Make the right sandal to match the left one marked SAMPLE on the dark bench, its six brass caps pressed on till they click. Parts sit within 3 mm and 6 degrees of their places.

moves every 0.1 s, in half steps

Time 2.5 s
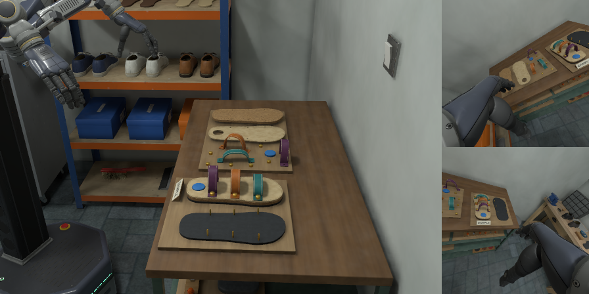C528 R396606525510599511575500434096t515488623i521606624m504606625r487607622l472604602e314595501 L427608619500599487400500500096t515512623i521394624m504394625r487393622l472396602e342588591

R499498504 L499500504
B502502501
B509507502
B518515504
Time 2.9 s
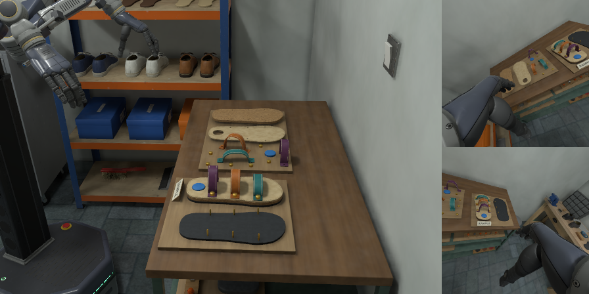C528 R398605526510599511575500434096t515488623i521606624m504606625r487607622l472604602e316595501 L429607620500599487400500500096t515512623i521394624m504394625r487393622l472396602e344588592

B526523506
B534530508
B540535509
B545538510
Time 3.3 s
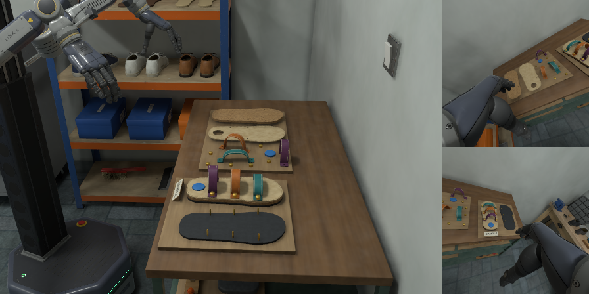C528 R422606534509599511577500436096t515488623i521606624m504606625r487607622l472604602e337595506 L450608629500599487400499497096t515512623i521394624m504394625r487393622l472396602e363588597

B548541511
B549543512
B549543512
B548541511
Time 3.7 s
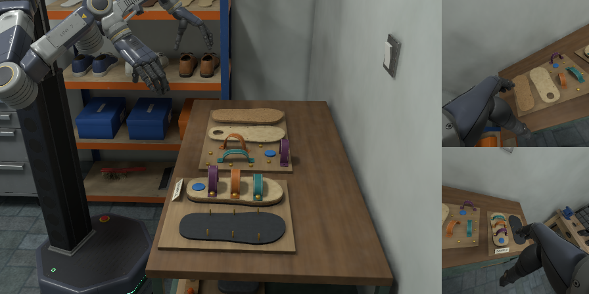C528 R452606545509599512579500439096t515488623i521606624m504606625r487607622l472604602e367595515 L477608642500599487400500494096t515512623i521394624m504394625r487393622l472396602e390588607

B545539511
B540535510
B535530508
B528523506
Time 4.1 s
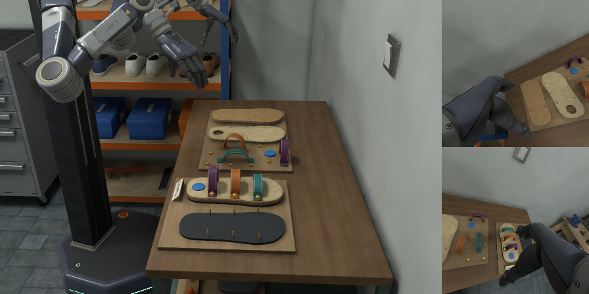C528 R476606556508599512581500441096t515488623i521606624m504606625r487607622l472604602e393595523 L498608653500599487400499491096t515512623i521394624m504394625r487393622l472396602e413588615

B519516504
L492496498 B510509503
hold
R492498498
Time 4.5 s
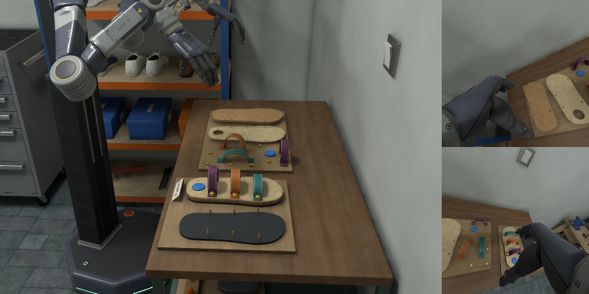C528 R481606558508599512581500442096t515488623i521606624m504606625r487607622l472604602e401595526 L502608655501599487400499490096t515512623i521394624m504394625r487393622l472396602e420588618

hold
hold
hold
hold
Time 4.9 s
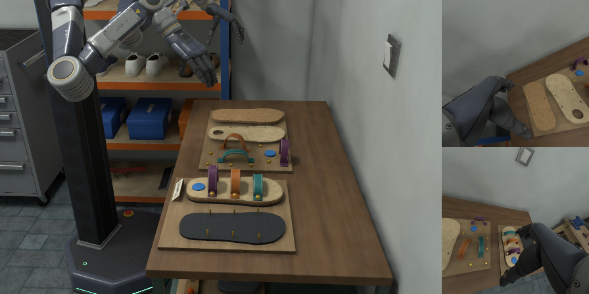C528 R481606557508599512581500442096t515488623i521606624m504606625r487607622l472604602e401595526 L502608654501599487400500490096t515512623i521394624m504394625r487393622l472396602e420588618

hold
hold
hold
hold
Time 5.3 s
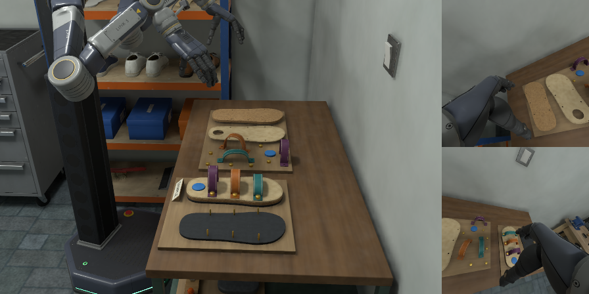C528 R481606558508599512581500442096t515488623i521606624m504606625r487607622l472604602e401595526 L502608655501599487400500490096t515512623i521394624m504394625r487393622l472396602e420588618

Lt504498501i500498499
Lt531479502i501490496m500493499r500498499
Lt555449491i503474485m500482496r499488496l498496498
Lt554422471i505467477m500469489r497480491l494491493
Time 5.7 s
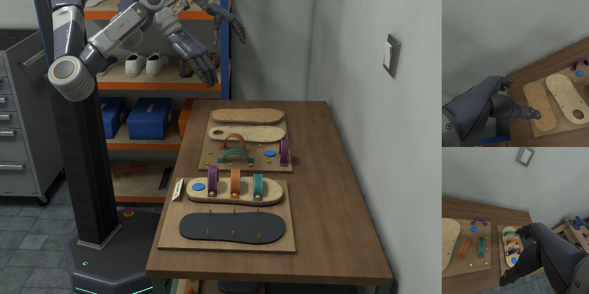C528 R481606558508599512581500442096t515488623i521606624m504606625r487607622l472604602e401595526 L502608655501599487400499490085t561479621i523378616m504381623r487385619l471394601e420588618

Lt519413454i505473478m500463480r496468480l490485487
Lt488434461i503483483m500476485r496476483l491485485
Li501493492m501489491r498487488
Lt487487493i500497497m501496495r499499499l497497496
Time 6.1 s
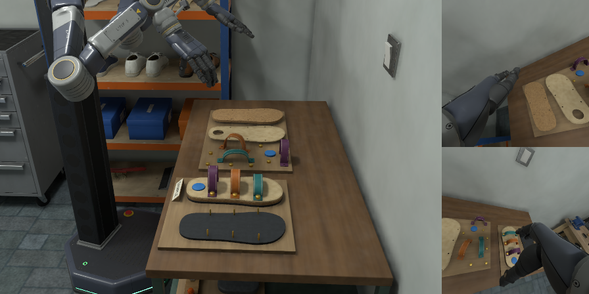C528 R481606558508599512581500442096t515488623i521606624m504606625r487607622l472604602e401595526 L502608655501599487400500490031t562401577i526359600m504350606r483358601l462381590e420588618

Lt495496498i499515510m500505504r500504503l499498497
Lt500501502i498538513m500529514r502519512l500506504
Lt503504503i497550507m500549511r503542513l503524509
Li498542494m500555499r503549503l506540504
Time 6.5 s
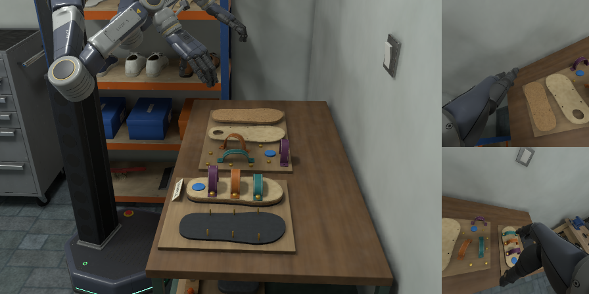C528 R481606558508599512581500442096t515488623i521606624m504606625r487607622l472604602e401595526 L502608655501599487400500490000t561402579i524405612m505390618r485391615l464399601e420588618

Lt504504502r502539494l506539495
hold
Li500502498m500505498
Lr500504497l501504497
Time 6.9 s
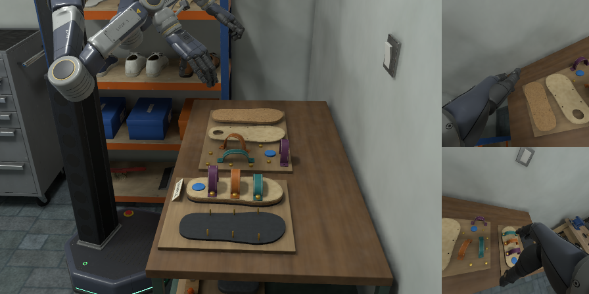C528 R481606558508599512581500442096t515488623i521606624m504606625r487607622l472604602e401595526 L502608655501599487400500490000t564404580i523419605m504415611r487419608l468429593e420588618

Rm500499500
Ri498500500m500488501r500494501l500499500
Ri496500500m500457488r500467498l502482507
Ri495500500m502442464r502439474l505451500
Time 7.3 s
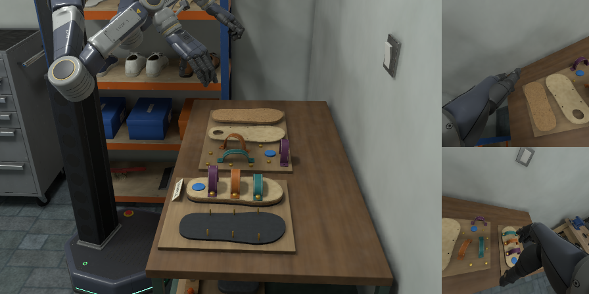C528 R481606558508599512581500442087t515488623i518605624m504575620r487583622l473593607e401595526 L502608655501599487400500490000t565405580i523419605m504416611r487422605l469432591e420588618

Rm502457455r502446453l507438474
Ri498500500m502481466r504471452l505458454
Rr502493474
Rm500498493r500499492l501500481
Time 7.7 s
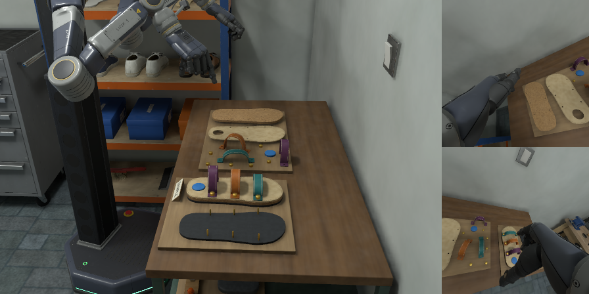C528 R481606558508599512581500442071t515488623i515605624m506543578r490540571l478539565e401595526 L502608655501599487400500490000t565405580i523419605m504416611r487422605l469432591e420588618

Rm500500496r500500495l501501493
hold
Rr500501497 L503496503498498499500
L510490501497496497500e510504501
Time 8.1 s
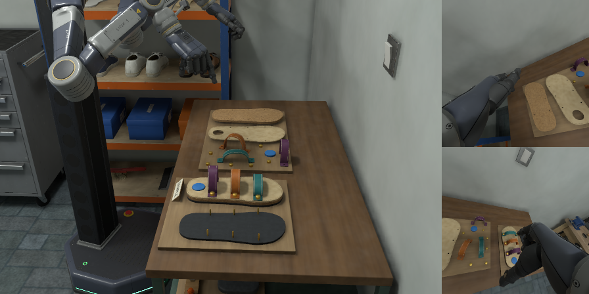C528 R481606558508599512581500442072t515488623i515606624m506543575r490540567l479540560e401595526 L503607654501599487401500489000t565405580i523419605m504416611r487422605l469432591e421587618

Rr500500499l500499500 L519484500496494492500e513512506
L528478498493490489500e518514510
L536470499491488489500e526516510
L542464499490486486500e532518512
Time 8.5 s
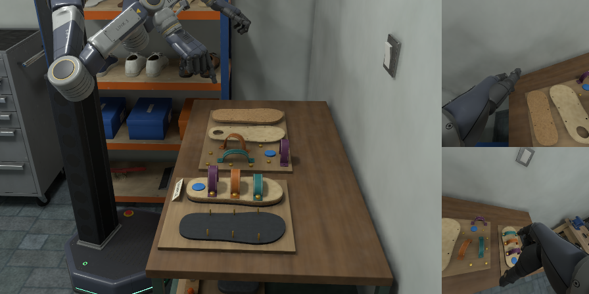C528 R481606558508599512581500442072t515488623i515606624m506543575r490540566l479539560e401595526 L510602653510598482402507482000t565405580i523419605m504416611r487422605l469432591e425590620

L546460494488484486500e535522515
L551456493485482482500e538526520
L553452492483482482500e540530525
L552450489483482482500e545532531
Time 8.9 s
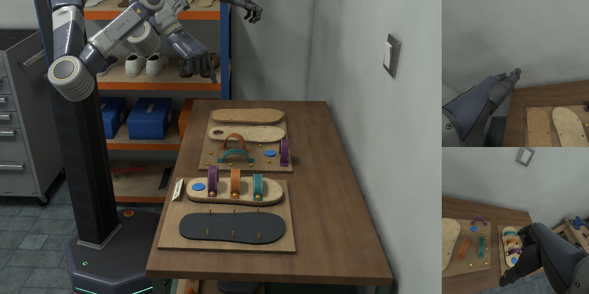C528 R481606558508599512581500442072t515488623i515606624m506543575r490540566l479539560e401595526 L522592651525593474407516467000t565405580i523419605m504416611r487422605l469432591e433596624

L551450485483484482500e545532535
L550454480481484481500e544534539
L549460478480484483500e544536546
L546468475479484487500e544536552
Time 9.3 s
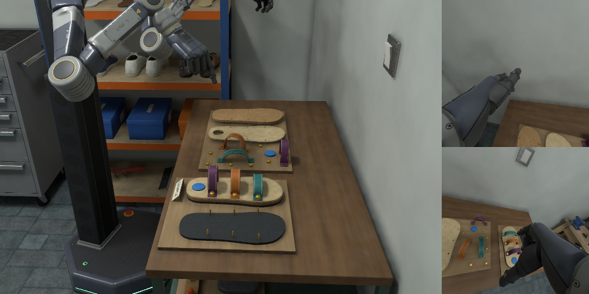C528 R481606558508599512581500442072t515488623i515606624m506543575r490540566l479539560e401595526 L533583647538586467413522456000t565405580i523419605m504416611r487422605l469432591e443603632

L543478472480486490500e541534557
L539490468482488490500e538532560
L535498469486492491500e535530562
L532502470490496493500e535524562
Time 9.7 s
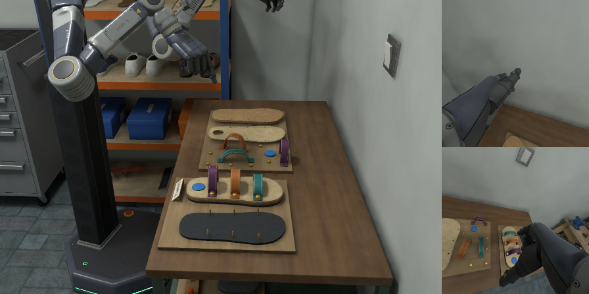C528 R481606558508599512581500442072t515488623i515606624m506543575r490540566l479539560e401595526 L543580638548578460419521445000t565405580i523419605m504416611r487422605l469432591e451610645

L530504472496502492500e536518560
L529506476504508493500e536514560
L526506479511512491500e538510560
L524504483518516491500e536504560
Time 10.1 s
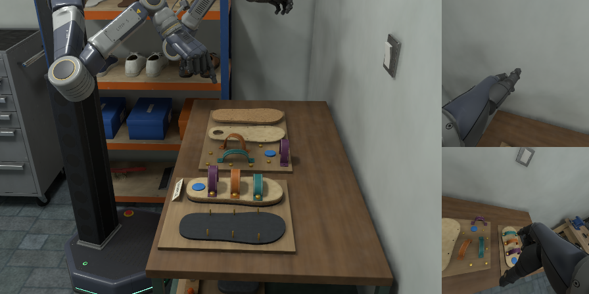C528 R481606558508599512581500442072t515488623i515606624m506543575r490540566l479539560e401595526 L550582633550578461417529452000t565405580i523419605m504416611r487422605l469432591e459613658

L523508486523518493500e536500560
L519516492527520494500e533498561
L518526497529520495500e526500563
L516536501528518498500e522498562
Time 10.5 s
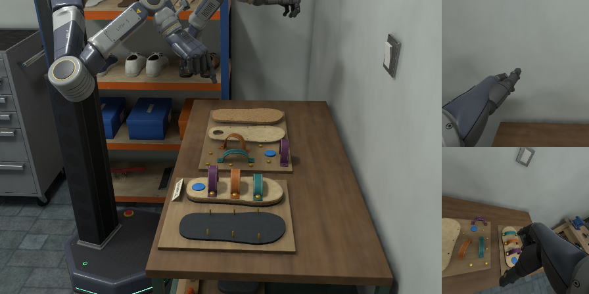C528 R481606558508599512581500442072t515488623i515606624m506543575r490540566l479539560e401595526 L555587632548583471413540471000t565405580i523419605m504416611r487422605l469432591e465613672

L515546507527516502500e518496562
L510554514526514504500e512496561
L507558519525514506500e509496557
L505562523523512507500e506496554
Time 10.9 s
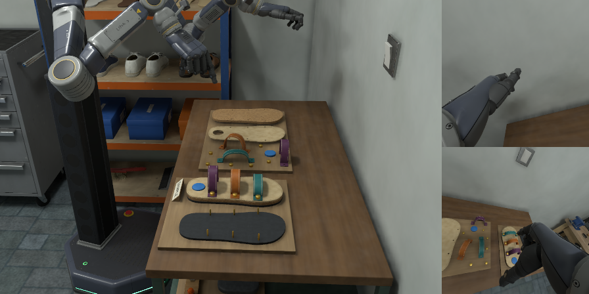C528 R481606558508599512581500442072t515488623i515606624m506543575r490540566l479539560e401595526 L557599635542589484409540489000t565405580i523419605m504416611r487422605l469432591e468612685

L504564527520510509500e503496551
L500564527520510509500e499496548
L497562529518508510500e499496544
L495558530515506511500e499494537
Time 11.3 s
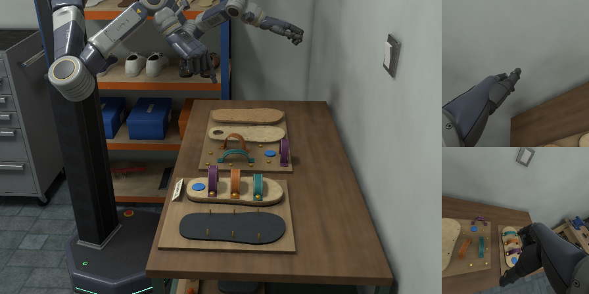C528 R481606558508599512581500442072t515488623i515606624m506543575r490540566l479539560e401595526 L557612640535593493406535499000t565405580i523419605m504416611r487422605l469432591e468611695

L493554529513506511500e496496532
L493548527512504508500e495496528
L493540523510504507500e497496522
L492530518506502506500e498496518
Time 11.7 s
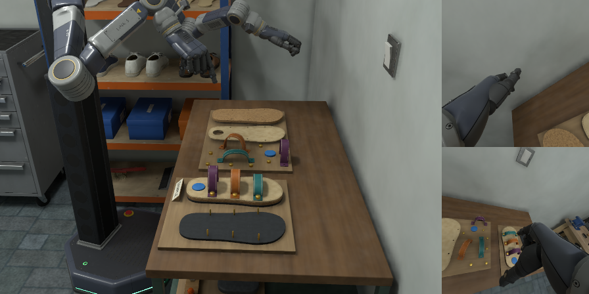C528 R481606558508599512581500442072t515488623i515606624m506543575r490540566l479539560e401595526 L555624647528596502404528506000t565405580i523419605m504416611r487422605l469432591e466611702

L493522515505502506500e500496513
L495512509e500498506
L496504505
hold
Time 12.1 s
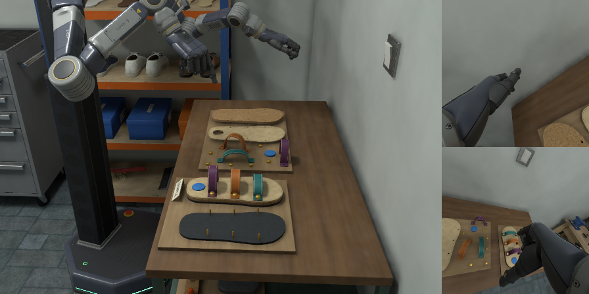C528 R481606558508599512581500442072t515488623i515606624m506543575r490540566l479539560e401595526 L555627648526596503404526507000t565405580i523419605m504416611r487422605l469432591e465611704

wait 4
L497498501
hold
hold
R499498504t500501500i500499500 L497500501
R498500514496494499500t500509502i500491502 L497510501
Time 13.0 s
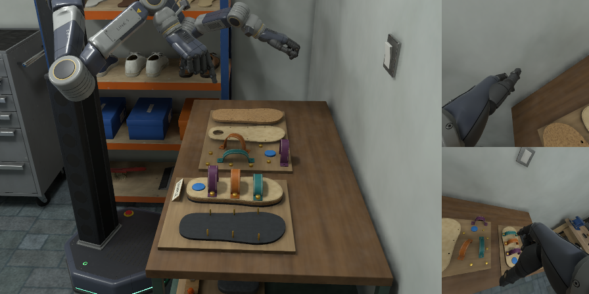C528 R481606558508599512581500442070t515489623i515604624m506543575r490540566l479539560e401595526 L555627648526596503404526507000t565405580i523419605m504416611r487422605l469432591e465611704

R498502527493486496500t500512501i500488501 L497520501502500501500
R499502542491478495500t500515501i500485501 L495522503
R501502551489472494500t500511500i500488500 L496518501
R501504557485468493500t500505500i500495500 L497510501
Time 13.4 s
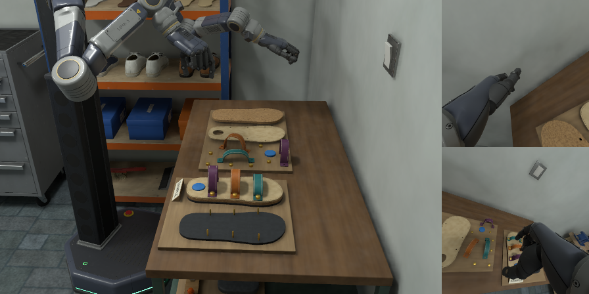C528 R481607567511599506590493458045t515505625i515587625m506543575r490540566l479539560e402595526 L554631649526597504404525507000t565405580i523419605m504416611r487422605l469432591e463612703

R500504559485468493500t500505500i500496500e517492499
R500504561485468493500t500508500i500492500m500500499r500500499l500500499e520490498
R500504559485468493500t500502500i500498500r500501500l500501500e521492500
R500504559485466493500t500506500i500493500e522494503
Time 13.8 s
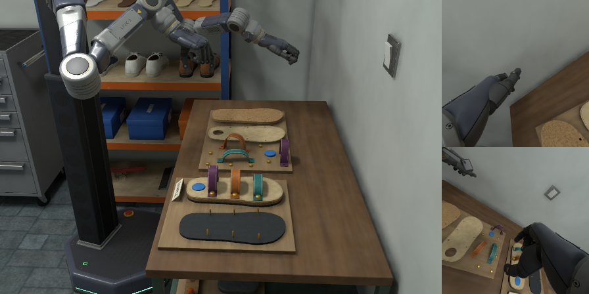C528 R482608580515599497597485482038t515510625i515582625m506543574r490540566l479539559e407594526 L554631649526597504404526507000t565405580i523419605m504416611r487422605l469432591e463612703

R500504561485466493500t500499500i500503500r500500501l500500501e524492503
R500504561487468494500e526492504
R500504559487468494500e528490505
R500504559486468491500e530490505
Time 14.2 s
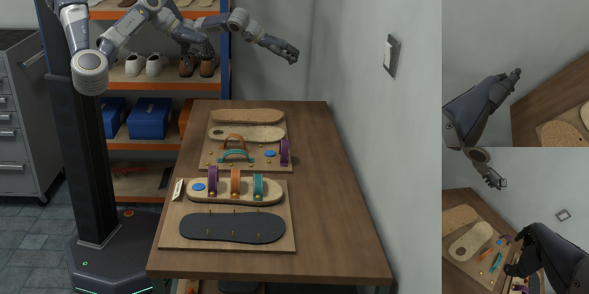C528 R483609592521597491597479509039t515510625i515584626m506543574r490540567l478539560e413592528 L554631649526597503404526507000t565405580i523419605m504416611r487422605l469432591e463612703

R500504559486468491500
R498504558485468493500
R498504558487466494500
R500504559487466494500
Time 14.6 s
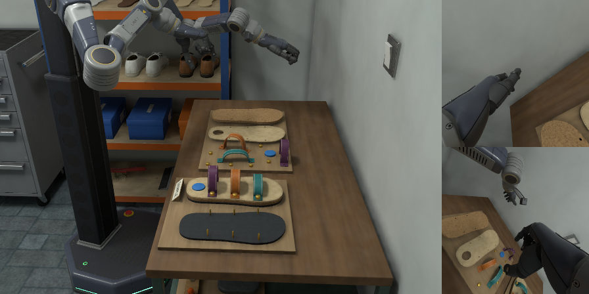C528 R483610604528595488592477532039t515510625i515584625m506543574r490540567l478539560e420589530 L554631649526597503404526507000t565405580i523419605m504416611r487422605l469432591e463612703

R500506559485468493500e538482512
R498506558485468493500e539480515
R498506558487468494500e537482516
R498506558488468492500
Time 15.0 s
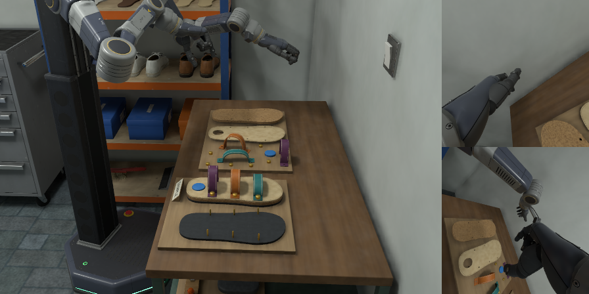C528 R484611618537592485578478558039t515510625i515584625m506543574r490540567l478539560e429586533 L554631649526597503404526507000t565405580i523419605m504416611r487422605l469432591e463612703

R499506556486466491500
R499508556485466493500
R499508556485468493500
R499508556487468494500e536476524
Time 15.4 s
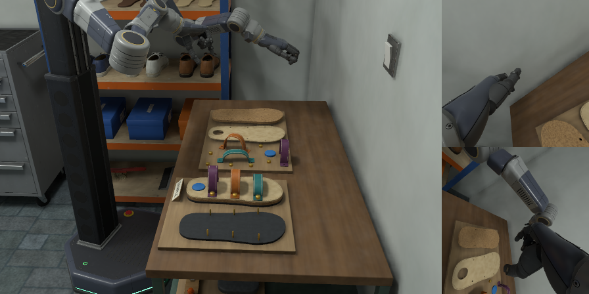C528 R484613630546588485560481578039t515510625i515584625m506543574r490540567l478539560e437582539 L554631649526597503404526507000t565405580i523419605m504416611r487422605l469432591e463612703

R499510556487468494500e536474524
R499512556485468493500
R499512554485466493500
R500514552488466492500
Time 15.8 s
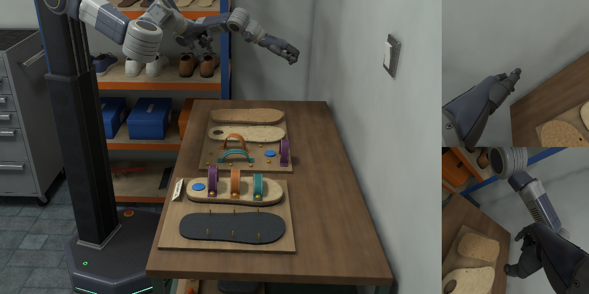C528 R485615641552584488541488590039t515510625i515584625m506543574r490540567l478539560e445577545 L554631649526597503404526507000t565405580i523419605m504416611r487422605l469432591e463612703

R498518552488468492500
R498522546487470494500
R499524537489474494500e522478524
R498526525491478495500e514482515
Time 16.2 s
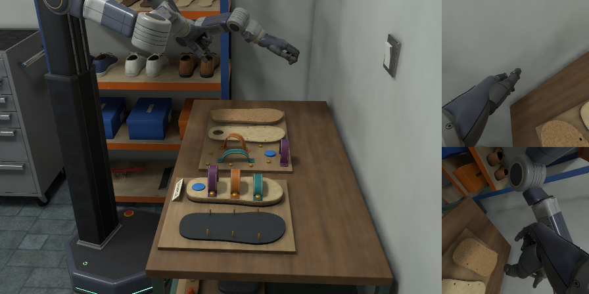C528 R485620651559580492519495598039t515510625i515584625m506543574r490540567l478539560e450573552 L554631649526597503404526507000t565405580i523419605m504416611r487422605l469432591e463613703

R496526513492480498500
R496522505494484498500
R498516499497490497500
R496508499
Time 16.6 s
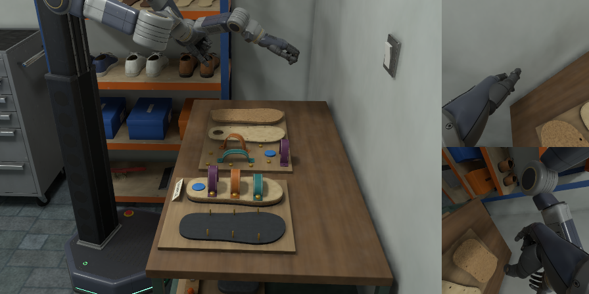C528 R485625653562579496507500600039t515510625i515584625m506543574r490540567l478539560e451571553 L555631649526597503404526507000t565405580i523419605m504416611r487422605l469432591e463612703

hold
R496498499500500500500
hold
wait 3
R494498498
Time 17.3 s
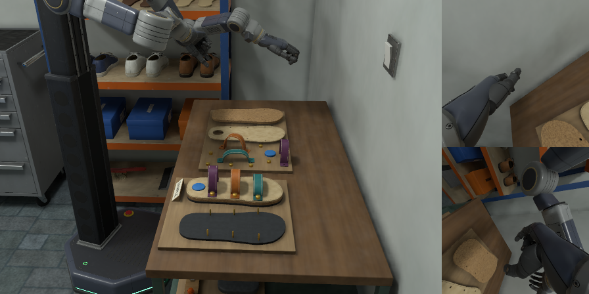C528 R485625653561579496507500600039t515510625i515584625m506543574r490540567l478539560e451571553 L554631649526597503404526507000t565405580i523419605m504416611r487422605l469432591e463612703

hold
hold
hold
R498502499 L496500499
R498510499e500508500 L496508499e504508501
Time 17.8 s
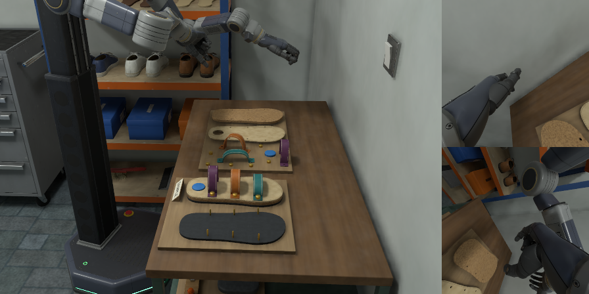C528 R485625653561579496507500600039t515510625i515584625m506543574r490540567l478539560e451572553 L554632649526597503404526507000t565405580i523419605m504416611r487422605l469432591e463612703

R498522499e500520500 L498522499e504520501
R498532499e500532500 L498532499e504532499
R498542499e500542500 L499542497e503540499
R496550499e498550499 L497550497e499544497
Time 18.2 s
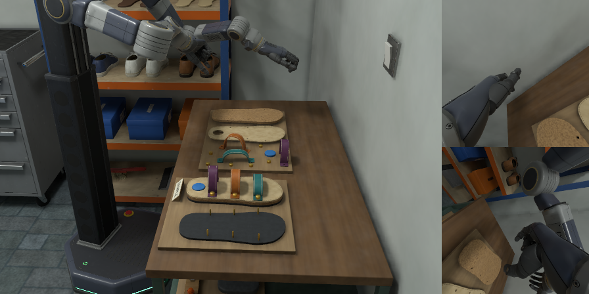C528 R485634653561579496507500600039t515510625i515584625m506543574r490540567l478539560e451578553 L555640649526597503404526507000t565405580i523419605m504416611r487422605l469432591e463619704

R496548499e498548499 L496548499e498544499
R496542499e500542500 L496542501e500542500
R498540499e500540500 L497538501e503540499
R498540499e500540500 L498538499e503540499
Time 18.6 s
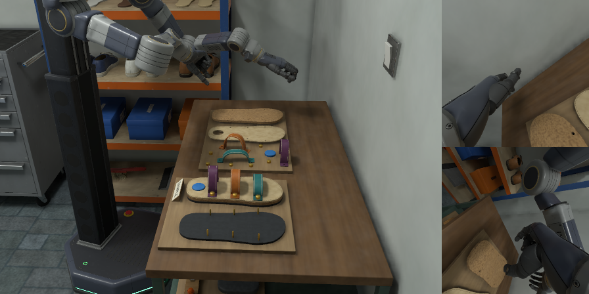C528 R485644653562579496507500600039t515510625i515584625m506543574r490540567l478539560e451588553 L554650649526597503404526507000t565405580i523419605m504416611r487422605l469432591e463629703

R498542499e500540500 L498540499e503540499
R496542499e500540500 L496542499e503540499
R496538499e500538500 L496538499e503540499
R496538499e500540500 L498536499e503540499
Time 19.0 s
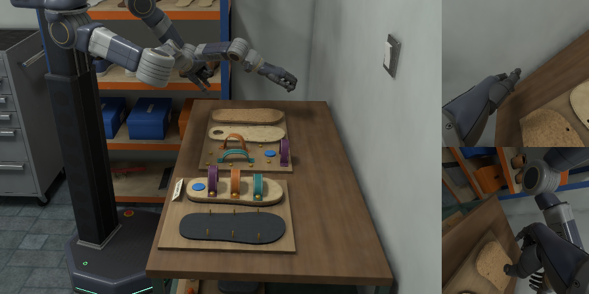C528 R485653653561579496507500600039t515510625i515584625m506543574r490540567l478539560e451597553 L554659649526597503404526507000t565405580i523419605m504416611r487422605l469432591e463638703

R498538499e500540500 L498536499e504538499
R498540499e500542500 L498540499e502540501
R498542499e500542500 L498542499e502540501
R498540499e500540500 L498540499e503540499
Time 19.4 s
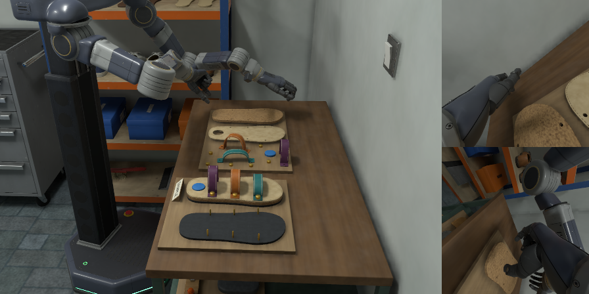C528 R485662653561579496507500600039t515510625i515584625m506543574r490540567l478539560e451607553 L555668649526597503404526507000t565405580i523419605m504416611r487422605l469432591e463647703

R498538499e500538500 L498536499e503540499
R498536499e501538498 L496536499e503540499
R496532499e501536498 L496532499e504538501
R496524499e503526499 L498524499e508532501
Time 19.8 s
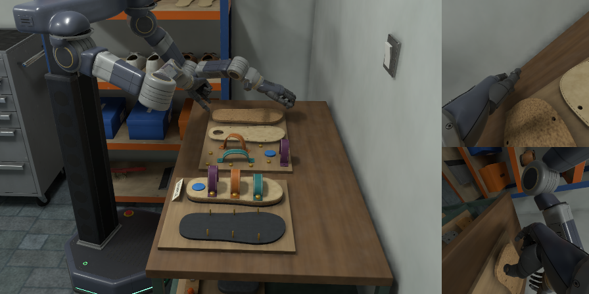C528 R485670653561579496507500600039t515510625i515584625m506543574r490540567l478539560e451615553 L554676649526597503404526507000t565405580i523419605m504416611r487422605l469432591e463656703

R498512499e502514501 L498512499
hold
hold
hold
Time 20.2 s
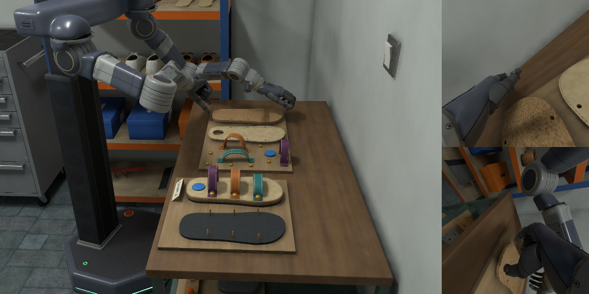C528 R485671653562579496507500600039t515510625i515584625m506543574r490540567l478539560e451617553 L554677648526597503404526507000t565405580i523419605m504416611r487422605l469432591e464658704

hold
hold
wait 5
R499514497 L499512496
R502528494 L500526494
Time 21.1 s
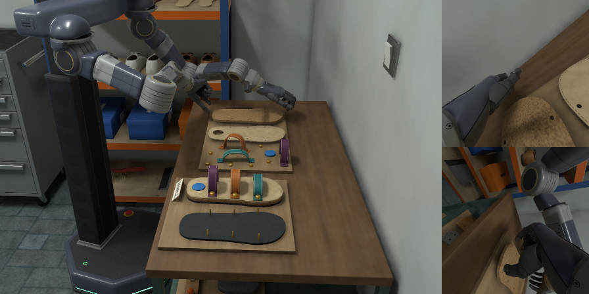C528 R485672653561579496507500600039t515510625i515584625m506543574r490540567l478539560e451618553 L555678648526597503404526507000t565405580i523419605m504416611r487422605l469432591e463658703

R502532494500502500500 L498530493500502500500
R501530496 L497526497
R500522500 L496522501
R502514501 L494514500
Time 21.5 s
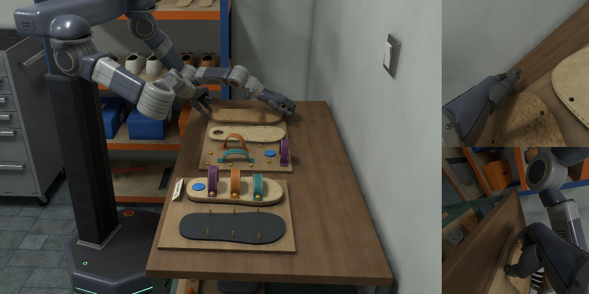C528 R486678653561579495508500600039t515510625i515584625m506543574r490540567l478539560e449622553 L555684647526597503404525508000t565405580i523419605m504416611r487422605l469432591e461660703

R504508499 L489506501
R507502498 L487502500
R509500499 L487498500
R511498499 L485498500
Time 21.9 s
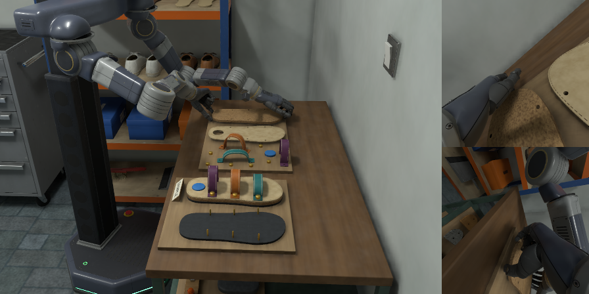C528 R488679652561579495508500600039t515510625i515584625m506543574r490540567l478539560e449622553 L553685648526597503404526508000t565405580i523419605m504416611r487422605l469432591e459661703

R509498499 L487500502
R507498498 L489500501
Rt498500500i499500500 L492498499
R503498497 L494496498i500502500r501502500
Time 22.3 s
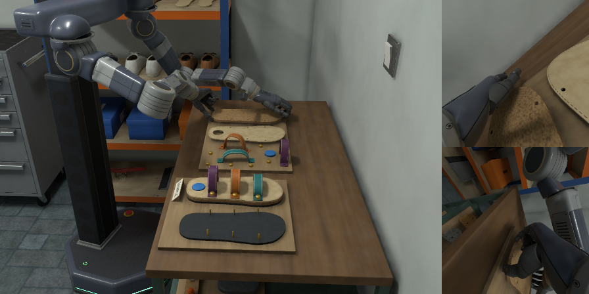C528 R489679653561579495508500600041t518508625i516585625m506543574r490540567l478539560e450622553 L551685648526597503404526508000t565405580i523418605m504416611r486420606l469432591e458662703

R503490497t496501500 L494488498r501503500
R503478497t497501500 L494478498
R503462499t497506500i500494500m500500499r500500498l500500499 L494462498i500503499r500504500e517488505
R503448499t497508500i500492500m500500497r500500497l501500497 L494450498e523484505
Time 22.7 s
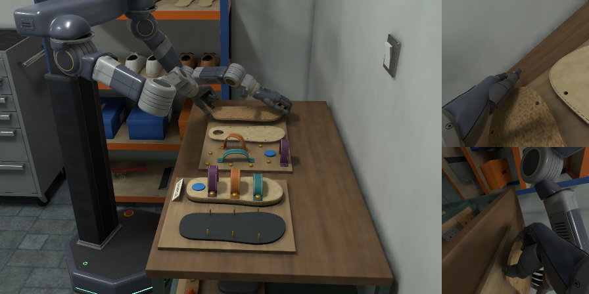C528 R489675653561579495508500600041t518508625i515584626m506543574r490540566l478539560e451619553 L551681648526597503404525508000t565405580i523418605m504416611r487420606l469432591e459661703

R503438499r500500497e512446495 L496440499r500504499e528482505
R503436497m500500497r500500497l501500497 L497436497i499503499e529480501
R503440497m500500497 L495438496i499504499r501504499e529480501
R503446497r500501498l500501498 L495444496e525480500
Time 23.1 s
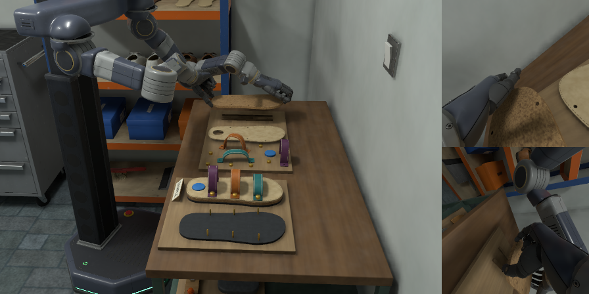C528 R489662653561579495508500600039t518509625i515583626m506544570r490540562l479539556e453608552 L551668648526597503404525508000t565405580i523419605m504416611r487421606l469432591e465656704

R503454497m500500497r500501498 L494454498r501504499e521484498
R503462497r500501498l500501498 L494462498r500504499e517486499
R503470497i500495500m500501498r500501498 L494472498e513490498
R505478497t497505500i500496500 L495478496r500504498e511492499
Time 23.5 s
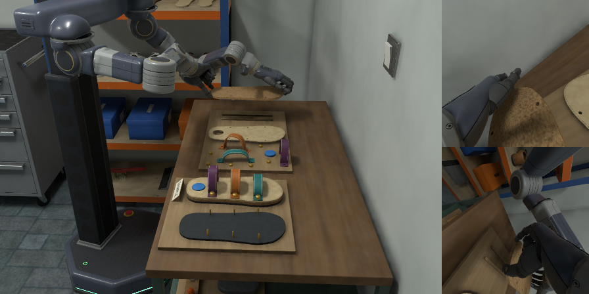C528 R488654653561579495508500600039t518509625i515583626m506544567r490541560l479540554e453602552 L551660648526597503404525508000t565405580i523419605m504416611r487421606l469432591e469653704

R505488497t497504500i500497500 Li500503499
Ri500498500m500500501
Rt497505500i500496500
R503498497t497507499i500495499
Ri500494499m500500499r499500499
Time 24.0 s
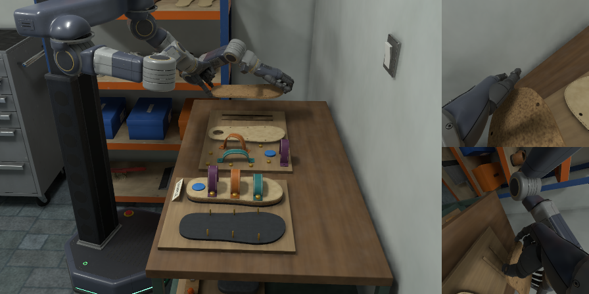C528 R489653653561579495508500600040t519509625i516583625m506544567r490542559l479540554e453601552 L551659648526597503404525508000t565405580i523420605m504416611r487422605l469432591e470653704

Rl500501499 B501495500
Rt496505500i499496500 Lr500504500 B504487501
Rt496504500i499498500 B507478501
Rt496503500m500500501r500500501l501499501 B509469501
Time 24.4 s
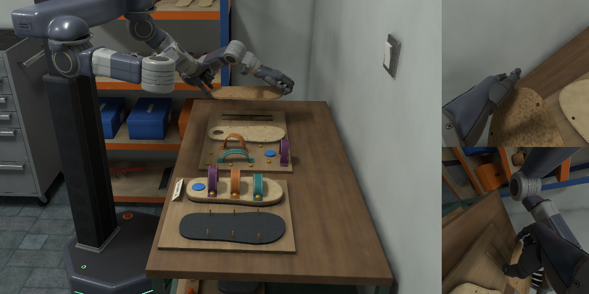C528 R488653647561579495508500600040t519509624i516583625m506544566r490541559l478541553e453601547 L551659642526597503404525508000t565405580i523420605m504416611r486422606l469432591e470653699

Rt496502500i500499500m500499503r500500502l501499502 Lr501503499 B511461501
Rr500499503l501499503 Li500502500 B513454502
Rt496501500i499500500m500500503r500499503 B515448502
Rm500500502l500499502 B517442502
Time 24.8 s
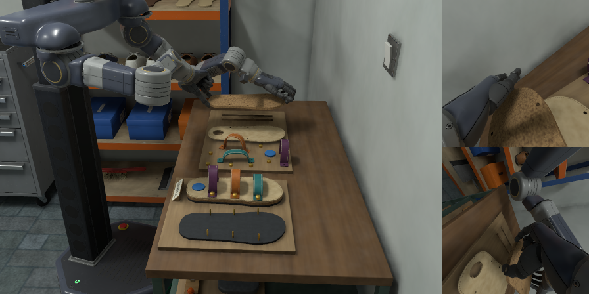C528 R487653628561579496507500600040t519508624i516583625m506544569r490541562l479540556e452601527 L549659624526597503404525507000t565405580i523420605m504416611r487422606l469432591e468653679

Rm500500502r500500502 B518438503
Rm500500502l500500501 Li500501499 B519436503
Rt496501500l500500501 B519435502
Rr500500501 B519434502
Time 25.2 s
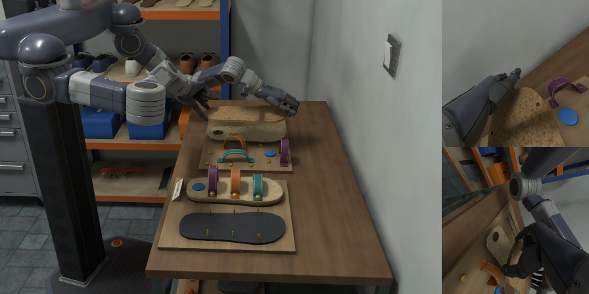C528 R485653596561579496506500600041t519508624i515584625m506544572r490541564l478539558e451601499 L547659592525597504403525506000t565405580i523420605m504416611r487422606l469432591e466653651

Rm500500501 B519435503
Rt496502500i500499500 Lr500503499 B518438503
Rt496503500i500498500 B517441502
Rt496504500m500500499r500500499l501500499 B516446502
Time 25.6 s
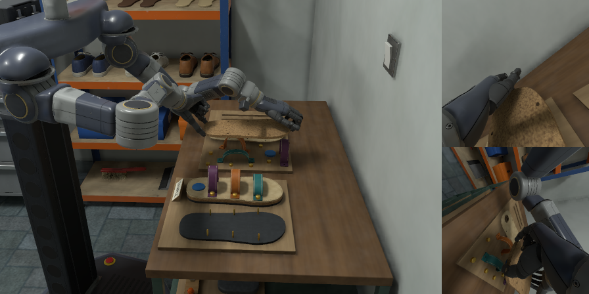C528 R483653569561579497506500600041t519508624i515583625m506544573r490540564l478539558e450601471 L546659566525597504403525506000t565405580i523420605m504416611r487422606l469432591e464653623

Rm500500498 B514452502
B512459502
Rt496503500 L495498503 B510466501
Rt496502500i500499500 B507474501
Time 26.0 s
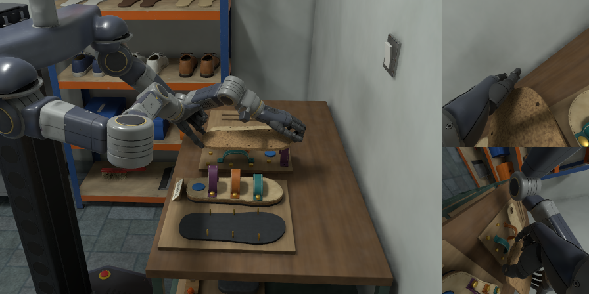C528 R483653551561579497505500600041t519508624i515584625m506544571r490540563l479539557e450601452 L545659548526597504403525505000t565405580i523419605m504416611r487422606l469432591e463653604

B504483501
Rm500500501 B502493500
Rl500500501 Li499502500
Rt496503500
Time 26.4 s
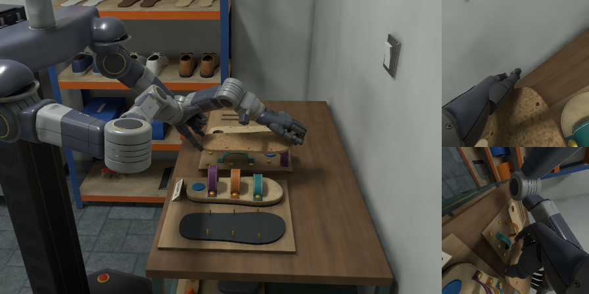C528 R482653549561579497505500600041t519508624i516584625m506544571r490540563l479539557e450601447 L545659546526597504403525505000t565405580i523419605m504416611r487422606l469432591e462653600

hold
Rm500500499
Rl500500499
Li500502499
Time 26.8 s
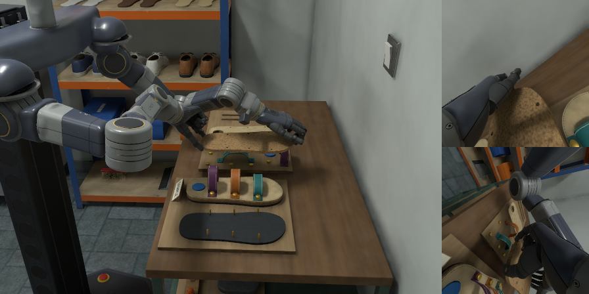C528 R482653549561579497505500600041t519508625i516584625m506544571r490540563l478539557e450601447 L545659546525597504403525505000t565405580i523420605m504416611r487422606l469432591e462653600

hold
hold
Re497512495
Re494542494
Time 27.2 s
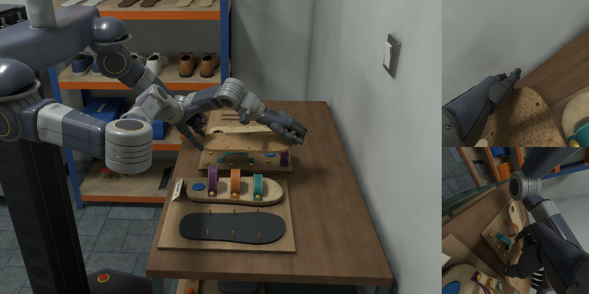C528 R482653549561579497505500600041t519508625i516584625m506544571r490540563l478539557e450602447 L545659546525597504403525505000t565405580i523420605m504416611r487422606l469432591e462653600

Re490562493 Li501502499
Re486574498
Re483578501
Re481578508
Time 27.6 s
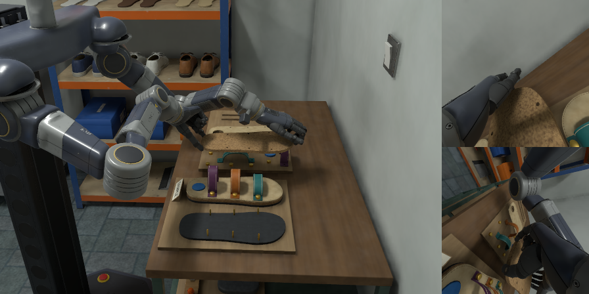C528 R483653549561579497505500600041t519508625i516584625m506544571r490540563l478539557e447617447 L545659546525597504403525505000t565405580i524420605m504416611r487422606l469432591e462653600

Re479576514 Li499502500
Ri499498500e476574517
R500498487e475558507 L492498487
R497498470e474530481 L487498469
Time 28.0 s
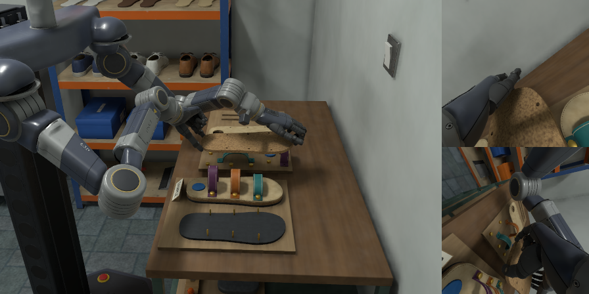C528 R482653548561579497505500600041t519508625i515584625m506544571r490540563l478539557e443632450 L545659545525597504403525505000t565405580i523420605m504416611r487422606l469432591e463653600

R492498447 L484498445
R490500427 L481498422
R488500412i500499500 L478500411r501503499
R485500407498500499500 L478500405
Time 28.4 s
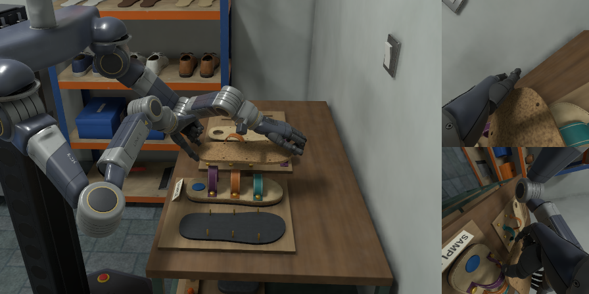C528 R480653534561579497505500600041t519508625i515584625m506544571r490540563l478539557e433635438 L542659531525597504403525505000t565405580i523420605m504416611r487421606l469432591e467651592

R484502405 L477502402498502499500e528480444
R484504405498502499500 L477502402i500501499
R484504407i500498500e412494434 L477504402
R484506407e408488439 L477506402
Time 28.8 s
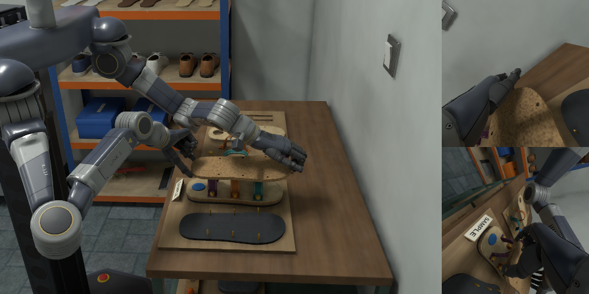C528 R476654514561579496506500600041t519508625i515584625m506544571r490540563l478539557e416635423 L539660511525597503403525506000t565405580i523419605m504416611r487421606l469432591e472647579

R484510407 L477510402
R485512407 L476514404499502497500i500502500
R486516414 L477516409
R487522422498502499500 L480520418498502499500r500504499
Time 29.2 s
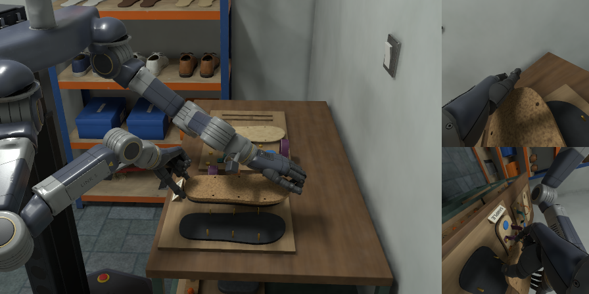C528 R472658493561579495507501600041t519508625i516583625m506544571r490540563l478539557e394634414 L535664488526597503404525506000t565405580i523419605m504416611r487421606l469432591e474643564

R490528438 L483528434e497482451
R495536456i500499500 L485534453
R499536477m500500501 L490534474
R501532492 L493532489
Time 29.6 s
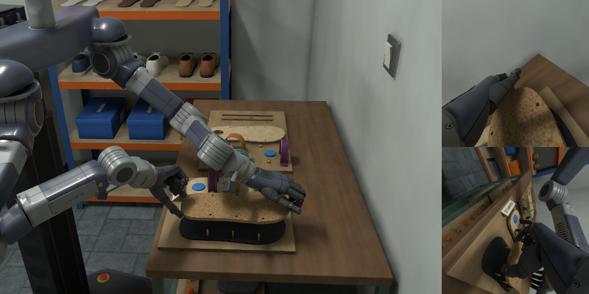C528 R471665484561579495508501600041t519508625i516584625m506544571r490540563l478539557e382635414 L533671480525597503403525507000t565405580i523420605m504416611r487422606l469432591e473641556

R503522499 L493522496
R502510501i499498500 L494510498
Rm500500499 Lr500504499
hold
hold
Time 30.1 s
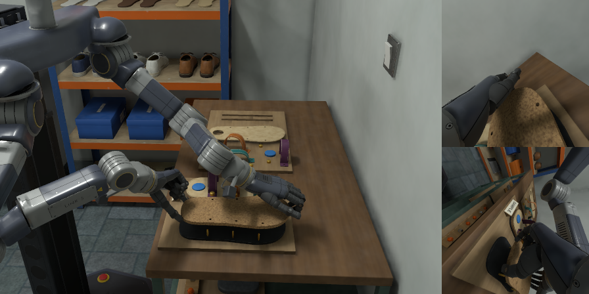C528 R471668484561579494508501600041t519508625i515584625m506544571r490540563l478539557e380636414 L533674480525597502403525507000t565405580i523420605m504416611r487422606l469432591e472642556

hold
Ri500499500
hold
Li499501499
Lr500503499
R501502503i500498500 L493502502
R498510506 L489510503500502500500
R496516507501502498500 L487516502i500502500
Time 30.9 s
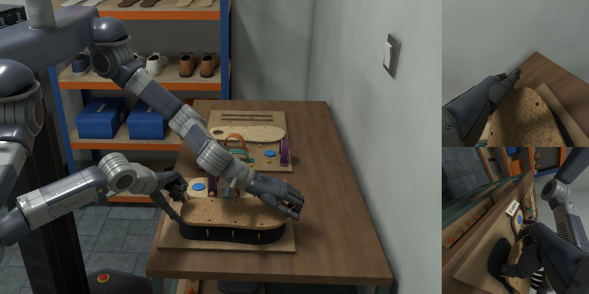C528 R470669485561579494508501600041t519508625i516584625m506544571r490540563l478539557e380637415 L533675480525597502403525508000t565405580i522419605m504416611r486421606l469432591e472642556

R495518509 L487518502
R496516507e497504503 L489516503499502497500r501504499
R499514504 L491514501
R502512501 L494512500
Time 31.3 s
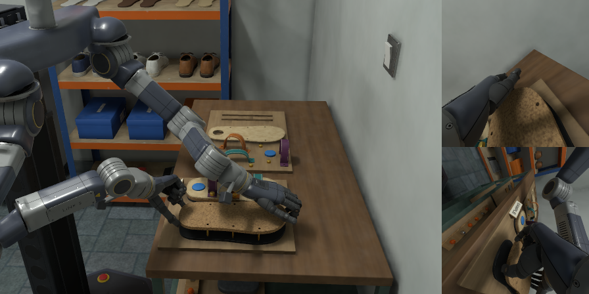C528 R469672485561579494509501600041t519508625i516584625m506544571r490540563l478539557e378638416 L532679480526597502404526508000t565405580i523420605m504416611r487422606l469432591e470645558

R502512501 L494512500500500500500
R502512501 L494512500i501502499
R502514501 L494514500
R501514503 L494514498
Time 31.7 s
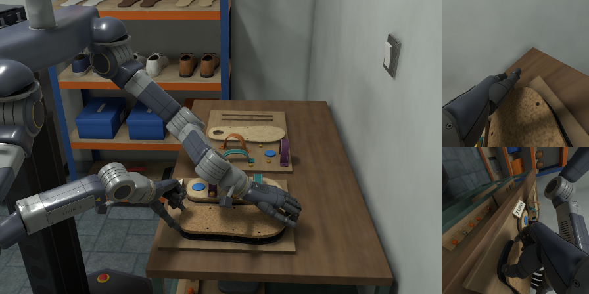C528 R469676485561579494509501600041t519508625i516584625m506544571r490540563l478539557e377639416 L532682481526597502404525508000t565405580i524420605m504416611r487422606l469432591e470645558

R503514503 L494514498
R504512501 L494514500
R502510501 L494510500i499501500
R502506501 L494506498
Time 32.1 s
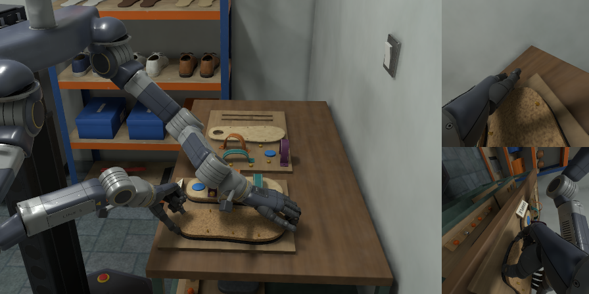C528 R469679485561579494509501600041t519508625i516584625m506544571r490540563l478539557e377640417 L532685480526597502404525508000t565405580i523420605m504416611r487422606l469432591e469646558

hold
L494500500r500503499
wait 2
R496498501t496502500i499499500m500500501l501500500 L501498498i500502500r501503499
R487498500t496500500i499501500m500500502r500500501l501500501 L507498498
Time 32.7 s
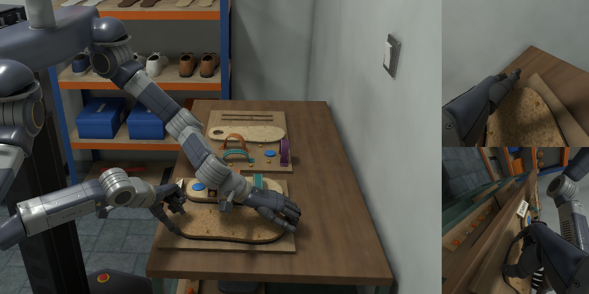C528 R469679485561579494509501600041t518508625i515583625m506544571r490540563l478539557e376640417 L532685480526597502404525508000t565405580i523420605m504416611r487422605l469432591e469646557

R481496500t497498500i500504500m500500503r500500502l500500502 L513494498
R480492502t498496500i500505500m500500503l500500502 L516490501i500499500
R486472504t499497500r500500502l500500502 L512474502r499498501
R492452504 L503458503
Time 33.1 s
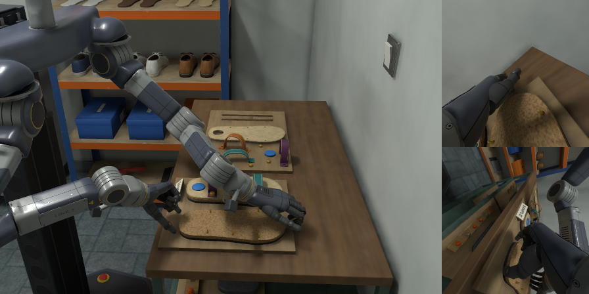C528 R466676485561579494508501600045t515505625i515588625m506543574r490540565l479539559e373639417 L535683480526597502404526508000t565405580i523420605m504416611r487424605l469432591e470644556

R497448503 L499442502
R499454502 L499434502r500499500e518476497
R499472504 L499434502e518474497
R499490504 L497444503e514478496
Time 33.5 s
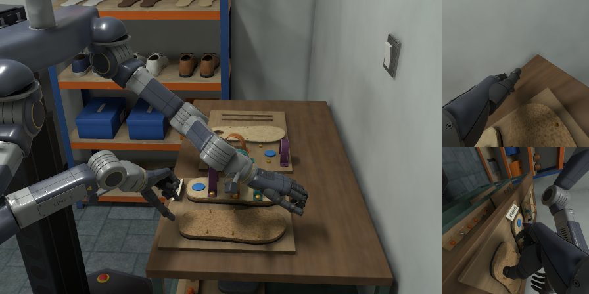C528 R465667485561579494508501600046t515505625i515588625m506544574r490540566l479539560e375636415 L535670480526597502404526508000t565405580i523420605m504416611r487422606l469432591e473640556

L497454503
L499462502
L499478502
hold
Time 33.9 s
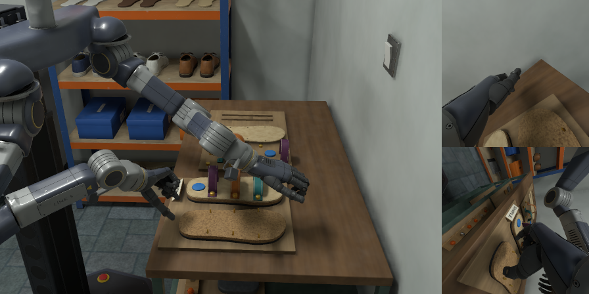C528 R465667485561579494508501600046t515505625i515588625m506544574r490540566l479539560e375636415 L535662480526597502404526508000t565405580i523420605m504416611r487422606l469432591e475637556

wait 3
L499498504
R501500504
L500500506
hold
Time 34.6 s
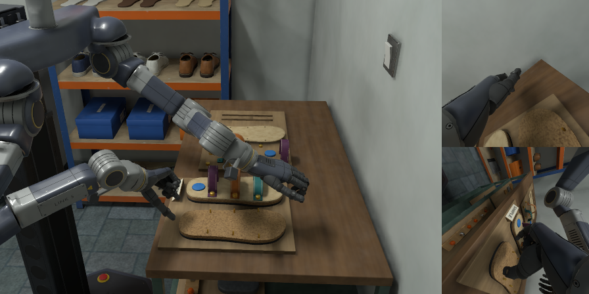C528 R466667486561579494508501600046t515505625i515588625m506544574r490540566l479539560e376636415 L535662480526597502404526508000t565405580i523420605m504416611r487422606l469432591e475638556

hold
L497498501
B500501500
B499507504
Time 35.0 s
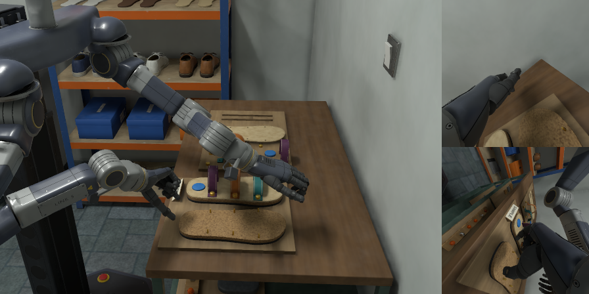C528 R466667486561579494508501600046t515505625i515588625m506544574r490540566l479539560e376636415 L535662480526597502404526508000t565405580i523420605m504416611r487422606l469432591e475638556

B497519512
B494532521
B492544528
B490553533
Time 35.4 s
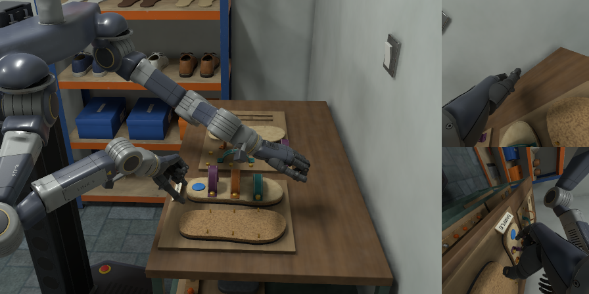C528 R470667503561579498503500600046t515505625i515588625m506544574r490540566l479539560e385636427 L540662501526597504403526503000t565405580i523420605m504416611r487422606l469432591e475638574

B489559537
B488561539
B488560538
B489556536
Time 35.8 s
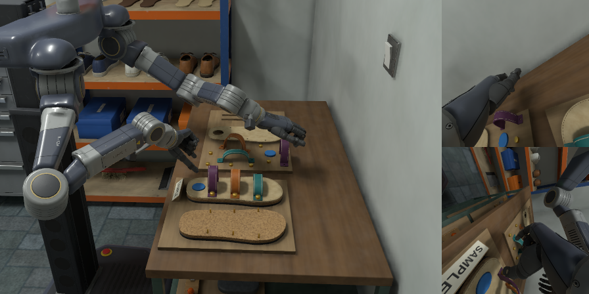C528 R476667545561579505490501599046t515505625i515588625m506544574r490540566l479539560e399636455 L546662552525597507404526490000t565405580i523420605m504416611r487422606l469432591e473638611

B491549532
B493540526
R499500496500500500500 B495528518
B497515509
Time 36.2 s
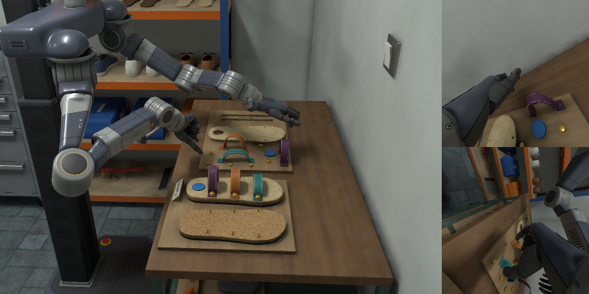C528 R478667568561579509483502599046t515505625i515588625m506544574r490540566l479539560e408636475 L546662581525597508405526483000t565405580i523420605m504416611r487422606l469432591e469638637

hold
hold
hold
R497498503
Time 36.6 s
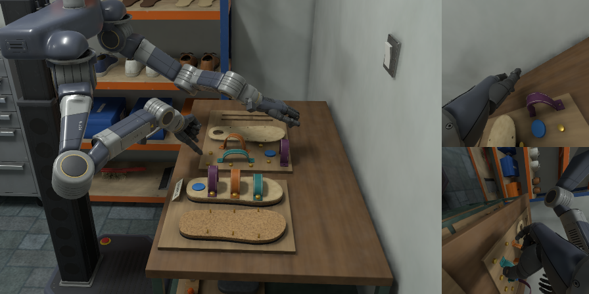C528 R478667567561579510483501599046t515505625i515588625m506544574r490540566l479539560e409636476 L546662579525597509405526484000t565405580i523420605m504416611r487422606l469432591e469638638

hold
hold
hold
L498498499
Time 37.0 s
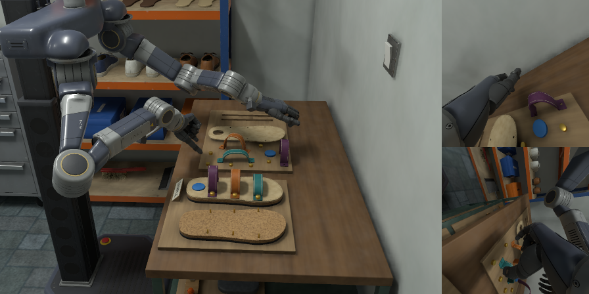C528 R477667568561579510483501599046t515505625i515588625m506544574r490540566l479539560e409636476 L546662580525597508405526484000t565405580i523420605m504416611r487422606l469432591e469638638

hold
hold
R498492518500502500500t500501500i500498500 L500502521500502500500
R501484538500506500500t501510500i501489500m500500499r500500499l500500499 L503504543500506500500
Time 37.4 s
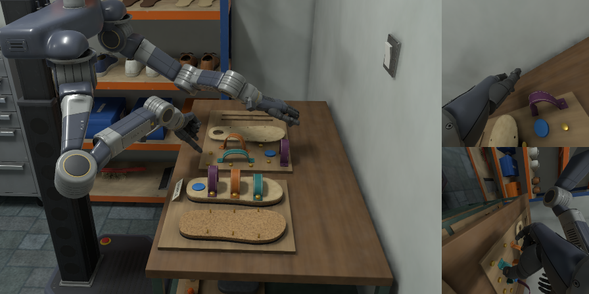C528 R478667568561579509484501599046t515505625i515588625m506544574r490540566l479539560e410636477 L546662581525597509405526484000t565405580i523420605m504416611r487422606l469432591e469638639

R503486564500508500500t500502500i500497500m501500500r500499500l501500500 L508508566500510500500
R505492583500510500500t500509500i500491500m500500499r500500499l500500499 L510512581500514500500
R505496596500512500500t500499500i500503500m500500501r500500501l501500500 L511518590500514500500
R505498602500512500500i500503500 L511520590500514500500e471526573
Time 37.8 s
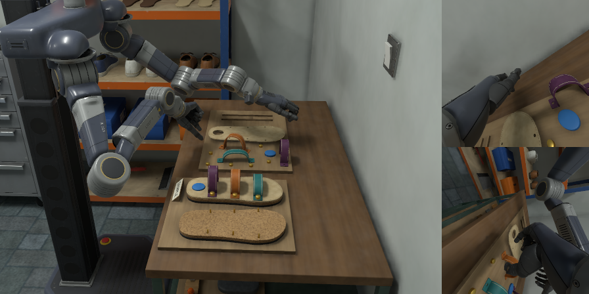C528 R479665588561579504492501600036t515512625i515581625m506543574r490540566l479539559e426645488 L549666599525597506404526494000t565405580i523420605m504416611r487422606l469432591e464645653

R505500602501512498500l500500501 L508526580500514500500e469522564
R504502600501512498500 L508530568500512500500e467520550
R504504592501510498500 L506536548500510500500e471518533
R504508581501510498500 L502538532500508500500e476516522
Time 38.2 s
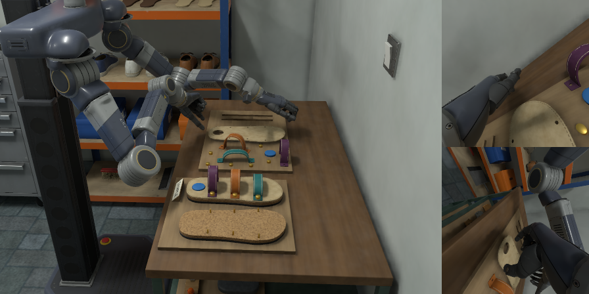C528 R480665608561579499500501600039t515510625i515584625m506544575r490540566l478539560e441652510 L550673612526597504403526503000t565405580i523420605m504416611r487422606l469432591e457649664

R502516566501508498500 L500534515501506498500e484514512
R501522551503506499500 L499526504501504498500
R499524529503504499500m500500499 L498514499
R498524512500504500500
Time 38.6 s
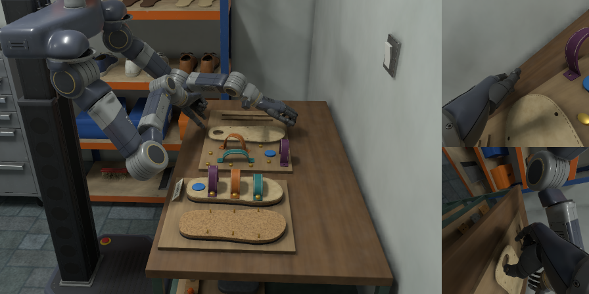C528 R481670617561579496505500600039t515510625i515584625m506544574r490540566l478539560e444654521 L551678614526596503404526505000t565405580i523420605m504416611r487422606l469432591e454651666

R497514501500502500500
R498504499
hold
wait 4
R499498497 L499498497
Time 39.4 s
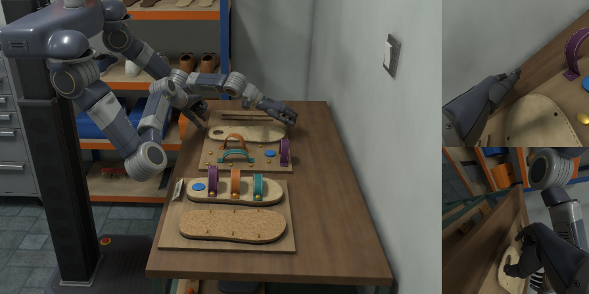C528 R481672618561579496506500600040t515509625i515584625m506544574r490540566l478539560e443655521 L551678614526596503404526505000t565405580i523420605m504416611r487422606l469432591e454651666

hold
hold
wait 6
R504512493500502500500 L501510490500502500500
R508526488500504500500 L504522480500504500500
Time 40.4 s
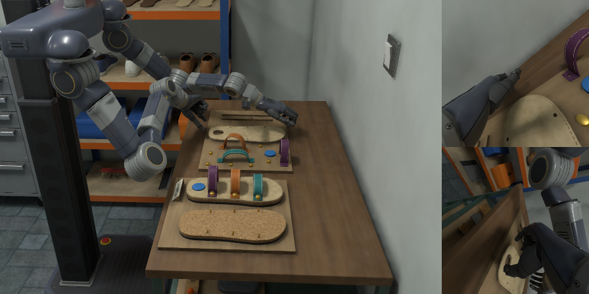C528 R481673617561579496506500600040t515509625i515584625m506544574r490540566l478539560e443655520 L551679613526596503404526506000t565405580i523420605m504416611r487422606l469432591e454651665

R506530489 L504530482500504500500
R504528495 L501530492
R502522501 L496522499
R502514501 L494512500
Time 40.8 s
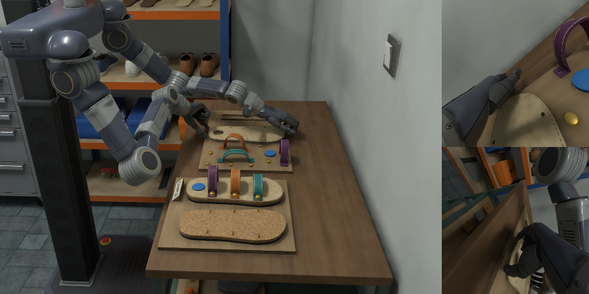C528 R483679616561579495508500600040t515509625i515584625m506544574r490540566l478539560e439657519 L552685610526596503404526508000t565405580i523420605m504416611r487422606l469432591e454653663

R504506499 L491506501
R509502499 L487502500
R511500497 L485500501
R509500499 L485498501
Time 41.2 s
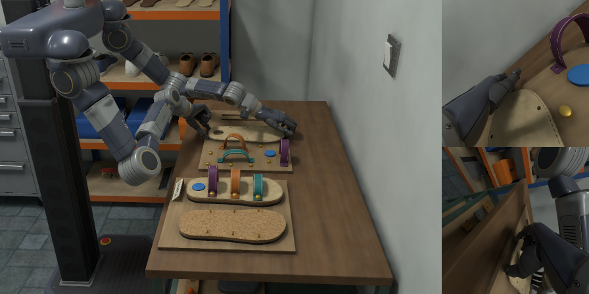C528 R484680615561579495508500600040t515509625i515584625m506544574r490540566l478539560e439657519 L550686610527596503404526508000t565405580i523420605m504416611r487422606l469432591e452654664

R509500499 L487498500
R509500499 L489500501
Rt499500500 Lm501505499
R505498497501500498500t498500500 L494498500
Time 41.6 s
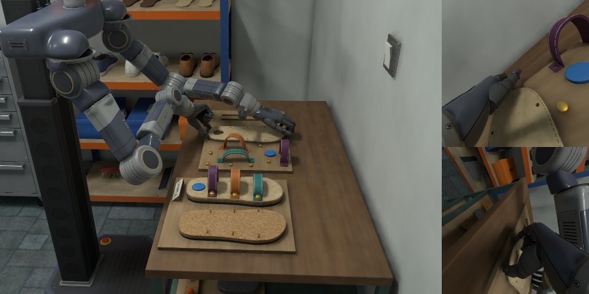C528 R486680616561579495508501600040t517509625i516584625m506544574r490540566l478539560e440657519 L548686611527596503404526508000t565405580i523419605m505411612r487420606l469432591e451655664

R505490497t497500499i499500500 L494488500m500507498
R505476497 L494474498m500508498
R503458497t496501500 L494456498m500502500r500503499
R503446499t495502500 L494446498i500502499r500504499e518480508
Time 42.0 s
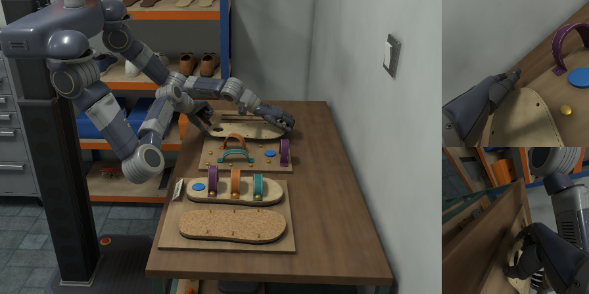C528 R486675615561579495507500600041t517508624i515585625m506544574r490540566l478539560e442655519 L548681611526596503404526508000t565405580i523418605m505417611r486420606l469432591e452654664

R503434499 L496434499i500503499
R503428497 L496430499m499500500r501504499
R503432499t495502500 L494434498r501505499
R503440499i499499500e537466508 L494440498500500500500
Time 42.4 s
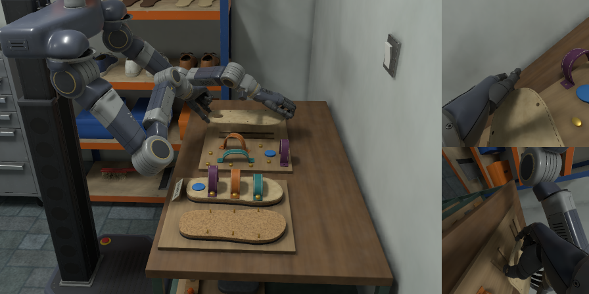C528 R486661615561579495507500600041t516508624i515585625m506544574r490540566l478539560e449650521 L548667611526596503404526508000t565405580i523419605m504417611r487420606l469432591e457649666

R503450499t495503500 L494450498i500503499m500499500
R505458497t494503500 L494458498
R505468497 L494468498
R504476499 L495476496i500503499r500505499
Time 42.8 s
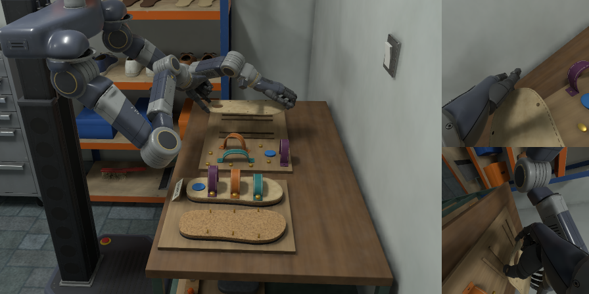C528 R486653615561579495507500600041t516508624i515585625m506544574r490540566l478539560e455645523 L548659611526597503404526508000t565405580i523419605m504416611r487420606l469432591e460646666

R503486497t496502500i500498500 L493486496
Rt499506500i501494500m500500499r500500499l500500499 Lr501505498
R505496497t499508500i500492500m500500497r500500497l501500497 Lr501505498
Ri500493500 Li499503499
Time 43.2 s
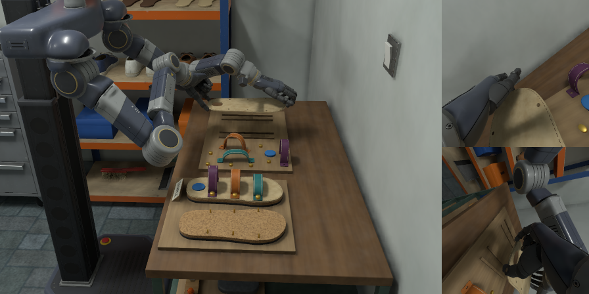C528 R486651615561579495507500600040t518509625i516583625m506544573r490540565l479539559e455644523 L548657611526597503404526508000t565405580i523419605m504416611r487421606l469432591e460645666

Ri500493500m500500497r500500497l501500497 Lr500505498
Rt497505500i499496500m500500497r500500497l500500498 B501493496
Rt497504500i499497500m500500497l500500498 Li500503500 B503481489
Rt497503500i499498500r500501498l500501499 Lr500505499 B505468481
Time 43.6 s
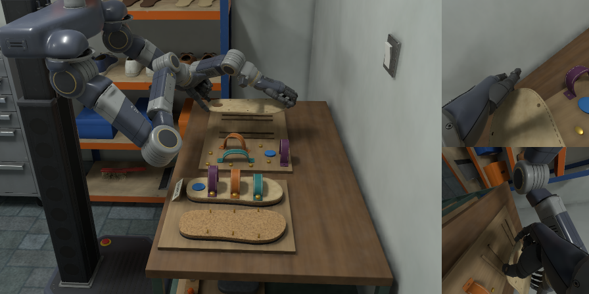C528 R486651612561579494509501600040t519509625i516583626m506544569r490540562l479539556e455644519 L548657607526597502404526509000t565405580i523420605m504416611r487422605l469432591e462645661

Ri499499500m500500501r500501500 B506456474
Ri499498500l500500501 B506447468
Rt496505500i499496500 Lr501505499 B507441464
Rt497507500i500493500m500500499r500501499l500500499 B508438463
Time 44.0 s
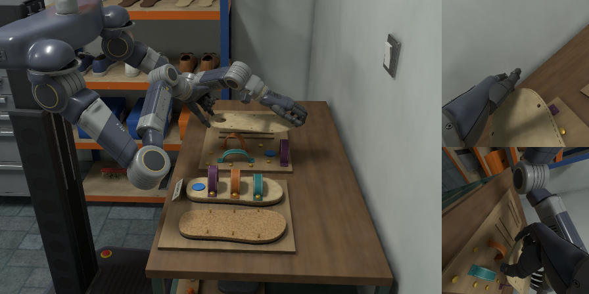C528 R488651579560579489518500598040t519509625i516584626m506544570r490541562l479540556e448644490 L550657567526597500405526518000t565405580i523420605m504416611r486422606l469432591e468645631

Rm500500497r500501498 B507439463
Rr500501497l500501498 L496498501 B507442465
Rt496506500i499495500m500501498 B506449469
Rt496505500i499496500 B505458475
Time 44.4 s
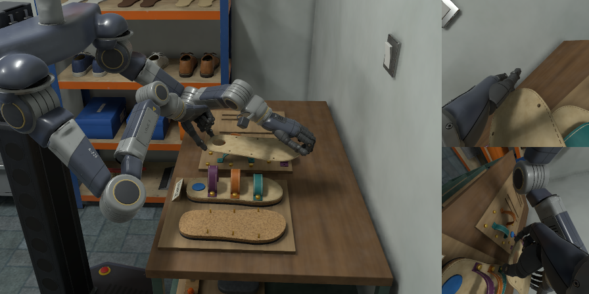C528 R487651542559579483528500596039t519509625i516583626m506544567r490542559l478541554e438644459 L547657524526597498407525528000t565405580i523420605m504416611r487422606l469432591e473645597

Rt496504500i499497500m500500501r500500501 Li500502499 B504470481
Rt496505499i499496499l501500501 B503482489
Rt496507499i499493499l501500500
Rm500500499r499500499
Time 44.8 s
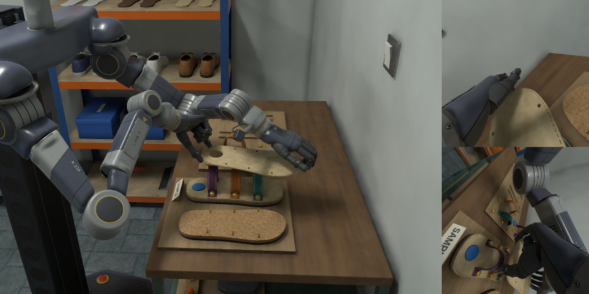C528 R485651528558579481532500595039t519509624i516583625m506544567r490542560l479541554e434644448 L545657509526597497409526532000t565405580i523420605m504416611r487422606l469432591e473645584

Rt497505500i500496500l500500499
Rt497504500i500498500
Rt496503500i499499500m500500501r500500501l500500501
Rt497503500m500500502r500499502l501499502
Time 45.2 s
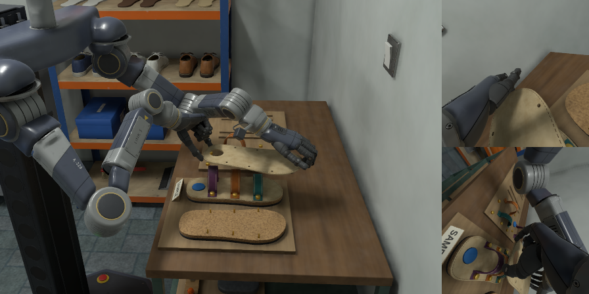C528 R486651530558579481532500595040t519509624i516584625m506544567r490542559l478541554e434644448 L545657510526597496409526531000t565405580i523420605m504416611r487422606l469432591e473645585

Rt497502500i499499500m500500503r500499503
Rm500500503r500499503l501499502 Li499502499
Rt496502500i499499500m500500503l500500502
Rr500500502l500500502
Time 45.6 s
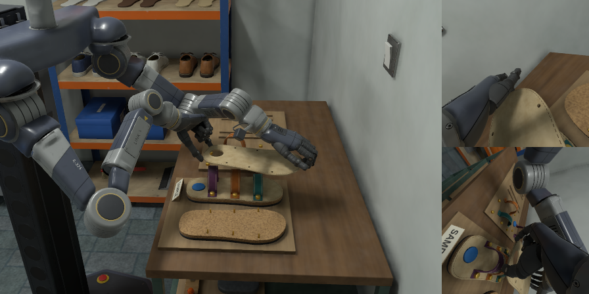C528 R486651530558579481532500595041t519508624i516584625m506544570r490541562l479539556e434644448 L545657510526597496409526531000t565405580i523420605m504416611r487422606l469432591e473645584

R500500487t496502500m500500502 L492498493
R493502468501498498500t496503500i499498500 L487502481500496500500r500504498
R485506447501494498500t497504500i499497500 L482504465501492498500
R477508426500490500500m500500499r500500499l500500499 L477506448499490497500i500501499
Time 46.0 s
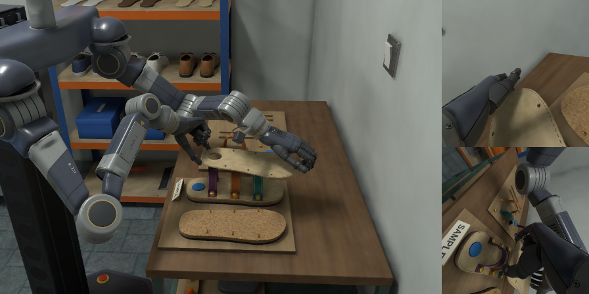C528 R484652524559579482529500596041t518508624i516584625m506544572r490541564l479540558e428646443 L544658506526597497408526529000t565405580i523420605m504416611r487422605l469432591e474645581

R474510412498488499500m500500498 L471510438498488499500
R471512407499488497500e399512434 L470512436500486500500
R471514407501488498500t497503500i500498500 L470514436501486498500i501502500
R473518407500488500500t497502500i499499500 L470518436499486497500r501504499
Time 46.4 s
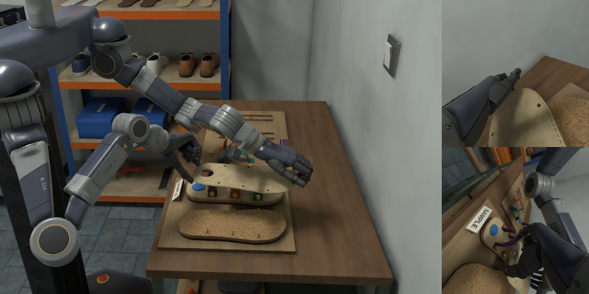C528 R478655505560579488520500598041t518508624i516584625m506544570r490541563l478540557e407649429 L539661493526597500405526520000t565405580i523419604m504416611r487422605l469432591e474643570

R474522410500488500500m500500501r500500501 L469522438498486499500
R476528417500488500500l501500501 L472526443500488500500e497486444
R479532428501490498500t497503500i499498500 L475530452501490498500
R486536445499492497500t497504500i500497500l501500500 L481534467499490497500
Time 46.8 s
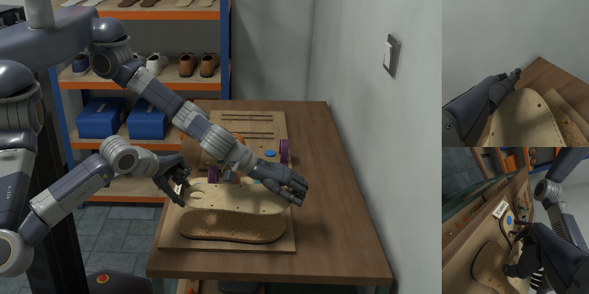C528 R472661488561579493512499599041t518508624i516584625m506544571r490541564l479539557e384650424 L535667481526596502404526512000t565405580i524420605m504416611r487422605l469432591e474641558

R493536464498492499500m500500499r500500499 L485536481498492499500i499501500r500504500
R497532482l500500499 L491532495498494499500
R502524494500496500500t497503500i499498500 L494524500
R503512499t497502500i499499500 L495512503500498500500r500504499
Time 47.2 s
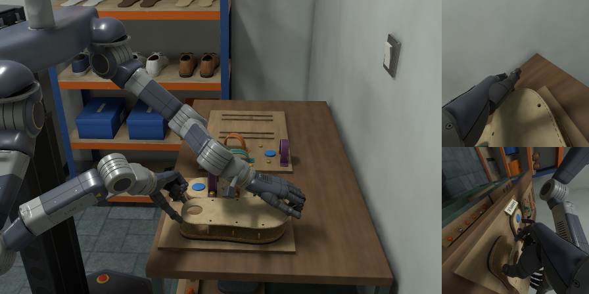C528 R471668483561579496507500600040t518508625i516584625m506544570r490541563l479539557e377651425 L534674479526596503404526507000t565405580i523419605m504416611r487422606l469432591e471642555

Rm500500501
Rt498500500i499501500m500500504r500500502l500500502 Lr500500499
Li500499500r500497500
Rr500500502 Lr500497501
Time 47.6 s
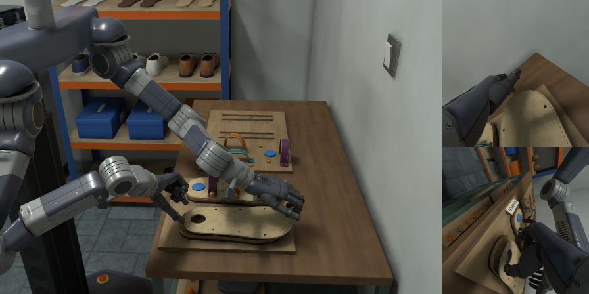C528 R471669483561579496507500600039t515510625i515584625m506544574r490540564l478539558e377651425 L533674479526596503404526507000t565405580i523420605m504416611r487424605l469432591e471642555

Ri500501500r500500502l500500501 Lr500498501
R499498504
Rl501500501
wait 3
L499498504
hold
hold
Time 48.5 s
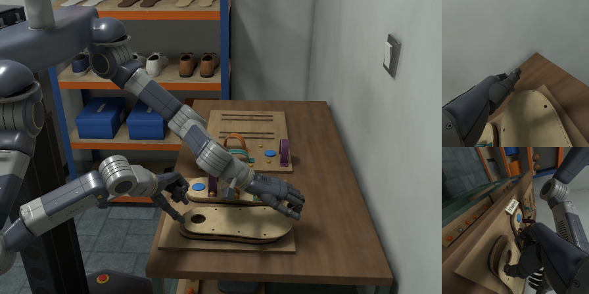C528 R471668483561579496507500600040t515510625i515584625m506544574r490540566l479539559e377651425 L533674479526596503404526507000t565405580i523420605m504416611r487422606l469432591e471642555

L499500502
R497502503 L504502501
R490510505498502499500 L516508497500502500500
R486518506498504499500 L525514493
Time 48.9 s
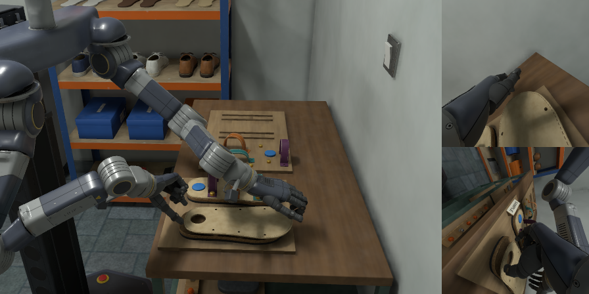C528 R470670483562579495508500600040t515510625i515584625m506544574r490540566l479539559e376651425 L536676478526597503404526507000t565405580i523420605m504416611r487422606l469432591e471642555

R491522503 L520522496
R497520501 L509526497
R501516503 L502522501
R504512501 L495512503
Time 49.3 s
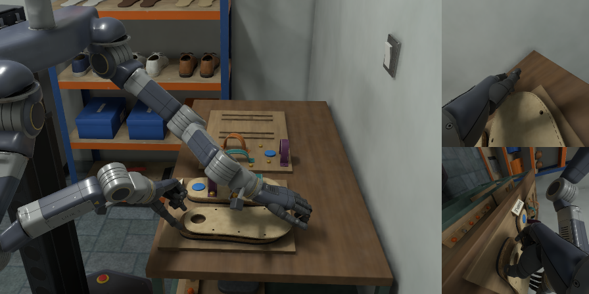C528 R470674483562579494508500600040t515510625i515584625m506544574r490540566l479539559e373653427 L538681478526597503404526508000t565405580i523420605m504416611r487422606l469432591e471642553

R504506501 L492504504
R506502502 L491500503
R508500501 L489500503
R510498501 L489500503
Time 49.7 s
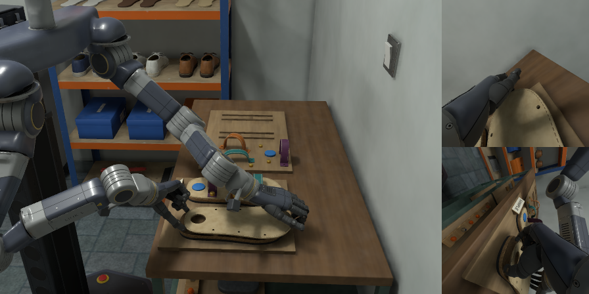C528 R472675483561579494508500600040t515509625i515584625m506544574r490540566l479539559e374653427 L536681478526596503404526508000t565405580i523420605m504416611r487422606l469432591e470643553

R508498501 L489498503
R506498502 L491498503
hold
R502498501
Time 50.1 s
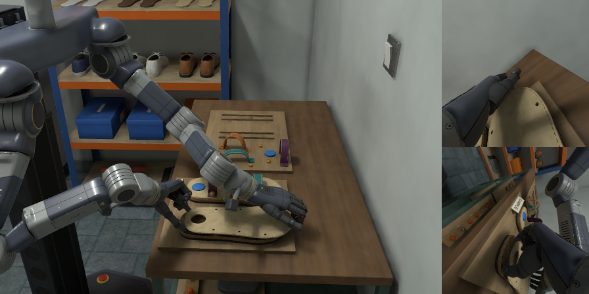C528 R473675483561579494508501600041t517509625i515585625m506544574r490540566l479539559e376653427 L535681478526596503404526508000t565405580i523418605m504416611r487420607l469432591e470643554

R502496501t496501500 L496494501i500502500r500503499
R502492501 L496490501
R501486503 L496484501i500503499r500504498
R501482504t495501499 L493482502
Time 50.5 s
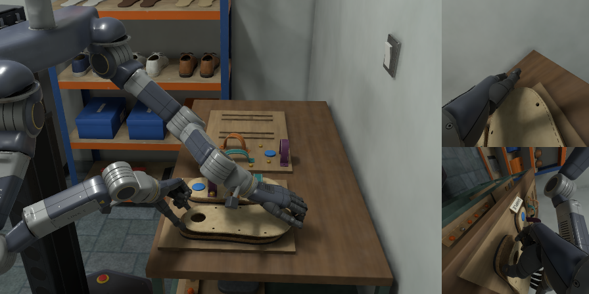C528 R473673483561579494509500600041t518508625i515585625m506544574r490540566l479539559e376653427 L535679478526597503404526508000t565405580i523418605m504416611r486420606l469432591e470643554

R496480505i500499500 L488480505i500503499r500504498
R492480506t494502499 L486480506
R490484505500498500500t494502500 L483484507r501504499e503498509
R489488507t494502500 L482486509i500503500r501504499
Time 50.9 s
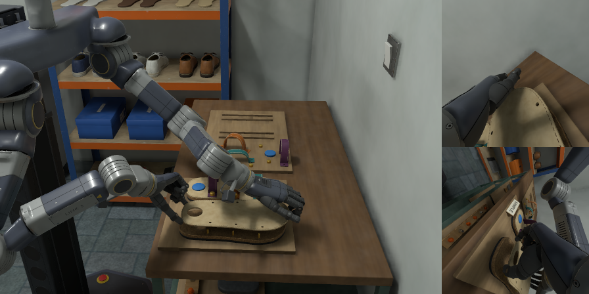C528 R470669484561579495508500600041t517508624i515584625m506544574r490540566l479539559e377652426 L533676480526597503404526508000t565405580i523419605m504416611r487421605l469432591e471643556

R492492506t493503500 L483490507r501505499
R494494505 L486494506
Rt493503500 Li500503499
R501498503t492503500
hold
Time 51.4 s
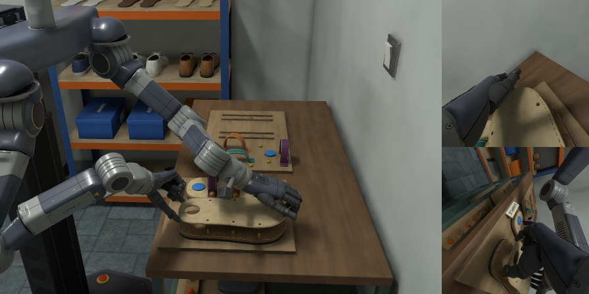C528 R469669485561579495508500600041t516508624i515584625m506544574r490540566l479539559e376652426 L532675481526597503404526507000t565405580i523419605m504416611r487421606l469432591e471644557

hold
Rt492504499i499499500 Lr500505499
hold
hold
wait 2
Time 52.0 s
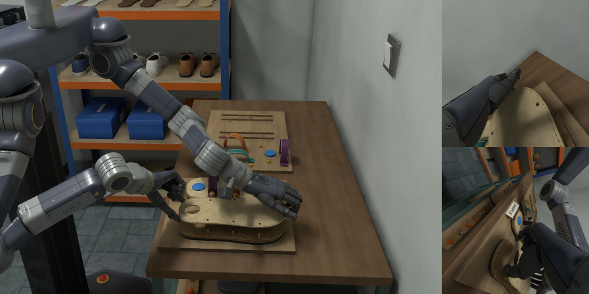C528 R469669485561579495508500600041t515509624i515585625m506544574r490540566l479539559e376652426 L532675481526597503404526507000t565405580i523420605m504416611r486421606l469432591e471644557

R504512501 L492510498
R504524501499500497500t492504500 L491522495
R501524503 L491526495501502498500
R502520501501500498500t493504500 L490522497
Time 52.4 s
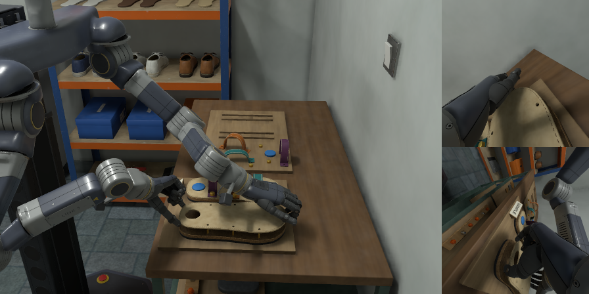C528 R469673485561579494509500600040t515509624i514585625m506544574r490540566l479539559e374653427 L532679480526596503404526508000t565405580i523420605m504416611r486421606l469432591e470645557

R504516501i500499500 L492516499
R504512501 L492512498i499503499
R504508501t494504499i501499500 L492508498
R504506501 L492506498
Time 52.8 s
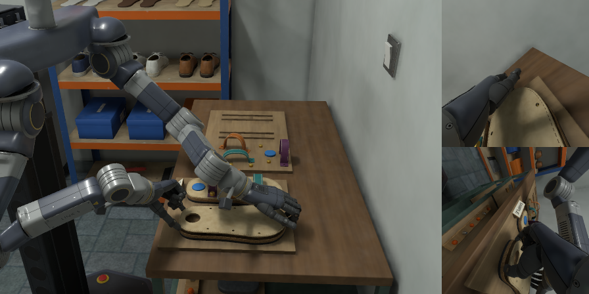C528 R469676485561579495509500600040t516509624i515585625m506544574r490540566l479539559e372653428 L532682480526596503404526508000t565405580i523420605m504416611r486421606l469432591e469645557

R504506501i500498501 L492506499
R504506501t495503500 L492506499i500503499r501505498
R504504501 L494506500
R504504501t495502500i500497500 L494506500
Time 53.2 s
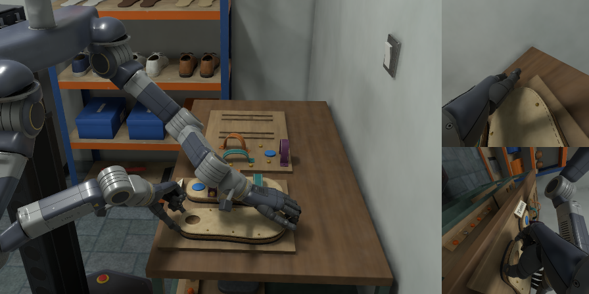C528 R469677485561579495509500600040t516509624i515585626m506544574r490540566l479539559e372653429 L532683480526596503404526508000t565405580i523420605m504416611r487422606l469432591e469646557

Rt498507500r500500499 Lr501505498
Rt499508500i500496500m500500498r500500498l500500498
Rt499509500m500500497r500500497
Rm500500497r500500497l500500498 Li501502500
R501500503m500500498l500500498
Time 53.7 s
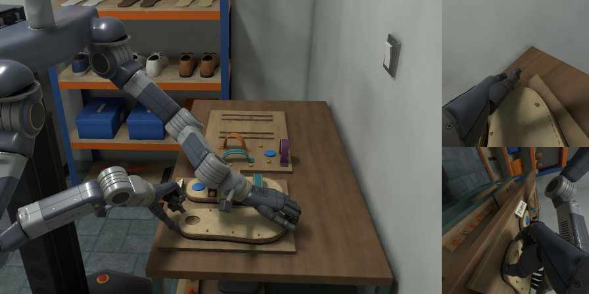C528 R469677485561579495508500600039t518511625i516585626m506544571r490540563l479539557e372653429 L532684480526596503404526508000t565405580i523420604m504416611r487422605l469432591e469646557

R495500503t497504500i500497500r500500499l500500499 L500498500r500505499
R489498503500500500500t497498500i500501500m500500502r500500502l500500502 L510498501
R482496505t497494500i499504499m500500504l500499502 L516496501
R480492504t498493499l500500502 L517490499i499499500r500501500
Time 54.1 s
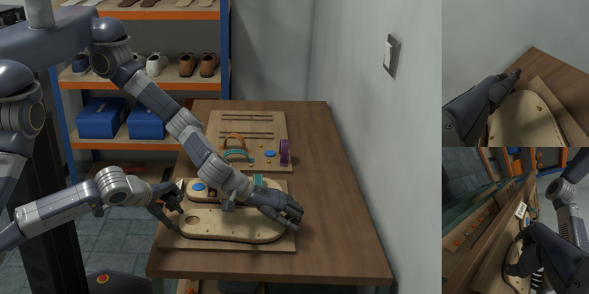C528 R467677485561579495508500600040t516510625i515586626m506544573r490540564l478539558e370653429 L534684480526596503404526509000t565405580i524422604m504416611r487426604l469432591e469645556

R487478502t499495500r500500502l500500501 L510476501i499498500r500497501
R495462503t500498500i500501500 L504458501r500496501
R499454504 L499444504r500496501
R499452504 L499436504e517478499
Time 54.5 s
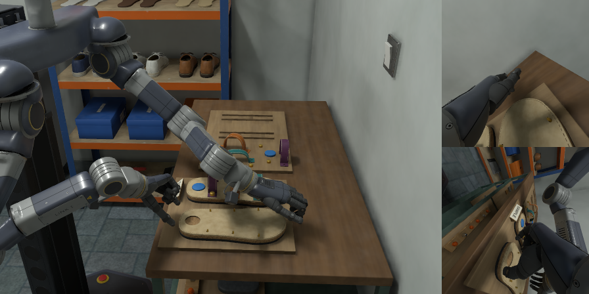C528 R465670485561579495508500600047t515505624i515589625m506544575r490540566l478539559e371652427 L535676480526596503404526508000t565405580i523420604m504416611r487423606l469432591e471643556

R497458501 L499436502e518476497
R497466501 L497444501e514478494
R499480502 L497454501
L499462502
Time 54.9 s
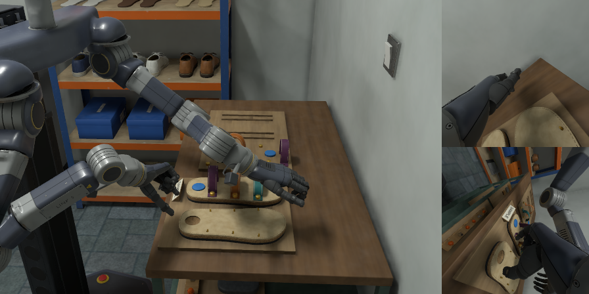C528 R465663485561579495508500600047t515505624i515589625m506544575r490540566l478539559e375650425 L535665480527596503404526508000t565405580i523420604m504416611r487422606l469432591e474638555

L499480504
hold
hold
hold
Lt502502502i500499503m500501500
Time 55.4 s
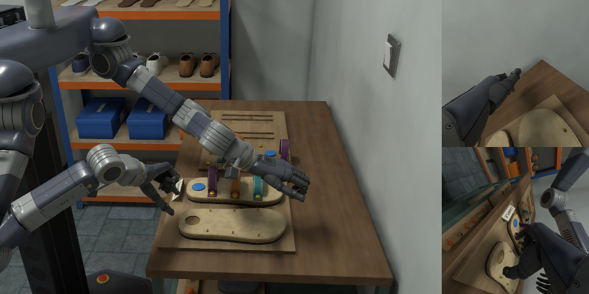C528 R465663485561579495508500600047t515505624i515589625m506544575r490540566l478539559e375650425 L535661480527596503404526508000t565405580i523420605m504416611r487422606l469432591e475638555

L497498501t510520514i498494512m500509497r500505499l500501500
Lt506553533i496485519m500524489r500518494l501507497
Lt478580541i494482515m501535473r502532479l505522487
L499498502t443586529i494486507m502528471r503530467l508527479
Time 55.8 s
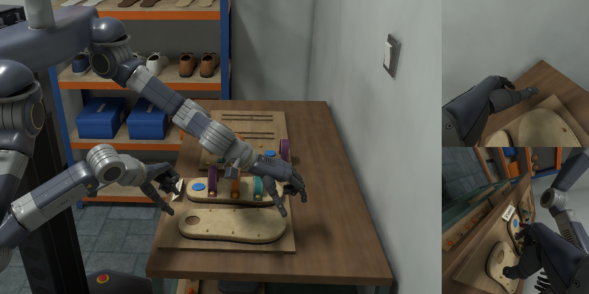C528 R465663485561579495508500600047t515505624i515589625m506544575r490540566l478539559e375650425 L535661480527596503404526508030t562469620i518401624m505447592r488448592l468450583e475638555

Lm501514480r503518472l512518476
Lt472528499i499496499l508507483
Lt488510497i500497499m500502494r500501494l502502490
Lr500501495l501500495
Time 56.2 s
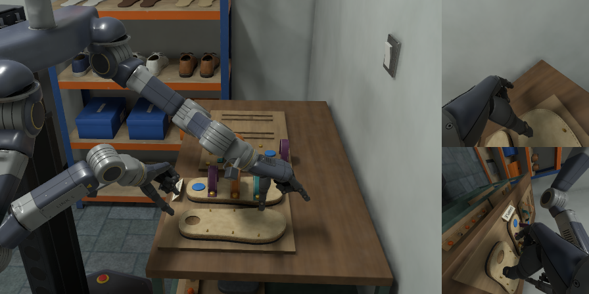C528 R465663485561579495508500600047t515505624i515589625m506544575r490540566l478539559e375650425 L535661480527596503404526508071t518511624i515395624m506455576r490459569l479461561e475637555

Ll500500498
hold
hold
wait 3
L499486502t500494502i500506502
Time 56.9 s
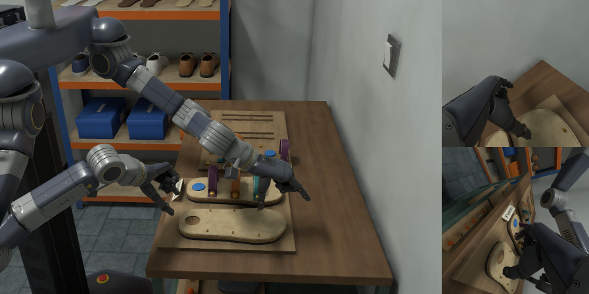C528 R465663485561579495508500600047t515505624i515589625m506544575r490540566l478539559e375650425 L535661480527596503404526508072t515512623i515394623m506456574r490460566l479461560e475637555

L499472502t500485501i500517500
L497468501t500485500i500517498
L497474503t500490498i500512493
L499484504t500493493i501511483
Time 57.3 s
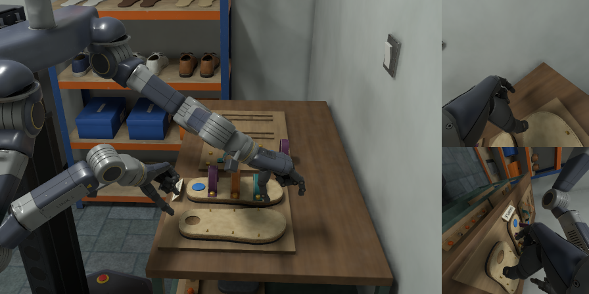C528 R465663485561579495508500600047t515505624i515589625m506544575r490540566l478539559e375650425 L535656480527596503404526509047t515496624i515413622m506456574r490460566l479461560e476635554

Lt501490487i500505491
L499498502t501490485i500503493
Lt500493495i500503497
Lt500493502i502512493m500500498r500500498l500500498
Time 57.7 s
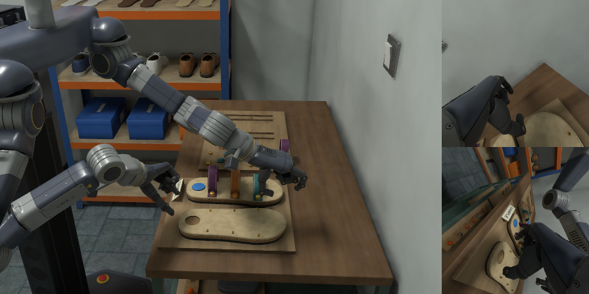C528 R465663485561579495508500600047t515505624i515589625m506544575r490540566l478539559e375650425 L535655480527596503404526508031t516485610i516421610m506456574r490460566l479461560e476635554

Lt500500497i500501498m500501500r499500500l501500500 B500500501
Lr500500501 B499498510
Lm500500501r500500501l500500501 B498494527
B498490545
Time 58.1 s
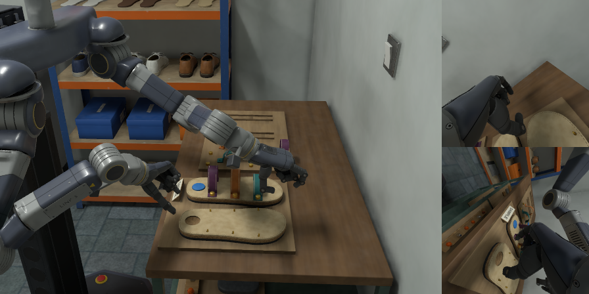C528 R466663487561579496506500600047t515505624i515589625m506544575r490540566l478539559e378650424 L536655483526596503404526506029t516484608i516423608m506457574r490460566l479461560e474635557

Li500499500 B498487556
B497486559
B497488554
B498491541
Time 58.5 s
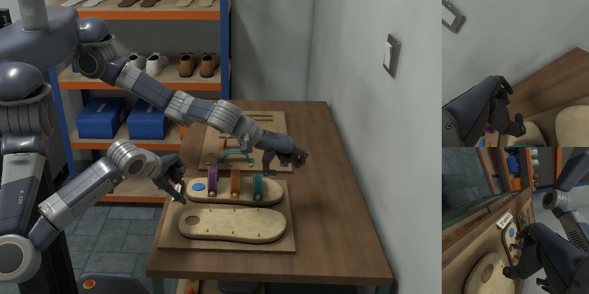C528 R470663496561579506490500599047t515505624i515589625m506544575r490540566l478539559e394650420 L540655504526596508404526490031t516485607i516422608m506456574r490460566l478461560e467635567

L497498503 B499495523
hold
hold
hold
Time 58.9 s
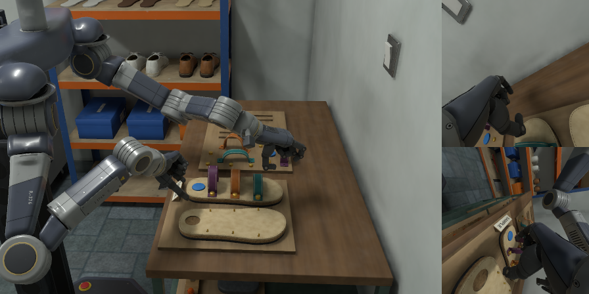C528 R471663500560579510484500599047t515505624i515589625m506544575r490540566l478539559e398650420 L540655512525596509405526485031t516485607i516422608m506456574r490460566l478461560e465635570

hold
R497490501503506503500 L496500520496494499500
R497482501506514506500 L494504540492488499500
R499476497510520509500 L493508561488480498500
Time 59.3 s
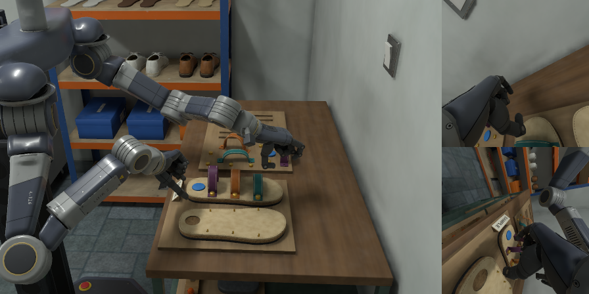C528 R471662500559580509487498599047t515505624i515589625m506544575r490540566l478539559e398651420 L540655515525596508405526481031t516485607i516422608m506456574r490460566l478461560e464637572

R499472491513524511500 L493510575484474497500
R495474482517528512500 L492510584482472496500
R493478475517530514500 L489510587482472498500
R493482470515530513500 L489510589482470498500e475530545
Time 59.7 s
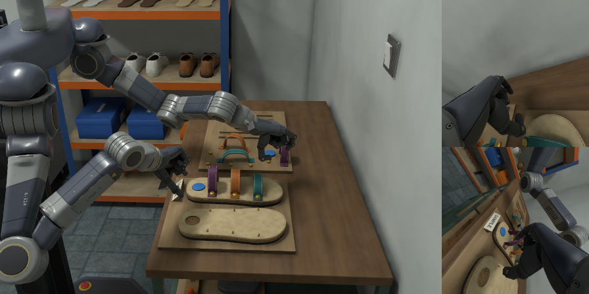C528 R470656496553585507510486598047t515505624i515589625m506544575r490540566l478539559e394653422 L538658533526596500412524458031t516485607i516422608m506456574r490460566l478461560e458645581

R494486467515530513500 L490512589482470496500e474526542
R494488467517530514500 L491514587482470496500e469528538
R494490467517530514500 L489516587482470498500
R494492465517530514500 L489518587482470498500
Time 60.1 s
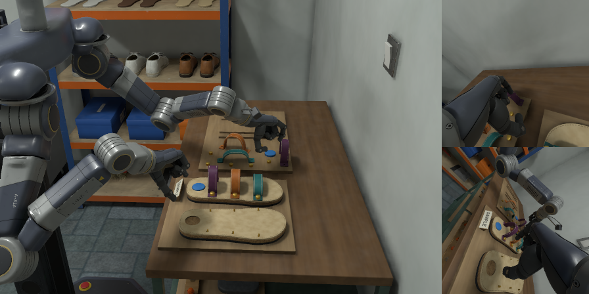C528 R469654489545589506534476591047t515505624i515589625m506544575r490540566l478539559e386655425 L536661551529595493425518436031t516485607i516422608m506456574r490460566l478461560e452651590

R494492465517530514500 L491518587482470496500
R493492464515530513500 L492520586482470496500
R493494464515530513500 L490524583482472498500
R494494465517530514500 L491526575484474497500e469518519
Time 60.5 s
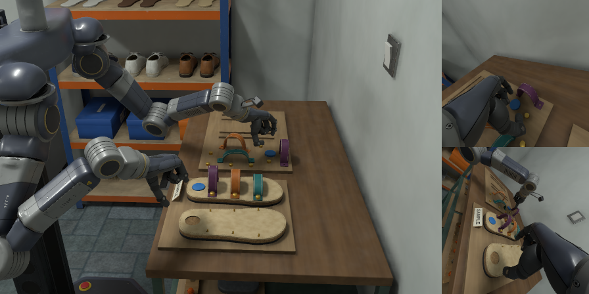C528 R468652481538592508556470578047t515505624i515589625m506544575r490540566l478539559e380657429 L534666570534593486441509420031t516485607i516422608m506456574r490460566l478461560e443657594

R494494465517530514500 L492528565486476498500
R493496464516530516500 L493532548488478498500
R493496464514530515500 L494534532490482499500
R493496462515530513500 L495530515492488498500
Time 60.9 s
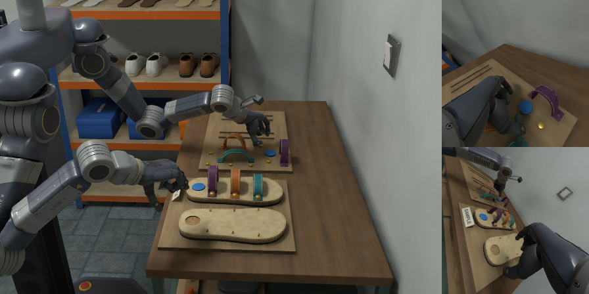C528 R467652473529595512575469559047t515505624i515589625m506544575r490540566l478539559e376658432 L533673580538591483455502411031t516485607i516422608m506456574r490460566l478461560e437661596

R493496462517528514500 L498524506496492499500
R493498462517528514500 L497514501498494499500
R493498464515530513500
R493498464515530513500e500508515
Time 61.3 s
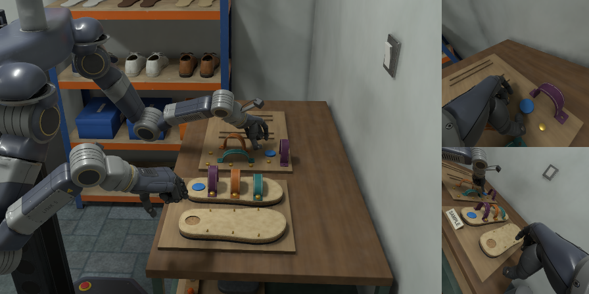C528 R465651465523596518589472537047t515505624i515589625m506544575r490540566l478539559e373659434 L533676581539590483459500409031t516485607i516422608m506456574r490460566l478461560e436662595

R493496464517530514500e510516522
R493498462517530514500e517518524
R493498462515530513500e521518521
R493498462515530513500e520514515
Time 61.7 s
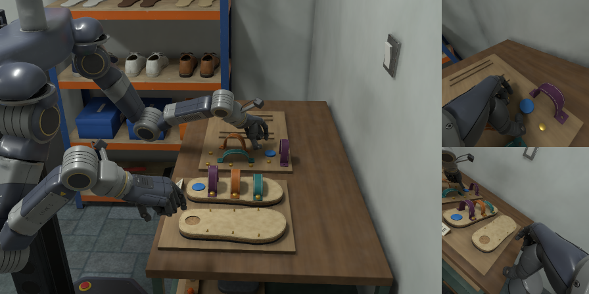C528 R464651458519595525596477515047t515505624i515589625m506544575r490540566l478539559e376663439 L533676581539590483459500409031t516485607i516422608m506456574r490460566l478461560e436662595

R493498464517530514500e522510511
R493500464517530514500e520506509
R493500464515528513500e522506505
R494498467513526512500e523504501
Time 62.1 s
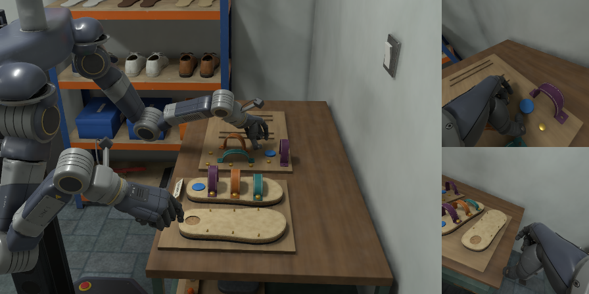C528 R463651450515593533599487491047t515505624i515589625m506544575r490540566l478539559e380665442 L533676581539591483459500409031t516485607i516422608m506456574r490460566l478461560e436662595

R494498473513524512500e520502498
R493500475510520509500e512500495
R494500479508516507500e505498491
R496498486506512506500e501494490
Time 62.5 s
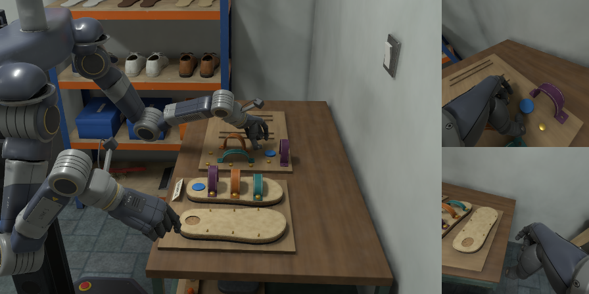C528 R462651443514591539596498472047t515505624i515589625m506544575r490540566l478539559e383665441 L533676581539591483459500409031t516485607i516422608m506456574r490460566l478461560e436662595

R497498491503508503500e501494492
hold
hold
R497498501500500500500
hold
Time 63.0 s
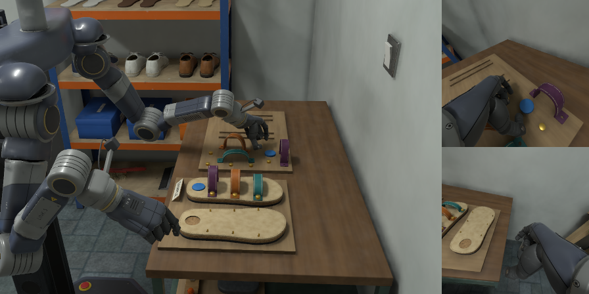C528 R462650442514591540595500469047t515505624i515589625m506544575r490540566l478539559e383665440 L533676581539591483459500409031t516485607i516422608m506456574r490460566l478461560e436662595

hold
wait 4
L508510494
L518520489
L521526486
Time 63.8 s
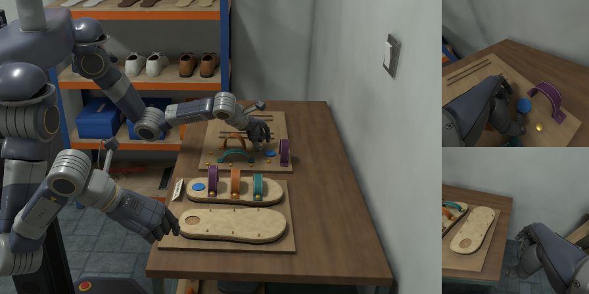C528 R462650442514591540595500469047t515505624i515589625m506544575r490540566l478539559e382665440 L535678580539591483459500409031t516485607i516422608m506456574r490460566l478461560e437661594

L519526487
L513522492
L508516496
L503508499
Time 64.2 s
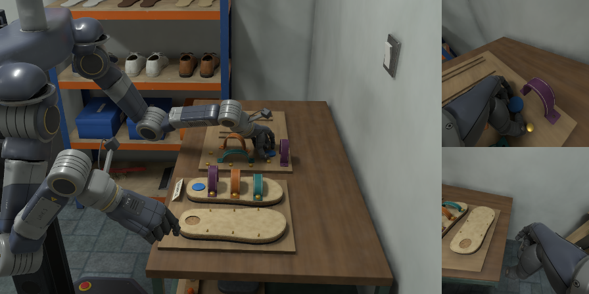C528 R462650442514591540595500469047t515505624i515589625m506544575r490540566l478539559e382665440 L539683578539591483459500409031t516485607i516422608m506456574r490460566l478461560e439661593

hold
hold
L498500499499500502500t500497499i500504500
Lt500495499i500505500
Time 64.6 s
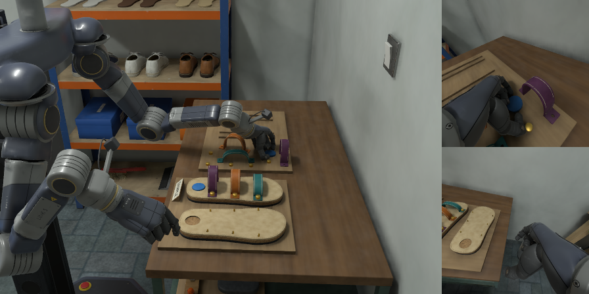C528 R462650442514591540595500469047t515505624i515589625m506544575r490540566l478539559e382665440 L539684577538591483459500409028t516483607i516424608m506456574r490460566l478461560e439660593

L497498501501500503500i500505500
Lt501496500i501505500
Lt501497500i501505500
Li501505500
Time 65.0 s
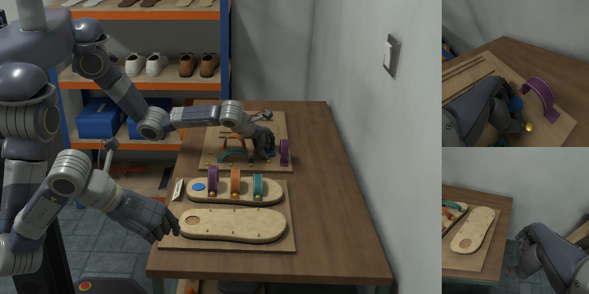C528 R462650442514591540595500469047t515505624i515589625m506544575r490540566l478539559e382665440 L539684577537591483459500409021t517478606i517430608m506456574r490460566l478461560e440660593

Lt500498500i500505500
Lt499501500i500502499
Lt499498499i500503498m500500497r500500497l501500497
L500496500t500497499
L499476502499504497500t500494499i501506499m500500497r500500497
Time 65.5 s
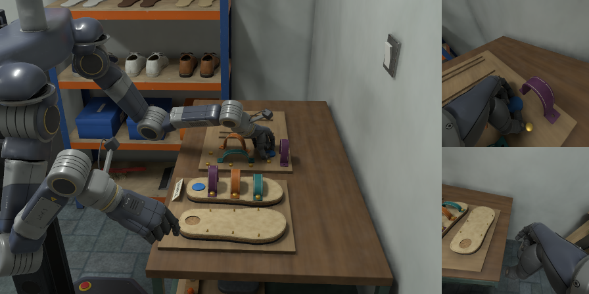C528 R462650442514591540595500469047t515505624i515589625m506544575r490540566l478539559e382665440 L539684577537591483459500409020t517479607i517431607m506456572r490460565l479461558e440660593

L497452501499508497500i501507498m501500497r500500497l501500497
L488428490499512497500t500495498m501500497r500500497e513486512
L479416474500514500500t500497498i501505498m500500497r500500497e520484510
L465422453500516500500t500498499i501504499m500500497r500499498l500499498e517488499
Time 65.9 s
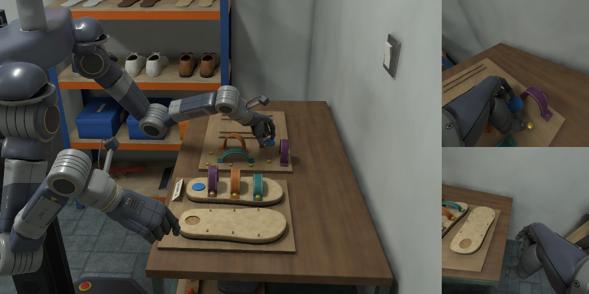C528 R462650442514591540595500469047t515505624i515589625m506544575r490540566l478539559e382665440 L537670575537591480452500412020t517478607i517430608m507456568r490460561l479461555e442658595

L452436432500516500500e512494489
L445452422500516500500t500497498i501505498e507498483
L441466416500518500500t500496498i501506498m500499499r500499499l500499499e507502479
L437478413500518500500m500499498r500499498e503504476
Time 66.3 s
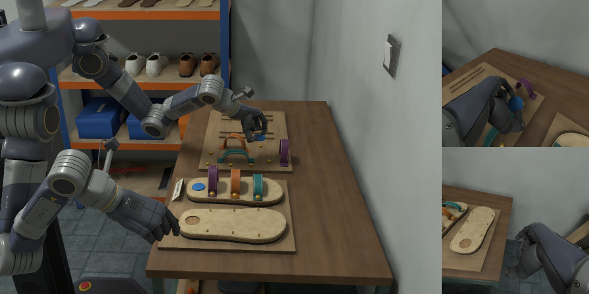C528 R462650442514591540595500469047t515505624i515589625m506544575r490540566l478539559e382665440 L526659558535591475441500419020t517478607i517430608m507456566r490459559l479459553e444658592

L436484412499516502500t500495498i501507497m500499498l500499498e503502471
L436490410499516502500t500496498m500500498r499499498e503502470
L436496410500516500500i500506498e503502470
L436498410500516500500t499498499i500504499m500500501
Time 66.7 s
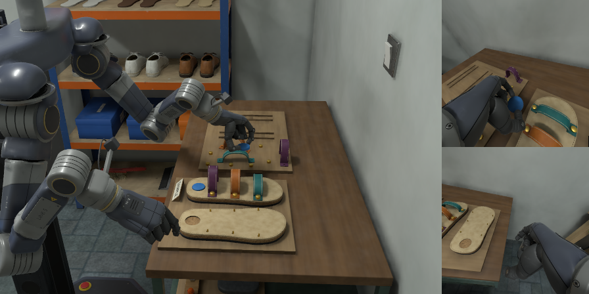C528 R462650442513591540595500469047t515505624i515589625m506544575r490540566l478539559e382665440 L512656538531591472432501427020t517478607i517430608m507455564r490458557l478458551e444658585

L436498412499518502500m500501502r500500502l500501502
L437500413497518501500i501504498m500501503
L438500411498518499500r500500502l501501502
L436504410500516500500e510492457
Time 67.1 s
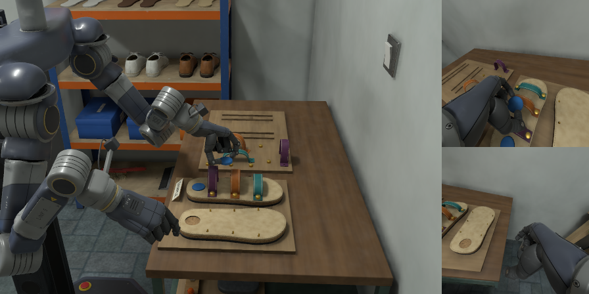C528 R462650442513591540595500469047t515505624i515589625m506544575r490540566l478539559e382665440 L499656518527591467423500436020t517478607i517430608m507456566r490458559l478459553e445658576

L436506412500516500500e510490457
L437510413500518500500m500500501r500500501l500500501
L439514414500518500500
L443522421497516501500
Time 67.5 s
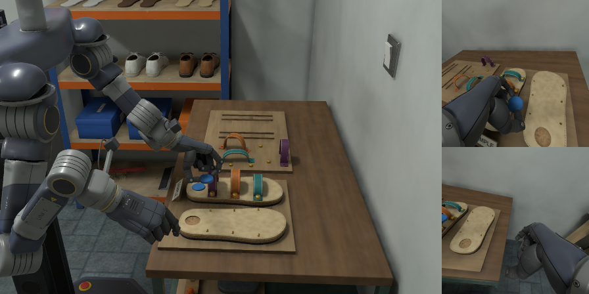C528 R462650442514591540595500469047t515505624i515589625m506544575r490540566l478539559e383665440 L487658501524591465416501445020t517478607i517430608m507456567r490458560l479460554e446656566

L450530432497514501500i500505499
L461538450500512500500t500497498i500505498m500500499r500500499l501500499
L474542469500510500500t500498499i500504499
L487540488498508499500e490510512
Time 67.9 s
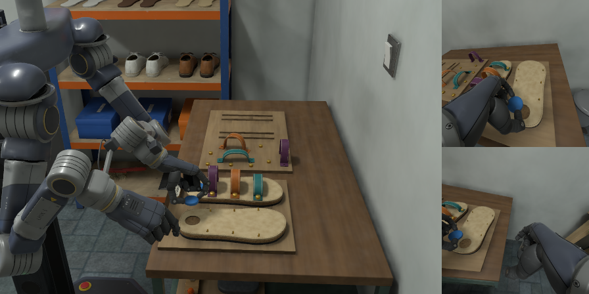C528 R462650442514591540595500469047t515505624i515589625m506544575r490540566l478539559e383665440 L477666487520591463411500454020t517478607i517430608m507456567r490458560l479460554e442658562

L496532499498506499500m500500501l500500501
L499518502r500500501
hold
hold
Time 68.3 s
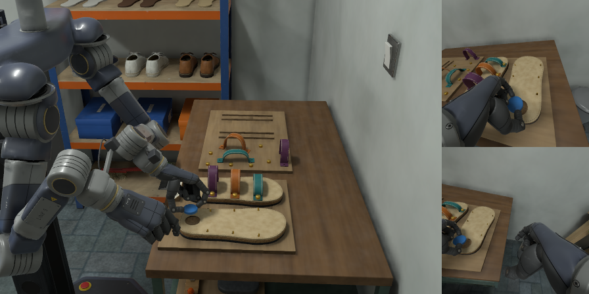C528 R462650442514591540595500469047t515505624i515589625m506544575r490540566l478539559e383665440 L477672485519590462410500457020t517478607i517430608m506456568r490458560l478460555e441659564

hold
L499498504
hold
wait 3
L501506498
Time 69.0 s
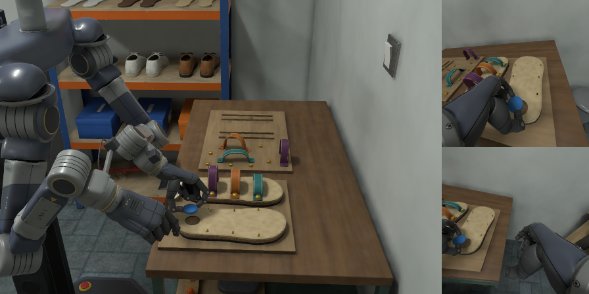C528 R462650442514591540595500469047t515505624i515589625m506544575r490540566l478539559e383665440 L477672486518590462410500457020t517478607i517430608m506456568r490458560l478460555e441659564

L502516494
L504520493
L504518495
L501516496
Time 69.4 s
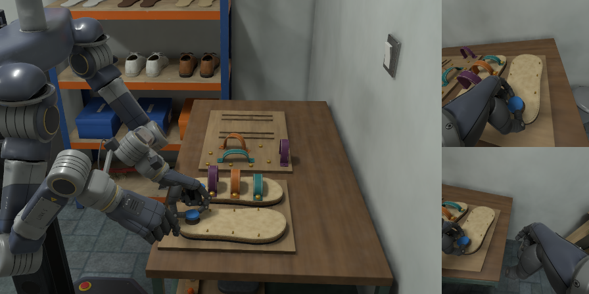C528 R462650442514591540595500469047t515505624i515589625m506544575r490540566l478539559e383665440 L478676484518590462410500456020t517478607i517430608m506456568r490458560l478460555e441660564

L500514500
L499508502
L499506502
L497506501
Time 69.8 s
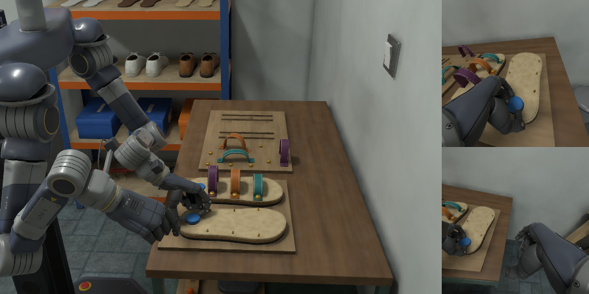C528 R462650442514591540595500469047t515505624i515589625m506544575r490540566l478539559e383665440 L478678484519590462410500457020t517478607i517430608m506456568r490458560l478460555e440660564

L497504501
hold
hold
L499500504502500501500t500499499i501503499
Li500501500
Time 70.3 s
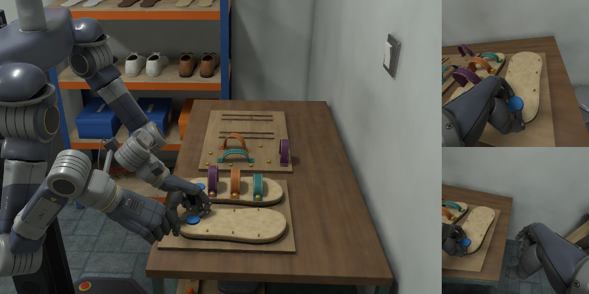C528 R462650442514591540595500469047t515505624i515589625m506544575r490540566l478539559e383665440 L478679484518591462410500457020t517478607i517430608m506456568r490458560l478460555e440660564

L497498501502500501500t500501500i500499500
L497494501t500503500i500498500
L497478501t499504501i499496500
L497458501496500499500t499505500i499493499m500500503r500500502l500500502
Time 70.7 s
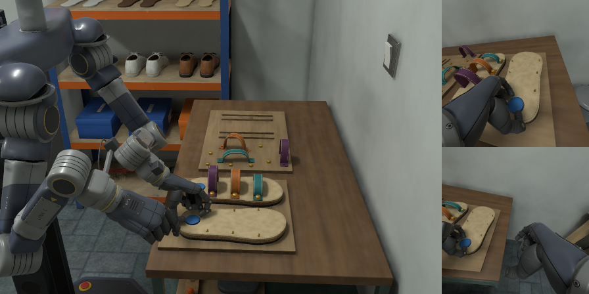C528 R462650442514591540595500469047t515505624i515589625m506544575r490540566l478539559e383665440 L478677484518591463410500457023t517480607i517428609m506456568r490458560l478460555e440660563

L497446501m500500505r500502503l501501503
L499444502m500500505r500502503
L499452502r500501503l501501503
L497462501m500500502l500500502e519480487
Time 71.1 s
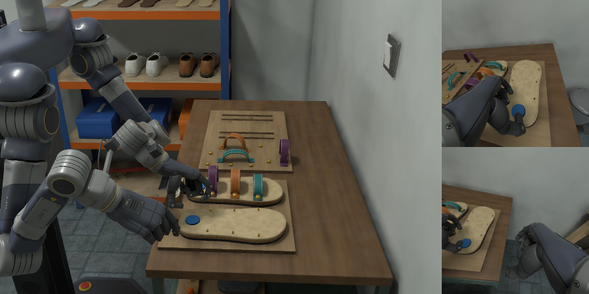C528 R462650442514591540595500469047t515505624i515589625m506544575r490540566l478539559e383665440 L478666484518590462410500456029t516484607i516422608m506456573r490460564l479461558e443657560

L497478501r500500502
L499492502r500500501
hold
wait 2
Lt501501504i500497506m499500505
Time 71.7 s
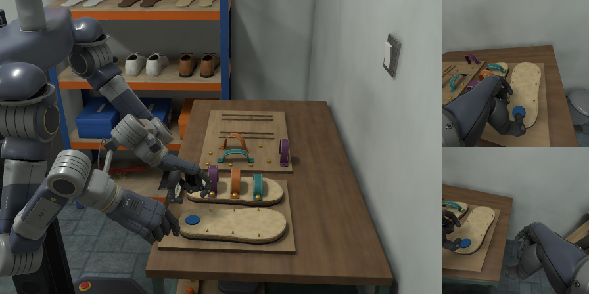C528 R462650442514591540595500469047t515505624i515589625m506544575r490540566l478539559e383665440 L478663483518591462410500456030t516484607i516422608m506456574r490460566l479461559e445655560

Lt503508512i501488514m499495522
Lt500518516i503479516m498473543
Lt496523511i505479509m499448543
Lt498519504i505490503m500450526
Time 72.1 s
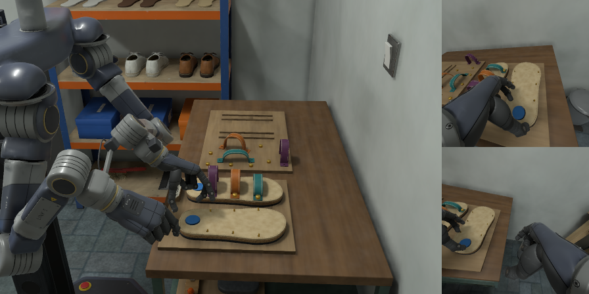C528 R462650442514591540595500469047t515505624i515589625m506544575r490540566l478539559e383665440 L478663483518591462410500456071t516501623i519400625m504431618r490460566l479461559e445655560

Li505497500m503464507
Lt500505500i503497500m502483500
hold
hold
hold
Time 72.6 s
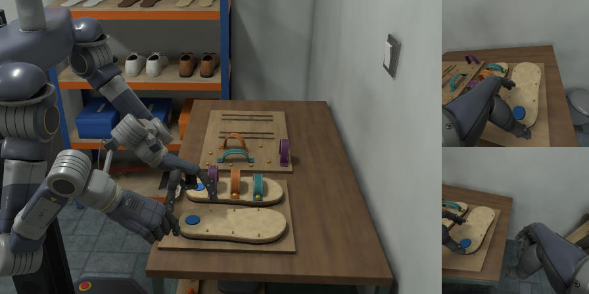C528 R462650442514591540595500469047t515505624i515589625m506544575r490540566l478539559e383665440 L478663483518591462410500456096t515512623i523394624m506394625r490460566l479461559e445655560

hold
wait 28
R507486511498496499500 L502482513506504502500t500497501i500504501m500504500
R519476521497490501500 L510468528511506504500
R539478536496484501500 L522468555516508503500t500497501
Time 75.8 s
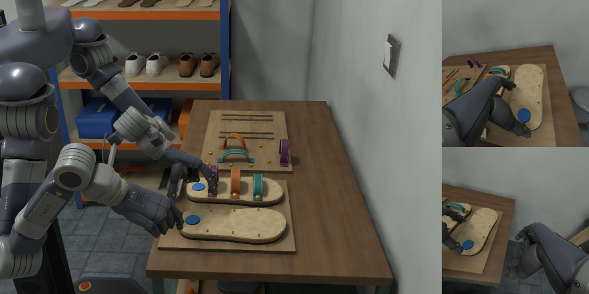C528 R465647445511591539596500473047t515505624i515589625m506544575r490540566l478539559e384662436 L479659488516593466409501459096t515510624i523398625m506398625r490460566l479461559e447653560

R554486549494482500500 L531478579520512504500
R558492556493480502500 L535486595523514505500
R556498556493482502500 L537490600525514506500e519496560
R548500547496484501500 L537492602526514504500e517494564
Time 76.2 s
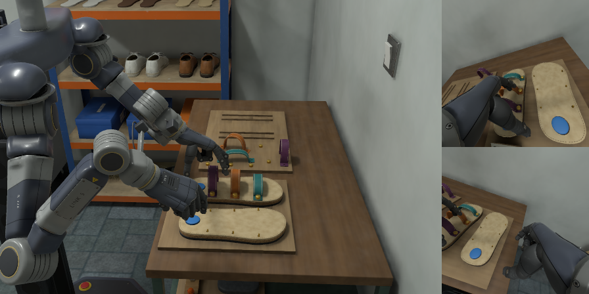C528 R476647455505593536599500486047t515505624i515589625m506544575r490540566l478539559e396656426 L486657506510597480405503468096t515509624i523398625m506398625r490460566l479461559e450653571

R538500537496488499500 L537494600526514504500e511496564
R527504527496490499500 L537498600525514506500e503496564
R517508520498492499500 L537498602525514506500e500494565
R507504511 L537502602526514504500e496494564
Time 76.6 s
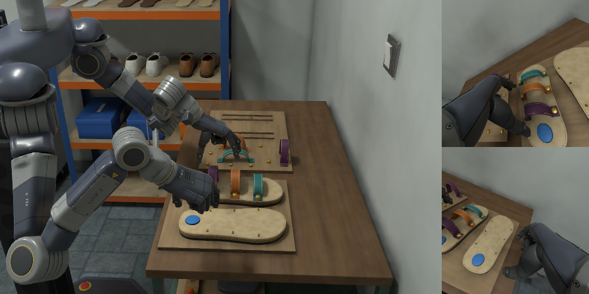C528 R482648461502594534600500494047t515505624i515589625m506544575r490540566l478539559e403654424 L494656528504600498402504479096t515509624i523398625m506398625r490460566l479461559e451652585

R501500504 L537504600526514504500e493494563
L537508600525514506500e489494562
L538512598525512506500e485494560
L534518591524512503500e480496555
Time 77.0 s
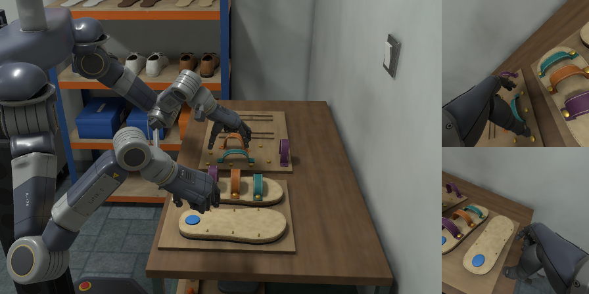C528 R483648461502594534600500494047t515505624i515589625m506544575r490540566l478539559e403654424 L503659553501598519400502491096t515509624i523398625m506398625r490460566l479461559e449651599

L529526581522512503500
L520536561518510504500
L514540540516508503500
L507538519512506502500
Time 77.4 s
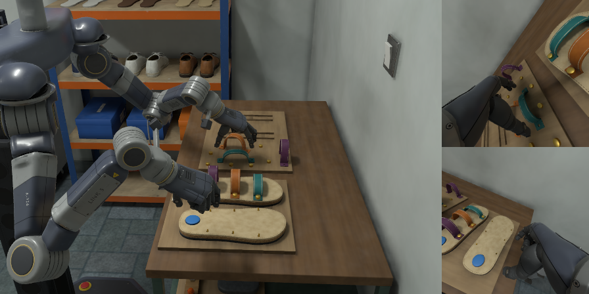C528 R483648461502594534600500494047t515505624i515589625m506544575r490540566l478539559e403654424 L508667566500595532400500498096t515509624i523398625m506398625r490460566l479461559e443652607

L501532504508504501500
L498518499504502499500
hold
hold
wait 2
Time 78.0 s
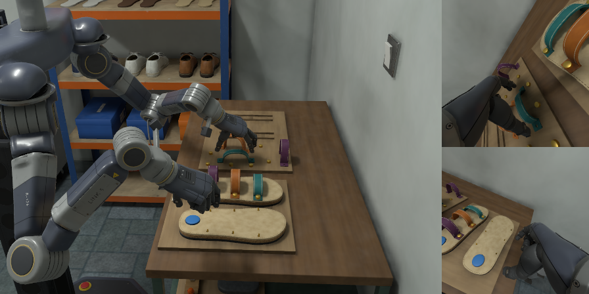C528 R483648461502594534600500494047t515505624i515589625m506544575r490540566l478539559e403654424 L508670566500594534400500500096t515509624i523398625m506398625r490460566l479461559e441654607

hold
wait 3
L501512503500502500500
L503524505500504500500
L502530507
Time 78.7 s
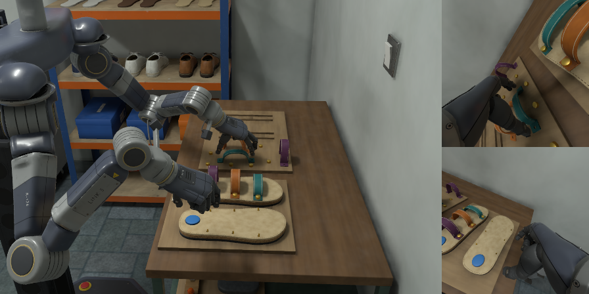C528 R483648461502594534600500494047t515505624i515589625m506544575r490540566l478539559e403654424 L508673566500594534400500501096t515509624i523398625m506398625r490460566l479461559e439655607

L500528506500502500500
L498522506500502500500
L498514506e491502508
L499508504
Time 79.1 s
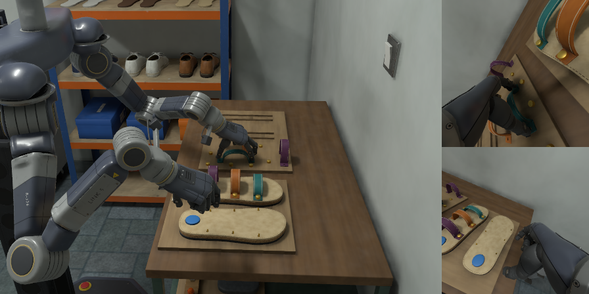C528 R483648461502594534600500494047t515505624i515589625m506544575r490540566l478539559e403654424 L508678567501594534400500502096t515509624i523398625m506398625r490460566l479461559e436657608

hold
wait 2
Lt500494500i500506500m500505500
L497498501503500499500
Lt500495500i501505500m500505500
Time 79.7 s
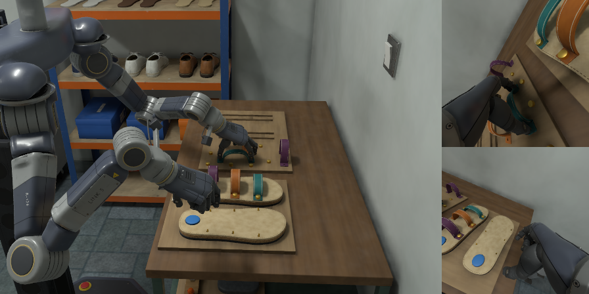C528 R483648461502594534600500494047t515505624i515589625m506544575r490540566l478539559e403654424 L509678567501594535400500502089t515505624i523402625m506401625r490460566l479461559e436657608

Lt500495500i501505500m500505500
Lt500494500i500506500m500505500
Lt500499500i499500500m500505500
Li500499500m500501500
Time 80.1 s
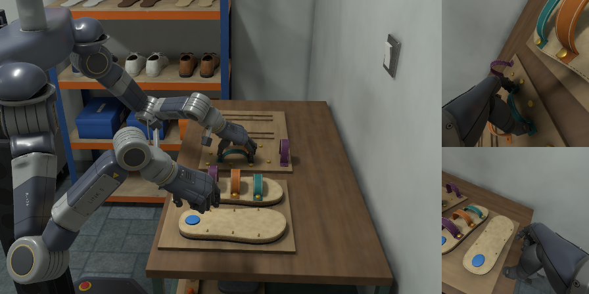C528 R483648461502594534600500494047t515505624i515589625m506544575r490540566l478539559e403654424 L509678567501594535400500502082t515503624i524405625m506406625r490460566l479461559e436656608

Lt500493501i500504501m500501500
Lt500487501i500507501m500503500r500500497l500500498
Lm500504500l501500497
Lm500505500r500500497
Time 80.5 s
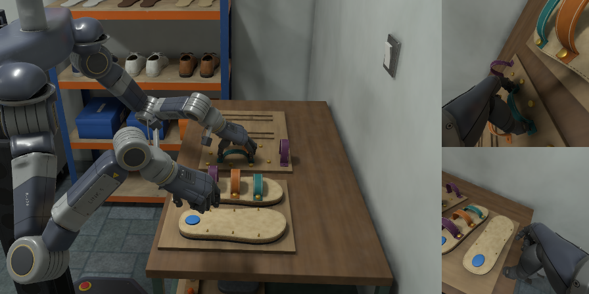C528 R483648461502594534600500494047t515505624i515589625m506544575r490540566l478539559e403654424 L509678567501594535400500502080t515501624i524405625m506406625r490460563l479461557e436656608

L498498499r500500497l501499498
L497484501499508502500r500500497l500500498
L497464501497516501500r500500497l500500498
L499446496498524499500r500500497l500500498
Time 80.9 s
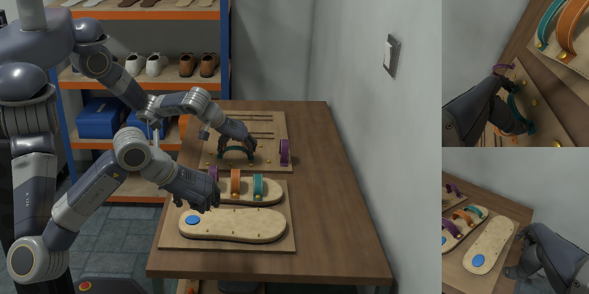C528 R483648461502594534600500494047t515505624i515589625m506544575r490540566l478539559e403654424 L509673567503594534401500510080t515501624i524405625m506407625r490460560l479460554e437656609

L500434487498530499500
L499434470500532500500t501489501r500499498l500499498
L500440454500534500500e544464501
L500450439500536500500e546464494
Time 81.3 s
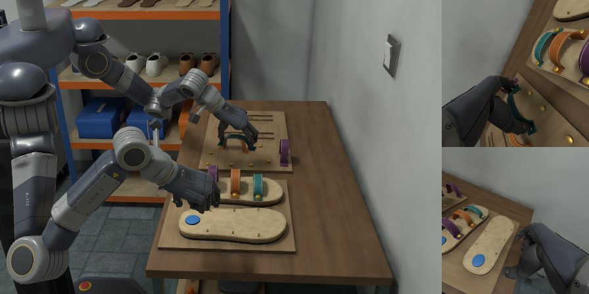C528 R483648461502594534600500494047t515505624i515589625m506544575r490540566l478539559e403654424 L509661561511594533405500532080t515501624i524405625m506407625r490460558l478459552e443649611

L501462431500536500500r499499499l500499499e542470486
L503472425500536500500
L503478423498536499500
L503484423498534499500r500498499l500500499
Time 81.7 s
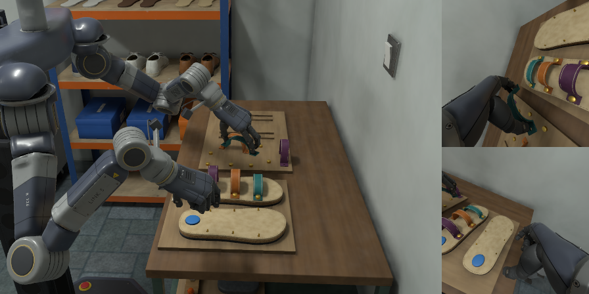C528 R483648461502594534600500494047t515505624i515589625m506544575r490540566l478539559e403654424 L511654543520594528419500559080t515501624i524405625m506407625r490459557l478458552e452644607

L503490423500534500500
L504492422500536500500
L504496422498536499500e526480472
L503498423498536499500
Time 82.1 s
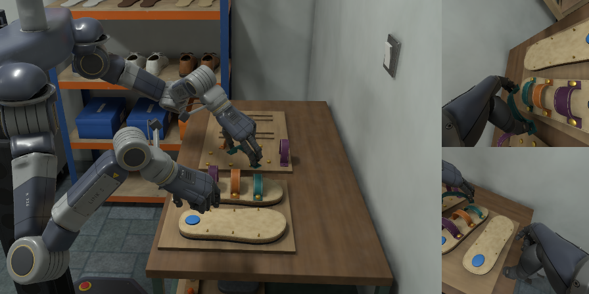C528 R483648461502594534600500494047t515505624i515589625m506544575r490540566l478539559e403654424 L513653525526594522438499578080t515501624i524405625m506407625r490457556l478459551e459639600

L503500423498536499500
L503500423498536499500
L503500423498536499500
L503502423498536499500
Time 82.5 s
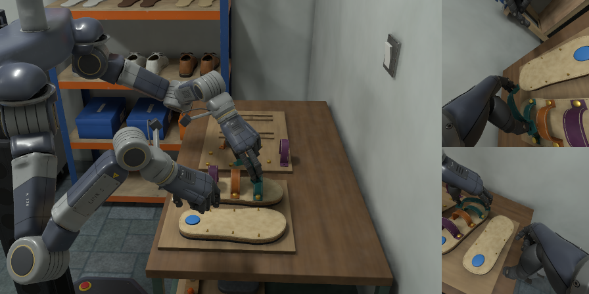C528 R483648461502594534600500494047t515505624i515589625m506544575r490540566l478539559e403654424 L514653507531594514461499592080t515501624i524405625m506407625r490457556l478459551e463636592

L503506423500536500500
L503508423500534500500e516478455
L503510425498534499500e515478454
L504514434498532499500
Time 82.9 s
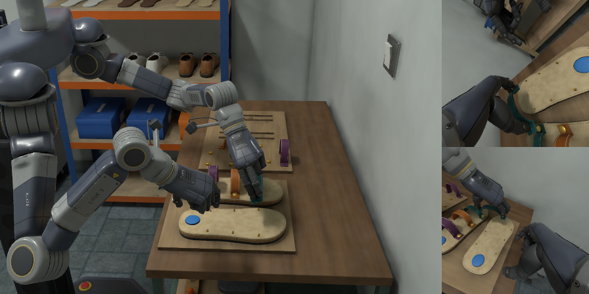C528 R483648461502594534600500494047t515505624i515589625m506544575r490540566l478539559e403654424 L516656490533594505486499599080t515501624i524405625m506407625r490457556l478459551e467631582

L503518444498530499500
L501524458498526499500
L500528473499520497500
L500528487499514497500
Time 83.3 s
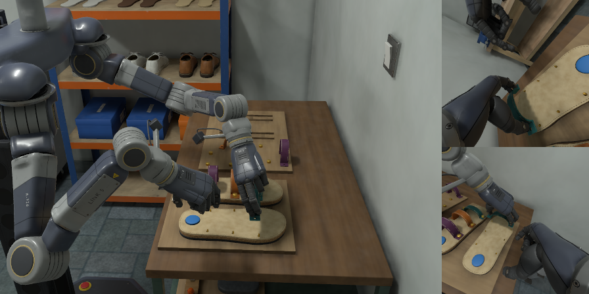C528 R483648461502594534600500494047t515505624i515589625m506544575r490540566l478539559e403654424 L516660482534594500503499600080t515501624i524405625m506407625r490457556l478459551e468630574

L498522499498510499500
L497512503500506500500
L499502504500502500500
hold
hold
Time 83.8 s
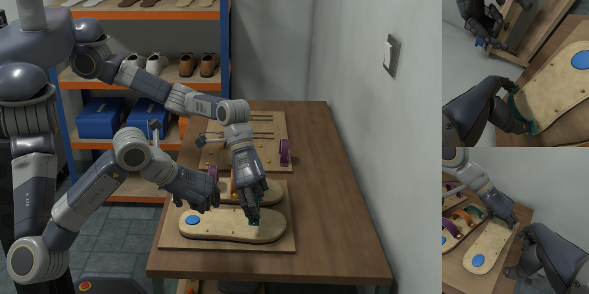C528 R483648461502594534600500494047t515505624i515589625m506544575r490540566l478539559e403654424 L517664481534594498508500600080t515501624i524405625m506407625r490457556l478459551e467632574

hold
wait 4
L502508501
L509518499500498500500
L511522499500496500500
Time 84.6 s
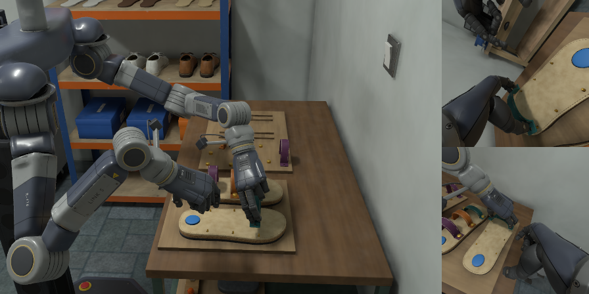C528 R483648461502594534600500494047t515505624i515589625m506544575r490540566l478539559e403654424 L518666481534594498507500600080t515501624i524405625m506407625r490457556l478459551e467632573

L508520501
L506518500498498499500
L502514501
L499508502
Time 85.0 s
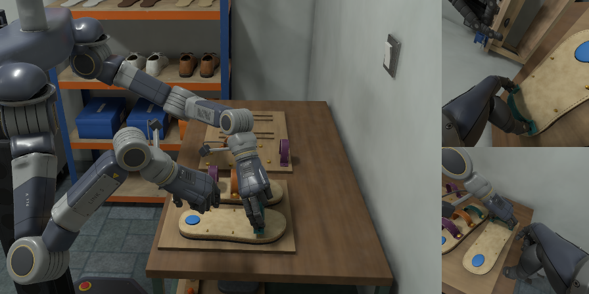C528 R483648461502594534600500494047t515505624i515589625m506544575r490540566l478539559e403654424 L519670481534594498505500600080t515501624i524405625m506407625r490457556l478459551e466633572

L499504502
L497504501
L497506501
L497508501
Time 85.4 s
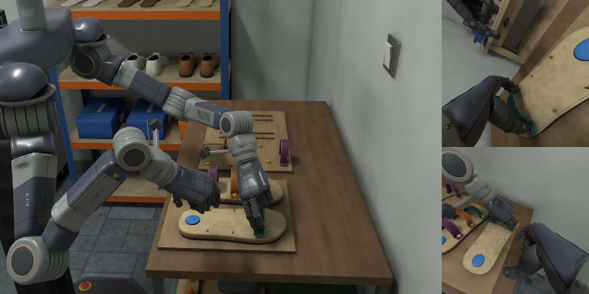C528 R483648461502594534600500494047t515505624i515589625m506544575r490540566l478539559e403654424 L520671480534594498505500600080t515501624i524405625m506407625r490457556l478459551e465634572

L497508503
L497504503
hold
hold
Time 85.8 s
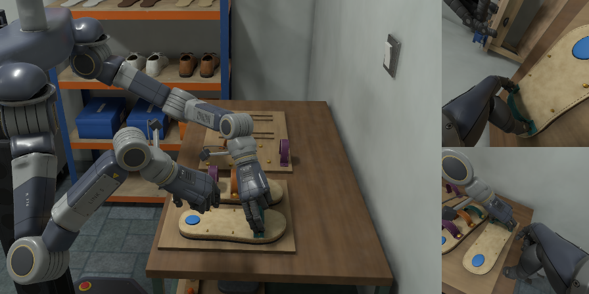C528 R483648461502594534600500494047t515505624i515589625m506544575r490540566l478539559e403654424 L519673481534594498505500600080t515501624i524405625m506407625r490457556l478459551e465635572

R487496502504496499500 L497498501501500498500t500495500i499503500m500502500
R472494502511494499500 Lt499500500i500501500m500501500
R455496503515490500500 L497498501499500497500t500501500i500498500m500498500
R444498503516488501500 Lt500502500i500497500m500497500
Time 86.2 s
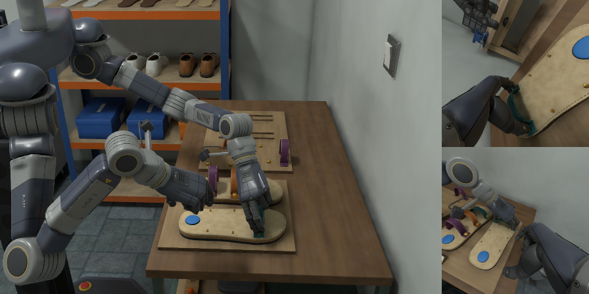C528 R477647461500591541600500499047t515505624i515589625m506544575r490540566l478539559e398657427 L519673480536593498506500600083t515503624i524405625m506406625r490457556l478459551e465635572

R442500503519486500500e458522527 Lt500503500i500496500m500496500
R447502502519488500500 L499494504t500506500i500496501m500493500r500501502l500501501
R455506503516490501500 L499476504502494501500i500496500r500503503l501503503
R465508504512490502500 L498456508502486501500r500502506l501502505e513476506
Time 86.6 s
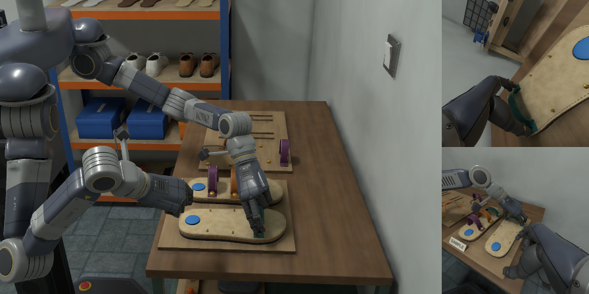C528 R466648462496585553600500507047t515505624i515589625m506544575r490540566l478539559e390662434 L519671481536593499504500600095t515509624i524398626m506399625r490459558l478460552e465634572

R476512503510492501500 L492442531503478497500r500501504e510482526
R487514502506494500500 L489440560504472495500e506492548
R495508503 L486452584504470495500r500500502l500500502
R497502503 L485466600504468493500r500500502
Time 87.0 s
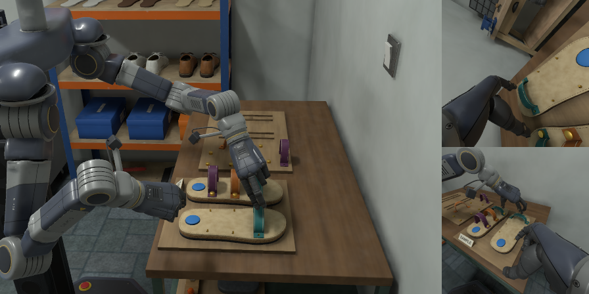C528 R463650462494582557599500512047t515505624i515589625m506544575r490540566l478539559e388665438 L518659492538592508485498599094t515509624i524402627m506398625r490460562l478461556e467632582

R497500501500500500500 L483480606504466493500r500500502
L483486606504466495500r500500502l501500502
L483492606506468495500r500500502
L483496606506468494500r500500502e470518560
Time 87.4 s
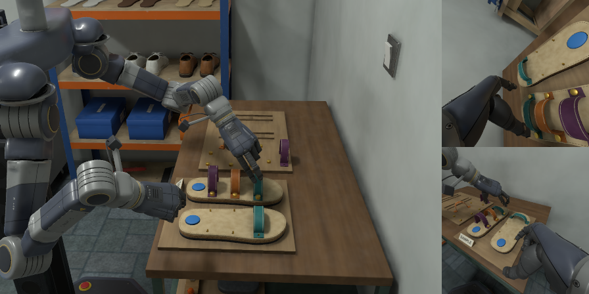C528 R463650462494582557599500512047t515505624i515589625m506544575r490540566l478539559e387665439 L514656515539590520461497592094t515509624i524402627m506398625r490460565l479461559e461638596

L484498608506466494500l500500501e467516559
L484500608506466495500e462520553
L484502608506468495500e459522550
L485504606506468494500e456522547
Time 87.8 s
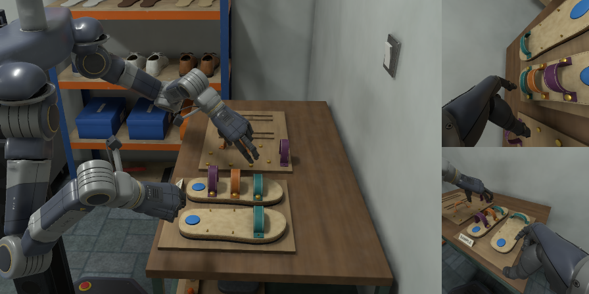C528 R463651462494582557599500512047t515505624i515589625m506544575r490540566l478539559e387665439 L511655539537587532439496579094t515509624i524402627m506398625r490460566l479461560e452642608

L485506606506466494500
L485508606506466495500
L485512606506468495500
L486516603504468493500e438524535
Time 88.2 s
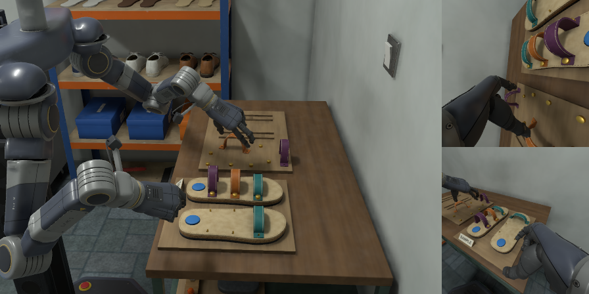C528 R463650462494582557599500512047t515505624i515589625m506544575r490540566l478539559e388665439 L507657562531584544421497561094t515509624i524402627m506398625r490460566l479461560e440648617

L487524594504470493500e439522527
L488530582506472495500e440522517
L489538560503476497500e448524504
L492544537503480497500
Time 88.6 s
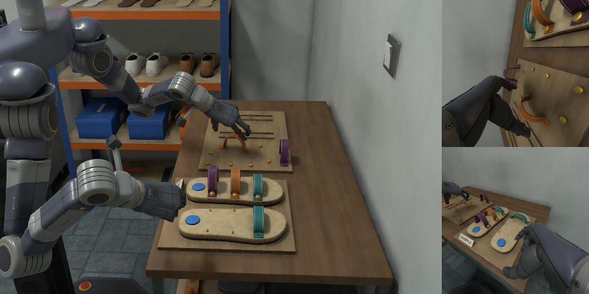C528 R463650462494582557599500512047t515505624i515589625m506544575r490540566l478539559e388664439 L505664580524582552410499544094t515509624i524402627m506398625r490460566l479461560e426654621

L496540518503486497500
L501530504503490499500
L500518500
L498506499501498498500
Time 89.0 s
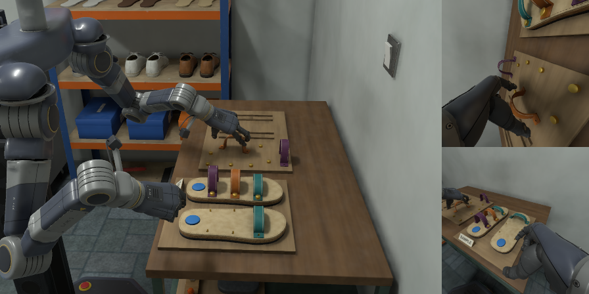C528 R463650462494582557599500512047t515505624i515589625m506544575r490540566l478539559e388665438 L504671582521581555407500536094t515509624i524402627m506398625r490460566l479461560e423657619

hold
L497498501500500500500
hold
hold
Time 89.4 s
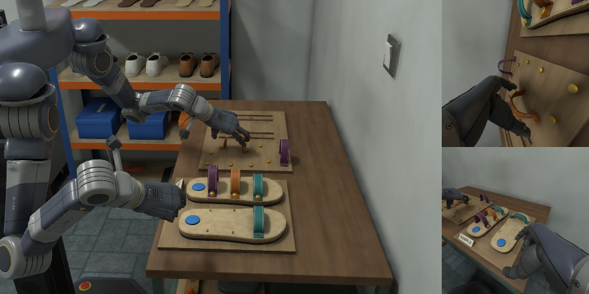C528 R463650462494582557599500512047t515505624i515589625m506544575r490540566l478539559e388665439 L504671583521581555407500536094t515509624i524402627m506398625r490460566l479461560e422657619

hold
hold
hold
R498500499
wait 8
L505510504t500493501i500499499m500505500
L512520510500502500500i500499499
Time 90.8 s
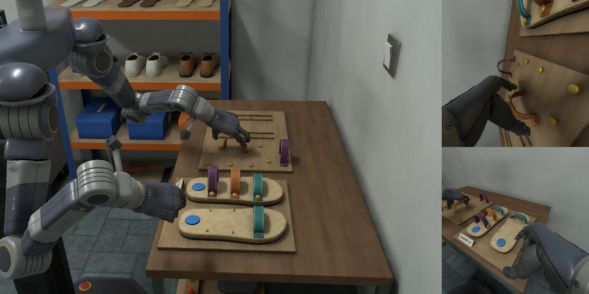C528 R463651462494582557599500512047t515505624i515589625m506544575r490540566l478539559e388665439 L505672583521581555407500536088t515505625i523404627m506401625r490460566l479461560e422657619

L513524512500504500500i500498498m500505500
L511524512i500496498
L506520513
L501514509i501494498
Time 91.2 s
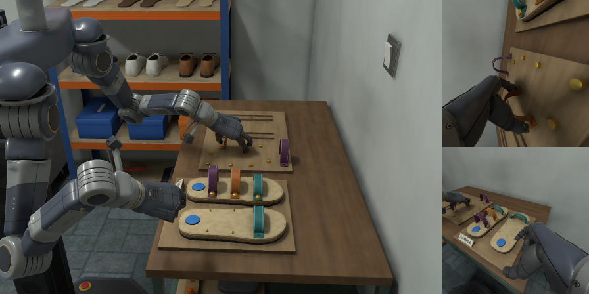C528 R463651462494582557599500512047t515505624i515589625m506544575r490540566l478539559e388665439 L508677586522581555407500537083t515502625i523405627m506404625r490460566l479461560e419658619

L499506504t500494501i501495499m500504500r500500499l500500499
L499500502t500500499i501494498m500501500r500501500l501500500
Lt500501499i500497498m500499500r500500501
Li500499499m500498500r500500501l500500501
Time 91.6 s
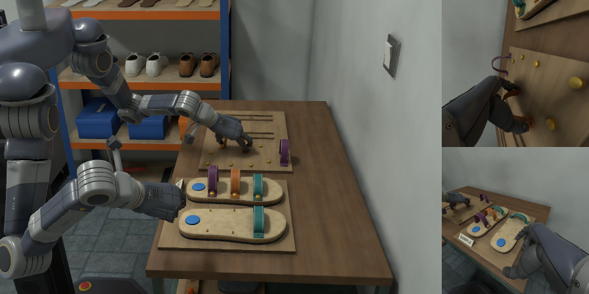C528 R463651462494582557599500512047t515505624i515589625m506544575r490540566l478539559e388665439 L508677586522581555407500538082t515501624i523403627m506405625r490460566l479461559e419658620

Lt500497500i500498499m500503500
Lt500494500i500497498m500505500
L498500499503500499500i500496498m500505500
Lt500495500i500491498m500505500
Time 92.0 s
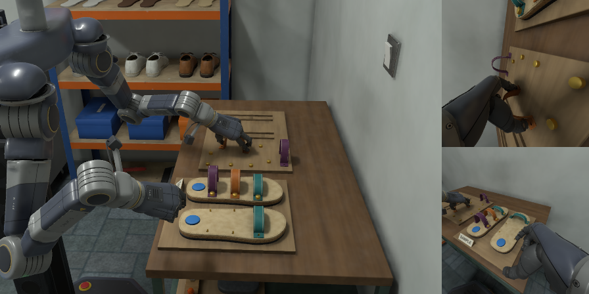C528 R463651462494582557599500512047t515505624i515589625m506544575r490540566l478539559e388665439 L508678586522580555407500538074t515496624i523405627m506409625r490460566l478461560e419658619

Lt500495500m500505500
L497498501t500495500m500505500
Lt501494501i500499500m500503500r500500499l501500499
Lt501491501i500502501m500504500r500500497l501500497
Lt500491500
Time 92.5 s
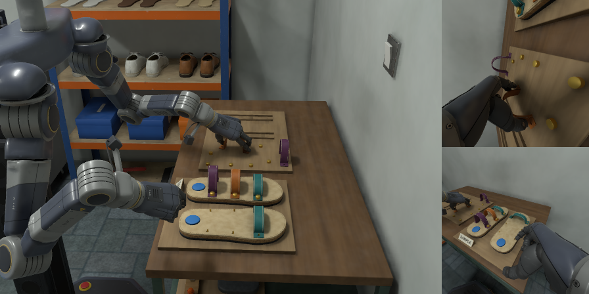C528 R463651462494582557599500512047t515505624i515589625m506544575r490540566l478539559e388665439 L508677586522580555407500537074t515493625i523399626m506410626r490460565l479461559e419658619

Lr500500497l501500497
Lt500494500m500506499r500500497l501499497
Lm500507499r500500497
L498496499r500500497l500500498
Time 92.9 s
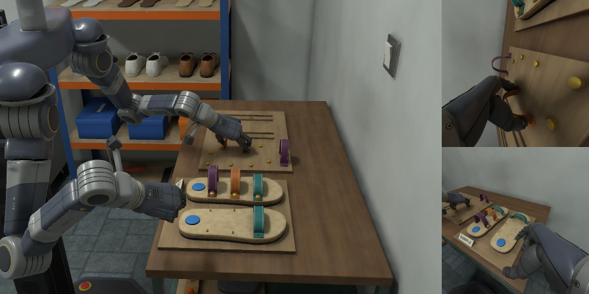C528 R463651462494582557599500512047t515505624i515589625m506544575r490540566l478539559e388665439 L508677586522580555407500538072t515492625i523402627m506410625r490460561l479460555e419658619

L497478501498506499500r500500497l500500498
L498454499497514501500e512478523
L497434491497520501500t499493500r500499498l500499498e524468529
L493420475500524500500e538464527
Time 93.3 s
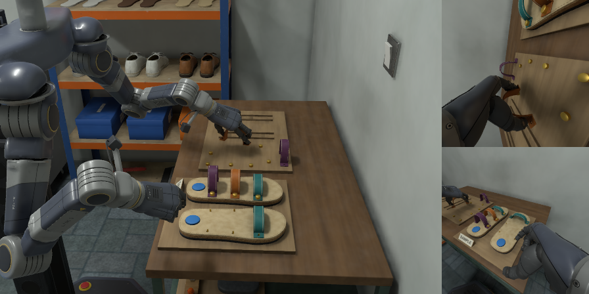C528 R463651462494582557599500512047t515505624i515589625m506544575r490540566l478539559e387664439 L508669585527581552411500546072t515493625i523402627m506410625r490460558l479460553e421654623

L490424451500528500500e550466516
L488434427500530500500r499499498l500499499e558468502
L487450410500530500500e562472488
L487464403500530500500e562476478
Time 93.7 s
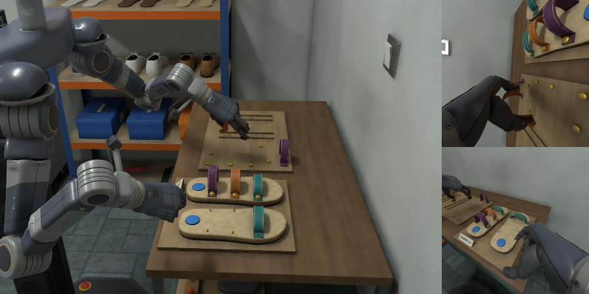C528 R463651462494582557599500512047t515505624i515589625m506544575r490540566l478539559e388664439 L506655570538581545423500564072t515493625i523402627m506410625r490459556l478459551e433647624

L485476401500530500500r500498499e557482472
L485482401500530500500e555484467
L486488399498530499500e552484462
L486492399498532499500
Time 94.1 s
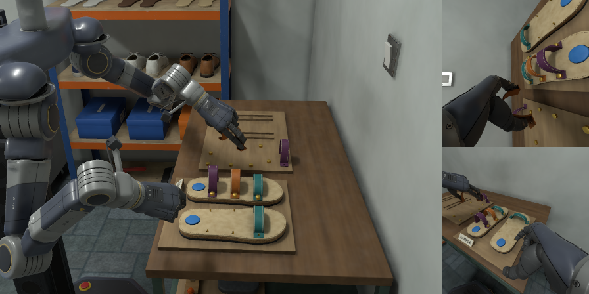C528 R463651462494582557599500512047t515505624i515589625m506544575r490540566l478539559e387665439 L504651548547581536440500580072t515493625i523402627m506410625r490457556l478459551e446643617

L486496399500532500500
L486498399500530500500
L486500399498530499500
L486502399498530499500e537484451
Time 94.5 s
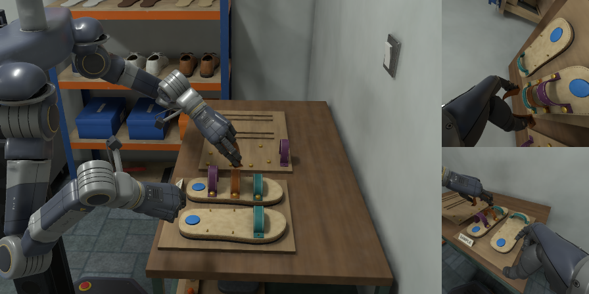C528 R463651462494582557599500512047t515505624i515589625m506544575r490540566l478539559e387665439 L502650522554581522462500593072t515493625i523402627m506410625r490457556l478459551e455640606

L487502401498530499500e535480450
L487506401500532500500
L487510401498532499500
L487514403498530499500
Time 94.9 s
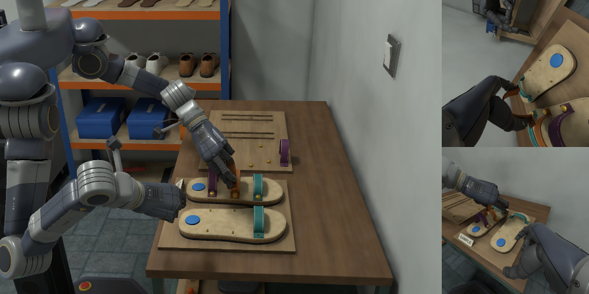C528 R463651462494582557599500512047t515505624i515589625m506544575r490540566l478539559e387665439 L500652499558581509485500599072t515493625i523402627m506410625r490457556l478459551e462637594

L488518412498528499500
L491524424498526499500
L492534445498522499500e504498474
L494540465498518499500
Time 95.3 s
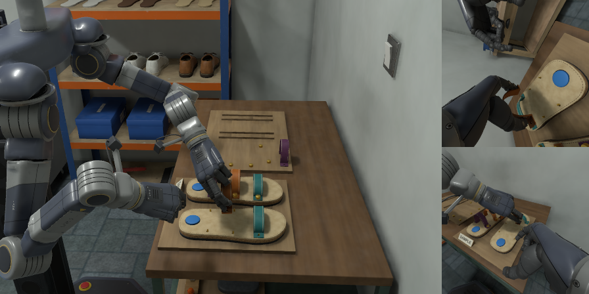C528 R463651462494582557599500512047t515505624i515589625m506544575r490540566l478539559e387665439 L498659484559581499502500600072t515493625i523402627m506410625r490457556l478459551e465635585

L496536486498512499500
L496530499500510500500
L499516504
hold
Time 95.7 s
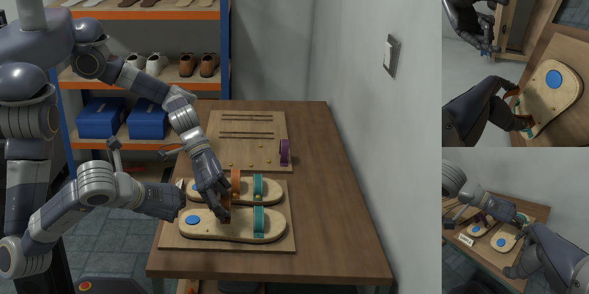C528 R463651462494582557599500512047t515505624i515589625m506544575r490540566l478539559e387665439 L498664482558581495508500600072t515493625i523402627m506410625r490457556l478459551e463637586

hold
hold
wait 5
L508506502
L515514500501500498500
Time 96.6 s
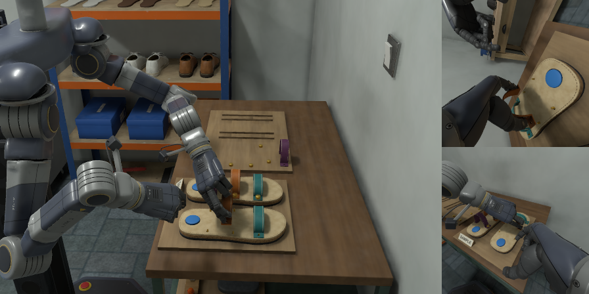C528 R463651462494582557599500512047t515505624i515589625m506544575r490540566l478539559e387665439 L499665482559581495508500600072t515493625i523402627m506410625r490457556l478459551e463638586

L518518502
L516518503501502498500
L512516502
L506514502
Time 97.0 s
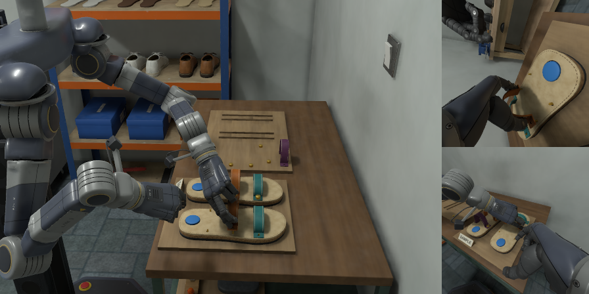C528 R463651462494582557599500512047t515505624i515589625m506544575r490540566l478539559e387665439 L503669482559580495509499600072t515493625i523402627m506410625r490457556l478459551e463638586

L499510502
L499506502
L499504502
L497506501
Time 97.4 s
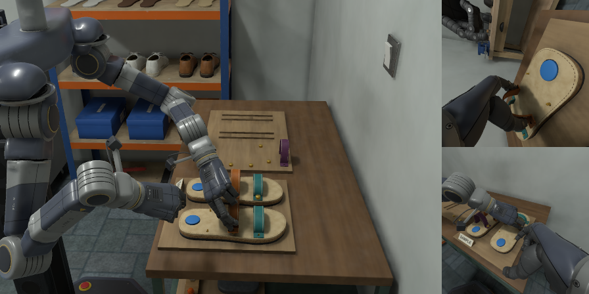C528 R463651462494582557599500512047t515505624i515589625m506544575r490540566l478539559e387665439 L503671482559580495509499600072t515493625i523402627m506410625r490457556l478459551e462639586

L497508501
L497506501
hold
L499500504
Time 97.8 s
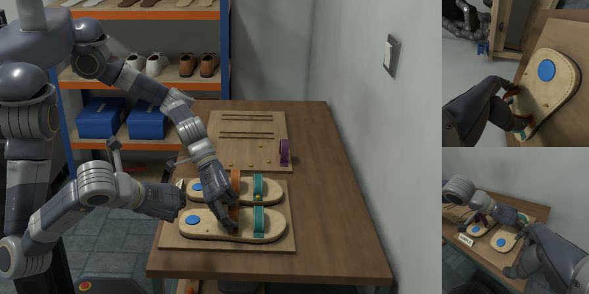C528 R463651462494582557599500512047t515505624i515589625m506544575r490540566l478539559e387665439 L503672482559580495509499600072t515493625i523402627m506410625r490457556l478459551e462640586

hold
hold
R509484499497506501500 L497498501501500498500t499495500i500499500m500505500
R523472493496512501500 Lt500498500m500502500
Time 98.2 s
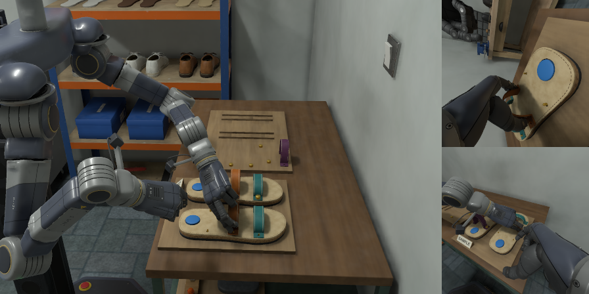C528 R465649461495583556600500509047t515505624i515589625m506544575r490540566l478539559e388664437 L503672483560580495509499600072t515493625i523402627m506410625r490457556l478459551e462640586

R547472485494518500500 L497500501499500497500t500501500m500499500
R572480479491524501500 Lt500502500i500499500m500498500
R588488475489528501500 Lt500502500m500498500
R590494474487528500500e549464459 L499494502i500501500
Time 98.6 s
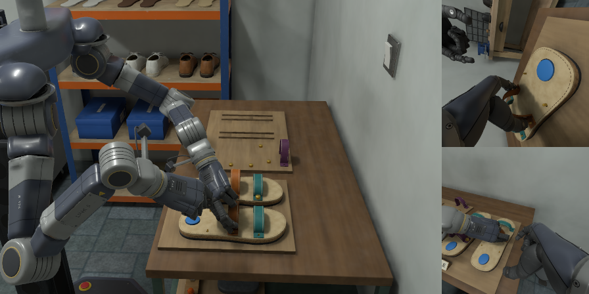C528 R479645457502586551600501494046t515505624i515589625m506544575r490540566l478539559e397657427 L503672482561579495509499600075t515495625i523401627m506408625r490457556l478459551e461641586

R585498477489526501500e546466466 L499474502499500502500t500505500i500502500m500496500r500501502l500501502
R576500478490524499500 L498452506501500503500t500506500r500502504l500501503
R564504483492522499500 L506432521t500506500i501495498r500501503
R553506485492518499500 L516422543499500502500i501495498r500501506l501501505
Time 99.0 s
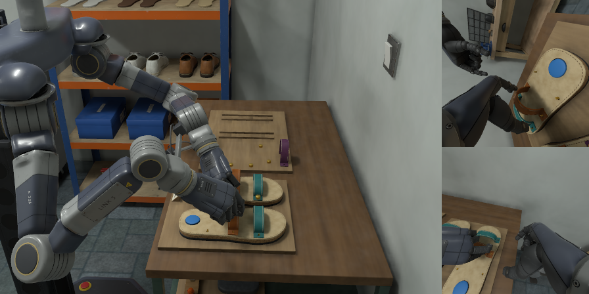C528 R498646451511589543597501475046t515505625i515589625m506544575r490540566l478539559e407651422 L504661485560580495509499600081t515501625i523406628m506404625r490459559l478460554e464636587

R537510491494514500500 L526432569i501495498e509468551
R522512497496510499500 L533448588500498500500i501495498r500501505l501501504e500476567
R508508501498506499500 L538464598i501495498l500500502e488486570
L542474599i500495498r500500502l500500502e480494569
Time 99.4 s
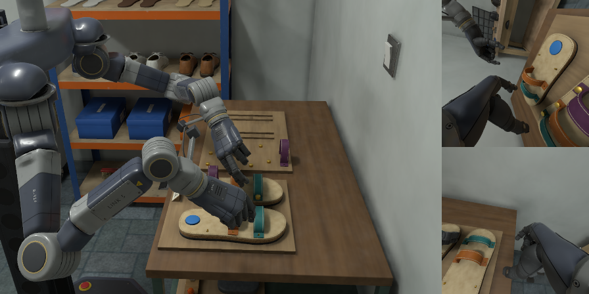C528 R502648450513591540595500469046t515505624i515589625m506544575r490540566l478539559e410650422 L512651504559580496508499600082t515502625i524406628m506404625r490460565l479461559e463631600

L541484601i500495498r500500501l500500501e474496567
L541490603i500495498
L543492604499498502500i501496498
L543498604i501496498
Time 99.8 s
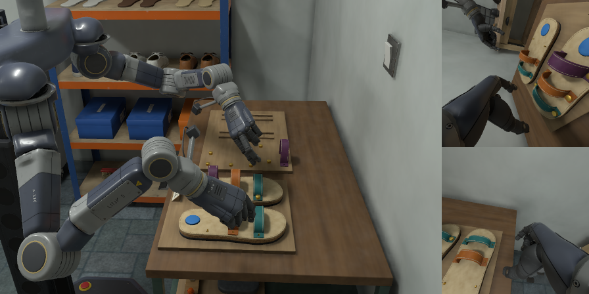C528 R502648450513591540595500469046t515505625i515589625m506544575r490540566l478539559e410650422 L521649527559581496508500600083t515502625i524405627m506404625r490460566l479461560e457632614

L541502601i501496498
L541504601i500496498e471500539
L541506603500498500500i500496498e475498534
L543510604i500496498e477502526
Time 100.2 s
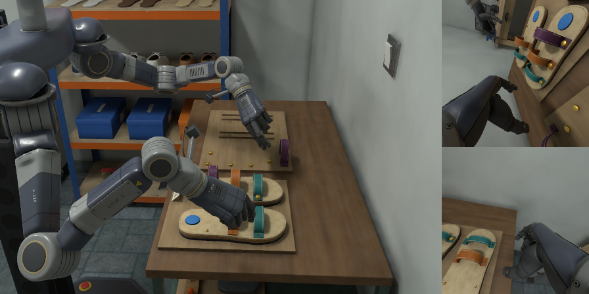C528 R502648450513591540595500469046t515505624i515589625m506544575r490540566l478539559e410650422 L530650549559581496507500600082t515502625i524406627m506404625r490460566l479461560e450632623

L541520601i500495498e479504519
L539528596i500495498e483504514
R498500499 L534540584i501495498
L527550567i501496498
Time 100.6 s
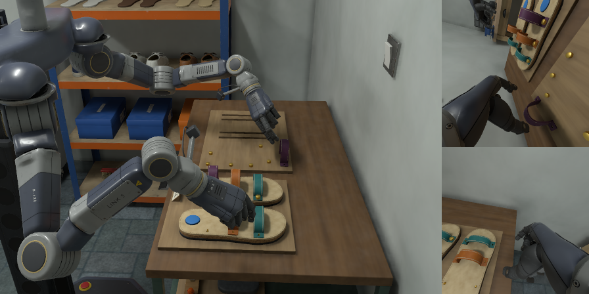C528 R502648450513591540595500469046t515505624i515589625m506544575r490540566l478539559e410650422 L538656567559581496507501600083t515502625i523405627m506404625r490460566l479461560e445634626

L518556543i501496498
L507556523500498500500i500496498
L499546508i500496498
L499532502i500496498
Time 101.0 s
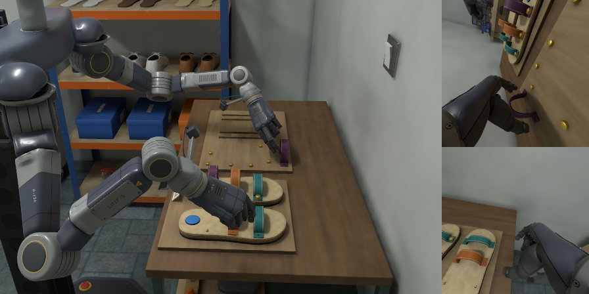C528 R502648450513591540595500469046t515505624i515589625m506544575r490540566l478539559e410650422 L540669573559581496506501600083t515502625i523405627m506404625r490460566l479461560e443639624

L498516499i500496498
Li500496498
Li501496498
Li501495498
Li501495498
Li500495498
Li500496498
Li500496498
L498498499i500496498
Li500496498
Li501496498
Li501496498
Li501496498
Li500496498
Li500496498
Li500495498
Li500495498
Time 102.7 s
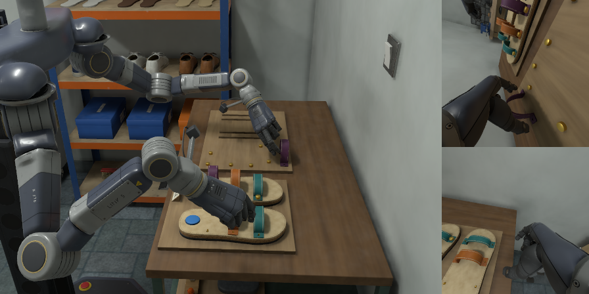C528 R502648450513591540595500469046t515505624i515589625m506544575r490540566l478539559e410650422 L540670573559581496506501600083t515502625i523405627m506404625r490460566l479461560e443640623

L503504497t500497500i500498498m500503500
L513512492500502500500t500498500i500497499m500501500
L521518488t501487501i500499500m500507500r500500498l500500499
L525522489501502498500t500499500i500500499m500501500r500500501l501500500
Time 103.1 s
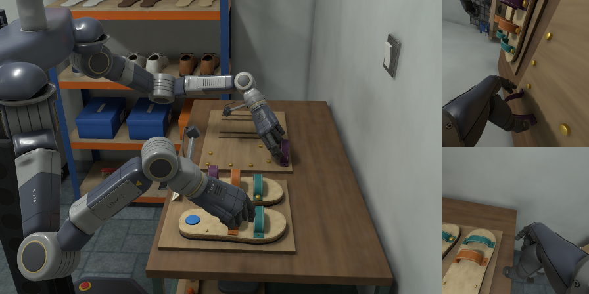C528 R502648450513591540595500469046t515505624i515589625m506544575r490540566l478539559e410650422 L543673572558581496507501600078t515498625i523402627m506407625r490460565l479461559e445639621

L522522490501502498500i500501499r500500501e522490484
L516518495l500500501e518490489
L509514499i500502499e511496491
Lt500497500i500501500m500503500r500500501e507502492
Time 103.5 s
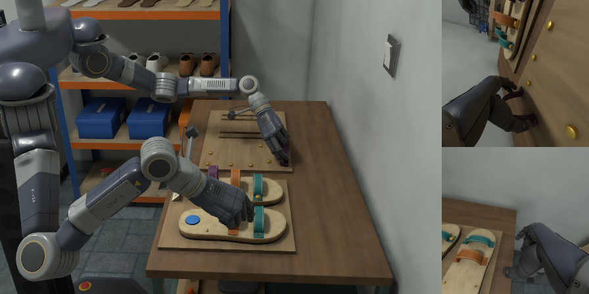C528 R502648450513590540595500469046t515505624i515589625m506544575r490540566l478539559e410650422 L547675570560580495508500600078t515499625i523405625m506407625r490460564l478461560e448638619

L501514503501500503500t501483500i500507501m500509499r500500499l500500498
Lt501473499i500512502m500513499r500500497l501500497
L499512504t500506499i500501499m500496500r500500503l501500500
Lt499511499i500496499r500500503
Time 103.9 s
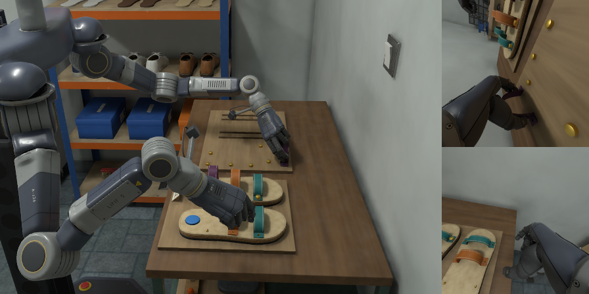C528 R502648450513591540595500469046t515505624i515589625m506544575r490540566l478539559e410650422 L547676570559580495508500600062t516490625i523413627m506414625r490459562l479461558e449638619

Lt499513499m500491501r500500504l500500502
Lt500505499m500497500r500500504
Lr499500505
Lt500498500m500501500r499500505
Lr500500505
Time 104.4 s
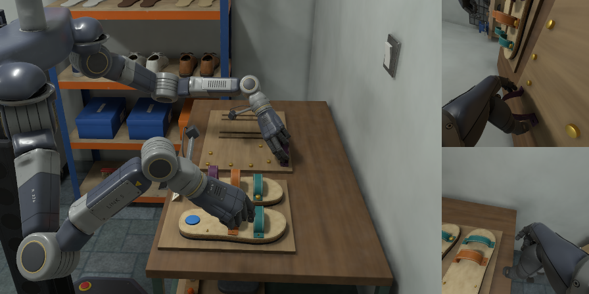C528 R502648450513591540595500469046t515505625i515589625m506544575r490540566l478539559e410650422 L547675570559580495508500600077t515499624i523407626m506407626r490460565l479461560e449638619

Lr500501505
Lr500501505
hold
Lt500494500i500504500m500505500r500500502
L497514503502500501500r500499501
L497514503500500500500t500494500i500504500m500505500r500499500
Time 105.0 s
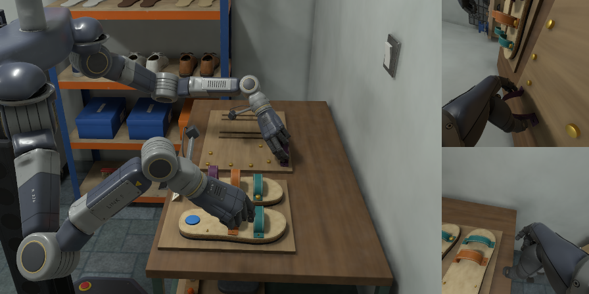C528 R502648450513590540595500469046t515505625i515589625m506544575r490540566l478539559e410650422 L547675570560580495508500600068t515494624i523411626m506411626r490460565l479461560e449638619

L497514503500500500500t500495500i500504500m500505500
Lt500495500i500504500m500505500
Lt500499500i500504500m500505500
Lt500501500i500504500m500505500
Li500504500m500501500
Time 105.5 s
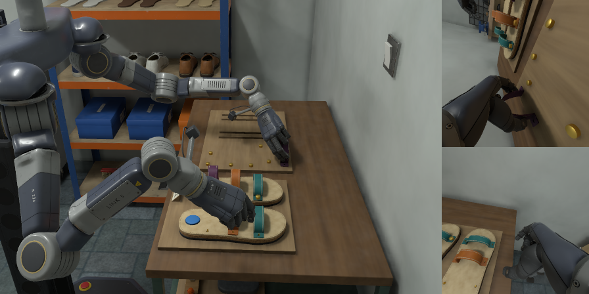C528 R502648450513590540595500469046t515505625i515589625m506544575r490540566l478539559e410650422 L547675570560580495508500600061t515492624i523416626m506417625r490459564l478461560e449638619

Lt500495500i500501500m500501499
Lt500491500i500502500m500504499r500500499l500500498
Lt500490500i500503500r500500497l501500497
Lt501490500i500504500m500505500r500500497
L495502503r500499497l501499497
L496476501r500499497
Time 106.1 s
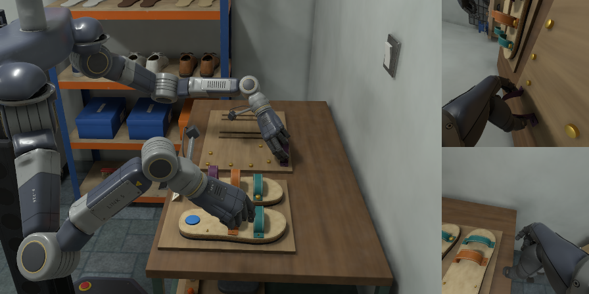C528 R502648450513591540595500469046t515505624i515589625m506544575r490540566l478539559e410650422 L547675570560580495508500600060t515491624i523416626m506417626r490459560l479460556e448638619

L494446494i500505500l501499498
L485420482m500505499r500499497l500500498
L472418470
L457430451r500499498l500500498e501480515
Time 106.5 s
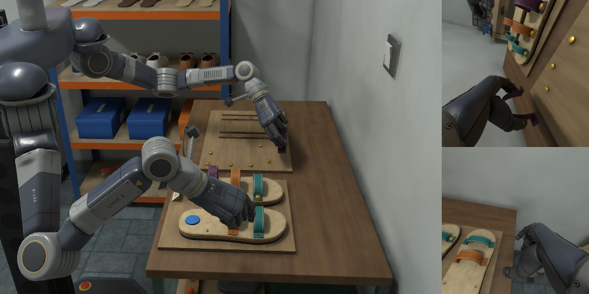C528 R502648450513591540595500469046t515505625i515589625m506544575r490540566l478539559e410650422 L544662566560580495508500600060t515491624i524416626m506417626r490458557l478460553e449634621

L445444434e500486513
L440460424e501494504
L437472421r500499499l500499499e503500497
L434480418e505502491
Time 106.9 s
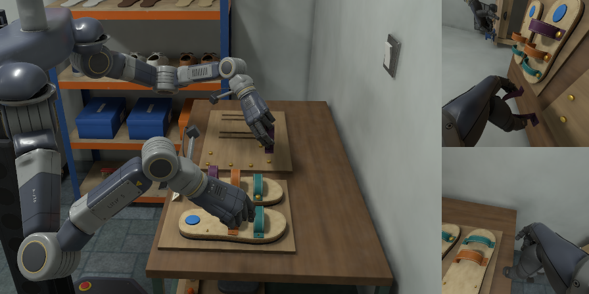C528 R502648450513591540595500469046t515505624i515589625m506544575r490540566l478539559e410650422 L531652548560580496508500600060t515491624i524416626m506417626r490457556l478459552e449633623

L432486416e509504486
L432492416e512504481
L432496416e516506478
L434498418e520504471
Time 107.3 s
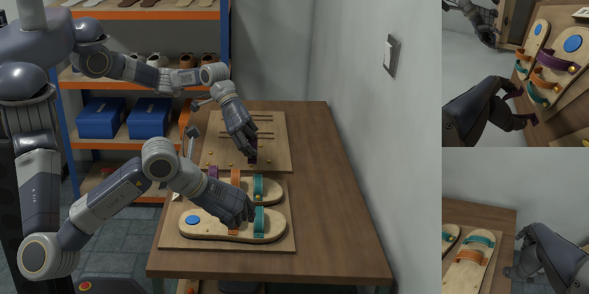C528 R502648450513591540595500469046t515505624i515589625m506544575r490540566l478539559e410650422 L517650530560580496508500600060t515491624i524416626m506417626r490457556l478459552e451633620

L434500418e524504466
L434500418
L432500417
L432502417
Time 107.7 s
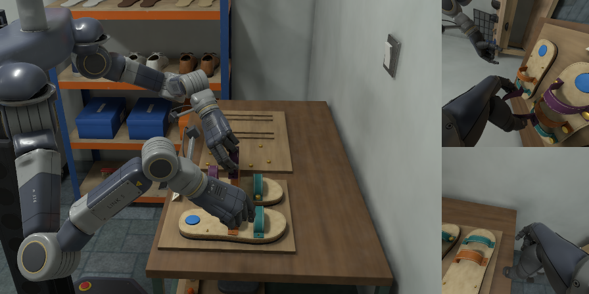C528 R502648450513591540595500469046t515505625i515589625m506544575r490540566l478539559e410650422 L503650511560580496508500600060t515491624i524416626m506417626r490457556l478459552e457634611

L434506418
L434510418
L435512421
L441516429e514504435
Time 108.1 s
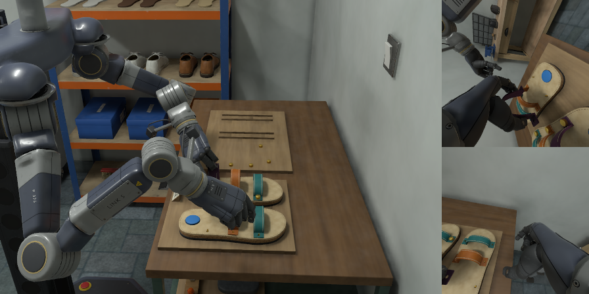C528 R502648449513591540595500469046t515505625i515589625m506544575r490540566l478539559e410650422 L489653493560580496508500600060t515491624i524416626m506417626r490457556l478459552e462636596

L450520440e509504444
L460528454
L472534468
L486532485498502499500
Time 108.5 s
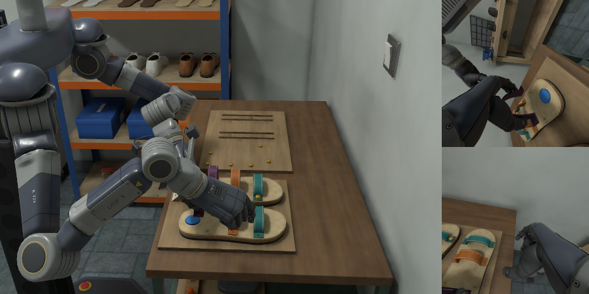C528 R502648449513590540595500469046t515505625i515589625m506544575r490540566l478539559e410650422 L482659484560580496508500600060t515491624i524416626m506417626r490457556l478459552e463638586

L494526498
L499514504
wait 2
L497498501
hold
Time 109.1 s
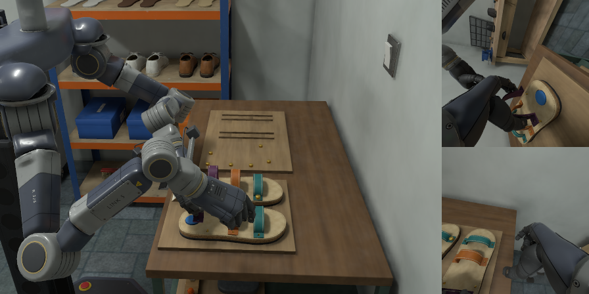C528 R502648449513590540595500469046t515505624i515589625m506544575r490540566l478539559e410650422 L482662483560580495508500600060t515491624i524416626m506417626r490457556l478459552e461641586

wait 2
Lt499491499l500499499
hold
L504504501500498500500
L513510500
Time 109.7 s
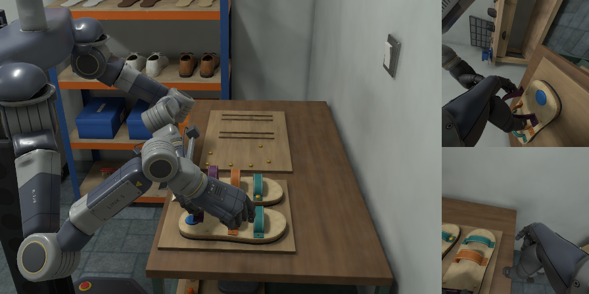C528 R502648449513590540595500469046t515505625i515589625m506544575r490540566l478539559e410650422 L482662483560580495508500600060t514491624i524416626m506417626r490456556l478458551e461641586

L520516498501498498500
L521518498
L517516499503500499500
L510514501
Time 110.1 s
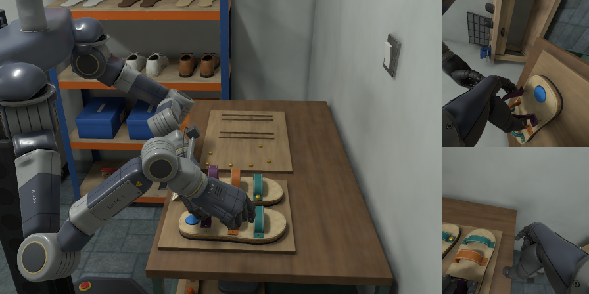C528 R502648449513590540595500469046t515505624i515589625m506544575r490540566l478539559e410650422 L487666483560580497507499600060t514491624i524416626m506417626r490456556l478458551e461641586

L502510501t501491500
L499506502
L499504502
L499506502
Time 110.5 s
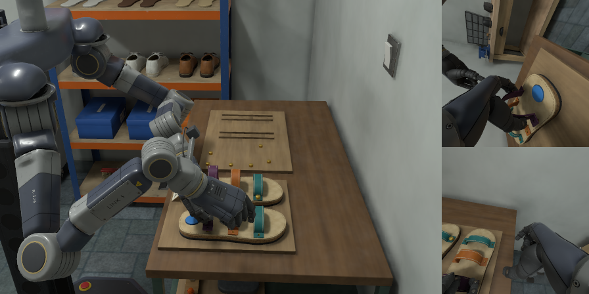C528 R502648449513590540595500469046t515505625i515589625m506544575r490540566l478539559e410650422 L487668483560580497507499600060t515491624i524416626m506417625r490456556l478458551e460642586

L497508501
L497508503
L497506503
hold
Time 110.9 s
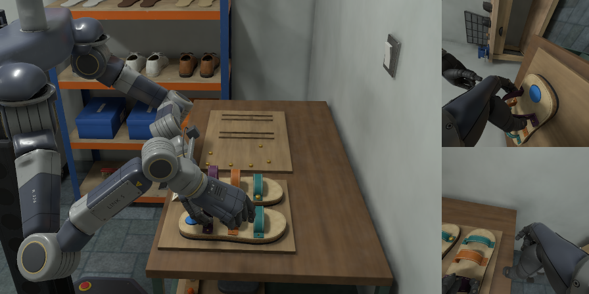C528 R502648449513590540595500469046t515505624i515589625m506544575r490540566l478539559e410650422 L487670483560580497507499600060t515491624i524416626m506417625r490456556l478458551e460643586

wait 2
Rt500499500i500501500 L499498502
Rt500495500i500506500
Rt500489500i500512500
Rt500486499i500514499
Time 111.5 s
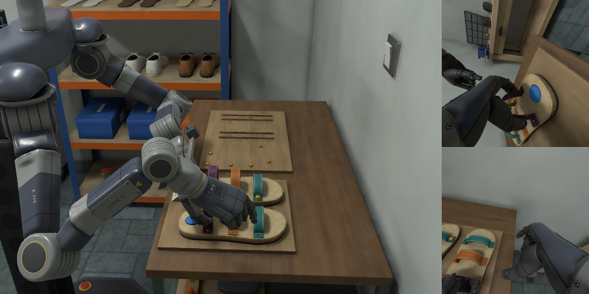C528 R502648449513590540595500469060t515497625i515599626m506544575r490540566l478539559e410650422 L487670483560580497507499600060t515491624i524416626m506417625r490456556l478458551e460643586

Rt500488498i500510498
hold
hold
hold
Rt500502501i500499500 Lt502491500i499504500
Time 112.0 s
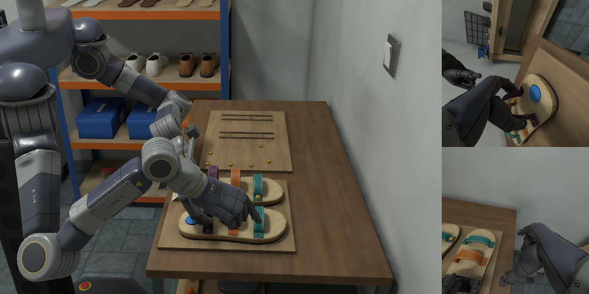C528 R502648449513590540595500469072t515488623i515606624m506544575r490540566l478539559e410650422 L487670483560580497507499600060t515491624i524416626m506417625r490456556l478458551e460643586

Rt500515502i500491502 Lt501496500i500502500m500502500
Rt500517500i500488502 L497500501499500497500t499500500i501500500m500499500
Rt500513498i500485496 Lt499502500i500498500m500498500
Rt500508493i500488493 Lt499503500i500497500m500497500
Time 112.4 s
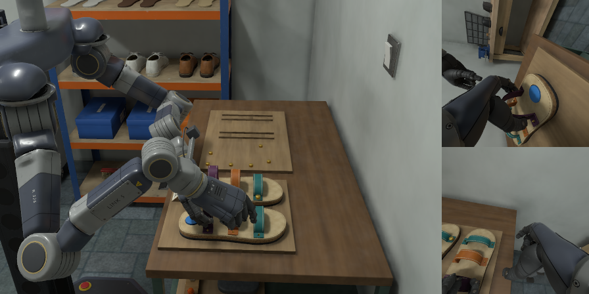C528 R502648449513590540595500469049t515504623i515592625m506544575r490540566l478539559e410650422 L487670483561579497507499600062t515493624i524415626m506416626r490456556l478458551e459643586

Rt501510486i501488485 Lt500504500i500496500m500496500
Rt501510485i501489486 L497494501500498500500t500506500i500493500m500492500r500502502l501501502
Rt501511489i501490490 L499476502497494503500r500501503l500501503
R498498506t501512495i501490497 L500454506495488509500r500502507l500501503e513482494
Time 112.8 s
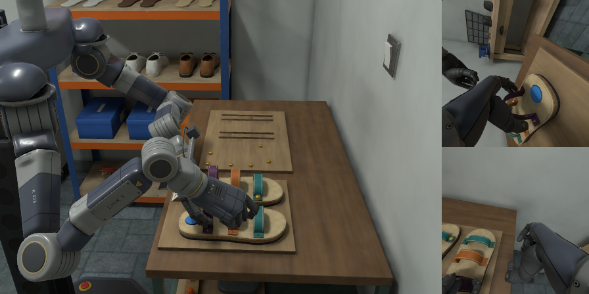C528 R502648449513590540595500469028t516516608i516576608m506544575r490540566l478539559e410650422 L487668483561580497505500600075t515498624i524408626m506409626r490458558l478459552e460643586

R498500525500496500500i501495499 L502434520492482512500r500500504l501502506e516478503
R501502549498494499500t501508500i501495500 L506424540489478513500r500501503
R502504574498490499500t500501500i500498499 L512432567487476515500r500500502l500500503
R501504595498488499500t500501498i501492497m500500498r500500498l501500499e530498512 L516446587487474515500l500500502
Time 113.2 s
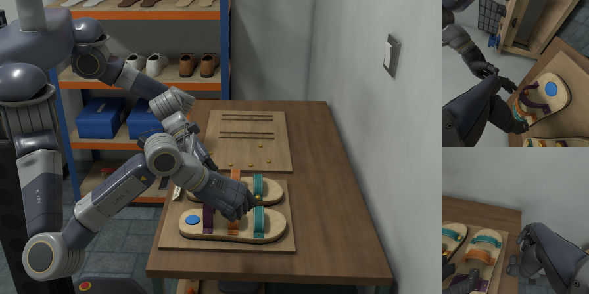C528 R502649459512591541596500473015t517527607i517569607m506544575r490540566l478539559e413651424 L489654491553585499489507599077t515500624i524407626m506408626r490459563l478461558e461640589

R501504608498486499500t500499499i500497500m500499500r499500500l501500500e538494512 L517462598486472517500r500500502
R503506610498484499500r500500501e547494517 L518474602486472517500r500500502
R504506613499484502500t501508498i501493498m500500499r500500499l500500499e552494523 L520482603487472515500
R504506613500486500500t500502501i500501501m500501500r500500501l500500501e554492528 L519488605487472515500r500501501
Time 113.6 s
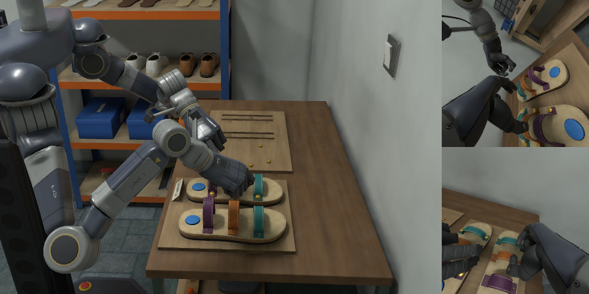C528 R503650482507591541599500484011t517528605i518564607m506543574r490540566l479539559e422650427 L492648513542591500468516593077t515500624i524407626m506408626r490459565l478461559e453644603

R503508610498486499500t500503500i500497500m500500499r500500499l501500500e555492530 L517492604486472517500r500501501
R501506609498484499500t500497502i499504502m500500501r500500501l500500501e557490533 L519494605487472515500
R503506610498484499500t500498501e559486540 L519498605487472515500
R503506610500484500500e558484543 L519500605486474517500
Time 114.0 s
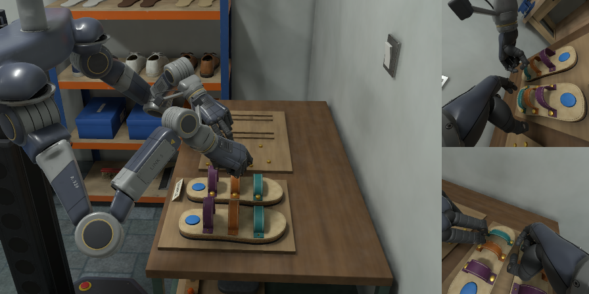C528 R504652506502592540600500496011t517529606i517565608m506543574r490540566l479539559e434647435 L496647535532595497447520582077t515500624i524407626m506408626r490460566l478461559e440650615

R503508610500484500500e556484549 L519498605488474517500
R503512610498486499500e553484552 L519498605489472515500
R503516610498486499500e549484558 L519500605487472515500
R501518608501486498500e542486560 L519500607487472515500
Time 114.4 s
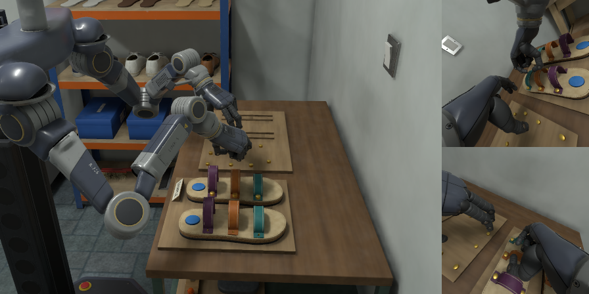C528 R504655531497592538600500507012t517528607i517566608m506543574r490540566l478539560e446643447 L500647558521597492429521567077t515500624i524407626m506408626r490460566l478461559e429653621

R502526606501484498500e535490562 L517500604486472517500
R504534600500484500500e529490562 L517500604486474517500
R502544587500486500500e518496556 L519498605489474515500
R501552570501488498500e507504544 L519498605489472515500
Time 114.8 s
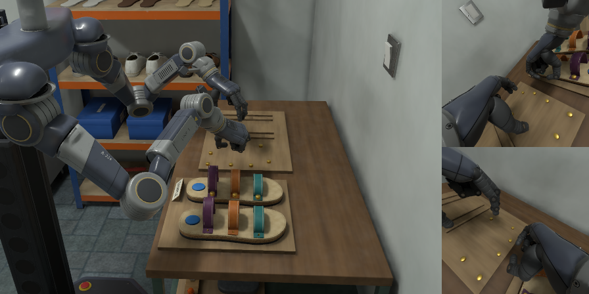C528 R505662553492593537598501519012t517528607i517566608m506543574r490540566l478539560e452641460 L504647581512598485415518550077t515500624i524407626m506408626r490460566l478461559e423652625

R501558542501490498500 L518498602487472515500
R500558519500492500500 L518498602487472515500
R499548504500494500500 L518500602489474515500
R498534499501496498500 L518500602489474515500e502474526
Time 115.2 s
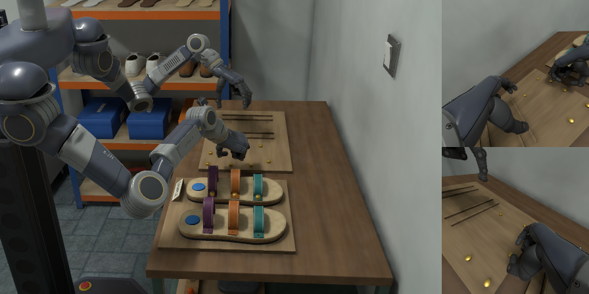C528 R505673559490593536597501525012t517528607i517566608m506543574r490540566l478539560e451644464 L507647601505597478406512532077t515500624i524407626m506408626r490460566l478461559e421649629

R499516497 L515500593487474515500e502472526
R499504497 L513498584490476512500
R499498497500500500500 L511498571493482510500
L509498557493486508500
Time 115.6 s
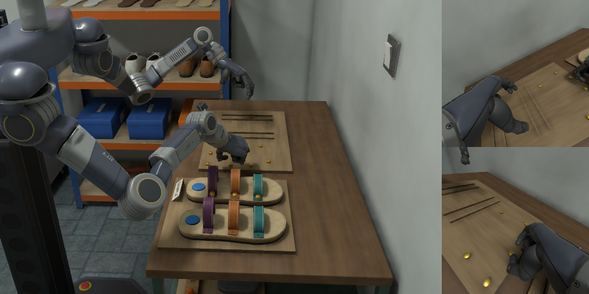C528 R505677559490593536597500526012t517528607i517566608m506543574r490540566l478539560e450645464 L510648621500595470401504513077t515500624i524407626m506408626r490460566l478461559e422643634

L508498542494488506500
L503498530497490503500
R497498497 L500498515
hold
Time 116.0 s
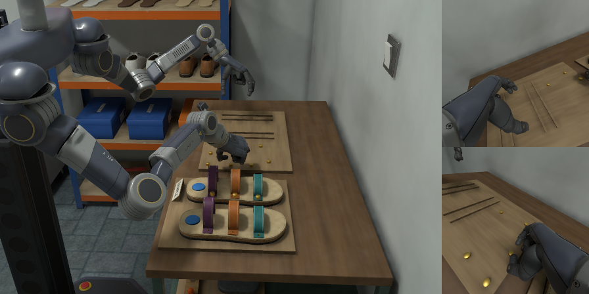C528 R505677559490593536597500526012t517528607i517566608m506543574r490540566l478539560e450645464 L512648630498594465400500505077t515500624i524407626m506408626r490460566l478461559e423641635

hold
hold
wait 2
L497498495
hold
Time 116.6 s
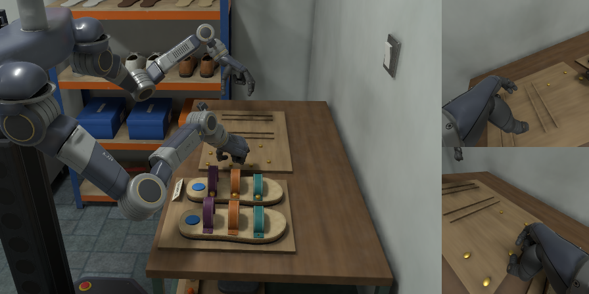C528 R505677559490593536597500526012t517528607i517566608m506543574r490540566l478539560e450645464 L512648630499594466400500505077t515500624i524407626m506408626r490460566l478461559e423641635

hold
hold
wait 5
R500512500
R501524503
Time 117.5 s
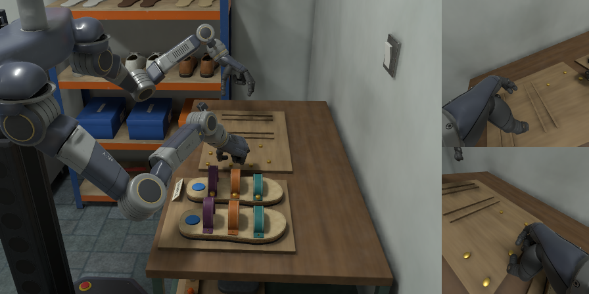C528 R505678559490593536597500526012t517528607i517566608m506543574r490540566l478539560e450646464 L512648630499594466400500505077t515500624i524407626m506408626r490460566l478461559e423641635

R499528504
R498526506
R498522506
R496514505
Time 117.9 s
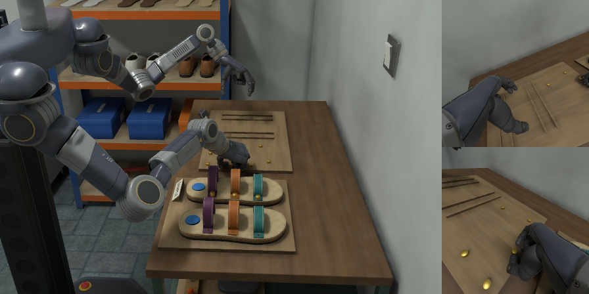C528 R505684561490593536596500526012t517528607i517566608m506543574r490540566l478539560e448647465 L512648630499594466400500505077t515500624i524407626m506408626r490460566l478461559e423641635

R496506501
hold
hold
Rt500504500i500496500
R499500497502500501500t500505500i500495500
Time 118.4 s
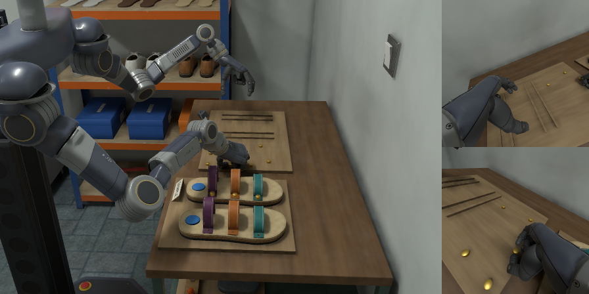C528 R505684561490593536596500526011t517529606i517565608m506543574r490540566l478539560e448648465 L512648630499594466400500505077t515500624i524407626m506408626r490460566l478461559e423641635

hold
Ri501495500
Ri501495500
Rt500502500i501495500
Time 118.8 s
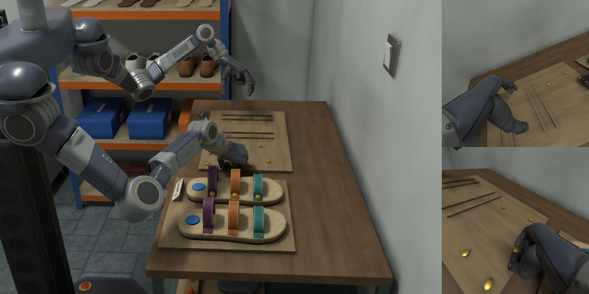C528 R505684561490592537596500526004t517533606i518560608m506543574r490540566l478539560e448648465 L512648630499594466400500505077t515500624i524407626m506408626r490460566l478461559e423641635

Rt500503500i500495500
Rt500500499i500498499
Rt500502498i500496497m500500498r500500498l501500498
Rt501505497i501494496m500500497r500500497
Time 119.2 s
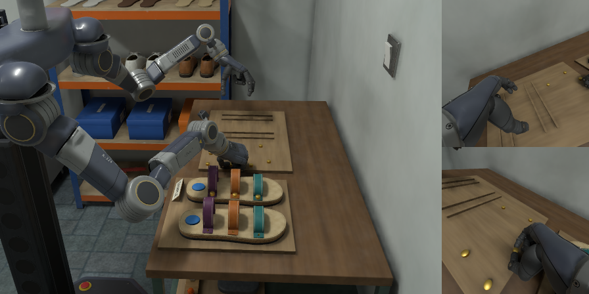C528 R505684561490592537596500526003t517533606i518558608m506543574r490540566l479539559e448648465 L512648630499594466400500505077t515500624i524407626m506408626r490460566l478461559e423641635

Rt501504498i501496498m500500497r500500497l501500497
R496496499t500501499i500498499m500500497r500500497
R496476499500502500500m500500497r500500497l500500498e513486500
R498452499498504499500m500500497r500500497l500500498
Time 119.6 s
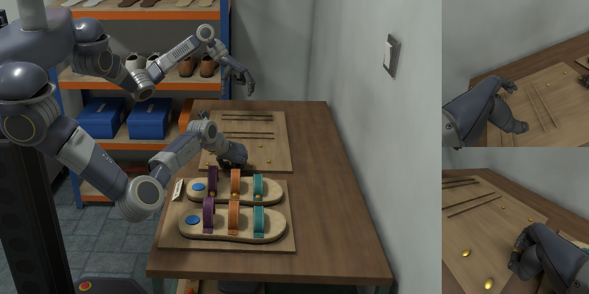C528 R505684561490592537597500526002t518534606i518558608m506544570r490540562l479539556e449647465 L512648630499594466400500505077t515500624i524407626m506408626r490460566l478461559e423641635

R497428491498506499500m500500497l500501498
R492412479500506500500
R489410455500508500500r500501499l500501499
R483420434500508500500i501497498m500501499r500501499l500501499e503484457
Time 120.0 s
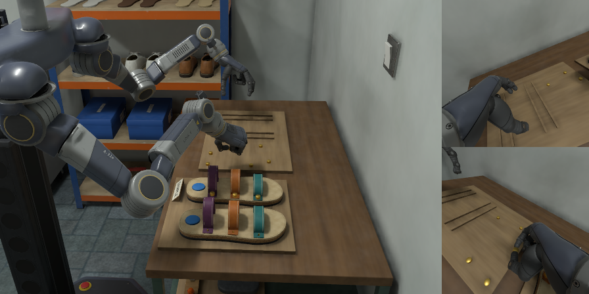C528 R504666556492593537598500521002t518534606i518558608m506544567r490540560l479540554e452643462 L512648630499594466400500505077t515500624i524407626m506408626r490460566l478461559e423641635

R479438414500508500500t500502499i501496498m500501498r500501498l500501498e491492443
R477454402500510500500t500503499m500501498e476504436
R476470396500510500500i501495497m500500498r500501498l500501498e464512436
R475480393499508502500t500504498i501494497m500500498e455516435
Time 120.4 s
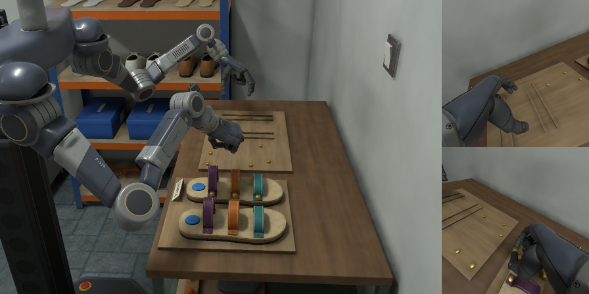C528 R500655536496593537599499513002t518534606i519558608m506545564r490541558l478541552e447643449 L512648630499594466400500505077t515500624i524407626m506408626r490460566l478461559e423641635

R475488393499508502500r499501498e448520439
R476494392499508502500t500506498i501492497r499501499e439522443
R476498392500508500500e431524447
R474502391500508500500t500506497r500501499e425524451
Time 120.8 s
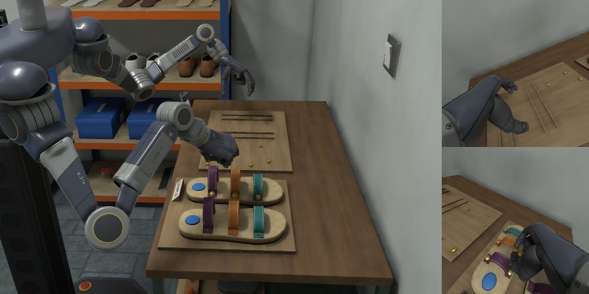C528 R496653513498593538600500507002t518534606i518557608m506545563r490542556l478542551e434648436 L512648630499594466400500505077t515500624i524407626m506408626r490460566l478461559e423641635

R474506391499508502500e423524459
R475508393499508502500e420522468
R475512393500510500500t500506497i501494496e416524480
R476520396498510499500t500505498e416524488
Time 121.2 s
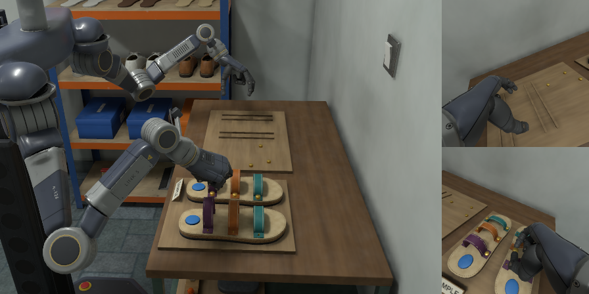C528 R491655490500593538600500500002t518534606i518557608m506545563r490543556l478542551e415654429 L512648630499594466400500505077t515500624i524407626m506408626r490460566l478461559e423641635

R479530407498508499500t500503499i501496498
R481538421500506500500m500500501r500500501l501499501
R486546445499506502500m500500502r500499502
R491548468499506502500l501499502
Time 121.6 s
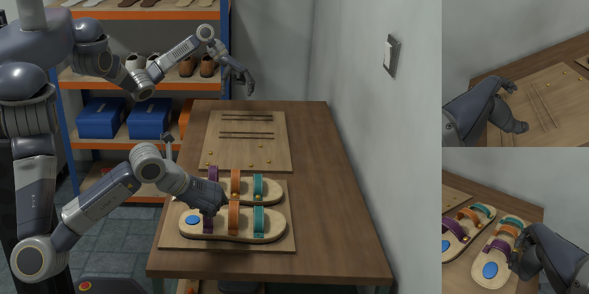C528 R488662474502593538600500495002t518534606i519557608m506545563r490543556l478541551e399660431 L512648630499594466400500505077t515500624i524407626m506408626r490460566l478461559e423641635

R497542484m500500502
R497532495498504499500r500500501l500500501e479512519
R498518499
hold
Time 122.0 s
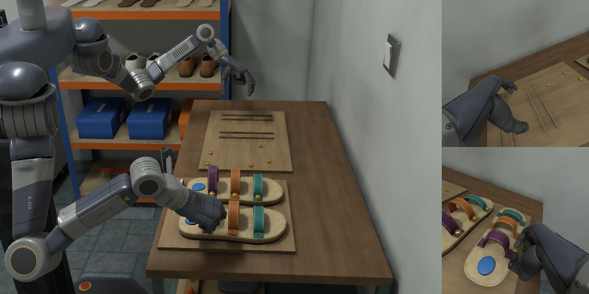C528 R487670471503593537600500492002t518534606i519557608m506545566r490542558l479541553e394663436 L512648630499594466400500505077t515500624i524407626m506408626r490460566l478461559e423641635

R498500499
hold
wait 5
R499510502
R501518504
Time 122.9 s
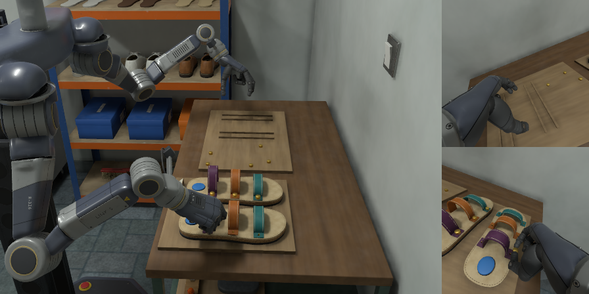C528 R487671471503593537600500492002t518534606i519557608m506545566r490542559l478541553e394663437 L512648630499594466400500505077t515500624i524407626m506408626r490460566l478461559e423641635

R502522507
R502522507
R501520504
R498514499
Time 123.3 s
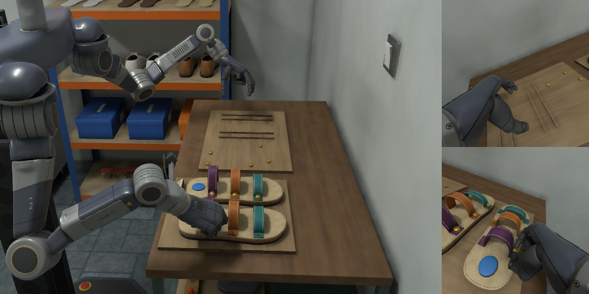C528 R488675473503593537600500492002t518534606i519557608m506545566r490542559l478541553e393665440 L512648630499594466400500505077t515500624i524407626m506408626r490460566l478461559e423641635

R498510499
R498508499
R498506499
R499504497
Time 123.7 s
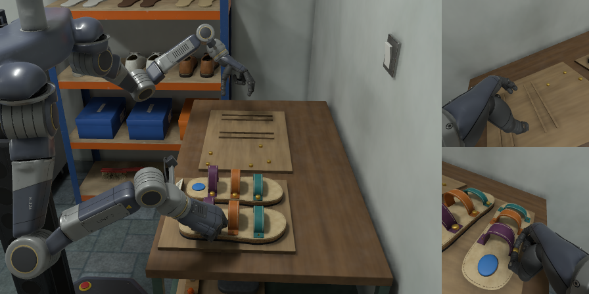C528 R488678473503593537600500492002t518534606i519557608m506545566r490542559l478541553e392666441 L512648630499594466400500505077t515500624i524407626m506408626r490460566l478461559e423641635

R499504497
R498502499502500501500
R498502499
Rt500504498i500495497m500500499r500500499l500500499
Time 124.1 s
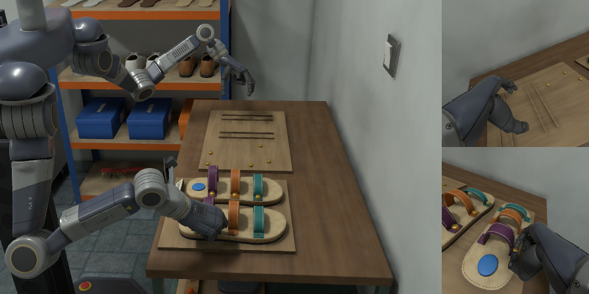C528 R488678473503593537600500492002t518534606i519557608m506545566r490542559l478541553e392666442 L512648630499594466400500505077t515500624i524407626m506408626r490460566l478461559e423641635

Ri500496498
Rt500501499i500499499
R499502497503500499500t500499500i500501500m500500501r500500501l500500501
Rt500497500i500502500m500500501r500500501
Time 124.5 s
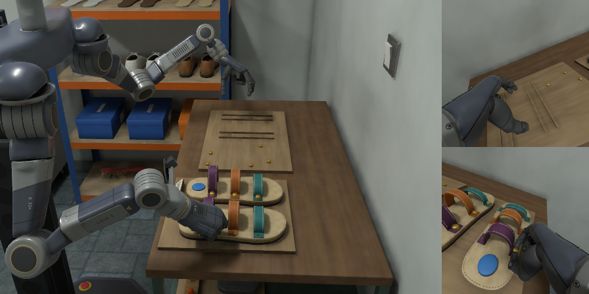C528 R488678473503592538600500492003t518533606i518558608m506545565r490542558l478541552e391666442 L512648630499594466400500505077t515500624i524407626m506408626r490460566l478461559e423641635

R498500499t500496500i500503500
R496492501t500495500i500504500
R489482501497500501500t499495500i499507500m500499504r500500502l501499502
R481482500t500498500m500499505r500500503l501499504
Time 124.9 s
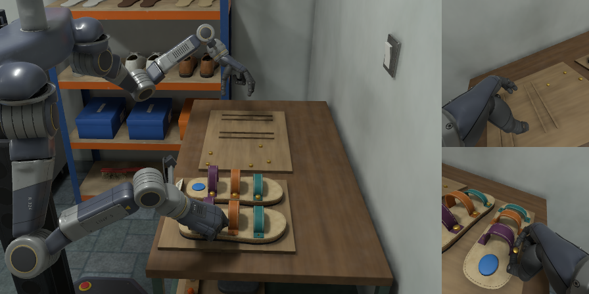C528 R487677473503593538600500492011t518528606i518563608m506544567r490542559l478541554e391666442 L512648630499594466400500505077t515500624i524407626m506408626r490460566l478461559e423641635

R475490500m500500506r500500504l500500503
R477498501t500501500m500500504l500500503
R485504500m500500503r500500502e487504508
R494514500r500500502e489504509
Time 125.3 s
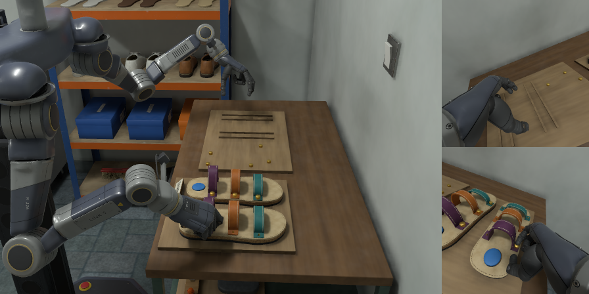C528 R483676473503593537600500491012t517528606i517566608m506544573r490542563l478540558e388667444 L512648630499594466400501505077t515500624i524407626m506408626r490460566l478461559e423641635

R496526499m500500501l500500501e488506517
R498538499r500499501e486508525
R498548499r500499501e485510527
R496544501i499501505l501499501e490508520
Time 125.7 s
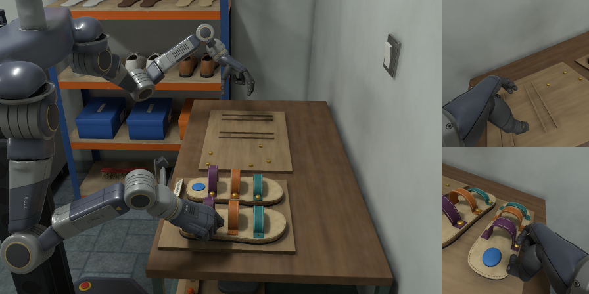C528 R484678473506592538600497491011t517528606i519564601m506544574r490541565l478540559e386668448 L511648630499594466400501505077t515500624i524407626m506408626r490460566l478461559e423641635

R494540500r500499501
Ri498502509
Ri497503510 L501498496
R492530499501498509500i497503511
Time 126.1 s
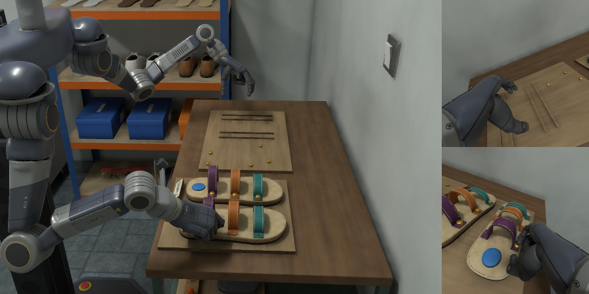C528 R484679473507592537600496491011t517528606i519563600m506544574r490540566l479539560e386668448 L512648630499594466400501505077t515500624i524407626m506408626r490460566l478461559e423641635

R494498500501500504500i496504512
R498460499499500502500
R500428500i497505509
R502408507i499502500e556462421
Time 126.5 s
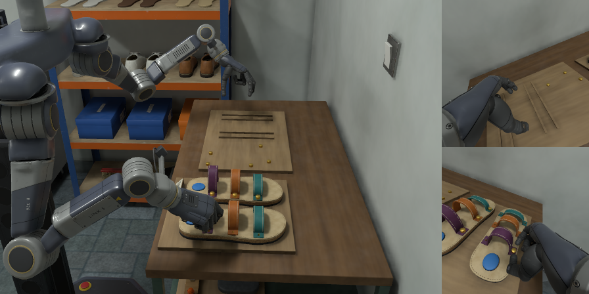C528 R484670473507593537600496491013t517528606i516568612m506544574r490540566l479539560e390666442 L512648629499594466400500505077t515500624i524407626m506408626r490460566l478461559e423641635

R512420533500496500500i501499496e573458429
R526442563500492500500i501498495e587460450
R537470583502490501500e592466475 L498500499499500502500
R542490593502490501500e590474495
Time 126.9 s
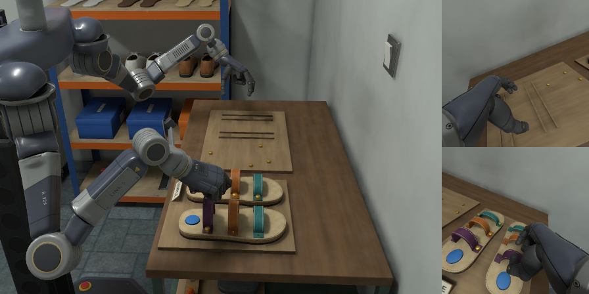C528 R491657487504593537600497497012t517528606i517566608m506544574r490540566l479539560e408658431 L512648630498594466400500505077t515500624i524407626m506408626r490460566l478461559e423641635

R543500596500488500500e589476510
R541500595500488500500e586474519
R539500596502488501500e584472527
R541500597502488501500e581470534
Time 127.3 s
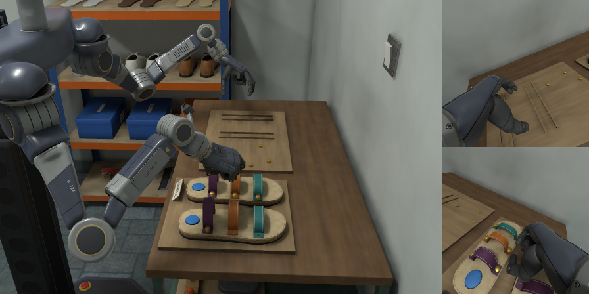C528 R500657509499593538600498506012t517528606i517566608m506544574r490540566l479539560e428652434 L512648630498594466400500505077t515500624i524407626m506408626r490460566l478461559e424641635

R543500596500488500500
R543498596500488500500
R542498593500488500500
R542500593500488500500e561464557
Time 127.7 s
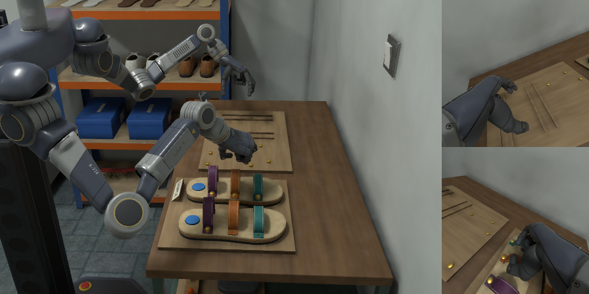C528 R508657528495593537599499514012t517528606i517566608m506544574r490540566l479539560e444645445 L512648630498594466400500505077t515500624i524407626m506408626r490460566l478461559e424641635

R542500593500488500500e556462560
R542500593502490501500e552462567
R542506593503490499500e544466573
R540514586501488498500
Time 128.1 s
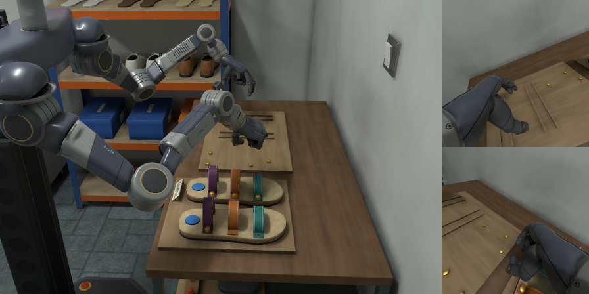C528 R518658551491593536597500524012t517528606i517566608m506544574r490540566l479539560e456636460 L512648630498594466400500505077t515500624i524407626m506408626r490460566l478461559e423641635

R527540559
R514564530
R504572508
R499560496
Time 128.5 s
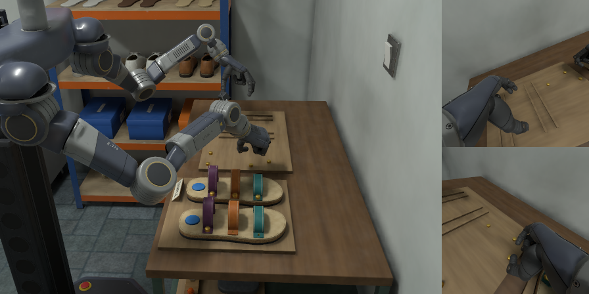C528 R521669558490593536597500526012t517528606i517566608m506544574r490540566l479539560e456637468 L512648630498594466400500505077t515500624i524407626m506408626r490460566l478461559e423641635

R497546495500500500500
R499532497
R498516499
hold
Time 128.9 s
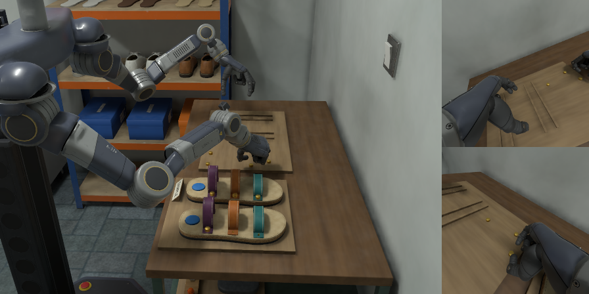C528 R521677558490593536596500526012t517528606i517566608m506544574r490540566l479539560e454640469 L512648630498594465400500505077t515500624i524407626m506408626r490460566l478461559e423641635

hold
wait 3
R499498496
hold
hold
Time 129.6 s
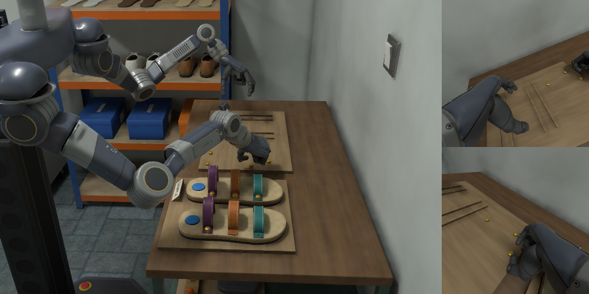C528 R521676558490593536597500526012t517528606i517566608m506544574r490540566l479539560e454640469 L512648630498594466400500505077t515500624i524407626m506408626r490460566l478461559e423641635

R496498499
hold
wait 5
R498510499e502498501
R499524502e499502502
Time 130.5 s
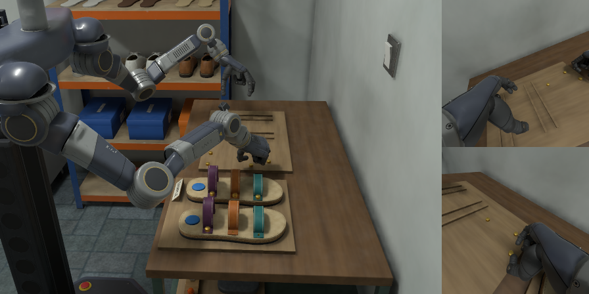C528 R521677558490593536597500526012t517528606i517566608m506544574r490540566l479539560e454640468 L512648630498594466400500505077t515500624i524407626m506408626r490460566l478461559e423641635

R499530504e496506507
R498528506e495506509
R499520504501500498500
R497514501
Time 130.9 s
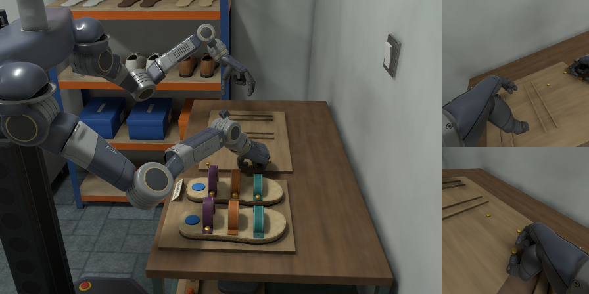C528 R521683559490593536596500526012t517528606i517566608m506544574r490540566l479539560e453642470 L512648630498594466400500505077t515500624i524407626m506408626r490460566l478461559e423641635

R496508501
hold
hold
R498500499502500501500t500503500i500496500
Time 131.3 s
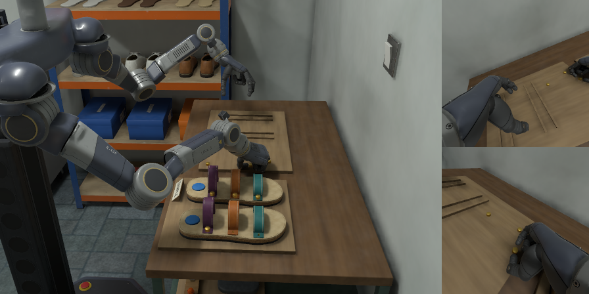C528 R521684559491593536596499526012t517528606i517566608m506544574r490540566l479539560e453642470 L512648630498594466400500505077t515500624i524407626m506408626r490460566l478461559e424641635

Rt500504500i500495500
R498498499502500501500
Rt500503500i501495500
Ri501495500
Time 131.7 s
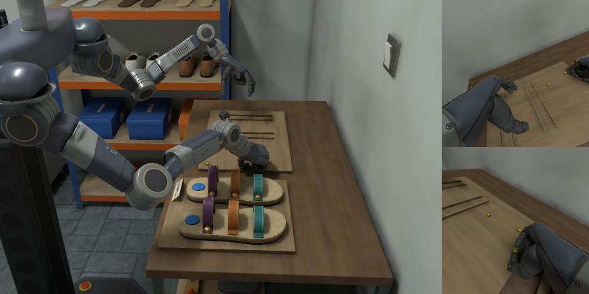C528 R521684559490592537596500526005t517532606i518560608m506544574r490540566l479539560e453642470 L512648630498594465400500505077t515500624i524407626m506408626r490460566l478461559e424641635

Rt500502500i501495500
Rt500503500i500495500
Rt500499500i500499499
Rt500502499i500497498m500500499r500500499l500500499
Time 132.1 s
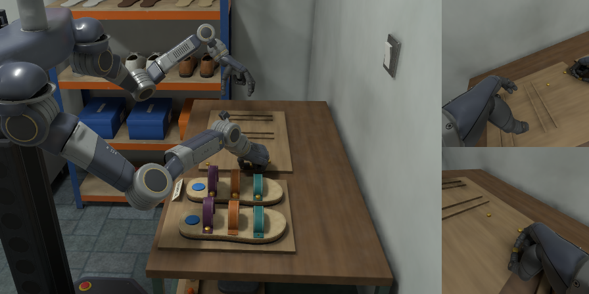C528 R521684559490592537596500526003t517533607i518557608m506544574r490540566l479539560e453642470 L512648630498594466400500505077t515500624i524407626m506408626r490460566l478461559e423641635

Rt501505497i501495496m500500497r500500497l500500497
Rt501506497i501494497l501500497
R497496497t501506497i502493497m500500497r500500497
R497478497500502500500t500506497i501493497m500500497r500500497l501501497
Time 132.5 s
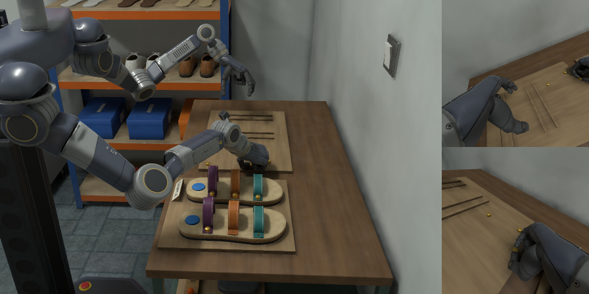C528 R521684559490592537597500526002t518534606i519557608m507544570r490540563l479539557e453642470 L512648630498594466400500505077t515500624i524407626m506408626r490460566l478461559e423641635

R497454495498504499500m500500497r500500497
R496432486499506497500m500500497r500500497l500500498
R492418472498508499500m500500497r500500497l500500498
R487422448500508500500e506482460
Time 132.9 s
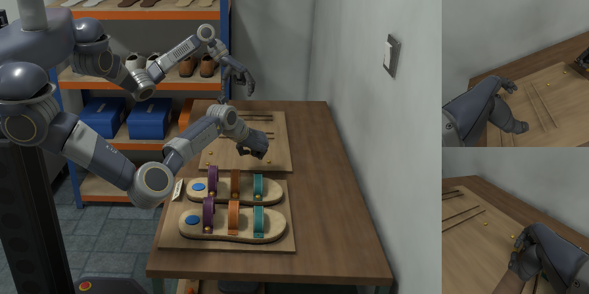C528 R520669555493593537598499521002t518534606i518557608m507544566r491540559l479540553e455640467 L512648630498594465400500505077t515500624i524407626m506408626r490460566l478461559e423641635

R484432426500508500500m500500497r500501498l500501498
R480450410500508500500
R477464402499508502500
R476476398499508502500m500501498r499501499l500501499e466516435
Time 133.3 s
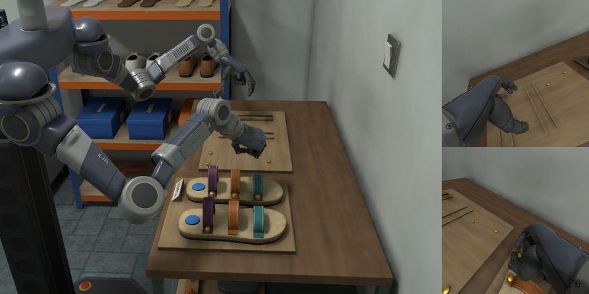C528 R517659536495593537599499514002t518534606i518557608m507544564r491541557l479541552e451641454 L512648630498594465400500505077t515500624i524407626m506408626r490460566l478461559e423641635

R476484396500508500500e458518434
R476492396500508500500e452520441
R475496395499508502500r500502499e448520446
R475498395499510502500e444520451
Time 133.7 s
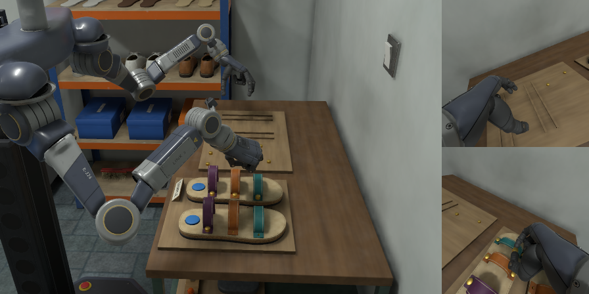C528 R512657513498593538600499508002t518534606i518557608m507545562r490542556l478541551e441645440 L512648630498594465400500505077t515500624i524407626m506408626r490460566l478461559e423641635

R476500396499510502500e442520457
R476504396500508500500e441520460
R476506396500508500500e438520465
R476510396500508500500e438518472
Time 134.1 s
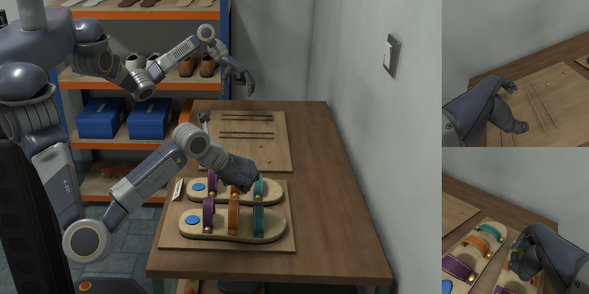C528 R508658491500593538600499501002t518534606i518557608m507545562r490543556l478541551e427650431 L512648630498594465400500505077t515500624i524407626m506408626r490460566l478461559e423641635

R478512398500508500500
R479518409499508502500
R483524421499508502500
R488534439500506500500
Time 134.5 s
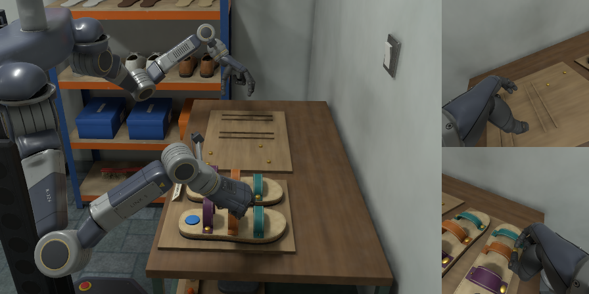C528 R504663472502593538600500495002t518534606i518557608m507545562r490543556l478541551e414654429 L512648630498594466400500505077t515500624i524407626m506408626r490460566l478461559e424641635

R491538457500506500500
R495536477
R496530492500502500500e486508506
R498516499
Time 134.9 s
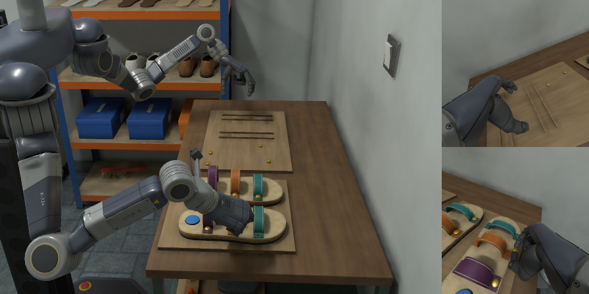C528 R503670468503592538600500492002t518534606i518557608m507545562r490543556l478541551e408658431 L512648630498594466400500505077t515500624i524407626m506408626r490460566l478461559e424641635

hold
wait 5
R498500499
hold
R499508504
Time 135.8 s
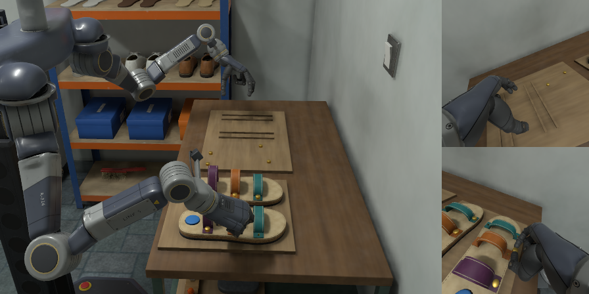C528 R504670468503592538600500492002t518534606i518557608m507545562r490543556l478541551e408658431 L512648630498594466400500505077t515500624i524407626m506408626r490460566l478461559e424641635

R499518508
R499524510
R499522510500502500500
R499518508
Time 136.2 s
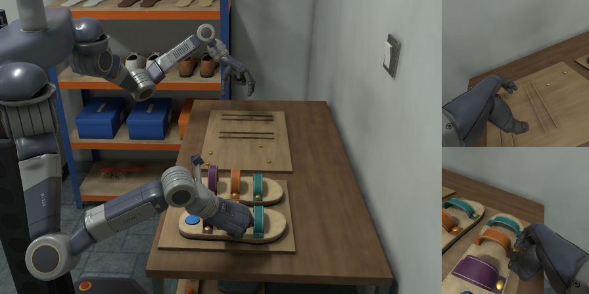C528 R504675470503593538600500491002t518534606i518557608m507545562r490543556l478541551e407660433 L512648630498594466400500505077t515500624i524407626m506408626r490460566l478461559e424641635

R499514504
R498512499
R498508499
R498506499
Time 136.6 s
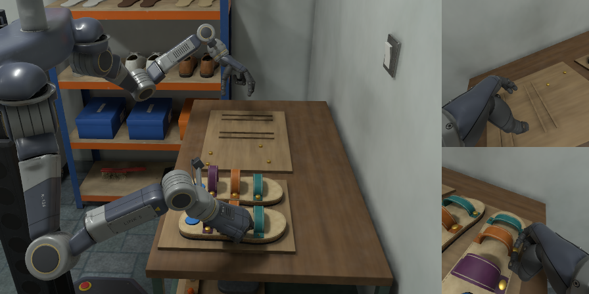C528 R504678471503593538600500491002t518534606i518557608m507545562r490543556l478541551e406661435 L512648630498594466400500505077t515500624i524407626m506408626r490460566l478461559e424641635

R498506499
hold
hold
Rt500505498i501494497
R499504497502500501500t500502499i501498499
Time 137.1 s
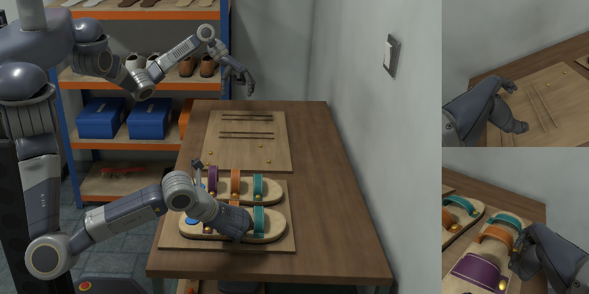C528 R504678471504593538600499491002t518534606i518557608m507545562r490543556l478541551e406661435 L512648630498594466400500505077t515500624i524407626m506408626r490460566l478461559e424641635

Rt500499500i500501500
R498502499t500498500i500502500
R496494501t500496501i499503500
R489486501498500499500t500495501i499504500
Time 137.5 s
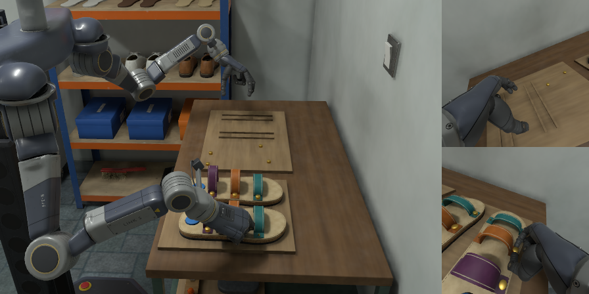C528 R504678471503592538600500491006t518531606i518559608m507545562r490543556l478541551e405662435 L512648630498594466400500505077t515500624i524407626m506408626r490460566l478461559e424641635

R481484500t500495501i499507500m500499505r500500503l500498502
R474488502t499498500m500498507r500499504l500498505
R479496502m500499509r500498507l501498505
R485504501l501500502
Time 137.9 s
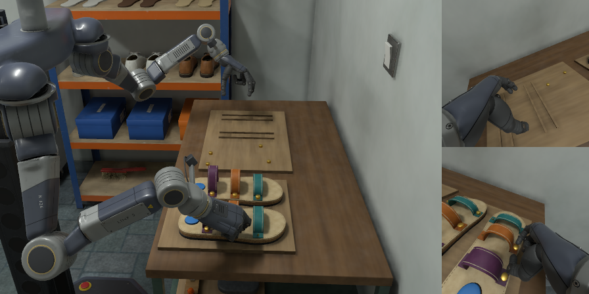C528 R500676471504593538600499491013t517527607i517568609m507543569r490542561l478539555e403663436 L512648630498594466400500505077t515500624i524407626m506408626r490460566l478461559e424641635

R491514501m500501504r500500503l500500502
R493526502i501496498r500500502l500500502
R496538501i501495498m500500502r500500502e486506510
R495544503i500494499l500500502
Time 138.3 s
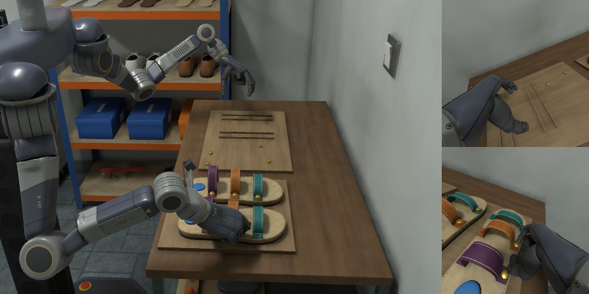C528 R500679471505592538600498491014t517528606i518569606m507544574r490541565l478539558e400664438 L512648630498594465400500505077t515500624i524407626m506408626r490460566l478461559e424641635

R493536502i500494501r500499501
Rt500500501r500499501
Rt500500501i500493502l501500501
hold
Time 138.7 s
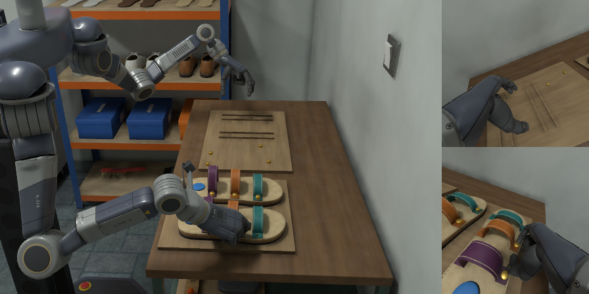C528 R500679471506592538600497491013t518528605i518568605m507543574r490540566l478539559e400664438 L512648630498594465400500505077t515500624i524407626m506408626r490460566l478461559e424641635

Ri500493503
hold
R493530502t499501501
R497514501t499501502i500493504
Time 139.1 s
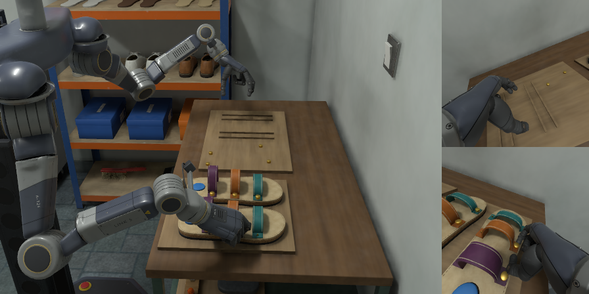C528 R501679471506593537600497491013t518527606i518566606m507543574r490540566l479539560e400664438 L512648630498594465400500505077t515500624i524407626m506408626r490460566l478461559e424641635

R504496501i499493504
R506490502
R503488503t500500499
R497482501i499499500
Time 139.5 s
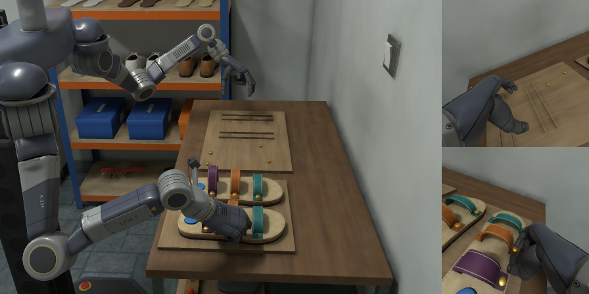C528 R502677471504593538600499491009t517528607i517562611m507543574r490540566l479539560e404662436 L512648630498594466400500505077t515500624i524407626m506408626r490460566l478461559e424641635

R494478500i499501499
Ri499502498
R498494499i500503498
hold
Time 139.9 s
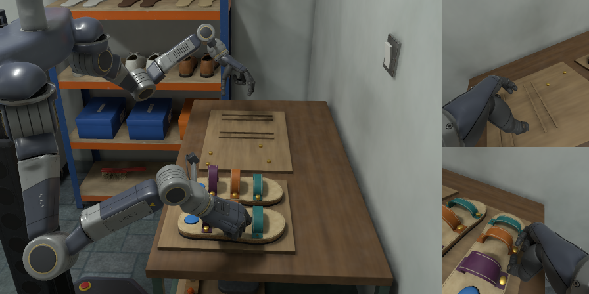C528 R501675471504593538600499491010t517528606i517564609m507543574r490540566l479539560e405661435 L512648630498594466400500505077t515500624i524407626m506408626r490460566l478461559e423641635

Ri500502499
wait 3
R498502499
hold
hold
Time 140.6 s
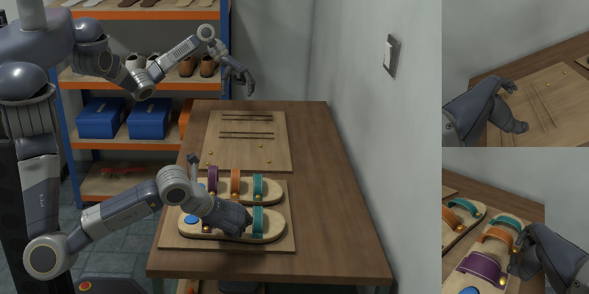C528 R501675471504593538600499491011t517528606i517566608m507543574r490540566l479539560e405661435 L512648630498594466400500505077t515500624i524407626m506408626r490460566l478461559e424641635

hold
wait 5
R490498499
R481498500
R480500502
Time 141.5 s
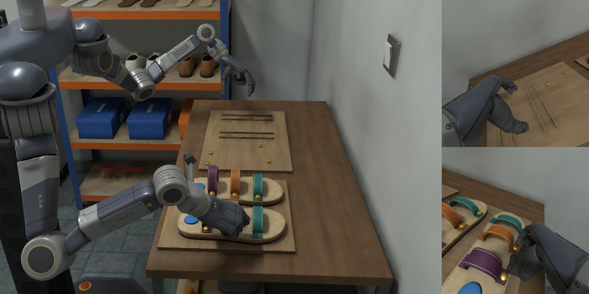C528 R499675471504593538600499491011t517528606i517566608m507543574r490540566l479539560e403662436 L512648630498594466400500505077t515500624i524407626m506408626r490460566l478461559e424641635

R485506501
R492518499
R497528497e489506507
R498538499
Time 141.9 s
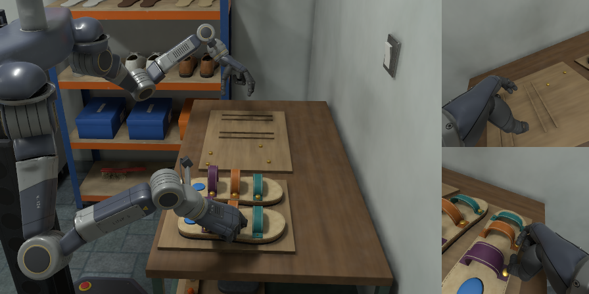C528 R498677471506592538600497491011t517528606i518564605m507543574r490540566l479539560e400664438 L512648630498594465400500505077t515500624i524407626m506408626r490460566l478461559e424641635

R498548499i499502503
R496544501
Ri498504507
Ri498504508
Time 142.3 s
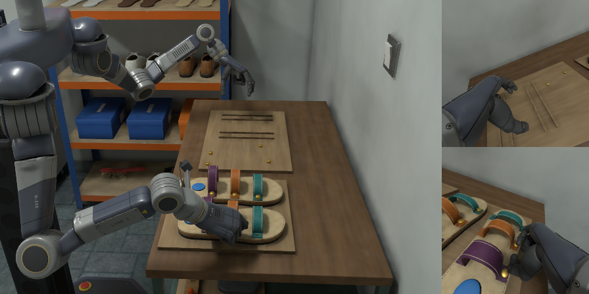C528 R499678471507592537600496491009t517529606i519562601m507543574r490540566l479539560e399664439 L512648630498594465400500505077t515500624i524407626m506408626r490460566l478461559e424641635

Rt501499501i497505509
R493532502i497506510
R496498501501498504500i496507511
R497458501499496502500t501499500i496508511
R500424515500494500500i496510509e538470460
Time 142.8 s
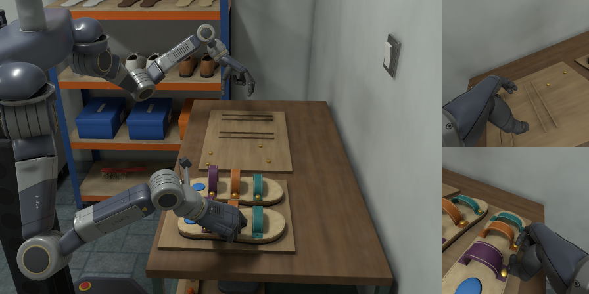C528 R499676471507593537600496492011t518528607i517565608m507543574r490540566l479539560e401663437 L512648630498594466400500505077t515500624i524407626m506408626r490460566l478461559e424641635

R497408530500492500500i499502501e553458454
R488416557500492500500i501497496e559462466
R485432579501492503500i502495495e564468483
R485450594501492503500i501497496e568474498
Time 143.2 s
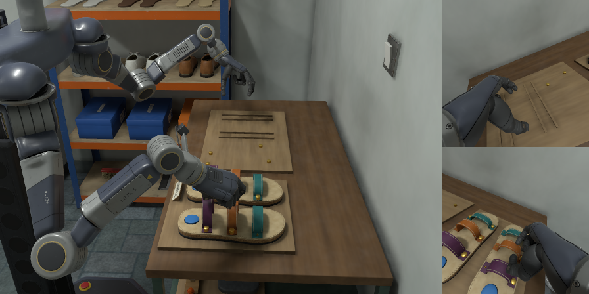C528 R497657482504593537600496498013t518527606i517568609m507543574r490540566l479539560e413656430 L512648630498594466400500505077t515500624i524407626m506408626r490460566l478461559e424641635

R486466603500490500500e566478510
R485480606500490500500e565482521
R483486606499490502500e565484527
R482492608501492503500e564484537
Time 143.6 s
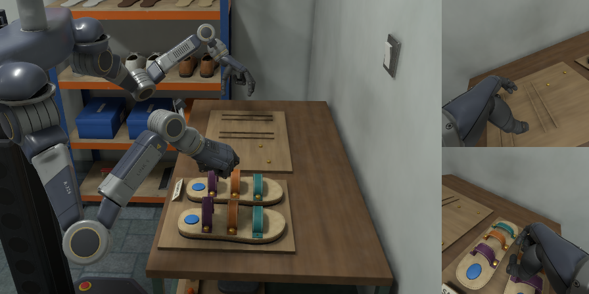C528 R494652505500593537600497506012t518527606i517566608m507543574r490540566l479539560e428651434 L512648630498594466400500505077t515500624i524407626m506408626r490460566l478461559e424641635

R484496608502492501500e562484543
R483502606500490500500
R483506606500490500500
R483512606500492500500
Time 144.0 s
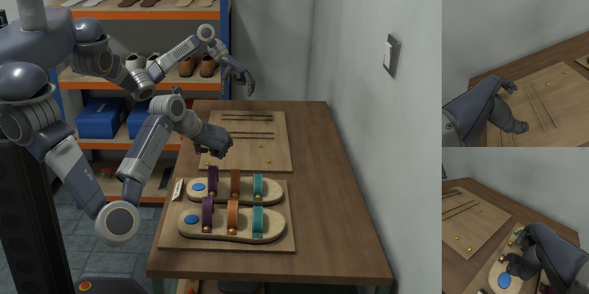C528 R490652529497593537599498512012t518527606i517566608m507543574r490540566l479539560e441648445 L512648630498594466400500505077t515500624i524407626m506408626r490460566l478461559e424641635

R484518604502492501500e541488561
R484528602502492501500e534490559
R486540596500492500500
R488554578500492500500
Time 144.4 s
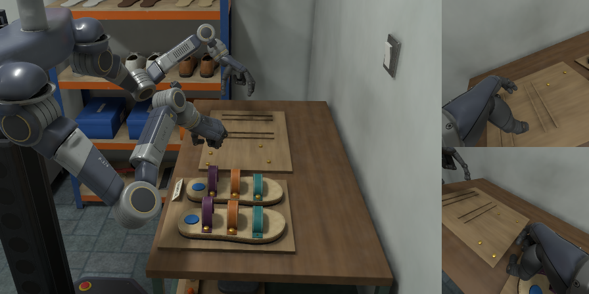C528 R488657549494593537598499518012t518527606i517566608m507543574r490540566l479539560e448646459 L512648630498594466400500505077t515500624i524407626m506408626r490460566l478461559e424641635

R489564555502492501500
R493566529502494501500
R496560511500496500500e482518498
R497546501500496500500e487512494
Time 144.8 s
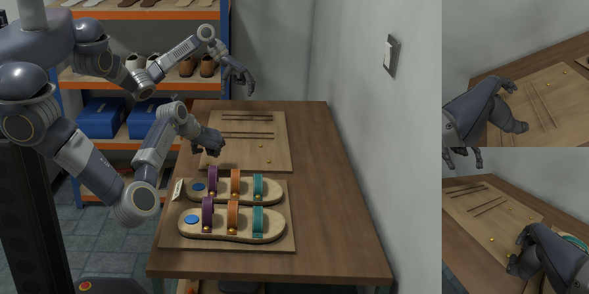C528 R486672560492593536597500523012t518527606i517566608m507543574r490540566l479539560e445650463 L512648630498594466400500505077t515500624i524407626m506408626r490460566l478461559e424641635

R499532497e489510494
R499518497
hold
hold
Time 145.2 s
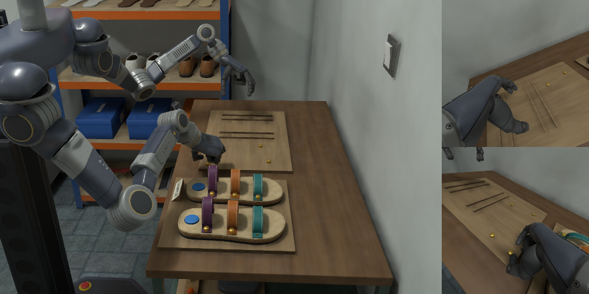C528 R486677560491593536597500524012t518527606i517566608m507543574r490540566l479539560e444652462 L512648630498594466400500505077t515500624i524407626m506408626r490460566l478461559e424641635

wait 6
R499498497
hold
hold
hold
R499510502500498500500
R501522504
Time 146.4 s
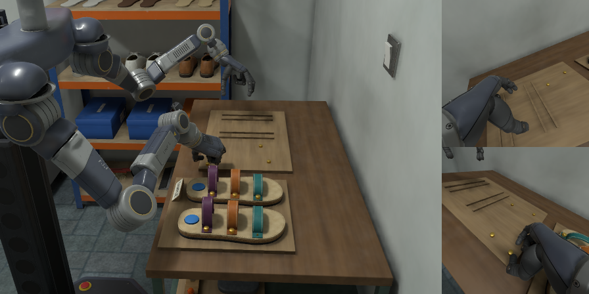C528 R486678561491593536597500525012t518527606i517566608m507543574r490540566l479539560e444652462 L512648630498594466400500505077t515500624i524407626m506408626r490460566l478461559e424641635

R500528506
R500528506502500501500
R498522506
R497516503
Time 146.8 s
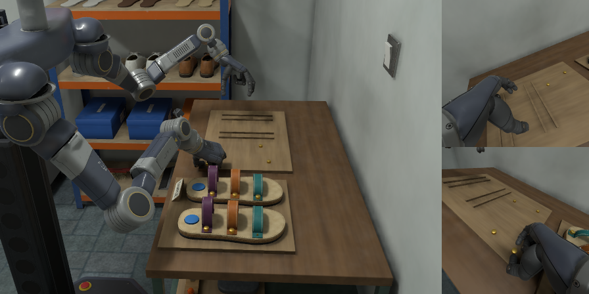C528 R486684562490593536597500525012t518527606i517566608m507543574r490540566l479539560e442654463 L512648630498594466400500505077t515500624i524407626m506408626r490460566l478461559e424641635

hold
hold
Ri500498500
R499498497503500499500t500503499i501496499m500500497r500500497l500500498
Rt500504498i501495498
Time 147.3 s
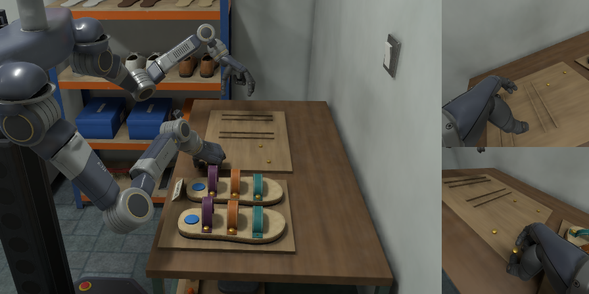C528 R486684562490592537597500525010t518529606i518564607m507543573r490540564l479539558e441654463 L512648630498594466400500505077t515500624i524407626m506408626r490460566l478461559e424641635

Rt500505498i501495498m500500497r500500497l501500497
R498498499t500505499i500496499m500500497r500500497l501501497
Rt500502502i500498502m499500503r500500503l500500502
Rt500501502i500498502
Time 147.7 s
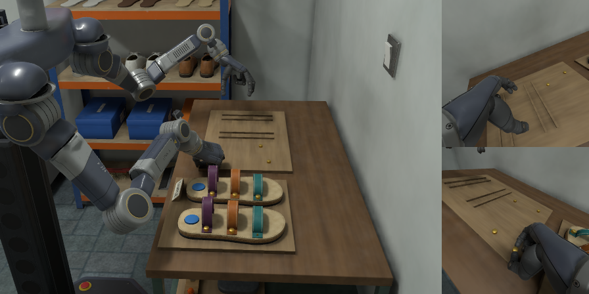C528 R486684563491592538597500525003t518534605i518560606m506543571r490540563l479539556e441654463 L512648630498594466400500505077t515500624i524407626m506408626r490460566l478461559e424641635

Rt500502502i500497502
Rt499503500i500496500
R499500497502500501500t500500499i500499499
Rt500503497i501497497m500500498r500501498l500500499
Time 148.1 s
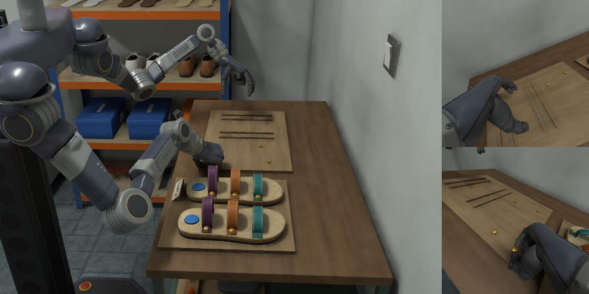C528 R486684563490592538597500525002t518534606i518559608m506543574r490540566l479539559e441655463 L512648630498594466400500505077t515500624i524407626m506408626r490460566l478461559e424641635

Rt501505496i501494496m501500497r500500497l501500497
hold
Rt501506498m500500497r500500497l501501497
Rt501505499i501495499m500500497r500500497
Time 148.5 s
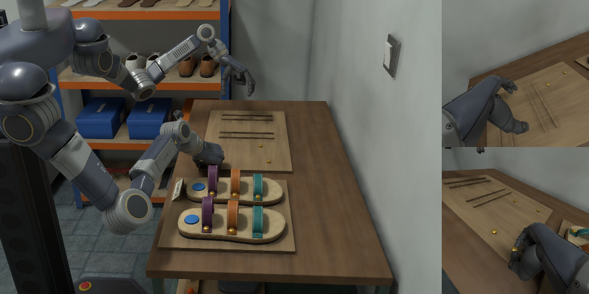C528 R486684562490592538597500525001t518534606i518558607m506543570r490540562l479540556e441655462 L512648630498594466400500505077t515500624i524407626m506408626r490460566l478461559e424641635

Rt500502500i500497500m500500497l500500498
Ri500498499m500500497r500500497l500500498
hold
R496492499m500501498r499501499l500501499
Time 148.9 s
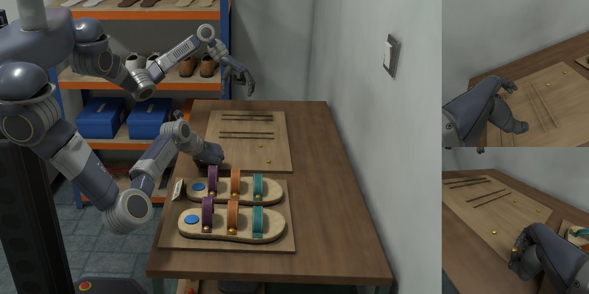C528 R486684562490592538597500525001t518534606i518558607m507543567r491540559l479540553e441655462 L512648630498594466400500505077t515500624i524407626m506408626r490460566l478461559e424641635

R496474499500502500500t500503499i500497499
R499452496498504499500
R502430486498506499500
R507420471500506500500e526474491
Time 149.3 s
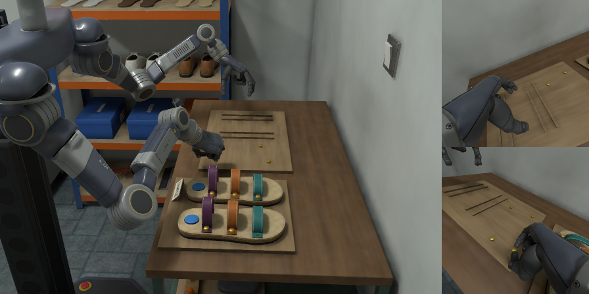C528 R487672561492592538598500522002t517534606i518558608m507544566r490541559l479541553e444652463 L512648630498594465400500505077t515500624i524407626m506408626r490460566l478461559e424641635

R513426445500508500500r500501499e517476474
R520436424500508500500t501504498i501496498e505484459
R524452411500508500500m500500499l500501499e492492451
R526466405500508500500t501505498i501495498m500501498r500501498e485496447
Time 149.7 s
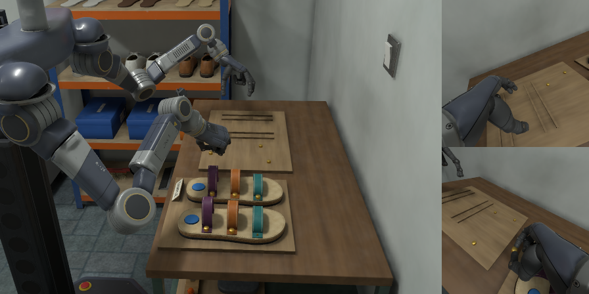C528 R492660544494592538599499515002t518534606i519558608m507544565r490542558l478541553e445649455 L512648630498594465400500505077t515500624i524407626m506408626r490460566l478461559e424641635

R529476402498508499500l500501498e477498447
R529484402498508499500t501506498r500501498e472500449
R527490402500508500500t501504498i501496498m500500499e469504452
R528494400499508502500i500497498m500499500r500500501l501499501e468504456
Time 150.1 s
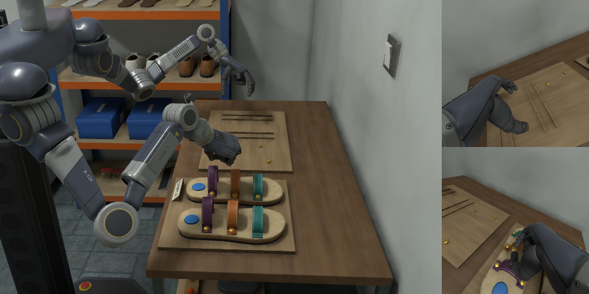C528 R499657523497592538600499509002t518534606i519558608m507545563r490543556l478542551e439649443 L512648630498594465400500505077t515500624i524407626m506408626r490460566l478461559e424641635

R530496400499508502500m500499501e467502460
R530498400500510500500m500499502e466502462
R528500400500510500500t500503499r500500501l500500501e467502464
R530502400500508500500e470500469
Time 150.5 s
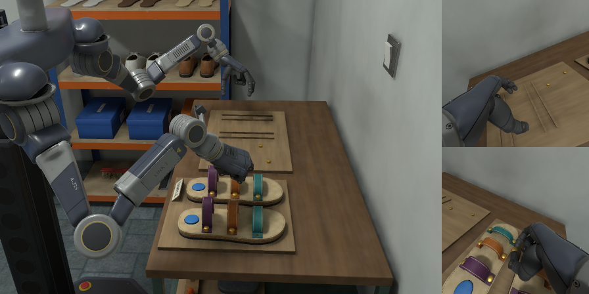C528 R505657504499592538600500503001t518535606i518558608m507544565r490542558l479541553e431650435 L512648630498594465400500505077t515500624i524407626m506408626r490460566l478461559e424641635

R530504400498508499500e471496472
R530506400498508499500e474496475
R530508400500508500500e478496478
R526514405500508500500m500500501e481498481
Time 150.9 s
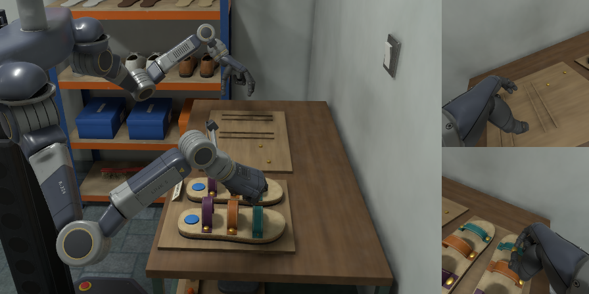C528 R513659480501592538600500497001t518534606i518558608m507544565r490542558l478541553e425649429 L512648630498594466400500505077t515500624i524407626m506408626r490460566l478461559e423641635

R523520413498508499500t501504498i501496498e481500486
R521526427498508499500m500501500r500500499e484502491
R515532446500506500500t501505498i501495498m500501498l500500499e486506498
R509536465500506500500r500501498e486510504
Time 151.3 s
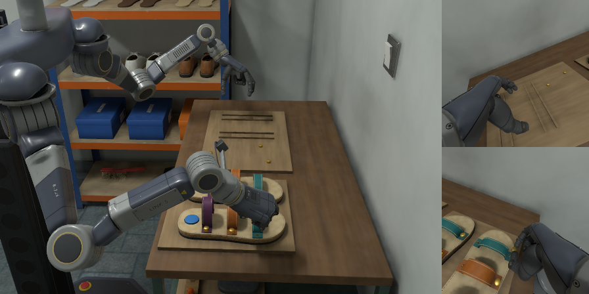C528 R518665466503593538600500492002t518535606i519558608m507545565r490542558l478541552e422650427 L512648630498594466400500505077t515500624i524407626m506408626r490460566l478461559e424641635

R503534484m500500498l500501498e487512506
R499528496t500503499i500497498l501500500e491512508
R498514499m500500501r500499501e494508505
Re499502502
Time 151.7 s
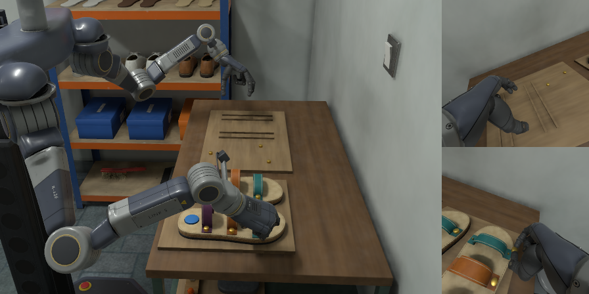C528 R518670465503593537600500491002t518534606i518558608m507545564r490542557l479541552e420652429 L512648630498594466400500505077t515500624i524407626m506408626r490460566l478461559e424641635

Rm500500502l500500501
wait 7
R498500499
R499508504
R499518508
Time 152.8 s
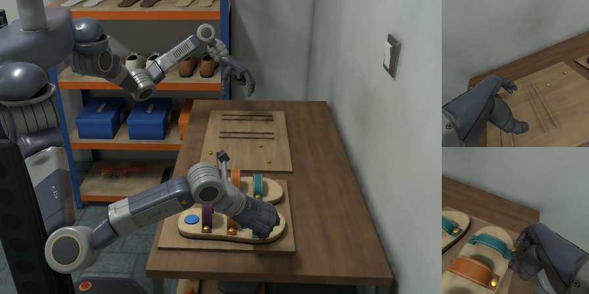C528 R518671465503593537600500491002t518534606i518558608m507545565r490542558l478541553e420652429 L512648630498594466400500505077t515500624i524407626m506408626r490460566l478461559e424641635

R499520508
R498520508501502498500
R498518506
R497514501
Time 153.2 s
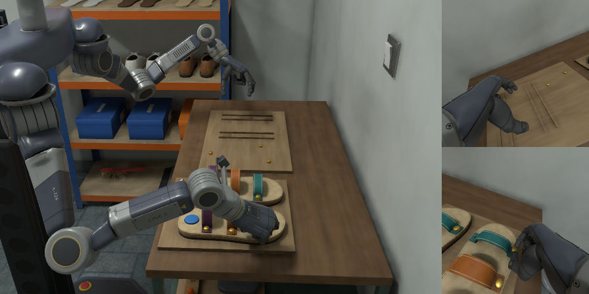C528 R519675467504593537599500490002t518534606i518558608m507545565r490542558l478541553e418655431 L512648630498594466400500505077t515500624i524407626m506408626r490460566l478461559e424641635

R498510499
R498508499
R498506499
R498504499
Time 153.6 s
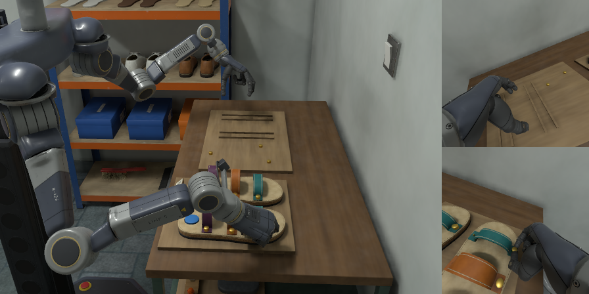C528 R519677467504593537599500490002t518534606i518558608m507545565r490542558l478541553e418655432 L512648630498594466400500505077t515500624i524407626m506408626r490460566l478461559e424641635

R498502499
hold
hold
R498498499502500501500r500500501
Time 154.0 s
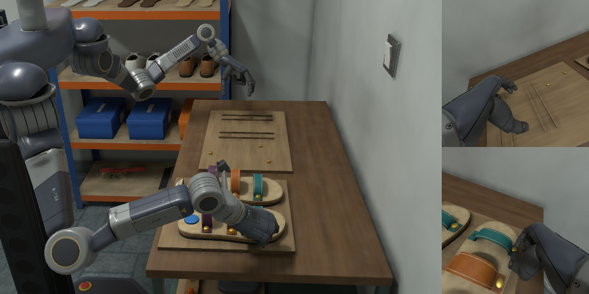C528 R519678467504593537599500490002t518534606i518558608m507545565r490542558l478541553e418655432 L512648630498594466400500505077t515500624i524407626m506408626r490460566l478461559e424641635

Rt500501500i500499500r500500501
Rt500499500i500501500r500500499
Rt500498500i500502500r500500499
R497490501t500496500i500504500
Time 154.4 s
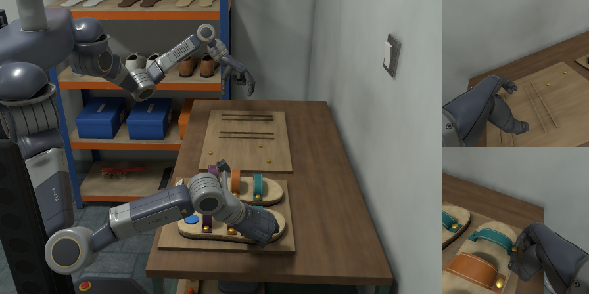C528 R519678467504592538599500490004t517533607i518559608m507545566r490542558l478541553e418655432 L512648630498594466400500505077t515500624i524407626m506408626r490460566l478461559e424641635

R495480503498500499500t500495500i499504500
R484480503i499506500m500499504r500500503l500499502e496496492
R476488503m500499505r500500504l500499504e487502496
R477498501t500499500m500500506r500499503l500500503e485508501
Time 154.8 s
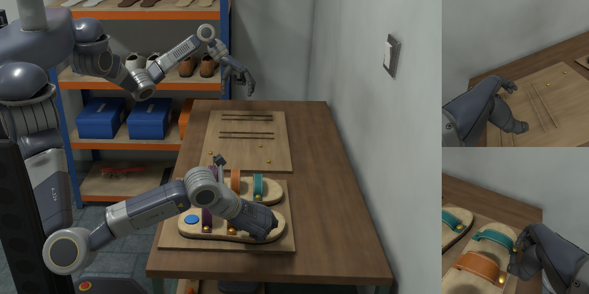C528 R517675468504593537599500490011t517529607i517564608m507544568r490542559l478541554e417655431 L512648630498594466400500505077t515500624i524407626m506408626r490460566l478461559e424641635

R483506501m500500505r500500502l500500503e488508505
R490518499r500500502e490508505
R496528501
R498538499r499500502l500500501
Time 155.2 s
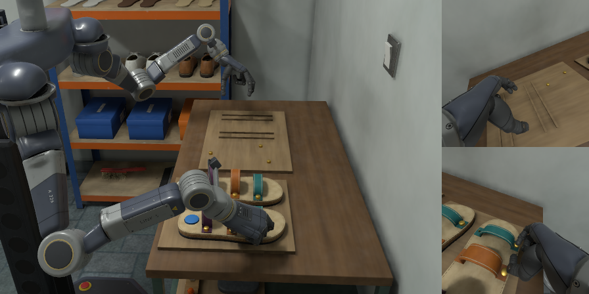C528 R514677468505593537599499490011t517528607i518565606m507544574r490541563l478540558e414657432 L512648630498594466400500505077t515500624i524407626m506408626r490460566l478461559e424641635

R497548501r499500502
R496546501
Rr500499501l501499501
hold
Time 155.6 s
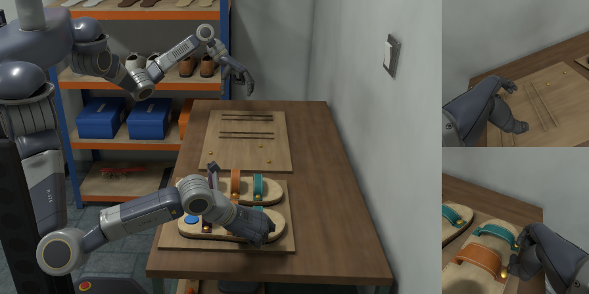C528 R515678468508593537599496490010t517528607i519563601m507544574r490541565l478540559e413658433 L511648630498594465400500505077t515500624i524407626m506408626r490460566l478461559e424641635

Ri498505509r500499501
Ri497506510
Ri497507511 Lt500501500i499498500m500505499
Ri496508512 Lt500505500i496493500m499523491
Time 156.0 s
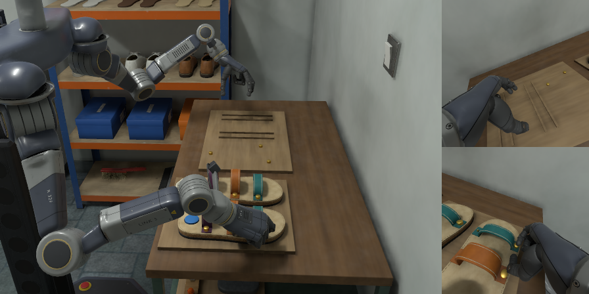C528 R515678468508593537599495490010t517528607i519562601m507544574r490540566l479539559e413658433 L511648630498594465400500505077t515500624i524407626m506409625r490460566l478461559e424641635

Lt500509500i493490499m499544470
Ri496509512 Lt500510499i493490498m500540456
Lt500507498m501522464
Ri496510512
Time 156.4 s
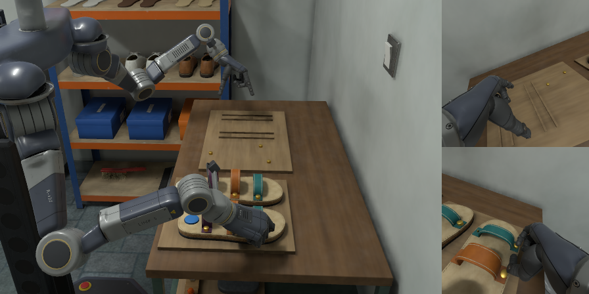C528 R515678468509592537599495490010t517528607i519562603m507544574r490540566l479539559e413658433 L511648630498594465400500505071t515511623i516395624m506456580r490460566l478461559e424641635

Ri496511511 Lm500502493
Lm500500495
Ri496512510
hold
Ri495512510
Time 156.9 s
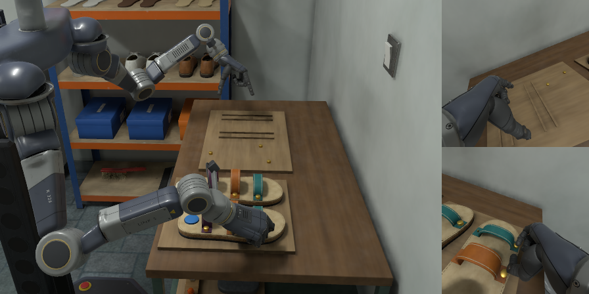C528 R515678468509592537599495490010t517528607i518563604m507544574r490540566l479539559e413658433 L511648630498594465400500505072t515512622i515394624m506456574r490460566l478461559e424641635

Ri495513510
hold
hold
Ri495513510
hold
Ri495513510
Ri495514510
hold
hold
hold
Ri495514510
hold
hold
hold
hold
hold
Ri495515510
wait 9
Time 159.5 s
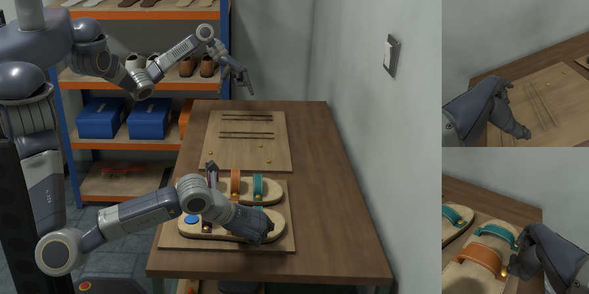C528 R515678468509592537599495490011t517528607i518564604m507544574r490540566l479539559e413658433 L511648630498594465400500505072t515512622i515394624m506456574r490460566l478461559e424641635

R496504499502498507500 L496506480502500501500t501485502i500507502
R493466496505496504500 L485512462t501482499i500511502
R475446492508494501500e493488481 L475520442504502499500t500483494i499512501
R448440492510492501500i500498498e476492482 L463522432506502500500t500487486i500511495
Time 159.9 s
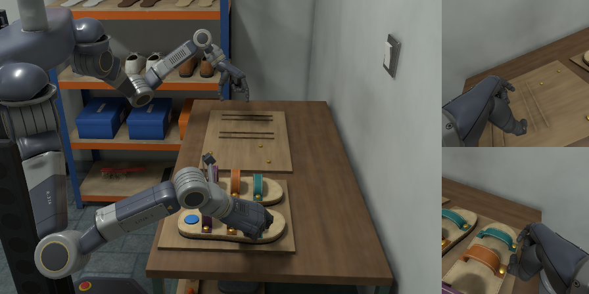C528 R511670467506591541600496493018t517528607i515578614m507544574r490540566l479539559e412657431 L508651621498595468400500506046t515492620i515407626m506456574r490460566l478461559e421646632

R423444492510490501500i502490495e461502490 L453524424506502500500t501490485i500510490
R413452491510490501500i502489495 L450528419507502498500t501488490i501513483
R409460490510488503500i501493497 L455532416t501488495i501511487
R409466488511488504500i501497498 L457534417504502499500t500492498i501510492
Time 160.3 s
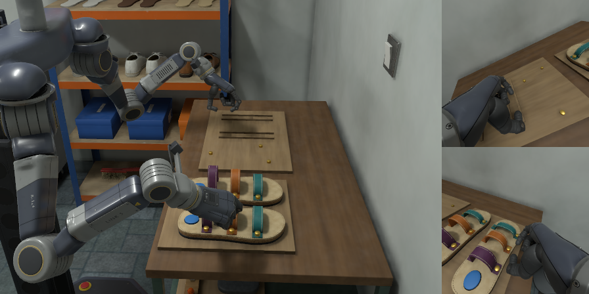C528 R492660465502588547600497500012t517528607i517566609m507544574r490540566l479539559e403659431 L498657603498596472400500507023t517478607i516424608m506456574r490460566l478461559e414656624

R409470488511488504500 L458538420506504500500t501495499i501510498e468538454
R411470489510488503500 L460540422506504500500t500500499i500505500
R417474490510490503500e459508510 L462542433506502500500t500501500i500505500
R427478493510492503500 L468542444506502500500t500501500i501503500
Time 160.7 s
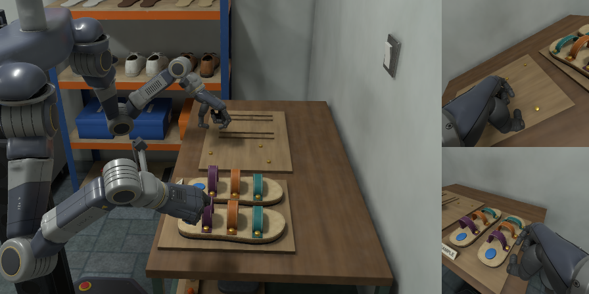C528 R476654463498585553600498506012t517528607i518566608m507544574r490540566l479539559e392662434 L491665589498597476400500509018t517476606i517431608m506456574r490460566l478461559e407665612

R437482493507492504500 L476540457t500498500
R449486494506492502500 L484540470502502501500t500496500i500502500
R461490496504494501500 L492536487502502501500t500497499i500504499
R471492497 L495528496t501498500i500501500
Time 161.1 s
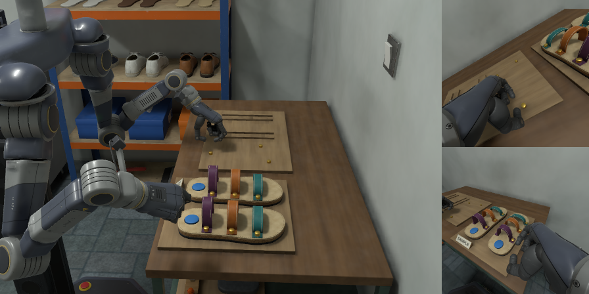C528 R464651462494582557599500511012t517528607i518566608m507544574r490540566l479539559e387664437 L488674582498598479400500510013t517473606i518435607m506456574r490460566l478461559e401670601

R484496499502498501500 L498516499502500501500t500498499i500503499
Lt500499501i500499501
Li500499500
L497500501
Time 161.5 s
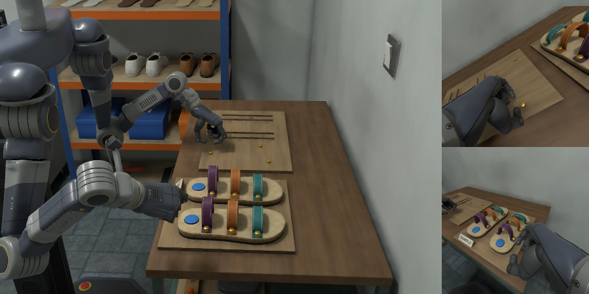C528 R463650462493582557599500512012t517528607i518566608m507544574r490540566l479539559e387664437 L488676582498598480400500510012t517472607i518434608m506456574r490460566l478461559e400670599

R497498501
hold
L497500501
L499500504
hold
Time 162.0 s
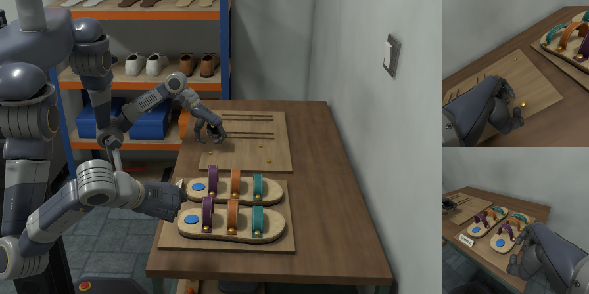C528 R463650462493582557599500512012t517528607i518566608m507544574r490540566l479539559e387664437 L488676582498598479400500510012t517472607i518434607m506456574r490460566l478461559e400671599

hold
hold
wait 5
L499512496
L501524492
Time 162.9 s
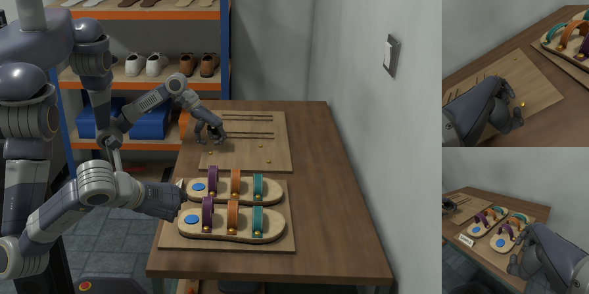C528 R463650462493582557599500512012t517528607i518566608m507544574r490540566l479539559e387664437 L488678582498598479400500510012t517472607i518434607m506456574r490460566l478461559e400671598

L501530490
L501530492
L500524494
L499516496
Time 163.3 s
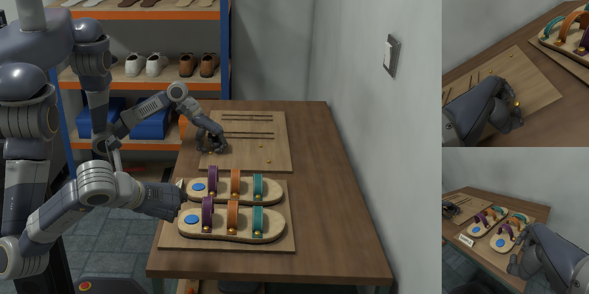C528 R463650462493582557599500512012t517528607i518566608m507544574r490540566l479539559e387664437 L488683580497598479400499510012t517472607i518434607m506456574r490460566l478461559e398672591

L499508497
hold
hold
L497498501t500496500i500504501
L497498501503500499500t500495500
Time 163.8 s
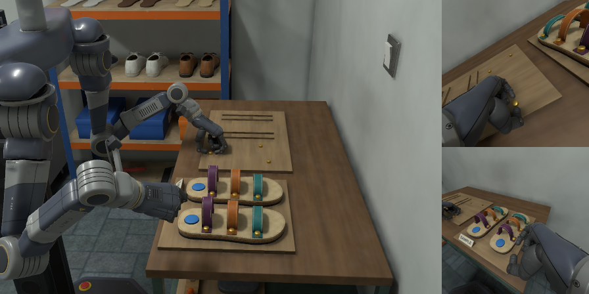C528 R463650462493582557599500512012t517528607i518566608m507544574r490540566l479539559e387664437 L488684580498598480400500510011t517471607i518435608m506456574r490460566l478461559e397673589

Li500505500
Li501506500
Li501506500
Lt501499500i501506500
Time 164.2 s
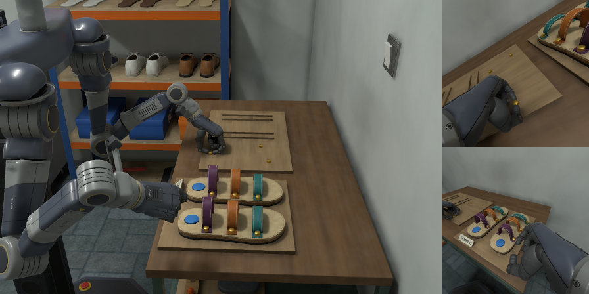C528 R463650462493582557599500512012t517528607i518566608m507544574r490540566l479539559e387664437 L488684580498598481400500510003t517467607i518441609m506456574r490460566l478461559e397673589

Lt501501499i500502499
Lt500498498i500503497m500500499r500500499l501500499
Lt501495497i501505496m500500497r500500497l501500497
Lt500494497
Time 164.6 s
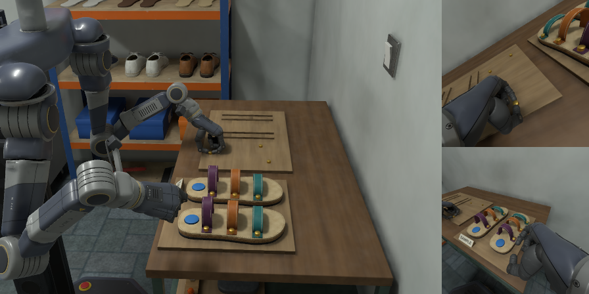C528 R463650462493582557599500512012t517528607i518566608m507544574r490540566l479539559e387664437 L488684580498598481400500510002t518467606i518443608m506456573r490460565l479461558e397673589

Lt500494497i501507497m500500497r500500497l501500497
L498496499t500493497m500500497r500500497l501500498
L497478501m500500497l500500498e507494536
L498454499498500499500m500500497r500500497l500500498e518488562
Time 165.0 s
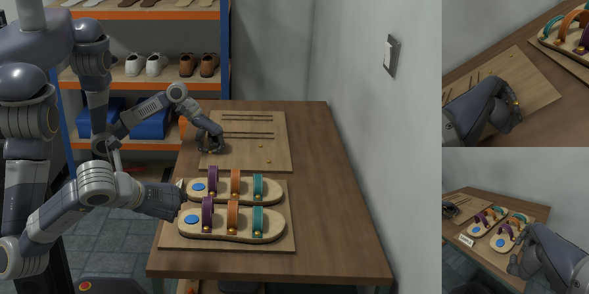C528 R463650462493582557599500512012t517528607i518566608m507544574r490540566l479539559e387664437 L488682580498598481400500510002t517466606i518443608m506456569r490460561l479461555e398672591

L499430489t501496498i501505497m500500497l500500498
L498416472t501498499i501504498m500500497r500499497l500499498
L498420447m500499498r500499499
L497432424r499498499l500499500
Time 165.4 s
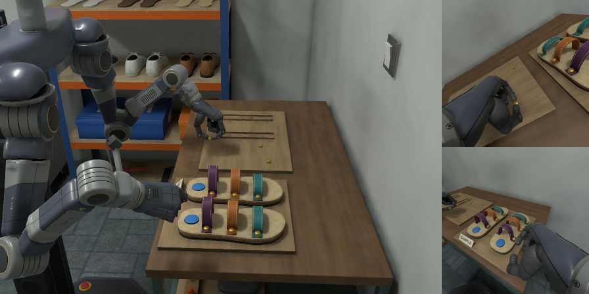C528 R463650462493582557599500512012t517528607i518566608m507544574r490540566l479539559e387664437 L488666574498598480400500510002t518466606i519443608m506456565r490459558l479460552e408667607

L498450407t500497498l500499500
L499466399t500496498i501505498e584472508
L498478394t500495497i501506497m500500499r500499499l500499499e582472493
L499486392e581474477
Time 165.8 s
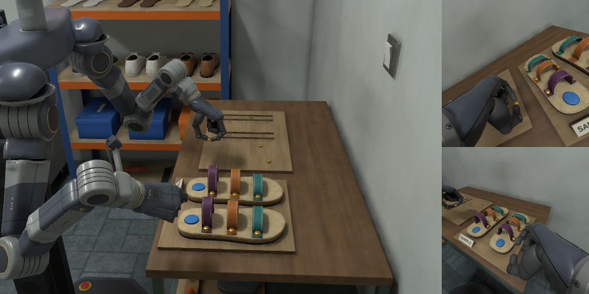C528 R463650462493582557599500512012t517528607i518566608m507544574r490540566l479539559e387664437 L488658555498598480400500510002t517466606i519443608m506455565r490458558l478459552e427661610

L499492392t501494497i501507496m500500498r500499498e577478464
L497496392l500500499e573478454
L497500392498500499500e568478446
L497504392e559478439
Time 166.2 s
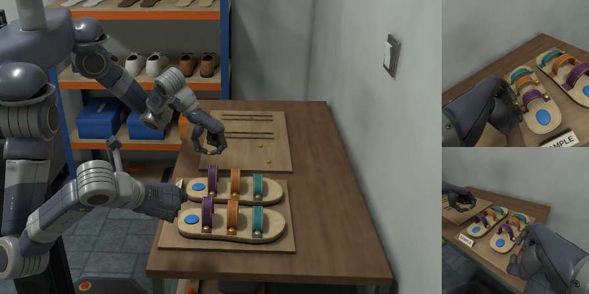C528 R463650462493582557599500512012t517528607i518566608m507544574r490540566l479539559e387664437 L489657529498598480400500510002t517466606i519443608m506455563r490457556l478458551e443655600

L497508392e551478432
L498510394e543478430
L499516405e531484436
L498522415e520488445
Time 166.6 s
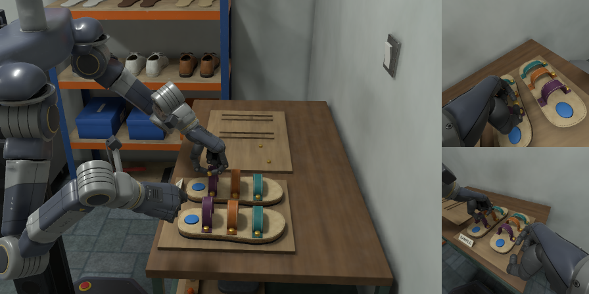C528 R463650461493582557599500512012t517528607i518566608m507544574r490540566l479539559e387664437 L489659508498598480400500510002t517466606i519443608m506455563r490457556l478458551e453650585

L497532436
L499538458
L498536480
L497530495
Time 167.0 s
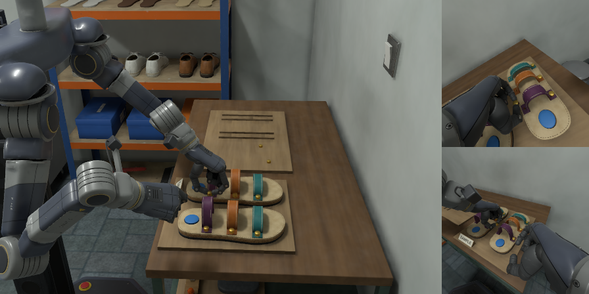C528 R463650461493582557599500512012t517528607i518566608m507544574r490540566l479539559e387664437 L489667495498598480400500510002t517466606i519443608m506455563r490457556l478458551e453651579

L497518501
hold
hold
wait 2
L499498504
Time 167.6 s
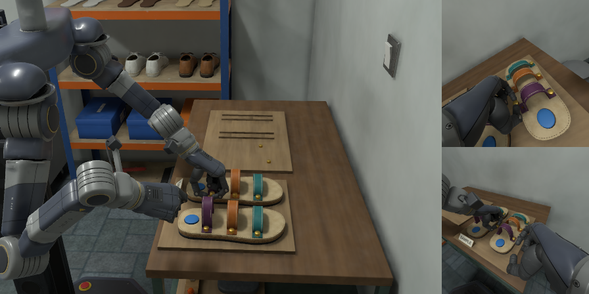C528 R463650461493582557599500512012t517528607i518566608m507544574r490540566l479539559e387664437 L489670495498598480400500510002t517466606i519443608m506455563r490457556l478458551e452652580

hold
L499498504
hold
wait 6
L498508499
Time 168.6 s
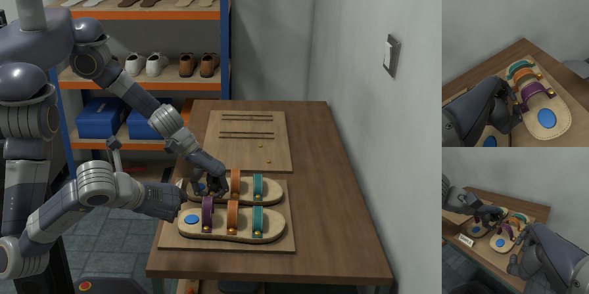C528 R463650461493582557599500512012t517528607i518566608m507544574r490540566l479539559e387664437 L489670495498598480400500510002t517466606i519443608m506455563r490457556l478458551e452652580

L496518499
L496524499
L496522499
L498518499
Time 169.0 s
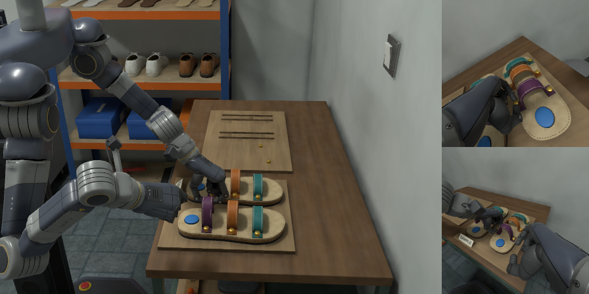C528 R463650461493582557599500512012t517528607i518566608m507544574r490540566l479539559e387664437 L489674495498598480400500510002t517466606i519443608m506455563r490457556l478458551e450654580

L498514499
L497510501
L497508501
L499506502
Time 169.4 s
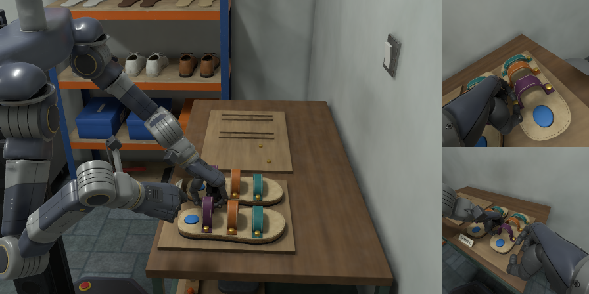C528 R463650461493582557599500512012t517528607i518566608m507544574r490540566l479539559e387664437 L489677494498598480400500510002t517466606i519443608m506455563r490457556l478458551e449655580

L499504502
hold
hold
hold
Lt500497499i501504498
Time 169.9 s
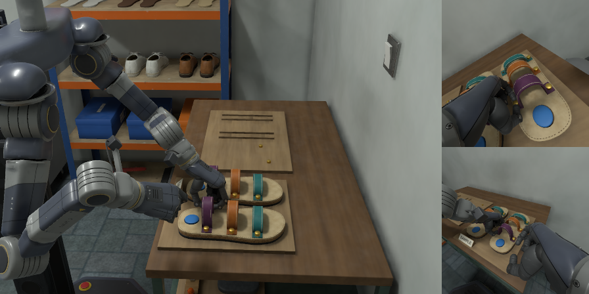C528 R463650461493582557599500512012t517528607i518566608m507544574r490540566l479539559e387664437 L489678494498598480400500510002t517466606i519443608m506455563r490457556l478458551e449655580

Lt499500500i500501500
L497500501502500501500t500502500i500498500
L497498501t500503501i499497500
L496488501500500500500t501504501i500496500e510492501
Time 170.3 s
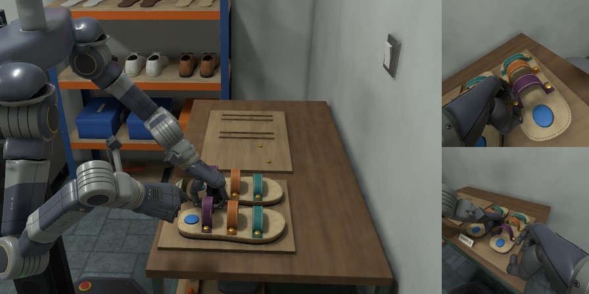C528 R463650461493582557599500512012t517528607i518566608m507544574r490540566l479539559e387664437 L489678494498598481400500510006t517469607i518440609m506455563r490457556l478458551e449655580

L492476499498500499500t500506501i499492500m500501503r500501502l500501501
L484478503t500503499i499494499m500501507r500503503l501503503
L475488505m500502507r500502506l500501504
L475498505m500500506r500501504l501501503
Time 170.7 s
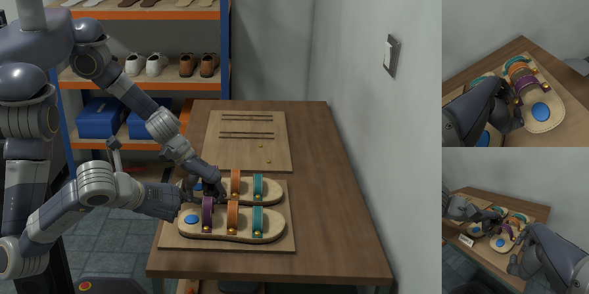C528 R463650461493582557599500512012t517528607i518566608m507544574r490540566l479539559e387664437 L485674494498598480400500510012t517473607i517434608m506457570r490460560l478460554e450654580

L482506503m500500505l500499504
L491518501r500500502l501501504
L497528501r500500502l501501504
L499536502r500500502
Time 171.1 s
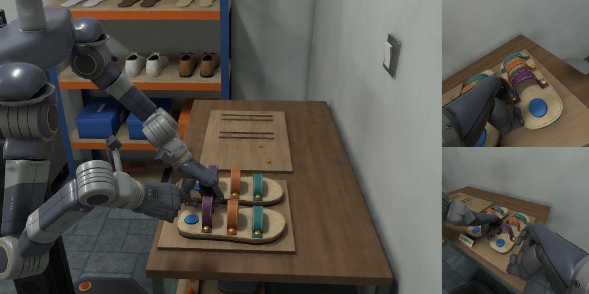C528 R463650461493582557599500512012t517528607i518566608m507544574r490540566l479539559e387664437 L484677494499598479400501510011t517472606i518435605m506457573r490460563l479461559e448656581

L497544503r500500502
L493542502i499498505r500500502
Li498496508r500500502
Li498495510
hold
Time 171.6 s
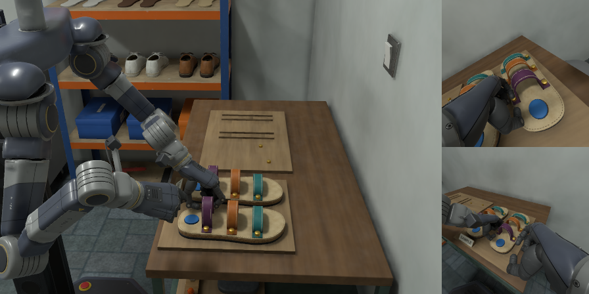C528 R463650462494582557599500512012t517528607i518566608m507544574r490540566l479539559e387664437 L485678494502598478401504509010t517472606i519437601m506457573r490460566l479461560e446657581

L489528503i497493511
R501500503 L493496502501500504500i497492512e508494501
R503502503497500501500 L502458507500500500500i497492511e521482498
L519434525i498492507m500500501e525476506
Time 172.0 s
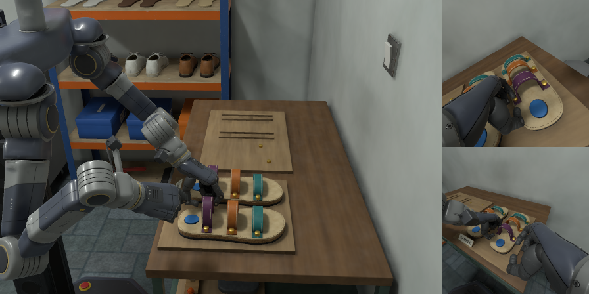C528 R463651462493582557599500512012t517528607i518566608m507544574r490540566l479539559e387664437 L485674495502598478401504509013t517472606i516432612m506457574r490460566l479461560e448655581

L530424545i500500499e526476519
L541438568i501504495e516482536
L552456582499500502500e504488552
L558472590i501502497
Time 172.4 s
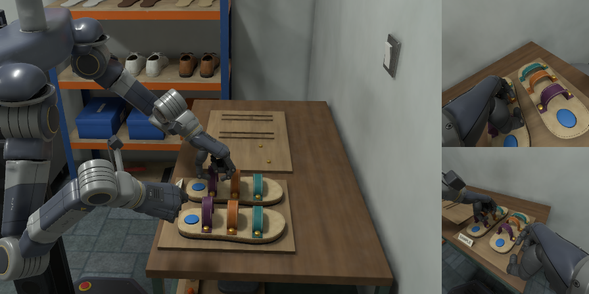C528 R463651462493582556599500512012t517528607i518566608m507544574r490540566l479539559e387664437 L494661508501598478400503509013t517473606i517433609m506457574r490460566l479461560e452652589

L559482590
L561490591502500501500i500501499
L561494591
L561498593e487492548
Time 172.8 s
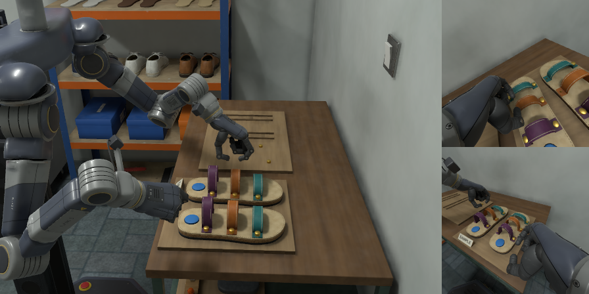C528 R463651462493582556599500512012t517528607i518566608m507544574r490540566l479539559e387664437 L507659528500598479400502510012t517472606i517434608m506457574r490460566l479461560e448651600

L559500592499500502500
L559504592
L561506591
L559512590502500501500
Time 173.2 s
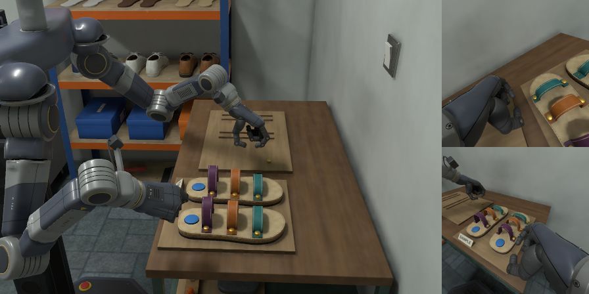C528 R463651462493582556599500512012t517528607i518566608m507544574r490540566l479539559e387664437 L521660548499598478400501510012t517472606i517434608m506457574r490460566l479461560e445650608

L558518588e495486528
L552528580e495490523
L543536568500500500500
L529546547
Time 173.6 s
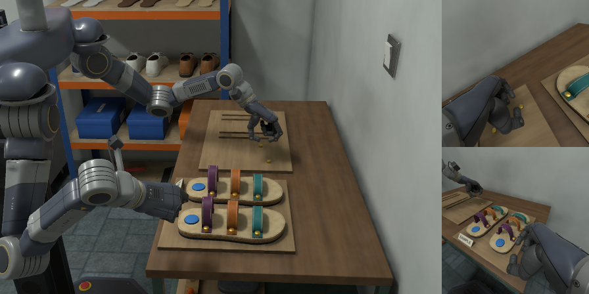C528 R463651462493582556599500512012t517528607i518566608m507544574r490540566l479539559e387664437 L532666565498598479401500510012t517472606i517434608m506457574r490460566l479461560e444648613

L517548526
L507544511
L501532504
L498518499
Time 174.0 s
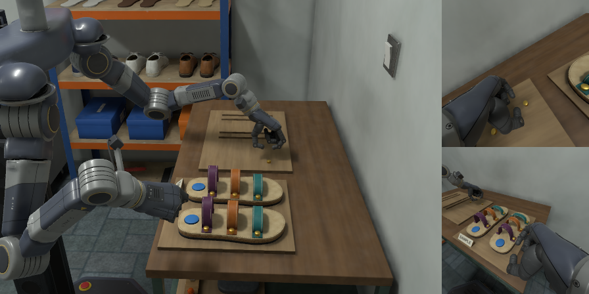C528 R463651462493582556599500512012t517528607i518566608m507544574r490540566l479539559e387664437 L535675569498598479401500510012t517472606i517434608m506457574r490460566l479461560e442651612

hold
hold
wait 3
R497500501 L496498499
hold
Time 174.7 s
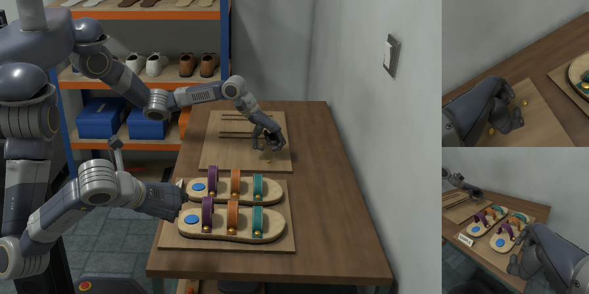C528 R463651462493582556599500512012t517528607i518566608m507544574r490540566l479539559e387664437 L535676568498598479401500510012t517472606i517434608m506457574r490460566l479461560e441651612

hold
hold
R499498502
hold
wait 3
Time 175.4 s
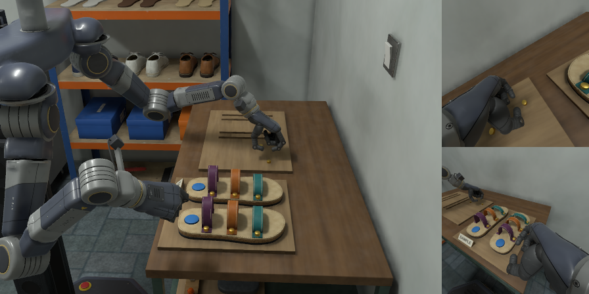C528 R463651462493582556599500512012t517528607i518566608m507544574r490540566l479539559e387664437 L535676568498598479401500510012t517472606i517434608m506457574r490460566l479461560e441651612

L500512494
L504524487
L503530484
L503528484500500500500
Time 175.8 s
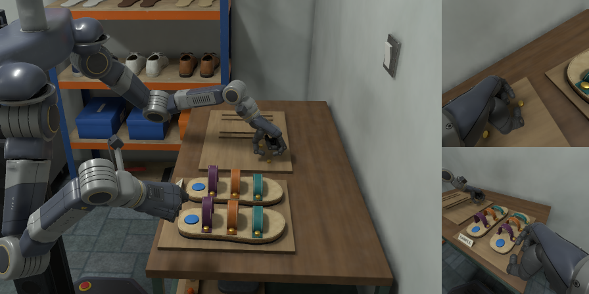C528 R463651462493582556599500512012t517528607i518566608m507544574r490540566l479539559e387664437 L535679567498598479401500510012t517472606i517434608m506457574r490460566l479461560e441652610

L501524490
L499516496
L498508499
L498502499
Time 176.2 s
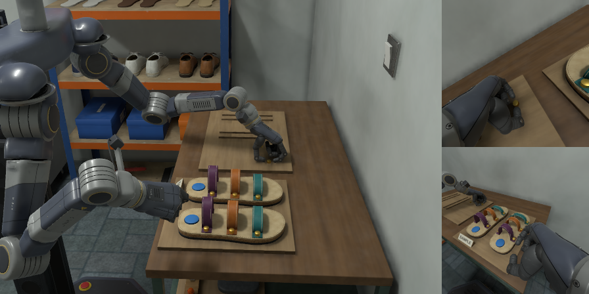C528 R463651462493582556599500512012t517528607i518566608m507544574r490540566l479539559e387664437 L536684565498598479401500510012t517472606i517434608m506457574r490460566l479461560e441653609

hold
hold
L497498501502500501500t500496500i500504500
Lt500495500i500505500
L498498499502500501500i500505500
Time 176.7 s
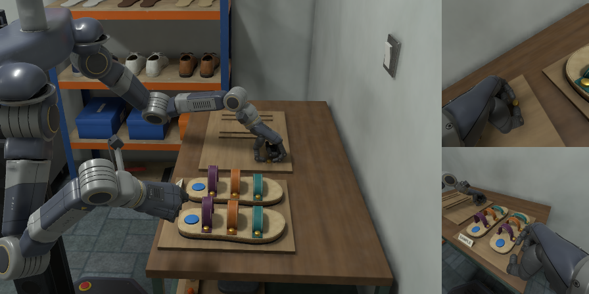C528 R463651462493582556599500512012t517528607i518566608m507544574r490540566l479539559e387664437 L536684565498598480401500510008t517469606i518437608m506457574r490460566l479461560e441653609

Li500505500
Lt500499500i501505500
Lt500498500i501505500
Lt500497500
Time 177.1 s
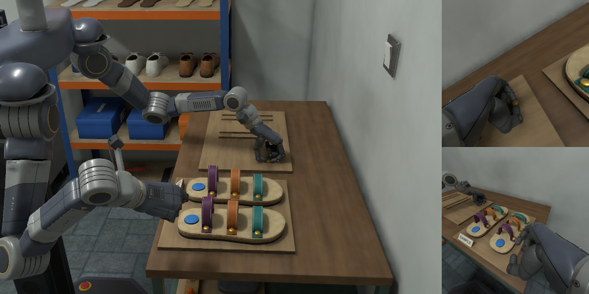C528 R463651462493582556599500512012t517528607i518566608m507544574r490540566l479539559e387664437 L536684564497598481401499510003t517467607i519442608m506457574r490460566l479461560e441653609

Lt500499499i500502499m500500499
Lt501497498i501504497m500500497r500500497l500499498
L497496501t501495496i501506495l501500497
L497478501498500499500i501506496m500500497r500500497l501500497e506490508
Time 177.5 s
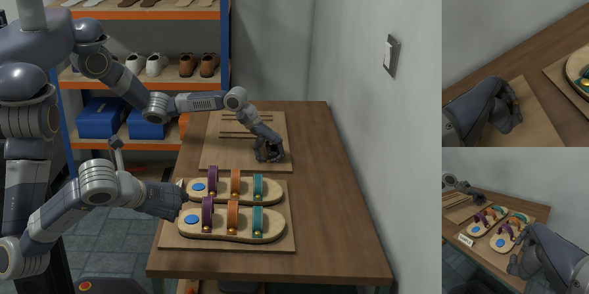C528 R463651462493582556599500512012t517528607i518566608m507544574r490540566l479539559e387664437 L536684565497598481401499510002t518466606i519443608m506457572r490460564l479461558e441653609

L498454499t500493498i501507497m500500497r500500497l501500497e513484511
L492432485498500499500t500494498m500500497r500500497e521478507
L484422465m500500497r500500497l500500498
L474428443m500500497r500500497l500500498
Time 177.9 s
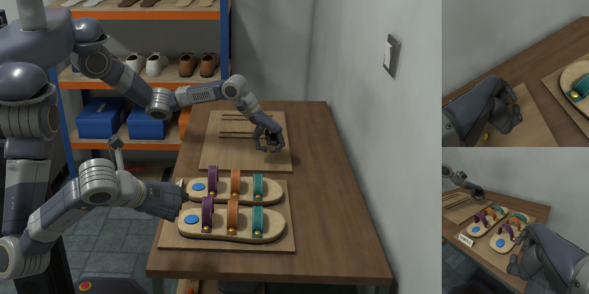C528 R463651462493582556599500512012t517528607i518566608m507544574r490540566l479539559e387664437 L535673562498598479400500510001t518466606i519443608m506457569r490460561l479461555e445649610

L463444425
L457460411m500500497r500499498l500499498
L454474406e524492470
L455486404e525494466
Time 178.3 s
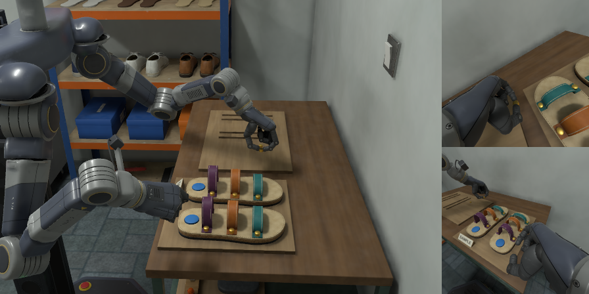C528 R463651462493582556599500512012t517528607i518566608m507544574r490540566l479539559e387664437 L527662545498598479400500510001t518466606i519443608m506457565r490460558l479460553e450647605

R497500501 L454492406m500499498r500499499l500499499e523496459
L455496404e521496452
L453498403e521494448
L453504405m500499499r499499499l500499499e520496445
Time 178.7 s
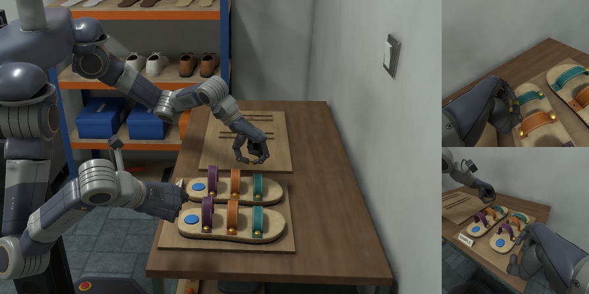C528 R463651462493582556599500512012t517528607i518566608m507544574r490540566l479539559e387664437 L517661521498598479400500510002t518466606i519443608m506456563r490459557l478459552e455646595

L454506406e518494443
L458510413e516494444
L462514423
L469520438
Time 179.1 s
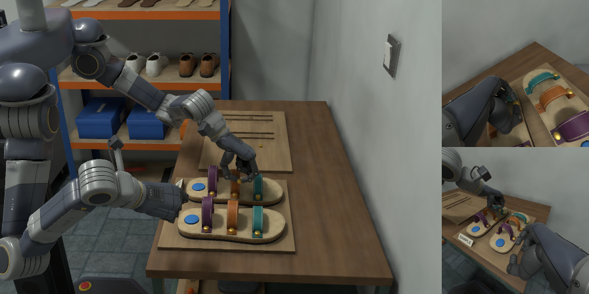C528 R463651462493582556599500512012t517528607i518566608m507544574r490540566l479539559e387664437 L509663504498598479400500510002t518466606i519443608m506455562r490458556l478458551e458646583

L477524453
L485528474
L492528493
L496516501
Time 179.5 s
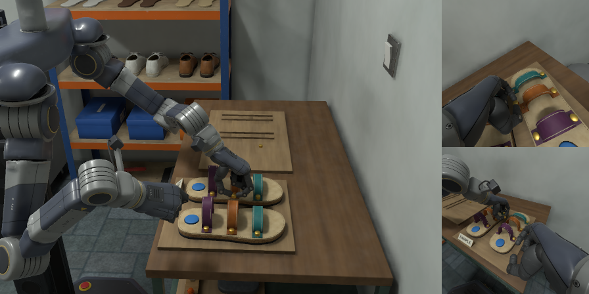C528 R463651462493582556599500512012t517528607i518566608m507544574r490540566l479539559e387664437 L505669495498598479400500510002t518466606i519443608m506455562r490458556l478458551e457647579

hold
hold
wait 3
L499498504
hold
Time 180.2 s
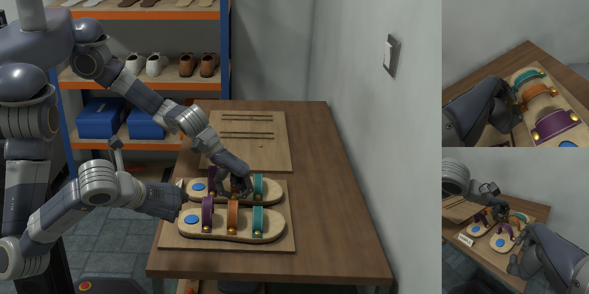C528 R463651462493582556599500512012t517528607i518566608m507544574r490540566l479539559e387664437 L505670495498598479400500510002t518466606i519443608m506455562r490458556l478458551e456648579

hold
hold
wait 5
L498510499
L499518497
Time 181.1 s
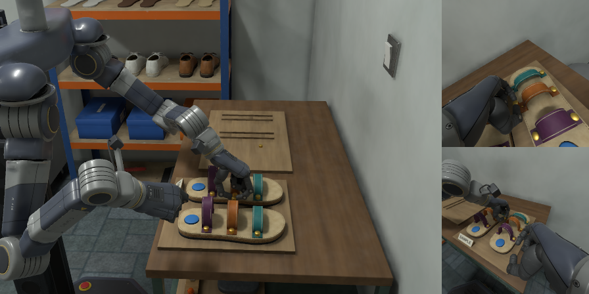C528 R463651462493582556599500512012t517528607i518566608m507544574r490540566l479539559e387664437 L505671495498598479400500510002t518466606i519443608m506455562r490458556l478458551e456648579

L497522497
L497522497
L499518497
L498514499
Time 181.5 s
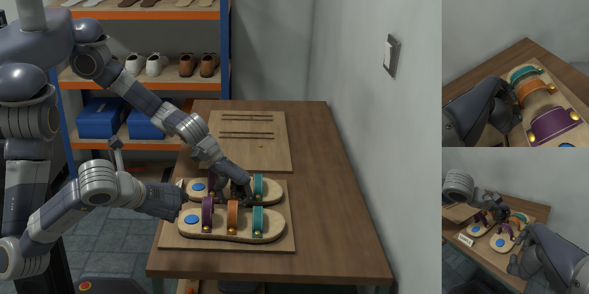C528 R463651462493582556599500512012t517528607i518566608m507544574r490540566l479539559e387664437 L505676494498598479400500510002t518466606i519443608m506455562r490458556l478458551e455650579

L497510501e501498503
L497508501
L499504502
L499504502
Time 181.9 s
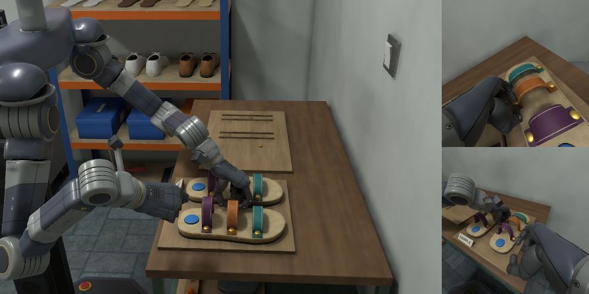C528 R463651462493582556599500512012t517528607i518566608m507544574r490540566l479539559e387664437 L505678494498598479400500510002t518466606i519443608m506455562r490458556l478458551e454650579

L499502502
hold
hold
L499500502502498501500t501497499i501504498
Lt500499500i500501500
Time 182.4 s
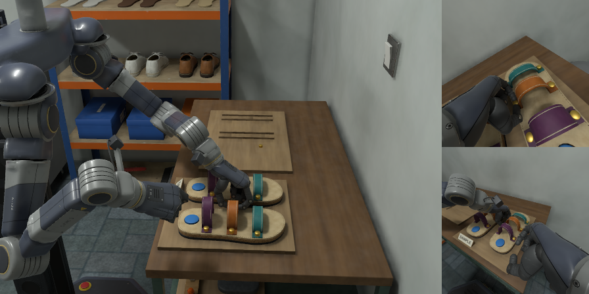C528 R463651462493582556599500512012t517528607i518566608m507544574r490540566l479539559e387664437 L505678494498598480400500509002t518466606i519443608m506455562r490458556l478458551e455650579

L497500501503500499500t500502500i500498500
L497498501t500503501i500497500
L495488503498500499500t500504500i500496500
L493478502t499507501i499492500m500501503r500501502l500501501
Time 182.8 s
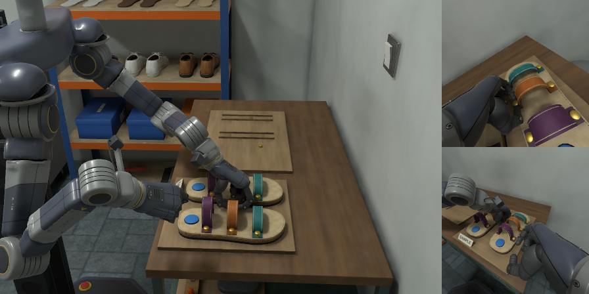C528 R463651462493582556599500512012t517528607i518566608m507544574r490540566l479539559e387664437 L505677494498598480400500509007t518469607i519440608m506455562r490458556l478458551e455649579

L482480503497500501500t500503499m500501506r501503503l501503503
L474486502t500501499i499496499m500500507r500501506l500501504
L477496505m500500506r500500504l500501503
L484506503m500500505r500501503l500499504
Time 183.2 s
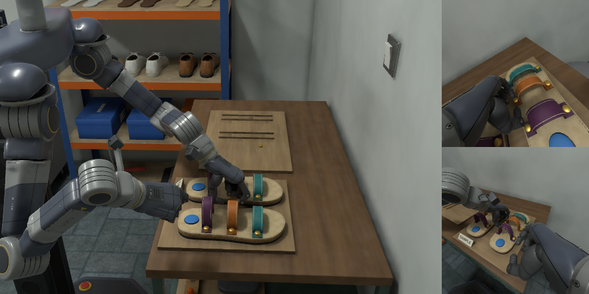C528 R463651462493582556599500512012t517528607i518566608m507544574r490540566l479539559e387664437 L501674494498598479400500509013t518473606i518434608m506456570r490460561l478460555e454650579

L491518503m500501504r500500502l501501504
L495528503r500500502l501501504
L499536502m500500502r500500502
L497546503r500500502
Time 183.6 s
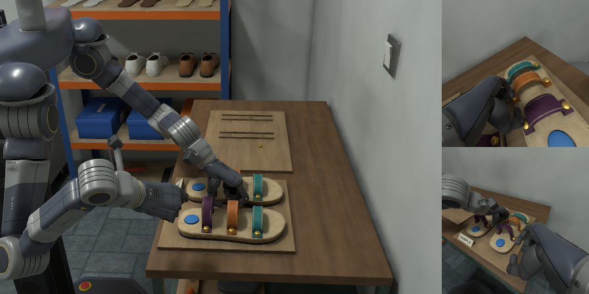C528 R463651462493582556599500512012t517528607i518566608m507544574r490540566l479539559e387664437 L501677494500598478400502509012t518473606i518436603m506457574r490460564l479461559e452652580

L493544502i499498505r500500502
Li498496507
Lt500500501
Lt500500501
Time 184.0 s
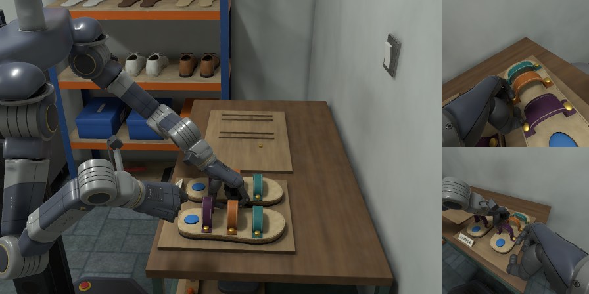C528 R463651462493582556599500512012t517528607i518566608m507544574r490540566l479539559e387664437 L501678494501597478400503509010t517472606i519438602m506456574r490460566l479461560e451653580

R501498503 L489532503i497494510e499502504
R501494515 L495498503503500505500i497493510
R502492528 L500460506501500503500i497491511
R501494536 L510436526i497491508
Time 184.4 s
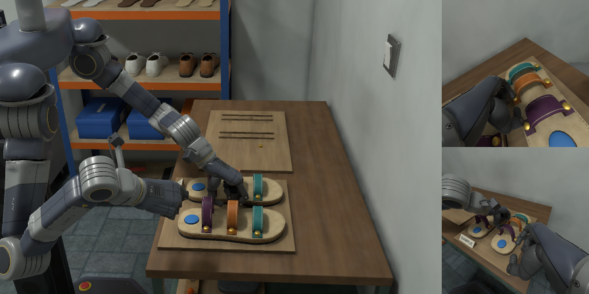C528 R464650465493582556599500512012t517528607i518566608m507544574r490540566l479539559e388664437 L501675494500598478400502509013t517472607i517432611m506456574r490460566l479461560e453651580

R500496540 L514428549i500499500
R497500535 L517440573i501504496e507486544
R497504524e496504511 L522456589i501505495e499492556
R498504512 L526470596e487500561
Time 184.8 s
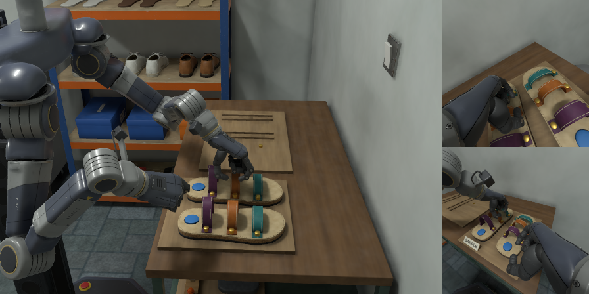C528 R464650472493582556599500512012t517528607i518566608m507544574r490540566l479539559e388665440 L505662509500598478400502509013t517472607i517433609m506456574r490460566l479461560e455648589

L528480597e481506559
L527486599e475506557
L527490599e473506552
L529494601e472504550
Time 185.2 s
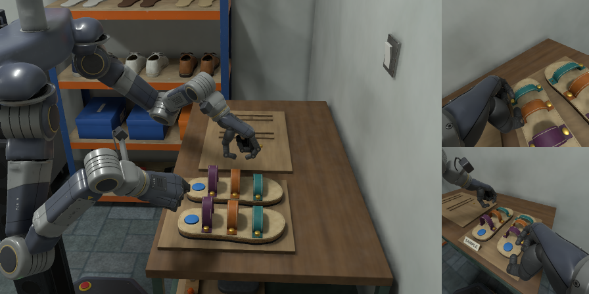C528 R464651472493582556599500512012t517528607i518566608m507544574r490540566l479539559e388665440 L511659530500598478400502509012t517472607i517434608m506456574r490460566l479461560e449650601

L527498601502500501500
L527498599
L529500600
L529502600
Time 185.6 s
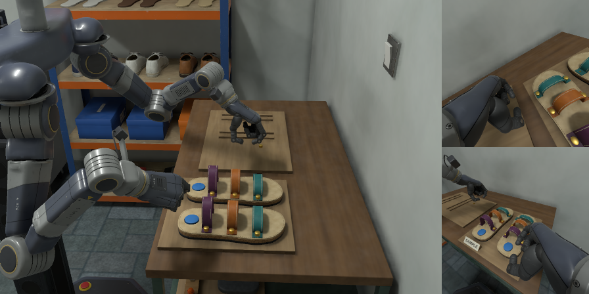C528 R464651472493582556599500512012t517528607i518566608m507544574r490540566l479539559e388665440 L517658549500598479400502510012t517472607i517434608m506456574r490460566l479461560e443651610

L527504601e478492537
L527506599501500503500
L527508599
L526514596
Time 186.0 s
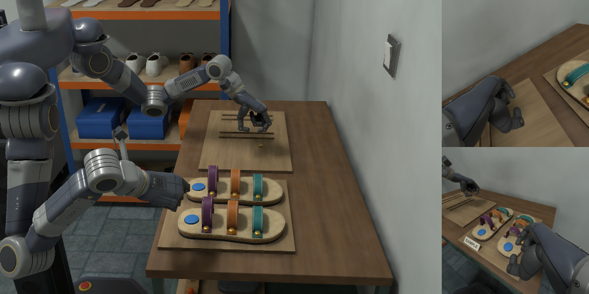C528 R464651472493582556599500512012t517528607i518566608m507544574r490540566l479539559e388665440 L524660574498598479400500510012t517472607i517434608m506456574r490460566l479461560e438649617

L525520594
L524528583
L519536571
L512542548e487504506
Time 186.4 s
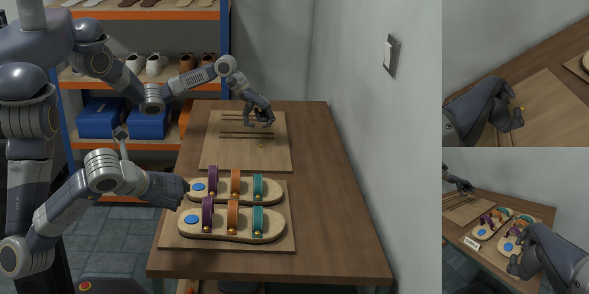C528 R464651472493582556599500512012t517528607i518566608m507544574r490540566l479539559e388665440 L529666592498598479400500510012t517472607i517434608m506456574r490460566l479461560e435649620

L504544527e487508502
L501540511
L499530502
L498516499
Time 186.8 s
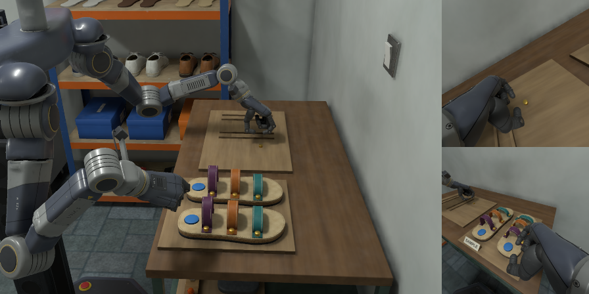C528 R464651472493582556599500512012t517528607i518566608m507544574r490540566l479539559e388665440 L530675596498598479400500510012t517472607i517434608m506456574r490460566l479461560e432651620

hold
hold
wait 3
L499498497
hold
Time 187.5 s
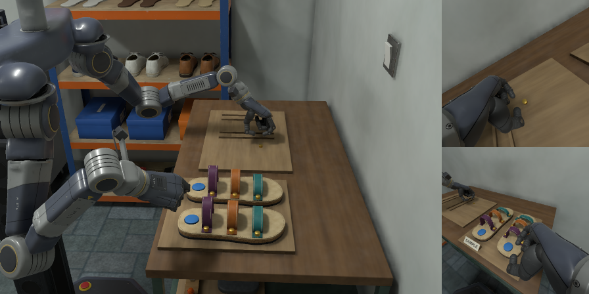C528 R464651472493582556599500512012t517528607i518566608m507544574r490540566l479539559e388665440 L530675595498598479400500510012t517472607i517434608m506456574r490460566l479461560e432652620

hold
hold
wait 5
L501512492
L503524484
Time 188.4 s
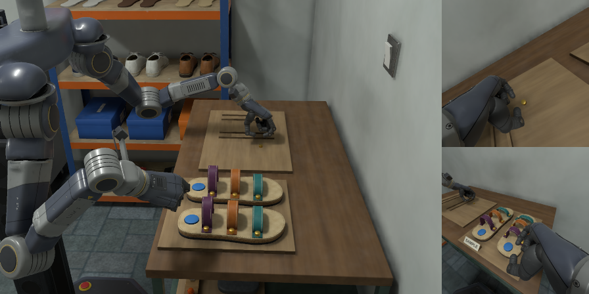C528 R464651472493582556599500512012t517528607i518566608m507544574r490540566l479539559e388665440 L530677594498598479400500510012t517472607i517434608m506456574r490460566l479461560e432652619

L504532480501500503500
L505530483
L502526488
L498518493
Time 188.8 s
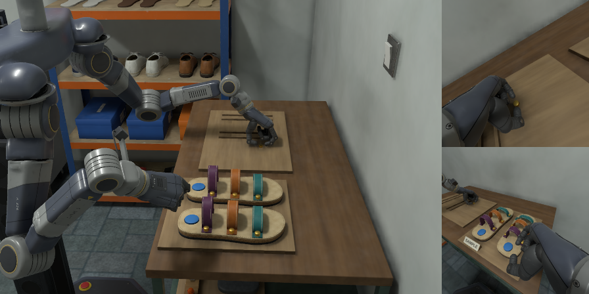C528 R464651472493582556599500512012t517528607i518566608m507544574r490540566l479539559e388665440 L531683591497598480400499509012t517472607i517434608m506456574r490460566l479461560e433654617

R497498501 L499508497
hold
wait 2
Lt500497500i501506500
L498498499503500499500
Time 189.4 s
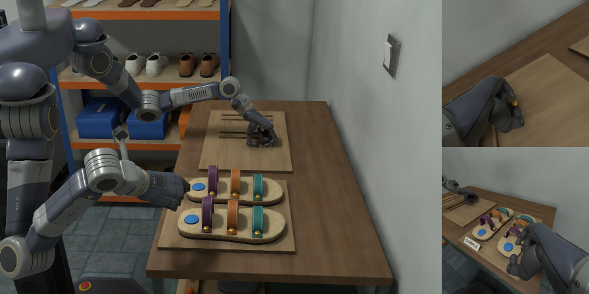C528 R464651472493582556599500512012t517528607i518566608m507544574r490540566l479539559e388665440 L531684591497598480400499510011t517472607i517435608m506456574r490460566l479461560e433654616

Li501506499
Lt500497499i500506499
Li500505500
Lt500497500i500505500
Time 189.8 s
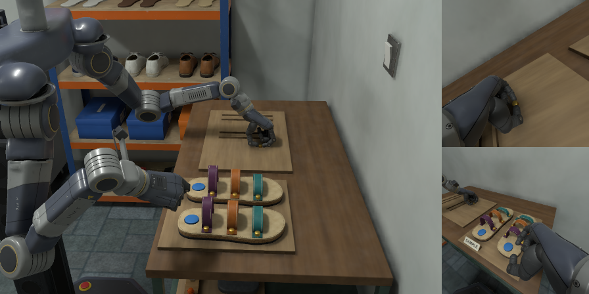C528 R464651472493582556599500512012t517528607i518566608m507544574r490540566l479539559e388665440 L531684591498598481400500510004t517468606i518443608m506456574r490460566l479461560e432654616

Lt500500499i500501499
Lt501498498i501503497m500500498r500499499l500500499
Lt501495497i501505496m500500497r500500497l501500497
L497496501t501494498i501506497m500500497
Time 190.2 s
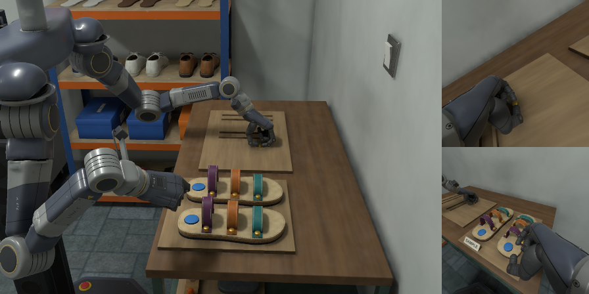C528 R464651472493582556599500512012t517528607i518566608m507544574r490540566l479539559e388665440 L531684591498598481400499510003t518467606i519443607m506456573r490460565l479461558e432654616

L498480499t500494498i501507497m500500497r500500497l501499497
L497458497497500501500t500494497i502508496m500500497r500500497l501500497
L496440480m500500497r500500497l500500498
L494432460m500500497r500500497l500500498e525478508
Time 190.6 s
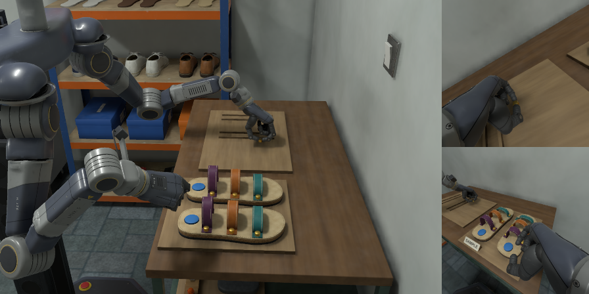C528 R464651472493582556599500512012t517528607i518566608m507544574r490540566l479539559e388665440 L531676589497598480400499510002t518467606i519443608m506456569r490460561l479461555e435652617

L491436436e527480500
L487450416m500500497r500499497l500499498e529488488
L487466403e530494478
L487476401m500500497l500499498e529494474
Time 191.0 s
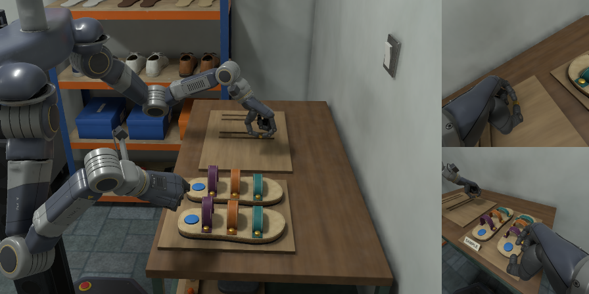C528 R464651472493582556599500512012t517528607i518566608m507544574r490540566l479539559e388665440 L529666573497598480400499509002t518466606i520443608m506456565r490459558l479460553e441649615

L488484400e531494470
L486490399m500499498r499499499l500499499e532494466
L486494399e531494462
L486494399e532494458
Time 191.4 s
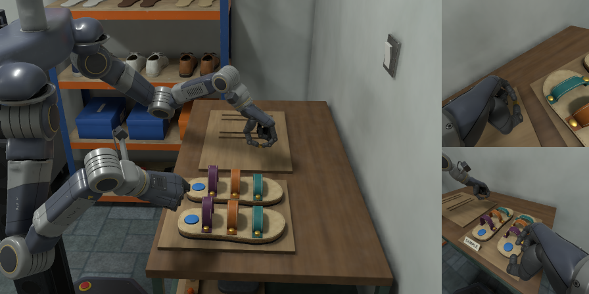C528 R464650472493582556599500512012t517528607i518566608m507544574r490540566l479539559e388665440 L527663551497598480400499509003t518466606i520443608m506455563r490459557l478459551e448648608

L486498399499500497500r500498499e534492454
L486500399e532490451
L486500399
L485500401
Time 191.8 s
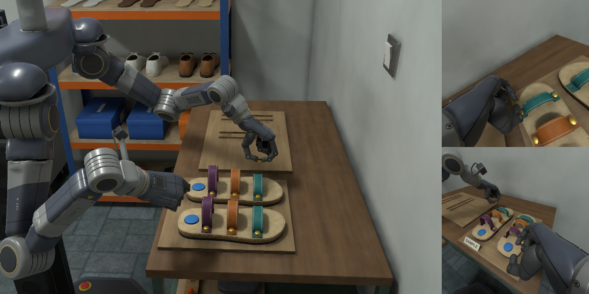C528 R464651472493582556599500512012t517528607i518566608m507544574r490540566l479539559e388665440 L525663528498598480400500509003t518466606i520443608m506455563r490457556l478459551e455646598

L487502401
L489504404
L487508410e523482442
L488508420e518482449
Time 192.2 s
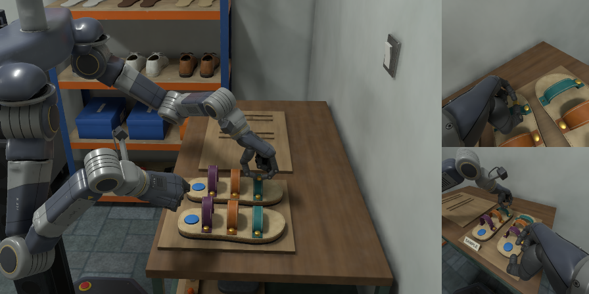C528 R464651472493582556599500512012t517528607i518566608m507544574r490540566l479539559e388665440 L523664509498598480400499510003t518466606i520443608m506455563r490457556l478459551e460642584

L491512436e510488455
L493516449e503494463
L493520468e499500477
L496520486
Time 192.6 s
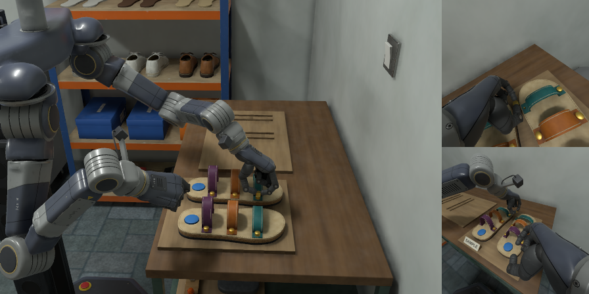C528 R464651472493582556599500512012t517528607i518566608m507544574r490540566l479539559e388665440 L521668495498598480400500510003t518466606i520443608m506455563r490457556l478459551e462641576

L496514499
hold
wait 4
L499498502
L499498504
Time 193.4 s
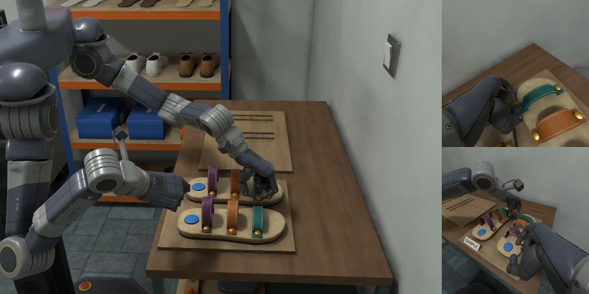C528 R464651472493582556599500512012t517528607i518566608m507544574r490540566l479539559e388665440 L521670495498598479400500509003t518466606i520443608m506455563r490457556l478459551e461642576

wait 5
L499498502
hold
hold
L498508499
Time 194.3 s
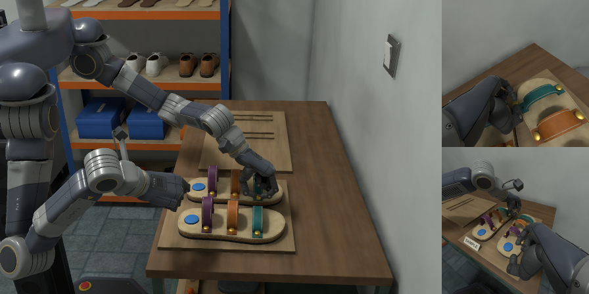C528 R464651472493582556599500512012t517528607i518566608m507544574r490540566l479539559e388665440 L521670495498598479400500510003t518466606i520443608m506455563r490457556l478459551e461642576

L499518497
L498524499
L498522499
L498518499
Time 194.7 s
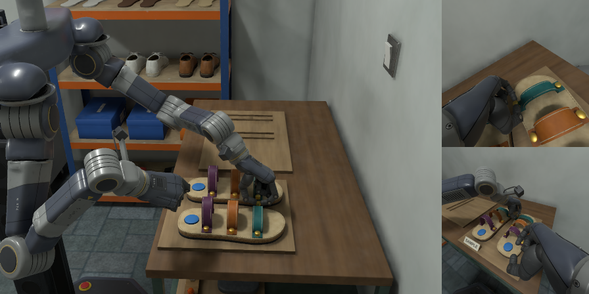C528 R464651472493582556599500512012t517528607i518566608m507544574r490540566l479539559e388665440 L521675494498598479400500510003t518466606i520443608m506455563r490457556l478459551e460643576

L497512501
L497508501
L497506501
L497506501
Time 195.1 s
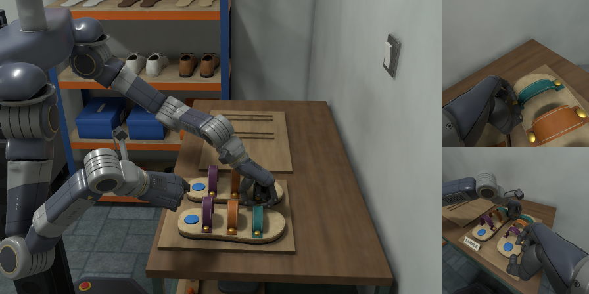C528 R464651472493582556599500512012t517528607i518566608m507544574r490540566l479539559e388665440 L521677494498598479400500509003t518466606i520443608m506455563r490457556l478459551e459644576

L497506503
hold
L499500502
hold
hold
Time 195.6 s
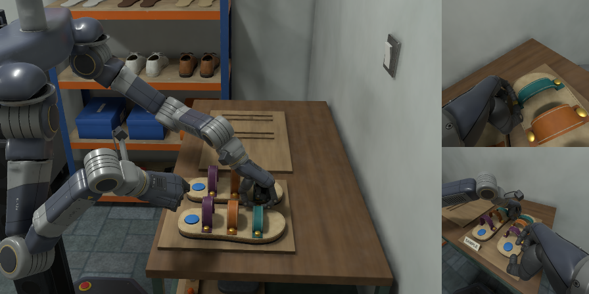C528 R464651472493582556599500512012t517528607i518566608m507544574r490540566l479539559e388665440 L521678494498598479400500510003t519466606i520443608m506455563r490457556l478459551e459644576

Lt499496498i500507496
L499500502502500501500t500499500i500502499
Lt500501500i500499500
L497498503t500502500i500498500
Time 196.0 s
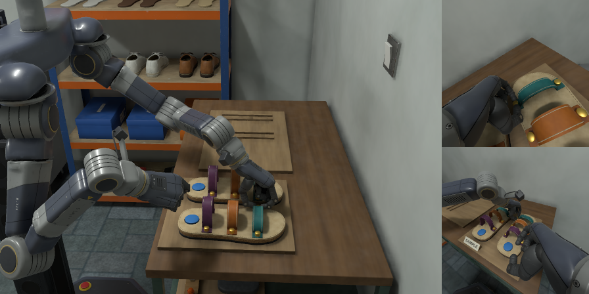C528 R464651472493582556599500512012t517528607i518566608m507544574r490540566l479539559e388665440 L521678494498598480400499509003t519467607i519443608m506455563r490457556l478459551e459644575

L495488503t500504501i500496500
L491476501498500499500t500505500i500496500
L483478501t499504500i499493500m500501505r500502504l500500503
L473486504m500501506r500501503l500501503
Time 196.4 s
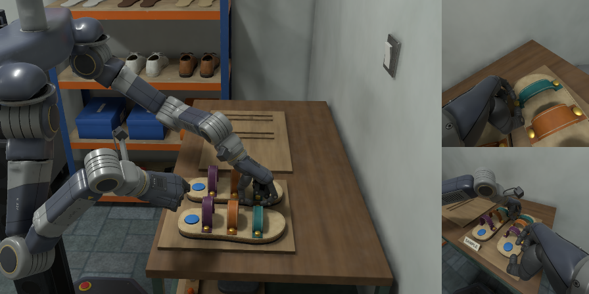C528 R464651472493582556599500512012t517528607i518566608m507544574r490540566l479539559e388665440 L519675494498598480400500509011t519472607i519437608m506456564r490458557l478459552e459644576

L475496505t499500500m500500506r500502507l501502506
L484506503i499499500m500500506r500500504e498504508
L491518501m500500505r500500504l500500503e496504505
L496528501r500500502l500500502e493508502
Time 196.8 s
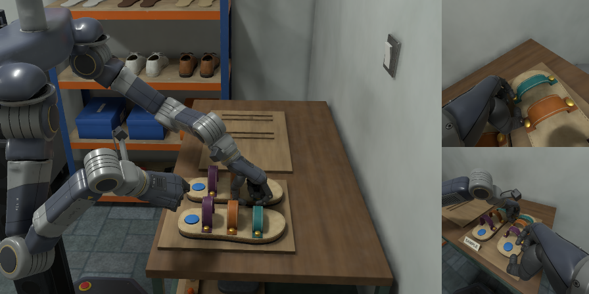C528 R464651472493582556599500512012t517528607i518566608m507544574r490540566l479539559e388665440 L516676494498598480400500509012t518472607i518434608m506456572r490459563l479461557e458646577

L499536502m500500502r500500502l500500502
L497546503
R500500500502500501500 L493544502i499497504r500501501
Li499496506r500501501
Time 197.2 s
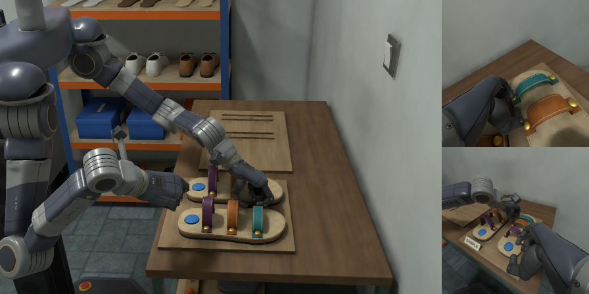C528 R463650472493582557599500512012t517528607i518566608m507544574r490540566l479539559e388665440 L517678494501598478400503509011t518472607i519437602m507456574r490459565l478461559e457647578

Li498496507
Li498495508
Rt499495500i499505500 L489530503502500507500t499505499i497488509
Rt498488501i498513501 L491500503498498506500t498514501i495475511
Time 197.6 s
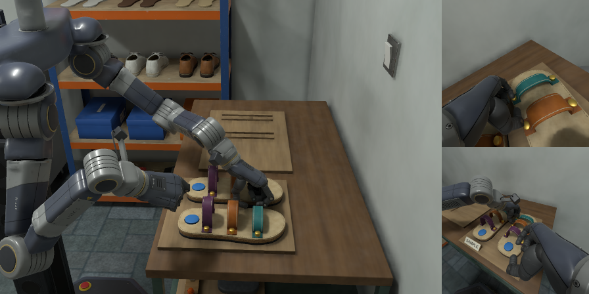C528 R463651472493582557599500512016t517525607i517569608m507544574r490540566l479539559e388665440 L517678494501597478401503509014t517475606i518435603m507456574r490460566l478461559e457647578

Rt497484509i497520513 L490464505495498503500t498517510i495462519
Rt498481516i498524517 L480440510491498501500t499522517i496462518e504494514
Rt498473514i500525512 L457430511489500503500t497526514i501478508e500498521
Rt501478507i501517503 L434432517487500502500t501521506i502496502e491508522
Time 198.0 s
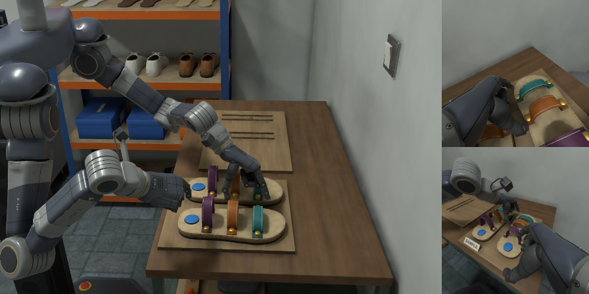C528 R464651472493582557599501512060t514497624i515601625m507544574r490540566l479539559e388665440 L510666496500596471400503508065t514504624i514394623m507456574r490460566l478461559e457647581

Rt501485500i501508499 L422436519487498502500t500511500i501500500e485516520
L419442523486498504500t501505499e484516516
R499500502 L417446522486498504500i500499500
L417448522486500504500
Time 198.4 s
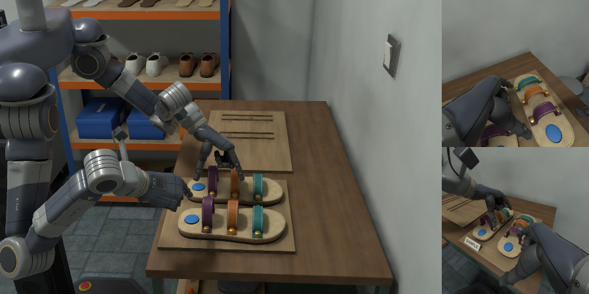C528 R464651472493582557599501512070t515488623i515603625m507544574r490540566l479539559e388665440 L493653500499592461400502506073t515513623i515394623m507456574r490460566l478461559e453651585

L418450520488500505500
L422456519489500503500
L432462516489498503500e494504500
L443468515491498503500
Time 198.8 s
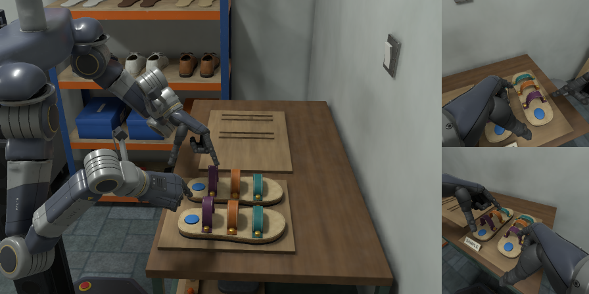C528 R464650472493582557599501512071t515488623i515603625m507544574r490540566l479539559e388665440 L477644503498588453400501505073t515513623i515394624m507456574r490460566l478461559e450653585

L452474512493500502500
L463480509
L473486506497500501500
L484492503497500501500
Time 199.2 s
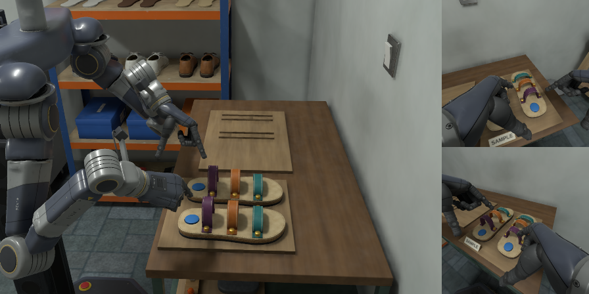C528 R464651472493582557599501512071t515488623i515603625m507544574r490540566l479539559e388665440 L470640504498587450400500505073t515513623i515394624m507456574r490460566l478461559e450653584

hold
hold
hold
hold
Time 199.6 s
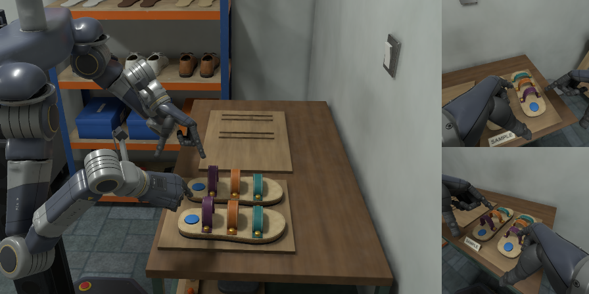C528 R464651472493582557599501512071t515488623i515603625m507544574r490540566l479539559e388665440 L470640504497587450400500505073t515513623i515394624m507456574r490460566l478461559e450654584

hold
hold
hold
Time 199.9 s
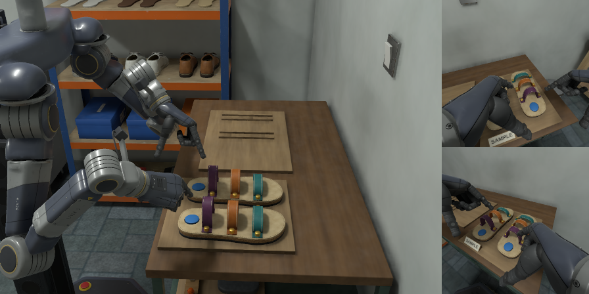C528 R464651472493582557599501512071t515488623i515603625m507544574r490540566l479539559e388665440 L470640504497587450400500505073t515513623i515394624m507456574r490460566l478461559e450654584

hold
hold
hold
hold
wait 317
done
